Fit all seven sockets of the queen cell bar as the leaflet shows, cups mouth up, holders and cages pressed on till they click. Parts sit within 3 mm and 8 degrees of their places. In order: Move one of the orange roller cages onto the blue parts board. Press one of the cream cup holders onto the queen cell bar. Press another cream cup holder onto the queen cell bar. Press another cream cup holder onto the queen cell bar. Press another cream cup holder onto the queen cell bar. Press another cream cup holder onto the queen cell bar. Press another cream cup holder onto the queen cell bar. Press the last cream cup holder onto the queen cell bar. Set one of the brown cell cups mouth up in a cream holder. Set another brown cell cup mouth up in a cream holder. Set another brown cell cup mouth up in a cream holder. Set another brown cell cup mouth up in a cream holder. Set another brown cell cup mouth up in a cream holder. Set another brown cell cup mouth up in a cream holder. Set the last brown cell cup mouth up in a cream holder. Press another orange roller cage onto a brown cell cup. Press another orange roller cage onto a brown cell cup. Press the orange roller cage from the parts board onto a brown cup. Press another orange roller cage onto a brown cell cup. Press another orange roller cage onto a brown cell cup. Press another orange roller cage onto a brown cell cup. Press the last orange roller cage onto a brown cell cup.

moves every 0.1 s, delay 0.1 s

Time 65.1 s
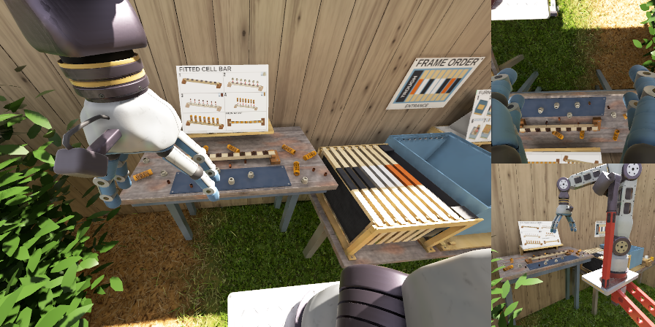C542 R468546291500600500400500492126t518426647i518574647m482574647r482426647e548463247

hold
R499503509501500500500t500504500i500496500m500496500r500504500
R498507524502499501500t500507500i500493500m500493500r500507500
R497514539504498501500t500510500i500490500m500490500r500510500
R497519548507497502500t500510500i500490500m500490500r500510500
R496524554509495502500t500509500i500490500m500490500r500510500
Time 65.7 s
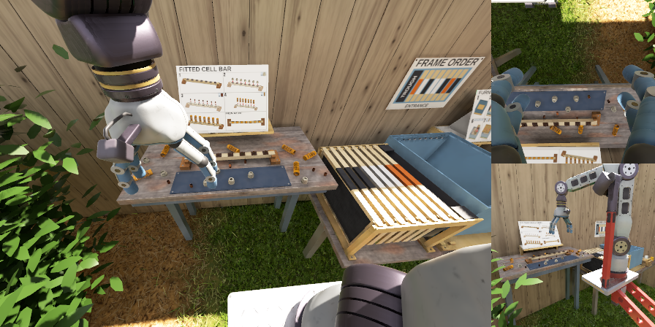C542 R466551305498600505401499489110t518437647i518563647m482563647r482437647e542463251

R496525556511494502500t500506500i500490500m500490500r500510500
R496526556511493501500t500505500i500489500m500489500r500511500
R496526555512492501500t500505500i500489500m500489500r500511500
R495527556512491501500t500507500i500489500m500489500r500511500
R495527556511491500500t500508500i500489500m500489500r500511500
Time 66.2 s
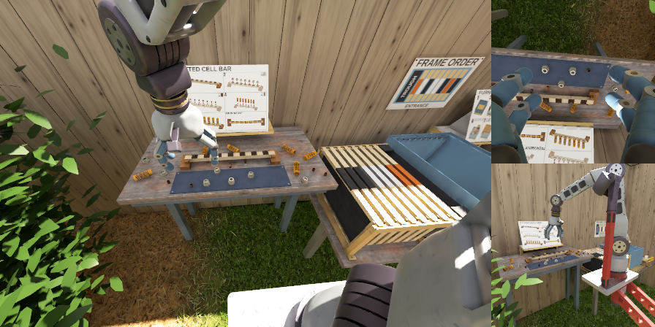C542 R464564334494597523403500476084t518447647i518547647m482547647r482453647e531465262

R496526554510492499500t500508500i500496500m500496500r500504500
R496524550508493499500t500508500i500496500m500496500r500504500
R497520543506495500500t500508500i500496500m500496500r500504500
R497516535505496500500t500501500i500493499m500493499r500507499
R498510523t500516498i500472494m500472494r500528494
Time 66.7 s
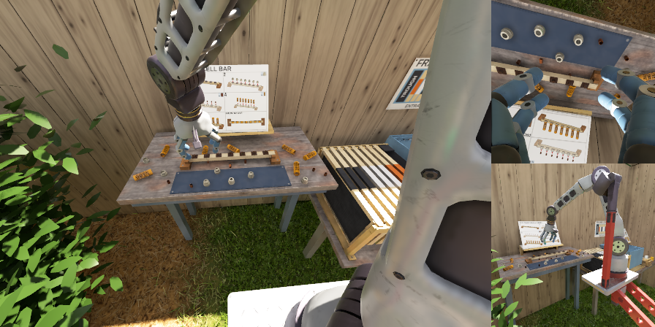C542 R462575358492594533406504466064t518458647i518538647m482538647r482462647e521469276

Rt500502500i500499500m500499500r500501500
Rt500501500i500506501m500506501r500494501
R500500500
hold
R500500500
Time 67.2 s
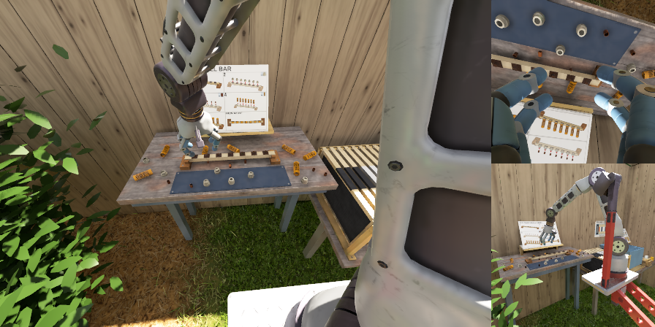C542 R462576361492594534406505465059t518462647i518537647m482537647r482463647e520470278

B505500500
Ri500501500m500501500r500499500 B519500500
B535500500
B544500500
B541500500
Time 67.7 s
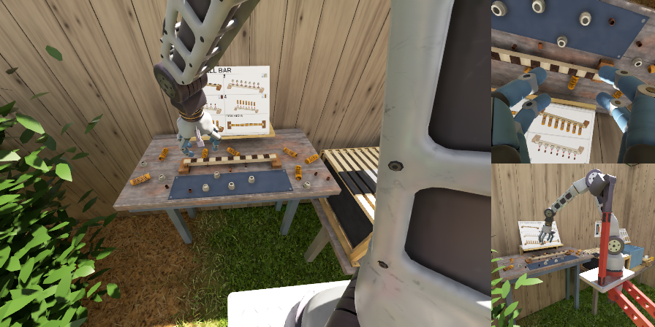C542 R462576360492594535406505465060t518462647i518538647m482538647r482462647e520470278

B528500500
hold
hold
hold
hold
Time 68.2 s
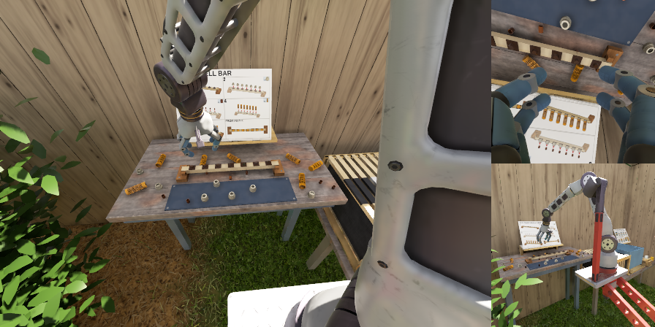C542 R462576360492594534406505465060t518462647i518538647m482538647r482462647e520470278

hold
hold
R494503485
R486507471
R471516471
R458526485
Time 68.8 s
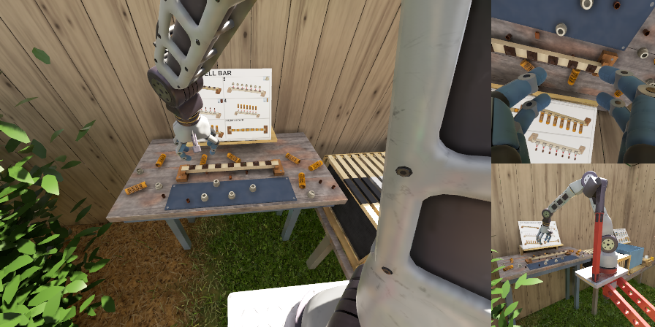C542 R458578353492593535406505466060t518462647i518538647m482538647r482462647e518470276

R450533503
R450533518500500500500
R452533530
R454531536
R457529541
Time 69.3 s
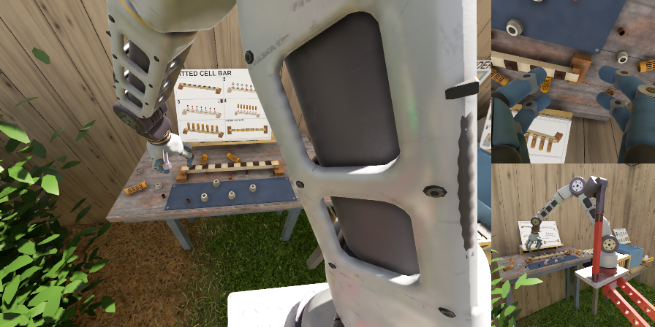C542 R434594359493594534406506466060t518462647i518538647m482538647r482462647e495484290

R459527544
R462525548
R464523550
R466520553
R469518554
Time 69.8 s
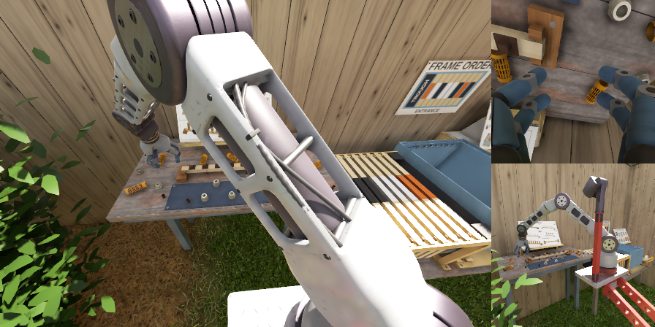C542 R413607383493594534406505466060t518462647i518538647m482538647r482462647e479509308

R473515554
R477512551
R483508544
R488505534
R494501519
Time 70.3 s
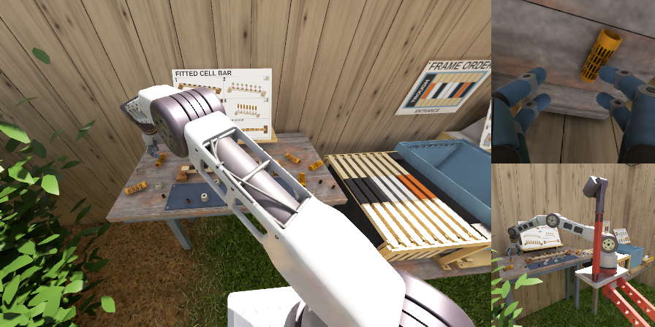C542 R401614407493594534406505466060t518462647i518538647m482538647r482462647e472541322

R498500508
hold
hold
R499499496506512504500
R498499492512524508500
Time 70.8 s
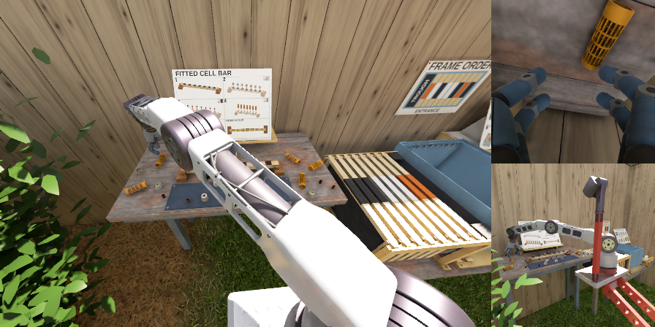C542 R400614411493593535406505467060t518462647i518538647m482538647r482462647e471542322

R498497489514527512500
R499499492513525515500
R500498494511522517500
R499499493509518519500
R501499494505515522500
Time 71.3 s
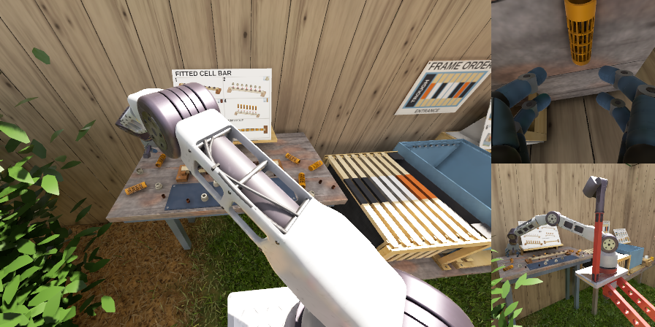C542 R400613408491581557402484509060t518462647i518538647m482538647r482462647e471526314

R501498492502513523500
R500496486499510520500
R498494478497506516500
R497494471498503509500
R497497469
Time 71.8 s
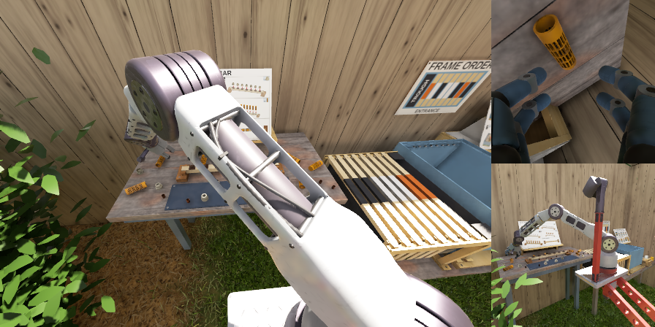C542 R399611400475575561416452525060t518462647i518538647m482538647r482462647e475514309

R497499478
hold
R500500500499500500500
R500500500
hold
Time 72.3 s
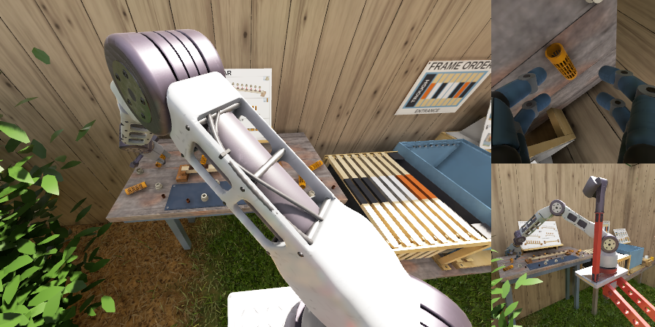C542 R398610393475575561416452525060t518462647i518538647m482538647r482462647e475511306

hold
hold
R500501501
R499503502
R499505503
R499505503
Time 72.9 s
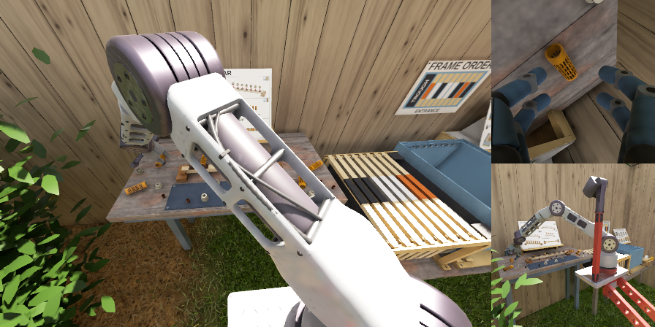C542 R398611394475575561416452525060t518462647i518538647m482538647r482462647e475512306

R500505503
R500505503
R499506503
R498506502
R498506502
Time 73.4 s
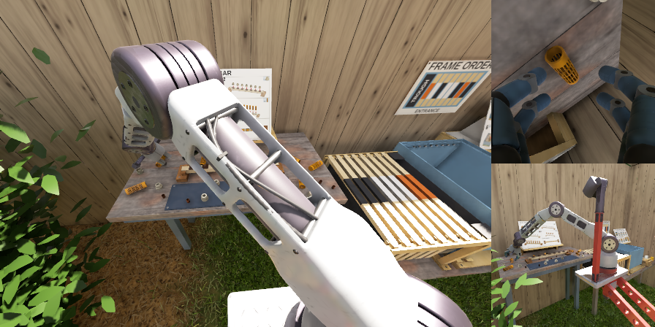C542 R398614395475575561416452525060t518462647i518538647m482538647r482462647e474515308

R499505502
R499505503
R499505502
R498505502
R497504502
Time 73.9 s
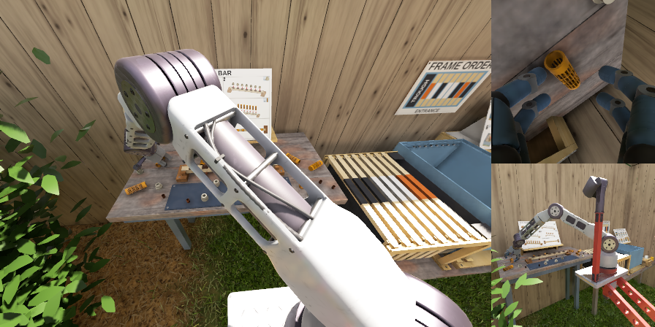C542 R397617396475575561416452525060t518462647i518538647m482538647r482462647e473517309

R496503501
R495501500
R494501500
R493501500
R493501500
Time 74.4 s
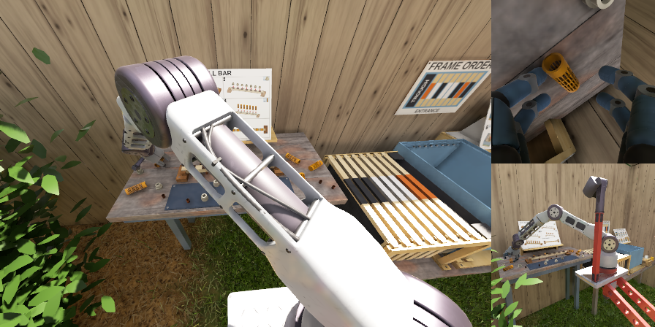C542 R394617397475575561416452525060t518462647i518538647m482538647r482462647e471519309

R495501500
hold
R499501500
hold
hold
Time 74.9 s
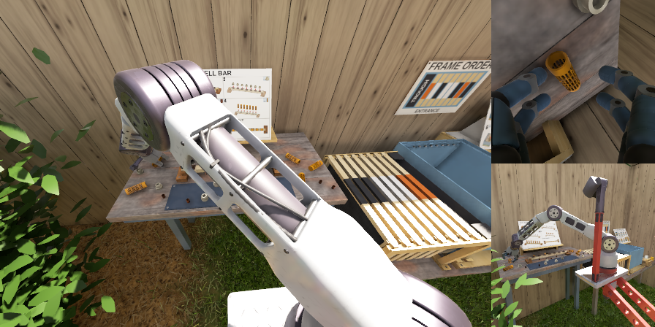C542 R393617396475575561416452525060t518462647i518538647m482538647r482462647e471520309

hold
Rt501499500
hold
hold
R500500500t500501500i500499500m500499500r500501500
R501498500t500505500i500495500m500495500r500505500
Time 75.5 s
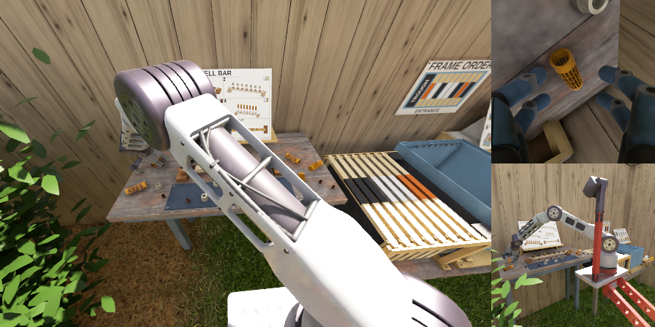C542 R393617396475575561416452525059t519463647i518538647m482538647r482462647e471520309

R501495500
R502490499t500501500i500499500m500499500r500501500
R505482495501500499500t500509498i500487497m500487497r500513497
R513475489503499497500t500501500i500498500m500498500r500502500
R530477481506498493500t500507499i500490498m500490498r500510498
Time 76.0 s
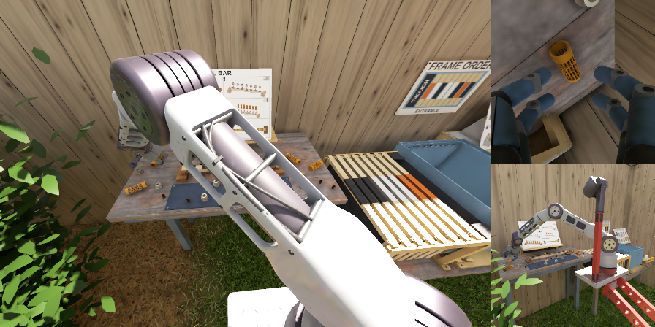C542 R396610394476575562415453524041t519471646i518528645m482528645r482472645e473514306

R547484475509496488500t500497501i500504501m500504501r500496501
R558490476511494484500
R561492482511492483500
R562494488508490483500
R561494491505488483500
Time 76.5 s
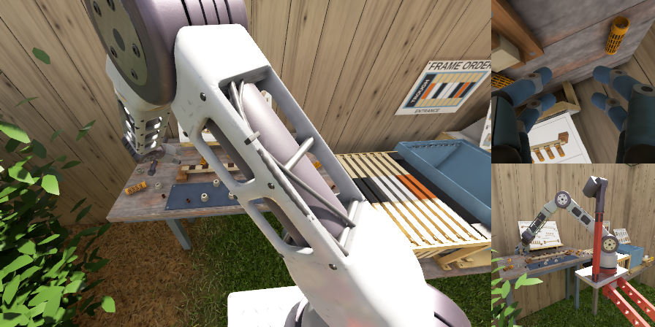C542 R424604385485568572404473506047t519468647i518531646m482531646r482469646e485496298

R562495493502487483500
R564496495500486485500
R567497498497487487500
R568497501496489489500
R568498504497493493500
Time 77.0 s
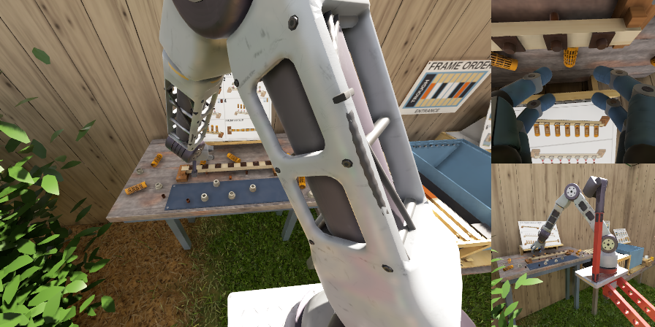C542 R457602383486572568402497483047t519468647i518532646m482532646r482468646e504483296

R567500506498496497500
R563502510
R557502514
R545503517
R532504516
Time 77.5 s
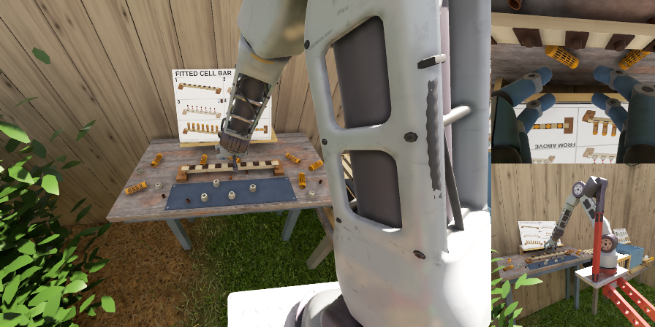C542 R487603388485573567402499479047t519468647i518532646m482532646r482468646e520479300

R517504510
hold
R500500501
hold
B500500501
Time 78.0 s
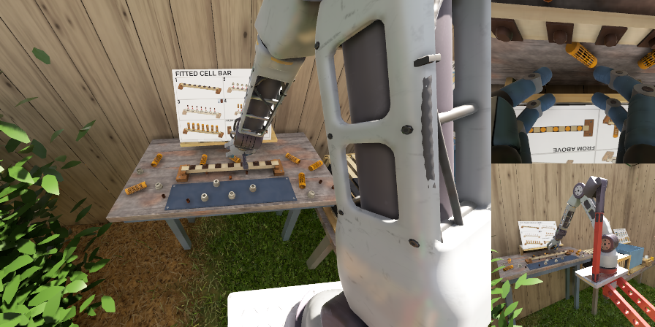C542 R491604391485573567402499479047t519468647i518532646m482532646r482468646e521479302

B500500511
B500500528
B500500546
B500500557
B501500560
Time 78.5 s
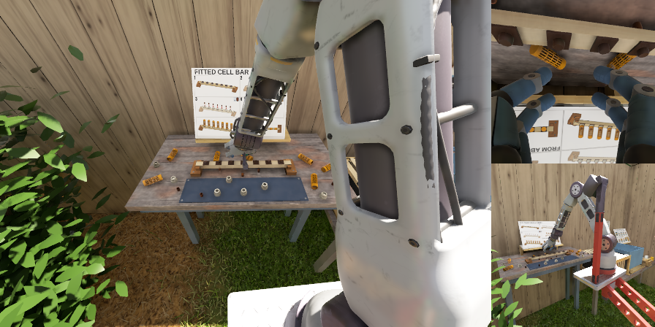C542 R491604391486573567402500479047t519468647i518532646m482532646r482468646e521479302

B501500554
B501500539
B500500519
R501500500500500500500
hold
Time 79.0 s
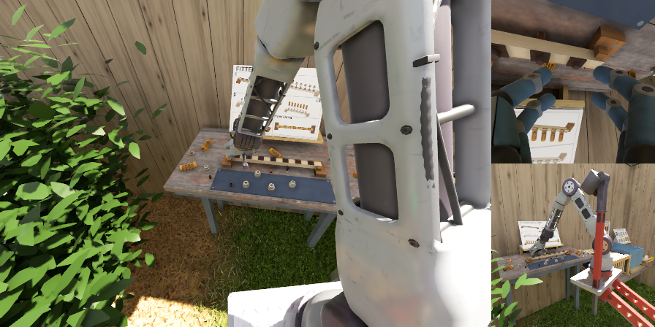C542 R491604391486573567402500480048t519468647i518532646m482532646r482468646e521479302

hold
hold
hold
R504497492498513506500
R508494486495526512500
R511492485494533515500
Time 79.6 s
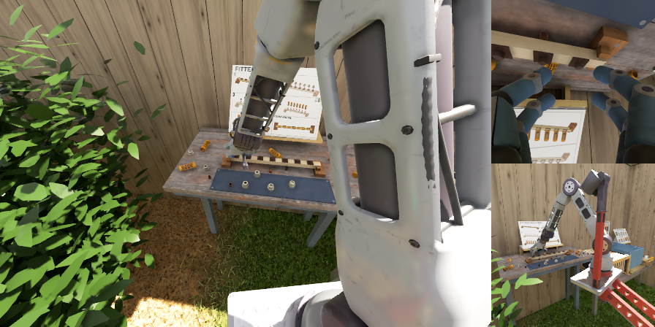C542 R493603389490574567401494491048t519468647i518532646m482532646r482468646e521478299

R512492490494533515500
R512491494495533515500
R512491496495533515500
R513492498495534515500
R512492499495534515500
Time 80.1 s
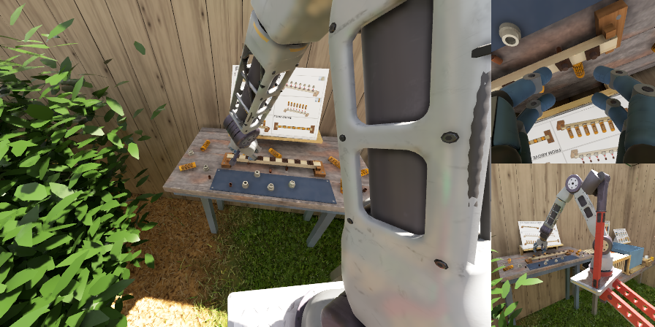C542 R499598384506579560417470548048t519468647i518532646m482532646r482468646e522475294

R512493500495534515500
R512493500496534515500
R512493501496534515500
R511494502496534514500
R511494502496534514500
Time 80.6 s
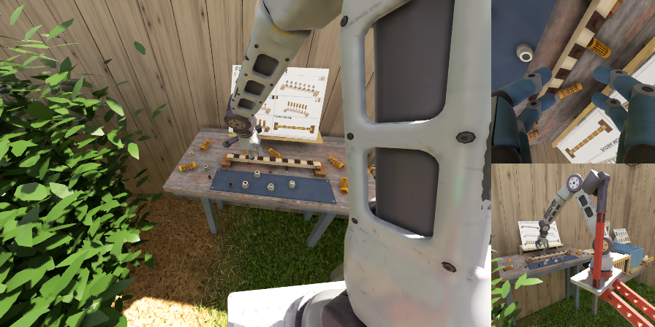C542 R506595384516587547469460586048t519468647i518532646m482532646r482468646e524475294

R511495502496534514500
R512495502496533514500
R512496503496533514500
R512495503497534514500
R512496504497534514500
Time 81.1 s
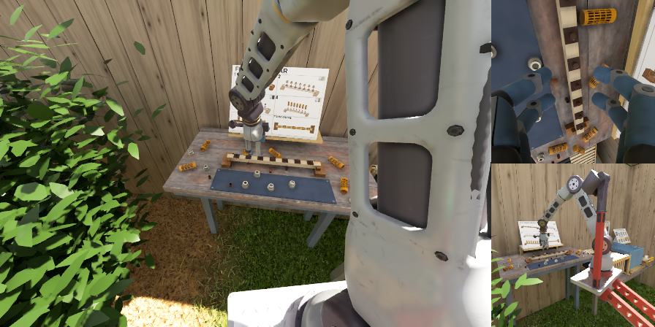C542 R512593385517594530533466588048t519468647i518532646m482532646r482468646e527476297

R512496504497534514500
R512497504497534514500
R511497504497534513500
R512498504496533513500
R512498504497533514500
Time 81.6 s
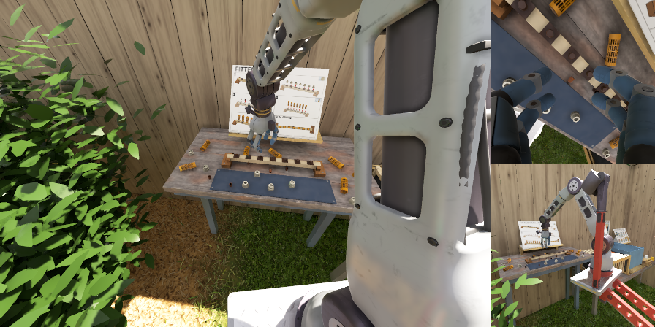C542 R517591386507598517584485553048t519468647i518532646m482532646r482468646e532477301

R512499504497534514500
R512499504497534513500
R512500504497534513500
R512500504497534514500
R512502505497533514500
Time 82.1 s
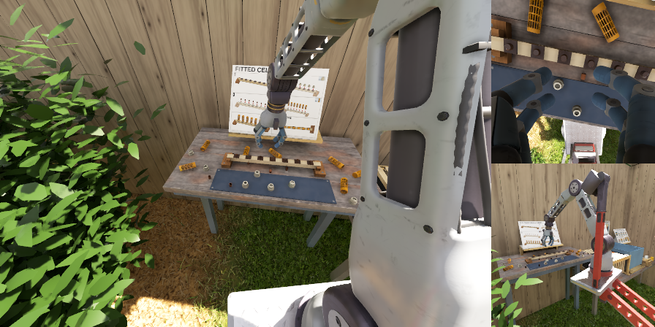C542 R523590388491599512599509495048t519468647i518532646m482532646r482468646e539477303

R512502505497533514500
R511503504497534513500
R511503504497534513500
R511504505497533514500
R511504505497533514500
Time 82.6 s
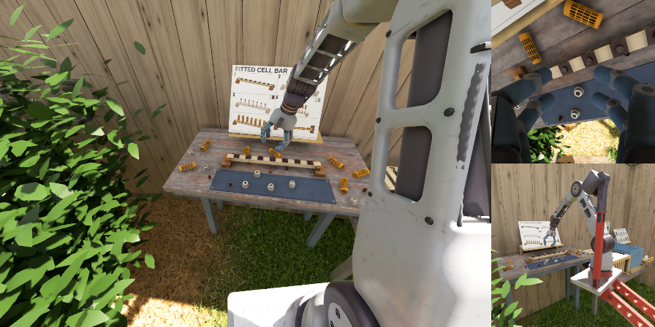C542 R528592391476595517574530440048t519468647i518532646m482532646r482468646e545478304

R511505505497534514500
R510506505497534514500
R510507504498534514500
R508508505498533514500
R508508504498533514500
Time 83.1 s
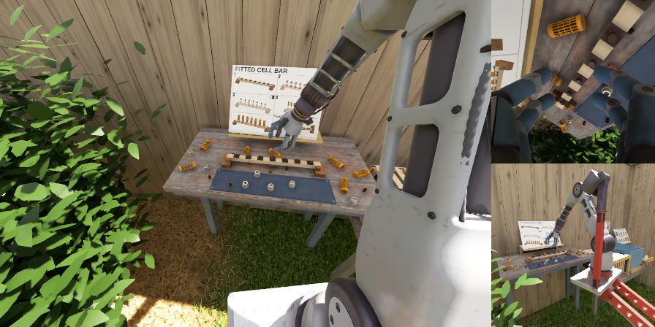C542 R533594394466589531518538409048t519468647i518532646m482532646r482468646e549478303

R508510505498533515500
R508510505498534515500
R507511505498533515500
R506511505498533514500
R506513505498533515500
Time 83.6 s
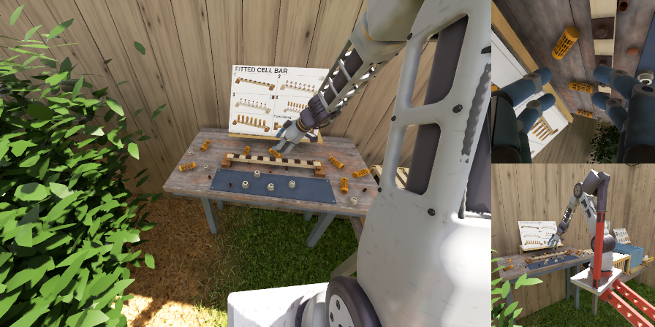C542 R537599397466581548455531416048t519468647i518532646m482532646r482468646e551479305

R505514506499533515500
R505514506499533515500
R505514506499532514500
R505516507500531514500
R505519507500530513500
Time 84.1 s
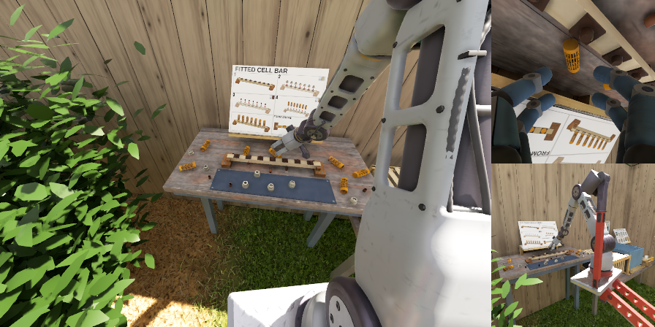C542 R540606400478575562411511456048t519468647i518532646m482532646r482468646e549482310

R504514505500523510500
R502507502
hold
hold
R499500501
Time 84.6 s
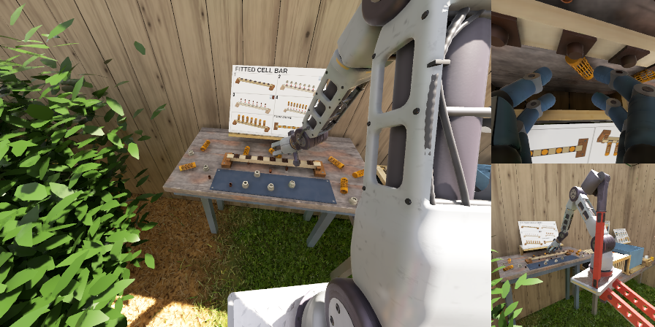C542 R541611402486573567402500480048t519468647i518532646m482532646r482468646e548484313

R495502505
R492505509
R490512514
R492516517
R494517516
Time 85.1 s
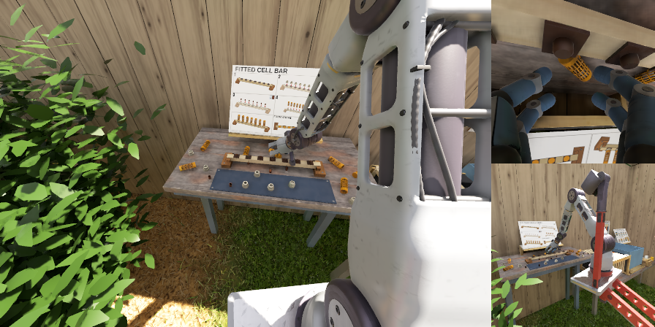C542 R538615407486573567402500479048t519468647i518532646m482532646r482468646e546488318

R497513513
R498509508
R499506504
hold
R500500501
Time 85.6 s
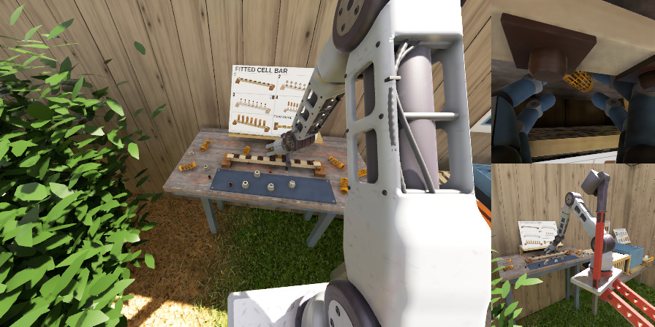C542 R537620411486573567402500479048t519468647i518532646m482532646r482468646e545492323

hold
hold
R500501501t500502500i500499500m500499500r500501500
Rt500505500i500495500m500495500r500505500
R500501501t500509500i500492500m500492500r500508500
Rt500510500i500489500m500489500r500511500
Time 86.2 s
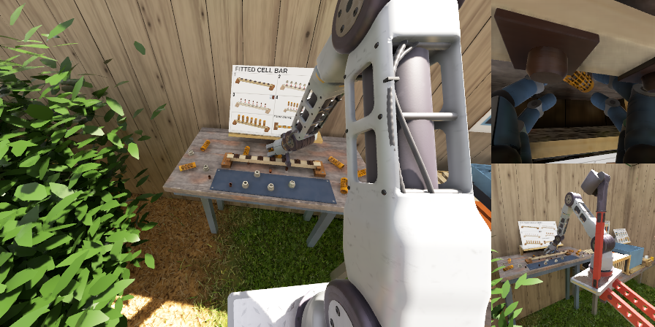C542 R537620412486573567402500479039t519473647i518528646m482528646r482472646e545493323

Rt500510500i500489500m500489500r500511500
Rt500504499i500494499m500494499r500506499
Rt500508497i500488496m500489496r500511496
Rt500513494i500481492m500484493r500516493
hold
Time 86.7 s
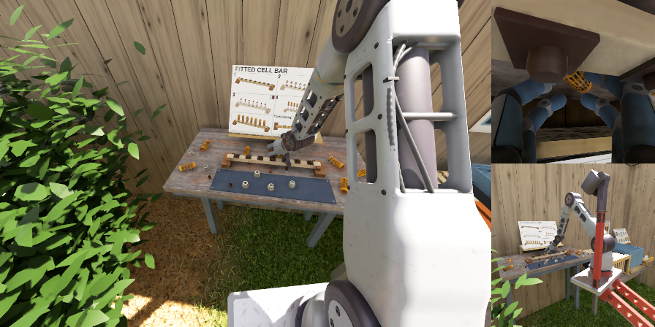C542 R537620412486573567402500479023t519481646i518520646m482511643r482489643e545493323

Rt500514495i500480492m500490496r500510496
Rt500513496i500480493m500495499r500505499
hold
hold
R500498498
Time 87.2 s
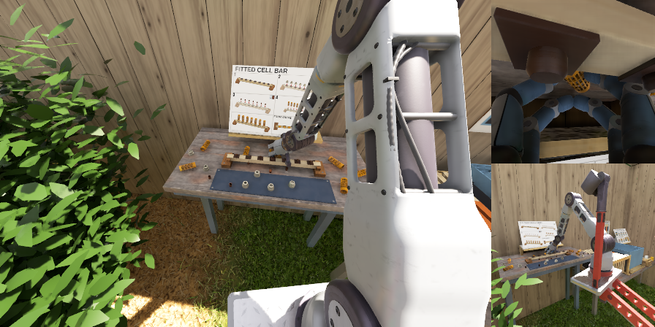C542 R537620412486573567402500479022t519482646i518520646m482506642r482494642e545493323

R502487490
R505473480
R511458473
R516453471501499500500
R522458469507489497500
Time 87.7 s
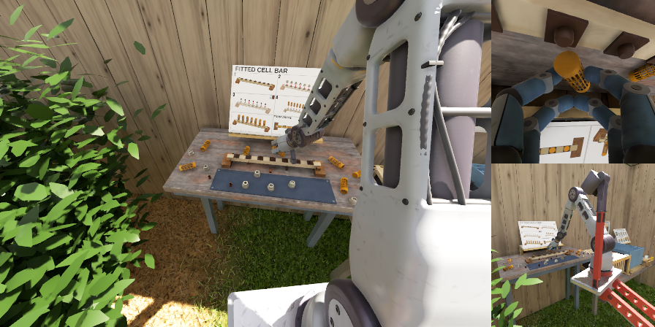C542 R541605402486573567402500479022t519482646i518520646m482506642r482494642e547481308

R524470468513477494500
R523482470515469493500
R521488472515467493500
R520493475514466494500
R519496476512466494500
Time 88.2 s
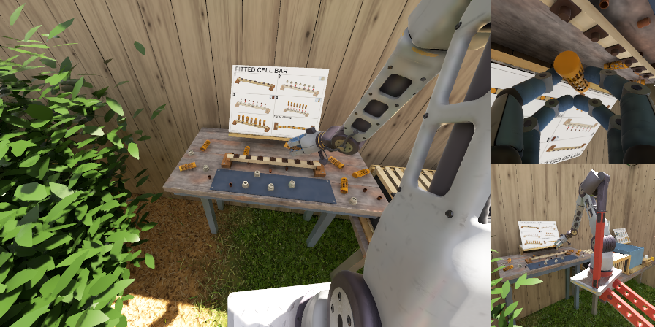C542 R551594387458558570425521437022t519482646i518520646m482506642r482494642e562476299

R519499478510465494500
R518501479507464494500
R519503480504463494500
R518504480502463494500
R518506480499463493500
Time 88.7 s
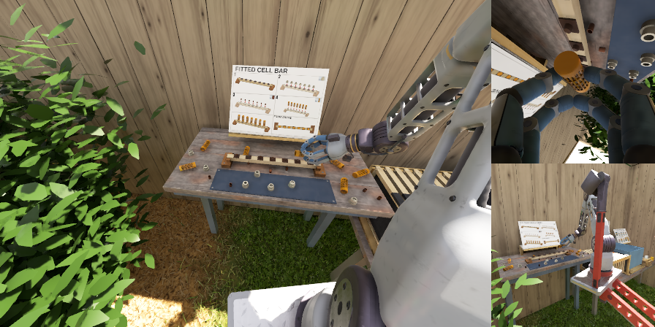C542 R560594375429558540478535409022t519482646i518520646m482506642r482494642e576483302

R517508480496464492500
R516511481493464491500
R516513481490465490500
R516517481487467489500
R516521480486469488500
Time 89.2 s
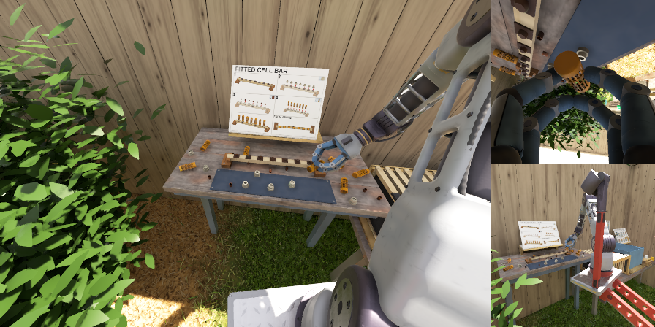C542 R569600363431570485540521411022t519482646i518520646m482506642r482494642e580491313

R513525483486473489500
R509525486487480491500
R504517492492489494500
R501507497
R500500500500499499500
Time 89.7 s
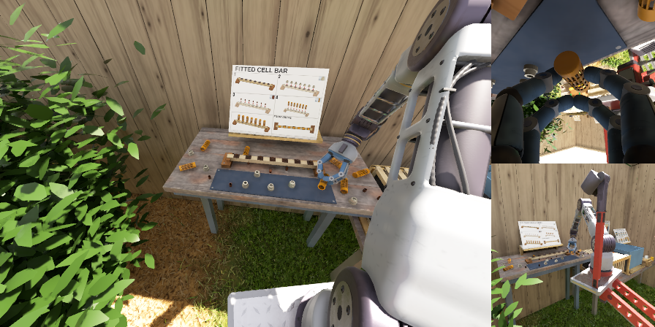C542 R574610356449573455566500425022t519482646i518520646m482506642r482494642e578499322

hold
R499500501
hold
hold
R499500501
hold
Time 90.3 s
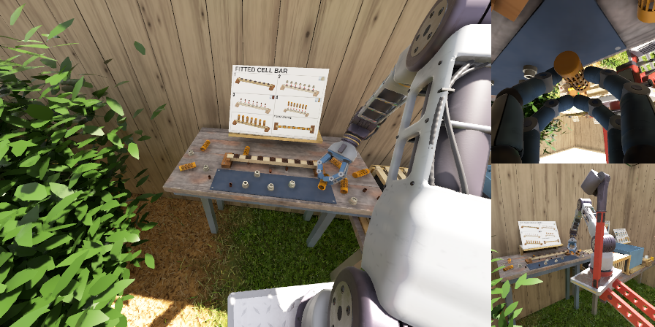C542 R574610356449573455566500425022t519482646i518520646m482506642r482494642e578499322

hold
hold
R500509500
R500516500
R500519500
R500515499
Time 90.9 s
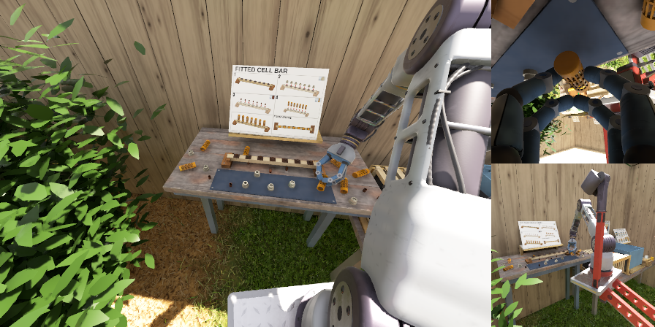C542 R573614356449573455566500425022t519482646i518520646m482506642r482494642e579502324

R500511500
R500507500i500479492
R500505500
R500503500
hold
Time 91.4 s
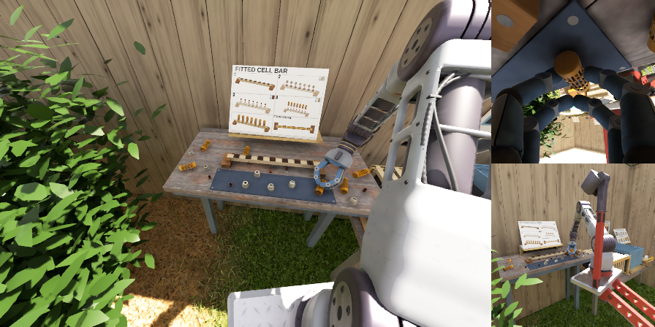C542 R573619356449573455566500425022t519482646i518519646m482506642r482494642e579504326

hold
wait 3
R501499499
hold
hold
hold
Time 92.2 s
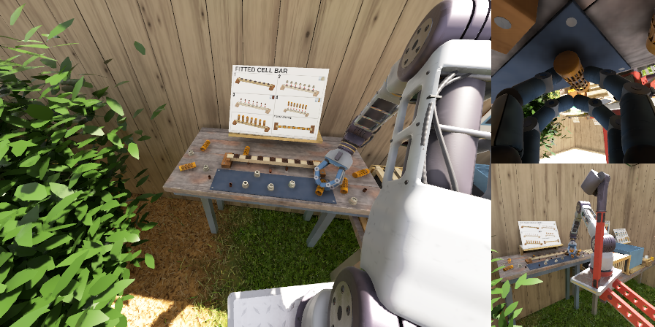C542 R574618356449573455566500425022t519482646i518519646m482506642r482494642e579504326

Rt500509497i500484494m500496498r500504498
Rt500503499i500495498m500499499r500501499
Rt500499500i500501500m500501500r500499500
hold
Rm500501500r500499500
Rt500499500i500501500m500501500r500499500
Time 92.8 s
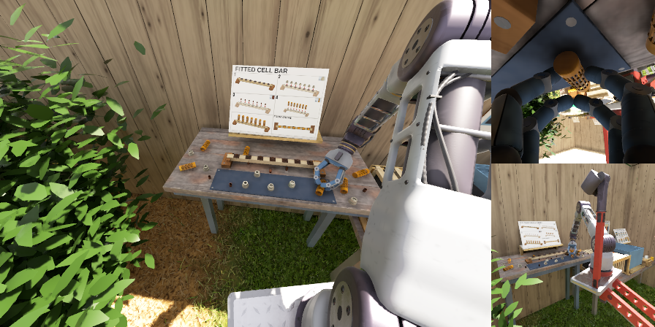C542 R574618356449573455566500425026t519480646i518522646m482508642r482492642e579504326

Rt500497500i500502500m500503500r500497500
Rt500493500i500507500m500511502r500489502
Rt500490500i500509500m500518504r500482504
Rt500491500i500509500m500519504r500481504
Rt500495500i500505500m500514502r500486502
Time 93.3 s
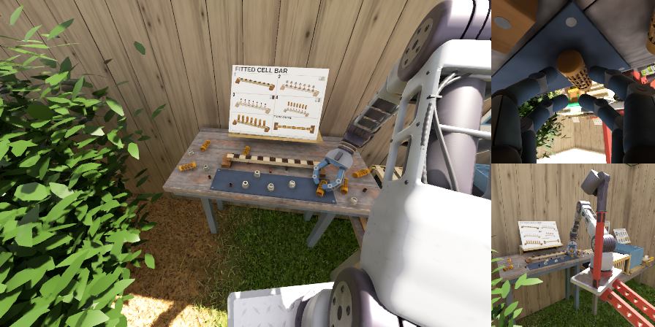C542 R574618356449573455566500425041t519471646i518529647m482520645r482480645e579504326

Rm500508501r500492501
R500497500
R501484499
R504470496502499498500m500501500r500499500
R519467484510497491500
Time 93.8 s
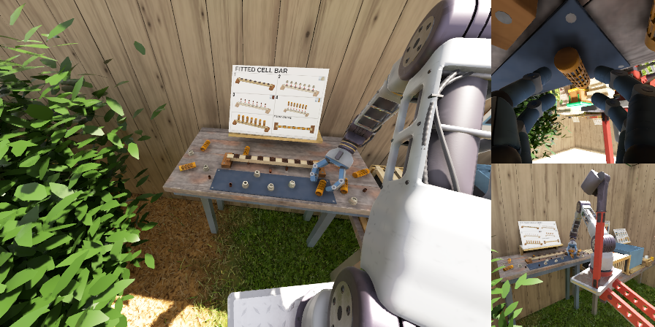C542 R574614355449573455566500425048t519468646i518532647m482531646r482469646e578500323

R534474472518494484500r500499500
R543484464522491479500
R541494465522490478500
R535501470517491482500
R528505477511493488500
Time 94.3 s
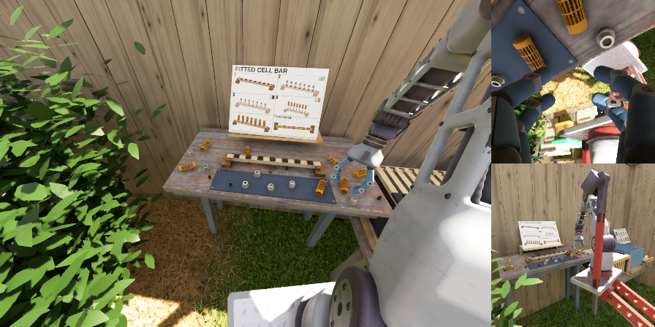C542 R592606341479595478575502434048t519468646i518532647m482532646r482468646e572478297

R517506487505496493500
hold
hold
R500500501500500500500
hold
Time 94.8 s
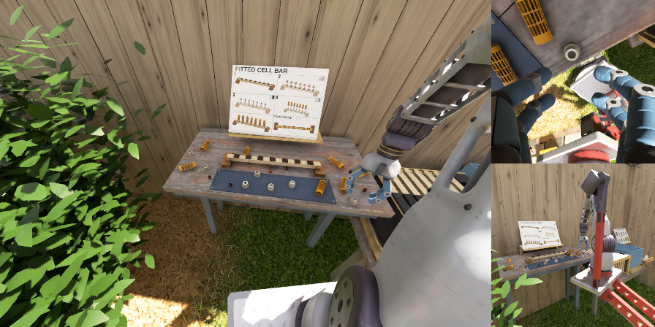C542 R598608337488598484579500438048t519468646i518532647m482532646r482468646e572477294

R500501500500499500500t500501500i500498500m500499500r500501500
R501505501500493500500t500505500i500495500m500495500r500505500
R501511502500488500500
R501519501500488500500t500505500i500495500m500495500r500505500
R500525499500491500500t500505500i500495500m500495500r500505500
R499524499500495500500t500502499i500496499
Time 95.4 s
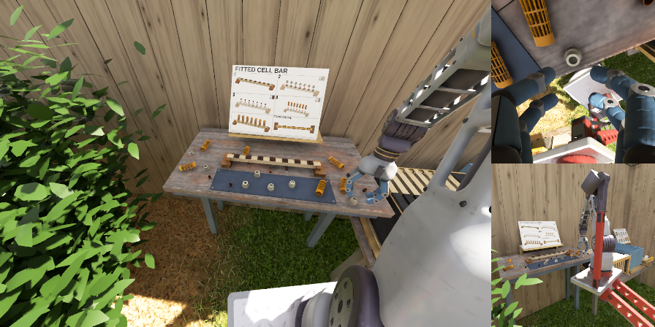C542 R599613337490598483586500450037t519474646i518527647m482526646r482473646e574480298

R499518499t500507498i500490497m500490497r500510497
R499511498t499500500i500499500m500499500r500501500
R500507499t500504500i500494499m500494499r500506499
R500504499t500498502i500504502m500504502r500497502
R500502500i500503501m500503501r500497501
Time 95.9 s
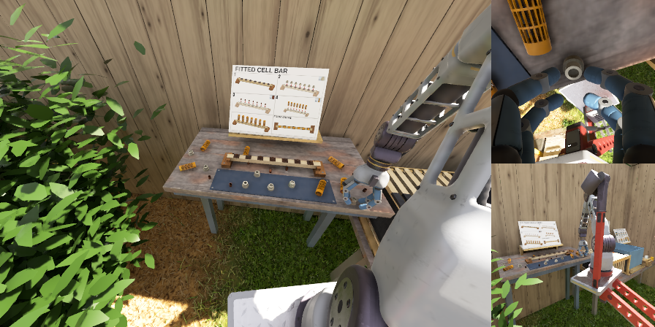C542 R598620337490598482588500452025t518479646i518520645m482520645r482480645e576482302

Rt500498501
Rt500499500
Rt500503499i500498500m500498500r500502500
Rt500506499i500495500m500495500r500505500
R500501500t500505500
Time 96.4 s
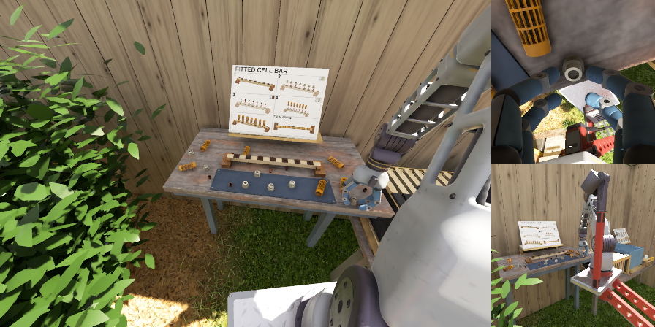C542 R598621337490598482588500452026t519480646i518521646m482521646r482479647e576482302

Rt500504500i500495500m500495500r500505500
Rt500504500i500495500m500495500r500505500
Rt500505500i500495500m500495500r500505500
Rt500499500i500499500m500495500r500505500
Rt500499500i500501500m500495500r500505500
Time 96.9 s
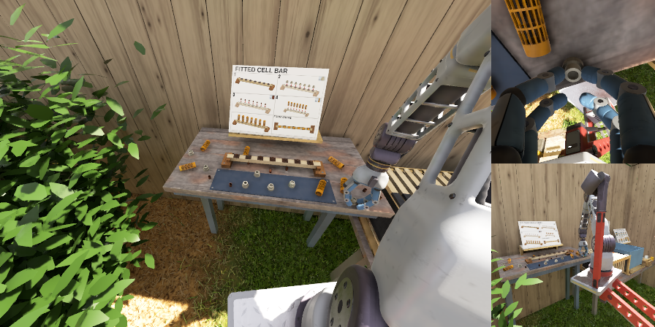C542 R598621337490598482588500452017t519484647i518517647m482514647r482486647e577483302

Rt500504499i500495499m500497499r500503499
Rt500509497i500488496m500492496r500508496
R500498501t500513495i500482493m500488494r500513494
R499485504500501500500t500512495i500482492m500488494r500512494
R496471510501505499500t500512495m500491496r500509496
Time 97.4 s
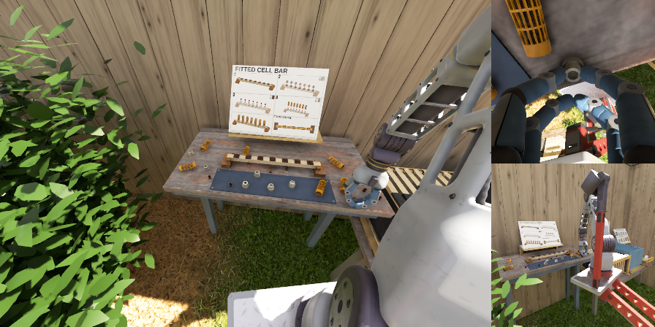C542 R598619337490598482588500452014t519485646i518515646m482506643r482494643e576482301

R486465524501513498500i500483493
R476467538501522498500
R469474547501529498500
R466480550502533499500
R464487552501535500500
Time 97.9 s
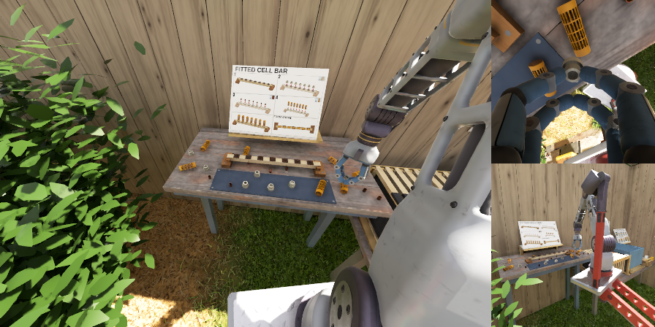C542 R586604356488599489562498422013t519485646i518515646m482506643r482494643e566478300

R465491552501535502500
R466496550501531503500
R469499546501526503500
R474503538500519502500
R481505529500512502500
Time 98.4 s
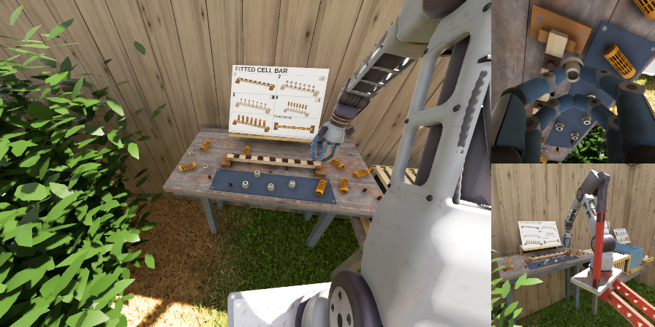C542 R570602381482598497517500401013t519485646i518515646m482506643r482494643e561484310

R489504517500506502500
hold
hold
hold
hold
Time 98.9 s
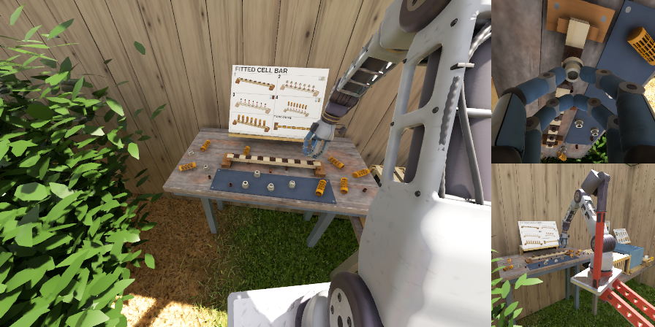C542 R567603385480598498512500401013t519485646i518515646m482506643r482494643e561486313

hold
R500505501t500518492i500476489m500485492r500515492
R500510501t500521490i500472486m500481489r500519489
R500513501i500471485m500480489
R500511500r500519489
R500509500
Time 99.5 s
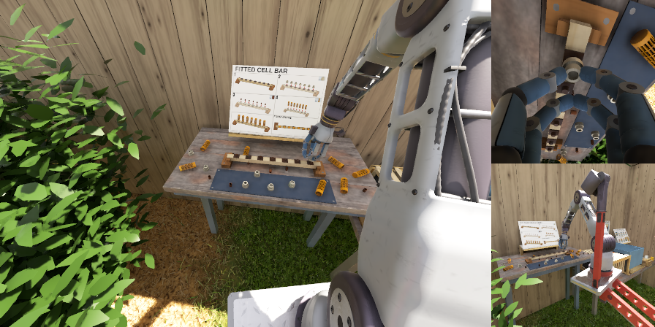C542 R567607385480598498512500401013t518486646i518515646m482505643r482495643e561488316

R500508500
R500511500
R500514500
R500516500
R499518500500500500500
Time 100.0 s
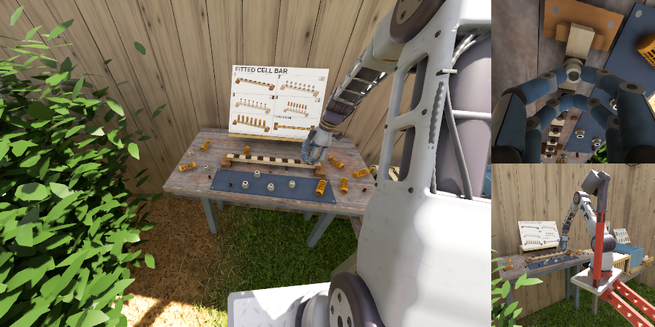C542 R567611386480598498512500401013t518487646i518515646m482505643r482495643e562489318

R500518499
R500517499
R500510499
R500503499
R500499499
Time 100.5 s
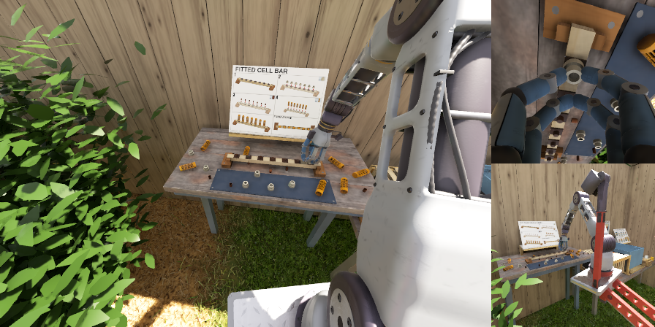C542 R567611386482598498511500401013t518487645i518516645m482505643r482495643e561489317

R500496499
hold
hold
hold
Rt500511496i500485494m500490495r500510495
Rt500501500i500499500m500499500r500501500
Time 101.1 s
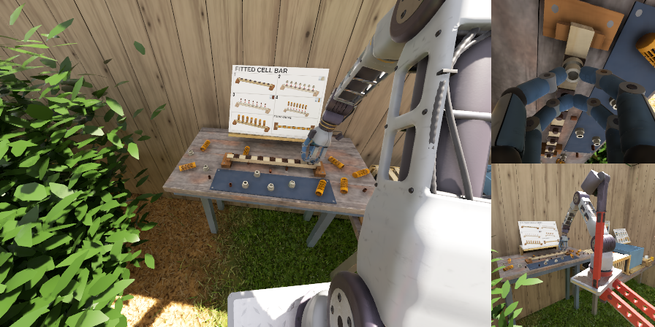C542 R567610385480598498512500401013t518486646i518515646m482505643r482495643e562489317

R500499500t500499500i500501500m500501500r500499500
hold
Rt500500499i500500499m500500499r500500499
Rt500499499i500501499m500501499r500499499
Rt500496499i500504499m500505500r500495500
Rt500491500i500509500m500513502r500487502
Rt500489501i500511501m500517503r500483503
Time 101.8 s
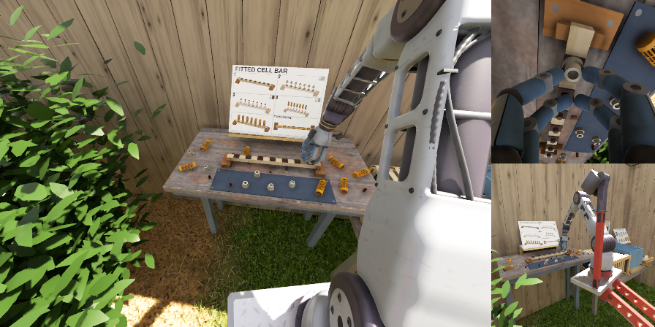C542 R567610385480598498512500401025t518480646i518521646m482512644r482488644e562489317

R500498499m500515503r500485503
R497487496m500510502r500490502
R491476490500499500500i500501500
R477479476500498500500m500503500r500497500
R464491463500496500500
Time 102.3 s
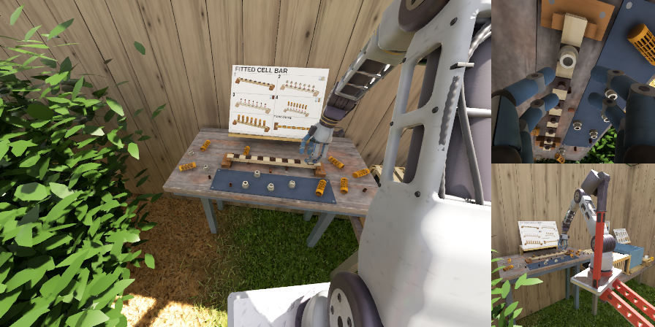C542 R563603381480598498513501401041t518472647i518528647m482527647r482472647e558483310

R459502456500495500500
R461508458500495500500
R468512466499496500500
R476512474
R487508486
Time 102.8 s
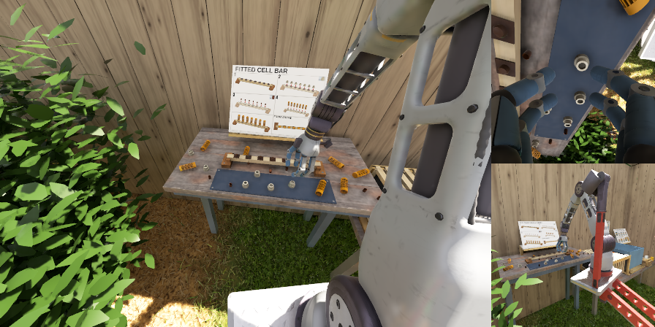C542 R545607362481598496520500402041t518472647i518528647m482528646r482472646e550476301

R495502494
hold
hold
R498515499t500502500i500498500m500499500r500501500
R497528498t500505500i500495500m500495500r500505500
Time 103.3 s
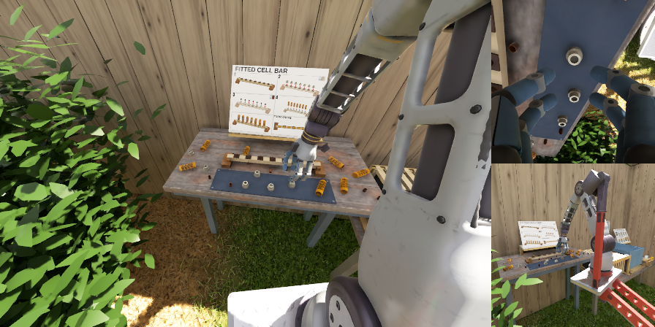C542 R543609360481598496520500402040t518472647i518528647m482528646r482472646e550477302

R497530498
R498519499t500503499i500496499m500496499r500504499
R498512499t500510497i500487496m500487496r500513496
R499507500t501500500i500499500m500499500r500501500
R500504500t500498501i500503501m500502501
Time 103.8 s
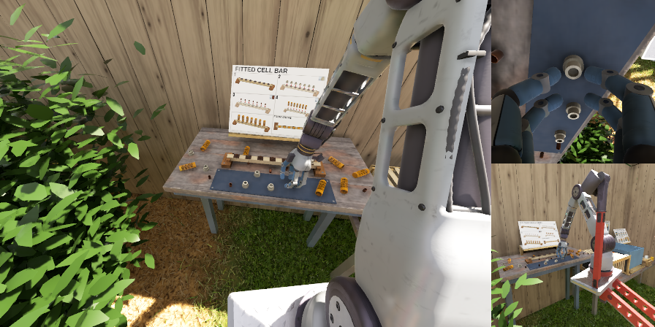C542 R542619360481598496520500402020t519481645i518517645m482518644r482482644e550481308

Ri500506502
Rm500503501r500497501
hold
Rt500502500i500499500m500499500r500501500
Rt500505500i500495500m500496500r500504500
R499501500t500505500
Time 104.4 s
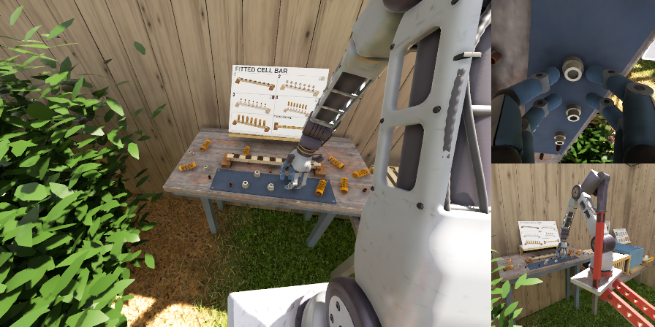C542 R542620360481598496520500402027t518479647i518522646m482522646r482478646e550481309

Rt500505500i500495500m500496500r500504500
Rt500505500i500495500m500496500r500504500
Rt500505500i500495500m500496500r500504500
Rt500501500i500500501m500496500r500504500
Ri500500499m500496500r500504500
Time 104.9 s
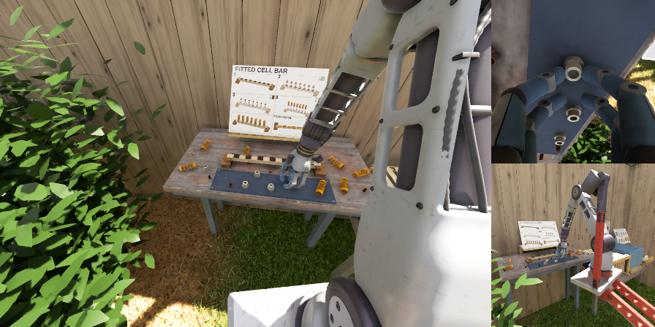C542 R542620360481598496520500402017t518485647i518517647m482516646r482484646e550481309

Rt500499499i500500499m500496500r500504500
Rm500496500r500504500
R501498500t500504499i500496499m500498499r500502499
R503486503t500508498i500489497m500493497r500508497
R506473510t500512496i500483494m500487494r500513494
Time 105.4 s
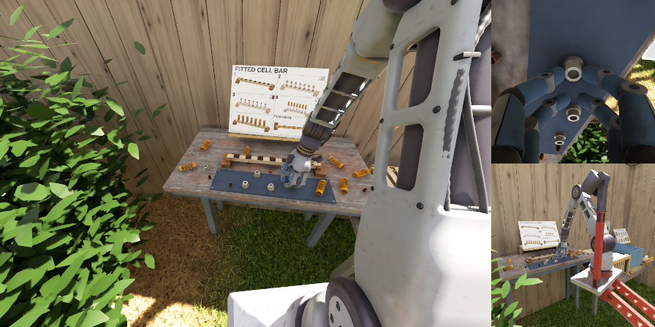C542 R542618360481598496520500402015t518485646i518517646m482510645r482490645e550480308

R511467525500502501500t500512495i500483493m500488494r500512494
R516469540500504501500t500512495i500483493m500490496r500509496
R518475548500505500500
R517482548500504500500
R514491541500503500500
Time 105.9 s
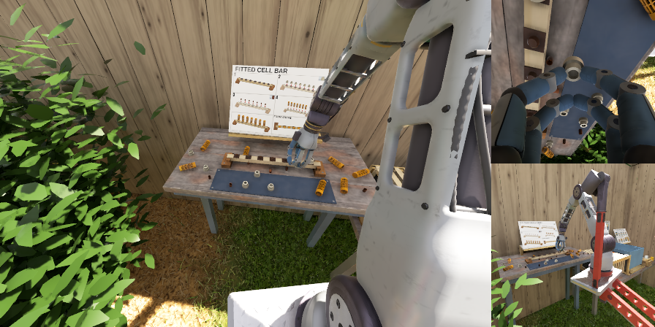C542 R550604379480598497514500401013t518486646i518515646m482506644r482494644e553482310

R511498532500502499500
R506501518
R502501507501501500500
hold
R500500500
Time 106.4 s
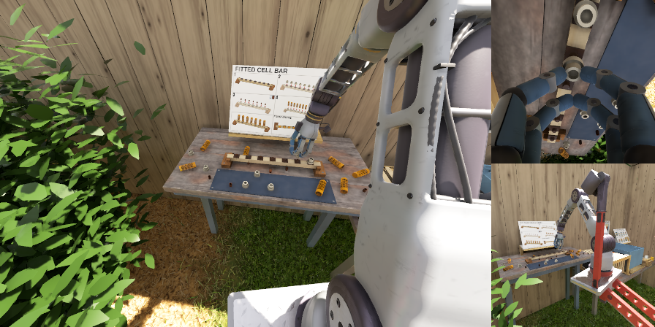C542 R553603388480598498512500401013t518486646i518515646m482506644r482494644e554486314

R500501500t500514494i500480492m500489494r500512494
R500505500t500520491i500473487m500481490r500519490
R499509500t500521490i500472486m500480489r500520489
R499511500i500471485
R500511499
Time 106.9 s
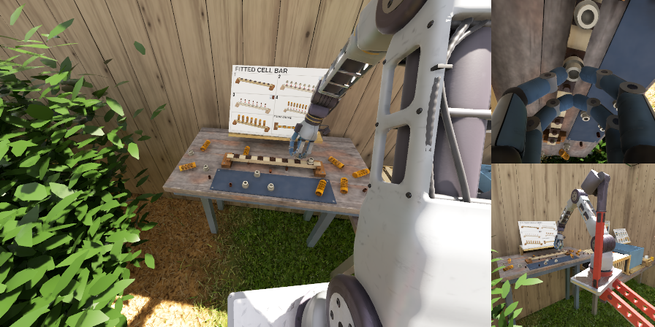C542 R553606388480598498512501401012t518487646i518515646m482505643r482495643e554487316

R500510499
R500509500
R500510500
R500514500
R500517500
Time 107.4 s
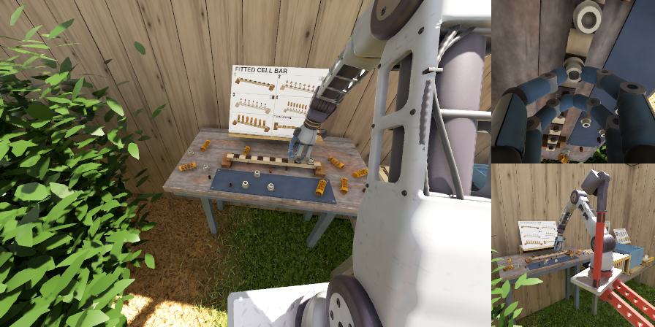C542 R553610388480598498512501401012t518488645i518516646m482505643r482495643e555488318

R499520500
R499519499
hold
R500510499
R500503499
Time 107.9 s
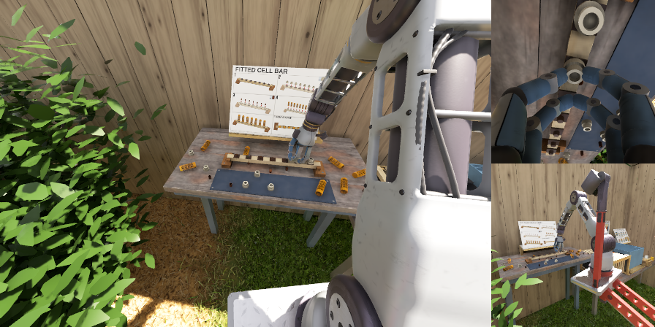C542 R553611388482598498511500401013t518488645i518517645m482505643r482495643e554489319

R500499499
R500496499
hold
hold
R500498500
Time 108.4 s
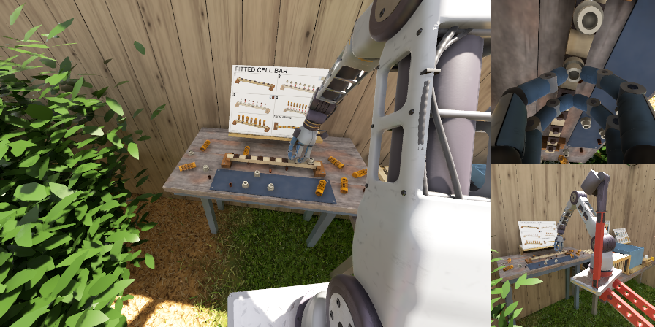C542 R553610387480598498512500401012t518487646i518516646m482505643r482495643e555488318

hold
Rt500516493i500478490m500485492r500515492
Rt500505498i500492498m500495498r500505498
R500499500t500499500i500501500m500501500r500499500
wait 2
Rt500500499i500500499m500500499r500500499
Rt500497500i500502500m500502500r500498500
Rt500493500i500507500m500510501r500490501
Rt500489500i500510500m500516502r500485502
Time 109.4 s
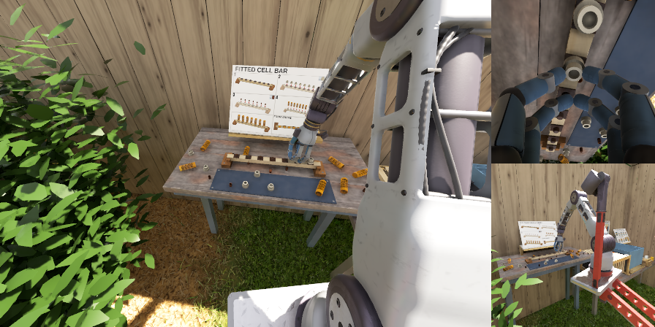C542 R553610388480598498512501401020t518483646i518519646m482508644r482491644e555488318

Rt500489500i500511500m500518502r500483502
R500498499t500493500i500507500m500513502r500487502
R497487497i500503500
R491477491500498500500i500499500
R478478478500495500500
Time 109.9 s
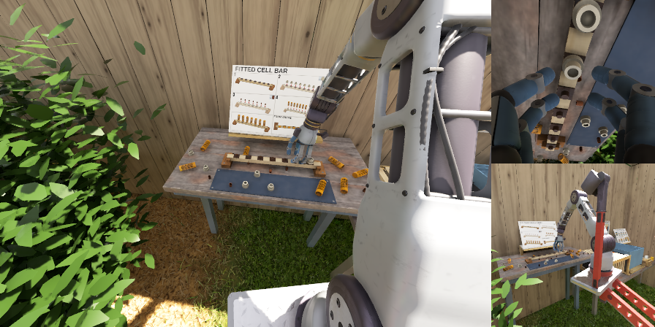C542 R552607387480598498512501401043t518471646i518530646m482527646r482473647e554485314

R465488465499492500500m500501500
R457498457499490500500
R456504456500488500500
R459507459500488500500
R463509462500490500500
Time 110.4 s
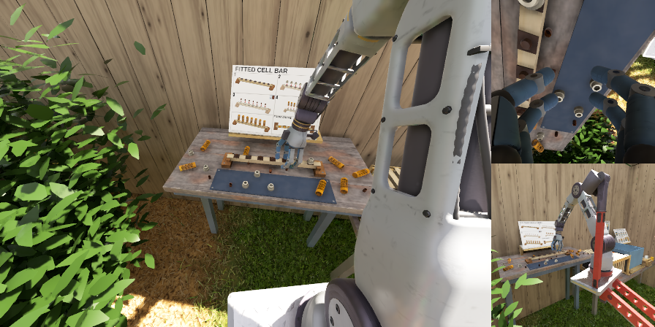C542 R533604368481598495528501404041t518471646i518529646m482528647r482472647e544477302

R469510469499493500500
R476509476499496501500
R487506487500498501500
hold
hold
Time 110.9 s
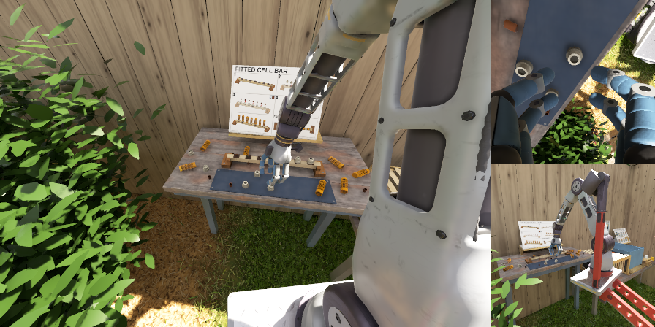C542 R521608355481598493537501407041t518471646i518528646m482528647r482472647e539475299

hold
R499515499t500503500i500497500m500497500r500504500
R498529498499500500500t500504500i500495500m500495500
R498530499t500504500r500504500
R498519500i500496499m500496499r500505499
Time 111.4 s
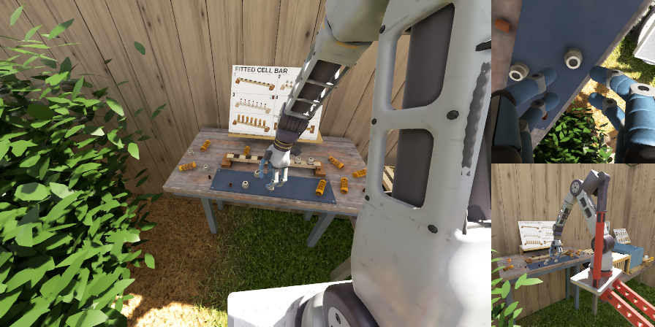C542 R521615355481598492537500407035t518474646i518525646m482525647r482475647e538479305

R499512500t500509498i500487496m500487496r500514496
R499508499t500501500i500499500m500498500r500502500
Ri500503501m500503501r500496501
hold
Ri500503501
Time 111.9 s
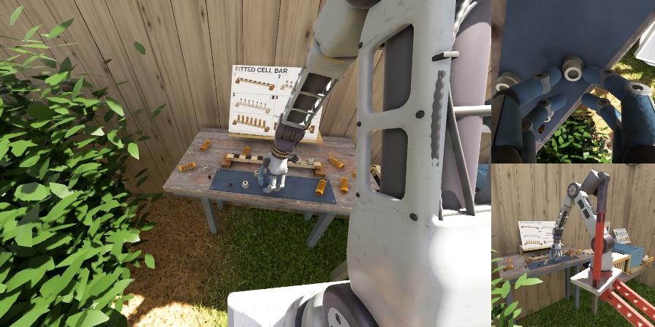C542 R520620355481598492537500407028t518477646i518522646m482521646r482479646e538480307

hold
Rt500501500i500499500m500499500r500501500
R500501500t500504500i500496500m500496500r500505500
hold
R500501500t500504500i500496500m500496500r500505500
Rt500504500i500496500m500496500r500505500
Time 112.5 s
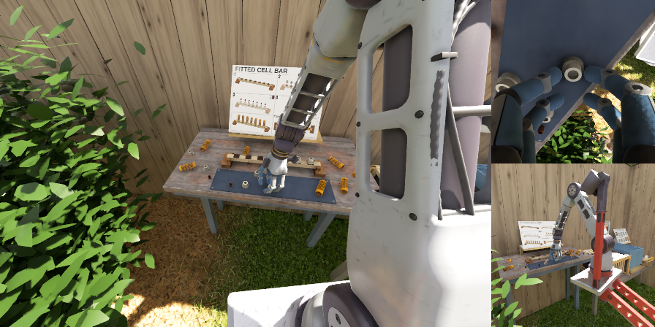C542 R520620355481598492537500407023t518481646i518520646m482520646r482481646e538480308

Rt500504500i500496500m500496500r500505500
Rt500504500i500496500m500496500r500505500
Rt500504500i500495500m500496500r500505500
Rt500499500i500501500m500496500r500504500
Ri500501500m500496500r500503500
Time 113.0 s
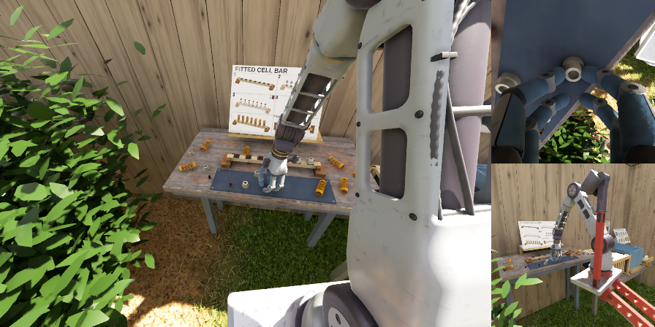C542 R520620355481598492537500407017t518484647i518517647m482514646r482488647e538480308

R500498501t500502499i500496498m500499499r500502499
R502488503t500508498i500489497m500493497r500507497
R506476508t500512496i500483494m500488494r500513494
R513470522500502500500t500512495i500482493m500487494r500514493
R520472536500504501500m500490496r500510495
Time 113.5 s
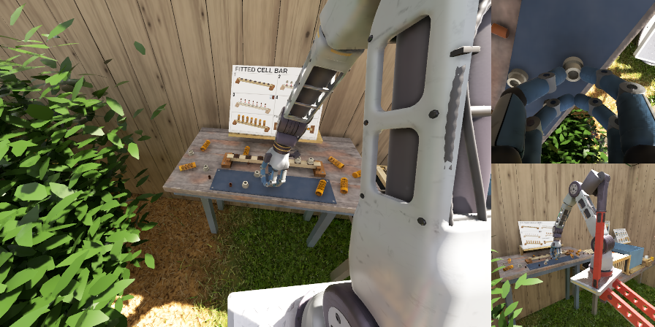C542 R523612359481598493536500407014t518486646i518515646m482507643r482495644e540478304

R525477545500506501500
R526481547500506500500
R525486545500505499500
R522491542500505499500
R519497535500504499500
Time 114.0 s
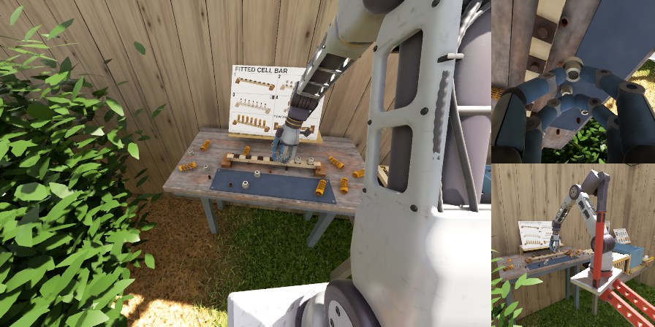C542 R535603382481598494527500404013t518486646i518515646m482507644r482495644e546483312

R514502527501503500500
R508502515
hold
R500500500
hold
R500501500t500514494i500479491m500488494r500512494
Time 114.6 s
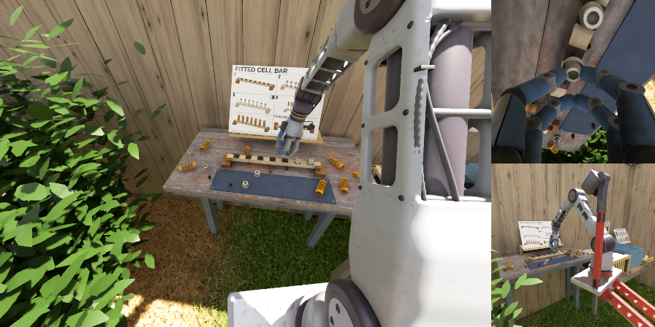C542 R539603389480598495524500403013t518486646i518515646m482507644r482495644e548486316

R500505500t500519491i500472486m500481489r500519489
R500510499t500520491i500471485m500480489r500520488
R500511499m500480489
R500510500r500520488
R500509500
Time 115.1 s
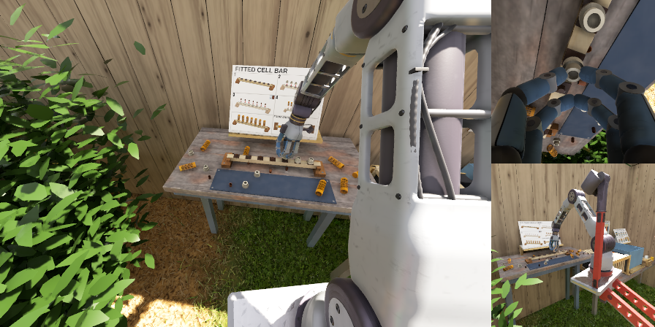C542 R539607389480598496524500403012t518486646i518515646m482506643r482496643e548488318

R500509500
R500511500
R500514500
R500517500
R500519500
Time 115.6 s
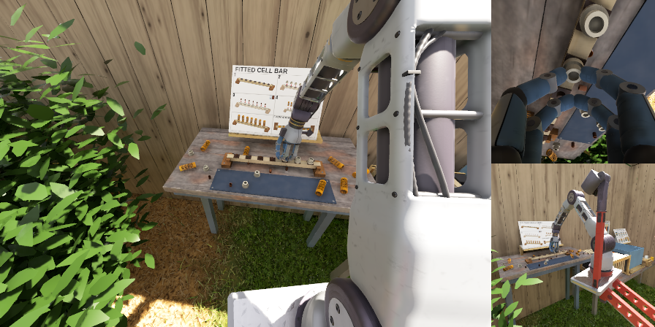C542 R539611389481598496524501403012t518487646i518515645m482506643r482496643e548489320

R500518500
hold
R500511499
R500504499
R500500499
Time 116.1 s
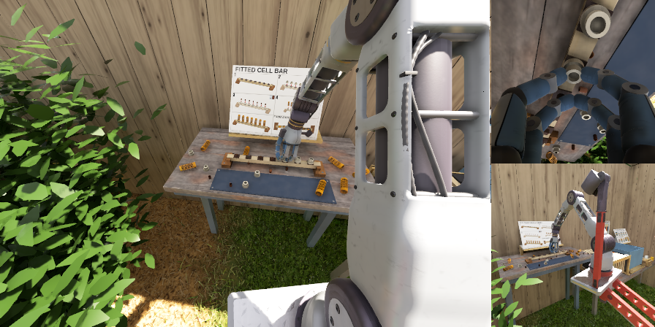C542 R539611389482598496524500403013t518487646i518516645m482506643r482496643e548489320

R500497499
R500497500
hold
R500499500500500500500
hold
Rt500516493i500478490m500485492r500516492
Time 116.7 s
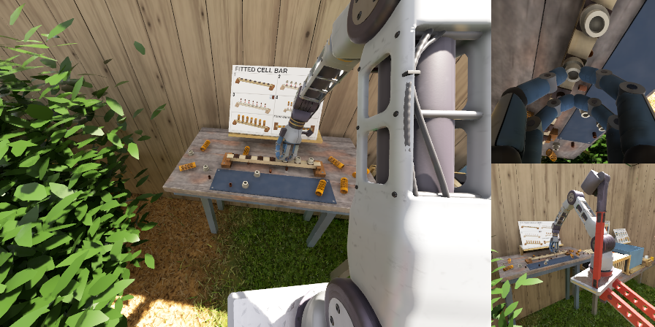C542 R539610389481598495525500403013t518486646i518515646m482506643r482495644e548489319

Rt500505498i500492498m500495498r500506498
R500500500t500499500i500501500m500501500r500499500
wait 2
Rt500500499i500500499m500500499r500500499
Rt500497500i500502500m500502500r500498500
Rt500493500i500507500m500509501r500490501
Rt500490500i500511500m500514502r500484502
Rt500490500i500511500m500516502r500482502
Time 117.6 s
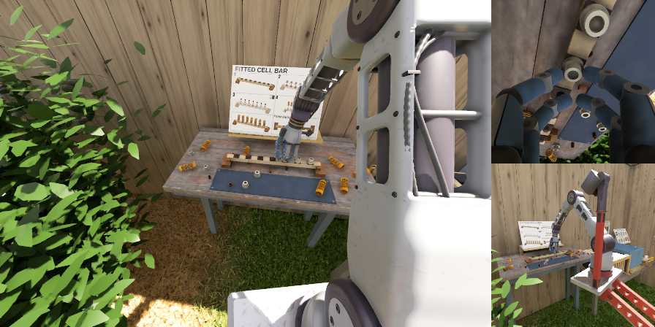C542 R539610389481598495525500403029t518478646i518523646m482515644r482486645e548489319

R499498500t500494500m500512502r500486502
R495486498i500502500m500508501
R488475495500499500500m500504501
R470479486500496500500
R453492478499494500500
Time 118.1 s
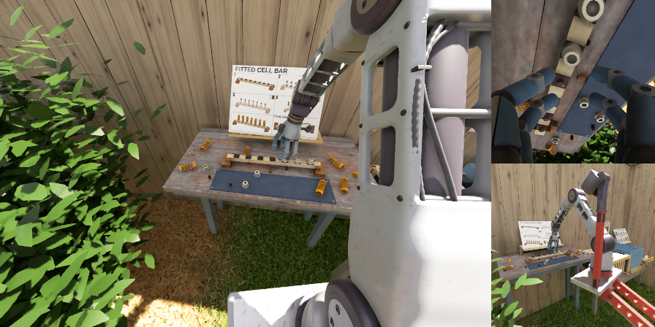C542 R533603386481598495527500404041t518472647i518529646m482528647r482472647e545485315

R446503475499493500500
R449508476500493500500
R458511481500494500500
R468511485500496500500
R483508492
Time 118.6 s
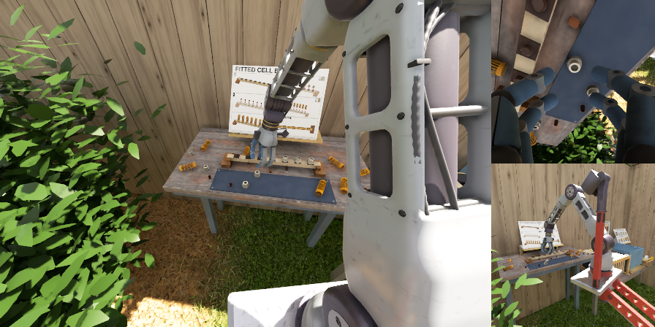C542 R510607375482598493537500407041t518472647i518529646m482528647r482472647e534483311

R493502497
R500500500
hold
hold
R500500500
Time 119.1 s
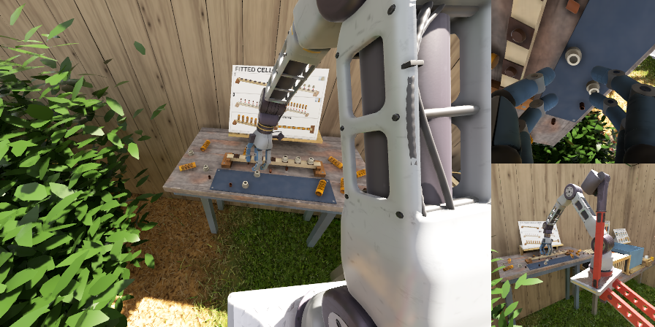C542 R509607374482598493537500407041t518472647i518529646m482528647r482472647e533483311

R499508500t500503500i500497500m500496500r500503500
R498522499t500505500i500496500m500495500r500504500
R497530498i500496500m500496500r500504500
R497525499m500496499r500504499
R498516500t500508497i500488497m500487496r500513496
R499509500t501500500i500499500m500500501r500501500
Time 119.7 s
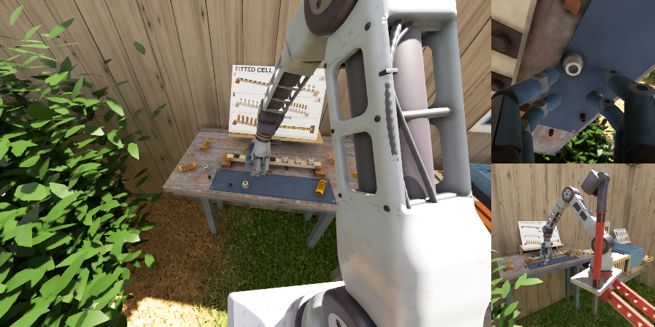C542 R507618374482598492537500407032t518477646i518524646m482523646r482477646e531488317

R500505500t500498501i500501501m500503501r500497501
hold
hold
hold
R499501499t500504500i500497500m500496500r500503500
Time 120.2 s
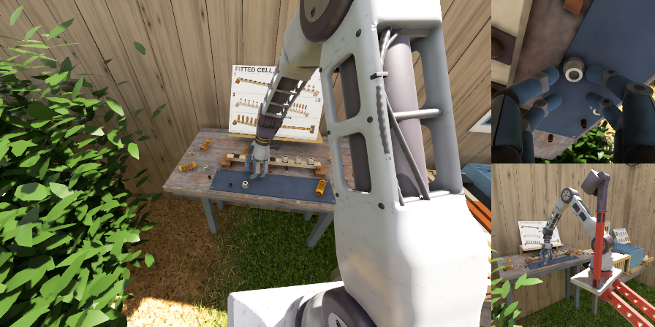C542 R507620374482598493537500407031t518476647i518523647m482523647r482477646e531488317

Rt500506500i500495500m500495500r500504500
R499501499r500504500
Rt500506500i500495500m500495500r500504500
Rt500506500i500495500m500495500r500504500
Rt500505500i500495500m500495500r500504500
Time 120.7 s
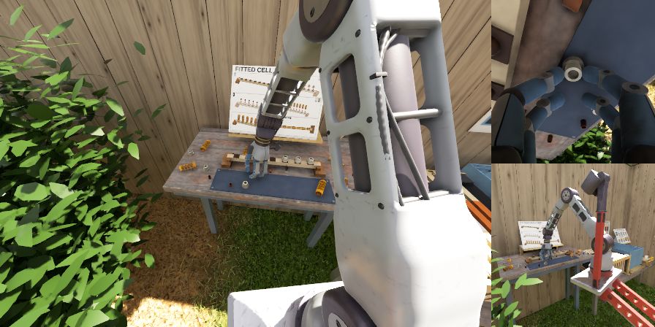C542 R507620374482598493537500407017t518485647i518517647m482516647r482482646e531488317

Rt500500499i500499500m500495500r500504500
Rt500500499i500500499m500495500r500504500
Rr500504500
R501498500r500504500
R503487502t500503499i500494499m500496499r500503499
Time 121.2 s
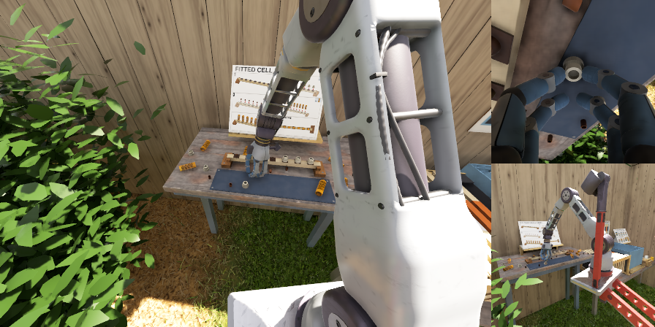C542 R507620374482598493537500407017t518484647i518518646m482510647r482488646e531488317

R507476505500501501500t500507497i500488496m500491495r500508496
R516469515500503501500t500511495i500482493m500485492r500513493
R526470524500506500500t500512496m500488494
R531474529500507500500t500511496i500484494
R530480529500507500500r500509496
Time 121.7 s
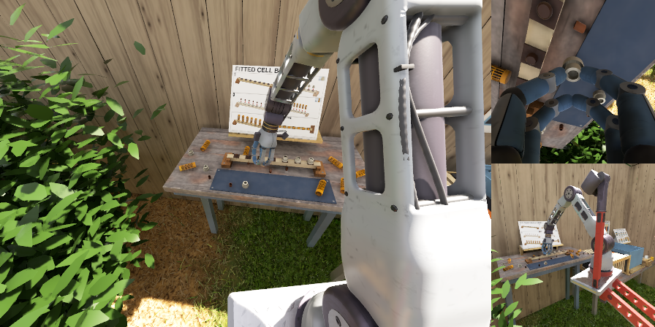C542 R516606382481598494531500405013t518486646i518515646m482504643r482493643e537485314

R526489526500506500500
R521496520500504499500
R512500512
hold
R500500500
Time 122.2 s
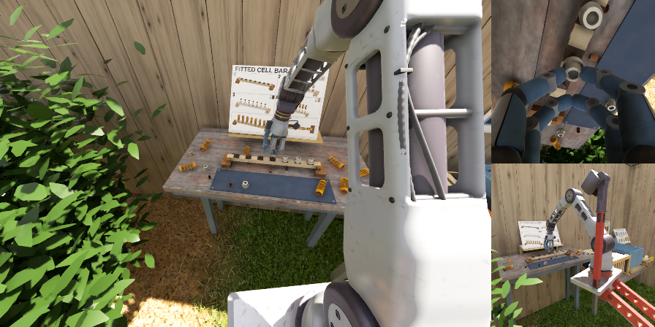C542 R525603391481598495525500403013t518486646i518515646m482504643r482493644e541488318

hold
R500501500t500514494i500481492m500488494r500512495
R500505500t500519491i500473487m500481489r500520490
R500509499t500520490i500472486m500480488r500521489
R499511499t500520490m500479488
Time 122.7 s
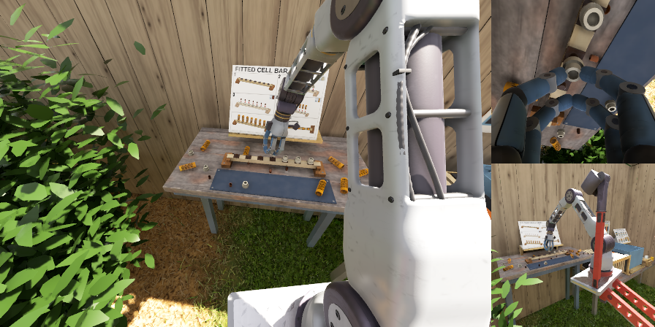C542 R525605391481598495525500403012t518486646i518515646m482504643r482494643e541488318

R499511499i500472486
R500510500
R500509500
R500510500
R500514500
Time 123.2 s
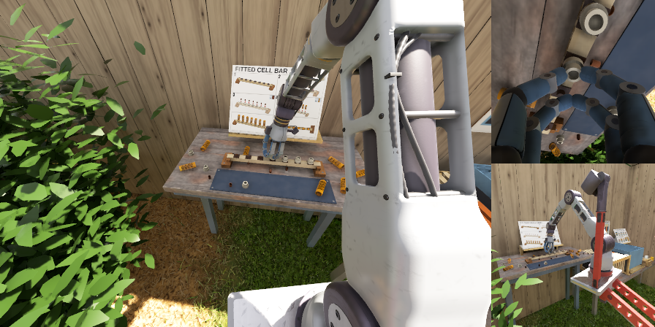C542 R525609391481598495525500403012t518487646i518515646m482504643r482494644e541490320

R500517500
R500519499
R500518499
hold
R500511499
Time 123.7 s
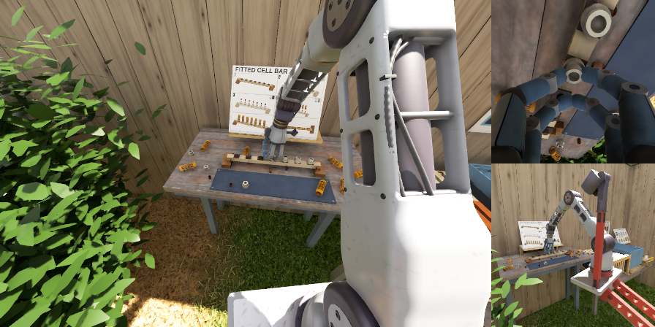C542 R525611391482598496525500403013t518487645i518516644m482504643r482494644e540491322

R500503499
R500499499
R501497499
R501497499
hold
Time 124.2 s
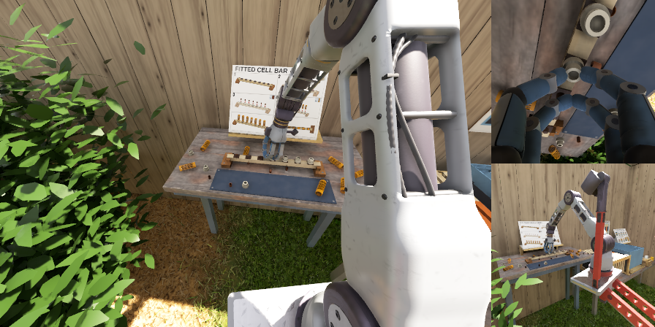C542 R525610391481598495525500403012t518486646i518515646m482504643r482494644e541490321

hold
R500499500t500516493i500478490m500484491r500516492
Rt500505498i500492498m500494498r500506498
Rt500499500i500501500m500501500r500499500
R500500500
hold
R500500500t500500499i500500499m500500499r500500499
Rt500497500i500502500m500502500r500498500
Rt500493500i500507500m500510501r500491501
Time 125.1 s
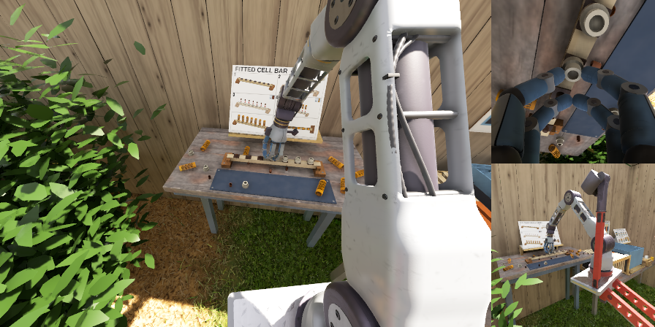C542 R525610391481598495525500403018t518483646i518517646m482506644r482491644e541490321

Rt500489500i500511500m500517502r500486502
R499498500t500489500i500511500m500519502r500484502
R497487497500499500500t500494500i500507500r500488501
R492477491500496500500i500502500m500508501r500493501
R480478477500488500500r500496501
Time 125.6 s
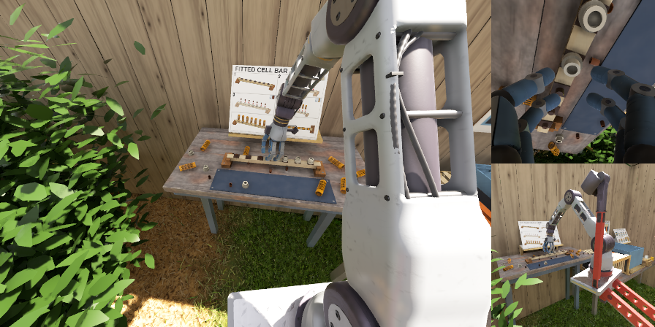C542 R524605389481598495527500404042t518471646i518529646m482526646r482473646e540488318

R468489464500480500500
R461498456500474500500r500499500
R460503455500471500500
R461507457499472500500
R465509461499475500500
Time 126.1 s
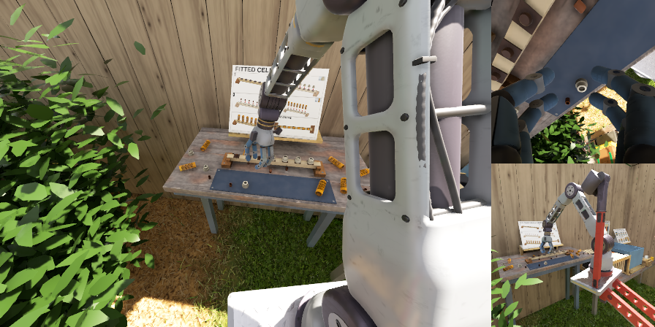C542 R505604368485598488565500424041t518471646i518529646m482528646r482472647e531481307

R472510468499482501500
R479509476500488501500
R488506487
R495502495
hold
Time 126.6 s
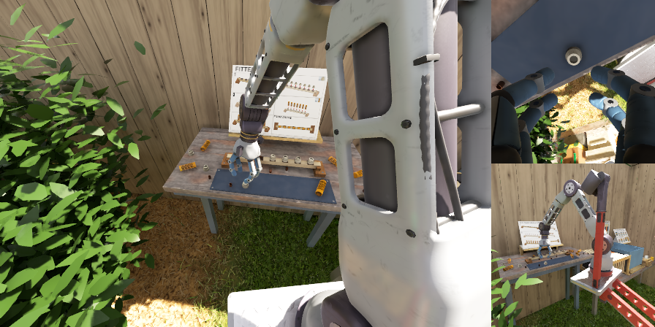C542 R496608358488598485578500438041t518471646i518529646m482528646r482472647e526480304

hold
R500515499t501503500i500497500m500497500r500503500
R499529497t501504500i500496500m500496500r500505500
R498530497t500504500i500496500m500496500
R498519498500500500500i500496499m500496499r500504499
R499512499t500509497i500487496m500487496r500513496
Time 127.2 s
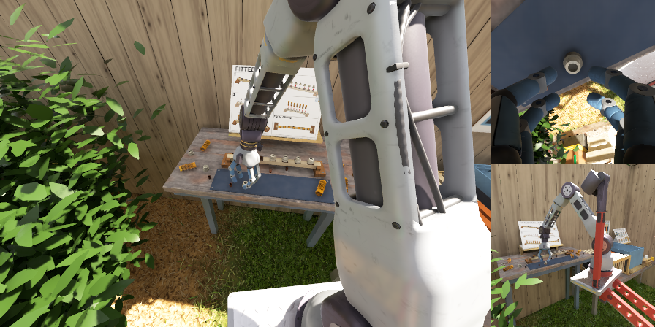C542 R496617357487598485578500438034t518475646i518525646m482524646r482476646e523484310

R500508499t500500501i500500501m500499500r500501500
Rt500506499i500492499m500492498r500509498
Rt500497501i500505502m500506502r500494502
Ri500504501
Rt500496501
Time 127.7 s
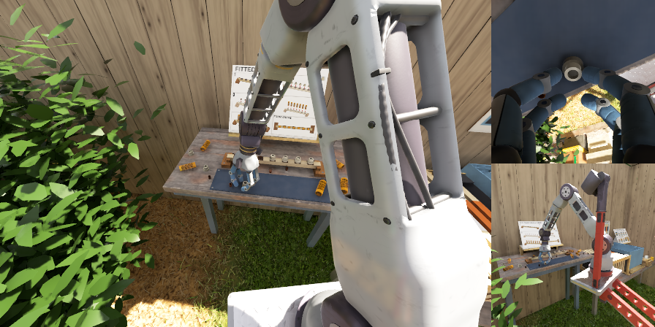C542 R496620357487598485578500438024t518479646i518519646m482519645r482482645e523485311

Rt500500501i500499501m500500501r500501501
R500501500t500504500i500496500m500496500r500504500
Rt500505500i500495500m500496500r500505500
R500501500t500505500i500495500m500495500r500505500
Rt500504500i500495500m500496500r500505500
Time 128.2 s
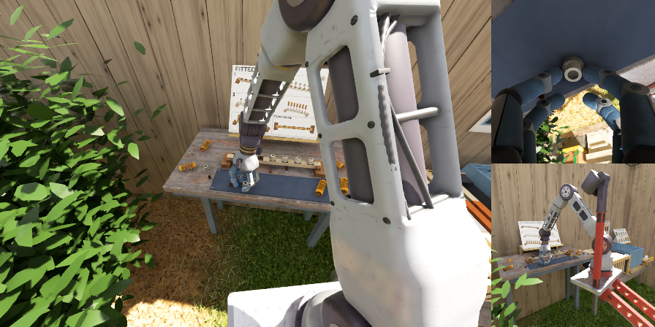C542 R496620357487598485578500438020t518482646i518518647m482519646r482482647e523485311

Rt500505500i500495500m500496500r500505500
Rt500505500i500495500m500496500r500505500
Rt500499500i500500499m500496500r500505500
Ri500500499m500496500
Rt500504499i500495498m500498499r500502499
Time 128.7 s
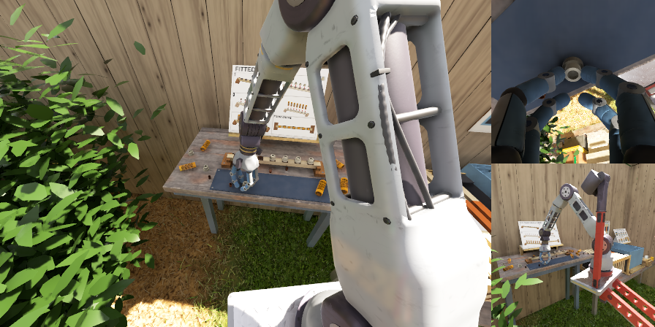C542 R496620357488598485578500438018t518483647i518517647m482513646r482489647e523485311

R500499501t500510497i500488496m500493497r500507496
R502488503t500513495i500482493m500488494r500513493
R505476509500501500500t500513495i500481492m500487494r500513494
R511470522500504500500
R517473536500508500500m500491496
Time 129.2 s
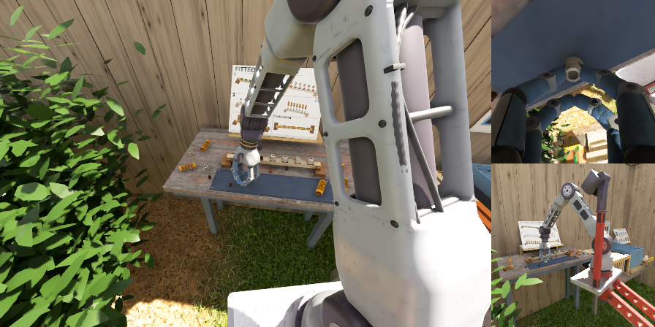C542 R498612361487598485577500436013t518486647i518515646m482507644r482495643e526483309

R522477545500511500500
R523481548500512500500
R522486547500511500500
R520490543500510500500
R516497535500507500500
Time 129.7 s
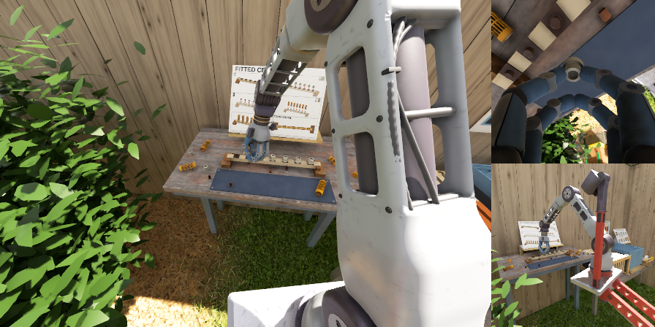C542 R509603384484598487563500423013t518486647i518515646m482507644r482496643e532487316

R513501527500505500500
R507503515
R503501506
hold
hold
R500505500t500514494i500478491m500488495r500511495
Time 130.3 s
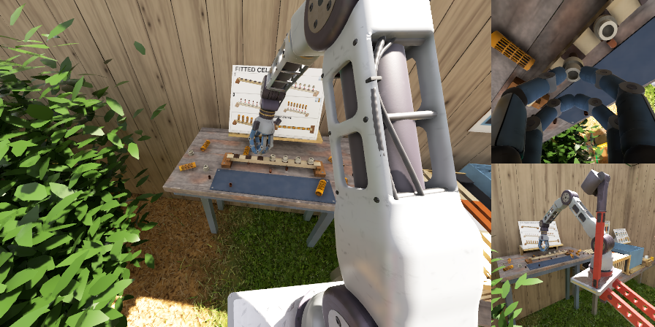C542 R512603391484598488560500420013t518486647i518515646m482507644r482496643e534491321

R500509500t500520491i500471486m500481490r500519490
R500512500t500521490i500470485m500480489r500520489
R500510500m500480489
R500509500
R500508500
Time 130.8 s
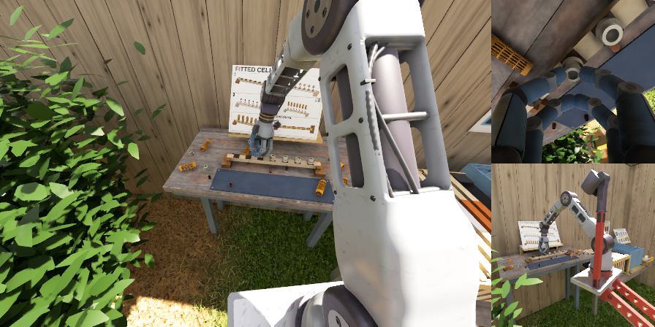C542 R512608391484598488560500420012t518486647i518514646m482507644r482496643e534493323

R500510500
R500514500
R499517500
R499519500500500500500
R500518500
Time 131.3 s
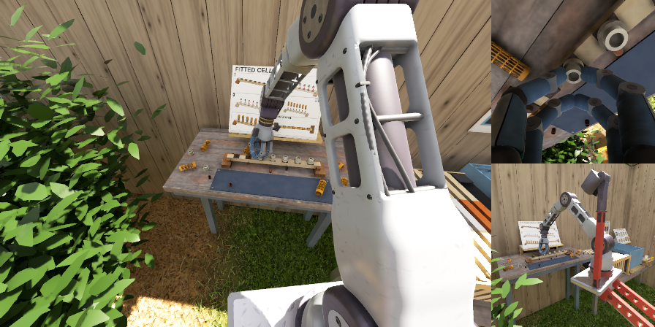C542 R512611392485598489560500420013t518487646i518516646m482507644r482496643e533494324

hold
R500511499
R500503499
R500499499
R500497500
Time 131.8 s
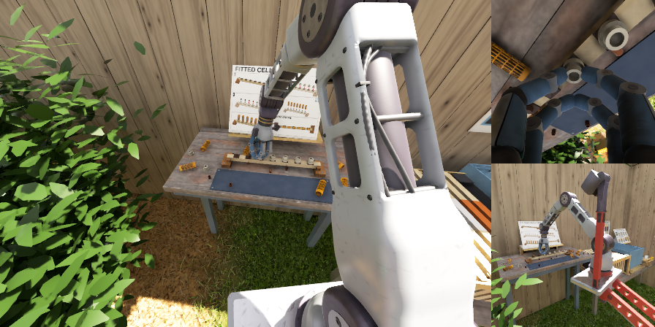C542 R512610391485598489560500420012t518487646i518515646m482507644r482496643e533494324

R501497500
hold
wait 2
R500499500t500511496i500484494m500489495r500510495
Rt500500499i500499500m500499500r500501500
Rt500499500i500501500m500501500r500499500
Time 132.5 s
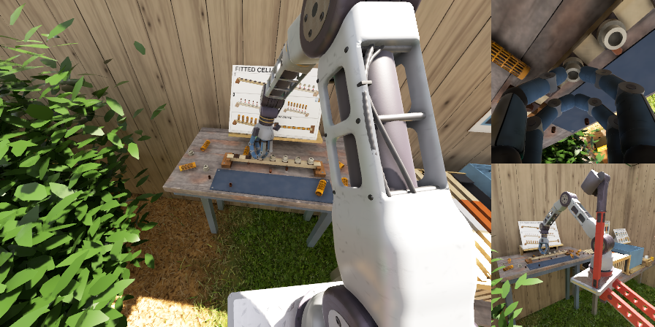C542 R512610391484598488560500420015t518485647i518516647m482508644r482495644e534494323

R500500500
Rt500500499i500500499m500500499r500500499
Rt500500499i500500499m500501499r500499499
Rt500496499i500504499m500505500r500495500
Rt500491500i500509500m500511502r500486502
Rt500489501i500511500m500515503r500482503
R499498500t500491500i500509500m500514502r500483502
R493487499t500496500i500504500m500510501r500489501
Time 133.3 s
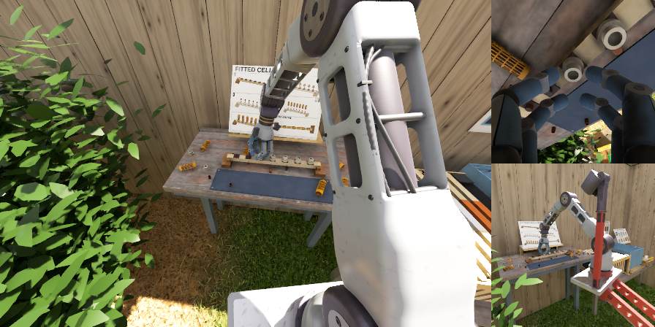C542 R512610391484598488560500420036t518474646i518526647m482520646r482480646e533493323

R484477498500499500500r500494501
R466479496500496500500
R448489493500494500500
R436498491500492500500m500501500
R434501490500491500500
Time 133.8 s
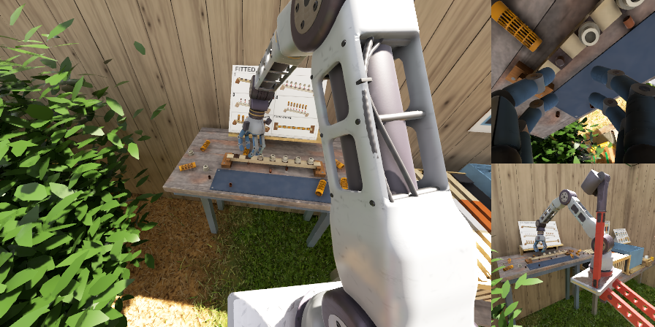C542 R496602389485598488565500424041t518472646i518528646m482528646r482472647e524492320

R434505490500491500500
R435507490500491500500
R439509491500492501500
R444509492500493501500
R454509494500495501500
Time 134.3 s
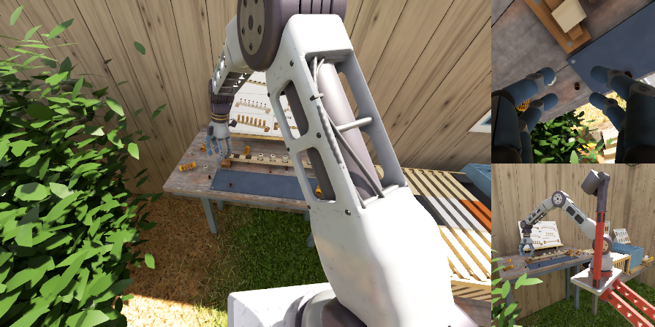C542 R463605384487598485576500435041t518472646i518528646m482528646r482472647e507499320

R464509495500496500500
R480505497
hold
hold
R501501500
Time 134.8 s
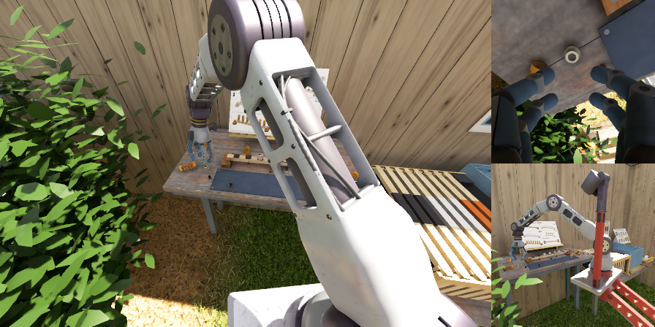C542 R451608382488598485579500438041t518472646i518528646m482528646r482472647e501503321

hold
hold
hold
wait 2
R499516501t500503500i500497500m500497500r500504500
R498530501t500504500i500495500m500495500
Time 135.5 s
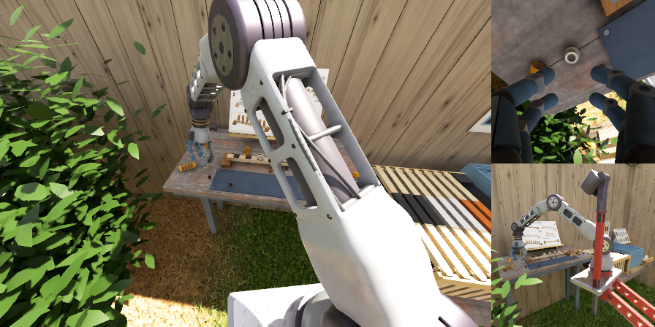C542 R451610383488598485579500438040t518472646i518528646m482528646r482473647e501504322

R497531500t500501500i500499500m500499500r500501500
R498519499t500505499i500492498m500492498r500508498
R499512499t500501500i500499500m500499500r500501500
R500508499t500504500i500494499m500494499r500506499
Rt500510497i500485495m500485495r500515495
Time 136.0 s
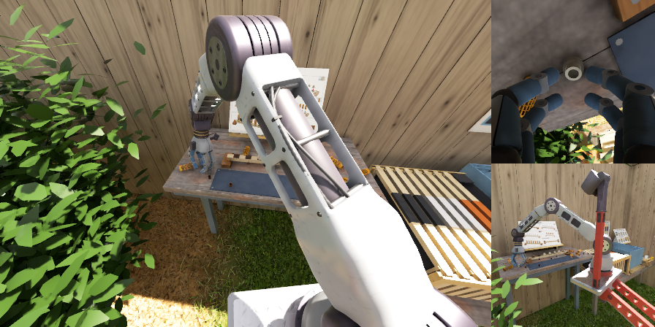C542 R450620382488598485579500438029t518477646i518522646m482522646r482478646e499509324

Rt500500501i500501501m500501501r500498501
R500500500
Rt500494502i500510503
Rt500501501i500500501m500500501r500501501
R499501500t500505500i500495500m500495500r500505500
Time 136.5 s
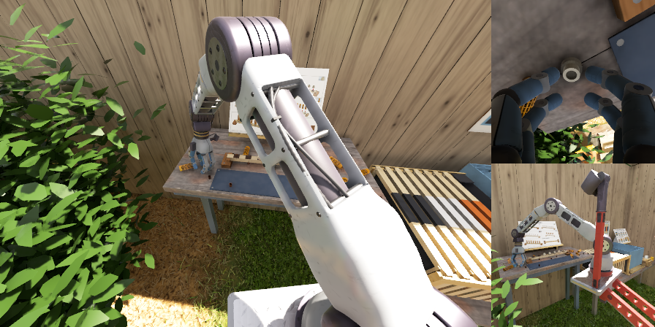C542 R450620382488598485579500438030t518477647i518523647m482522647r482478647e499509324

R498501500t500506500i500495500r500506500
Rt500506500i500495500m500495500r500506500
Rt500506500i500495500m500495500r500506500
Rt500506500i500495500m500495500r500506500
Rt500501500i500499500m500495500r500505500
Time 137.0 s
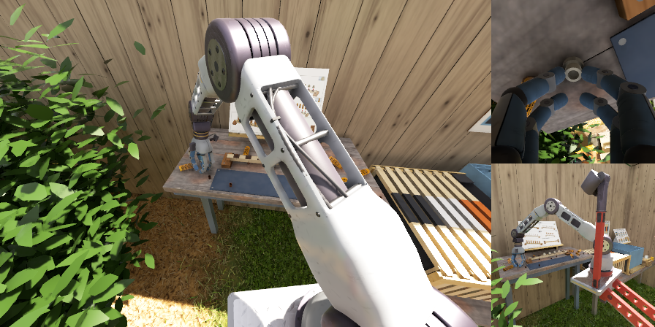C542 R450621382488598485579500438016t518485648i518517647m482514647r482487647e499509324

Rt500504498i500494498m500497499r500504498
R501498501t500508496i500487495m500492496r500509496
R507486503500501500500t500513494i500482492m500487493r500514493
R516473505500502500500i500481492m500488494
R535468509500505500500t500513495
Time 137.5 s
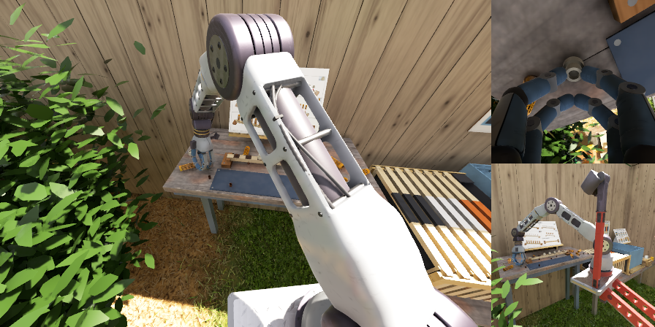C542 R452615383488598485578500437013t518487647i518516647m482507643r482495644e501506323

R552473512499508500500
R562477514499510500500
R564481514500511500500
R563485514500511500500
R559490513500510500500
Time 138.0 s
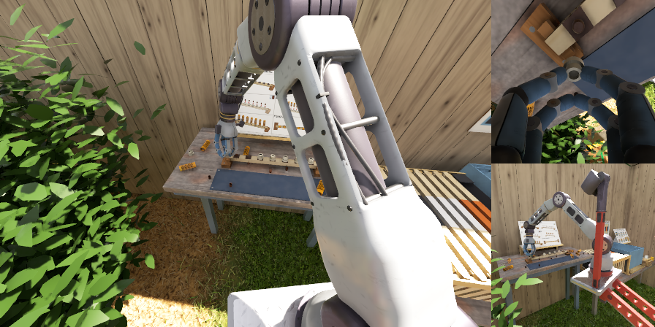C542 R482604390485598487566500425013t518487647i518516647m482507643r482495644e519495322

R549496511500507500500
R538500508500505499500
R522502505
hold
hold
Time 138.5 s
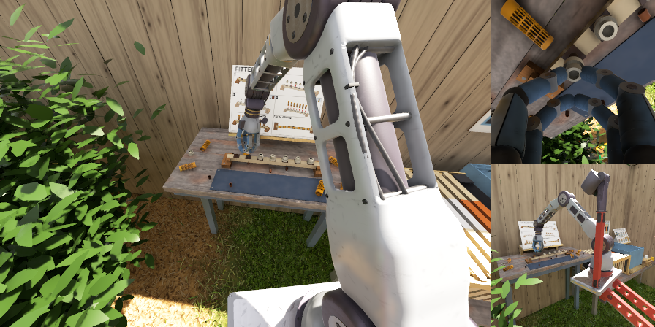C542 R499603393484598488560500420013t518487647i518516647m482507643r482495644e527494323

hold
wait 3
R499499500
hold
hold
hold
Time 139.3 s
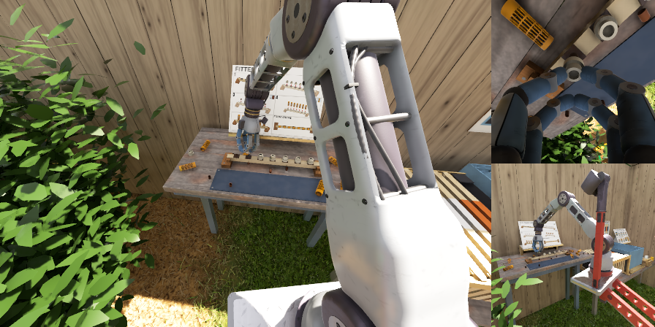C542 R498603393484598488560500420013t518487647i518516647m482507643r482495644e527494323

R500505499t500515494i500478491m500488495r500512494
R500510499t500520490i500471485m500481490r500519489
R500512500t500521490i500470484m500480489r500520488
R500511500i500469484m500479488r500521488
R500509500
R500509500
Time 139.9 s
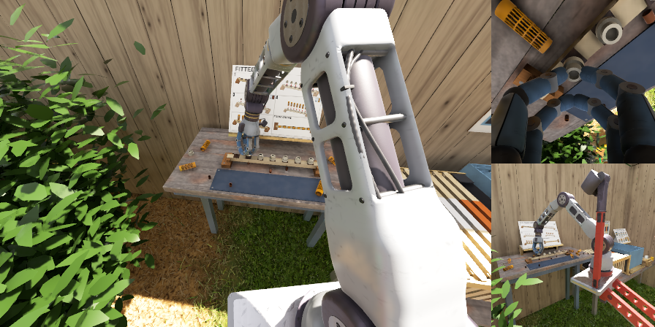C542 R498608393484598488560500420012t518487647i518515646m482506643r482496643e527496324

R500511500
R500514500
R499517499
R499519499
R500518499
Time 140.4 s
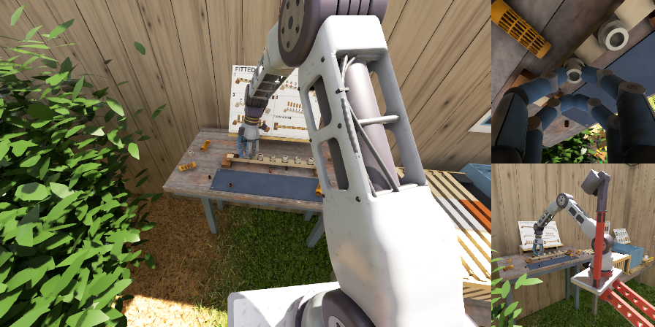C542 R498611394485598489560500420012t517488646i518516646m482506643r482496643e526497326

R500518499
R500511499
R500504499
R500500499
R500497499
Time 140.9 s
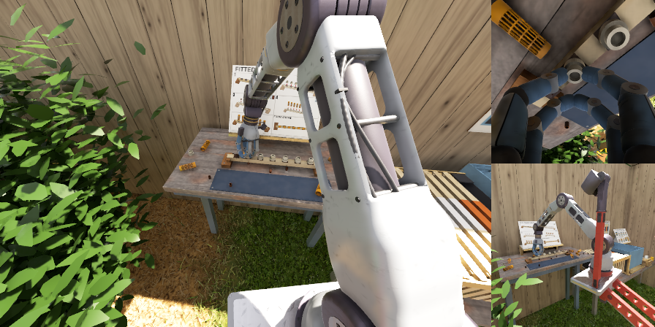C542 R498611394485598489560500420012t518488646i518516646m482506643r482496643e526497325

hold
R500498500t501521489i500469485m500480489
hold
hold
R500499500t500516493i500476490m500484492r500516492
R500500500t500506498i500492497m500494498r500506498
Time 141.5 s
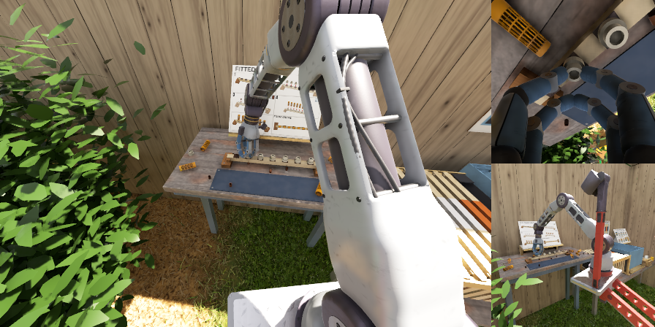C542 R498610393484598488560500420016t519486647i518518647m482508644r482494644e526497325

Rt500499500i500500499m500501500r500500499
Ri500501500r500500499
Rt500499500r500500499
Ri500500499m500500499r500499500
Rt500497500i500502500m500502500r500498500
Rt500493499i500506499m500508501r500490501
Rt500491499i500509500m500513502r500486502
R500498500t500494500i500506500m500512502r500487502
R496488501501498500500i500502500
R488478503502493501500i500498500m500504501r500495501
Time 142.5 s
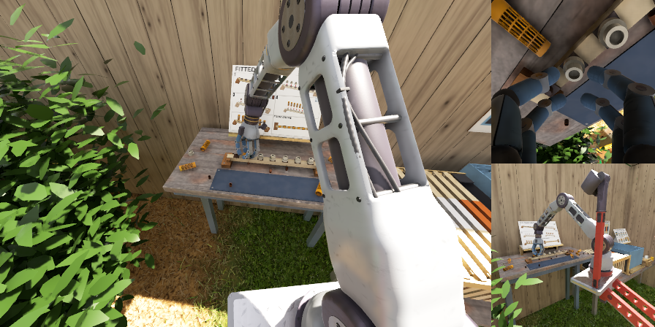C542 R498609393484598488560500420033t519476646i518526646m482520646r482480646e526496324

R473480507504483501500m500503501
R460489510506474501500
R455497510508468501500
R459500510509467501500
R463502509508467501500
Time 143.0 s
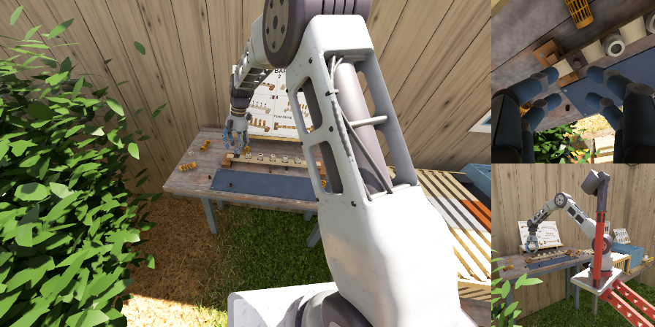C542 R482603397487599492586508449031t519476647i518524646m482523647r482477646e517498324

R465503508508467501500
R466503508508466501500
R466503508508466501500
R466504508508467500500
R466504508509467500500
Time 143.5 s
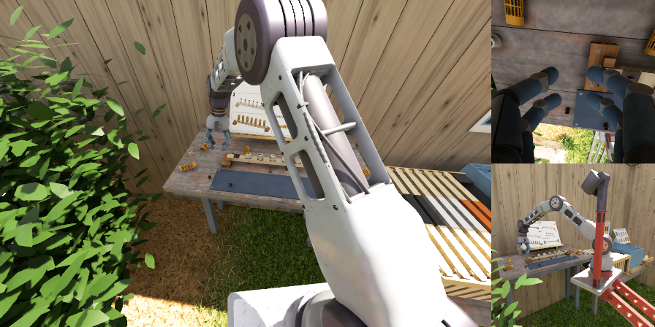C542 R464604402488599498599512508031t519476647i518523646m482523647r482477646e507505326

R465505508509467500500
R464506508508467499500
R460508509508467499500
R459509510508469499500
R463508509506475499500
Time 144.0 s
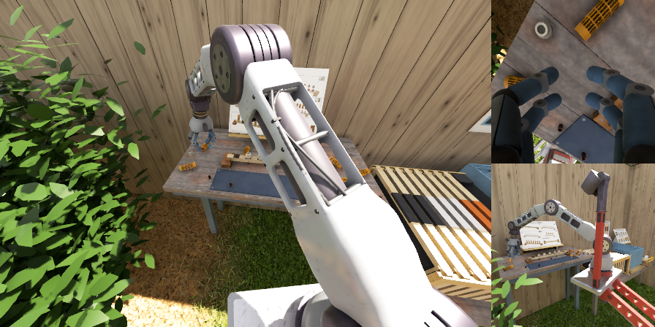C542 R444607406488599506577505563031t519476647i518523646m482523647r482477646e497515327

R470508507504482499500
R483505504503491500500
R493502501
hold
R500500500500500500500
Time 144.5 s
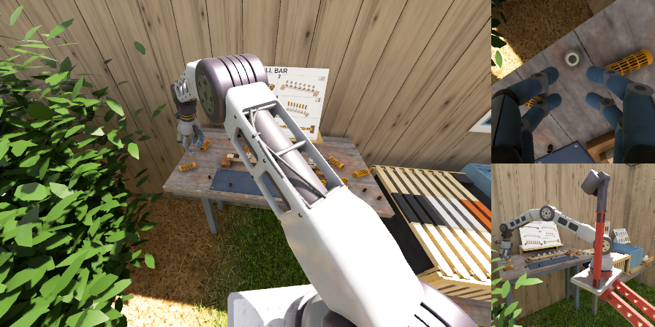C542 R434610409488599509562500578031t519476647i518523646m482523647r482477646e492521328

R501501500
R504507497
R506514495
R502520497
R495523502
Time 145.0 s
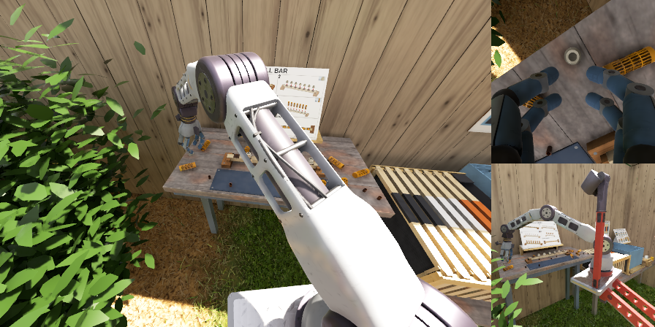C542 R436613408488599509562500579031t519476647i518523646m482523647r482477646e492521328

R492521505
R492515506
R494510505
R496506503
hold
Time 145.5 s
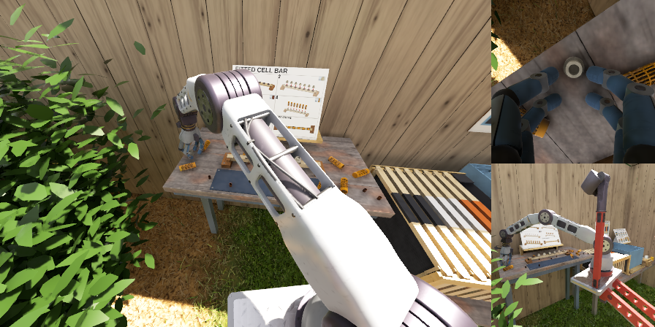C542 R432622410488599509562500578031t519476647i518523646m482523647r482477646e489528331

R500501500
hold
hold
R500501501t500502500i500499500m500498500r500501500
Rt500505500i500496500m500495500r500504500
Rt500505500i500496500
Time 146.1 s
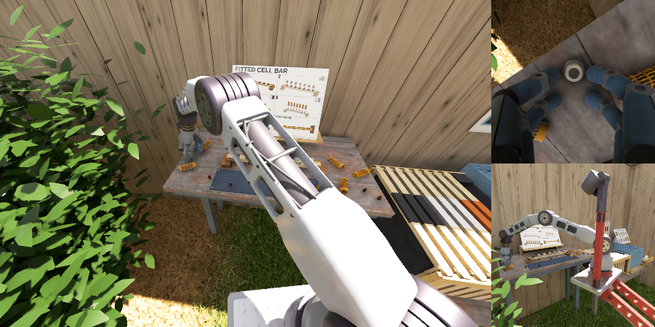C542 R432622410488599509562500578030t519477647i518523646m482523647r482477646e489529331

Rt500505500i500496500m500495500r500504500
Rt500505500i500496500m500495500r500504500
Rt500505500i500496500m500495500r500504500
Rt500505500i500496500m500495500r500504500
Rt500501500i500500501m500495500r500504500
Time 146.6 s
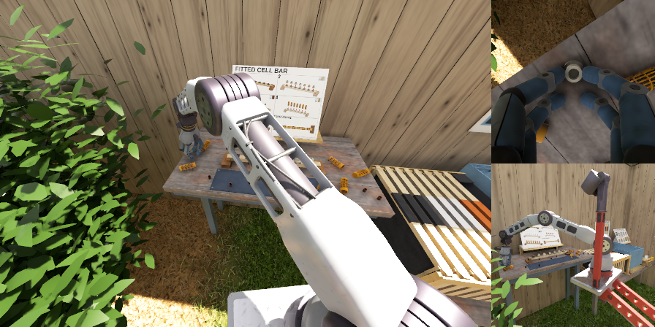C542 R432622410488599509562500578017t519485647i518518647m482515647r482483646e489529331

Rm500496500r500504500
R502499499500499500500i500500499m500497500r500504500
R512490495500496499500t500504499i500495498m500497499r500502499
R523480490500491498500t500508497i500489496m500492496r500507497
R534476490500480497500t500512495i500483494m500487493r500512494
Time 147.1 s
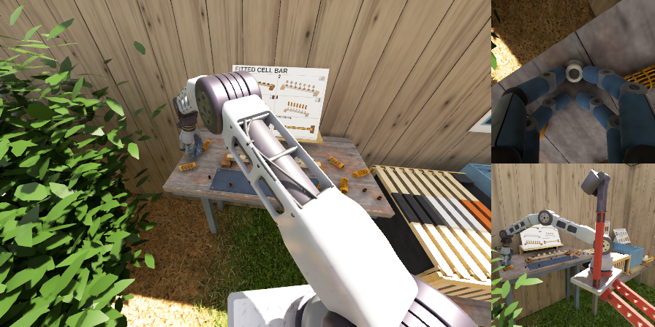C542 R435620409489599509559499581016t519486647i518518647m482510646r482488646e492523330

R539480492499469496500t500512494i500482493m500487493r500513494
R540485495499463496500t500512495i500482493m500490496
R536487496499462496500r500509496
R534489497498462497500
R533490497498462498500
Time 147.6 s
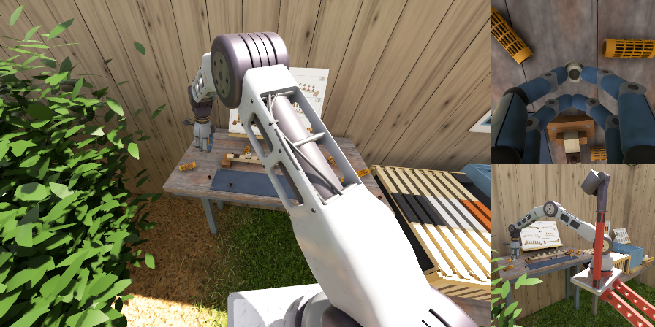C542 R454611405491600503506498600013t519487646i518516646m482504644r482493644e502511328

R533491498498462499500
R532492497498462499500
R533492498497462500500
R534492498497462501500
R537493498497462502500
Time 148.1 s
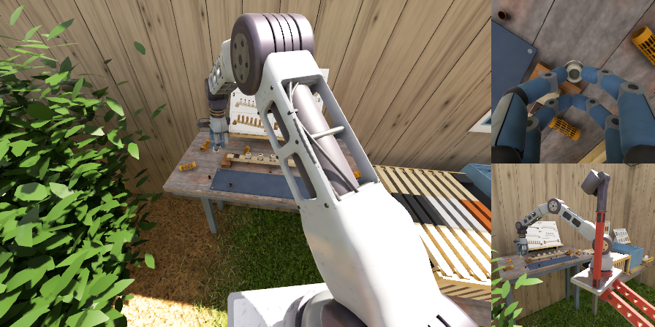C542 R471606404493600493443502582013t519487646i518516646m482504644r482493644e511507329

R540493497498464503500
R539497497498469503500
R534501497498476503500
R520502498499486501500
R508501499
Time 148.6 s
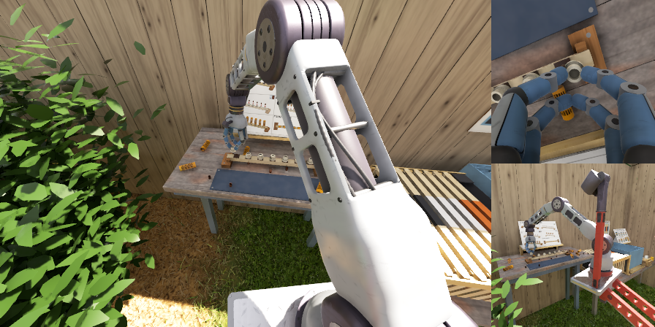C542 R489605402493599487409500541013t519487646i518516646m482504644r482493644e520503329

R500500500
hold
R500501500t500514494i500479492m500488494r500512494
R500505499t500520490i500472486m500481488r500520489
R500509499i500471486m500480488r500521489
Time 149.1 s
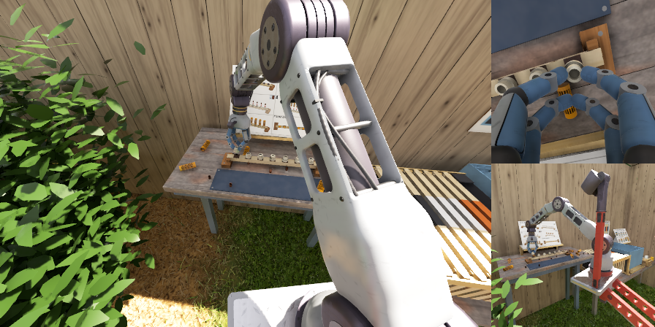C542 R490605402494599487408500540013t519487646i518516646m482504643r482493644e519504329

R500510499t500521490i500471485m500480488
R500509499
R500508500
R500509500
R500511500
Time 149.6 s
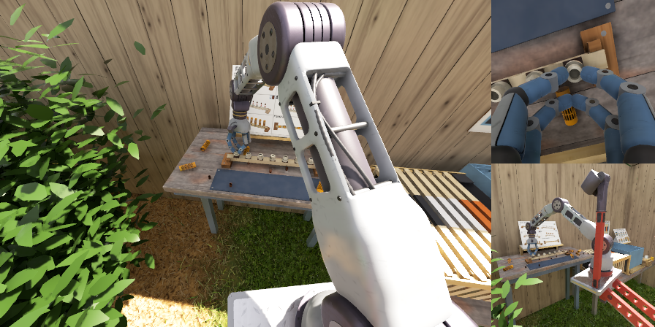C542 R490610402494599487408500540012t519488646i518516646m482503643r482493644e519505331

R500514499
R500517500
R500520499
R500520499
hold
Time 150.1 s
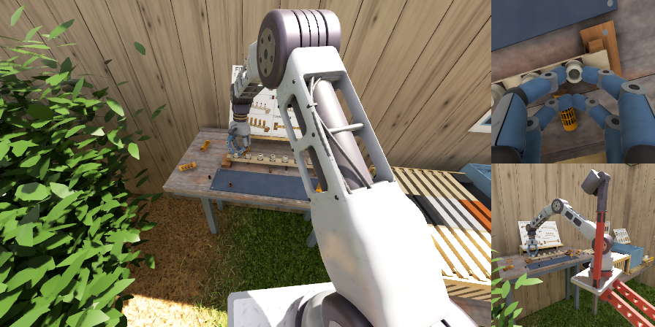C542 R490613402493599486408499539013t519488646i518516645m482503643r482493644e519507332

R500510499500500499500
R500502499
R500498499
R499496499
R499496500
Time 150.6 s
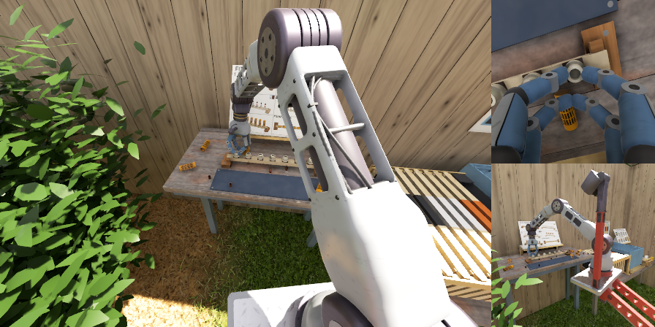C542 R490612402494599486408500539012t519488646i518517646m482503643r482493644e519506331

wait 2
R500498500t500511496i500484494m500490495r500511495
R500499500t500501500i500500501m500499500r500501500
Rt500500499i500501500m500501500r500499500
Rt500500499
Rt500500499i500500499m500500499r500500499
Rt500500499i500501499m500501499r500499499
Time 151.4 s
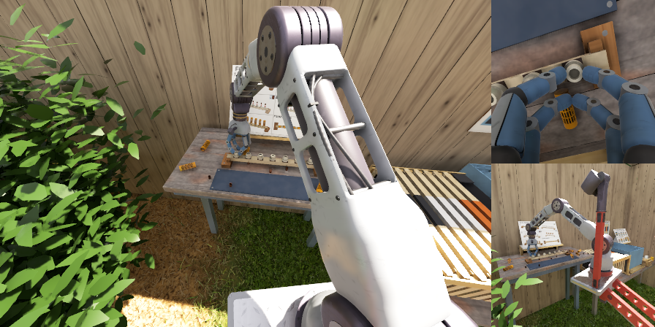C542 R490611402494599486408500539017t519485646i518519646m482506643r482491644e519506331

Rt500495499i500505499m500505500r500495500
Rt500491500i500509500m500513502r500489502
Rt500490501i500509501m500516503r500487503
R500498499t500494501i500505501r500490502
R500488498t500498500i500501500m500508501r500494501
R500477493502499499500i500499500m500504501
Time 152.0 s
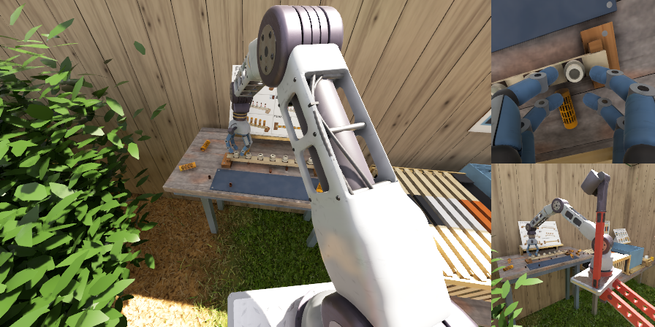C542 R490610401494599486408500539036t519475647i518527647m482522646r482478646e519505330

R499476480506495498500i500498500r500498500
R498481467509492497500i500498500
R498490464509492497500i500498500m500501500
R498497470507494497500
R499501482504497498500
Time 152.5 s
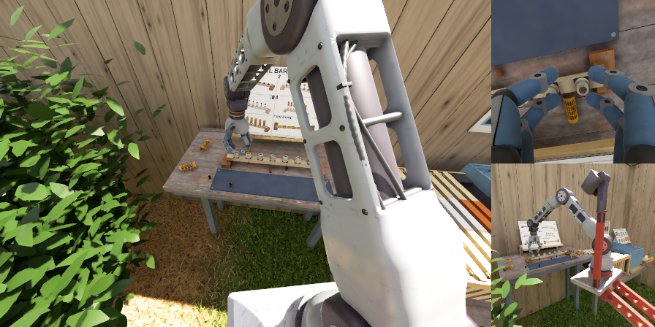C542 R490602388499600499404500530033t519476646i518525647m482524647r482476646e519489315

R500500493
hold
hold
B500500501
B500500511
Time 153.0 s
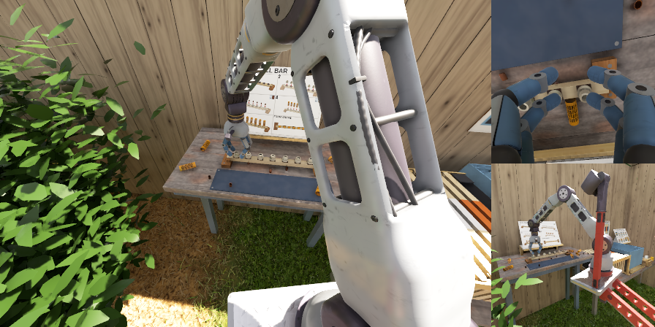C542 R490602386500600500404500529033t519476646i518525647m482525647r482476646e519488313

B500500528
B500500545
B500500551
B500500544
B500500526
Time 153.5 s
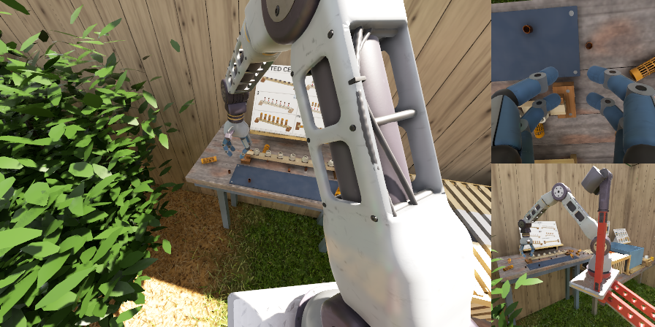C542 R490602386500600500404500529033t519476646i518525647m482525647r482476646e519488313

hold
hold
hold
hold
hold
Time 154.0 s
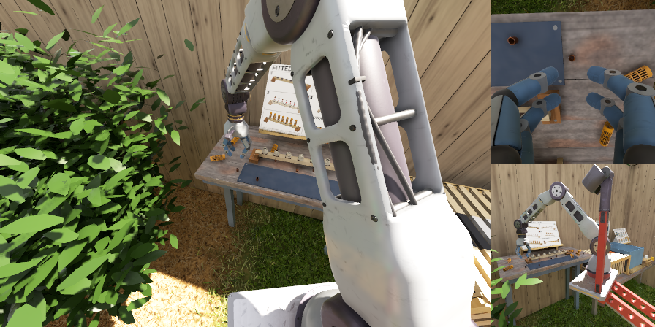C542 R490602386500600500404500529033t519476646i518525647m482525647r482476646e519488314

R501508500
R502515500
R502519500
R501516500
R501510500500501500500
R501504500
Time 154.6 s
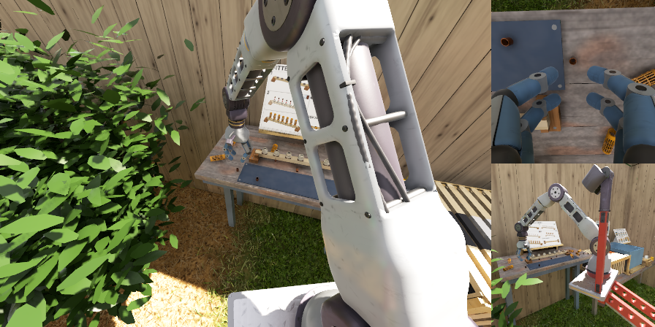C542 R490609386500600500404500529033t519476646i518525647m482525647r482476646e518491316

hold
hold
R500516501t500501500i500498500m500498500r500501500
R500532502t500505500i500495500m500495500r500504500
R501535501
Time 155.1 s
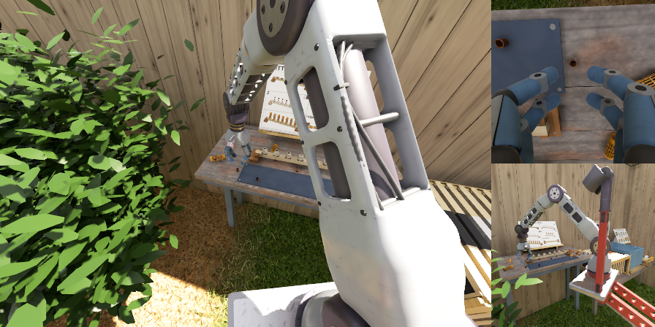C542 R491616387500600500404500530030t519477646i518523647m482523647r482477646e517494319

R501524500t500505500i500495500m500495500r500504500
R500514500t500505500i500495500m500495500r500504500
Rt500505500i500495500m500495500r500504500
Rt500505500i500495500m500495500r500504500
Rt500505500i500495500m500495500r500504500
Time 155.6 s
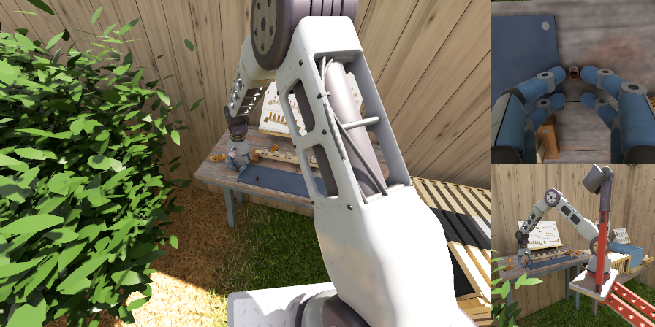C542 R491623387500600500404500530014t519485646i518516647m482516647r482483646e516497322

Rt500504500i500495500m500495500r500504500
Rt500504500i500495500m500495500r500504500
Rt500499500i500500499r500504500
Rt500501500i500498499m500499500r500501500
Rt500505498i500492497m500495498r500504498
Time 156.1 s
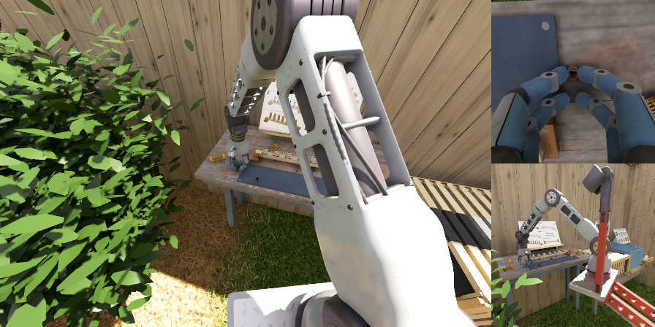C542 R491623387500600500404500530010t519487647i518513647m482510647r482488646e516497322

R501498501t500509496i500488495m500490495r500509496
R503487502t500511495i500485494m500488494r500511495
R507475505t500510496
R520468514m500493497
R533470523
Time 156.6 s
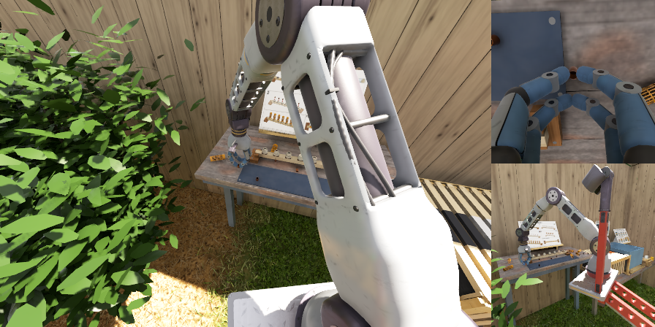C542 R494614389500600500404500529007t519489646i518512646m482504644r482492644e519494320

R543472528500500500500
R544476530
R544481529
R540487527
R534493523
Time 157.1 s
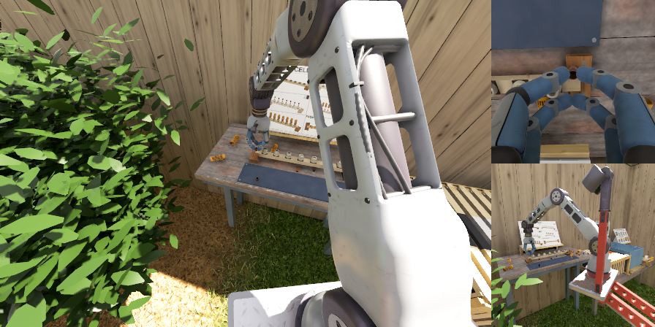C542 R516603404500600500404500529007t519489646i518512646m482504644r482492644e531494324

R526499518
R515501510
hold
R501500500
hold
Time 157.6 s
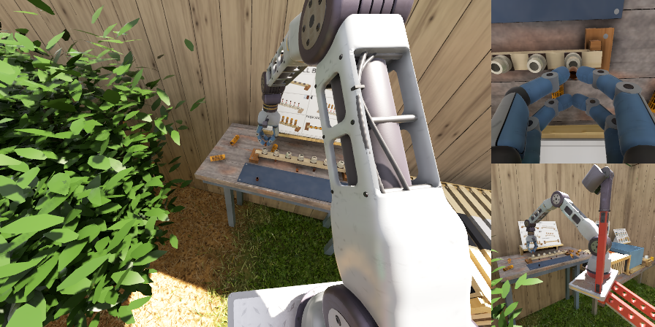C542 R523603409500600500404500529007t519489646i518512646m482504644r482492644e534496326

R500500500
hold
R499503500
R499507499
R499510499
R500508499
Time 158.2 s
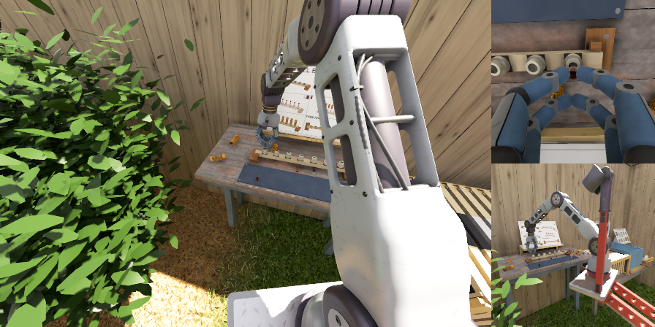C542 R523605409500600500404500529007t519489646i518512646m482504644r482492644e534497327

R500507500
R500505500
R500505500
R500504500
hold
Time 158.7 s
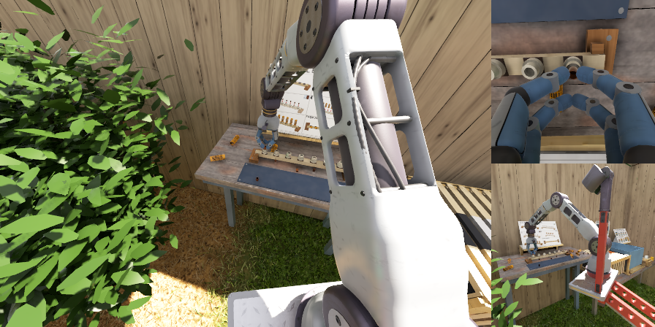C542 R523608408500600500404500529007t519489646i518512646m482504644r482492644e534498328

hold
hold
R500501500t500505498i500493498m500496499r500504499
Rt500501500i500499500m500499500r500501500
Rt500499500i500501500m500501500r500499500
hold
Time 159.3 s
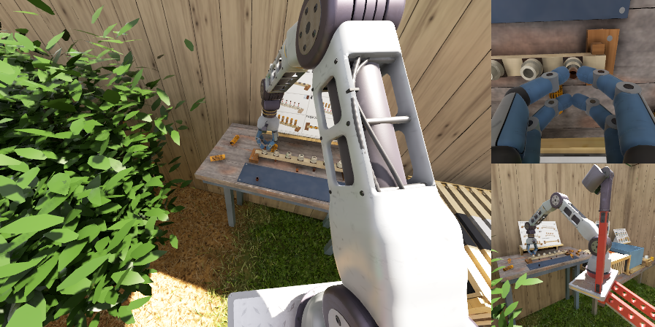C542 R523608408500600500404500529009t519488647i518513647m482505645r482492645e534498328

Rt500499499i500500499m500501499r500499499
Rt500499500i500501500m500501500r500499500
Rt500495500i500505500m500505500r500495500
R500498500t500492500i500508500m500512502r500490502
R499488497t500490500i500510500m500516502r500486502
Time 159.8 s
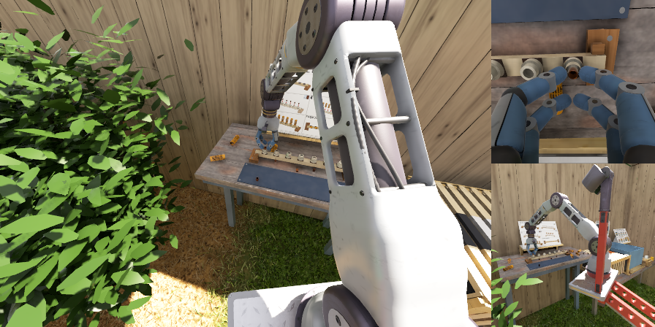C542 R523608408500600500404500529019t519483647i518517647m482511645r482487645e534498328

R497478492i500507500
R493480475m500508501
R488491459
R485502448m500502500
R485509447
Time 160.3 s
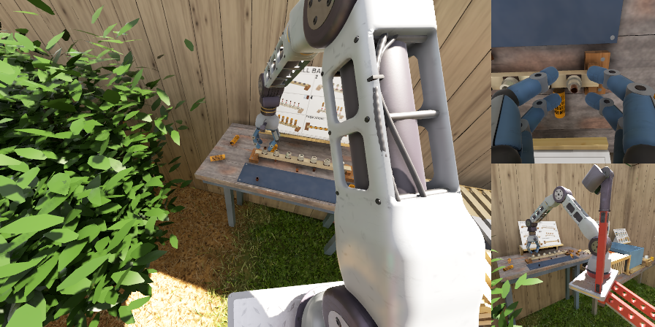C542 R519602394500600500404500530033t519476647i518524647m482524647r482476646e533488317

R486513450
R488513456
R490513465
R492511473
R495507485
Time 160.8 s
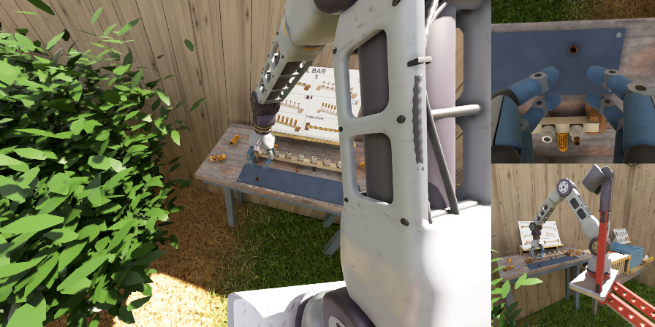C542 R513609373500600500404500529033t519476647i518524647m482524646r482476646e530481307

hold
hold
hold
R500516500t500504500i500496500m500497500r500503500
R500531500t500505500i500495500m500495500r500504500
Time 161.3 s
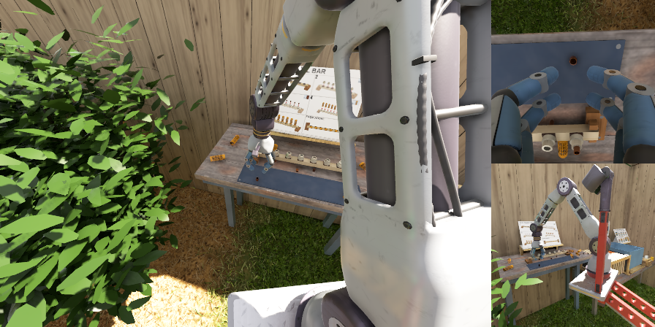C542 R512611372500600500404500529031t519477647i518524647m482524646r482476646e529482308

R500534500t500505500i500495500r500504500
R500524500t500505500i500495500m500495500r500504500
R500514500t500505500i500495500m500495500r500504500
Rt500505500i500495500m500495500r500504500
Rt500505500i500495500m500495500r500504500
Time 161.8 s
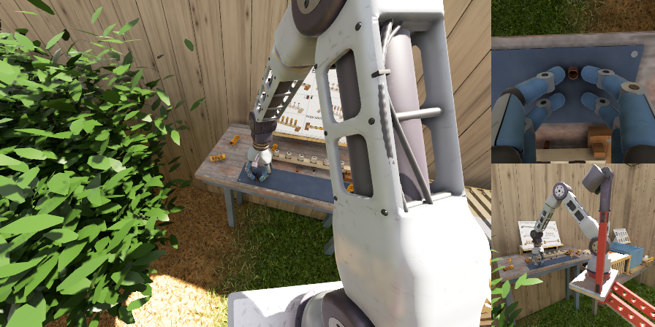C542 R512622372500600500404500529015t519485647i518516647m482516646r482482646e528487314

Rt500505500i500495500m500495500r500504500
Rt500504500i500495500m500495500r500504500
Rt500501500i500499500r500504500
Rr500504500
Rt500504498i500494498m500497499r500502499
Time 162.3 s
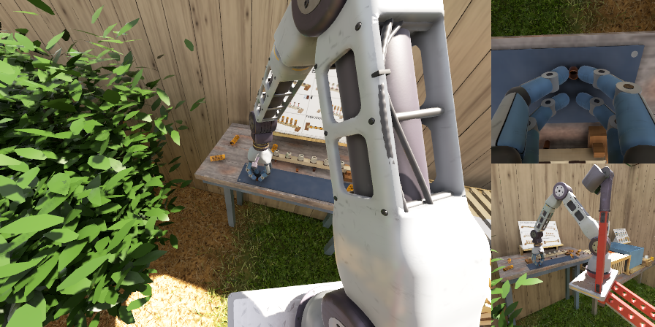C542 R512622372500600500404500529010t519488647i518514647m482510647r482488646e528487314

Rt500508497i500489496m500493497r500506497
R501498501t500511495i500484493m500488494r500510495
R503487503
R506475508t500510496r500507497
R515469521m500493497
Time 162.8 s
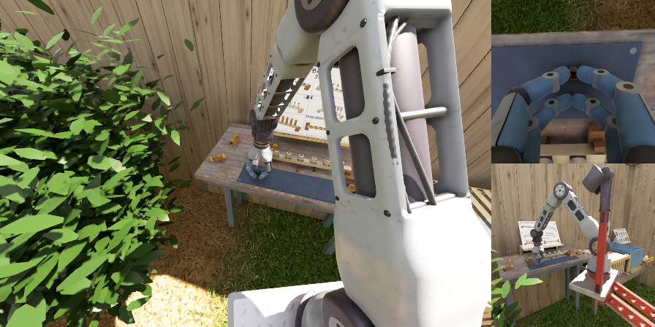C542 R514617373500600500404500530007t519490646i518512647m482505644r482493644e529485312

R524470535
R531474543
R533477545
R533483544
R530488541
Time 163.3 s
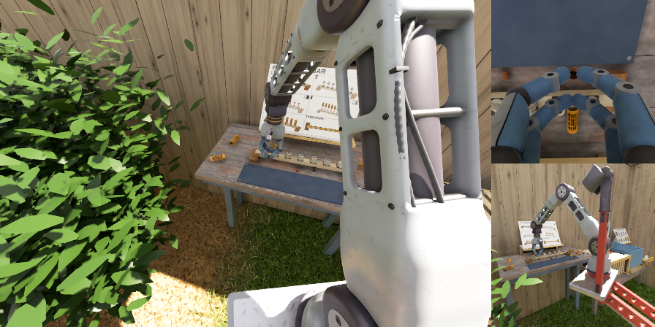C542 R528604393500600500404500530007t519490647i518512647m482505644r482493644e537487317

R525495534
R519500526
R511501515
hold
R500500500
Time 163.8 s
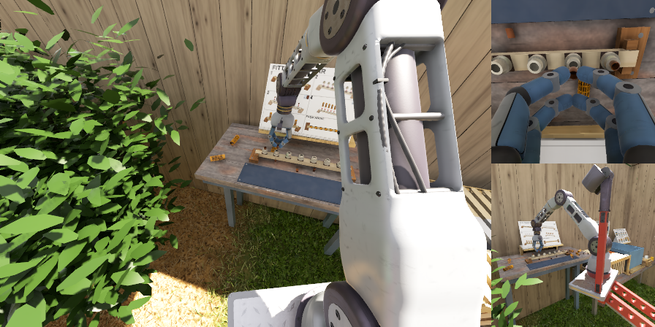C542 R537603405500600500404500530007t519490647i518512647m482505644r482493644e541493324

hold
hold
hold
R499505500
R499509499
R500510499
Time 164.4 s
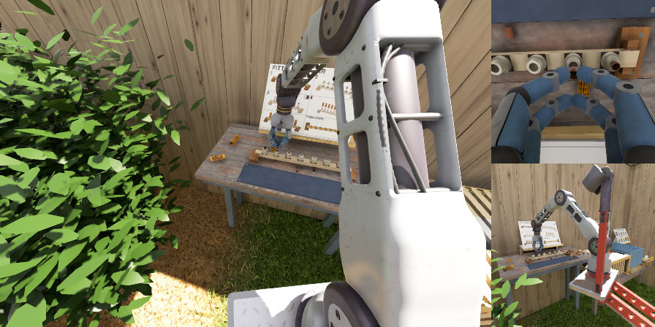C542 R536605404500600500404500529007t519490647i518512647m482505644r482493644e541494324

R500507500
R500506500
R500505500
R500504500
R500503500
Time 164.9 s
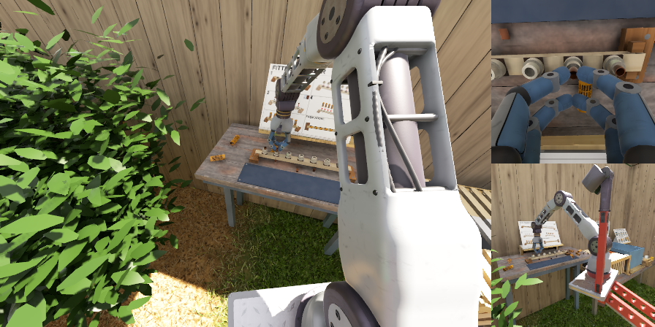C542 R536608404500600500404500529007t519490647i518512647m482505644r482493644e541495325

hold
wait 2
R500501500t500505498i500492497m500497499r500503499
Rt500499500i500499500m500499500r500501500
R500501500i500501500m500501500r500499500
hold
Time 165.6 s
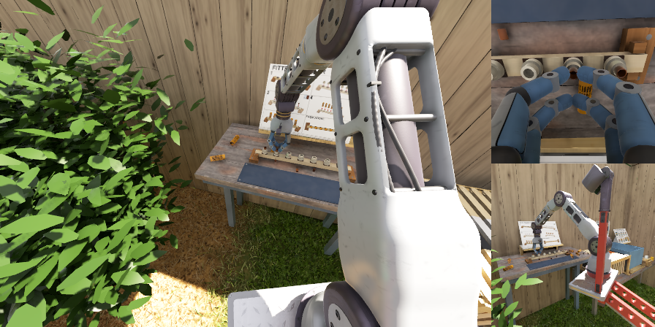C542 R536608404500600500404500529009t519488647i518513647m482505644r482492644e541495326

Rt500500499i500501500m500501500r500499500
Rt500499500i500501500m500501500r500499500
Rt500495500i500505499m500505500r500495500
R500498500t500491500i500508499m500511501r500489501
R499487500498498496500t500489500i500510500m500515502r500485502
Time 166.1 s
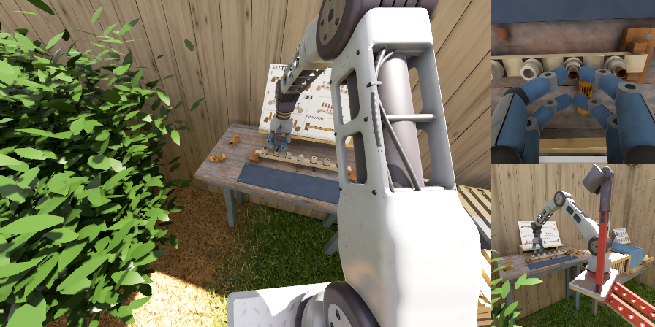C542 R536608404500600500404500529016t519485647i518516647m482509644r482489644e541495325

R498477499496496491500t500489500i500511500m500516502r500484502
R495476497492492483500t500489500i500511500m500515501r500485501
R494482495490488475500t500489500i500511500m500514501r500486501
R491489493491485470500t500489500i500512500m500514500r500487500
R491493490493484468500t500489500i500512500m500513500r500488500
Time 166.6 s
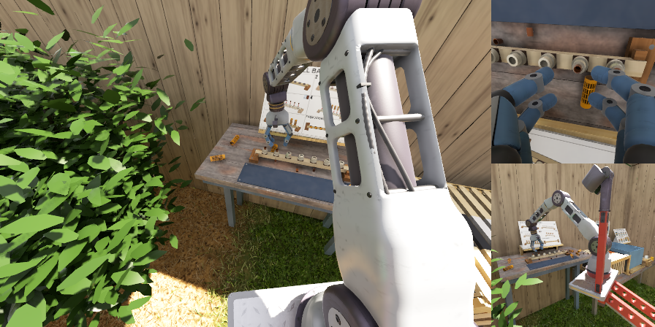C542 R535599403527596491405529515049t519467647i518532647m482531647r482466647e530497326

R491497489496482468500t500489500i500512500m500513500r500488500
R491500489500480470500t500489500i500512500m500512500r500488500
R491503488503478472500t500489500i500512500m500512500r500488500
R491505487505477474500t500489500i500512500m500512500r500488500
R493508487507475476500t500489500i500511500m500512500r500488500
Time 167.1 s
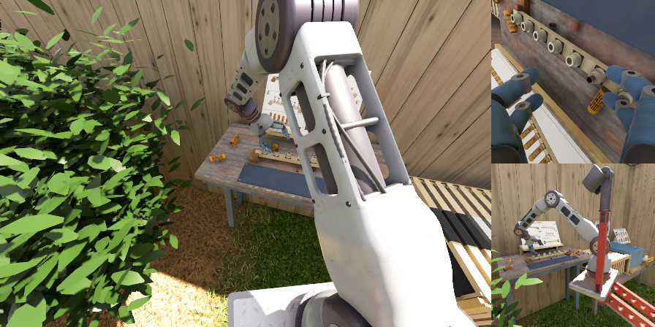C542 R532597397573568508433573487085t519450647i518550647m482550647r482448647e513498323

R495509488508472479500r500492500
R496511489509470483500r500497500
R496512489510469486500
R497515490510468490500
R497517491509469493500
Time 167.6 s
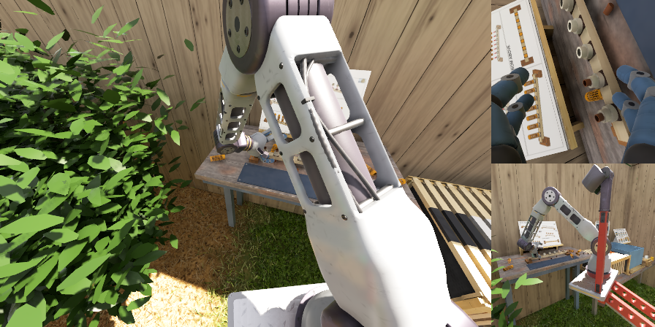C542 R530602393574538555471593476103t519441647i518559647m482559647r482440647e506497318

R498512495505479497500
R499505498502491499500
hold
hold
hold
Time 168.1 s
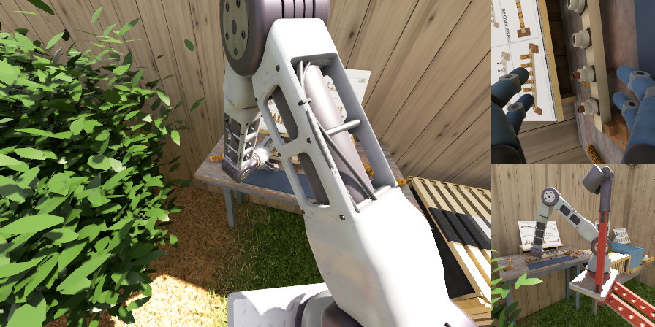C542 R529606392560531574481595476103t519441647i518559647m482559647r482440647e506498318

hold
R501500502
R502500503
R503500505
R503500505
R503501505
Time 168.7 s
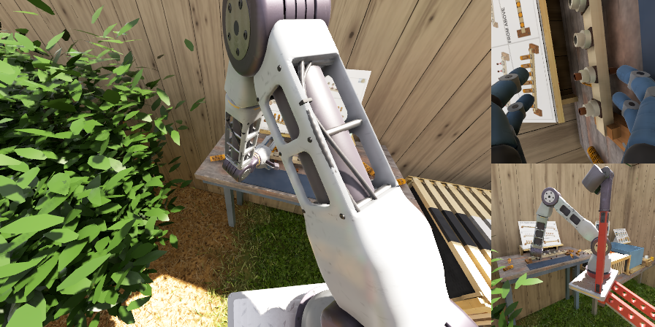C542 R530606393560531574481595476103t519441647i518559647m482559647r482440647e507498319

R503501504
R503503504
R502504503
R502505503
R502505502
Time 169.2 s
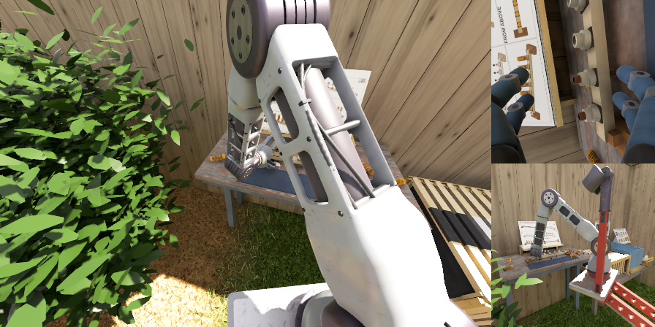C542 R531607395560531574481595476103t519441647i518559647m482559647r482440647e508499321

R502505502
R502505502
R503505503
R503504504501500500500
R503502504501500499500
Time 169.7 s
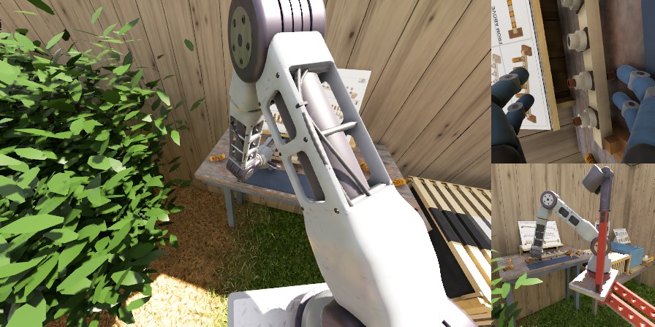C542 R533610397560530574481595477103t519441647i518559647m482559647r482440647e508502323

R503502504501500499500
R504502505502500498500
R504501505505500496500
R504501505508500494500
R504501504509500493500
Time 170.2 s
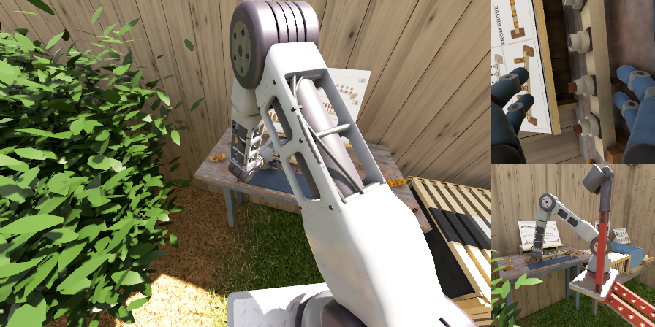C542 R534610399562522576486598483103t519440647i518559647m482559647r482440647e508506327

R504501504508500493500
R504501503507500494500
R504501501505500496500i500501500
R505501498i500502499m500502499
R506501496
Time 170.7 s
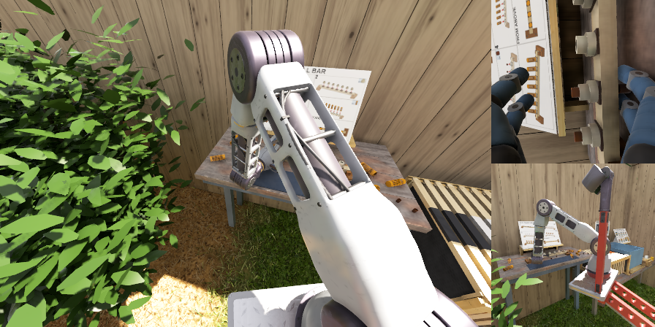C542 R536610400563509577494600493102t519440647i518558647m482558647r482440647e506513331

R506501496i500503499m500503499
R505501496499500500500i500504499m500504499
R505501496498500501500
R506501496i500505499
R506501496498500501500m500505499
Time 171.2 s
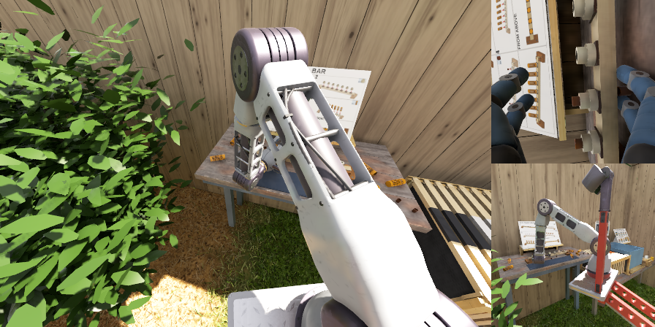C542 R539610398563511577493599492102t519440647i518559647m482559647r482440647e508511331

R506501497498500501500
R506501497497500501500i500505499
R506501497497500502500
R506501496497500502500m500504499
R506501497
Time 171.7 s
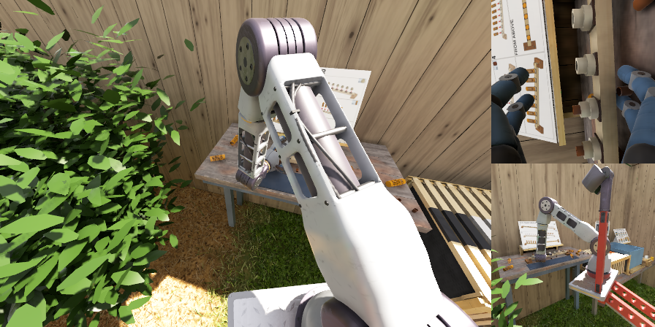C542 R542610397562516577490599488104t519440647i518561647m482561646r482440647e511508330

R506501497497500501500
R506501497497500502500
R506501496497500502500
R506501497498500502500m500502500
R506501497498500501500i500502500
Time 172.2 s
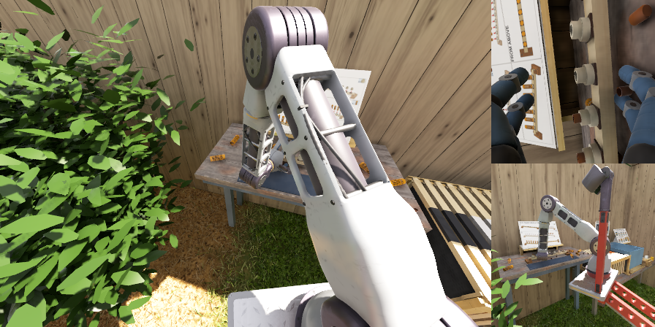C542 R545610395562521576486598484105t519440647i518562646m482562646r482440647e513505329

R506501497498500501500i500501500m500501500
R506500497497500501500
R506500497497500502500m500500499
R506500497498500502500i500500499
R505500497498500502500i500498500m500499500
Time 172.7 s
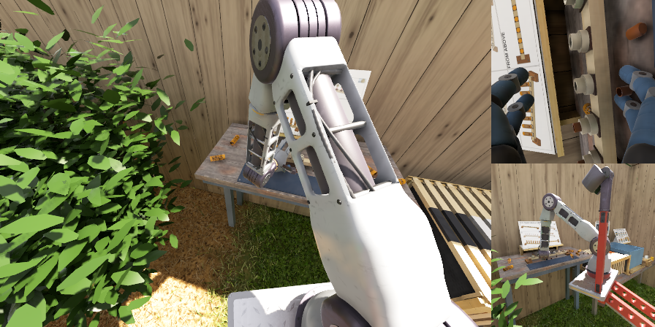C542 R548610394561525575484597480105t519440647i518561647m482561646r482440647e516503328

R506500498498500501500m500499501
R505500498498500502500
R505500497498500502500
R505499497m500499500
R505500497499500500500
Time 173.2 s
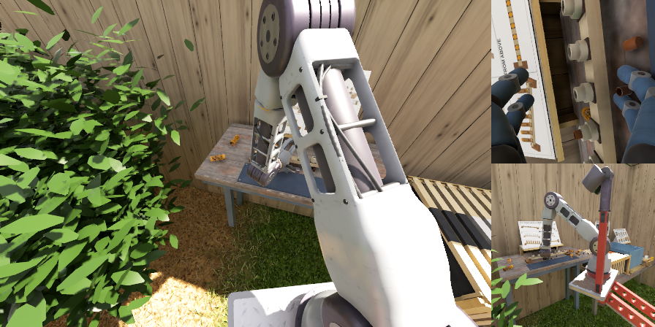C542 R550610393560529574481596477103t519440647i518560647m482560647r482440647e519500326

R505501497499500501500
R505500496
R506500496
R505500496i500502500
R504500497
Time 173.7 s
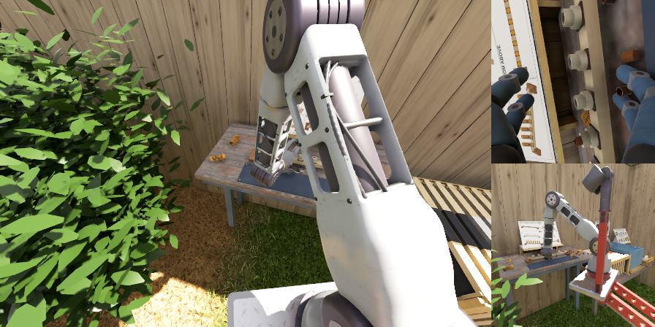C542 R553610391560531574480595477102t519440647i518558647m482560647r482440647e521499326

hold
Ri500503499
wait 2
Ri500503499
R499500499t500503500i500499500m500498500r500502500
R497498498t500506500i500495500m500494500r500505500
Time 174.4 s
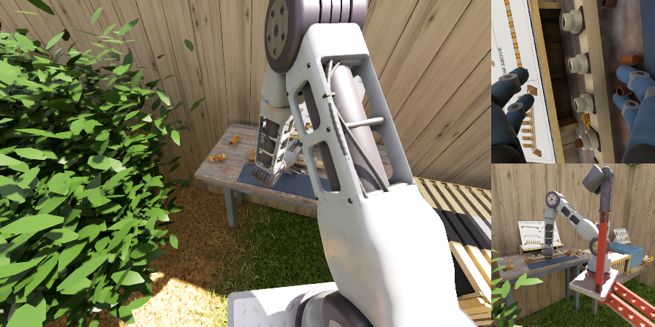C542 R553610390560531574480595477102t519441647i518559647m482559647r482440647e521499326

R498492497499501499500t500509500i500491500m500491500r500508500
R504479495499504499500t500510500i500489500m500489500r500510500
R517471490497510498500i500489500m500489500r500511500
R535474482493520498500t500505500i500489500m500489500r500511500
R548484476489529498500t500504500i500489500m500488500r500511500
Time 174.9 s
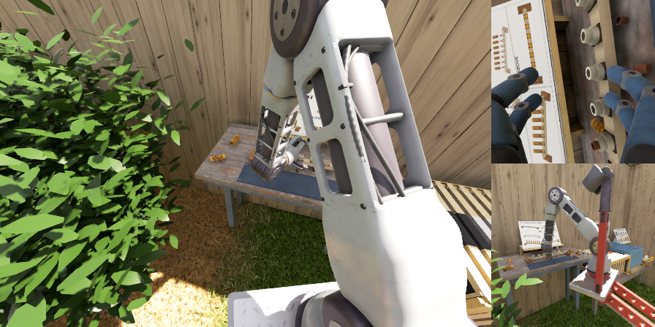C542 R560601385571533563479594475075t519453647i518544647m482545647r482454647e524491319

R551492474487534500500t500505500i500488500m500488500r500511500
R550497476486535503500t500507500i500488500m500488500r500512500
R548499477486535507500t500508500i500488500m500488500r500512500
R547501478487535511500t500509500i500495500m500495500r500512500
R546502478489534515500t500510500i500495500m500495500r500505500
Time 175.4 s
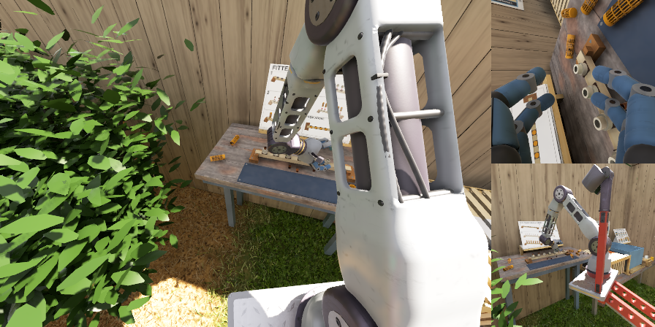C542 R586599371588548504455585472049t519463647i518528647m482528647r482471647e537489319

R547503479491532518500t500510500i500496500m500496500r500505500
R547503478494531521500t500502499i500496499m500497499r500503499
R548504477498530523500t500504499i500490498m500491498r500510498
R550504475503528525500t500503500i500499500m500499500r500501500
R553505473508526525500t500502500i500499500m500499500r500501500
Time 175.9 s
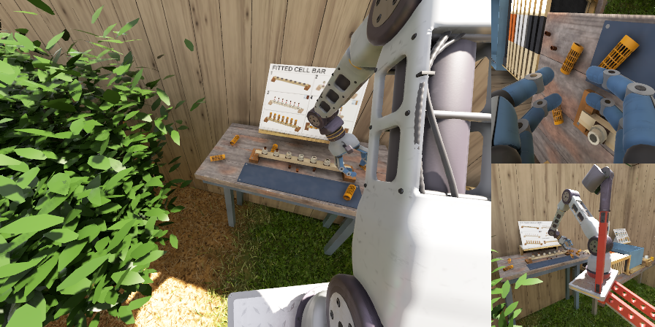C542 R609602358552575460418558501032t519473646i518521646m482521646r482479646e561489318

R555506471514525524500t500506499i500495499m500495499r500505499
R557507469518523522500t500502500i500502500m500502500r500498500
R559508467523521519500m500503501
R559509466524518515500i500505501r500495501
R556509467523515509500
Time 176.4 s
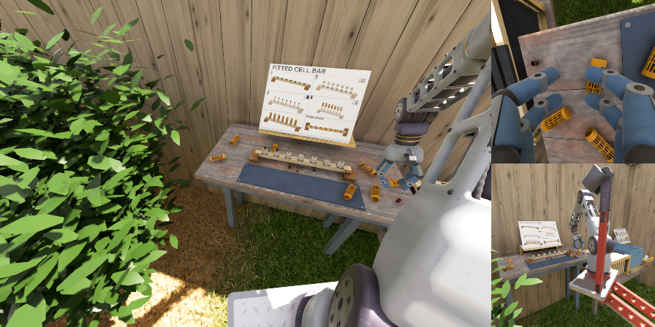C542 R637606343506597478413516547032t519476646i518523646m482524646r482477646e587486301

R549510471519512505500
R539508476514508502500
R528507483509505500500
R514503491
R504501497501501500500
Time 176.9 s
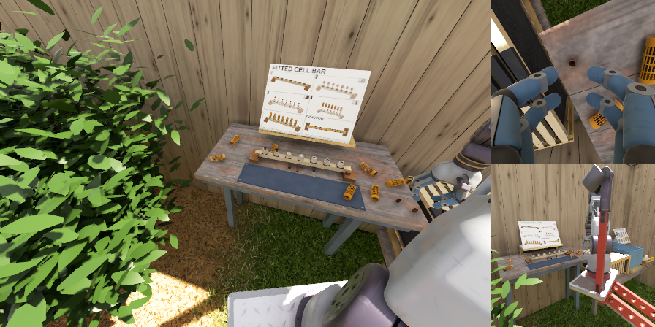C542 R655610333500600500420500560033t519476646i518524647m482524647r482476647e598487290

hold
hold
R497503500507493496500t500502500i500497500m500497500r500503500
R495508500513487492500t500505500i500495500m500495500r500505500
R495515500513487491500m500495500
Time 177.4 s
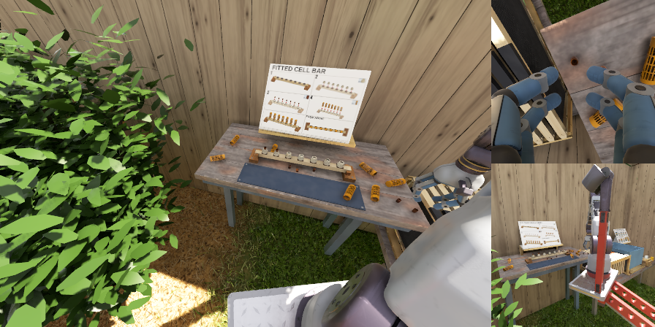C542 R654611333504599509415499553029t519478646i518522647m482522647r482478647e596484287

R498523501509491494500t500502499i500497499m500496499r500503499
R499523501504495497500t500505498i500492497m500491497r500508497
R500518501t500501500i500499500m500499500r500501500
R500511502t500503500i500496499m500495499r500505499
R501507501t500505499i500493498m500493498r500508498
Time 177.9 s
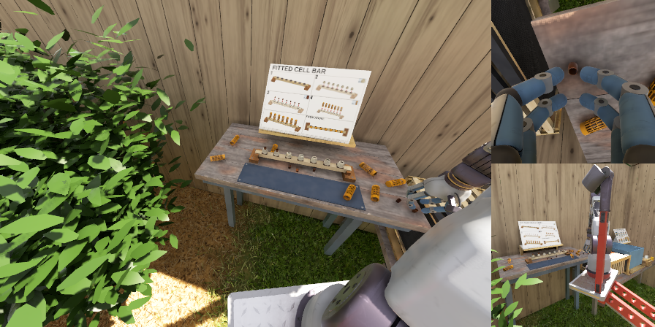C542 R653621334509598517411500545018t519482646i518517645m482516646r482484645e599487288

R500503500t500499501i500502501m500503501r500497501
R500501500r500495502
hold
Ri500503501
Rt500502500i500499500m500499500r500501500
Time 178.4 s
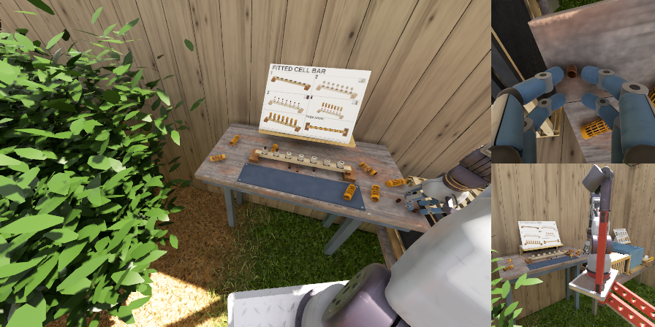C542 R653622334509598517411500545021t519482647i518518646m482518646r482482647e600487289

R501501500t500505500i500496500m500495500r500505500
hold
R501501500t500505500i500496500m500495500r500505500
Rt500505500i500496500m500495500r500505500
Ri500496500m500496500r500504500
Rt500501499i500498499m500499499r500502499
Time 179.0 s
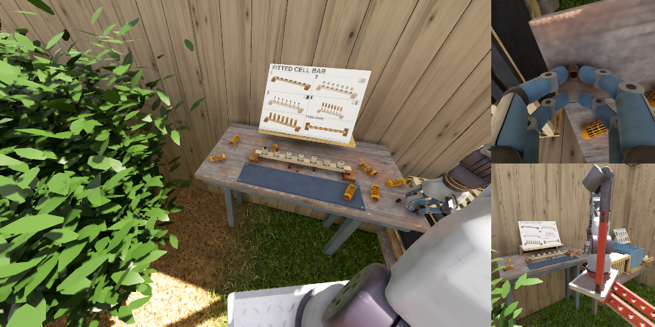C542 R654622334509598517411500545010t519488647i518514647m482512647r482488647e600488289

Rt500504497i500493497m500495497r500505497
Rt500508496i500488495m500491495r500510495
Rt500509497i500488495m500490496r500510496
R499498501t500508497i500488495
R496487503
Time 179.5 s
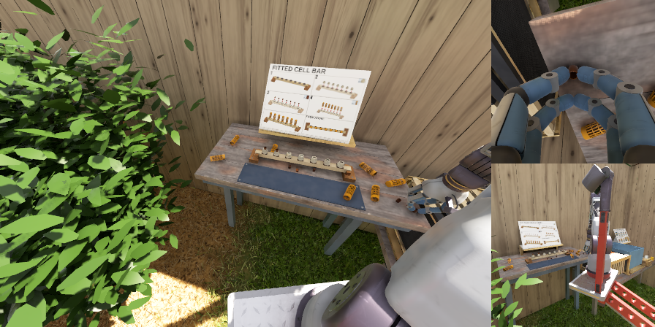C542 R654622334509598517411500545007t519489646i518512646m482506644r482494644e600488289

R490476508
R478472520501499500500m500493497
R466476533
R458480541500499501500
R456482544500499501500
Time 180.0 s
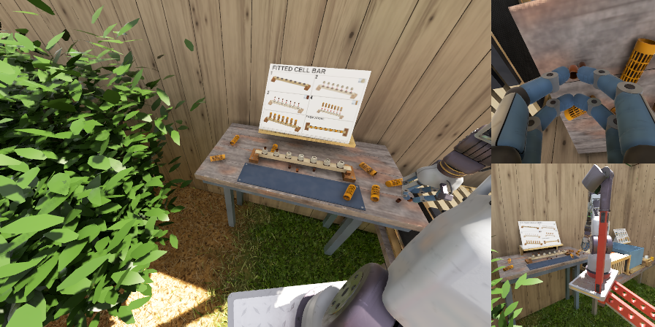C542 R643611344509598518410500545007t519489646i518512646m482506644r482494644e588481290

R456484545500498501500
R456486545
R456488545500498500500
R456489544
R459491542
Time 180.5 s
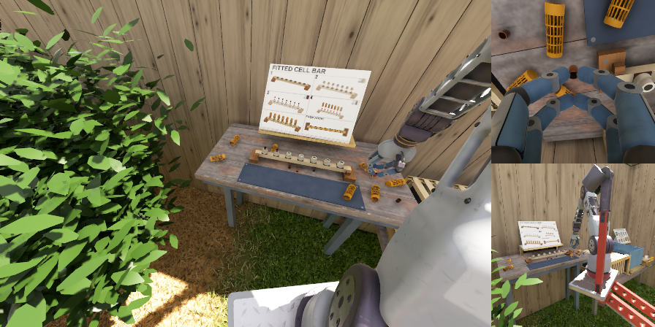C542 R620604366508598518409500542007t519489646i518512646m482506644r482494644e575480298

R462495539
R469499533
R476502525
R487502513
R495501505
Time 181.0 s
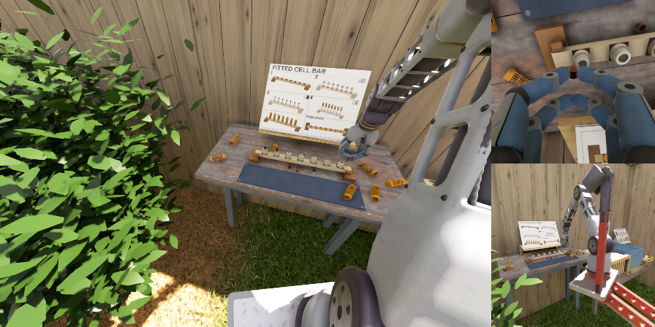C542 R604602383508598518409500542007t519489646i518512646m482506644r482494644e569482305

hold
hold
hold
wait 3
R501500499
hold
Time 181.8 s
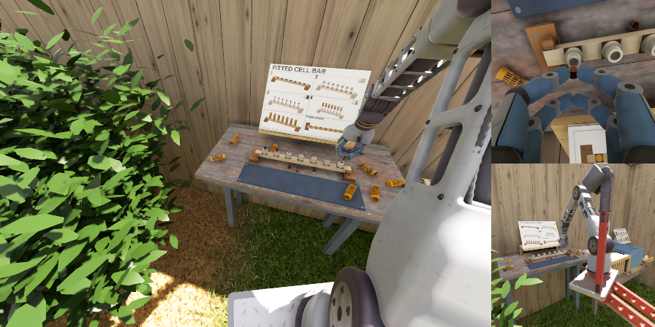C542 R604602384508598518409500542007t519489646i518512646m482506644r482494644e569482305

R500500500
hold
R499502501
R499507501
R499510501
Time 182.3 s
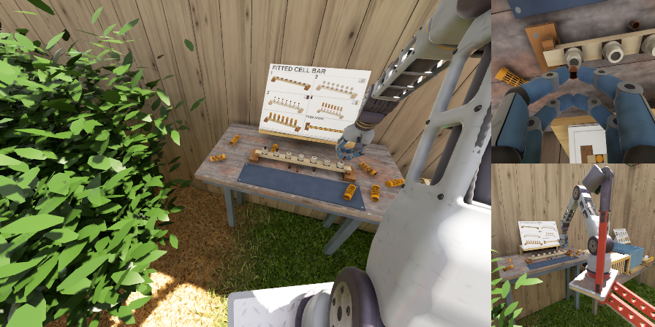C542 R604603384508598518409500542007t519489646i518512646m482506644r482494644e569483306

R500509500
R500506500
R500505500
R500504500
R500503500
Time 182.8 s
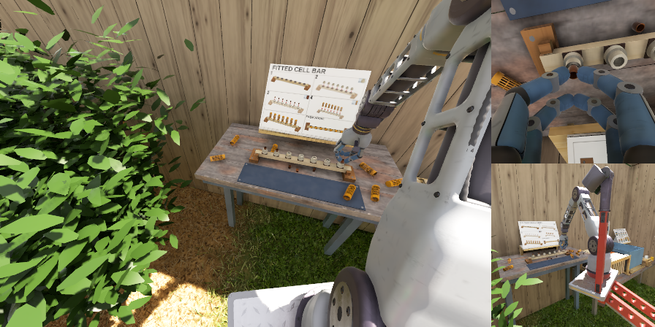C542 R604607384508598518409500542007t519489646i518512646m482506644r482494644e570484308

R500502500
hold
hold
hold
R500501500t500504499i500494498m500497499r500503499
Rt500501500i500499500m500499500r500501500
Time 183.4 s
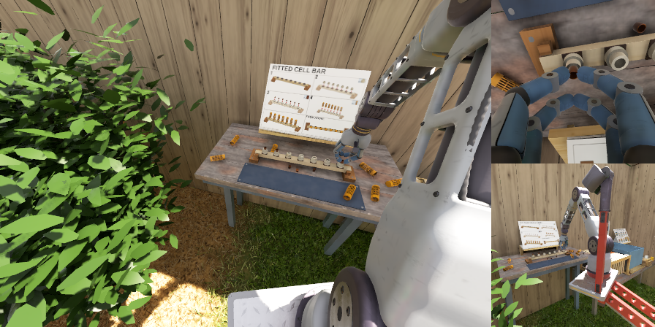C542 R604607384508598518409500542007t519489646i518513646m482506644r482494644e570484308

Rt500499500i500501500m500501500r500499500
hold
Rt500499499i500501499m500501499r500499499
Rt500499500m500501500r500499500
Rt500495500i500505500m500505500r500495500
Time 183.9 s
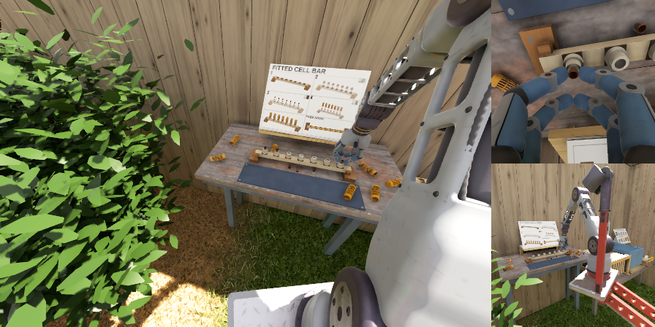C542 R604608384508598518409500542011t519487646i518514646m482508644r482492644e570484308

R501498500t500492500i500509500m500511501r500488501
R504488497500499499500t500490500i500511501m500514502r500485502
R510478491499499499500i500507501m500512502
R523481478497498500500t500496500i500503500r500493501
R536492467495498501500
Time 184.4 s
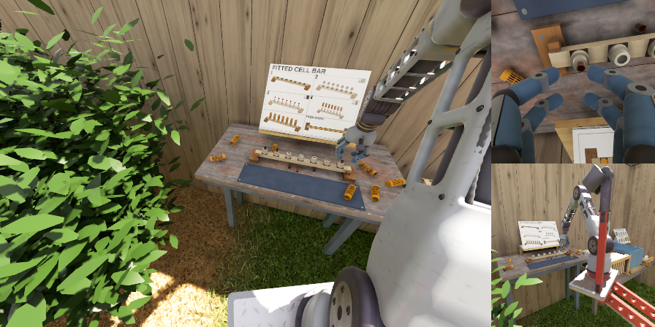C542 R608601380508598516408501540032t519476646i518525647m482523646r482477646e571481303

R544502460494497501500
R546506458493496501500
R547510457492495502500
R545512458493495503500
R542513461494496503500
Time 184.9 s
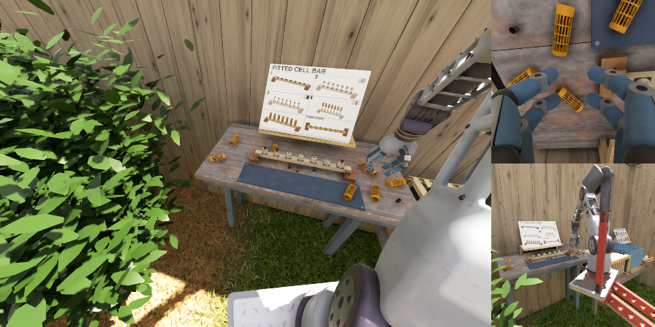C542 R631605358504600506406502533033t519476646i518525646m482524646r482476646e583483298

R538513465495496503500
R532512471496497502500
R524511478
R513506488499500500500
hold
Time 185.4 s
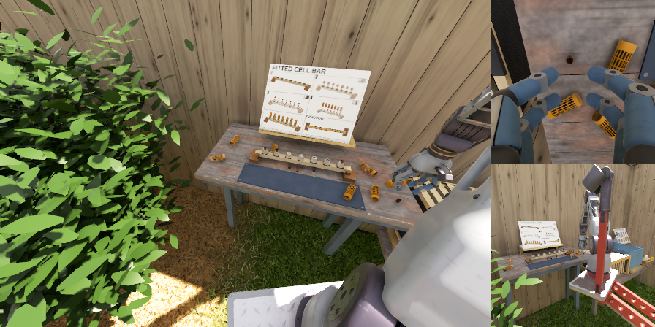C542 R645610345500600501404500529033t519476646i518525646m482524646r482476646e593487295

R500500500
R500500500
R500503500t500501500m500499500r500501500
R501516501t500505500i500496500m500496500r500504500
R501530502
R501532502t500504500m500496500r500504500
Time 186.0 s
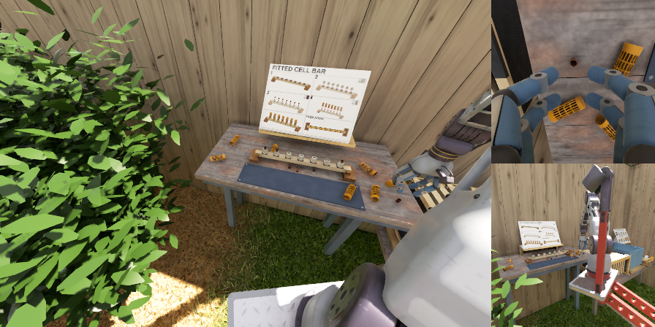C542 R646614345500600500404500530029t519479646i518523646m482522646r482478646e596490298

R500525500t500504500i500496500m500496500r500504500
R500514500t500504500m500496500r500504500
Rt500504500i500496500m500496500r500504500
Rt500504500i500496500m500496500r500504500
R500500500t500504500m500496500r500504500
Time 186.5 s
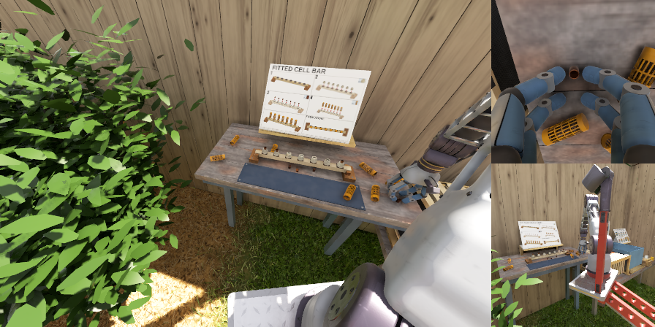C542 R646623345500600500404500530017t519485646i518518646m482516646r482484646e598493300

Rt500504500i500496500m500496500r500504500
Rt500504500i500496500m500496500r500504500
Rm500496500r500504500
Rt500501499i500498499m500498499r500502499
Rt500505497i500493497m500494497r500506497
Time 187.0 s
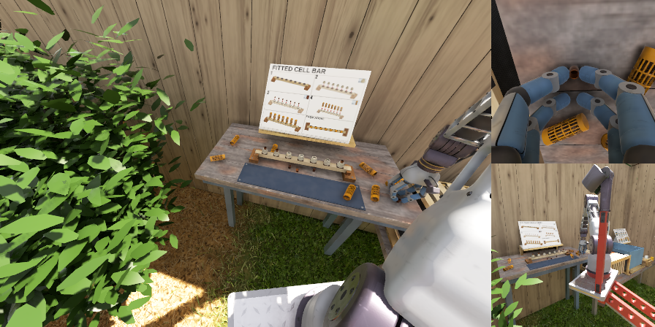C542 R646623345500600500404500530009t519489647i518515647m482511646r482489646e598493300

R499498500t500508496i500488495m500490495r500510495
R495487503
R489474508t500508497i500488495m500493497r500507497
R476469520
R462472530
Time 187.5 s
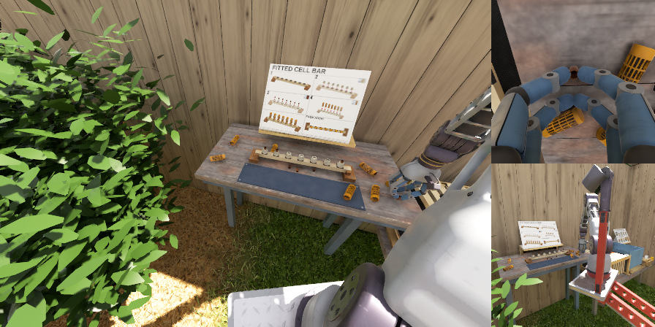C542 R643616347500600500405500530007t519490646i518513646m482506644r482494644e593489299

R454475536
R452477537
R451480538
R450482539
R450485539
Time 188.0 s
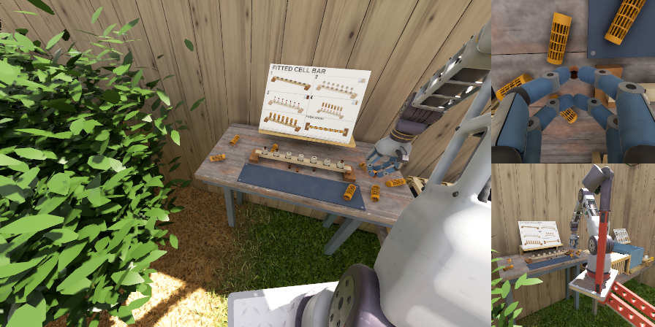C542 R619604366501600500404501530007t519490646i518513646m482506644r482494644e577484304

R450488539
R452494537
R456500534
R465507527
R474510520
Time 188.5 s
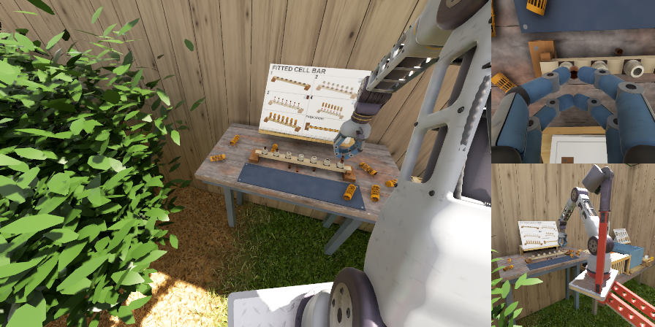C542 R595601385501600500404501530007t519490646i518513646m482506644r482494644e567486312

R486508511
hold
R500500500
hold
R500501500
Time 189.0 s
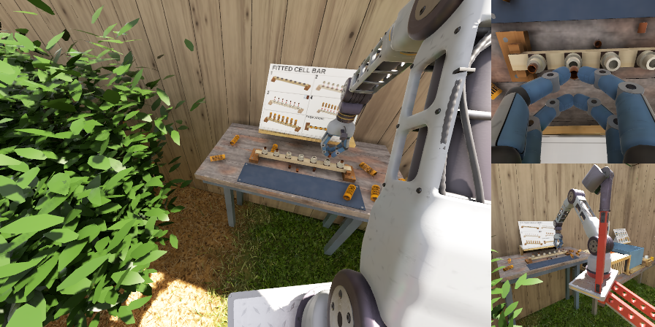C542 R590603389500600500404500530007t519490646i518513646m482506644r482494644e566488315

R501505499
R501509499
R501509499
R500507500
R500505500
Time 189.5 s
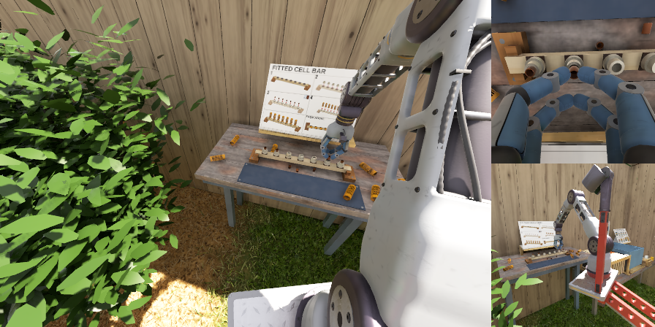C542 R590606388500600500404500530007t519490646i518513646m482506644r482494644e566489316

R500505500
R500503500
R500503500
R500502500
hold
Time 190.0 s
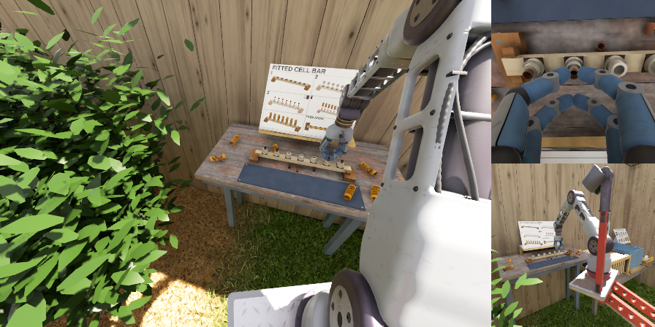C542 R590608388500600500404500530007t519490646i518513645m482506644r482494644e567490317

hold
Rt500506498i500491497m500495498r500505498
R500501500t500502499i500497499m500498499r500502499
Rt500499500i500501500m500501500r500499500
hold
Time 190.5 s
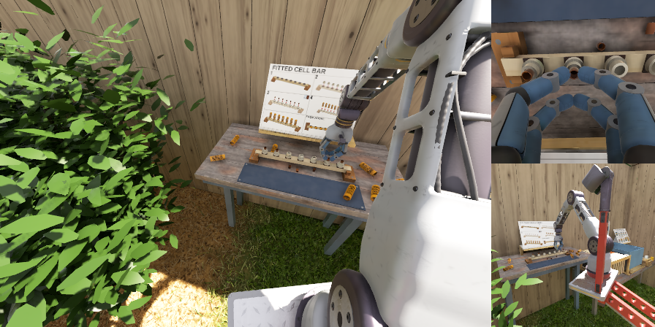C542 R590609388500600500404500530009t519489646i518514646m482507644r482493644e567490317

Rt500499500i500501500m500501500r500499500
Rm500501500r500499500
Rt500497500i500503500m500503500r500497500
R500498499500500501500t500493500i500507500m500509501r500492501
R499489495499502504500t500489500i500511500m500513502r500487502
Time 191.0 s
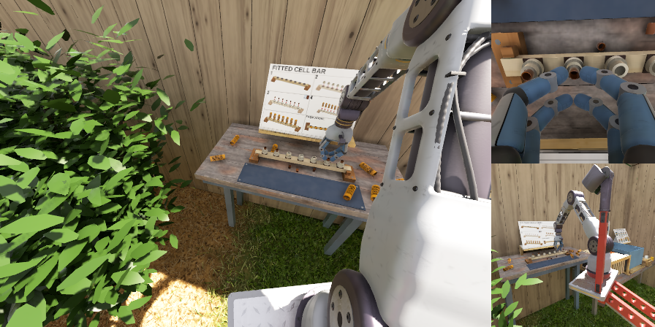C542 R590608388500600500404500530016t519485646i518517646m482511644r482489644e567490317

R498482490499507508500t500488500i500512500m500516502r500484502
R496485483498514516500t500488500i500513500m500515501r500484501
R494495478498520523500t500488500i500513501m500514501r500485501
R494502477499524527500t500489500i500512500m500513500r500487500
R494505479500525527500t500492500i500508500r500491500
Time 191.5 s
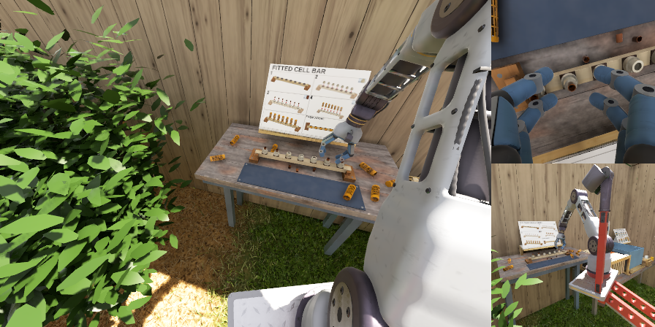C542 R587603380470595502420474553054t519466646i518536647m482532646r482467647e573487311

R494508481502526526500i500503500m500506500
R493511484504527525500
R494515491505528524500i500499500
R496518501506528523500
R499515512507528520500i500499500
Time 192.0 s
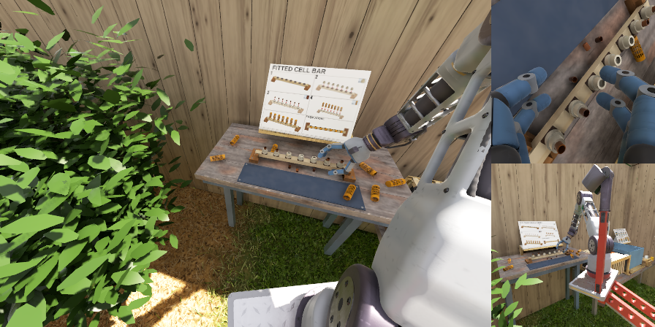C542 R583609375440574530471444577061t519462646i518539646m482538646r482463646e586490307

R503510518506526516500
R503505514504517510500
R502502506
hold
hold
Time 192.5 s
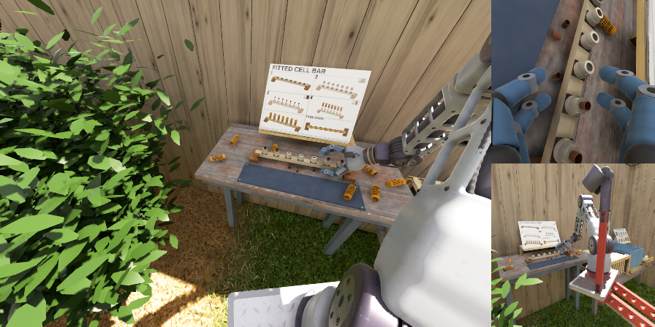C542 R584611381439562550499437578061t519462646i518538646m482538646r482462646e591494309

hold
hold
R499500500
hold
R499500500
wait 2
R499501501
R498502502
R498504503
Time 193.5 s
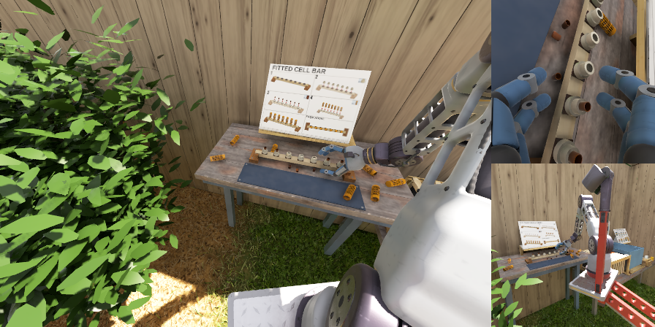C542 R583612381439562550499437578061t519462646i518538646m482538646r482462646e590494309

R498504504
R497505504
R497504503
R497505503
R497504503
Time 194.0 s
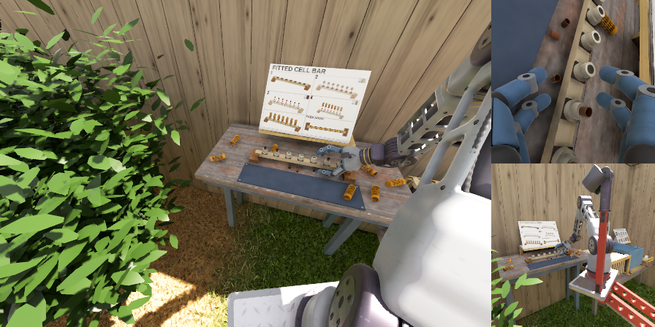C542 R582614383439562550499437578061t519462646i518538646m482538646r482462646e590496311

R497504504501500500500
R497502505503500501500
R497501505504500502500
R497501505504500503500
R498501505504500503500
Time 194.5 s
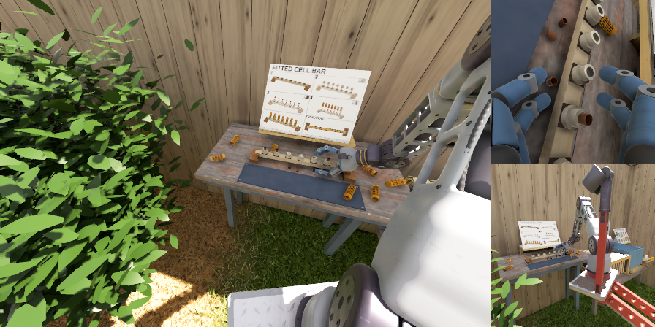C542 R580615385438559552500434575061t519462646i518538646m482538646r482462646e591498313

R497501505504500503500
R497500504505500503500
R496500504505500504500
R497500504506500504500
R497500505506500504500
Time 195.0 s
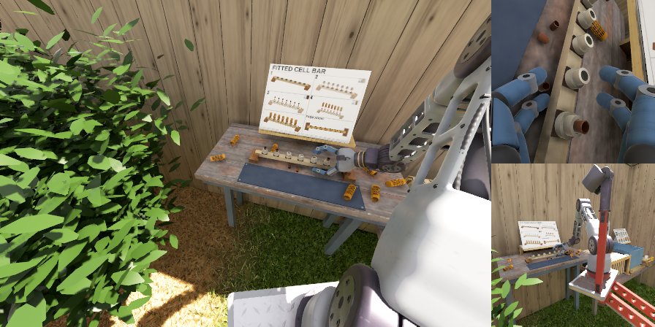C542 R578615387434550556505428570061t519462646i518538646m482538646r482462646e593502316

R497500504505500503500
R496500502501500500500
R494500499497500498500
R494500499496500497500
R494501499495500497500
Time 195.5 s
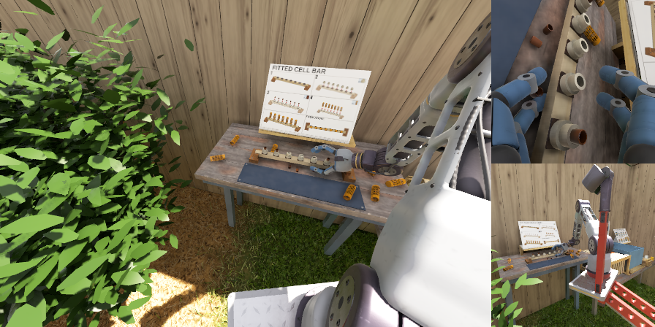C542 R576615388434548558505427568061t519462646i518538646m482538646r482462646e592502316

R494500499495500497500
R494500499495500497500
R494501498496500497500
R495500499496500497500
R497500499
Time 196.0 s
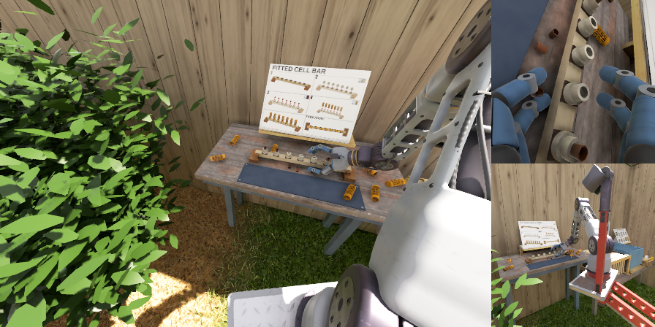C542 R573616388437556553502432573061t519462646i518538646m482538646r482462646e588498316

R499500500
hold
hold
R504498496497500498500t500502500i500498500m500498500r500502500
R507495492494500497500t500506500i500494500m500494500r500505500
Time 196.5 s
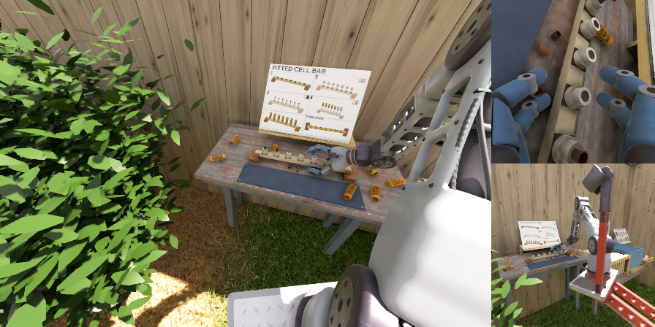C542 R573615387438559552500434575060t519462646i518538646m482538646r482463646e587497315

R506484493492501499500t500509500i500491500m500491500r500509500
R503476497489503503500t500510500i500489500m500489500r500511500
R500474499481507506500t500502500i500497500m500497500r500503500
R499479500473511507500t500505499i500492499m500492499r500508499
R499483500469514507500t500502500i500498500m500498500r500501500
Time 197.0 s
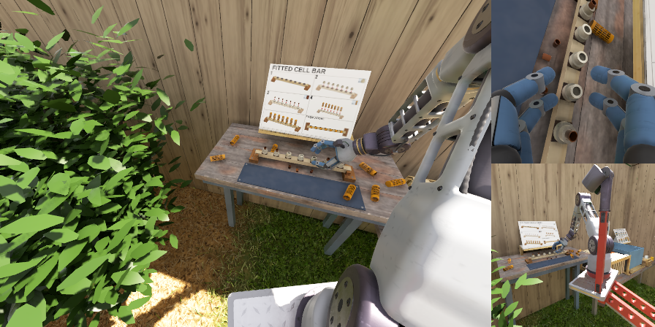C542 R575606385438568539511458590041t519472646i518528646m482528646r482472646e582490310

R499486499469516505500t500501500i500499500m500499500
R498487499470517503500t500504499i500494499m500494499r500505499
R498488498471518500500t500501500i500499500m500499500r500501500
R498490497472520498500t500501500i500498500m500498500r500502500
R497490496473521496500t500504500i500494499m500494499r500506499
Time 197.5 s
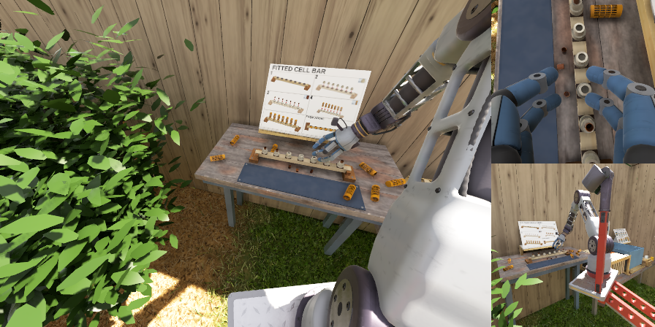C542 R574600383445581518540507591033t519475646i518524646m482523646r482476646e576487309

R496493495475523494500t500500501i500499500m500499500r500500501
R495497493476524493500i500502501m500502501r500498501
R495501492479525491500i500504501
R496504493481526489500
R496506494483526488500
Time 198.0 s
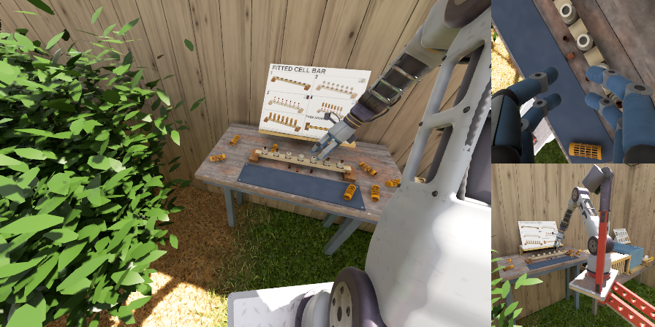C542 R573599379461592503576530558033t519475647i518524647m482524647r482476647e569484308

R496509496485527488500m500501500
R496510496488528487500
R497511496491529486500
R497511497494530486500
R497513497496530486500
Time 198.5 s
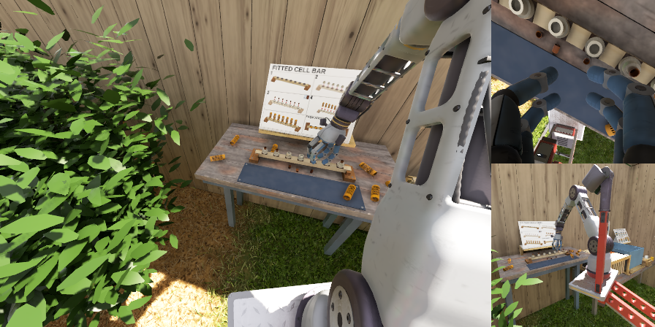C542 R572604377484599498598517508033t519475647i518524647m482524647r482476647e562483309

R497515497498530487500
R497517497500528488500
R498511498501518492500
R499504500
R501500500500502499500
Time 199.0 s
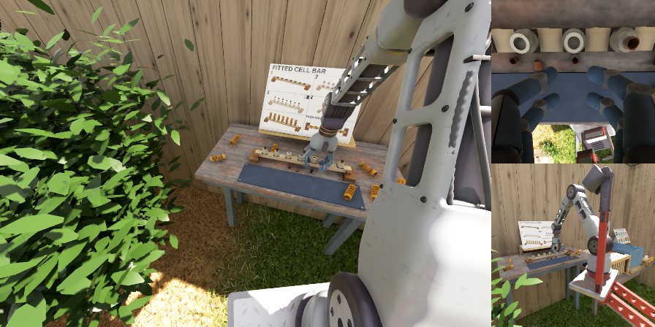C542 R571610376500600500596500471033t519475647i518524647m482524647r482476647e557482310

hold
hold
R500516500t500503500i500498500m500498500r500502500
R500531499t500506500i500495500m500494500r500505500
R500534499r500505500
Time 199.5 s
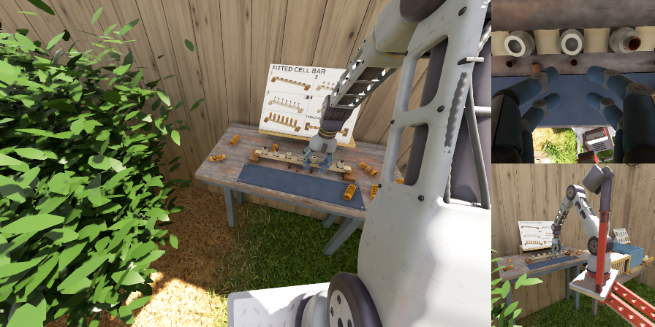C542 R571616376500600500596500471029t519478647i518523647m482523647r482477647e558485313

R500524500t500506500i500495500m500494500r500505500
R500514500t500506500i500495500m500494500r500505500
R500506500t500506500i500495500m500494500r500505500
Rt500506500i500495500m500494500r500505500
Rt500505500i500495500m500494500r500505500
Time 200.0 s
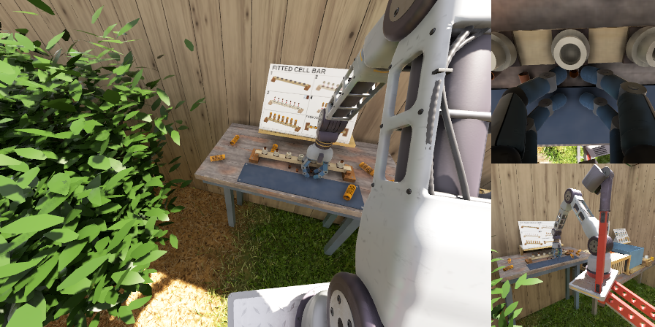C542 R571623376500600500596500471012t519487647i518515647m482514647r482484647e559488317

Ri500495500r500505500
Rt500503499i500497499m500498499r500502499
Rt500506497i500492496m500494497r500506497
Rt500509495i500488494m500490495r500510495
Rt500506497i500491496m500494497r500506497
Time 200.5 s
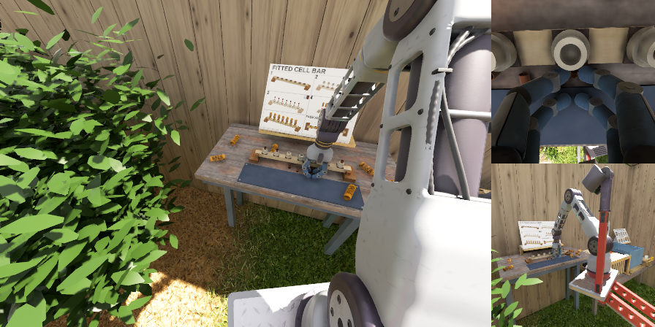C542 R571623376500600500596500471007t519490646i518513646m482506644r482492644e559488317

R500497500t500503498i500495498m500501500r500499500
R499485497m500501500
R498471492
R495457484t500504499
R494453482
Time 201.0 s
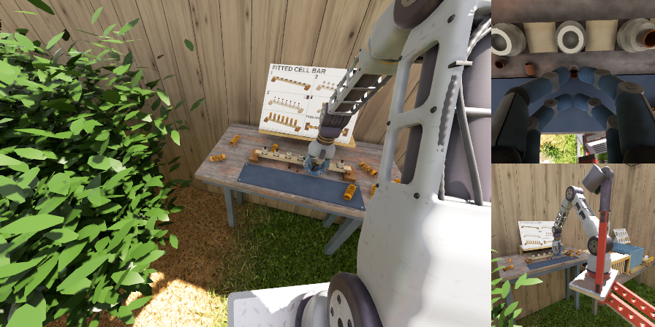C542 R570613372500600500596500471008t519489646i518513646m482507644r482491644e557482309

R499463502
R507480526t500505498i500493498m500498500r500502500
R511495537t500506497i500492497m500497499r500503499
R510500532t500504498i500495498m500499500r500501500
R506503520
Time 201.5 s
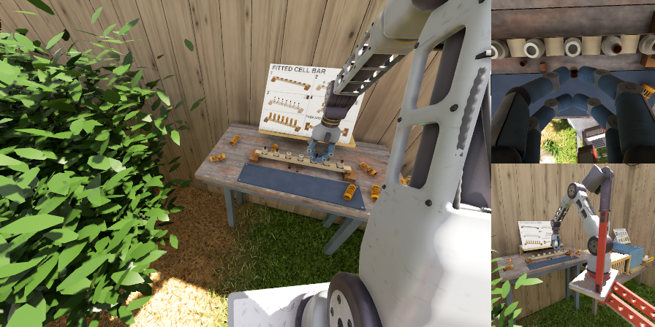C542 R573603382500600500596500471008t519490646i518514646m482506644r482492644e557482309

hold
Rt500504499i500494498
hold
hold
R499504500
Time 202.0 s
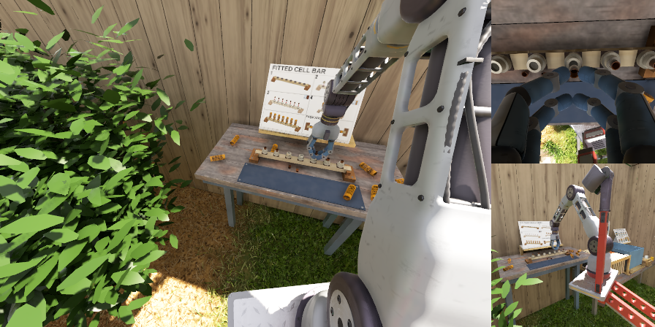C542 R573603384500600500596500471008t519490647i518514646m482506644r482492645e558483311

R499509500
R499510500
R500507500
R500505500
R500505500
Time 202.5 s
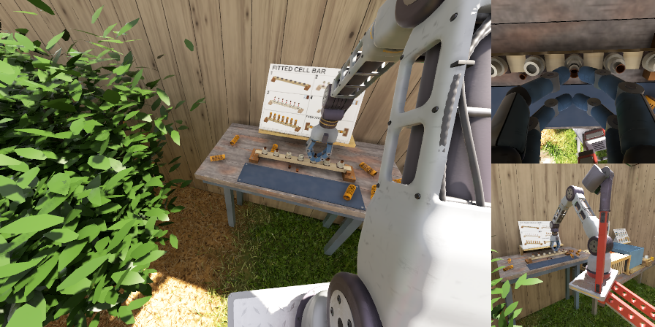C542 R573607384500600500596500471008t519490647i518514646m482506644r482492645e558485313

R500504500
R500503500
hold
hold
R500500501
hold
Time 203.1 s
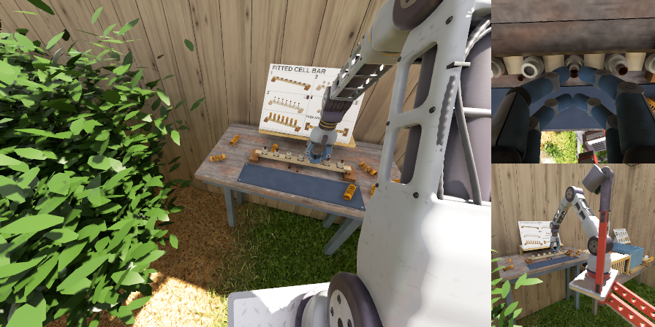C542 R573608384500600500596500471008t519490647i518514646m482506644r482492645e558485313

Rt500503499i500496499
Rt500501500i500499500
R500501500t500499500i500501500m500501500r500499500
hold
Rt500499500m500502500r500498500
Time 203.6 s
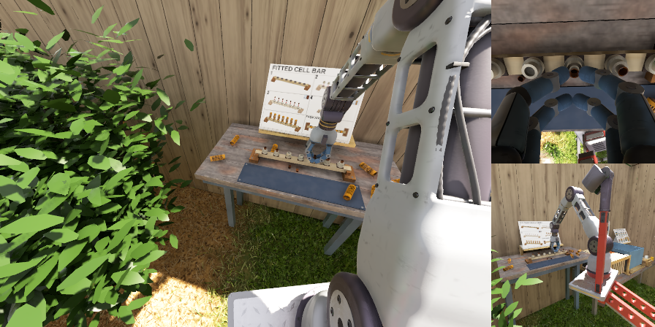C542 R573608384500600500596500471010t519489647i518515647m482507645r482491645e558485314

Rt500499500i500501500
Rt500497500i500503500m500504500r500496500
Rt500493500i500506500m500508501r500493501
R499498500m500509502
R497487500i500503500r500495502
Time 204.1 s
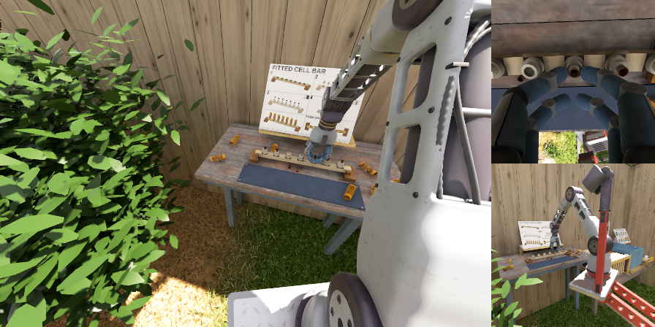C542 R573608384500600500596500471019t519483647i518519646m482513645r482486645e558485313

R490477500500501500500i500499500m500504501r500496501
R473479499500505500500
R455492499500508500500m500502500
R449506499500509500500
R454516499500509500500
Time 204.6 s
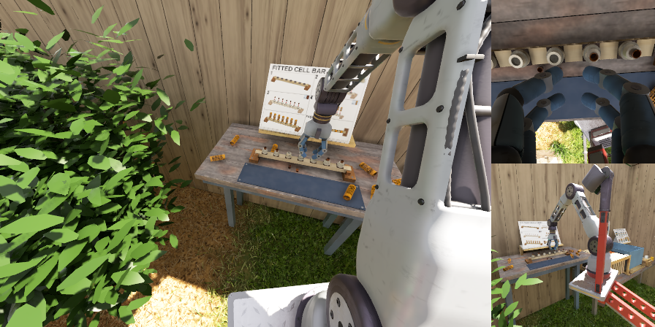C542 R560602384500600500593500463022t519481647i518519646m482518646r482481646e550482310

R466522499500507500500
R477522499500505501500
R489515500500503501500
hold
hold
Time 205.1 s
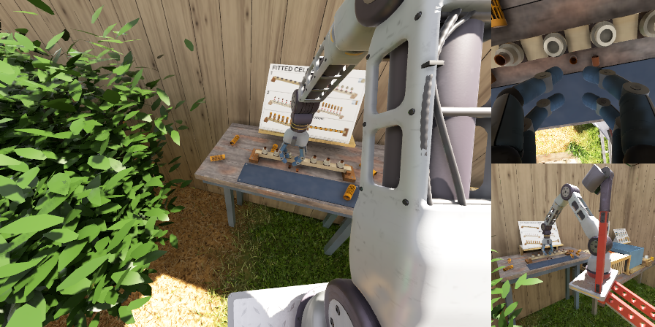C542 R547610383500600500589500454022t519481647i518519646m482519646r482481646e546485314

hold
R500500500
R500502500
R500515500
R500529499
R500530500
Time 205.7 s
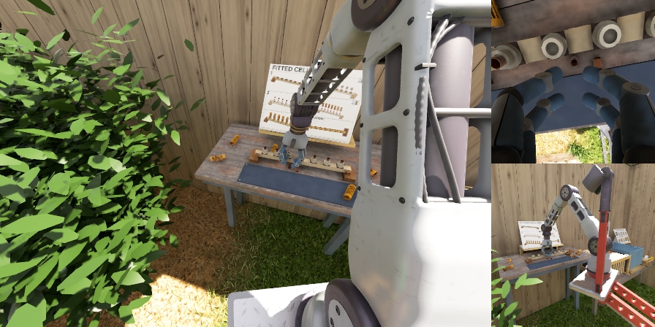C542 R547616383500600500589500455022t519481647i518519646m482519646r482481646e546487317

R501520500
R501512500
R500507500
R500503500
R500501500
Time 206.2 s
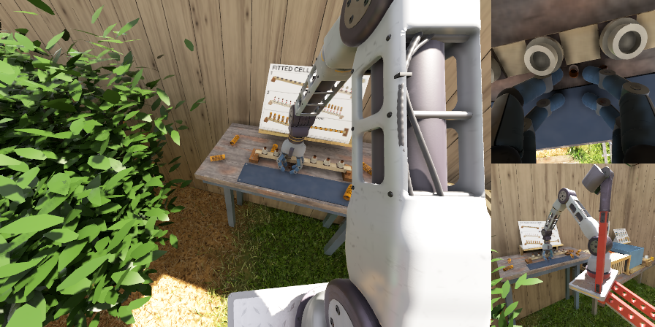C542 R547623383500600500589500455022t519481647i518519646m482519646r482481646e546490321

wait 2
Rt500503499i500499500m500499500r500501500
R500501499t500506499i500495500m500496500r500504500
Rt500505500
R500501500t500504500i500495500m500496500r500504500
Rt500504500i500495500m500496500r500504500
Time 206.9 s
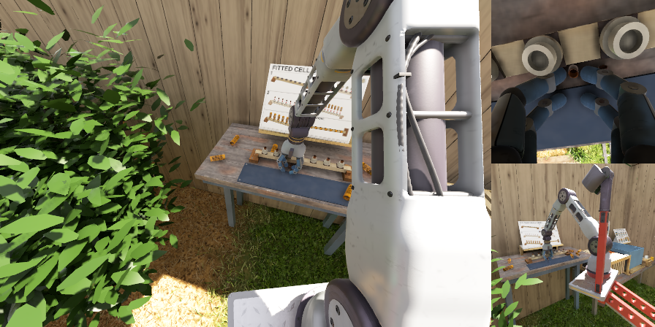C542 R547623383500600500589500455013t519486646i518515646m482516646r482484646e546490321

Rt500504500i500495500m500496500r500504500
Rt500499500i500500499m500496500r500504500
Rt500502499i500496498m500498499r500502499
Rt500506497i500491496m500494497r500506497
R500498499t500510496i500487495m500490495r500510495
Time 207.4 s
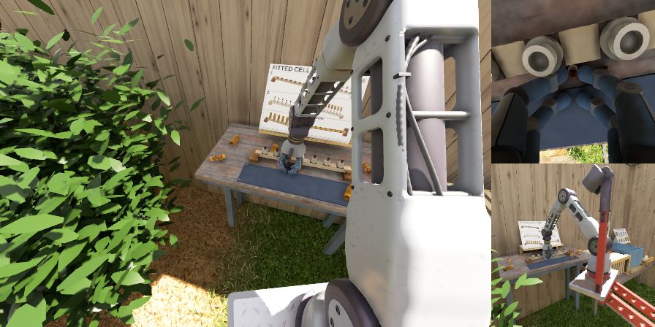C542 R547623383500600500589500455009t519488647i518513646m482511646r482489646e546490321

R499485496i500487495r500509496
R497470492500501500500t500509496
R492457485500502500500m500494498
R489453484499504500500
R492463504500505500500
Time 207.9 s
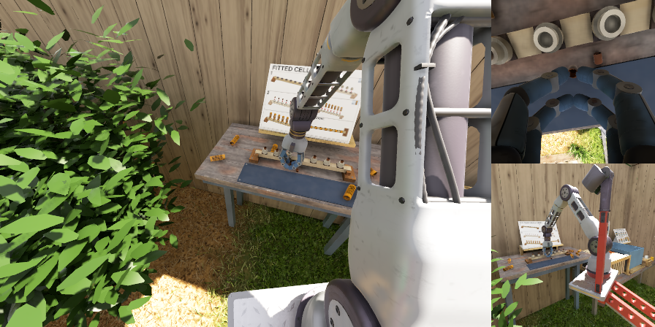C542 R545610379500600501588500453007t519489646i518512646m482506644r482494643e545481309

R499480529500505500500
R504496540499503500500
R506501534499502500500
R505502520
R502501507
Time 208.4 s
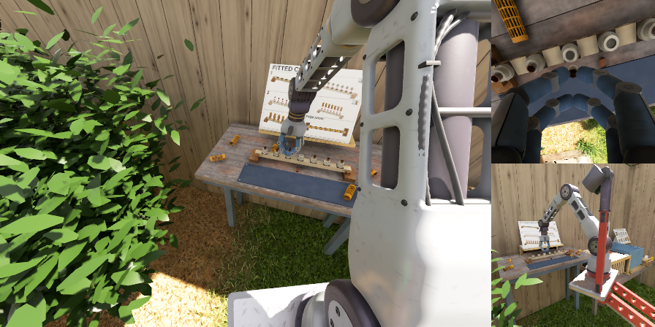C542 R545603392500600499585500447007t519489646i518512646m482506644r482494644e545486316

R500500501
hold
hold
R499505500
R499509500
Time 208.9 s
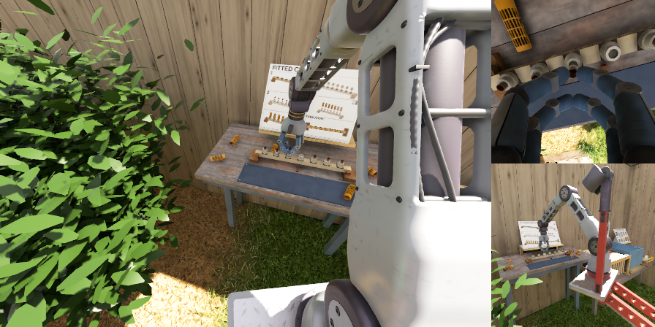C542 R546603392500600500585500447007t519489646i518512646m482506644r482494644e545486316

R499510499
R500507499
R500505500
R500505500
R500504500
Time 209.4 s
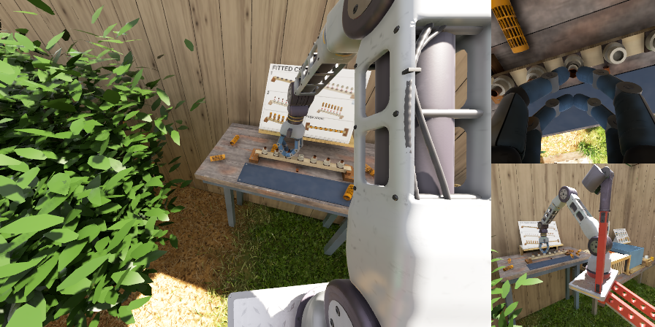C542 R545607392500600500585500447007t519489646i518512646m482506644r482494644e545488318

R500503500
hold
R500501500
hold
hold
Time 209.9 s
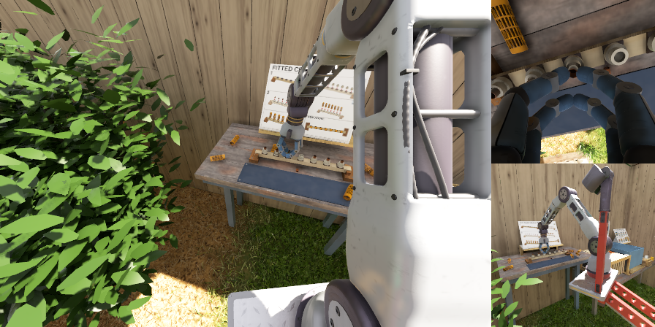C542 R545608392500600500585500447007t519489646i518512646m482506644r482494644e545488318

R500501500t500504498i500494498m500497499r500503499
Rt500501500i500499500m500499500r500501500
Rt500499500i500501500m500501500r500499500
hold
Rt500499500i500501500m500501500r500499500
Rt500499500i500501500m500501500r500499500
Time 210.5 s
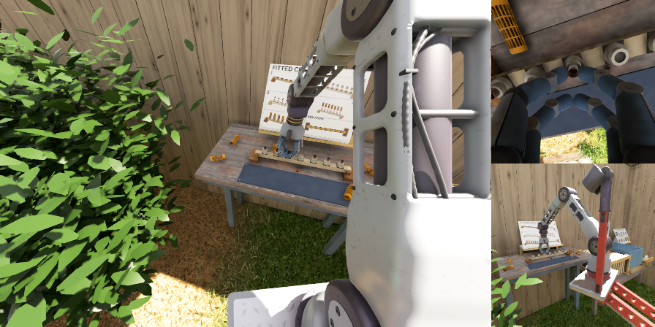C542 R545608392500600500585500447011t519487646i518514646m482507644r482492644e545488318

Rt500495500i500505500m500505500r500495500
R501498499t500495500i500505500m500508501r500492501
R503489496500499500500t500496500m500509502r500492502
R508481491499496500500t500498500m500507502r500494502
R516491480497488501500r500496501
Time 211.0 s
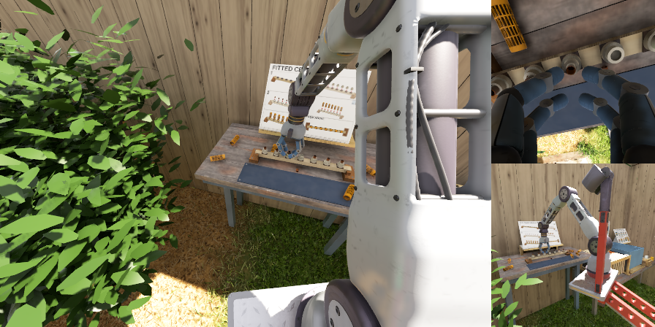C542 R547604391500600499586500449021t519482646i518519647m482516646r482484646e546486316

R524510471495482502500r500497501
R524519470495482502500
R519518476496486502500m500501500
R511511486
hold
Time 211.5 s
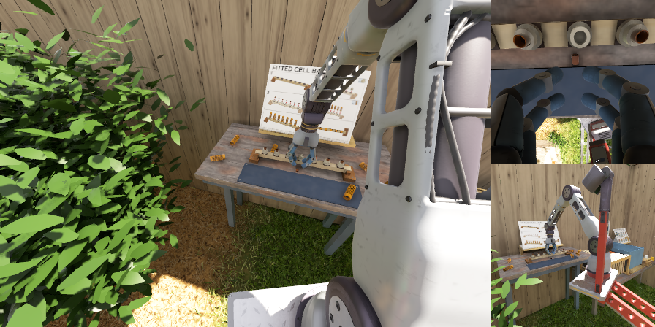C542 R557611378498600492596500472021t519481646i518519647m482518646r482481647e551485314

R500500499500499500500
hold
R500500500500500500500
hold
hold
hold
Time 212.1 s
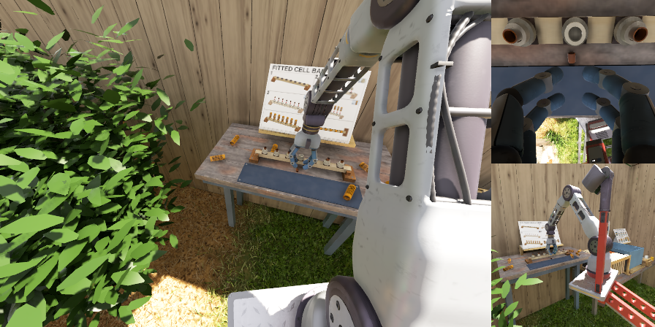C542 R557611378498600492596500472021t519481646i518519647m482519646r482481647e551485314

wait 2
R499517501
R498532501500501500500
R498533500
R499520499
R499512500
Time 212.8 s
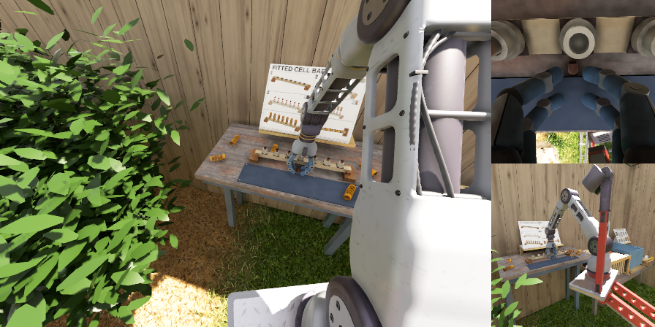C542 R556622378498600492596500472021t519481646i518519647m482519646r482481647e551490320

R500508500
hold
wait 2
R500502500t500503500i500497500m500498500r500503500
R500503500t500504500i500495500m500496500r500504500
Rt500504500
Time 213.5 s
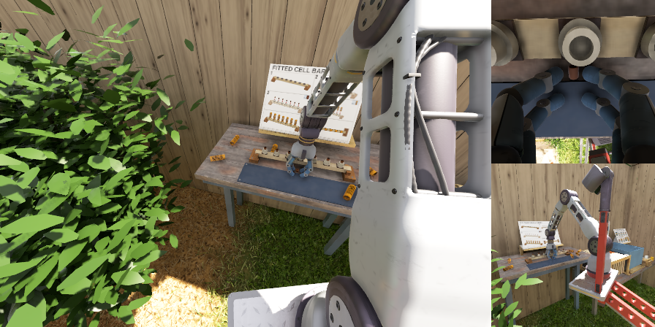C542 R556623378497600492596500472019t519483646i518518647m482518646r482481646e552491321

Rt500504500i500495500m500496500r500504500
Rt500504500i500495500m500496500r500504500
Rt500504500i500495500
Rt500501500i500499500m500497501r500504501
Rt500499500m500497501r500504501
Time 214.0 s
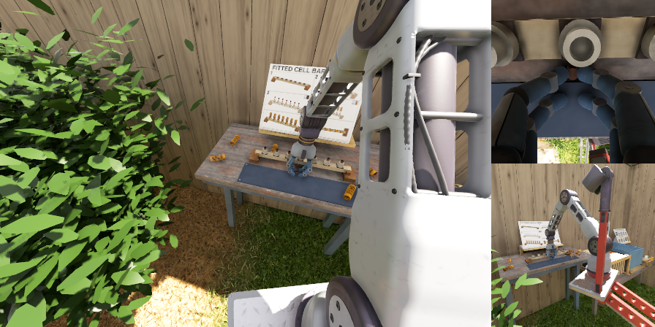C542 R556623378497600492596500472008t519488647i518512647m482513646r482485646e552491321

Rm500497501
R501501500t500502499i500497499m500499499r500502499
R501489500500499500500t500506498i500492497m500494497r500506497
R501476501501496500500t500507497i500490496m500493496r500507496
R501476500502484501500t500506498m500494498r500506498
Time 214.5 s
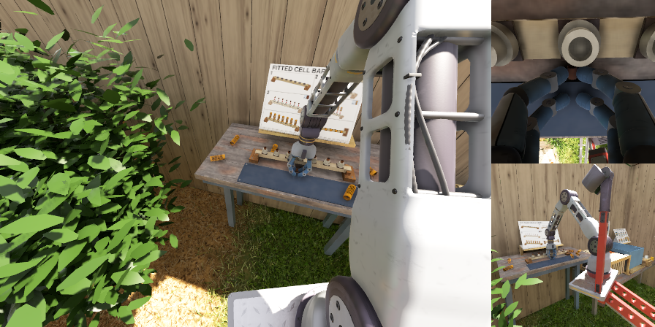C542 R556621378497600492596500473007t519488646i518511647m482509645r482490645e551489318

R501488500502472501500
R500496500502465501500
R500497500502463501500
R501497499502463501500
R501497499502464501500
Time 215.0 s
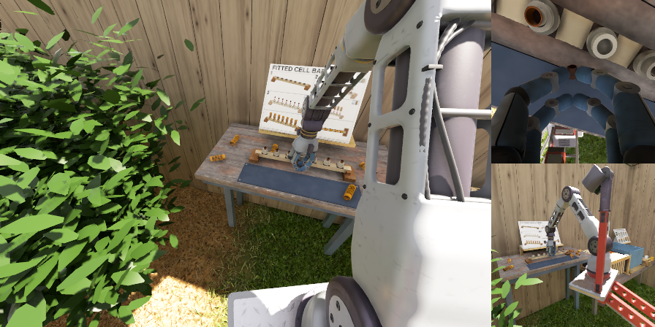C542 R556615378499600495597502525006t519489646i518511646m482506644r482493644e551486315

R501497499502464501500
R501498500502464501500
R501498500502464501500
R500498500502464500500
R501498499502463500500
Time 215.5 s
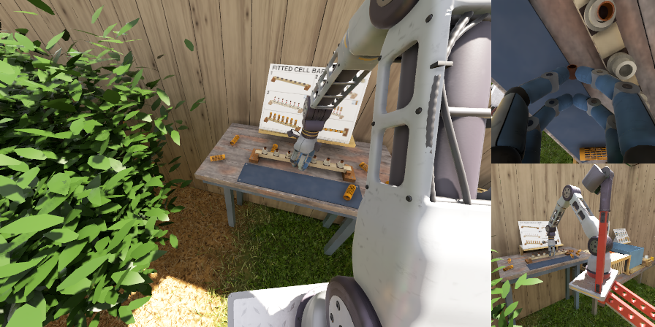C542 R557614378499600498563502578006t519489646i518511646m482506644r482493644e551484313

R501499499501463500500
R501501499501464499500
R500502499502464499500
R501502499502463499500
R501502500501463499500
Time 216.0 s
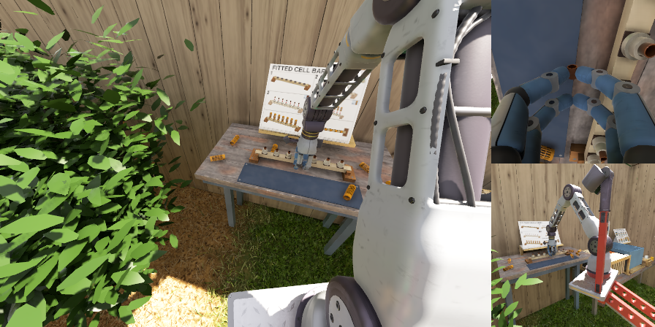C542 R557614378501600502503498600006t519489646i518511646m482506644r482493644e551484312

R500502500501464499500
R500502499501464498500
R501502499501463498500
R500503500501463498500
R500503500501464498500
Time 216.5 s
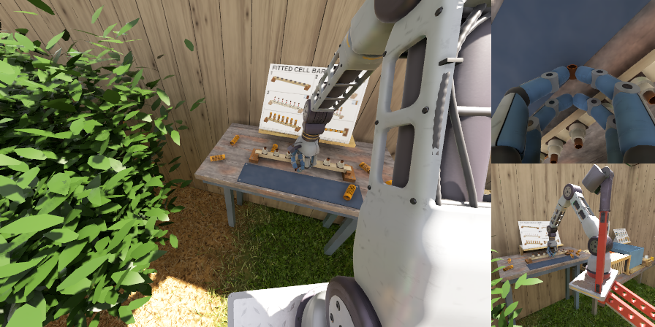C542 R558615378502600504441498581006t519489646i518511646m482506644r482493644e551483312

R500503500501464498500
R500503500501464497500
R500504499501466497500
R500503500501478498500
hold
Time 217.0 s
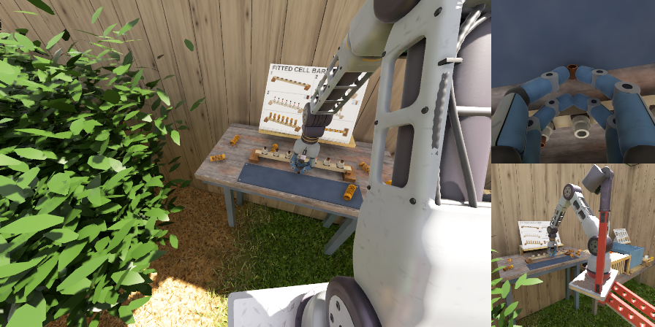C542 R558617377503600507405500532006t519489646i518511646m482506644r482493644e550483312

R500500500500498500500
hold
hold
R500508500
R500514500
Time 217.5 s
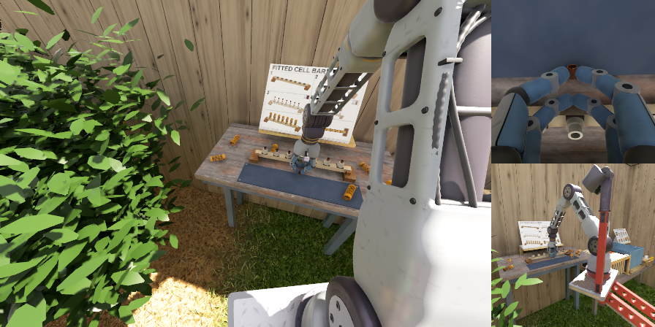C542 R558617378502600508404500529006t519489646i518511646m482506644r482493644e551484313

R500512500
hold
hold
R500501500
R500502500
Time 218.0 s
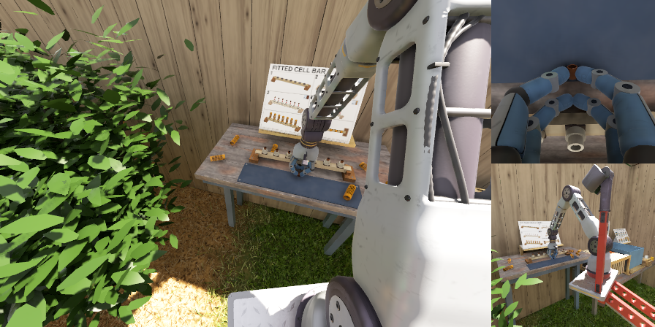C542 R558621378502600507404500529006t519489646i518511646m482506644r482493644e551485315

R500504500
R500504500
R500504500
R500504500
R500504500
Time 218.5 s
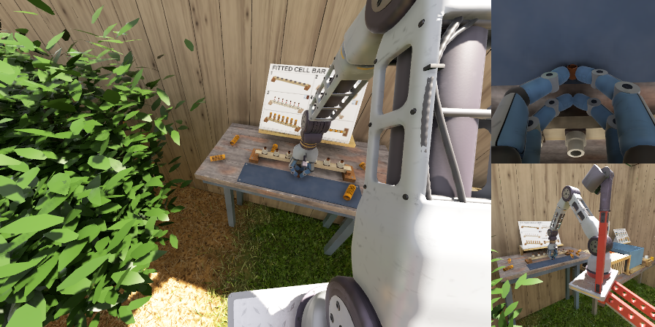C542 R558623378502600508404500529006t519489646i518511646m482506644r482493644e551486316

R500500500
hold
hold
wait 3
Rt500504498i500495498m500499499r500501499
R500500500t500501500i500498500m500499500r500501500
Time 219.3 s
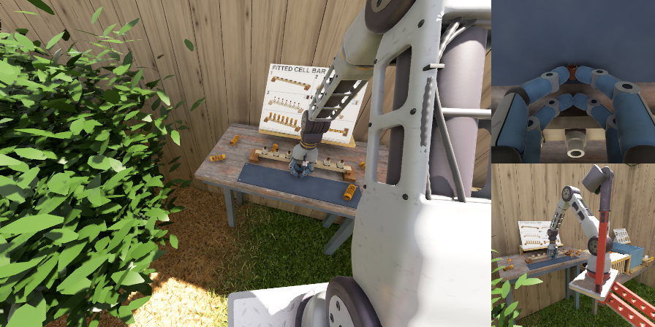C542 R558623378502600507404500529006t519489646i518511646m482506644r482493644e551486316

Rt500499500i500501500m500501500r500499500
hold
Rt500499500i500501500m500501500r500499500
Rt500499500i500501500m500502500r500498500
R500500500t500496500i500503500m500504500r500496500
Rt500494500i500507500m500508501r500493501
Ri500506500m500509502r500493502
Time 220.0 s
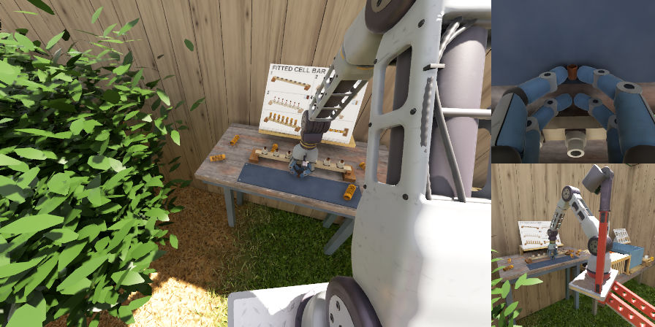C542 R558622378502600507404500529013t519485647i518514647m482510645r482489645e551486315

Rr500494502
Rm500505501r500496501
hold
R500497500r500498500
R500486500
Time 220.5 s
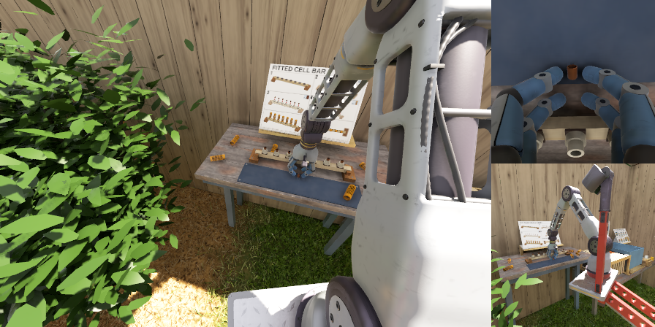C542 R558622378502600507404500529022t519481647i518519647m482518646r482482646e551486315

R500474500
R500469500
R500474500
R500485500500501500500
hold
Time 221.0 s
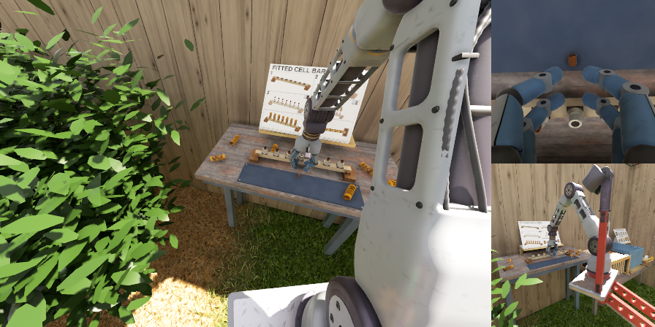C542 R558611378502600508404500529022t519481647i518519647m482519646r482481647e550480308

R500500500
hold
R498500500500500498500
R493499500497503491500
R487499500495505484500
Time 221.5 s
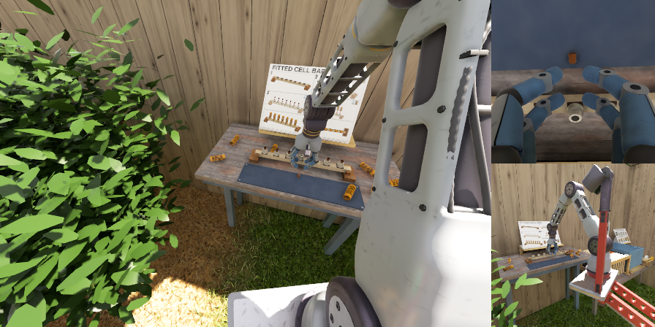C542 R557610377507600506405505531022t519481647i518519647m482519646r482481647e548481308

R485499500497506479500
R487499500501505478500
R488498500505504479500
R489499499508502481500
R490500498512500483500
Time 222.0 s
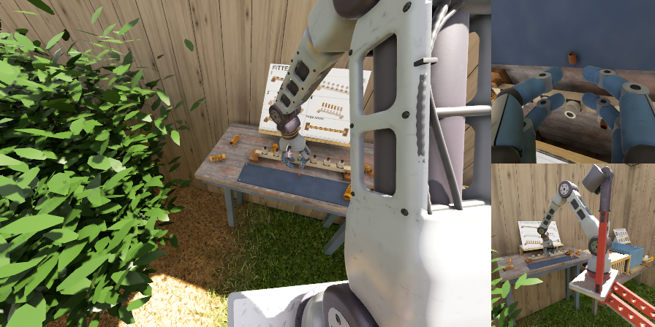C542 R551609377542590507416536539022t519481647i518519647m482519646r482481647e535483311

R491500498515498485500
R491500498517496488500
R491500497519495492500
R492500497520493496500
R492499498520491500500
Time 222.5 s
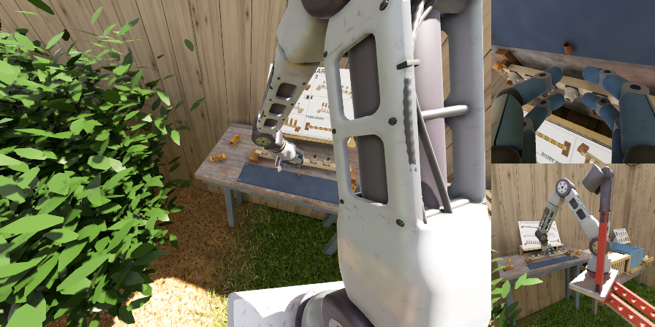C542 R547608377556574536420539545022t519481647i518519647m482519646r482481647e527482307

R492499498519489505500
R491500498518487509500
R491501497516487513500
R490502498513487514500
R493501498508491510500
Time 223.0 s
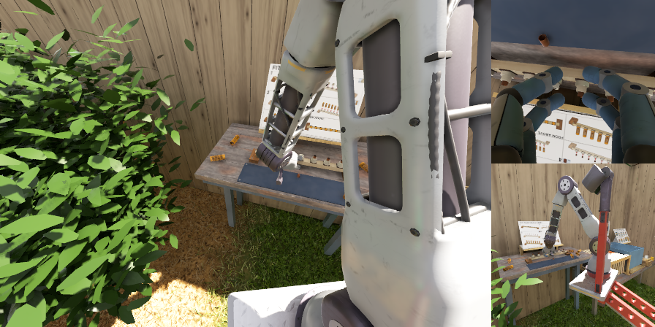C542 R542608377534566567407512535022t519481647i518519647m482519646r482481647e530479304

hold
hold
R500500501
B499500499
B494503490
B486506477
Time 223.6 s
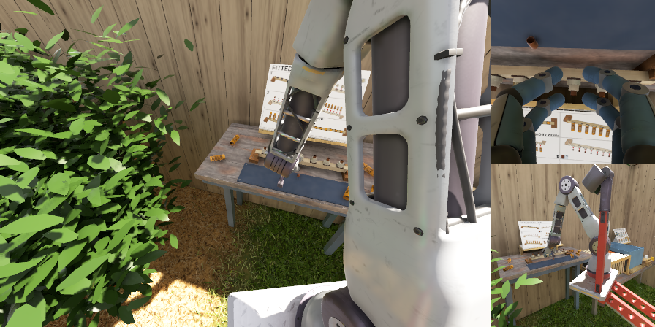C542 R541609377529565570406508532022t519481647i518519647m482519646r482481647e531479303

B479508468
B482506472
hold
hold
hold
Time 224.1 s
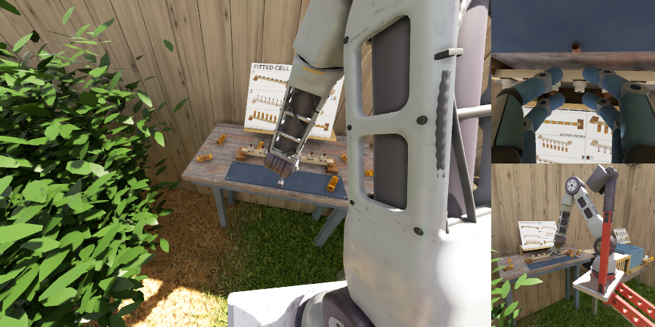C542 R541609377529565570406508532022t519481647i518519647m482519646r482481647e531479304

hold
hold
hold
R503514506
R506526511
R506528512499499500500
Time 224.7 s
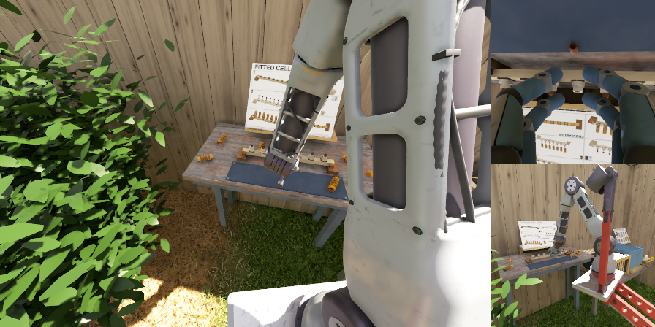C542 R542612378529565570406508532022t519481647i518519647m482519646r482481647e530483310

R504517508
R502511505
R501507502
hold
R500501501
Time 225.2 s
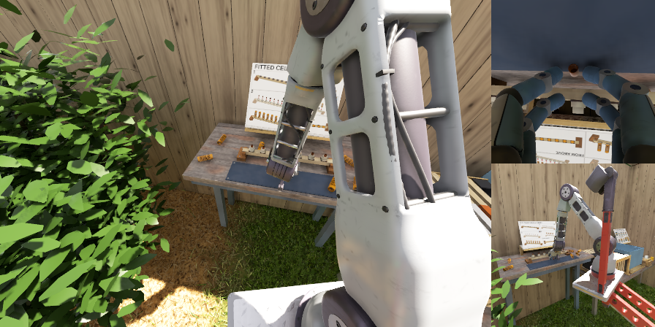C542 R543619381528566570405508531022t519481647i518519646m482519646r482481647e530487316

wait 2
R501501500t500502500i500499501m500499500r500502500
R501502500t500505500i500496500m500495500r500505500
Rt500505500
Rt500505500i500495500m500495500r500505500
R500502500t500505500m500495500r500505500
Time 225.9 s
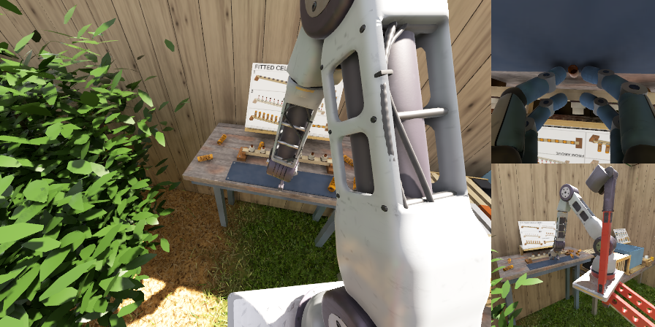C542 R543620382528566570405508531014t519486647i518516646m482514646r482486647e531487316

Rt500504500i500496500m500495500r500505500
Ri500495500
hold
Ri500499500
R501500499t500505498i500495498m500495498r500505498
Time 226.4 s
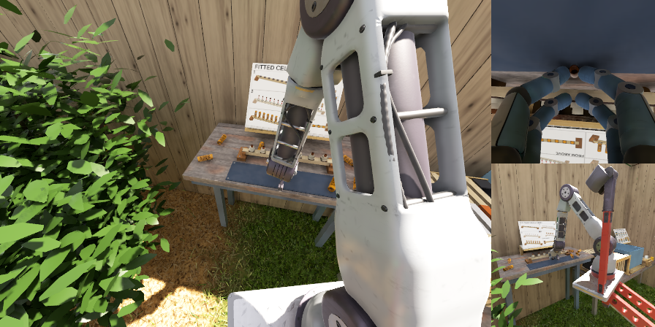C542 R543620382528566570405508531009t519489647i518514647m482510646r482490647e530487316

R499488495499499498500t500508497i500490496m500490496r500510496
R497476491498496496500t500510495i500487494m500488494r500512494
R497475495495488488500t500505497i500491496m500494497r500506497
R499485503491480480500t500502499i500496498m500499499r500501499
R501492508488475476500r500502499
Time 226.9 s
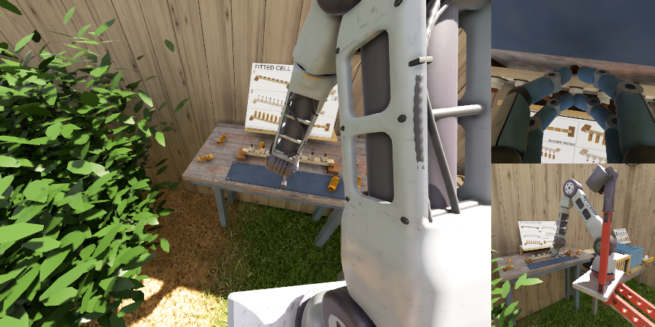C542 R543612380528566570404525515006t519491646i518513646m482506645r482494645e532481307

R501494507488473476500t500504499i500494498m500497499r500504499
R501496507488473475500t500505498i500493498m500495498r500505498
R501496507489473475500t500506497i500491497m500493497r500506497
R502496507489473476500t500507497i500490496m500492497r500507497
R502496506489473476500t500507497i500489495m500491496r500509496
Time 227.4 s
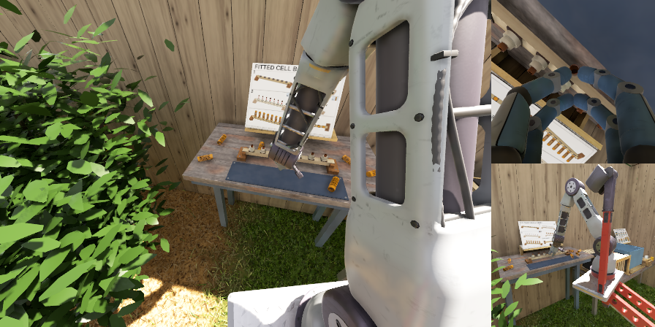C542 R543609384525569568429560465005t519492646i518513646m482506645r482494645e534479305

R501497506490472476500t500508497i500488495m500491496
R501498506490472476500m500491496
R501498506490472476500r500509496
R501498506490472476500
R501497506491471476500
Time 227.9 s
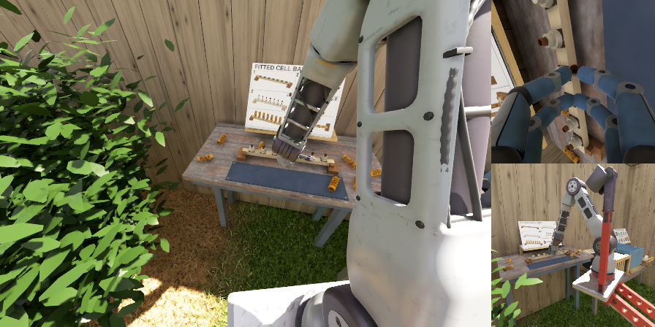C542 R544608387522571567484570430005t519492646i518513646m482506645r482494645e536479305

R501497507491471476500
R501498507491471476500
R502498506491471476500
R502498507492471477500
R502498507492471477500
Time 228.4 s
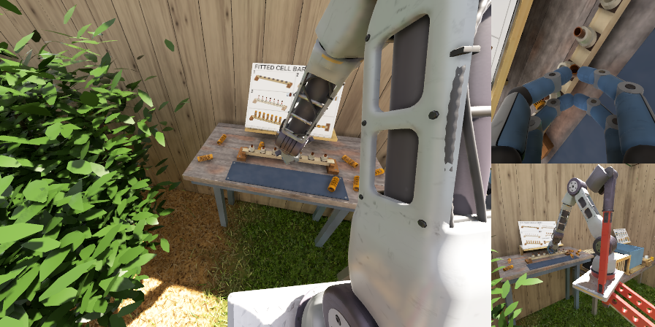C542 R544607390519573566549551429005t519492646i518513646m482506645r482494645e538478304

R501499508492471477500
R501499508493470477500
R502500510493470477500
R503501510494472478500
R501501507496482486500
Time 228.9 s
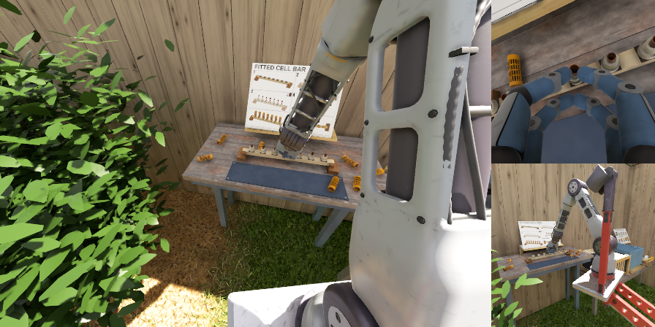C542 R545607395515575565592514462005t519492646i518513646m482506645r482494645e540479306

hold
Rt500506497i500490496m500493497r500507497
Rt500503498i500494498m500497499r500503499
R500500500t500503499i500496499m500498500r500502500
R499504500m500498499r500502499
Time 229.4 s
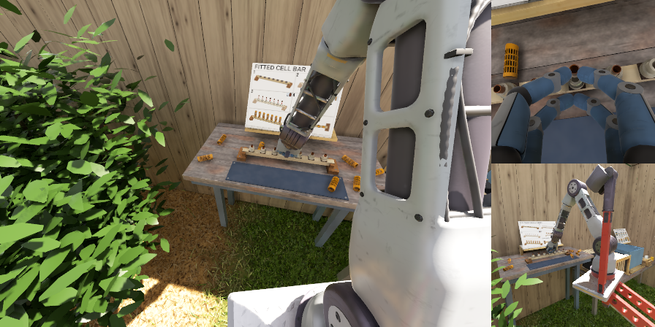C542 R545607395515575565594509468006t519491646i518513646m482507645r482494645e540479306

R498509500
R498510500
R499508500
R500505500
R500505500t500503498
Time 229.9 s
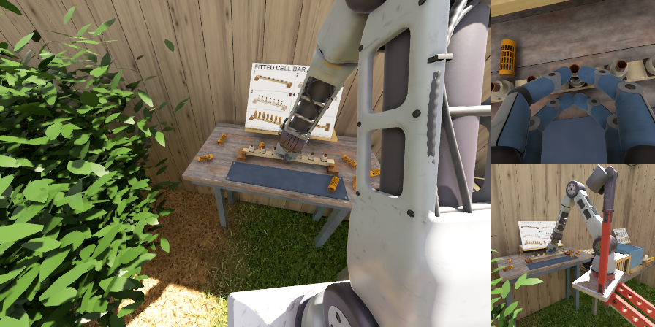C542 R544611395515575565594509468006t519491646i518513646m482507645r482493645e539482309

Rt500503499
R500503500
Ri500494498m500497499r500503499
Rt500504498
Rt500505498i500493498m500495498r500505498
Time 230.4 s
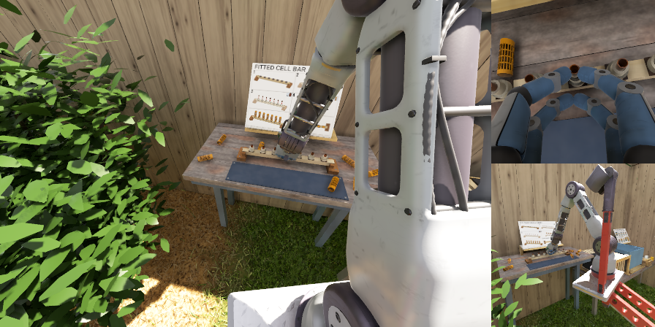C542 R545611395515574565594509468006t519491646i518513646m482507645r482493645e539482310

Ri500492498m500494498r500506498
Rt500507497i500490496m500492496r500508496
R500501500i500488496m500491496r500509496
R500499500
R500495500t500507497
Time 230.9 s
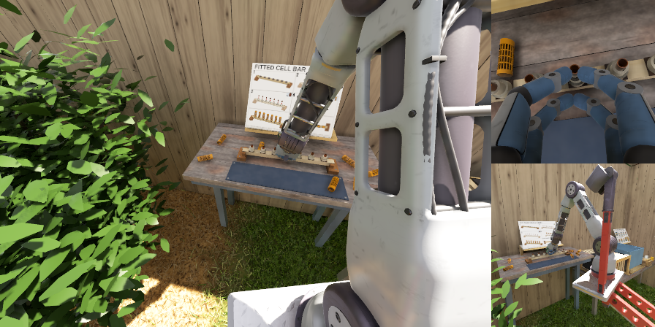C542 R545611395515575565594509468005t519492646i518513646m482506645r482494645e539482310

R499492500t500506497i500491496m500493497r500507497
R499493500t500503499i500495498m500497499r500503499
Ri500496499m500499500r500501500
Rt500503499
Rr500502499
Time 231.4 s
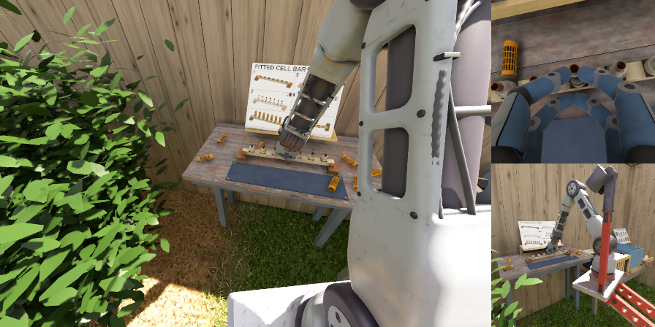C542 R544609395515575565594509468006t519491646i518513647m482507646r482493646e539481308

Ri500495498
R501502500
R501504500
R501504500
R500503499
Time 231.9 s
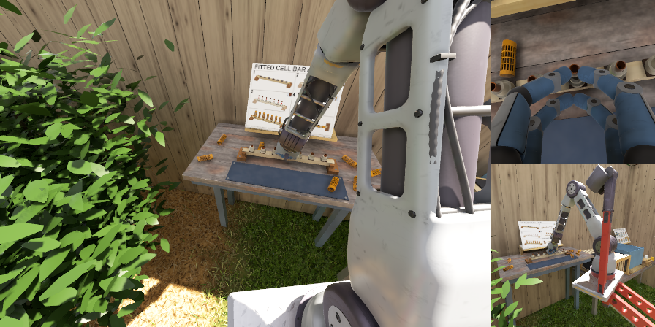C542 R545610395515575565594509468006t519491646i518513646m482507646r482493645e539481309

R500503499
R500504500
R500504500
R500503500
hold
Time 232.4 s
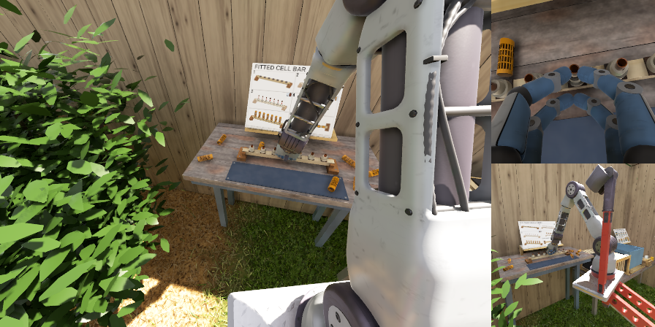C542 R545611395515575565594509468006t519491646i518513646m482507646r482493645e539482310

hold
R500500500t500504498i500495498m500496498r500504498
R500498500t500505498i500494498
R500495500i500493498m500494498r500506498
R499492500i500494498m500496499r500504499
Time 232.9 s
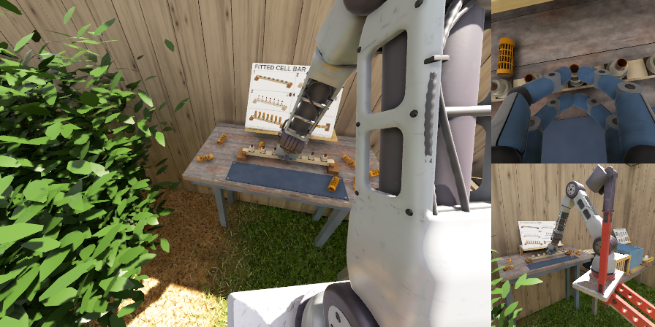C542 R545610395515575565594509468006t519491646i518513646m482506645r482494645e539481309

R499494500t500503499i500495498m500498499r500502499
R500497500r500502499
hold
hold
R500502500
R500504500
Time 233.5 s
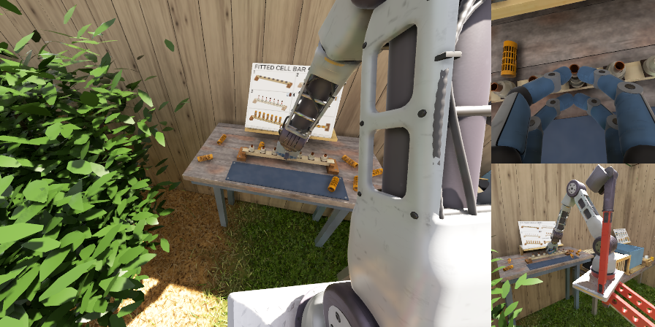C542 R545609395515575565594509468006t519491647i518513646m482507645r482493645e539481308

R499504500
R499503500
R500503500
R501504500
R500504500
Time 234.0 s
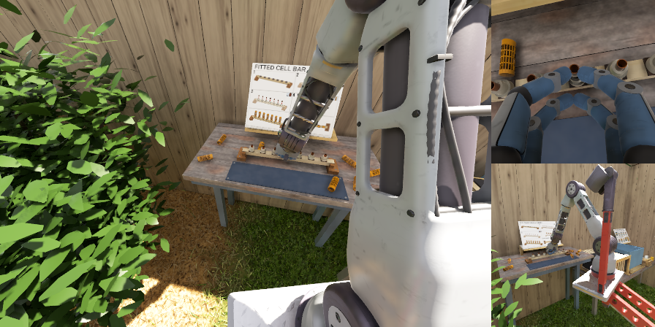C542 R545611395515575565594509468006t519491647i518513646m482507645r482493645e539482309

R500503500
hold
R500502500
Rm500497499r500503499
Rt500505498i500494498m500496498r500504498
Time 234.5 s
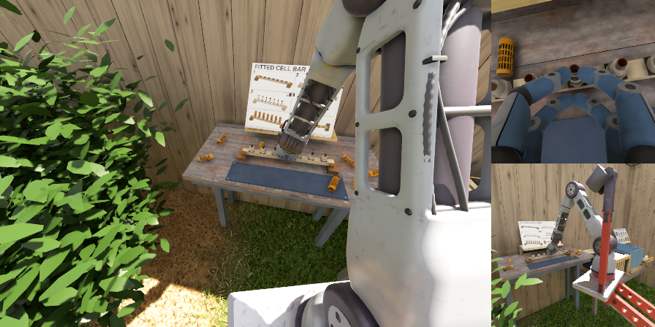C542 R545611395515575565594509468006t519491647i518513646m482507645r482493645e539482310

Rt500504499i500495499m500497499r500503499
Rt500501500i500498500m500499500r500501500
Rt500499500i500501500m500501500r500499500
R500503500
Rt500499500i500501500m500501500r500499500
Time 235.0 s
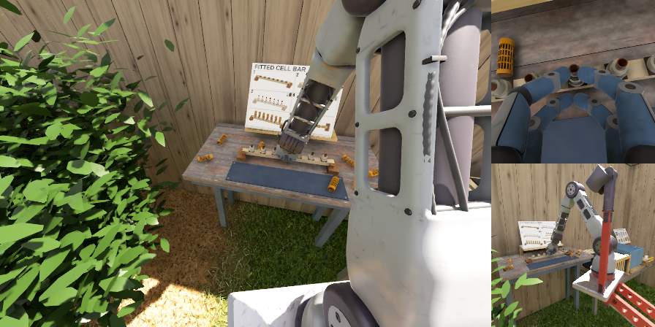C542 R545611395515574565594509468008t519490647i518513645m482508645r482493646e539482310

Ri500502501m500502500r500498500
Rt500497500i500505501m500503500r500496500
Rt500492499i500510501m500508500r500492500
R499500500t500489499i500516501m500511501r500488501
R499490499501504501500t500489500i500522502m500514501r500487501
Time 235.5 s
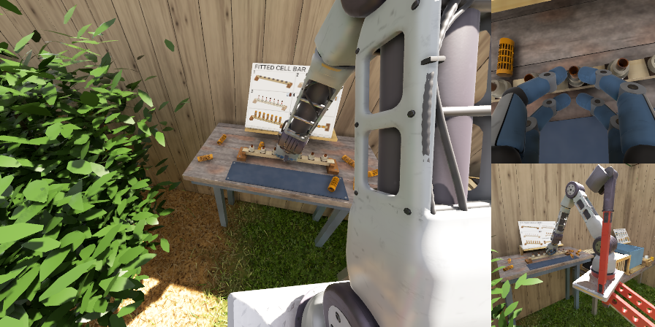C542 R545612395515575565594509468022t519482646i518520646m482515646r482485646e539482310

R499479501504509503500t500489500m500514501r500486501
R498478501508518507500t500490500i500510500m500513500r500488500
R497485503511527511500i500503500
R495490503512531512500t500497500i500499500
R495492504512532512500r500498500
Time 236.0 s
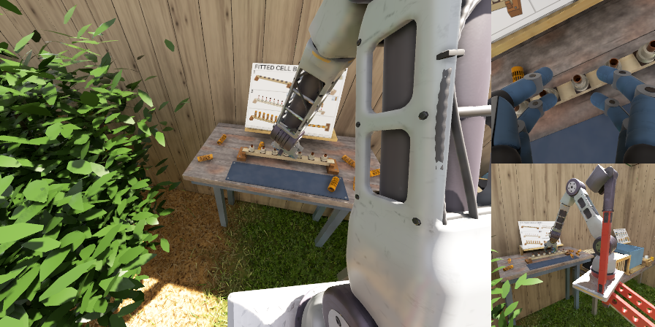C542 R544603396528568567575528440051t519469647i518535646m482531646r482470646e534480306

R495493503512532513500i500497500
R495493504512532513500i500497500
R495494504511531513500
R495494505511531513500
R495494506510532514500
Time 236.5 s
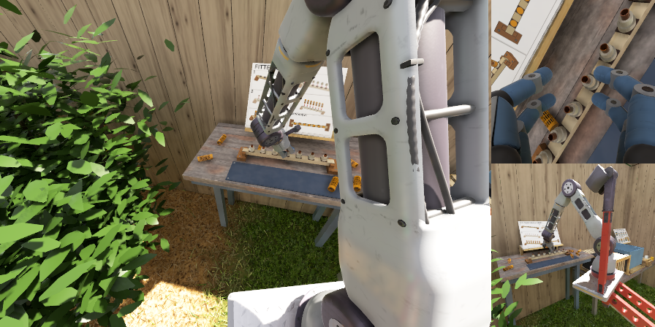C542 R542599398549564559525555420047t519469647i518532647m482532646r482469646e527483309

R495495506510532515500
R495495506509532515500
R496495506509531515500
R496496506508531516500
R496495506507531517500
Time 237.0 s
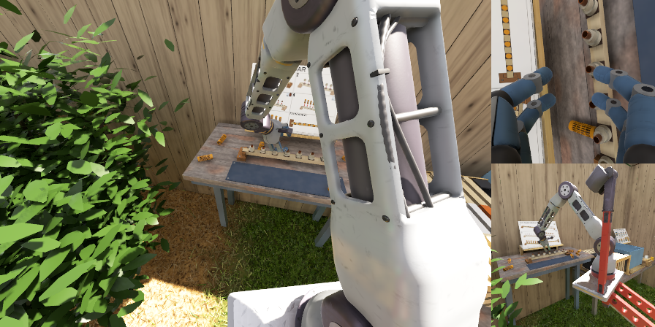C542 R540597400558571539465566434047t519469647i518532647m482532646r482469646e524486313

R495496507506531517500
R496496507505531518500
R496497507505531519500
R496496507504530520500
R495497508503529520500
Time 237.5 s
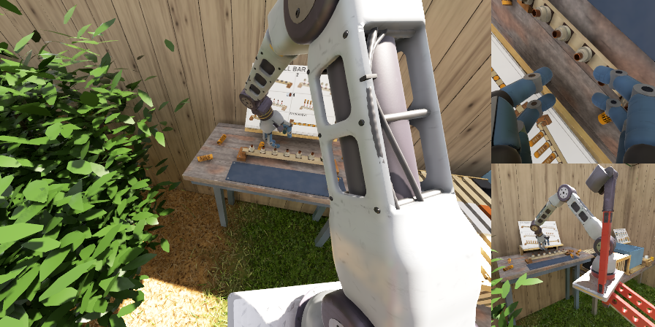C542 R537595403548586516418550473047t519469647i518532647m482532646r482469646e527489317

R496497508502529521500
R496498508501528522500
R496499508500527524500
R494501510500527525500
R494503510499524524500
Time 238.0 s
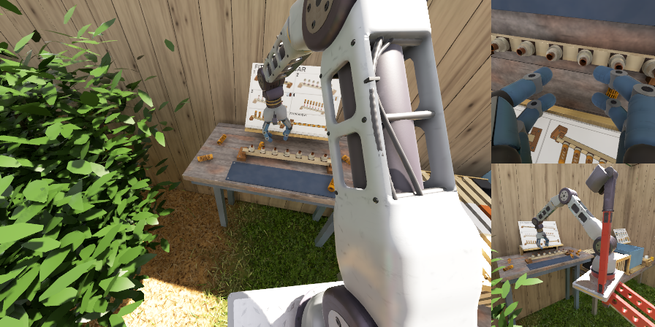C542 R533595407514599502403513520047t519469647i518532647m482532646r482469646e535492322

R496502507499515516500
hold
R499500500
R499500500500500500500
hold
R500500500 B501500501
B507498510
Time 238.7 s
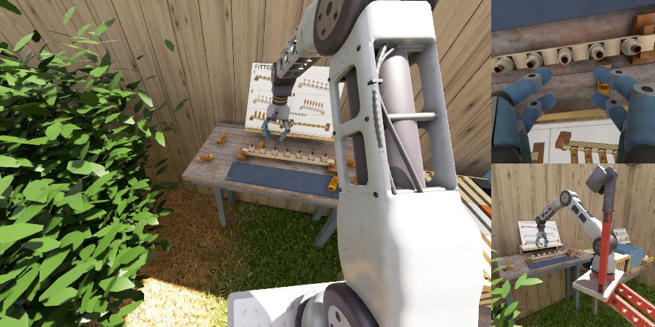C542 R532595409500600500406500533047t519469647i518532647m482532646r482469646e538493324

B516495523
B521493531
B517494525
hold
hold
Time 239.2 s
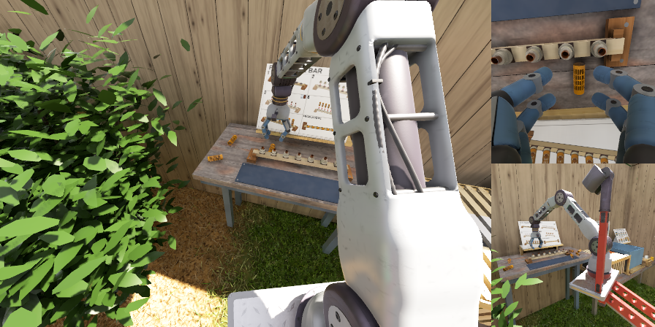C542 R532595409500600500405500533047t519469647i518532647m482532646r482469646e539493324

hold
hold
hold
hold
R502516507
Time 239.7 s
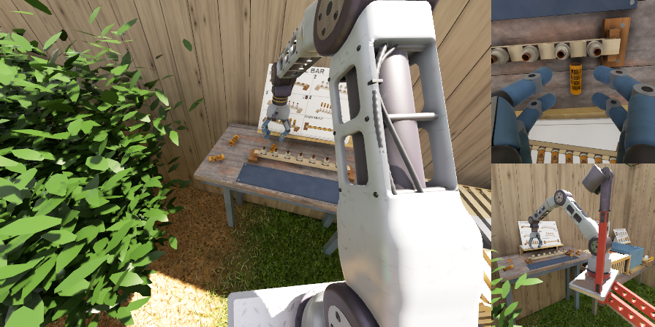C542 R532595409500600500405500533047t519469647i518532647m482532646r482469646e539493324

R503531515
R504539518
R503532515
R502521509
R501508504
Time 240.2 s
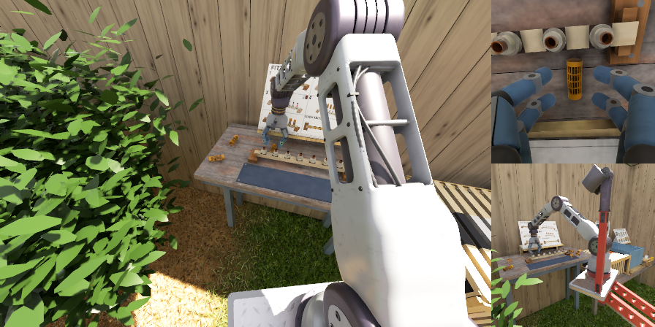C542 R533610415500600499405500533047t519469647i518532647m482532646r482469646e539504333

hold
hold
R499515500500501500500t500502500i500498500m500499500r500501500
R499528500500502500500t500501500i500499500r500501500
R499530500t500504499i500494499m500494499r500506499
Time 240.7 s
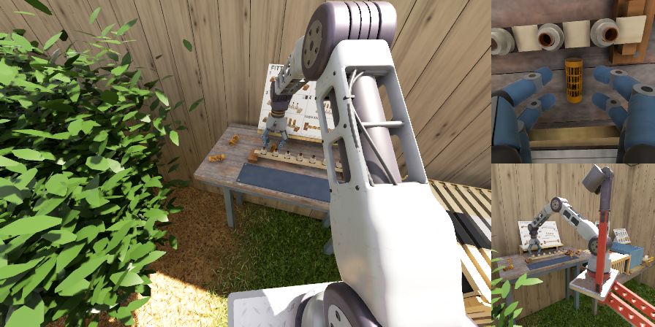C542 R533616416500600500406500534045t519470647i518531647m482531646r482469646e539506335

R499519500t500501500i500499500m500499500r500501500
R499512500t500502500i500498500m500497500r500502500
R500508500t500503500i500496500m500496500r500504500
Rt500501500i500499500m500500501r500501500
Rt500502500i500497500m500498500r500502500
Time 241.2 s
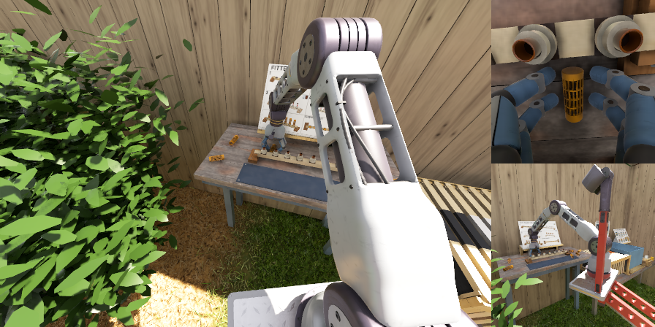C542 R533623416500600500406500534037t519473646i518526646m482527646r482474646e538509337

R500500500t500499500i500501500m500501500r500499500
hold
Rt500501500i500499500m500499500r500501500
Rt500505500i500495500m500495500r500505500
R500501500t500509500i500491500m500491500r500508500
Rt500505500i500497500m500496500r500503500
Rt500507498i500489497m500489497r500510497
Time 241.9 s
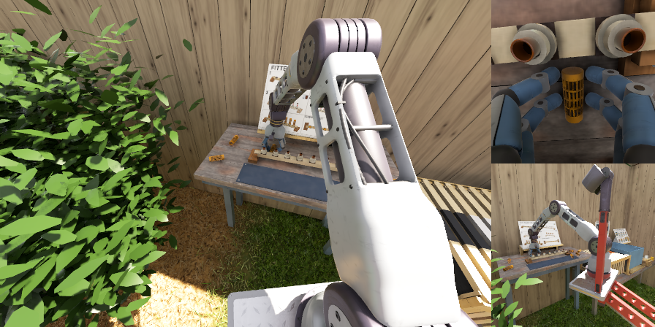C542 R533623416500600500406500534025t519480646i518520646m482521646r482479646e538509337

Rt500516493i500476490m500476490r500524490
Rt500525488i500464481m500464481r500536481
Rt500526487i500464480m500464480r500537480
Ri500465481m500466481
hold
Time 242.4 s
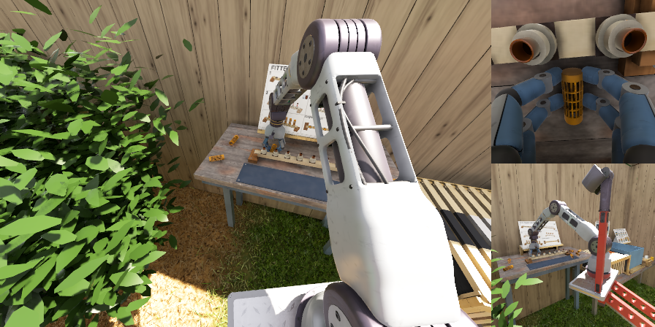C542 R533623416500600500406500534019t519482645i518517645m482517645r482482645e538509337

R500497500
R501483498500499499500
R502467496498495497500
R505460489494485491500
R508463483489476486500
R507466481486471482500
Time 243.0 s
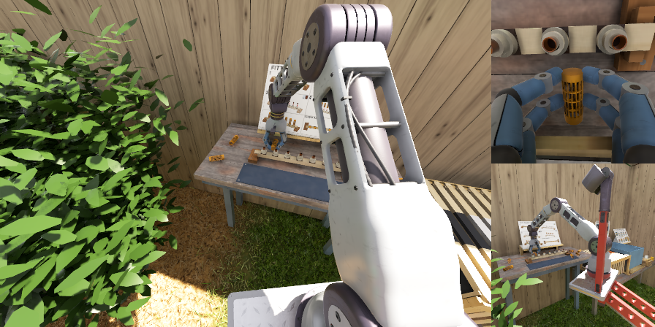C542 R535610413509600495403509521019t519482645i518517645m482517645r482482645e536503333

R506469483485470481500
R503472486485469481500
R503474487485469480500
R501475487486470480500
R500476487486471480500
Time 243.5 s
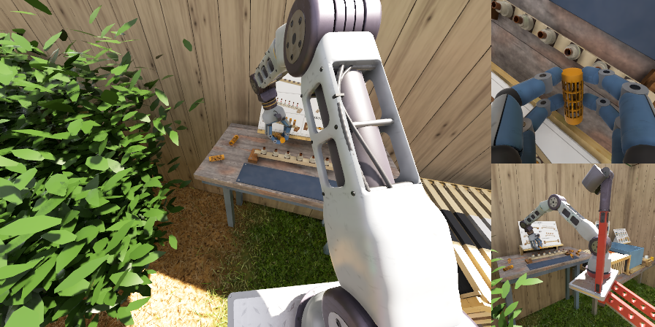C542 R538595404546588486415539464019t519482645i518517645m482517645r482482645e526501329

R500476488486471480500
R499477489485471479500
R498476489486471478500
R497477489486472478500
R496476488487472477500
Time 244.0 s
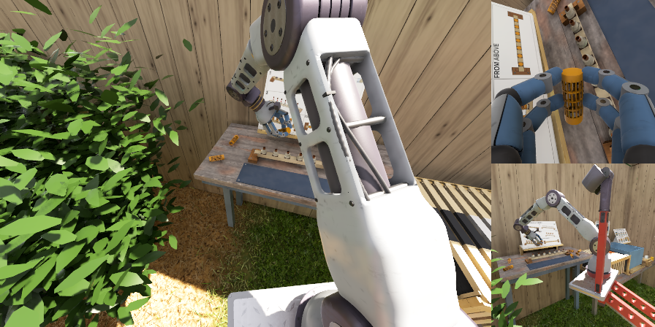C542 R539582399578562500463546420019t519482645i518517645m482517645r482482645e517496321

R495475488488472477500
R493475489488472477500
R490476491489473476500
R482486495490473475500
R476499500491473475500
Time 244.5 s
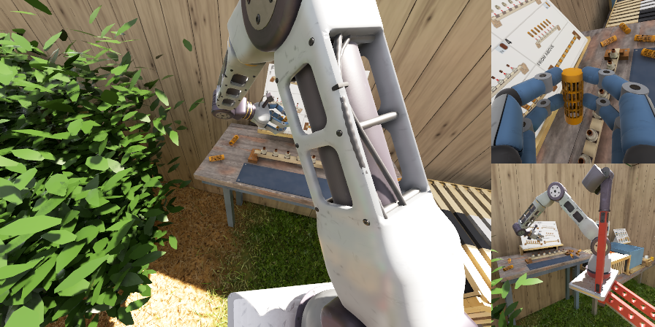C542 R536568394590529533524530408019t519482645i518517645m482517645r482482645e511489311

R475518506492473474500
R478533510494474475500
R480545514496480482500
R481548515498487489500
R484544514499494495500
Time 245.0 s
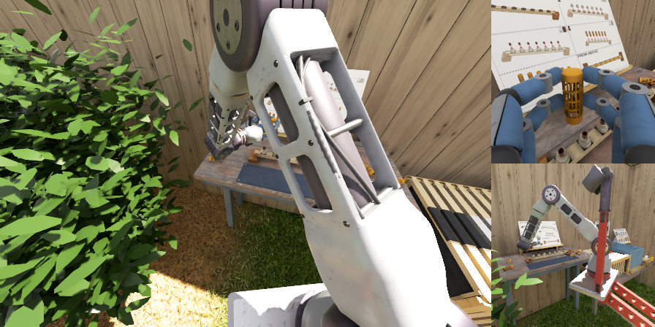C542 R523581400575502566566503425019t519482645i518517645m482517645r482482645e501502319

R489535511
R495519506
R498507502
R500500500
hold
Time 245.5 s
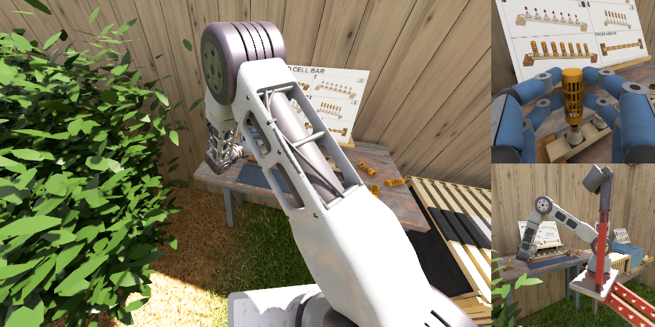C542 R519593404573500568568500427019t519482645i518517645m482517645r482482645e497510324

R501501500
R501507501
R502513502
R502515501
R501512500
R500510500
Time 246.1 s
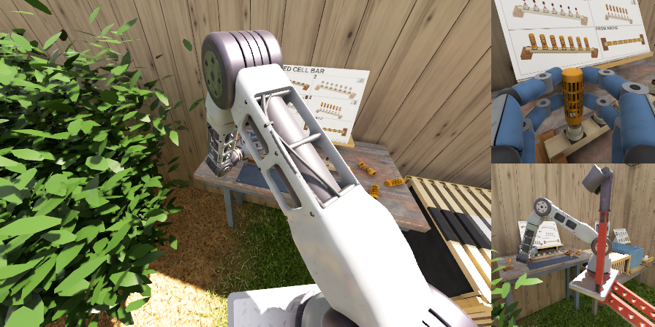C542 R520598404573500568568500427019t519482645i518517645m482517645r482482645e496514327

R500510500
R500507500
hold
hold
R500501499
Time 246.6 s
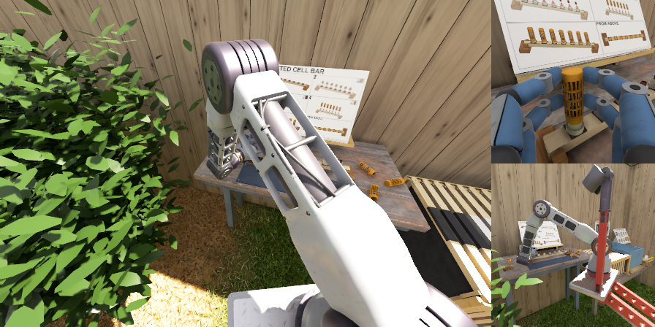C542 R520600404573500568568500427019t519482645i518517645m482517645r482482645e496515328

R500498498
R499497498
hold
R500503500
R501508500
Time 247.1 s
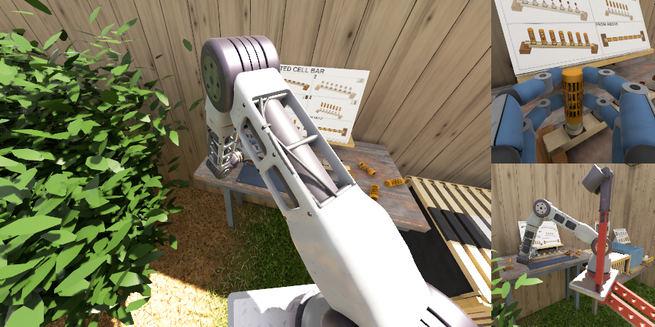C542 R520599404573500568568500427019t519482645i518517645m482517645r482482645e496515327

R500507500
R500503500
hold
Ri500466482
hold
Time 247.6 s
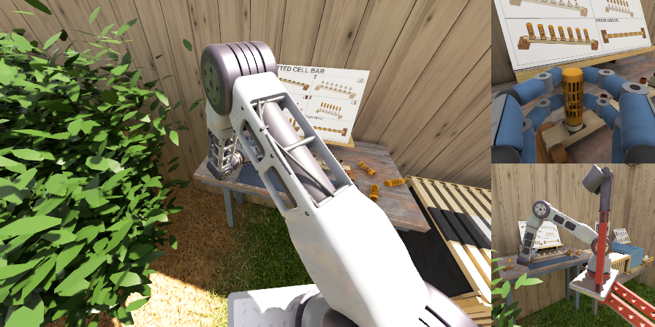C542 R520601404573500568568500427019t519482645i518517645m482517645r482482645e495516328

R500505500
R500510500
R500511500
R500514500i500465481m500465481
R500514500
hold
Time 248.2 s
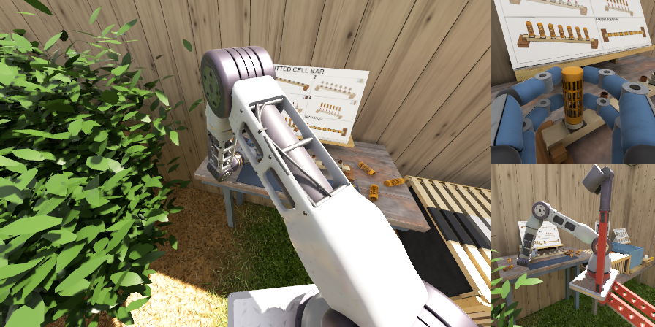C542 R520603404573499568568501427019t519482645i518517645m482517645r482482645e495518329

R500509500
R500504500
R500501500
R500499500
hold
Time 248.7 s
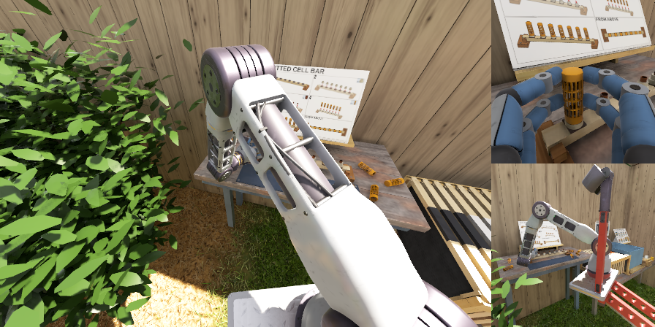C542 R520602404573500568568500427019t519482645i518517645m482517645r482482645e495517328

hold
Rt500519492i500472487m500473487r500528487
Rt500507498i500490497m500490497r500510497
R500501500t500499500i500500501m500500501r500500501
Ri500501500m500501500r500500499
Rt500500499r500500499
Rt500500499i500500499m500500499r500500499
Rt500498500i500502500m500502500r500498500
Rt500492500i500508500m500508500r500493500
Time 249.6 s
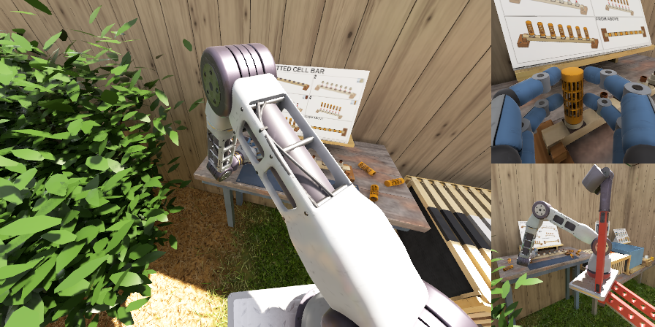C542 R520602404573500568568500427025t519479645i518520645m482520645r482479645e495517328

Rt500489501i500513501m500512501r500489501
R498498499t500492501i500510501m500510501r500491501
R489489491m500505501
R482477481501500501500m500502500
R489468472507504507500t500499500
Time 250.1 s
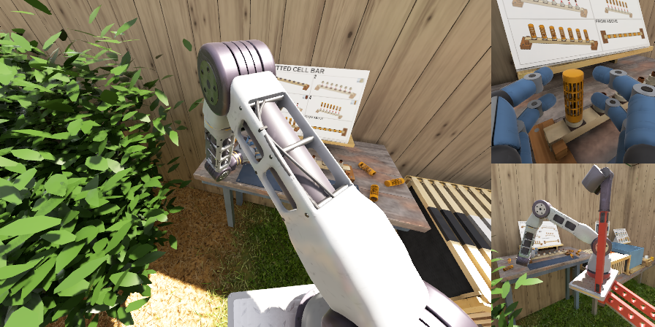C542 R516598400573500568568501427046t519469646i518531646m482531647r482469646e493513324

R503465470513508515500
R515466472519512521500
R521468475523514524500
R522472479525515524500
R521473481525515523500
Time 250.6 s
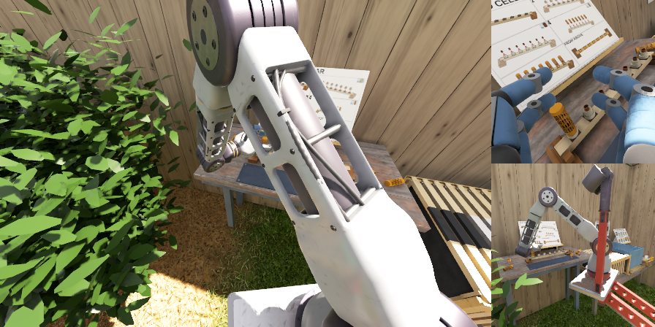C542 R523581386584507554545547424047t519468646i518531646m482531646r482469646e499497313

R520476483525516523500
R519476484526517522500
R518477485527517521500
R517477486527517520500
R517478488527518519500
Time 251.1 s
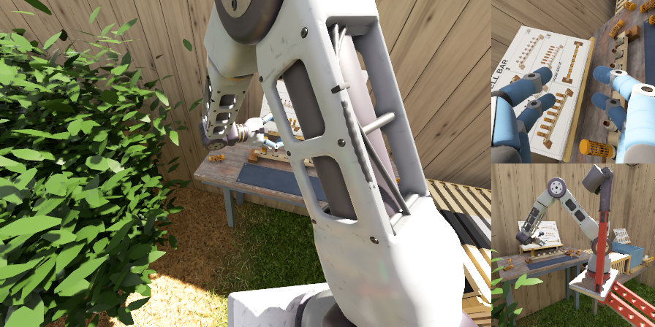C542 R533570377591521536500587450047t519468646i518531646m482531646r482469646e509485304

R517478489527519519500
R517478491527520518500
R516477494527520517500
R511482503527520516500
R506486512527521516500
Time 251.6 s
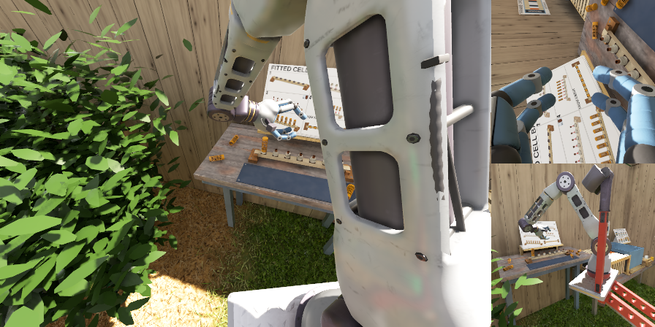C542 R541559373591537518462592503047t519468646i518531646m482531646r482469646e519478297

R498496520526522515500
R493503522526523515500
R489509523526523514500
R488509522526524513500
R487511521525524512500
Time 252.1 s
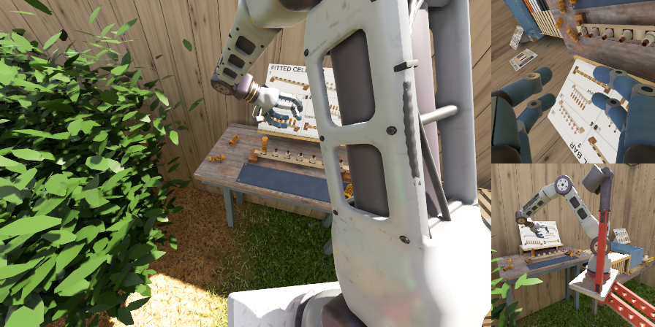C542 R537561383583555504454566559047t519468646i518531646m482531646r482469646e519482306

R487511520525525512500
R488512520524526513500
R488512520523527513500
R488512519523527512500
R487512519522528511500
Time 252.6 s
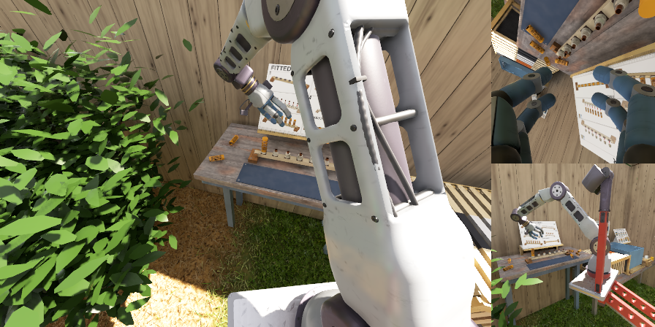C542 R530567393569573495482524595047t519468646i518531646m482531646r482469646e519489315

R487513519521529511500
R486513519520530511500
R487513518519531511500
R487514518518531511500
R486514519518531511500
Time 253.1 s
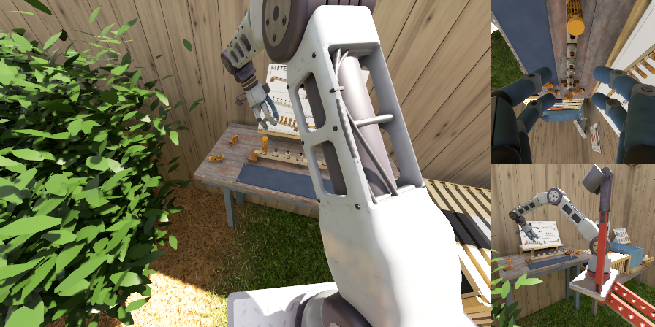C542 R522575403549587491533491594047t519468646i518531646m482531646r482469646e520496323

R485514519517532512500
R485515520515533512500
R485516519514533512500
R484517520513533512500
R485515518511531512500
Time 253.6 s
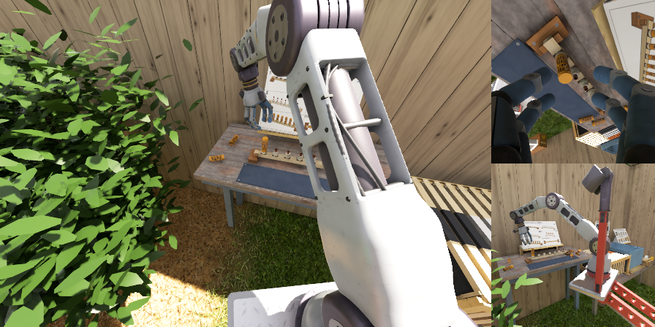C542 R514583413525597494581482555047t519468646i518531646m482531646r482469646e523502329

R490511513506520508500
R497504505503508503500
hold
hold
R492508509503513506500
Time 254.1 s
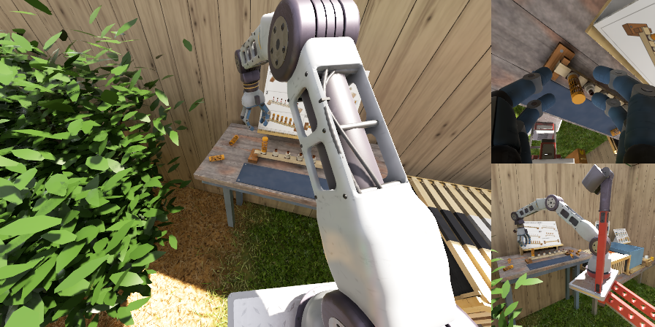C542 R511585416517598496591486539047t519468646i518531646m482531646r482469646e523503330

R484516517506527511500
R480522524507534514500
R478522524506535514500
R476525528505535515500
R473528530504533515500
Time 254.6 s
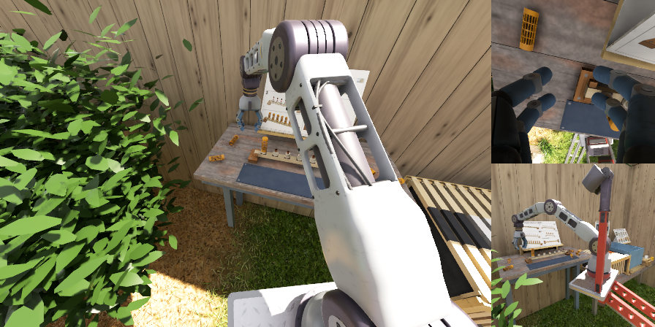C542 R500596428494600502599506484047t519468646i518531646m482531646r482469646e524512337

R470531532503524512500
R469531532501514507500
R472527527
R479521521501501501500
R488511512501500501500
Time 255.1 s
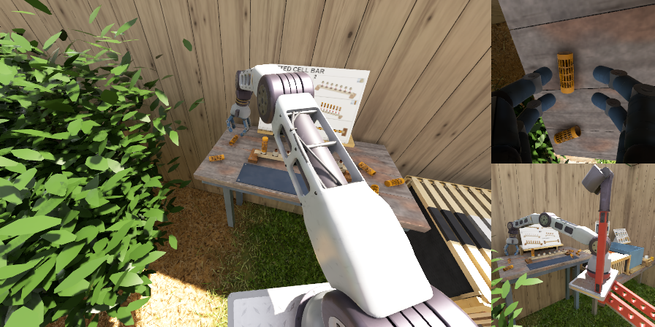C542 R486609442484598507591517461047t519468646i518531646m482531646r482469646e519536348

hold
hold
hold
R497515501498500496500t500501500i500499500m500499500r500501500
R494529502497500492500t500505500i500495500m500495500r500505500
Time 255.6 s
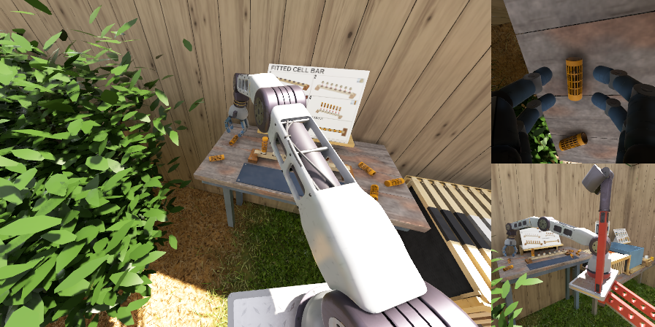C542 R485612444485599506591516461047t519469646i518531646m482531646r482469646e518542349

R493535502t500508500i500492500m500492500r500508500
R497524500t500510500i500489500m500489500r500511500
R499513500t500511500i500489500m500489500r500511500
R500507500t500503500i500494499m500495499r500506499
Rt500512496i500482494m500482494r500518494
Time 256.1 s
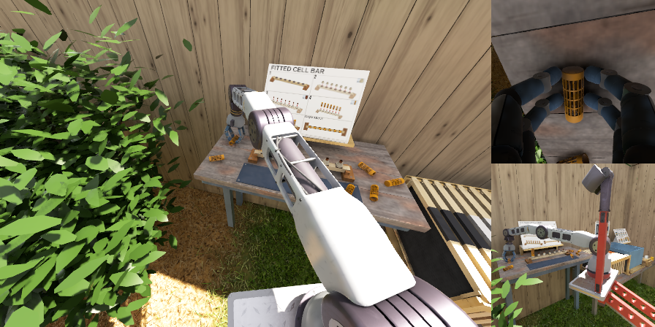C542 R483623444490599504591511461023t519481647i518520647m482520647r482481647e515554351

R500501500t500521490i500469485m500470485r500530485
Rt500526486i500464479m500463479r500537479
Rt500525487m500464480
Rr500535480
Ri500464480
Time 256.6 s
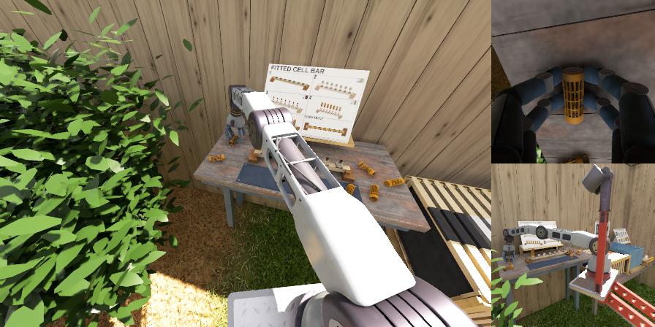C542 R483623444490599504591511461019t519483645i518518646m482518645r482483645e515554351

Rt499523489
R500497500
R501483498499499500500
R502467493497496502500
R502457481494487508500
R502458470490477515500
R503461465490472521500
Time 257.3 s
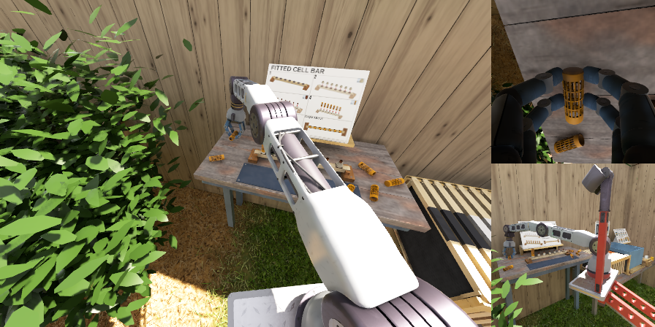C542 R483610439483599497595515471019t518483645i518518646m482518645r482483645e519542349

R505468466491472525500
R508470467495474528500
R510475469498476531500
R512477469503480533500
R514480470507483534500
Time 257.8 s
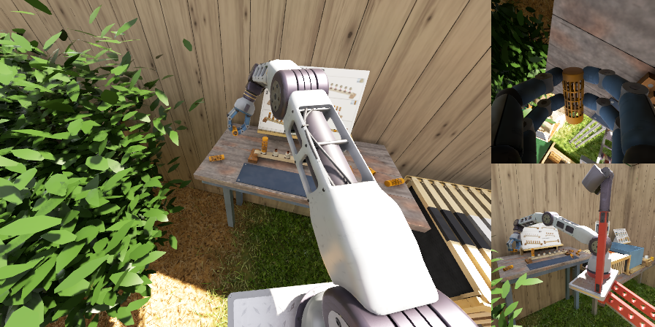C542 R486594421448581473582556512019t518483645i518518646m482518645r482483645e533525345

R516481469512487534500
R518484470516491534500
R520486469519496532500
R521489470522501530500
R523490471526505527500
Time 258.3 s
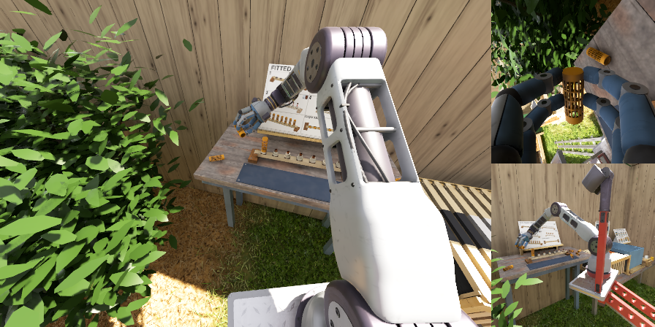C542 R493584406414547479535583542019t518483645i518518646m482518645r482483645e547507336

R526492472528508524500
R529496473530512519500
R530499475530516515500
R533502478530519510500
R535506483530521506500
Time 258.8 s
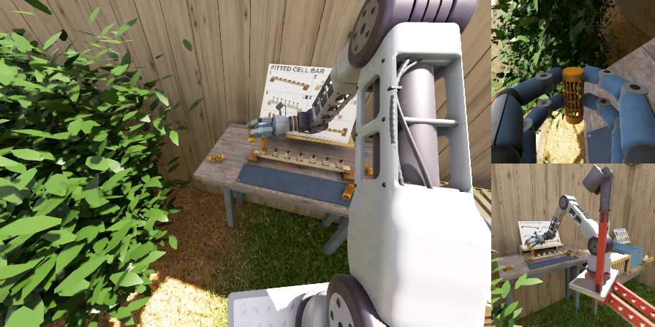C542 R507580393402515515521562576019t518483645i518518646m482518645r482483645e560497326

R537511489530523500500
R537515497528524496500
R537519506526525492500
R534523515523525489500
R528522519517522488500
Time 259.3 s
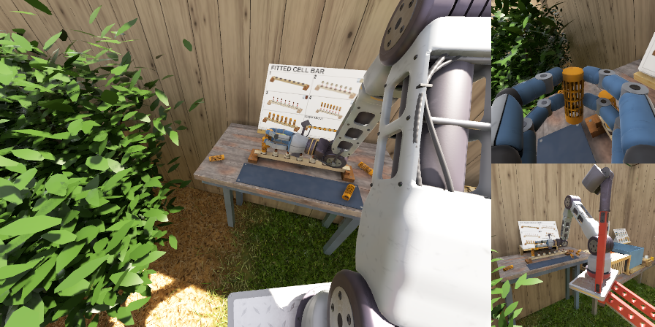C542 R527587393418500558557519580019t518483645i518518646m482518645r482483645e569500326

R520519520512516489500
R511511513506509493500
hold
hold
Rt500523489i499464479r499534481
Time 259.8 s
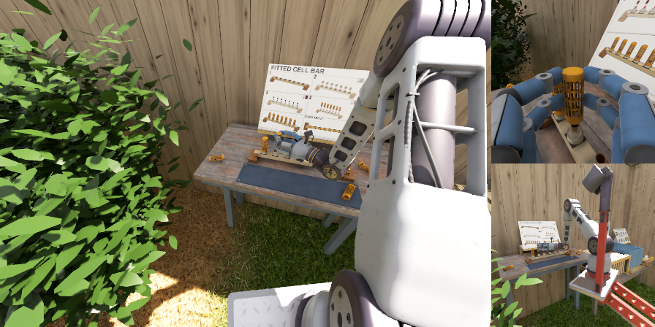C542 R534593399431500573573500569019t518483645i518518646m482518645r482483645e570503329

hold
R500500500
R500503501
R500510501
R500514501
R500513500
R500511500
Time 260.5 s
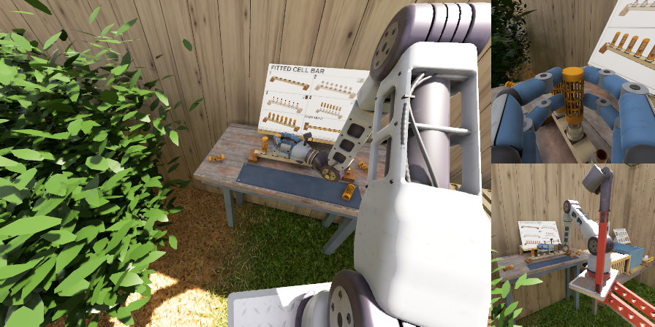C542 R534597400431500573573500569019t519483645i518518646m482518645r482483645e570507332

R500510500
R500508500
hold
R500501500
hold
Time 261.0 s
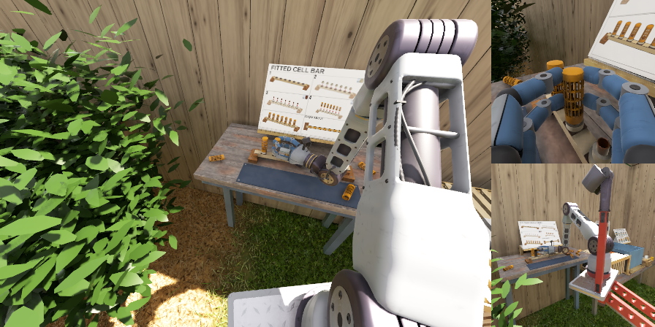C542 R534601400431500573573500569019t519483645i518518646m482518645r482483645e571509333

hold
R500505500
R500510500
R500512500
R500512500500500500500
R499513500
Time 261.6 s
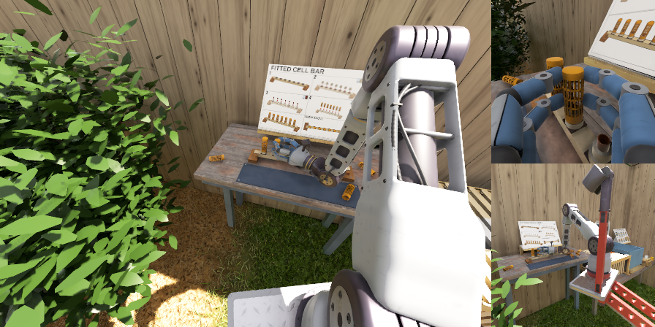C542 R534603400431499573573500569019t519483645i518518646m482518645r482483645e571512335

hold
R499507500
R499502500
R499499500
R499498500
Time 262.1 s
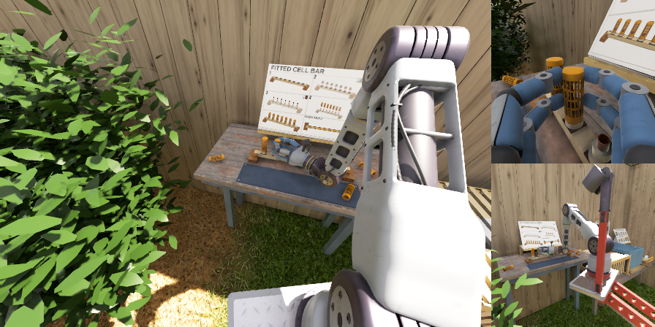C542 R534602400431500573573500569019t519483645i518518646m482518645r482483645e571511334

R499498500
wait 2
Rt500513495i500480492m500481492r500519492
R499499500t501500500i500499500m500499500r500501500
Rt500499500i500501500m500501500r500499500
hold
Rt500499500
Rt500499500i500500499m500500499r500499500
Rt500495500i500504500m500504500r500495500
Rt500490500i500510500m500509500r500488500
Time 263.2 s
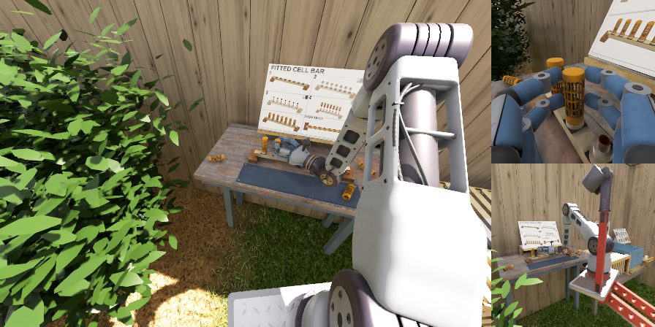C542 R534602400431500573573500569024t519480645i518521646m482521646r482481646e571511334

Rt500490501i500512501m500511501r500489501
R502499499t500493501i500508501m500508501
R510490491498499501500m500504501
R520481482494497503500m500501500
R529480476485491507500t500499500r500499500
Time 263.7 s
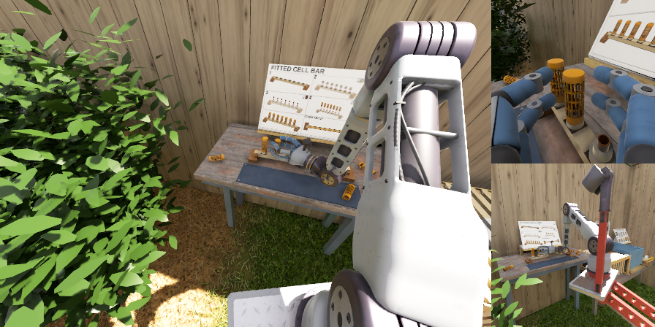C542 R537599397431501572572502569046t519470646i518532647m482532647r482469646e574506330

R533486477476486509500
R534492478470484509500
R531497480467485507500
R529501482465487504500
R527502483464489501500
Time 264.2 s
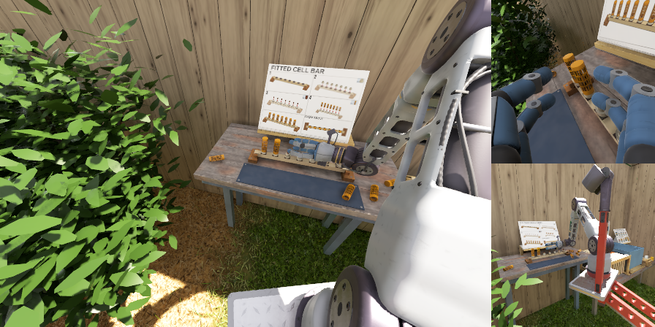C542 R552595385415519549552545573047t519469646i518532647m482532646r482469646e585499318

R526503484464492497500
R524504485464494494500
R524504485464498490500
R523504485465500487500
R523504485467504484500
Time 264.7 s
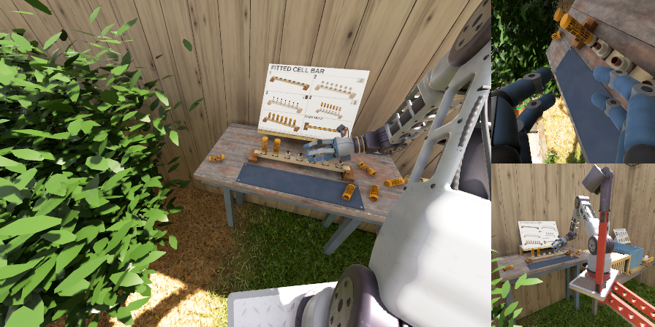C542 R565597376415549519552577538047t519469646i518532647m482532646r482469646e585495313

R522506486469507482500
R522505484472510479500
R522507484474512477500
R522506483477515475500
R523508483481518473500
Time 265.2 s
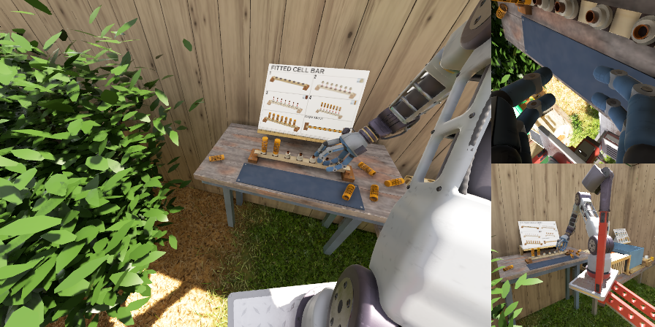C542 R577601368439579498579561490047t519469646i518532647m482532646r482469646e579488309

R524508481486521472500
R526510480490522472500
R528512478494523473500
R530513477498523474500
R528512478501520478500
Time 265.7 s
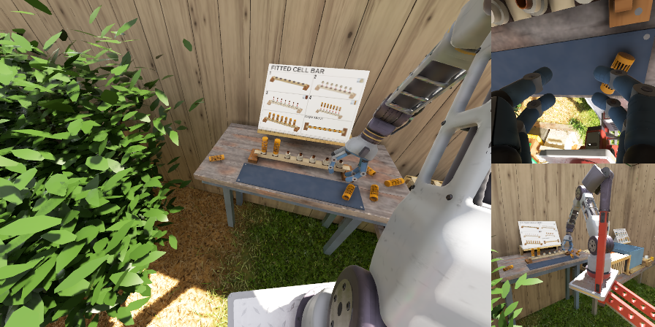C542 R592607357480598496585515449047t519469646i518532647m482532646r482469646e572480300

R524511481502516484500
R514507488502509491500
R505503495
hold
hold
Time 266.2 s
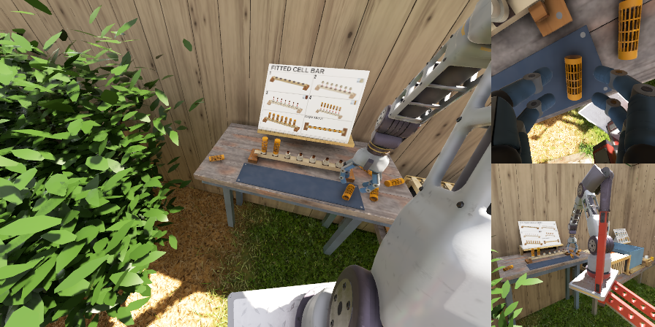C542 R601611351500600501575501434047t519469646i518532647m482532646r482469646e571478297

R501513502t500501500i500498499m500499500r500502500
R503526503t500505500i500494499m500495500r500505500
R503530502t500508500i500491500m500492500r500508500
R501523501t500510500i500489500m500489500r500510500
R500514500t500511500i500489500m500489500r500511500
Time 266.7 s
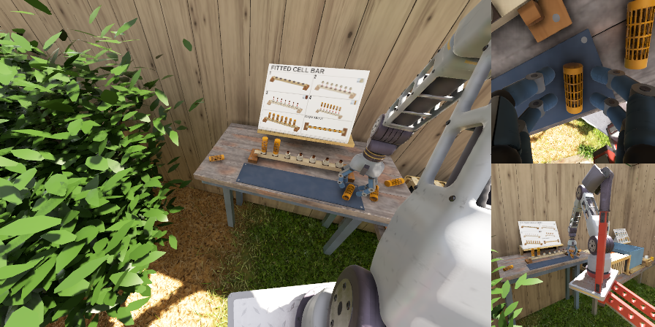C542 R602620352500600500575500434035t519475646i518526646m482526646r482474646e575483303

Rt500503500i500495499m500495499r500506499
Rt500512496i500482494m500482494r500518494
Rt500521490i500469485m500470485r500530485
Rt500527486i500463479m500463479r500537479
Rm500465481
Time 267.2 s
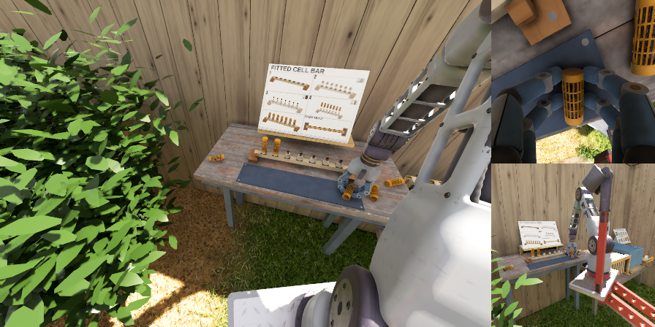C542 R602622352500600500575501434019t519482646i518517646m482517645r482482645e575483304

Ri500465480r500535480
Rr500535481
hold
R500498500
R499485501499499500500
R496471504499497502500
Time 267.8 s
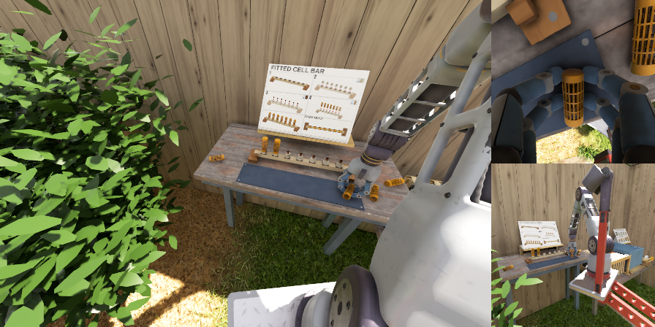C542 R602620352500600500575500434018t519483645i518517645m482517645r482483645e574482303

R485467513497490510500
R475473522496482519500
R471481527499478525500
R473485524503477527500
R476488521508478528500
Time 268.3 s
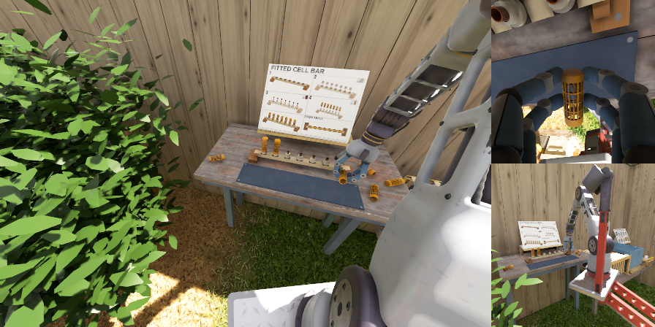C542 R590607362470595494588525459018t519483645i518517645m482517645r482483645e575484305

R478489520512479528500
R480491518517481527500
R481492517520483525500
R481493515524487523500
R481494516527489521500
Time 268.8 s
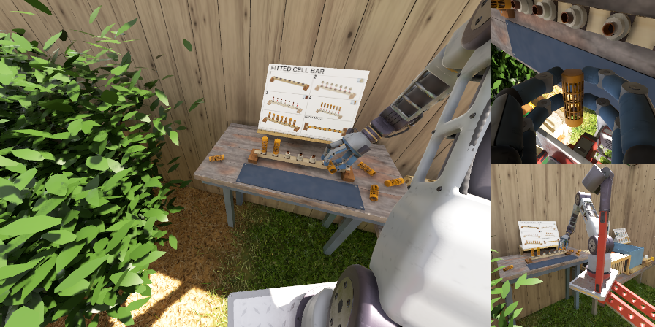C542 R578601371433574504574567501018t519483645i518517645m482517645r482483645e583491311

R482494514530492519500
R482494514532494516500
R481494514533497513500
R481495514534499511500
R480496514535502508500
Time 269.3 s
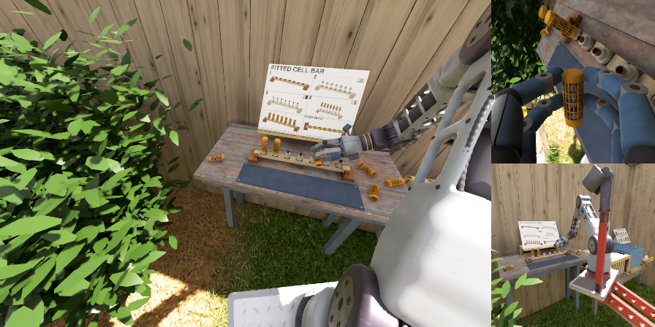C542 R568597380415544529553570548018t519483645i518517645m482517645r482483645e588496313

R480496514536504504500
R478495515536507501500
R478495515535509499500
R476496517534511496500
R474497518533512493500
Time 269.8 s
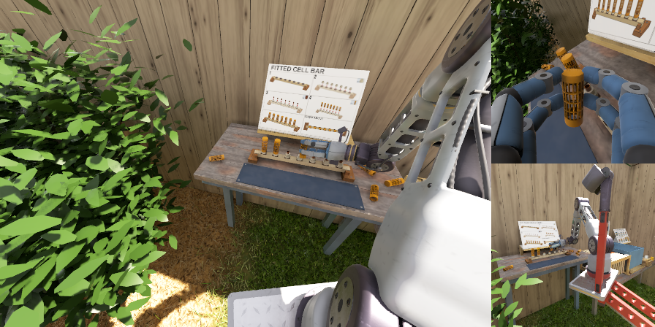C542 R557594388420515558560531574018t519483645i518517645m482517645r482483645e586499318

R474500519529513492500
R476502517523512493500
R485502511514508495500
hold
hold
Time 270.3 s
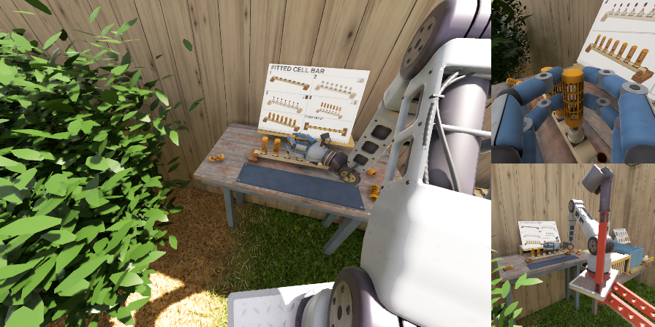C542 R548594395432500573573500568018t519483645i518517645m482517645r482483645e580504325

hold
R499505502501500501500
R498510503
R498513503501500501500
R499511501
R499511501
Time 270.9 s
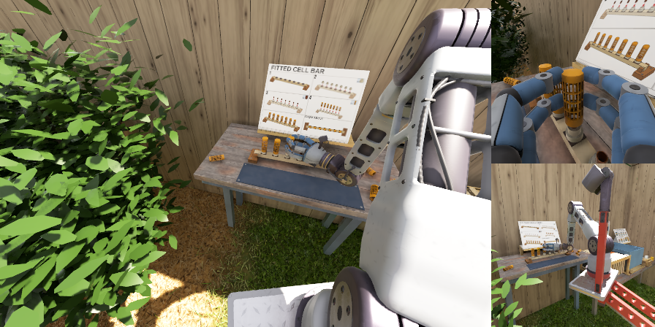C542 R547597396432498573573500568018t519483645i518517645m482517645r482483645e580508329

R499510500
R500507500
hold
hold
hold
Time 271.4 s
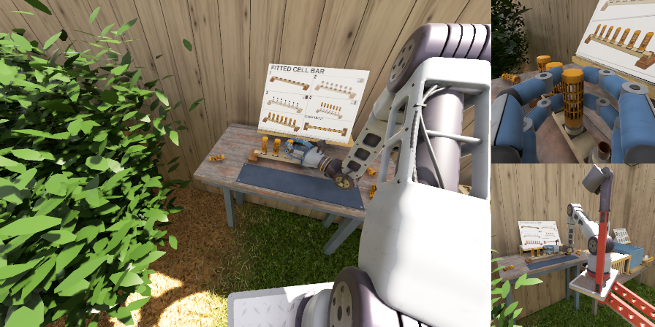C542 R547601396432498573573500568019t519483645i518517645m482517645r482483645e581511330

Rt500513495i500480492m500482493r500519493
R500499500t500501500i500499500m500499500r500501500
Rt500499500i500501500m500501500r500499500
hold
Rt500500499
Rt500500499i500500499m500500499r500500499
Rt500499500i500501500r500499500
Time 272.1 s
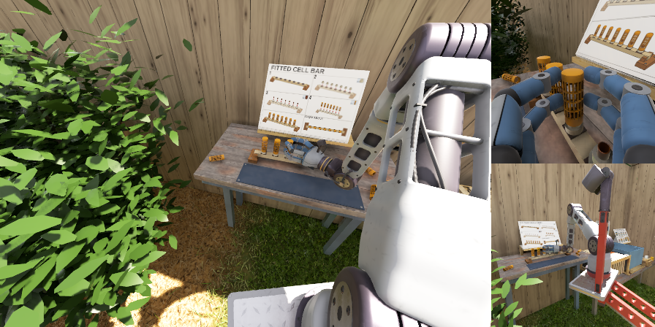C542 R547600396432498573573500568024t519480645i518520646m482520645r482480646e581510330

Rt500499500i500501500m500501500
hold
R500499500
R500493500t500501500
R500484500t500499500i500502500m500501500r500499500
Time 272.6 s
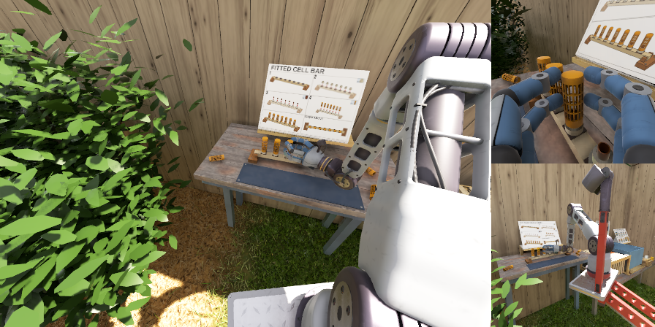C542 R547599396432498573573500568025t519479645i518520646m482521645r482480646e581510330

R501474499t500498501i500502501m500502501r500498501
R502468497i500502501r500497501
R502473496i500502501m500502501
R501486498t500499500
R501497500
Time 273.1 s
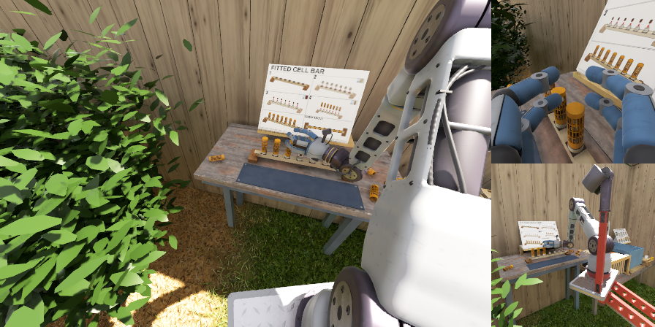C542 R548588395432498573573500568030t519477646i518523647m482523646r482477647e578500322

hold
hold
Rt500503500i500496500m500497500r500503500
Rt500504500i500495500m500496500r500505500
Ri500495500m500496500r500505500
Rt500504500i500494500m500496500r500505500
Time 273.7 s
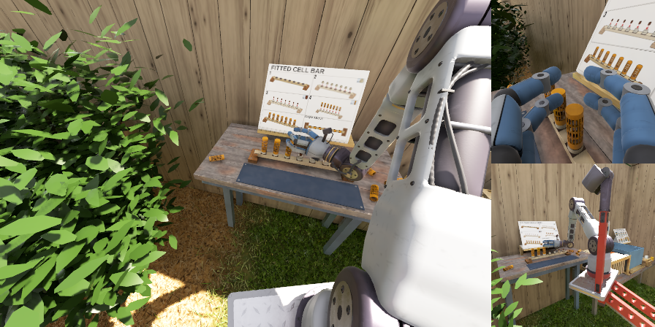C542 R548588395432498573573500568023t519480646i518519647m482520646r482481647e578500322

Rt500504500i500495500m500496500r500505500
Rt500504500i500494500m500496500r500505500
Rt500504501i500494500m500496500r500505500
Rt500504501i500494500m500496500r500505500
Rt499504500i500494500m500496500r500505500
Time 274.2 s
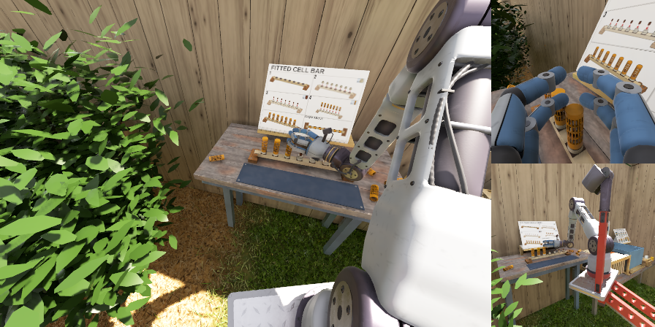C542 R548588395432498573573500568009t519486647i518511647m482514646r482488647e578500322

Rt499506500i500494500m500495500r500505500
Rt500506500i500495500m500495500r500505500
Rt500505500m500495500r500505500
R500503500t500505500m500495500r500504500
R500509500i500498499m500495500
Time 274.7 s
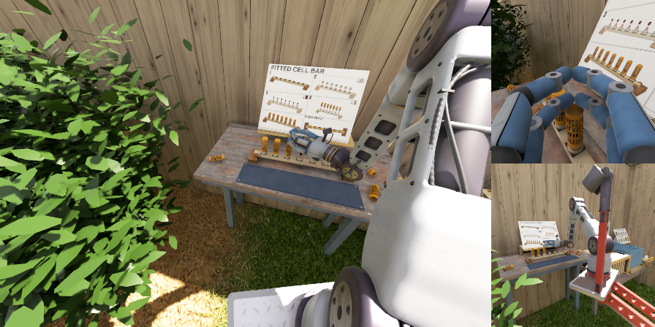C542 R548588395432498573573500568000t518493647i518506648m482508647r482494647e579500323

R500514500t500505498i500493497m500495498r500506498
R500514500i500493497
R500514500i500494498m500496498
R500515500t500505498i500493497m500495498r500507497
R499510500i500492497m500494498
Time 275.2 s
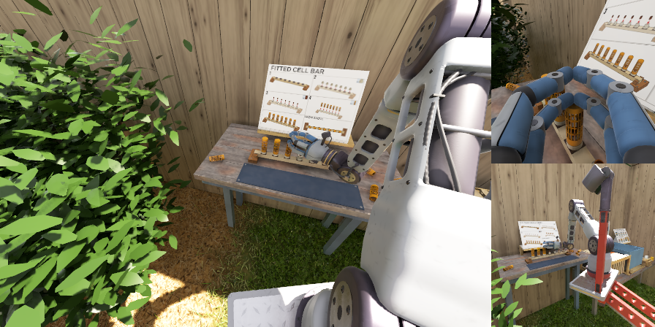C542 R548591396432496573573499568000t518494647i518506648m482507647r482494647e580504326

R499502500
R499495500t500504498i500493497m500495498
R500489500i500494497r500506497
R500488500
Rr500506497
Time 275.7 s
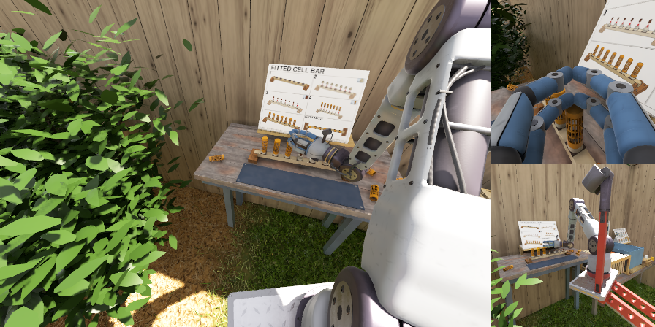C542 R548587395432498573573500568000t518494647i518506647m482507647r482495647e578499322

hold
hold
R506491492498497501500t500501498i500497498m500498498r500503498
R515485484495493502500t500489500i500509500m500509500r500491500
R532488477488487501500t500477500i500522500m500521500r500478500
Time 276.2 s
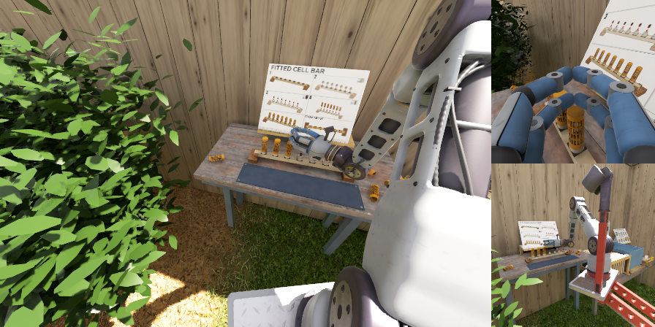C542 R550584392429499570570503571000t518492646i518507647m482509646r482494646e580496319

R546499477482482500500t500475500i500526500m500524500r500474500
R556506479476479498500t500484500
R556511485473480494500m500509500r500490500
R553512490471483489500t500499500i500503500m500503500
R550511493470487485500r500499500
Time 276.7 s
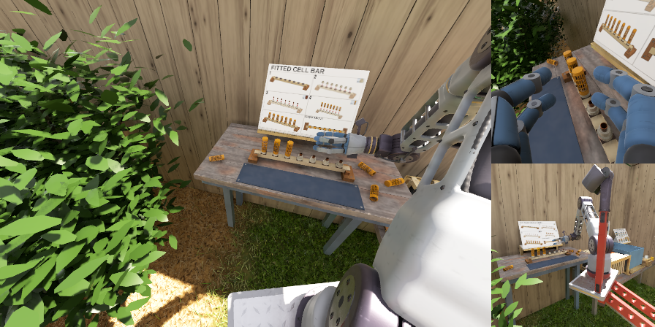C542 R576587382412528538546532583049t518468647i518532647m482532647r482468647e593498311

R547511495471491481500
R546512497473495478500t500501500i500499500
R544513499475499475500
R543513500477502472500
R541513501480505470500
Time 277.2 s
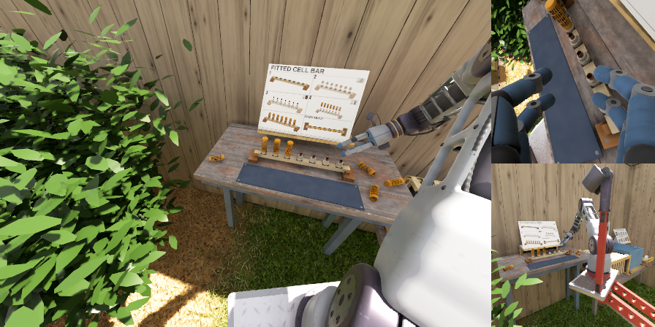C542 R600595379430571509558548566047t518469647i518532647m482532647r482468647e594499312

R541514503484508469500
R542517505487511468500
R544519507490513468500
R543520510494513470500
R541520512498512473500
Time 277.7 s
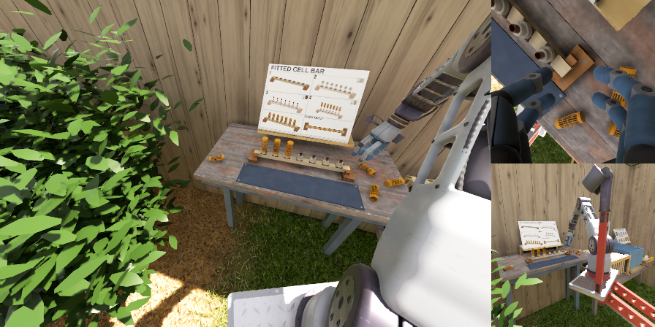C542 R624604381477597499588521543047t518469647i518532647m482532647r482468647e590499314

R534519513500509479500
R525516513500506485500
R513510509500503492500
hold
hold
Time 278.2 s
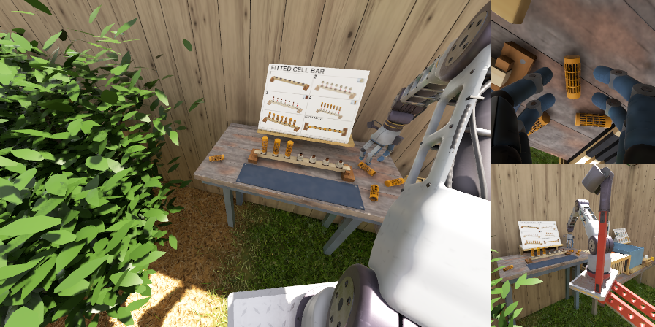C542 R636610386500600500594500533047t518469647i518532647m482532647r482468647e590502318

hold
hold
hold
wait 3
R498516501t500504500i500496500m500497500r500504500
R497530502t500507500i500492500m500493500r500507500
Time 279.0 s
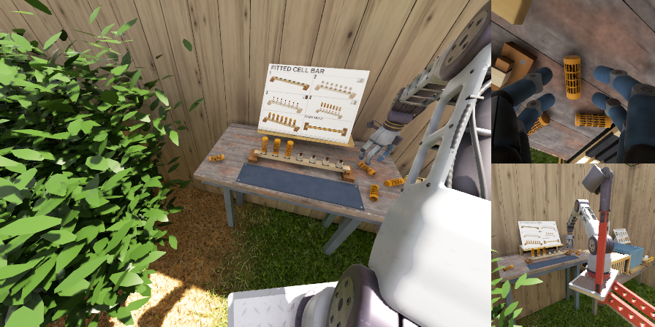C542 R636612386500600500594500534046t518470647i518531647m482532647r482469647e591503319

R498534502t500510500i500490500m500490500r500510500
R499524500t500511500i500489500m500489500r500511500
R500515500t500505500i500494500m500490500r500507500
R500506500t500505500i500494500m500495500r500505500
Rt500502499i500498499m500499499r500502499
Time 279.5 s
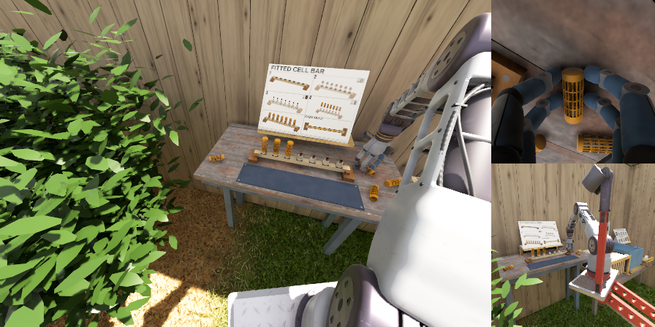C542 R635623387500600500594500534023t518481647i518520647m482519647r482480647e592508322

Rt500513495i500484493m500486494r500517493
Rt500522490i500470486m500472487r500530486
Rt500527486i500463479m500464480r500537480
Rt500527486i500462479m500464480r500536480
hold
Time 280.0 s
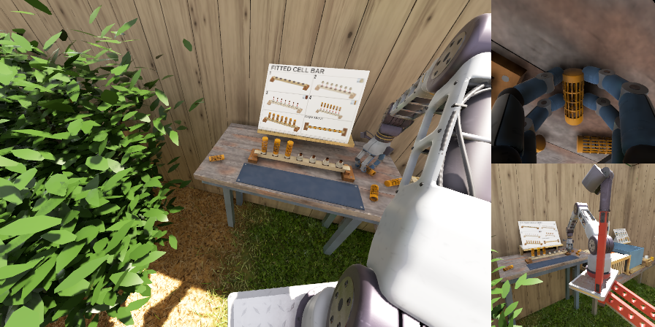C542 R635623387500600500594500534018t518483646i518518646m482518645r482483645e592508322

hold
R499498500m500464480
R499485499
R496470497500499503500
R483463489499494512500
R469466481499490522500
R461471481501488529500
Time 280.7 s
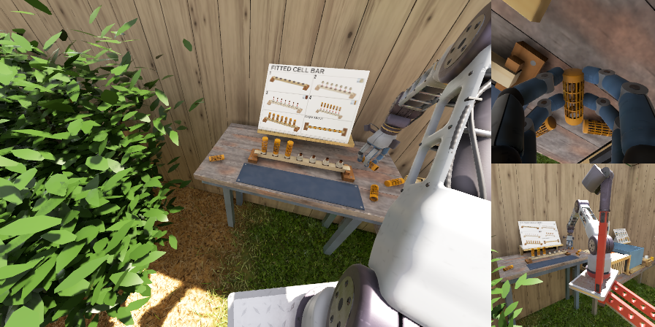C542 R628610383485599499590514540018t518483646i518518646m482518645r482483645e591501317

R460475486504487532500
R461480492509488533500
R462482494513490533500
R462485496517493531500
R462487498520495530500
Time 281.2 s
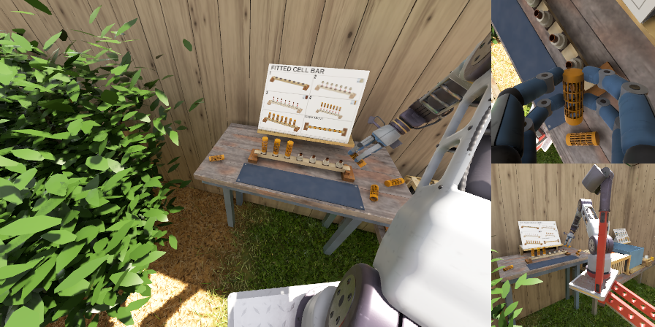C542 R606599378436576507563547562018t518483646i518518646m482518645r482483645e596501312

R462488499523498527500
R462490500526502525500
R460490502528506522500
R459492504530509518500
R456494506530512514500
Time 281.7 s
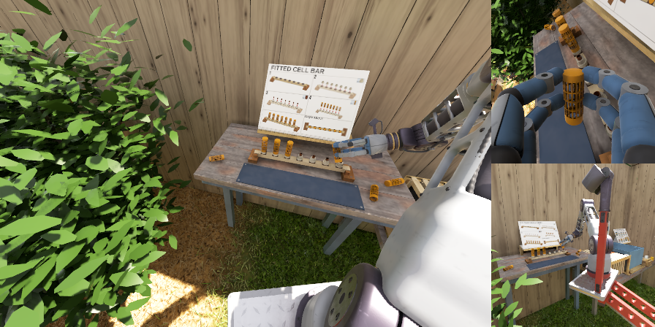C542 R585592380414535536548536580018t518483646i518518646m482518645r482483645e598500310

R454496509530515510500
R454499514528518506500
R456503518524519502500
R465509520518516499500
R476511519513512498500
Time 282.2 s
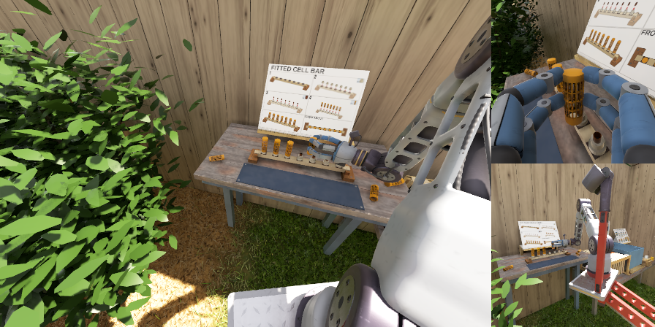C542 R564592388427504568568505573018t518483646i518518646m482518645r482483645e591502317

R488508513507507499500
hold
hold
hold
R500505501
R500510502500500499500
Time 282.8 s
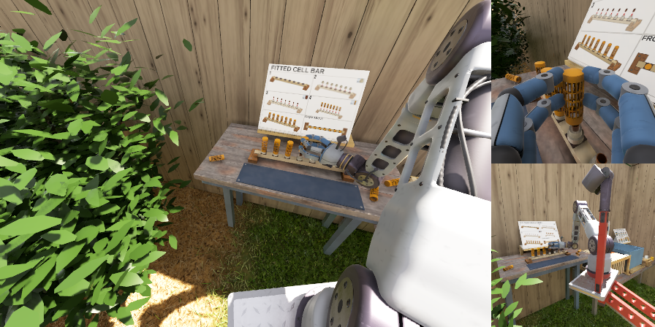C542 R561593392431500573573500569018t518483646i518518646m482518645r482483645e589505321

R500513501
R500512500
R500511500
R500510500
hold
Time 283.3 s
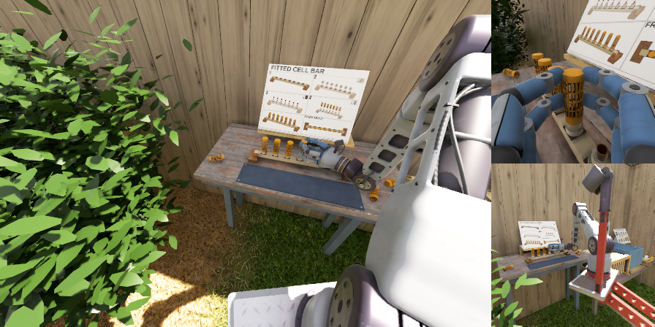C542 R561599392431500573573499569018t518483646i518518646m482518645r482483645e591509324

R500502500
hold
hold
R500505500
R500510500
R500512500
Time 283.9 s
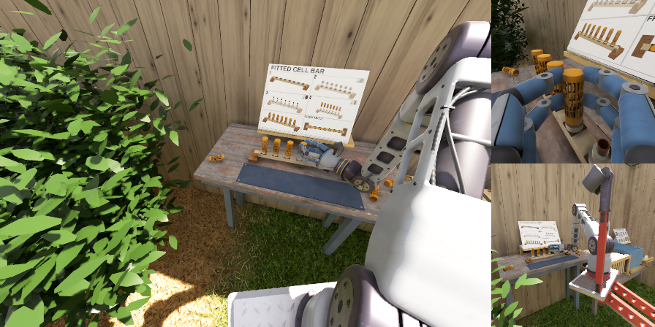C542 R561602392431500573573499569018t518483646i518518646m482518645r482483645e591511325

R499512500500500500500
R499513500
hold
R499507500
R499502500
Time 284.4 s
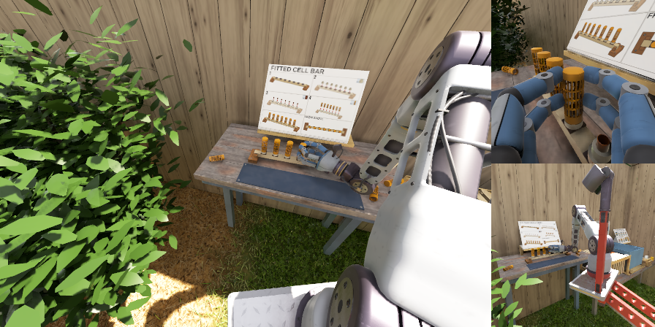C542 R561602392431498573573498569018t519483646i518518646m482517645r482483645e592513326

R499499500
R499498500
R499498500
hold
hold
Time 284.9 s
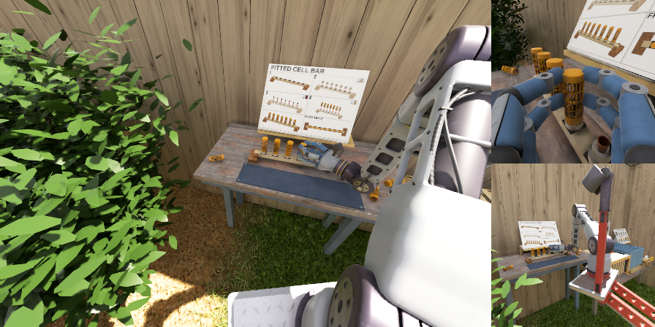C542 R561602392431500573573499568022t519482646i518520646m482519646r482481646e591511325

Rt500514494i500480492m500480492r500519492
R500499500t501500500i500499500m500499500r500501500
Rt500499500i500501500m500501500r500499500
hold
Rt500500499
Rt500499500i500500499m500500499r500500499
Rt500495500i500504500m500504500r500496500
Rt500490500i500509500m500510500r500490500
Rt500489501i500512501m500512501r500487501
R501499499i500508501m500508501r500491501
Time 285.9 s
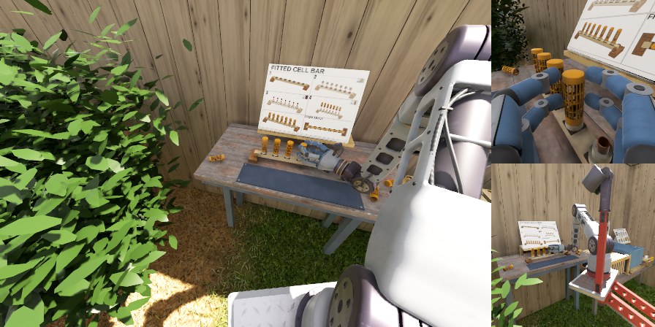C542 R561601392431500573573499569036t518474646i518526646m482526646r482475646e591511325

R511492491500499499500i500504500
R524485482499496498500t500499500r500499500
R543486478497489494500
R556495480495481488500
R563501482494476482500
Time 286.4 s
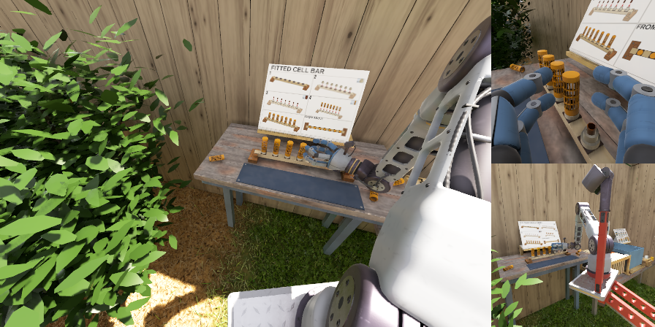C542 R573597385425506565565497576046t518469647i518531646m482531647r482468646e600506315

R562504483493475477500
R558505485492476473500
R554506487492477470500
R550506488492479468500
R547506489493482467500
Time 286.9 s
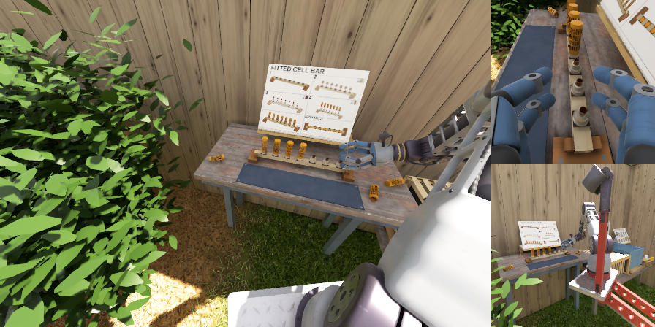C542 R603601375417549527525488596047t518469647i518531646m482531647r482468646e605506310

R545506489494484465500
R545507489495485465500
R546507488497486464500
R547509488498488464500
R548510487498489465500
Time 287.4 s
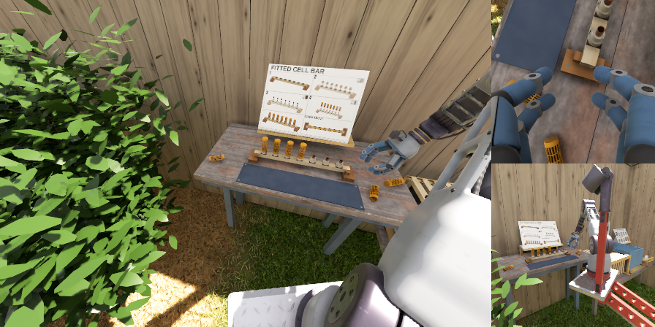C542 R628605368457590504493492599047t518469647i518531646m482531647r482468646e599499307

R548511487499491468500
R541511489500493475500
R531509491500495483500
R517506495500497491500
hold
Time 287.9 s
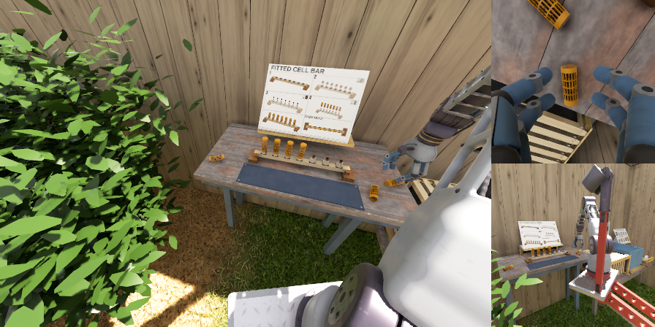C542 R651611362498600500479499598047t518469647i518531646m482531647r482468646e598496305

R500501500
hold
R499503500t500502500i500499500m500498500r500501500
R498515500t500506500i500495500m500494500r500505500
R498527501t500509500i500492500m500491500r500508500
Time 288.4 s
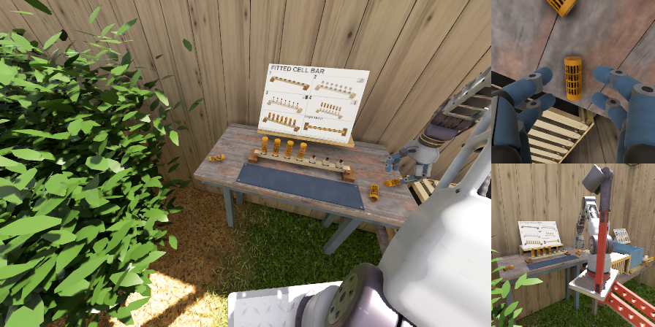C542 R651612362500600500478500598045t518470647i518531646m482531647r482469646e598497306

R499530501t500511500i500489500m500489500r500511500
R499524500t500506500i500489500m500489500r500512500
R500514500t500506500i500495500m500494500r500505500
R500506500i500495500m500496500r500505500
R500502500t500507498i500493498m500491497r500509497
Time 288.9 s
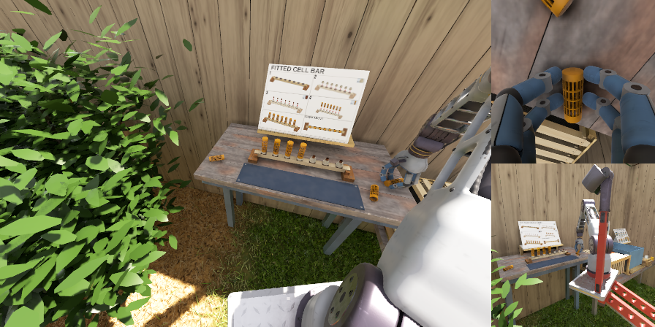C542 R651623362500600500478500598023t518481647i518519647m482519647r482480647e601501309

Rt500517493i500478491m500477490r500524490
Rt500525487i500467482m500466481r500535481
Rt500523489i500470485m500469484r500532484
Ri500471486r500531485
Rt500523489i500469484m500468483r500532484
Rt500523488m500467482r500533483
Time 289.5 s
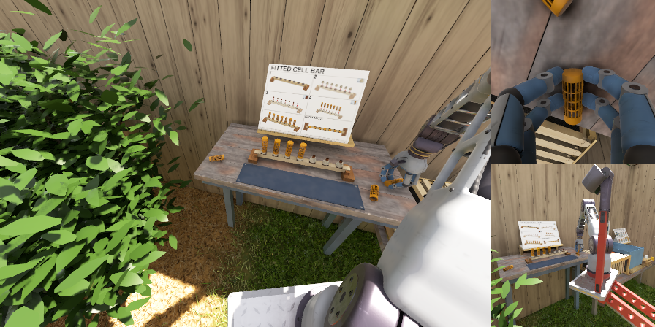C542 R651623362500600500478500598019t519483646i518517646m482517646r482482646e601501309

R500497500
R498483501499500501500
R495468502499502503500t500524488i500467482m500466481r500534482
R480460507500506512500t500525487i500466481m500465480r500535481
R465461512500510523500i500465481m500464479r500536480
R456467516500513530500
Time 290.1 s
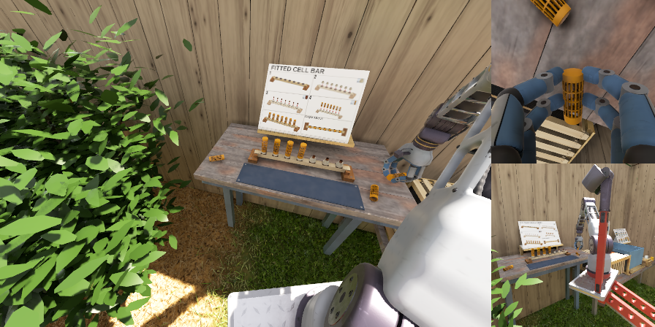C542 R645610364489599500484498599018t519483646i518517645m482517646r482482646e598497307

R455474516501514534500
R456480515502515535500
R457483514503515536500
R458485514505516535500
R458488513507517534500
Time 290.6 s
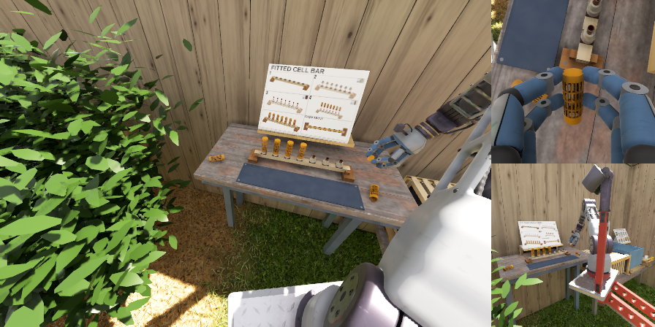C542 R621598372438577512511494599018t519483646i518517646m482517646r482482646e603502307

R457489513508519533500
R454491513509520532500
R451493514511522531500
R448495515512523529500
R446499515511523525500
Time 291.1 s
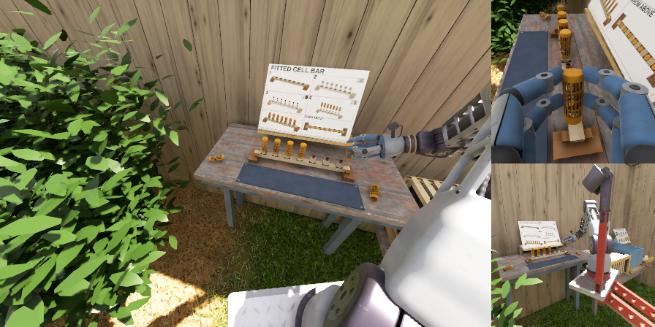C542 R597591380417530547548495588018t519483646i518517646m482517646r482482646e603502307

R446503515510521520500
R455509512508517514500
R467513509505512509500
R482510505502507505500
hold
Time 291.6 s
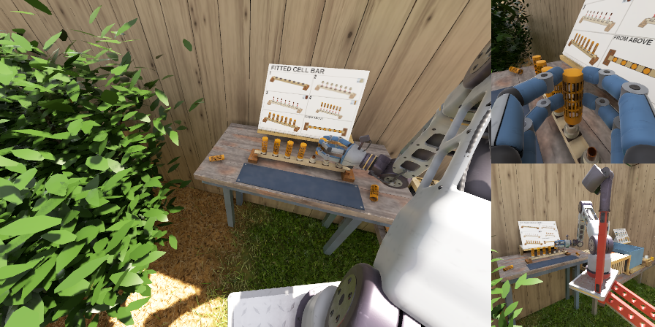C542 R575593387431501572572500569018t519483646i518517646m482517646r482482646e597505316

R499500500501500500500
R500500500
hold
R500501500
R500505500500500498500
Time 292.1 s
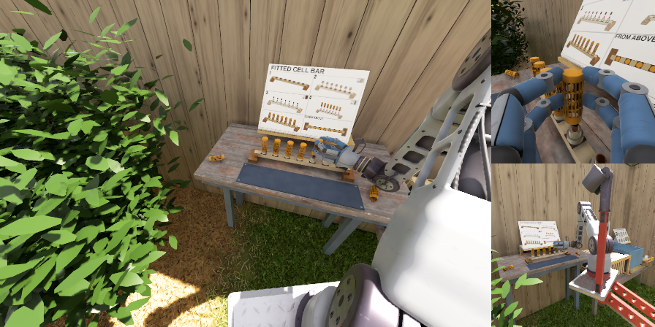C542 R575593388431500573573500569018t519483646i518517646m482517646r482482646e597506316

R500510501500500497500
R500512501
R500512501
R500511500
R500510500
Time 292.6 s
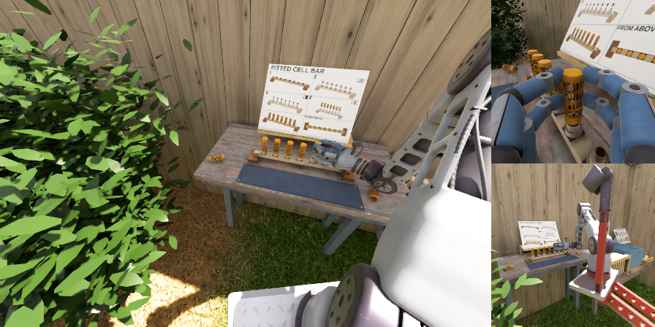C542 R575598388431501573573498569018t519483646i518517646m482517646r482482646e599509319

R500506500
hold
hold
R500505500
R500510500
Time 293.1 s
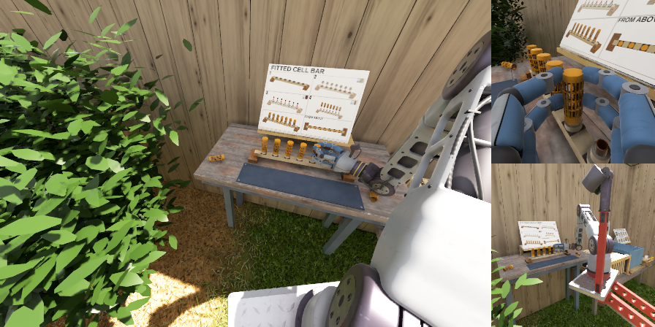C542 R575601388431501573573498569018t519483646i518517646m482517646r482482646e600511319

R500512500
R500512500
R500513500
hold
R499507500
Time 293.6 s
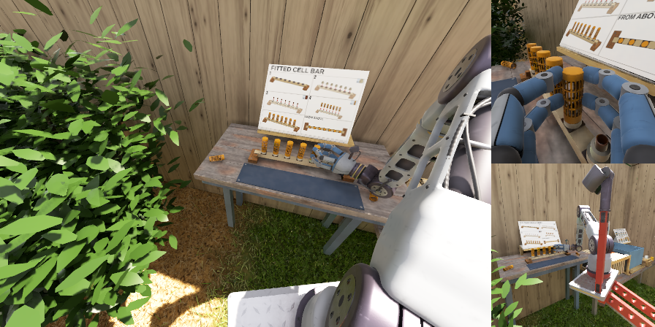C542 R575602388431500573573497569018t520483646i518517646m482517646r482482646e601513321

R499502500
R499500500
R499498500
R500498500
hold
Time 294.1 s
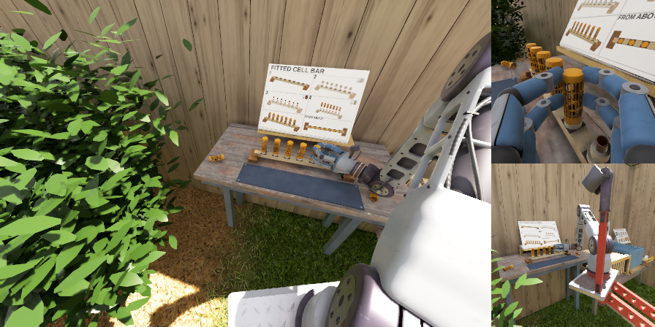C542 R575602388431501573573498569019t519483646i518518646m482517646r482482646e600512319

hold
Rt500514494i500481492m500480491r500520492
R499500500t501500500i500499500m500499500r500501500
Rt500499500i500501500m500501500r500499500
hold
Rt500500499
Rt500499500i500500499m500500499r500499500
Rt500495500i500504500m500504500r500495500
Rt500490500i500510500m500510500r500490500
R500500500t500489500i500512501m500513500r500489500
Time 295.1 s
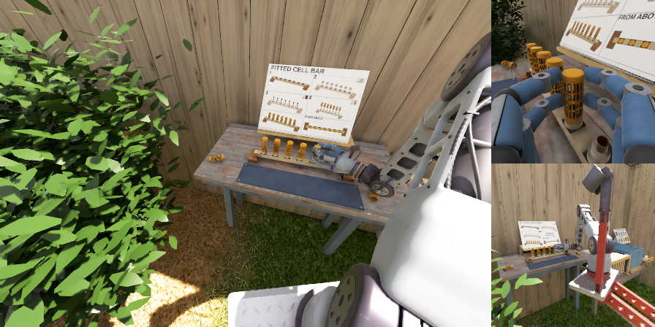C542 R575602388431501573573498569028t519478646i518522646m482521646r482477646e600511320

R502498499i500508500m500509500r500493500
R510490491498499501500i500504500m500504500
R519482483494497502500i500501500
R526480479484492504500
R528485481474487506500
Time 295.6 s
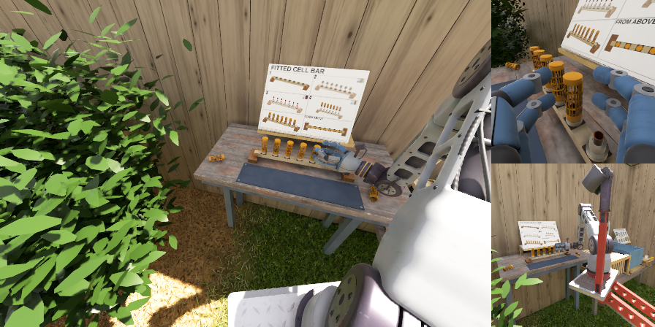C542 R579597383429504571571503571047t519469646i518531646m482531646r482469646e602505312

R528492483468487506500
R526498485466489505500
R524501486465491502500
R523502488464493499500
R521503489464497495500
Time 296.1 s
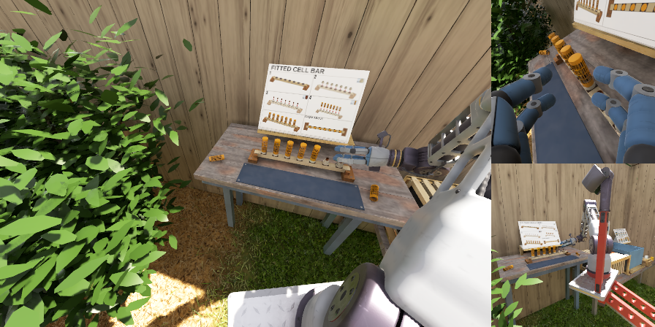C542 R592595374416532544555550567047t519469646i518531646m482531646r482469646e603501306

R520504489464500492500
R519505489465503489500
R519506489467505486500
R518506489469508484500
R518507489471511481500
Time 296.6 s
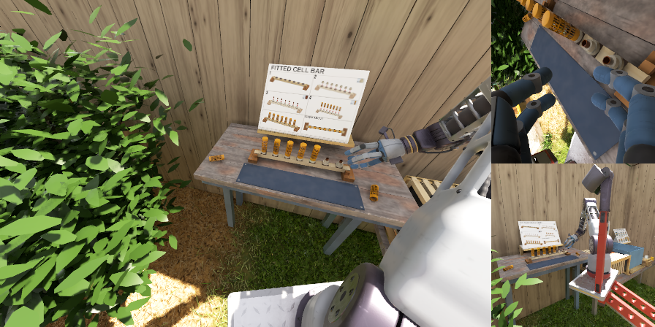C542 R603599367426565517567569527047t519469646i518531646m482531646r482469646e599497305

R518507488474514479500
R518507488477517477500
R519509487480519475500
R520511487484521474500
R522512484489522473500
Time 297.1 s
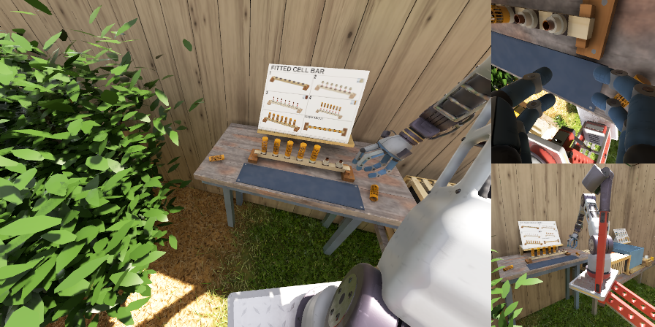C542 R614604361460592500590539479047t519469646i518531646m482531646r482469646e590489303

R523513483493523474500
R523513483497521477500
R522513485500517481500
R514508490501510488500
R505504496
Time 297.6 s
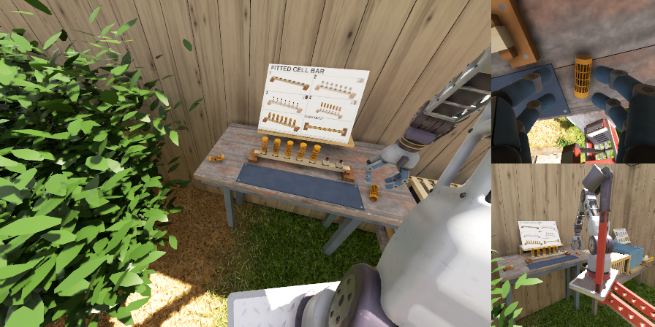C542 R626611353498600500584502446047t519469646i518531646m482531646r482469646e584484299

hold
hold
R499515499t500501500i500499500m500499500r500501500
R499530499t500504500i500496500m500495500r500504500
R499534499t500508500i500492500m500492500r500508500
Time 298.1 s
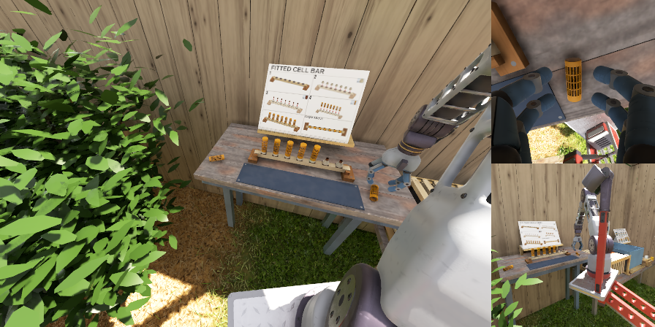C542 R627615352500600500583500445046t519469646i518531646m482531646r482469646e586486301

R500524500t500510500i500490500m500490500r500510500
R500513500t500511500i500489500m500489500r500511500
R500506500t500502499i500496499m500496499r500504499
Rt500511496i500484494m500483494r500516494
Rt500520491i500471486m500471486r500529486
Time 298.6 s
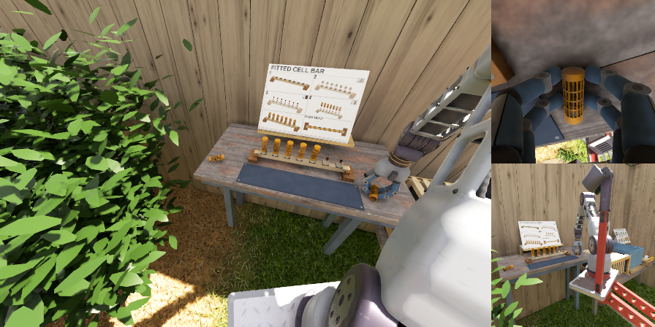C542 R627624352500600500583500445024t519480646i518520646m482520646r482480646e589490304

Rt500526488i500464481m500464480r500537480
Rm500465481r500535481
Ri500466482
Rr500534482
hold
R500497500
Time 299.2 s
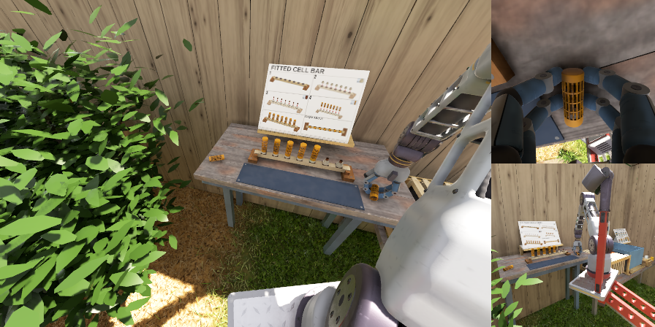C542 R627624352500600500583500445018t519483645i518517644m482517645r482483645e589490304

R499484501499500501500
R497471503499498503500
R490467510499490511500
R482472517499481520500
R479478521502477525500
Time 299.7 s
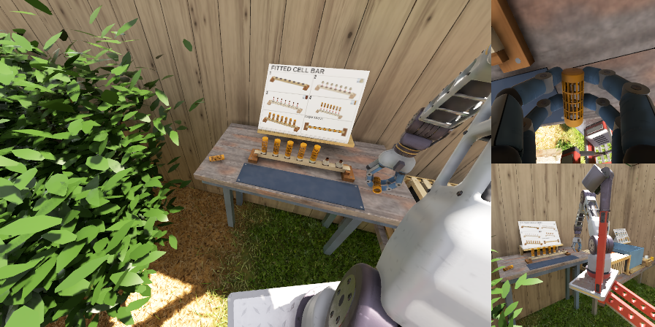C542 R622612356486599498589512456018t519483645i518517644m482517645r482483645e587487302

R480483519507477527500
R483487516512478527500
R485489514516480526500
R485490513520482524500
R486491512523484523500
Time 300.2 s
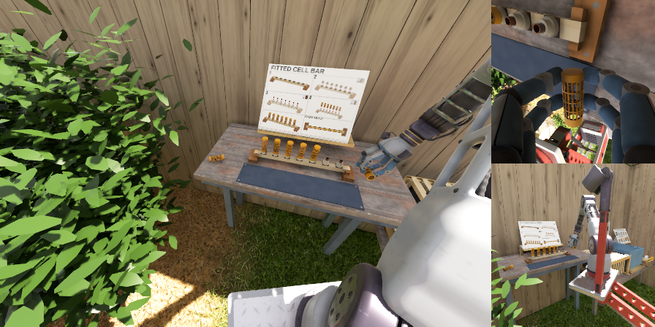C542 R612604364445583505583556498018t519483645i518517644m482517645r482483645e596495306

R486492512526486521500
R487492511528488519500
R486493511531491516500
R486493511532493514500
R485494511534496511500
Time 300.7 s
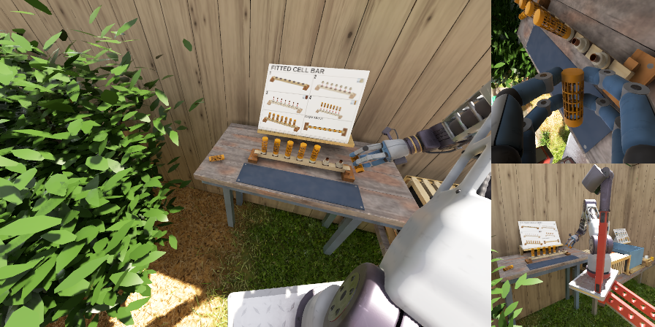C542 R604599371420554526559566546018t519483645i518517644m482517645r482483645e604502306

R485494511535498509500
R485494511535500507500
R484494512535502504500
R482494513535505502500
R480496514535507501500
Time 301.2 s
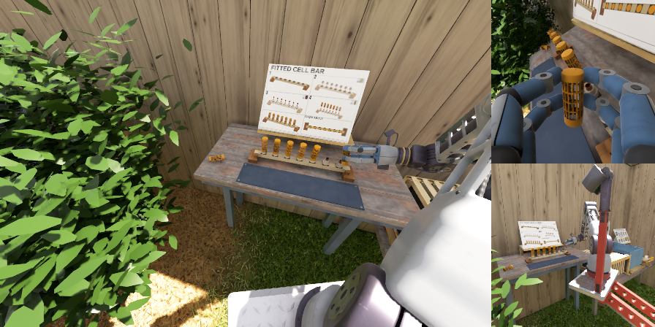C542 R596594378416521550555533577018t519483645i518517644m482517645r482483645e607506308

R478499515533508499500
R479501515529508497500
R486501510517506498500
hold
R500499500501500500500
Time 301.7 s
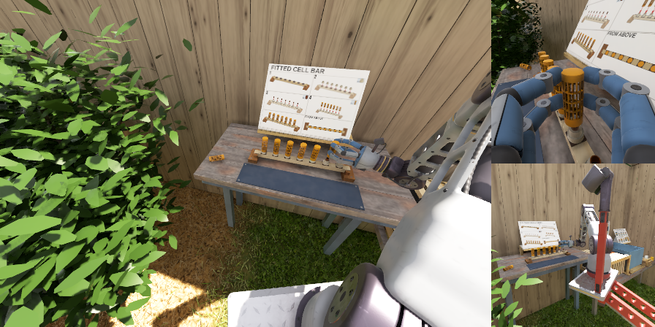C542 R588593384423500564564501577018t519483645i518517644m482517645r482483645e606510313

hold
hold
R498502502501500500500
R496504504503500500500
R496508503
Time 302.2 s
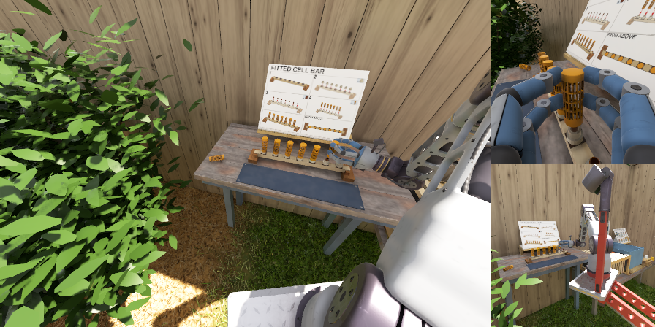C542 R587594385422499563563499578018t519483645i518517644m482517645r482483645e606511314

R498511501
R500512500
R500512500
R500511500
R500510500
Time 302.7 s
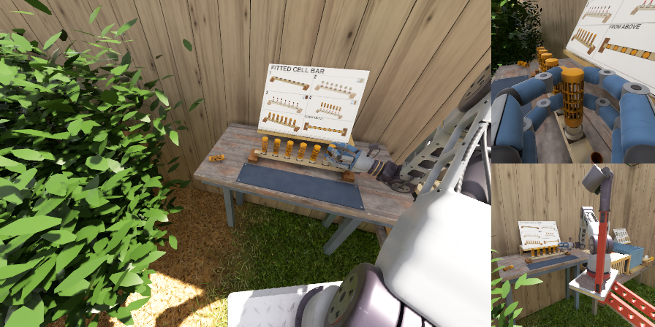C542 R587600385422498563563498578018t519483645i518517645m482517645r482483645e608516316

hold
Rt499525487m500467482
hold
hold
R501502499500500501500
R502499499500500502500
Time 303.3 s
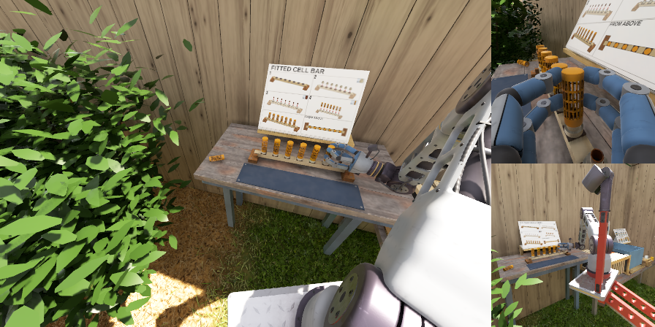C542 R587600385422498563563498578018t519483645i518517645m482517645r482483645e608516316

R502498499
hold
R500504500
R500508500
R500507500
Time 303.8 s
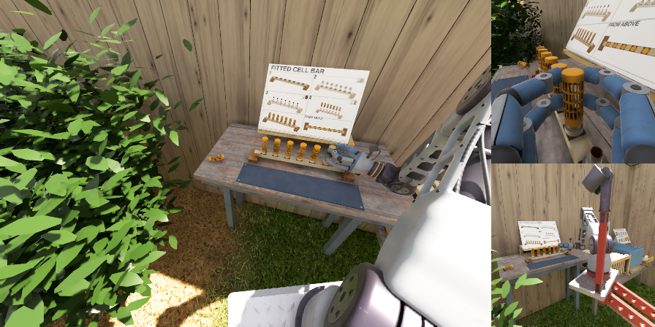C542 R587601385422497563563499578018t518483645i518517645m482517645r482483645e609518317

hold
hold
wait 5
Rt500513495i500481493m500482493r500518493
R501499500t500499500i500499500m500499500r500501500
Ri500501500m500501500r500499500
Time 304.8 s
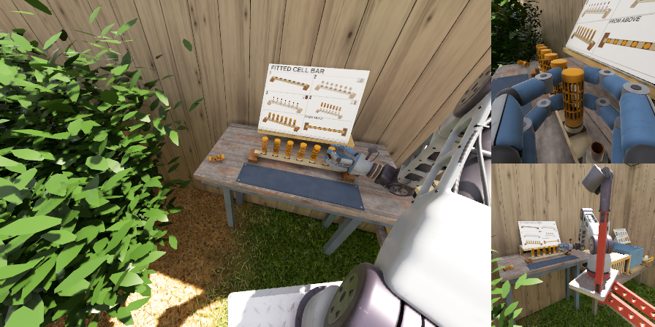C542 R588602385422497563563499578020t518482645i518518645m482518645r482482645e609518317

R500499500
Rt500500499
Ri500500499m500500499r500500499
hold
hold
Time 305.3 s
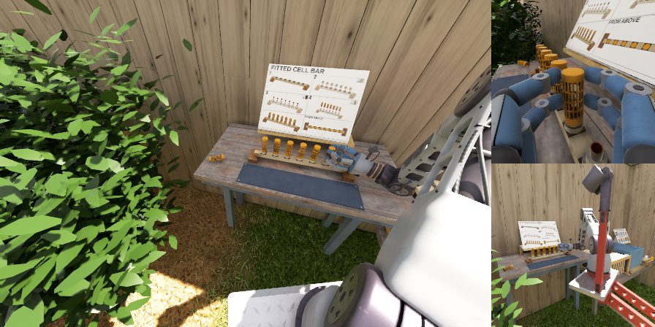C542 R588601385422497563563499578024t518480645i518520645m482520645r482480645e609518317

R500493500m500499500r500501500
R500483500
R501472498i500499500
R504467496
R504471496t500500501
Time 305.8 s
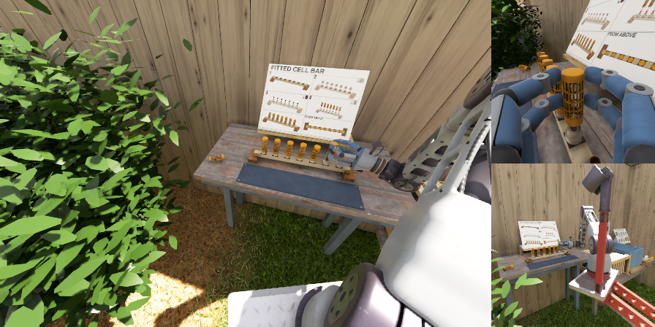C542 R588592384423497563563499578024t518480645i518520645m482520645r482480645e606510313

R503485498i500499501m500498500
hold
Ri500499500r500501500
Rt500501499
Rt500501501i500499501m500503501r500496502
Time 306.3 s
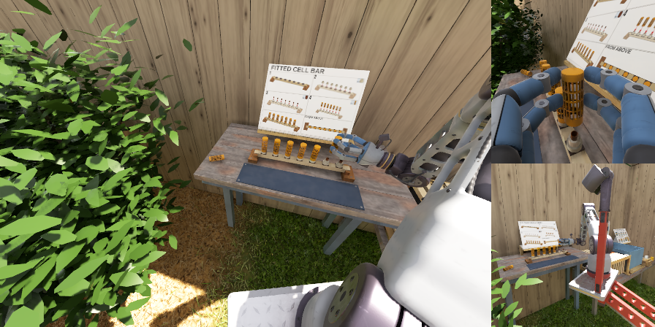C542 R589588383422497563563499578024t518480645i518520645m482519645r482480645e606508311

Rt500499501i500501501m500501501r500498501
Rt500503500i500494499m500495499r500505499
Rt500509497i500487496m500486496r500514496
Rt500511496i500484494m500484494r500516495
Rm500486495
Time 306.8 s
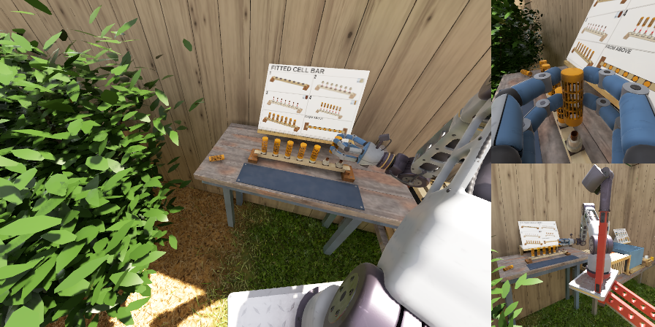C542 R589588383422497563563499578020t518482646i518518646m482517645r482482645e606508311

R500503500
R499509500
R499514500
R500515500
R500511500
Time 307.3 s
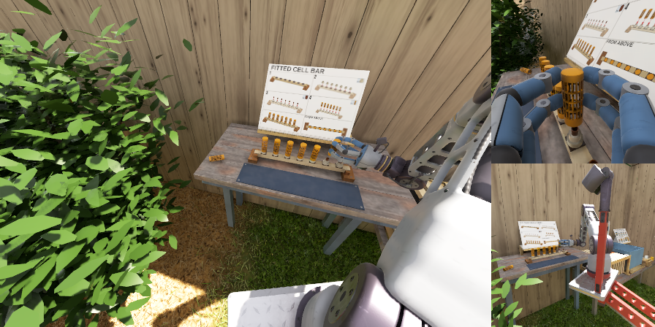C542 R589592383422497563563499578020t518482646i518517645m482517645r482482645e607511313

R500508500
R500499500
R501489500
R500482500
R500482500
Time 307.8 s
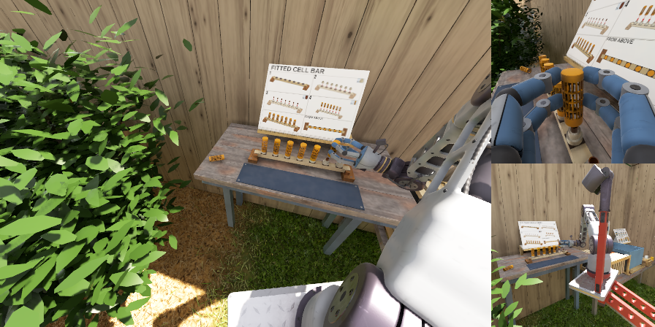C542 R589590383422497563563499578020t518482646i518517645m482517645r482482645e606510312

R500487500
hold
R500499500500500501500
hold
hold
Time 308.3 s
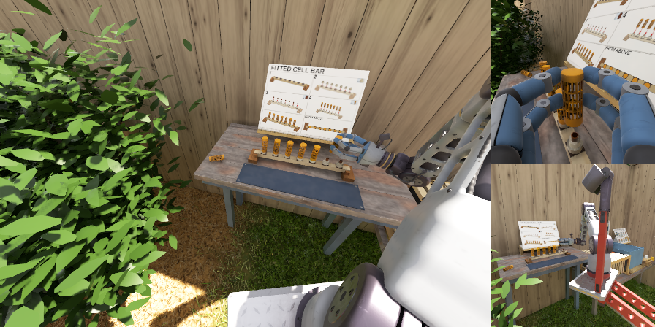C542 R589587383422497563563499578020t518482646i518517645m482517645r482482645e605507311

R500509500
R500518500
R500522500
R500519500
R500514500
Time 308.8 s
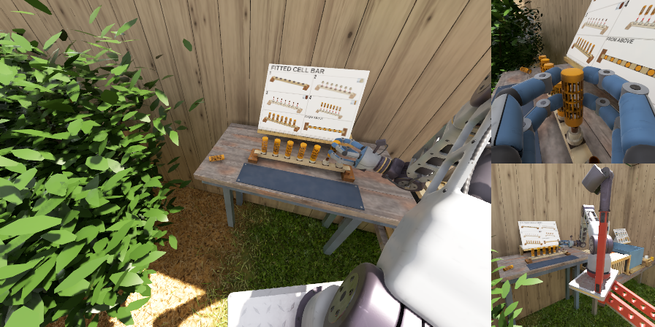C542 R589595383422496563563500578020t518482646i518517645m482517645r482482645e608513314

hold
R500492500
R500479500
R500475500
R500480500
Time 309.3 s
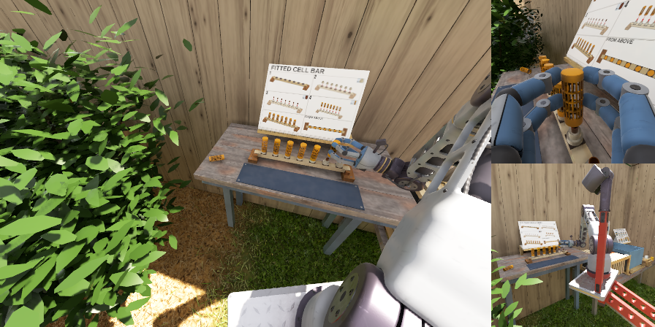C542 R589590383422497563563499578020t518482646i518517645m482517645r482482645e606509312

R500489500
hold
hold
R498513503
R496524505
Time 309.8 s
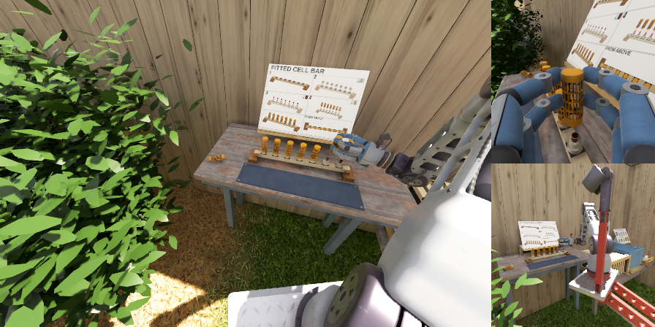C542 R589588384422497563563499578020t518482646i518517645m482517645r482482645e606509312

R496522504
hold
hold
hold
R500505501500500499500
R500510501
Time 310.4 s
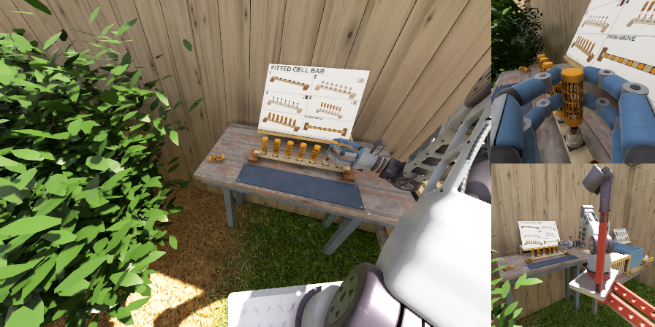C542 R588594385422497563563499578020t518482646i518517645m482517645r482482645e607513314

R500513500
R500512500
R500511500
R500510500
hold
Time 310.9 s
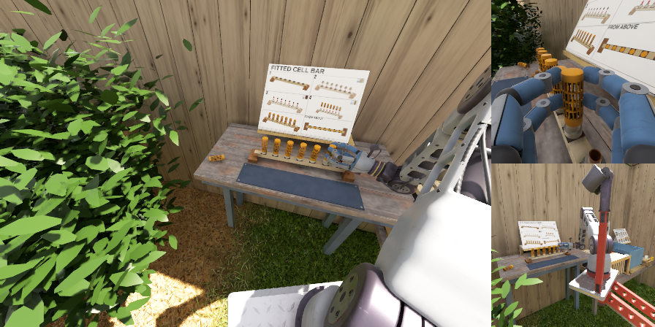C542 R588600385422497563563499578020t518482646i518517645m482517645r482482645e609517316

hold
R500500500
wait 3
Rt500505498i500493498m500493498r500507498
Rt500501500i500499500m500499500r500501500
Rt500499500i500501500m500501500r500499500
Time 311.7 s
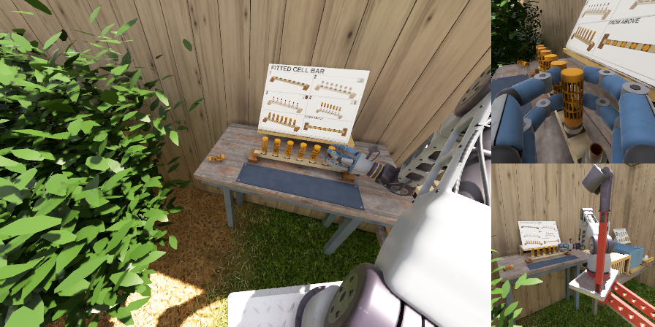C542 R588601385422497563563499578021t518481646i518518646m482518646r482481645e609518317

hold
Rt500499500i500501500m500501500r500499500
Rt500499500
Rt500498500i500502500m500502500r500498500
hold
Rr500499500
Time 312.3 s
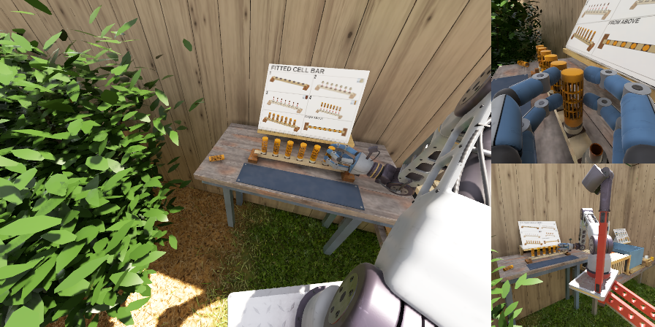C542 R588601385422497563563499578027t518478646i518521646m482520646r482478646e609518317

Rt500499500i500502500m500502500r500499500
R500493500t500499500i500502500m500502500
R500482500m500502501r500498501
R501472499i500502501m500502501
R503467496
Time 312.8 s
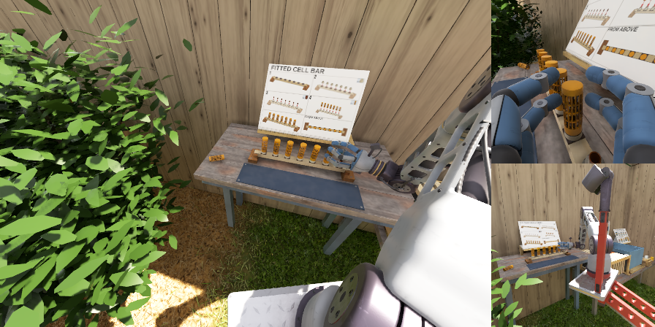C542 R588595385422497563563499578030t518477646i518523646m482523647r482477646e607513314

R504472495t500499500
R503485497
hold
R500500500500500500500
hold
Rt500502501i500496500m500496500r500504500
Rt500504501i500494500m500495500r500505500
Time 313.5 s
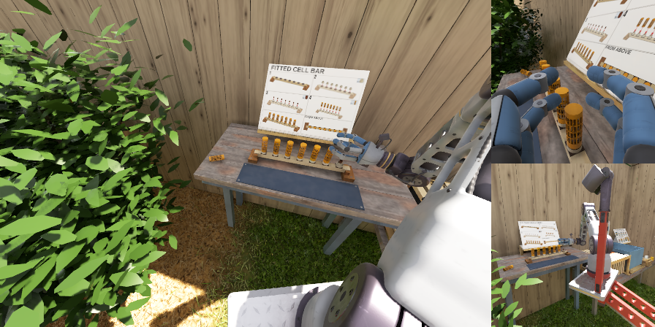C542 R589587383422497563563499578032t518476646i518524647m482524647r482476647e605507311

Rt500504500i500494500m500495500r500505500
Rt500506500i500494500m500495500r500505500
Rt500506500i500494500m500495500r500505500
Rt500505500i500494500m500495500r500505500
Rt500506500i500494500m500495500r500505500
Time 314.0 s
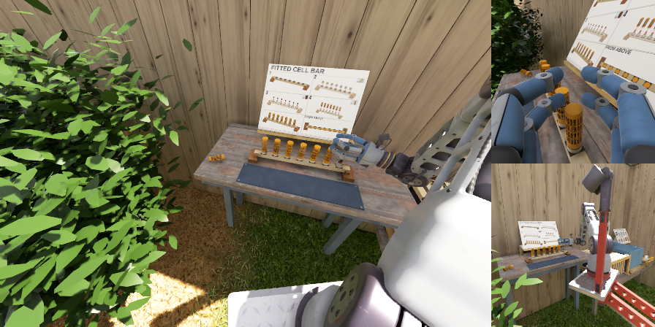C542 R589587383422497563563499578015t518484647i518515647m482516647r482484647e605507311

Rt500506500i500494500m500495500r500505500
Rt500506500i500494500m500494500r500505500
Rt500506500i500494500m500494500r500505500
Rt500506500i500495500m500494500r500505500
Rm500495500r500506500
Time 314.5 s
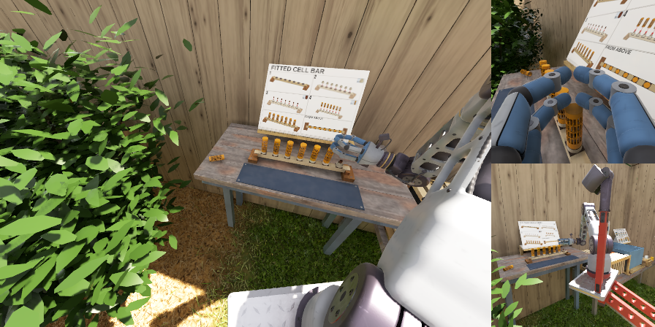C542 R589587383422497563563499578000t518493647i518507647m482508647r482491647e605507311

R500503500t500504498i500493497m500495498r500505498
R500509500t500505498m500494498r500506498
R500514500i500493497r500505498
R500516500t500505498i500492497m500493498r500506498
R500514500i500493497m500494498r500505498
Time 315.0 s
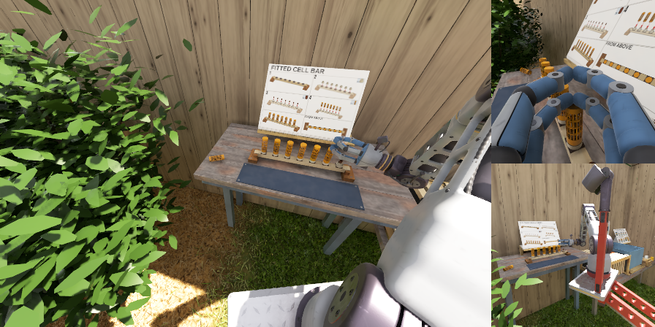C542 R589590383422497563563499578000t518494647i518506647m482506647r482493647e607510313

R500515500t500504498m500495497
R499511500498500499500i500494498m500495498
R499502500i500494497
R500495500m500495497
R500489500
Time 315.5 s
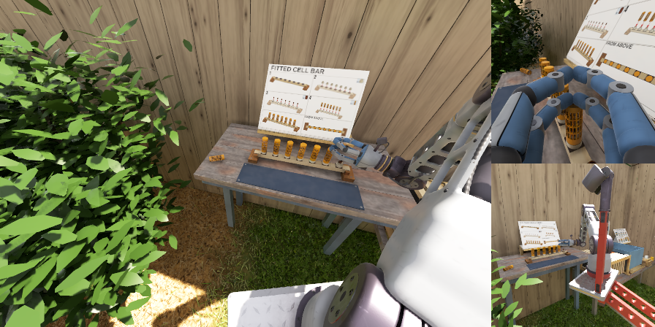C542 R589590383422497563563499578000t518494647i518507647m482506647r482493647e606509312

R500488500
R500493500t500504498m500494498r500506497
hold
hold
R491489496495494498500t500503498i500495497m500495497r500504498
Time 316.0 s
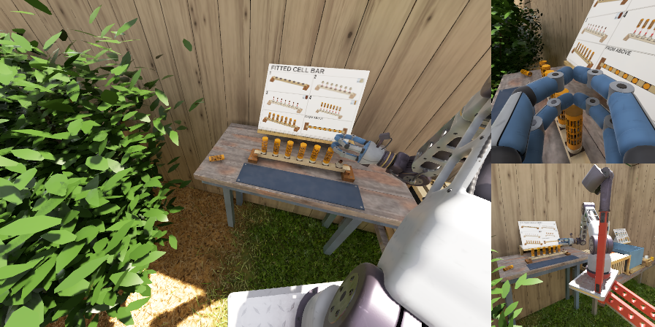C542 R589587383422498563563499578000t518494647i518507647m482506647r482494647e605507311

R481479493489487496500t500491501i500507501m500507501r500493501
R471478492483479493500t500469502i500529502m500530502r500471502
R466488495480475491500t500456500i500544500m500544500r500457500
R463494497478472488500t500464499i500538499m500538499r500463499
R464497499478472485500t500481497
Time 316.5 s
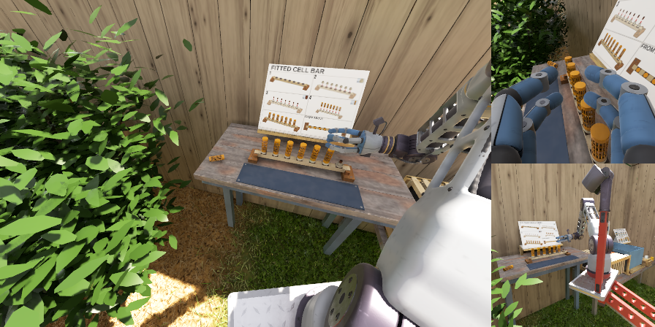C542 R576580379408519535538515591063t518459648i518537649m482537649r482463649e593497311

R465498501480473482500i500509498
R466499502482474480500t500499499m500503499
R467500503484474478500
R467502504486475476500
R467502504489475474500t500501501i500499500
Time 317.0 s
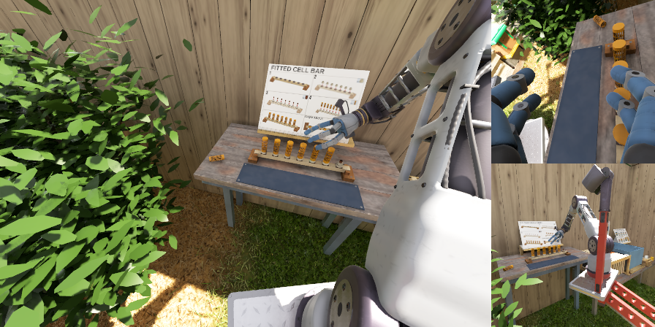C542 R559581378418554480503540592088t518448646i518552647m482551647r482449647e575496321

R466503504492475473500
R466503503495475472500
R467504503498475471500
R467504503502475471500
R467504503505475472500
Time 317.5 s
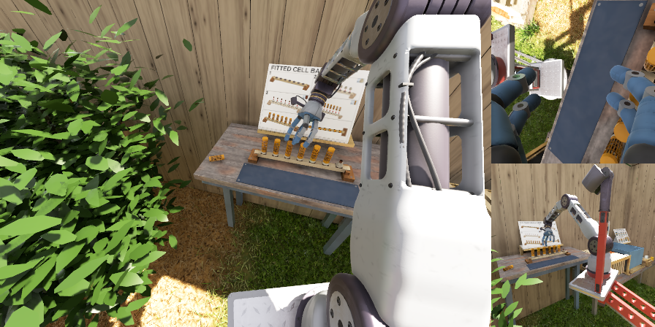C542 R543583379469579447487552585086t518449647i518551647m482551647r482449647e550496327

R467504502509474474500
R467506502512474476500
R467506501515473478500
R467506501517473480500
R467507501519472483500
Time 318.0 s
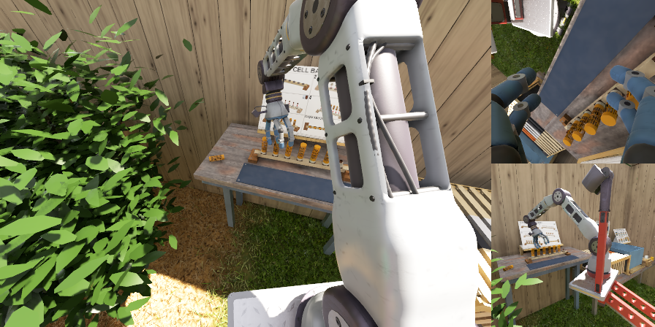C542 R528586381529589464469544584086t518449647i518551647m482551647r482449647e527490319

R468508501520471486500
R468508501521469490500
R468508502521469493500
R468508502520468497500
R468509503518467500500
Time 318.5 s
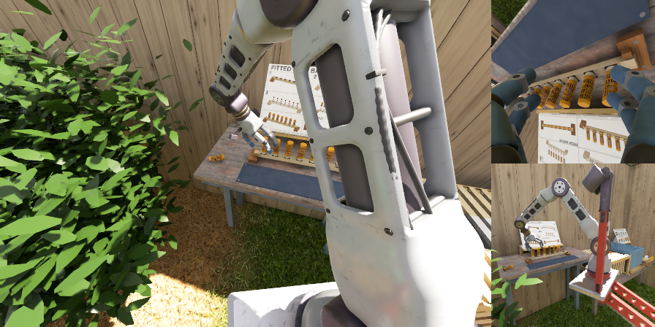C542 R513590383551584519434524571086t518449647i518551647m482552647r482449647e515482303

R468510504516466502500
R467512506514465504500
R467512506510467505500
R469511507507469505500
R470512509505472505500
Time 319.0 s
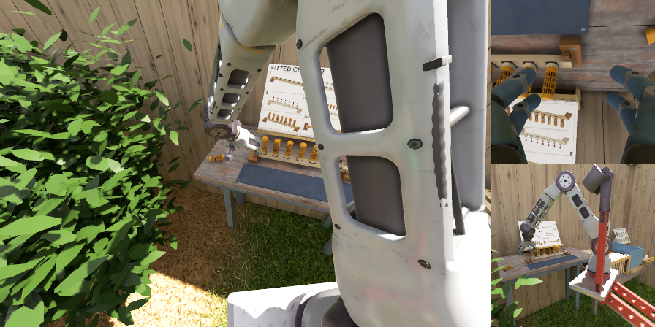C542 R495596387522575562404507526086t518449647i518551647m482552647r482449647e515478296

R471512510503474504500
R470512511502476503500
R468513513501478503500
R461517518500484502500
R459520522500490501500
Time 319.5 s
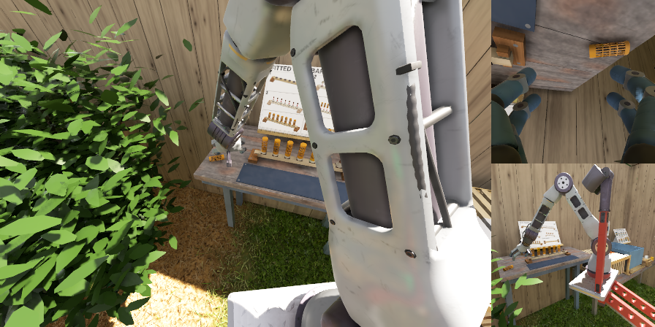C542 R477602392489573567401501483086t518449647i518551647m482552647r482449647e512483303

R464518522500495501500
R477512518
R489506511
R497501504
hold
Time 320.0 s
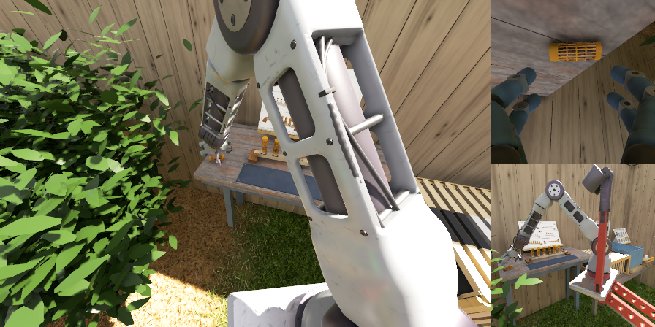C542 R464609401484573566403500477086t518449647i518551647m482552647r482449647e506490309

hold
R498513505
R496525509
R496528509
R498517506
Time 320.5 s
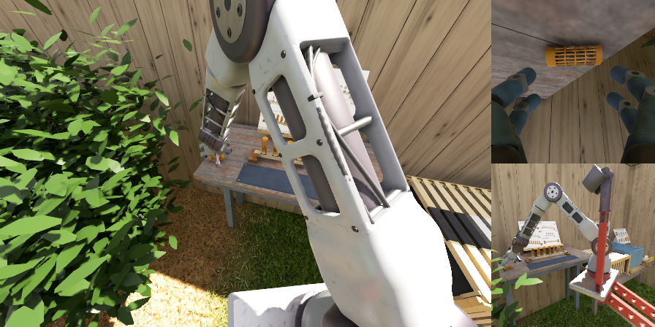C542 R463615403484573566403500477086t518449647i518551647m482552647r482449647e503495314

R499511504
R500507503
hold
hold
hold
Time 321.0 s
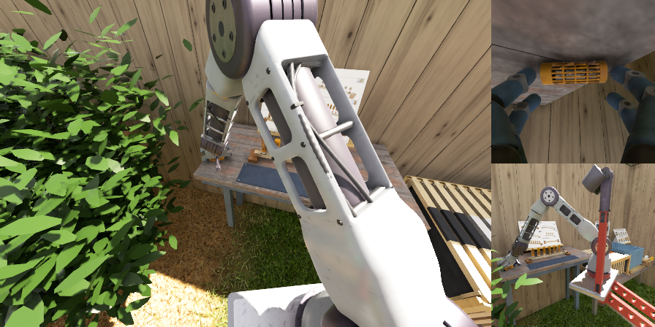C542 R463619405484573566403500477086t518449647i518551647m482552647r482449647e502498316

hold
R499501500t500501500i500498500m500498500r500501500
R499502501t500505500i500495500m500495500r500505500
Rt500508500i500492500m500492500r500508500
Rt500510500i500490500m500490500r500510500
Rt500508500i500489500m500489500r500511500
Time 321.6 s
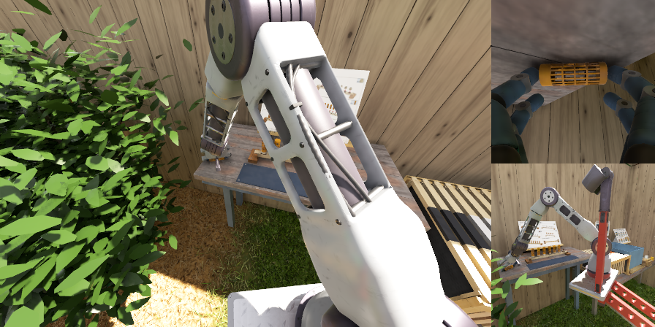C542 R463620405484573566403500477071t518457647i518544647m482544647r482456647e502498317

Ri500495500m500495500r500505500
Rt500492500i500501500m500495500r500505500
Rt500502499i500495499m500496499r500504499
Rt500510498i500487498m500488498r500512498
Rt500517497i500479496m500482496r500518496
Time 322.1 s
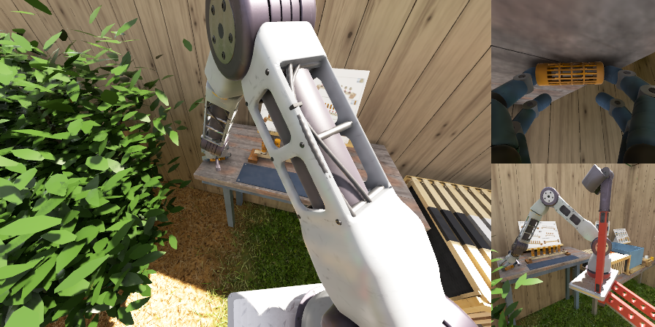C542 R463620405484573566403500477065t518459646i518540646m482534646r482466646e502498317

Rt500515498i500478497m500483497r500517497
Rt500516498i500473495m500486497r500514497
Rt500513499i500479497m500496500r500504500
R500497499t500509500i500483498m500504502r500496502
R502485493t500507500i500487499m500509503r500491503
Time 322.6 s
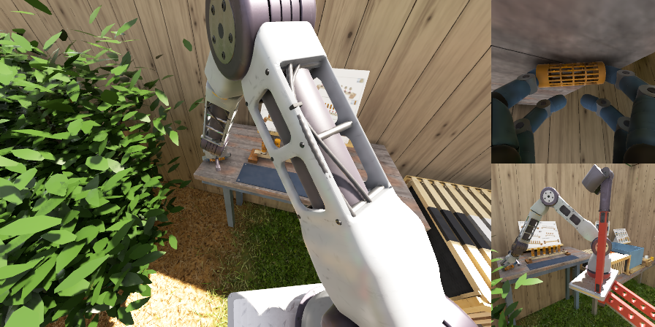C542 R463620405484573566403500477062t518462646i518540647m482518643r482482644e502498316

R508472486500501500500t500505500i500489499m500510502r500490502
R526471478500506500500t500504500i500490499m500508501r500492501
R543479473500510500500i500491499m500506501r500494501
R555488471500514500500t500503500i500492499m500505501r500495501
R558493471500516500500t500505500i500489499m500501500r500499500
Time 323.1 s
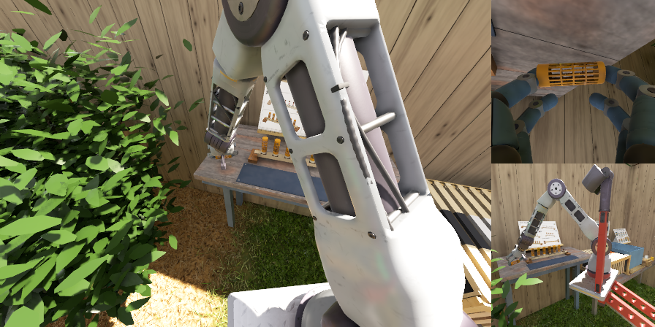C542 R478608394492573568401499489063t518461647i518540647m482530646r482470646e511485306

R557499473499516499500t500508499i500483498m500495499r500505499
R553502475500515499500t500511499i500479497m500490498r500510498
R544506480500511499500i500479496m500491498r500509498
R534507484500507499500t500509499i500484497m500497499r500503499
R519506491t500507500i500487498m500503501r500497501
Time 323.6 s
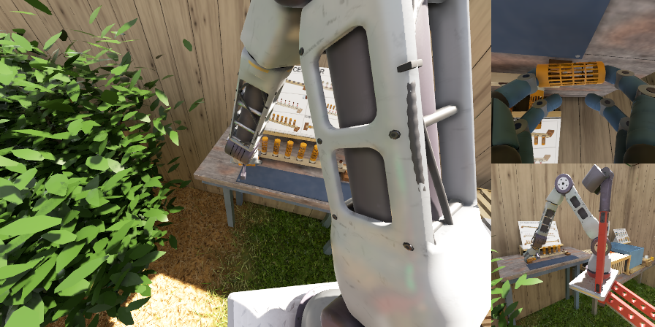C542 R503610382507573568401500510062t518461647i518539647m482521644r482479644e518480301

R507502497500502500500t500505500i500489499m500507502r500493502
Rt500504500i500491499m500507502r500493502
Ri500492499m500506501r500494501
Ri500493499m500504500r500496500
Ri500491499m500501500r500499500
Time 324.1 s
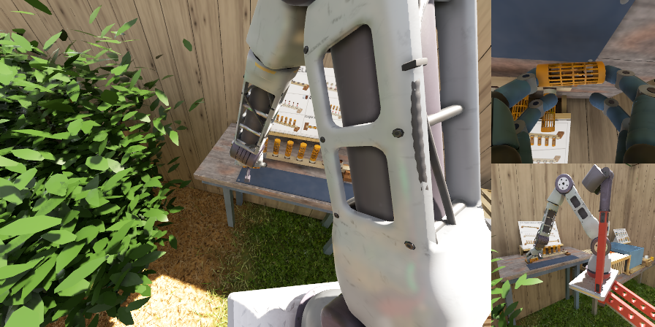C542 R505610381508573568401500512064t518461647i518540647m482530646r482470646e519480301

R500505500t500508499i500484498m500495499r500505499
R500513500t500511499i500478496m500489498r500511498
R500518500t500512498r500510497
R500516500t500509499i500483497m500496499r500504499
R500512500t500507499i500487498m500503501r500496501
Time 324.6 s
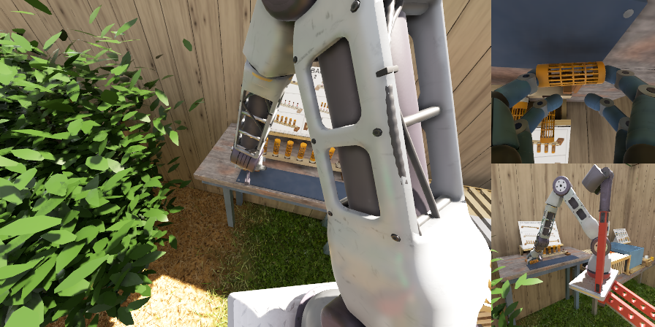C542 R505616381508573568401500512062t518462647i518540647m482521644r482479644e516484306

R500509500t500505500i500489499m500507502r500493502
R500506500t500504500i500490499m500508502r500492502
R500504500i500492499m500506501r500494501
Rt500504500m500505500r500495500
R500501500
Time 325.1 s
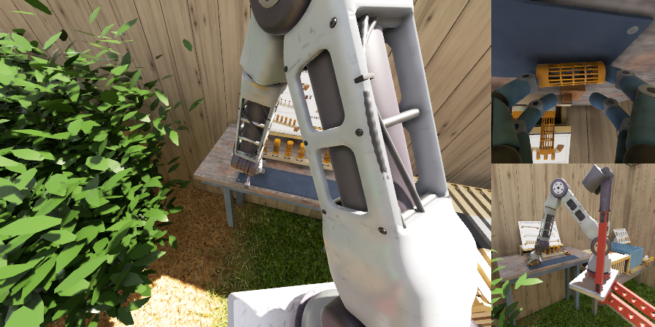C542 R505619381508573568401500512063t518461647i518540647m482530646r482470646e515486308

Rt500506499i500486498m500497499r500503499
Rt500510499i500480497m500491498r500510498
Rt500515497i500474494m500484496r500516496
Rt500507499i500487498m500495499r500505499
Rt500499500i500501500m500508502r500492502
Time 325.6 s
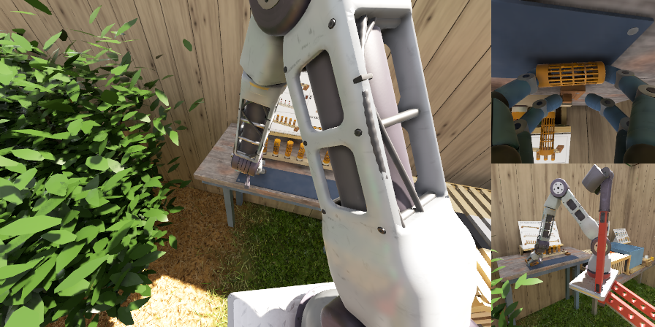C542 R505619381508573568401500512062t518462646i518539647m482519643r482481643e515486308

Ri500501500r500488502
Rt500498500i500501500m500509501r500490501
Rt500499500i500501500m500505500
Rt500498500m500504500r500497500
Rt500495500i500505500m500506500r500494500
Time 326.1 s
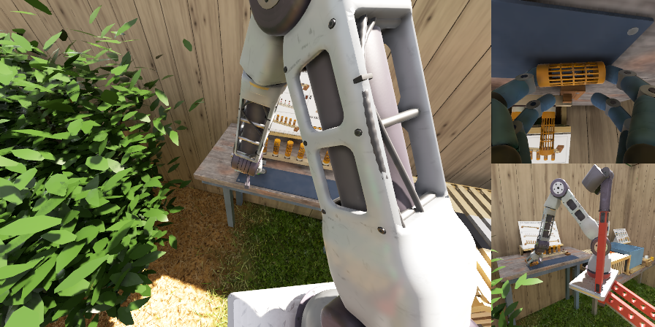C542 R505619381508573568401500512068t518459646i518542647m482532646r482468645e515486308

Rt500491500i500508500m500513501r500487501
Rt500490500i500510500m500517501r500483501
Rm500514500r500486500
Rt500498500r500492500
Ri500500499
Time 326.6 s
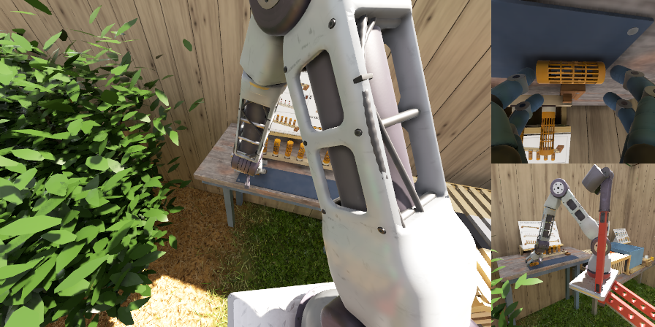C542 R505619381508573568401500512088t518448646i518552647m482549646r482451646e515486308

hold
Rm500501500
R500492500
R500478500500501500500
R499473500501508501500
R497483500502520502500
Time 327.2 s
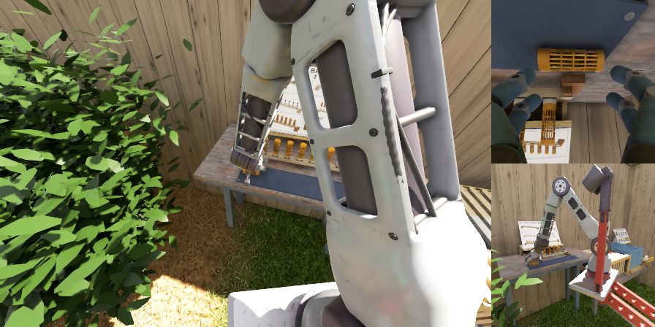C542 R505612382511573568401499516087t518449646i518551646m482551646r482449646e517482303

R495495500502530503500
R495498500501535505500
R497499499499536507500
R497499499497536508500
R497499500495535510500
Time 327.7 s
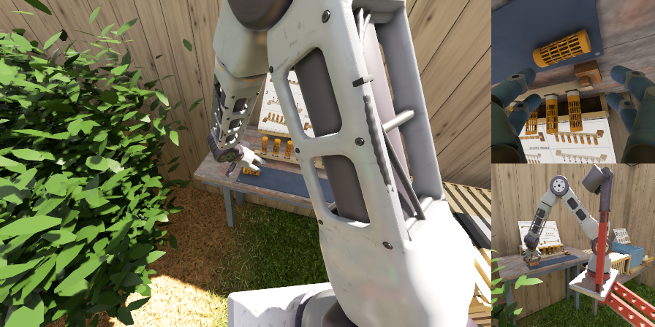C542 R504610381539575552427491568087t518449646i518551646m482551646r482449646e508485304

R497498500494534513500
R499498500493533515500
R499499501492531518500
R500499501491530521500
R500498500491528523500
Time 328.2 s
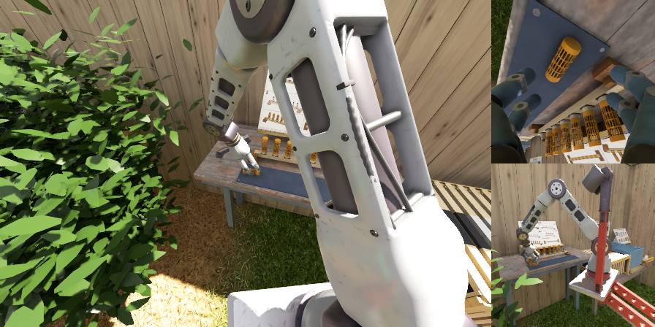C542 R503610380536592518479489597087t518449646i518551646m482551646r482449646e512487309

R500498500492526525500
R500499499493524527500
R500500499494519525500
R500500500497511515500
R500500500
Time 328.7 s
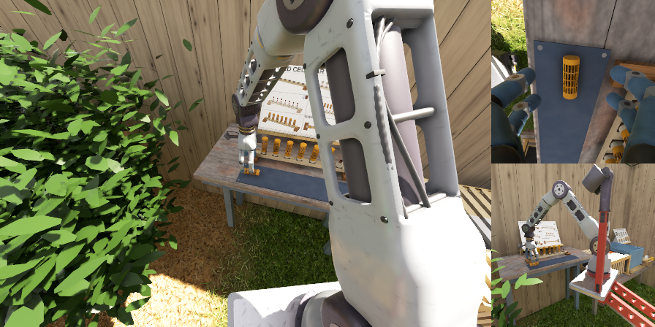C542 R501610379500600500517500599087t518449646i518551646m482551646r482449646e524486312

hold
hold
hold
R500515498500502500500t500501500i500498500m500498500r500502500
R500528497500505500500t500505500i500494500m500495500r500505500
R500530498t500508500i500491500m500491500r500508500
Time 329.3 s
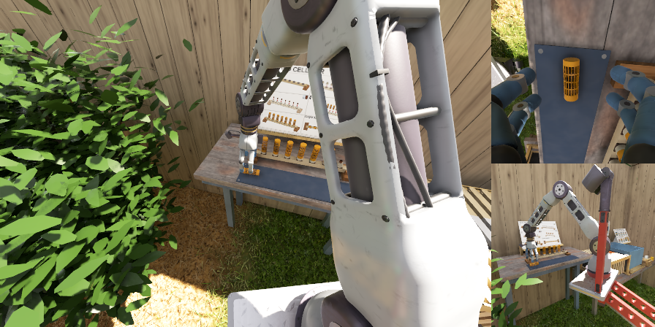C542 R502613379500600500519500598086t518449646i518551646m482550646r482450646e523488314

R500520500500502500500t500510500i500489500m500489500r500510500
R500512500t500509500i500489500m500489500r500511500
R500507500t500506500i500489500m500489500r500512500
R500503500t500506500i500488500m500488500r500512500
Rt500507500i500495500m500495500r500505500
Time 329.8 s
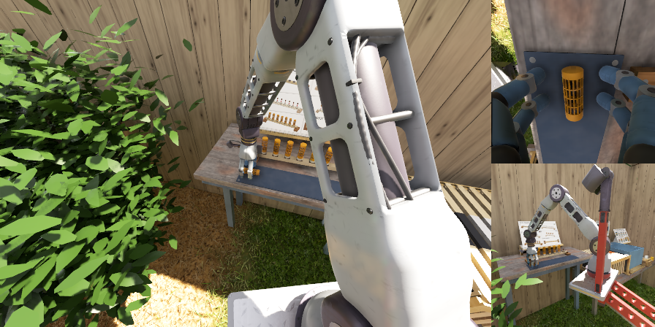C542 R502621379500600500522500597057t518462646i518535646m482535646r482465646e522491318

Rt500509500i500496500m500495500r500505500
Rt500505500i500496500m500497500r500503500
Rt500505500r500503500
Rt500504499i500494499m500494499r500506499
Rt500501500i500499500m500499500r500501500
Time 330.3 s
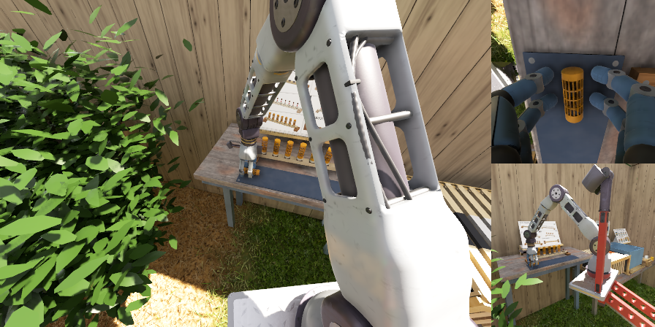C542 R501622379500600500522500597040t518471647i518528646m482528646r482472646e522491318

R500501500t500503500i500497500m500497500r500504500
Rt500506501i500495501m500495501r500506501
Rt500509500i500491500m500491500r500509500
Rt500505500i500496500m500495500r500505500
Rt500505500i500495500m500495500r500505500
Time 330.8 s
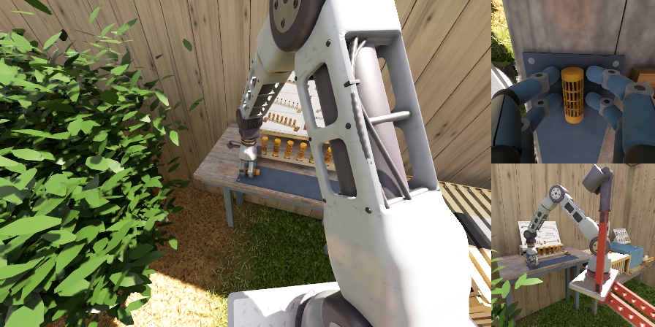C542 R501622379500600500522500597025t518480647i518520646m482521647r482480647e522491318

Rt500505499i500493498m500492498r500508498
Rt500516493i500477490m500477490r500523490
R500501500t500524488i500465481m500464481r500535481
Rt500525487i500464480m500464479r500536479
Ri500463479m500463479r500536479
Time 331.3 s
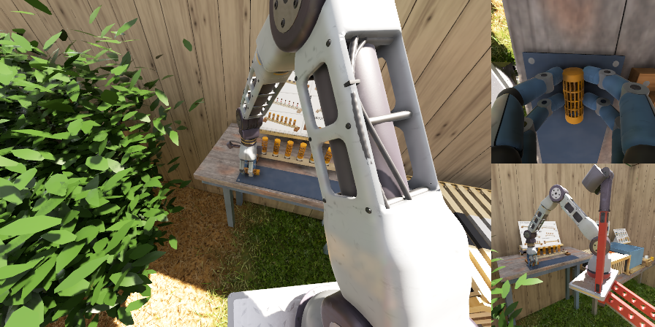C542 R501622379500600500522500597019t518483646i518518646m482518646r482483646e522491318

hold
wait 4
R500497499
R500485497499500500500
R502472491498501501500
R511470474492504505500
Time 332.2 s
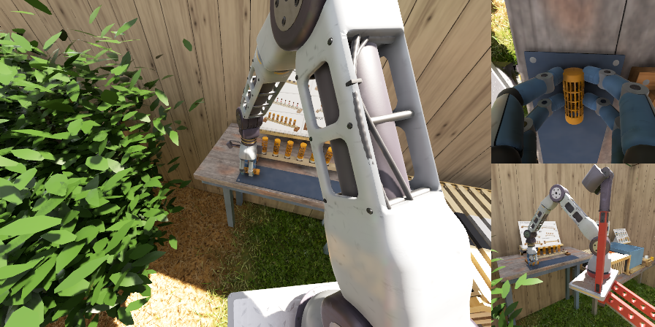C542 R502618378500600499522501597019t518484645i518518646m482518646r482483646e523488314

R523477457486506509500
R538482455482509515500
R550482462481511520500
R560483473484513526500
R563484481488514531500
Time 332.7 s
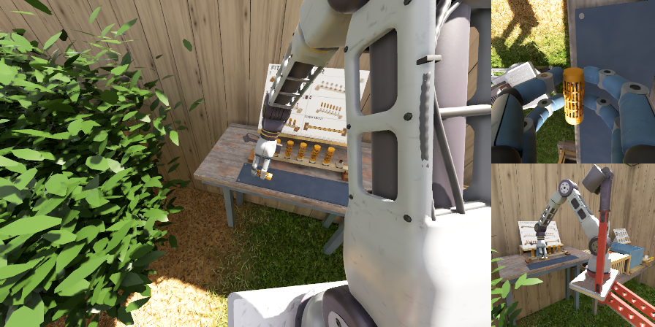C542 R518607358475594476532531590018t518484645i518518646m482518646r482483646e542480308

R563486488494516533500
R559488493500518533500
R555490496506519530500
R553492499511521528500
R550493501516522524500
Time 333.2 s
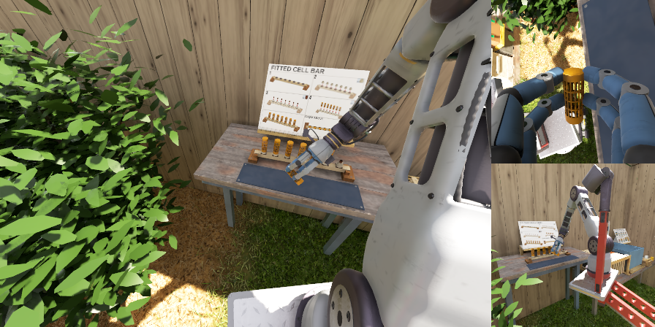C542 R546599354423564491533551580018t518484645i518518646m482518646r482483646e574485308

R548494503519524521500
R545494505521526516500
R544495508522527513500
R542496511523528508500
R541497514522529505500
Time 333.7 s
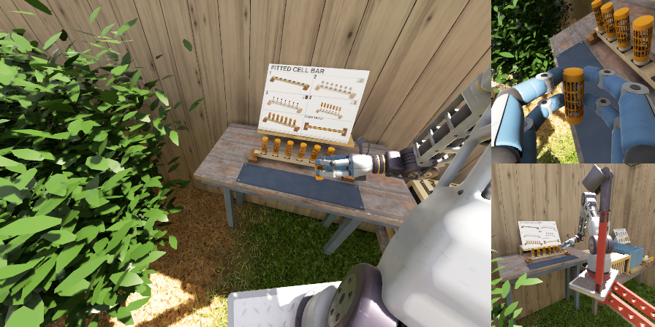C542 R570595359416530546554535576018t518484645i518518646m482518646r482483646e596492301

R541496517522530500500
R542498521520531497500
R541499526518531494500
R538501530516529493500
R531502530512523493500
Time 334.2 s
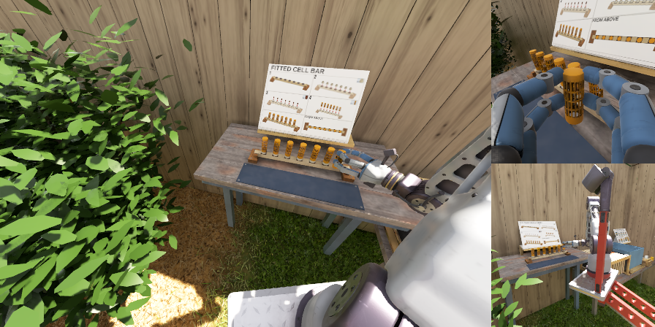C542 R593593371453507588588510546018t518484645i518518646m482518646r482483645e605498301

R522503526508517495500
R511501516504510497500
hold
hold
hold
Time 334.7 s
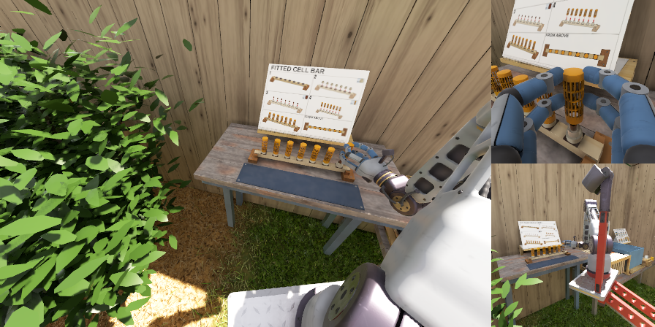C542 R601593379473500596596500527018t518484645i518518646m482518646r482483645e604502306

hold
hold
hold
R499500501
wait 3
R500506500
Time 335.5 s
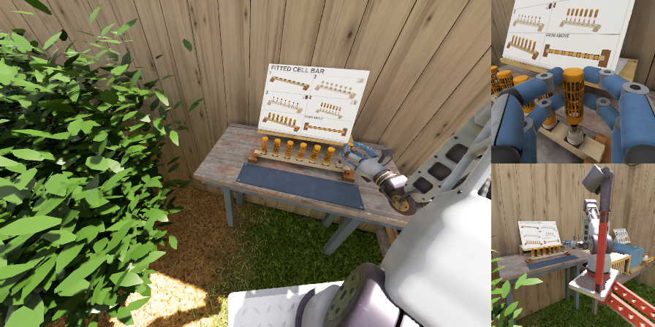C542 R601593380473500596596500527018t518484645i518518646m482518646r482483645e604501306

R500511500500500499500
R500513500
R500512500
R500511500
R500510500
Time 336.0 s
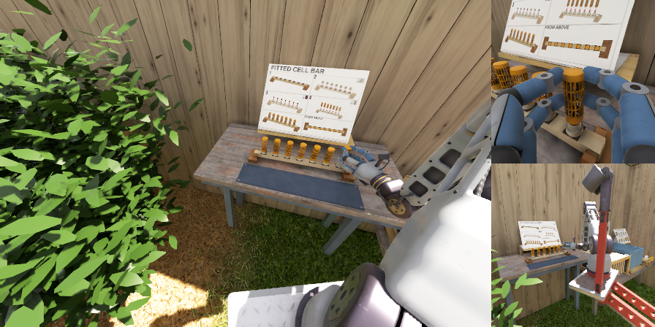C542 R601599380473500596596499527018t518484645i518518646m482518646r482483645e607506308

R500506499i500462478m500463478r500535480
hold
hold
hold
R499505500
R499510500
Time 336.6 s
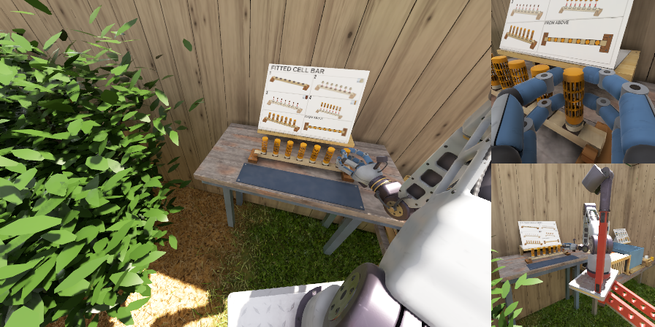C542 R601601380473500596596499527018t518483645i518518646m482518646r482483646e608508309

R500512500
R500512500
R500513500498500500500t499525487i500464479m500464479r500536479
hold
R499507500
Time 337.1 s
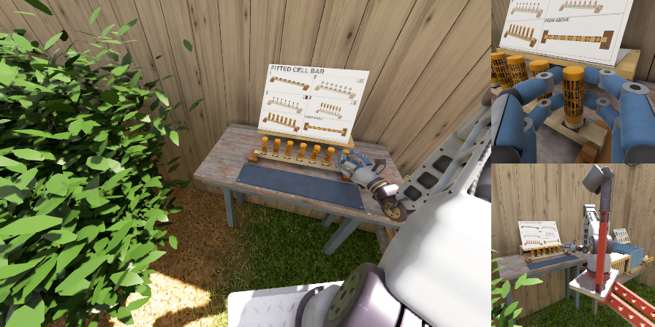C542 R601603380473499596596498527019t519484645i518518646m482518646r482483646e609511311

R499502500
R499499500
R500497500
hold
hold
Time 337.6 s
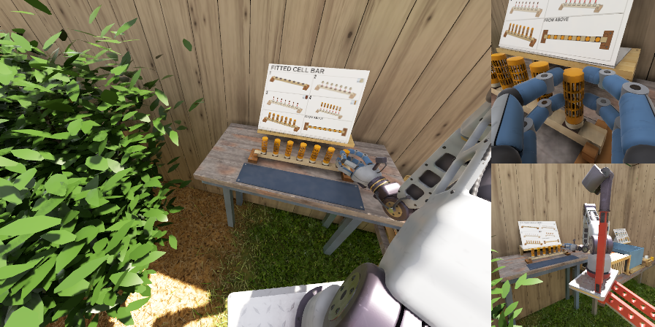C542 R601602380473501596596499527019t518483645i518518646m482518646r482483646e608509309

Rt500519491i500471486m500471486r500528486
R500499500t500507498i500490497m500489497r500510497
Rt500499500i500500501m500500501r500500501
Ri500501500m500500499r500499500
Rm500500499
Rt500500499i500500499m500500499r500500499
Rt500498500i500502500m500502500r500498500
Rt500492500i500507500m500507500r500492500
Rt500488501i500511500m500511500r500488500
R500499498t500487501i500512500m500512500r500487500
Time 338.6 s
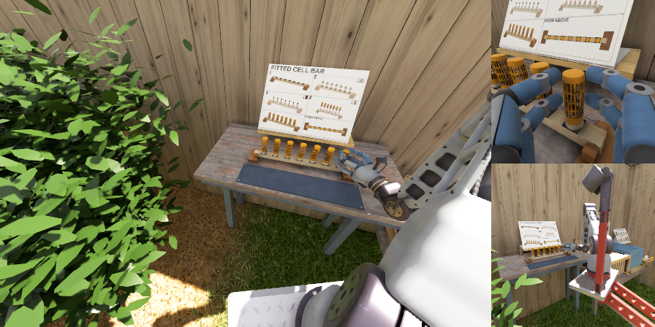C542 R601602380473501596596499527036t518474646i518526646m482526646r482475646e608508309

R503491488t500491500i500509500m500509500r500490500
R505481477t500495500
R503466471
R498456472
R494451475
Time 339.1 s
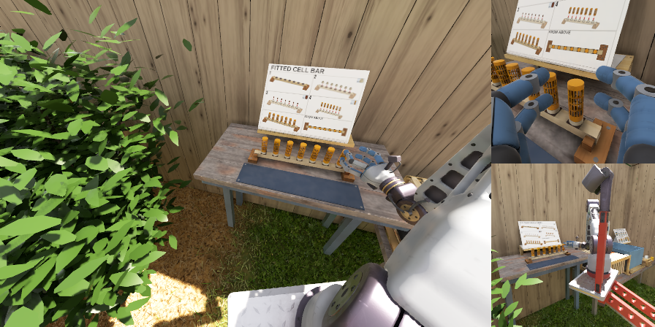C542 R602589369473501596596499527054t518465646i518535646m482535646r482465646e605496298

R492454479
R491463482
R492473484
R496486490
R499495496
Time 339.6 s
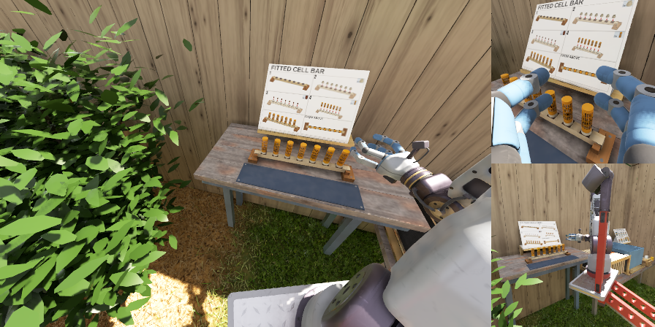C542 R598572360473501596596499527054t518465646i518535646m482535646r482465646e593482284

hold
hold
hold
hold
hold
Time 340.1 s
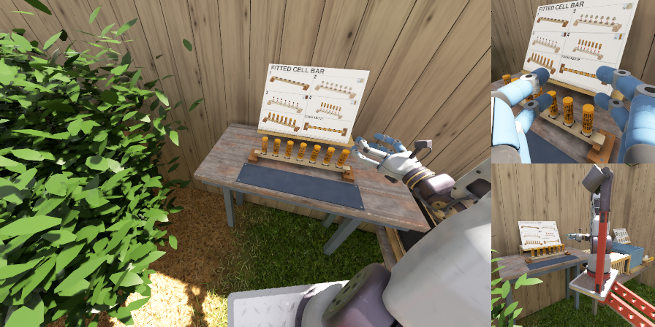C542 R598572360473501596596499527054t518465646i518535646m482535646r482465646e594482284

hold
hold
hold
hold
hold
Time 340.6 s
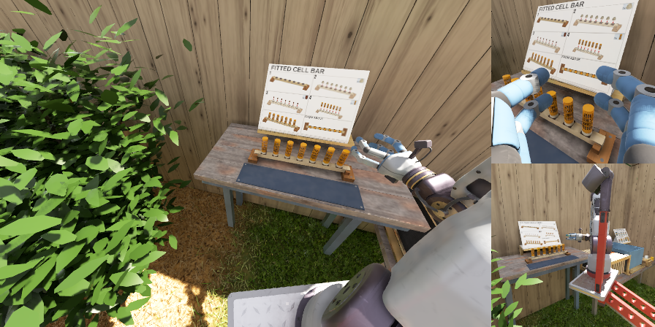C542 R598572360473501596596499527054t518465646i518535646m482535646r482465646e594482284

done
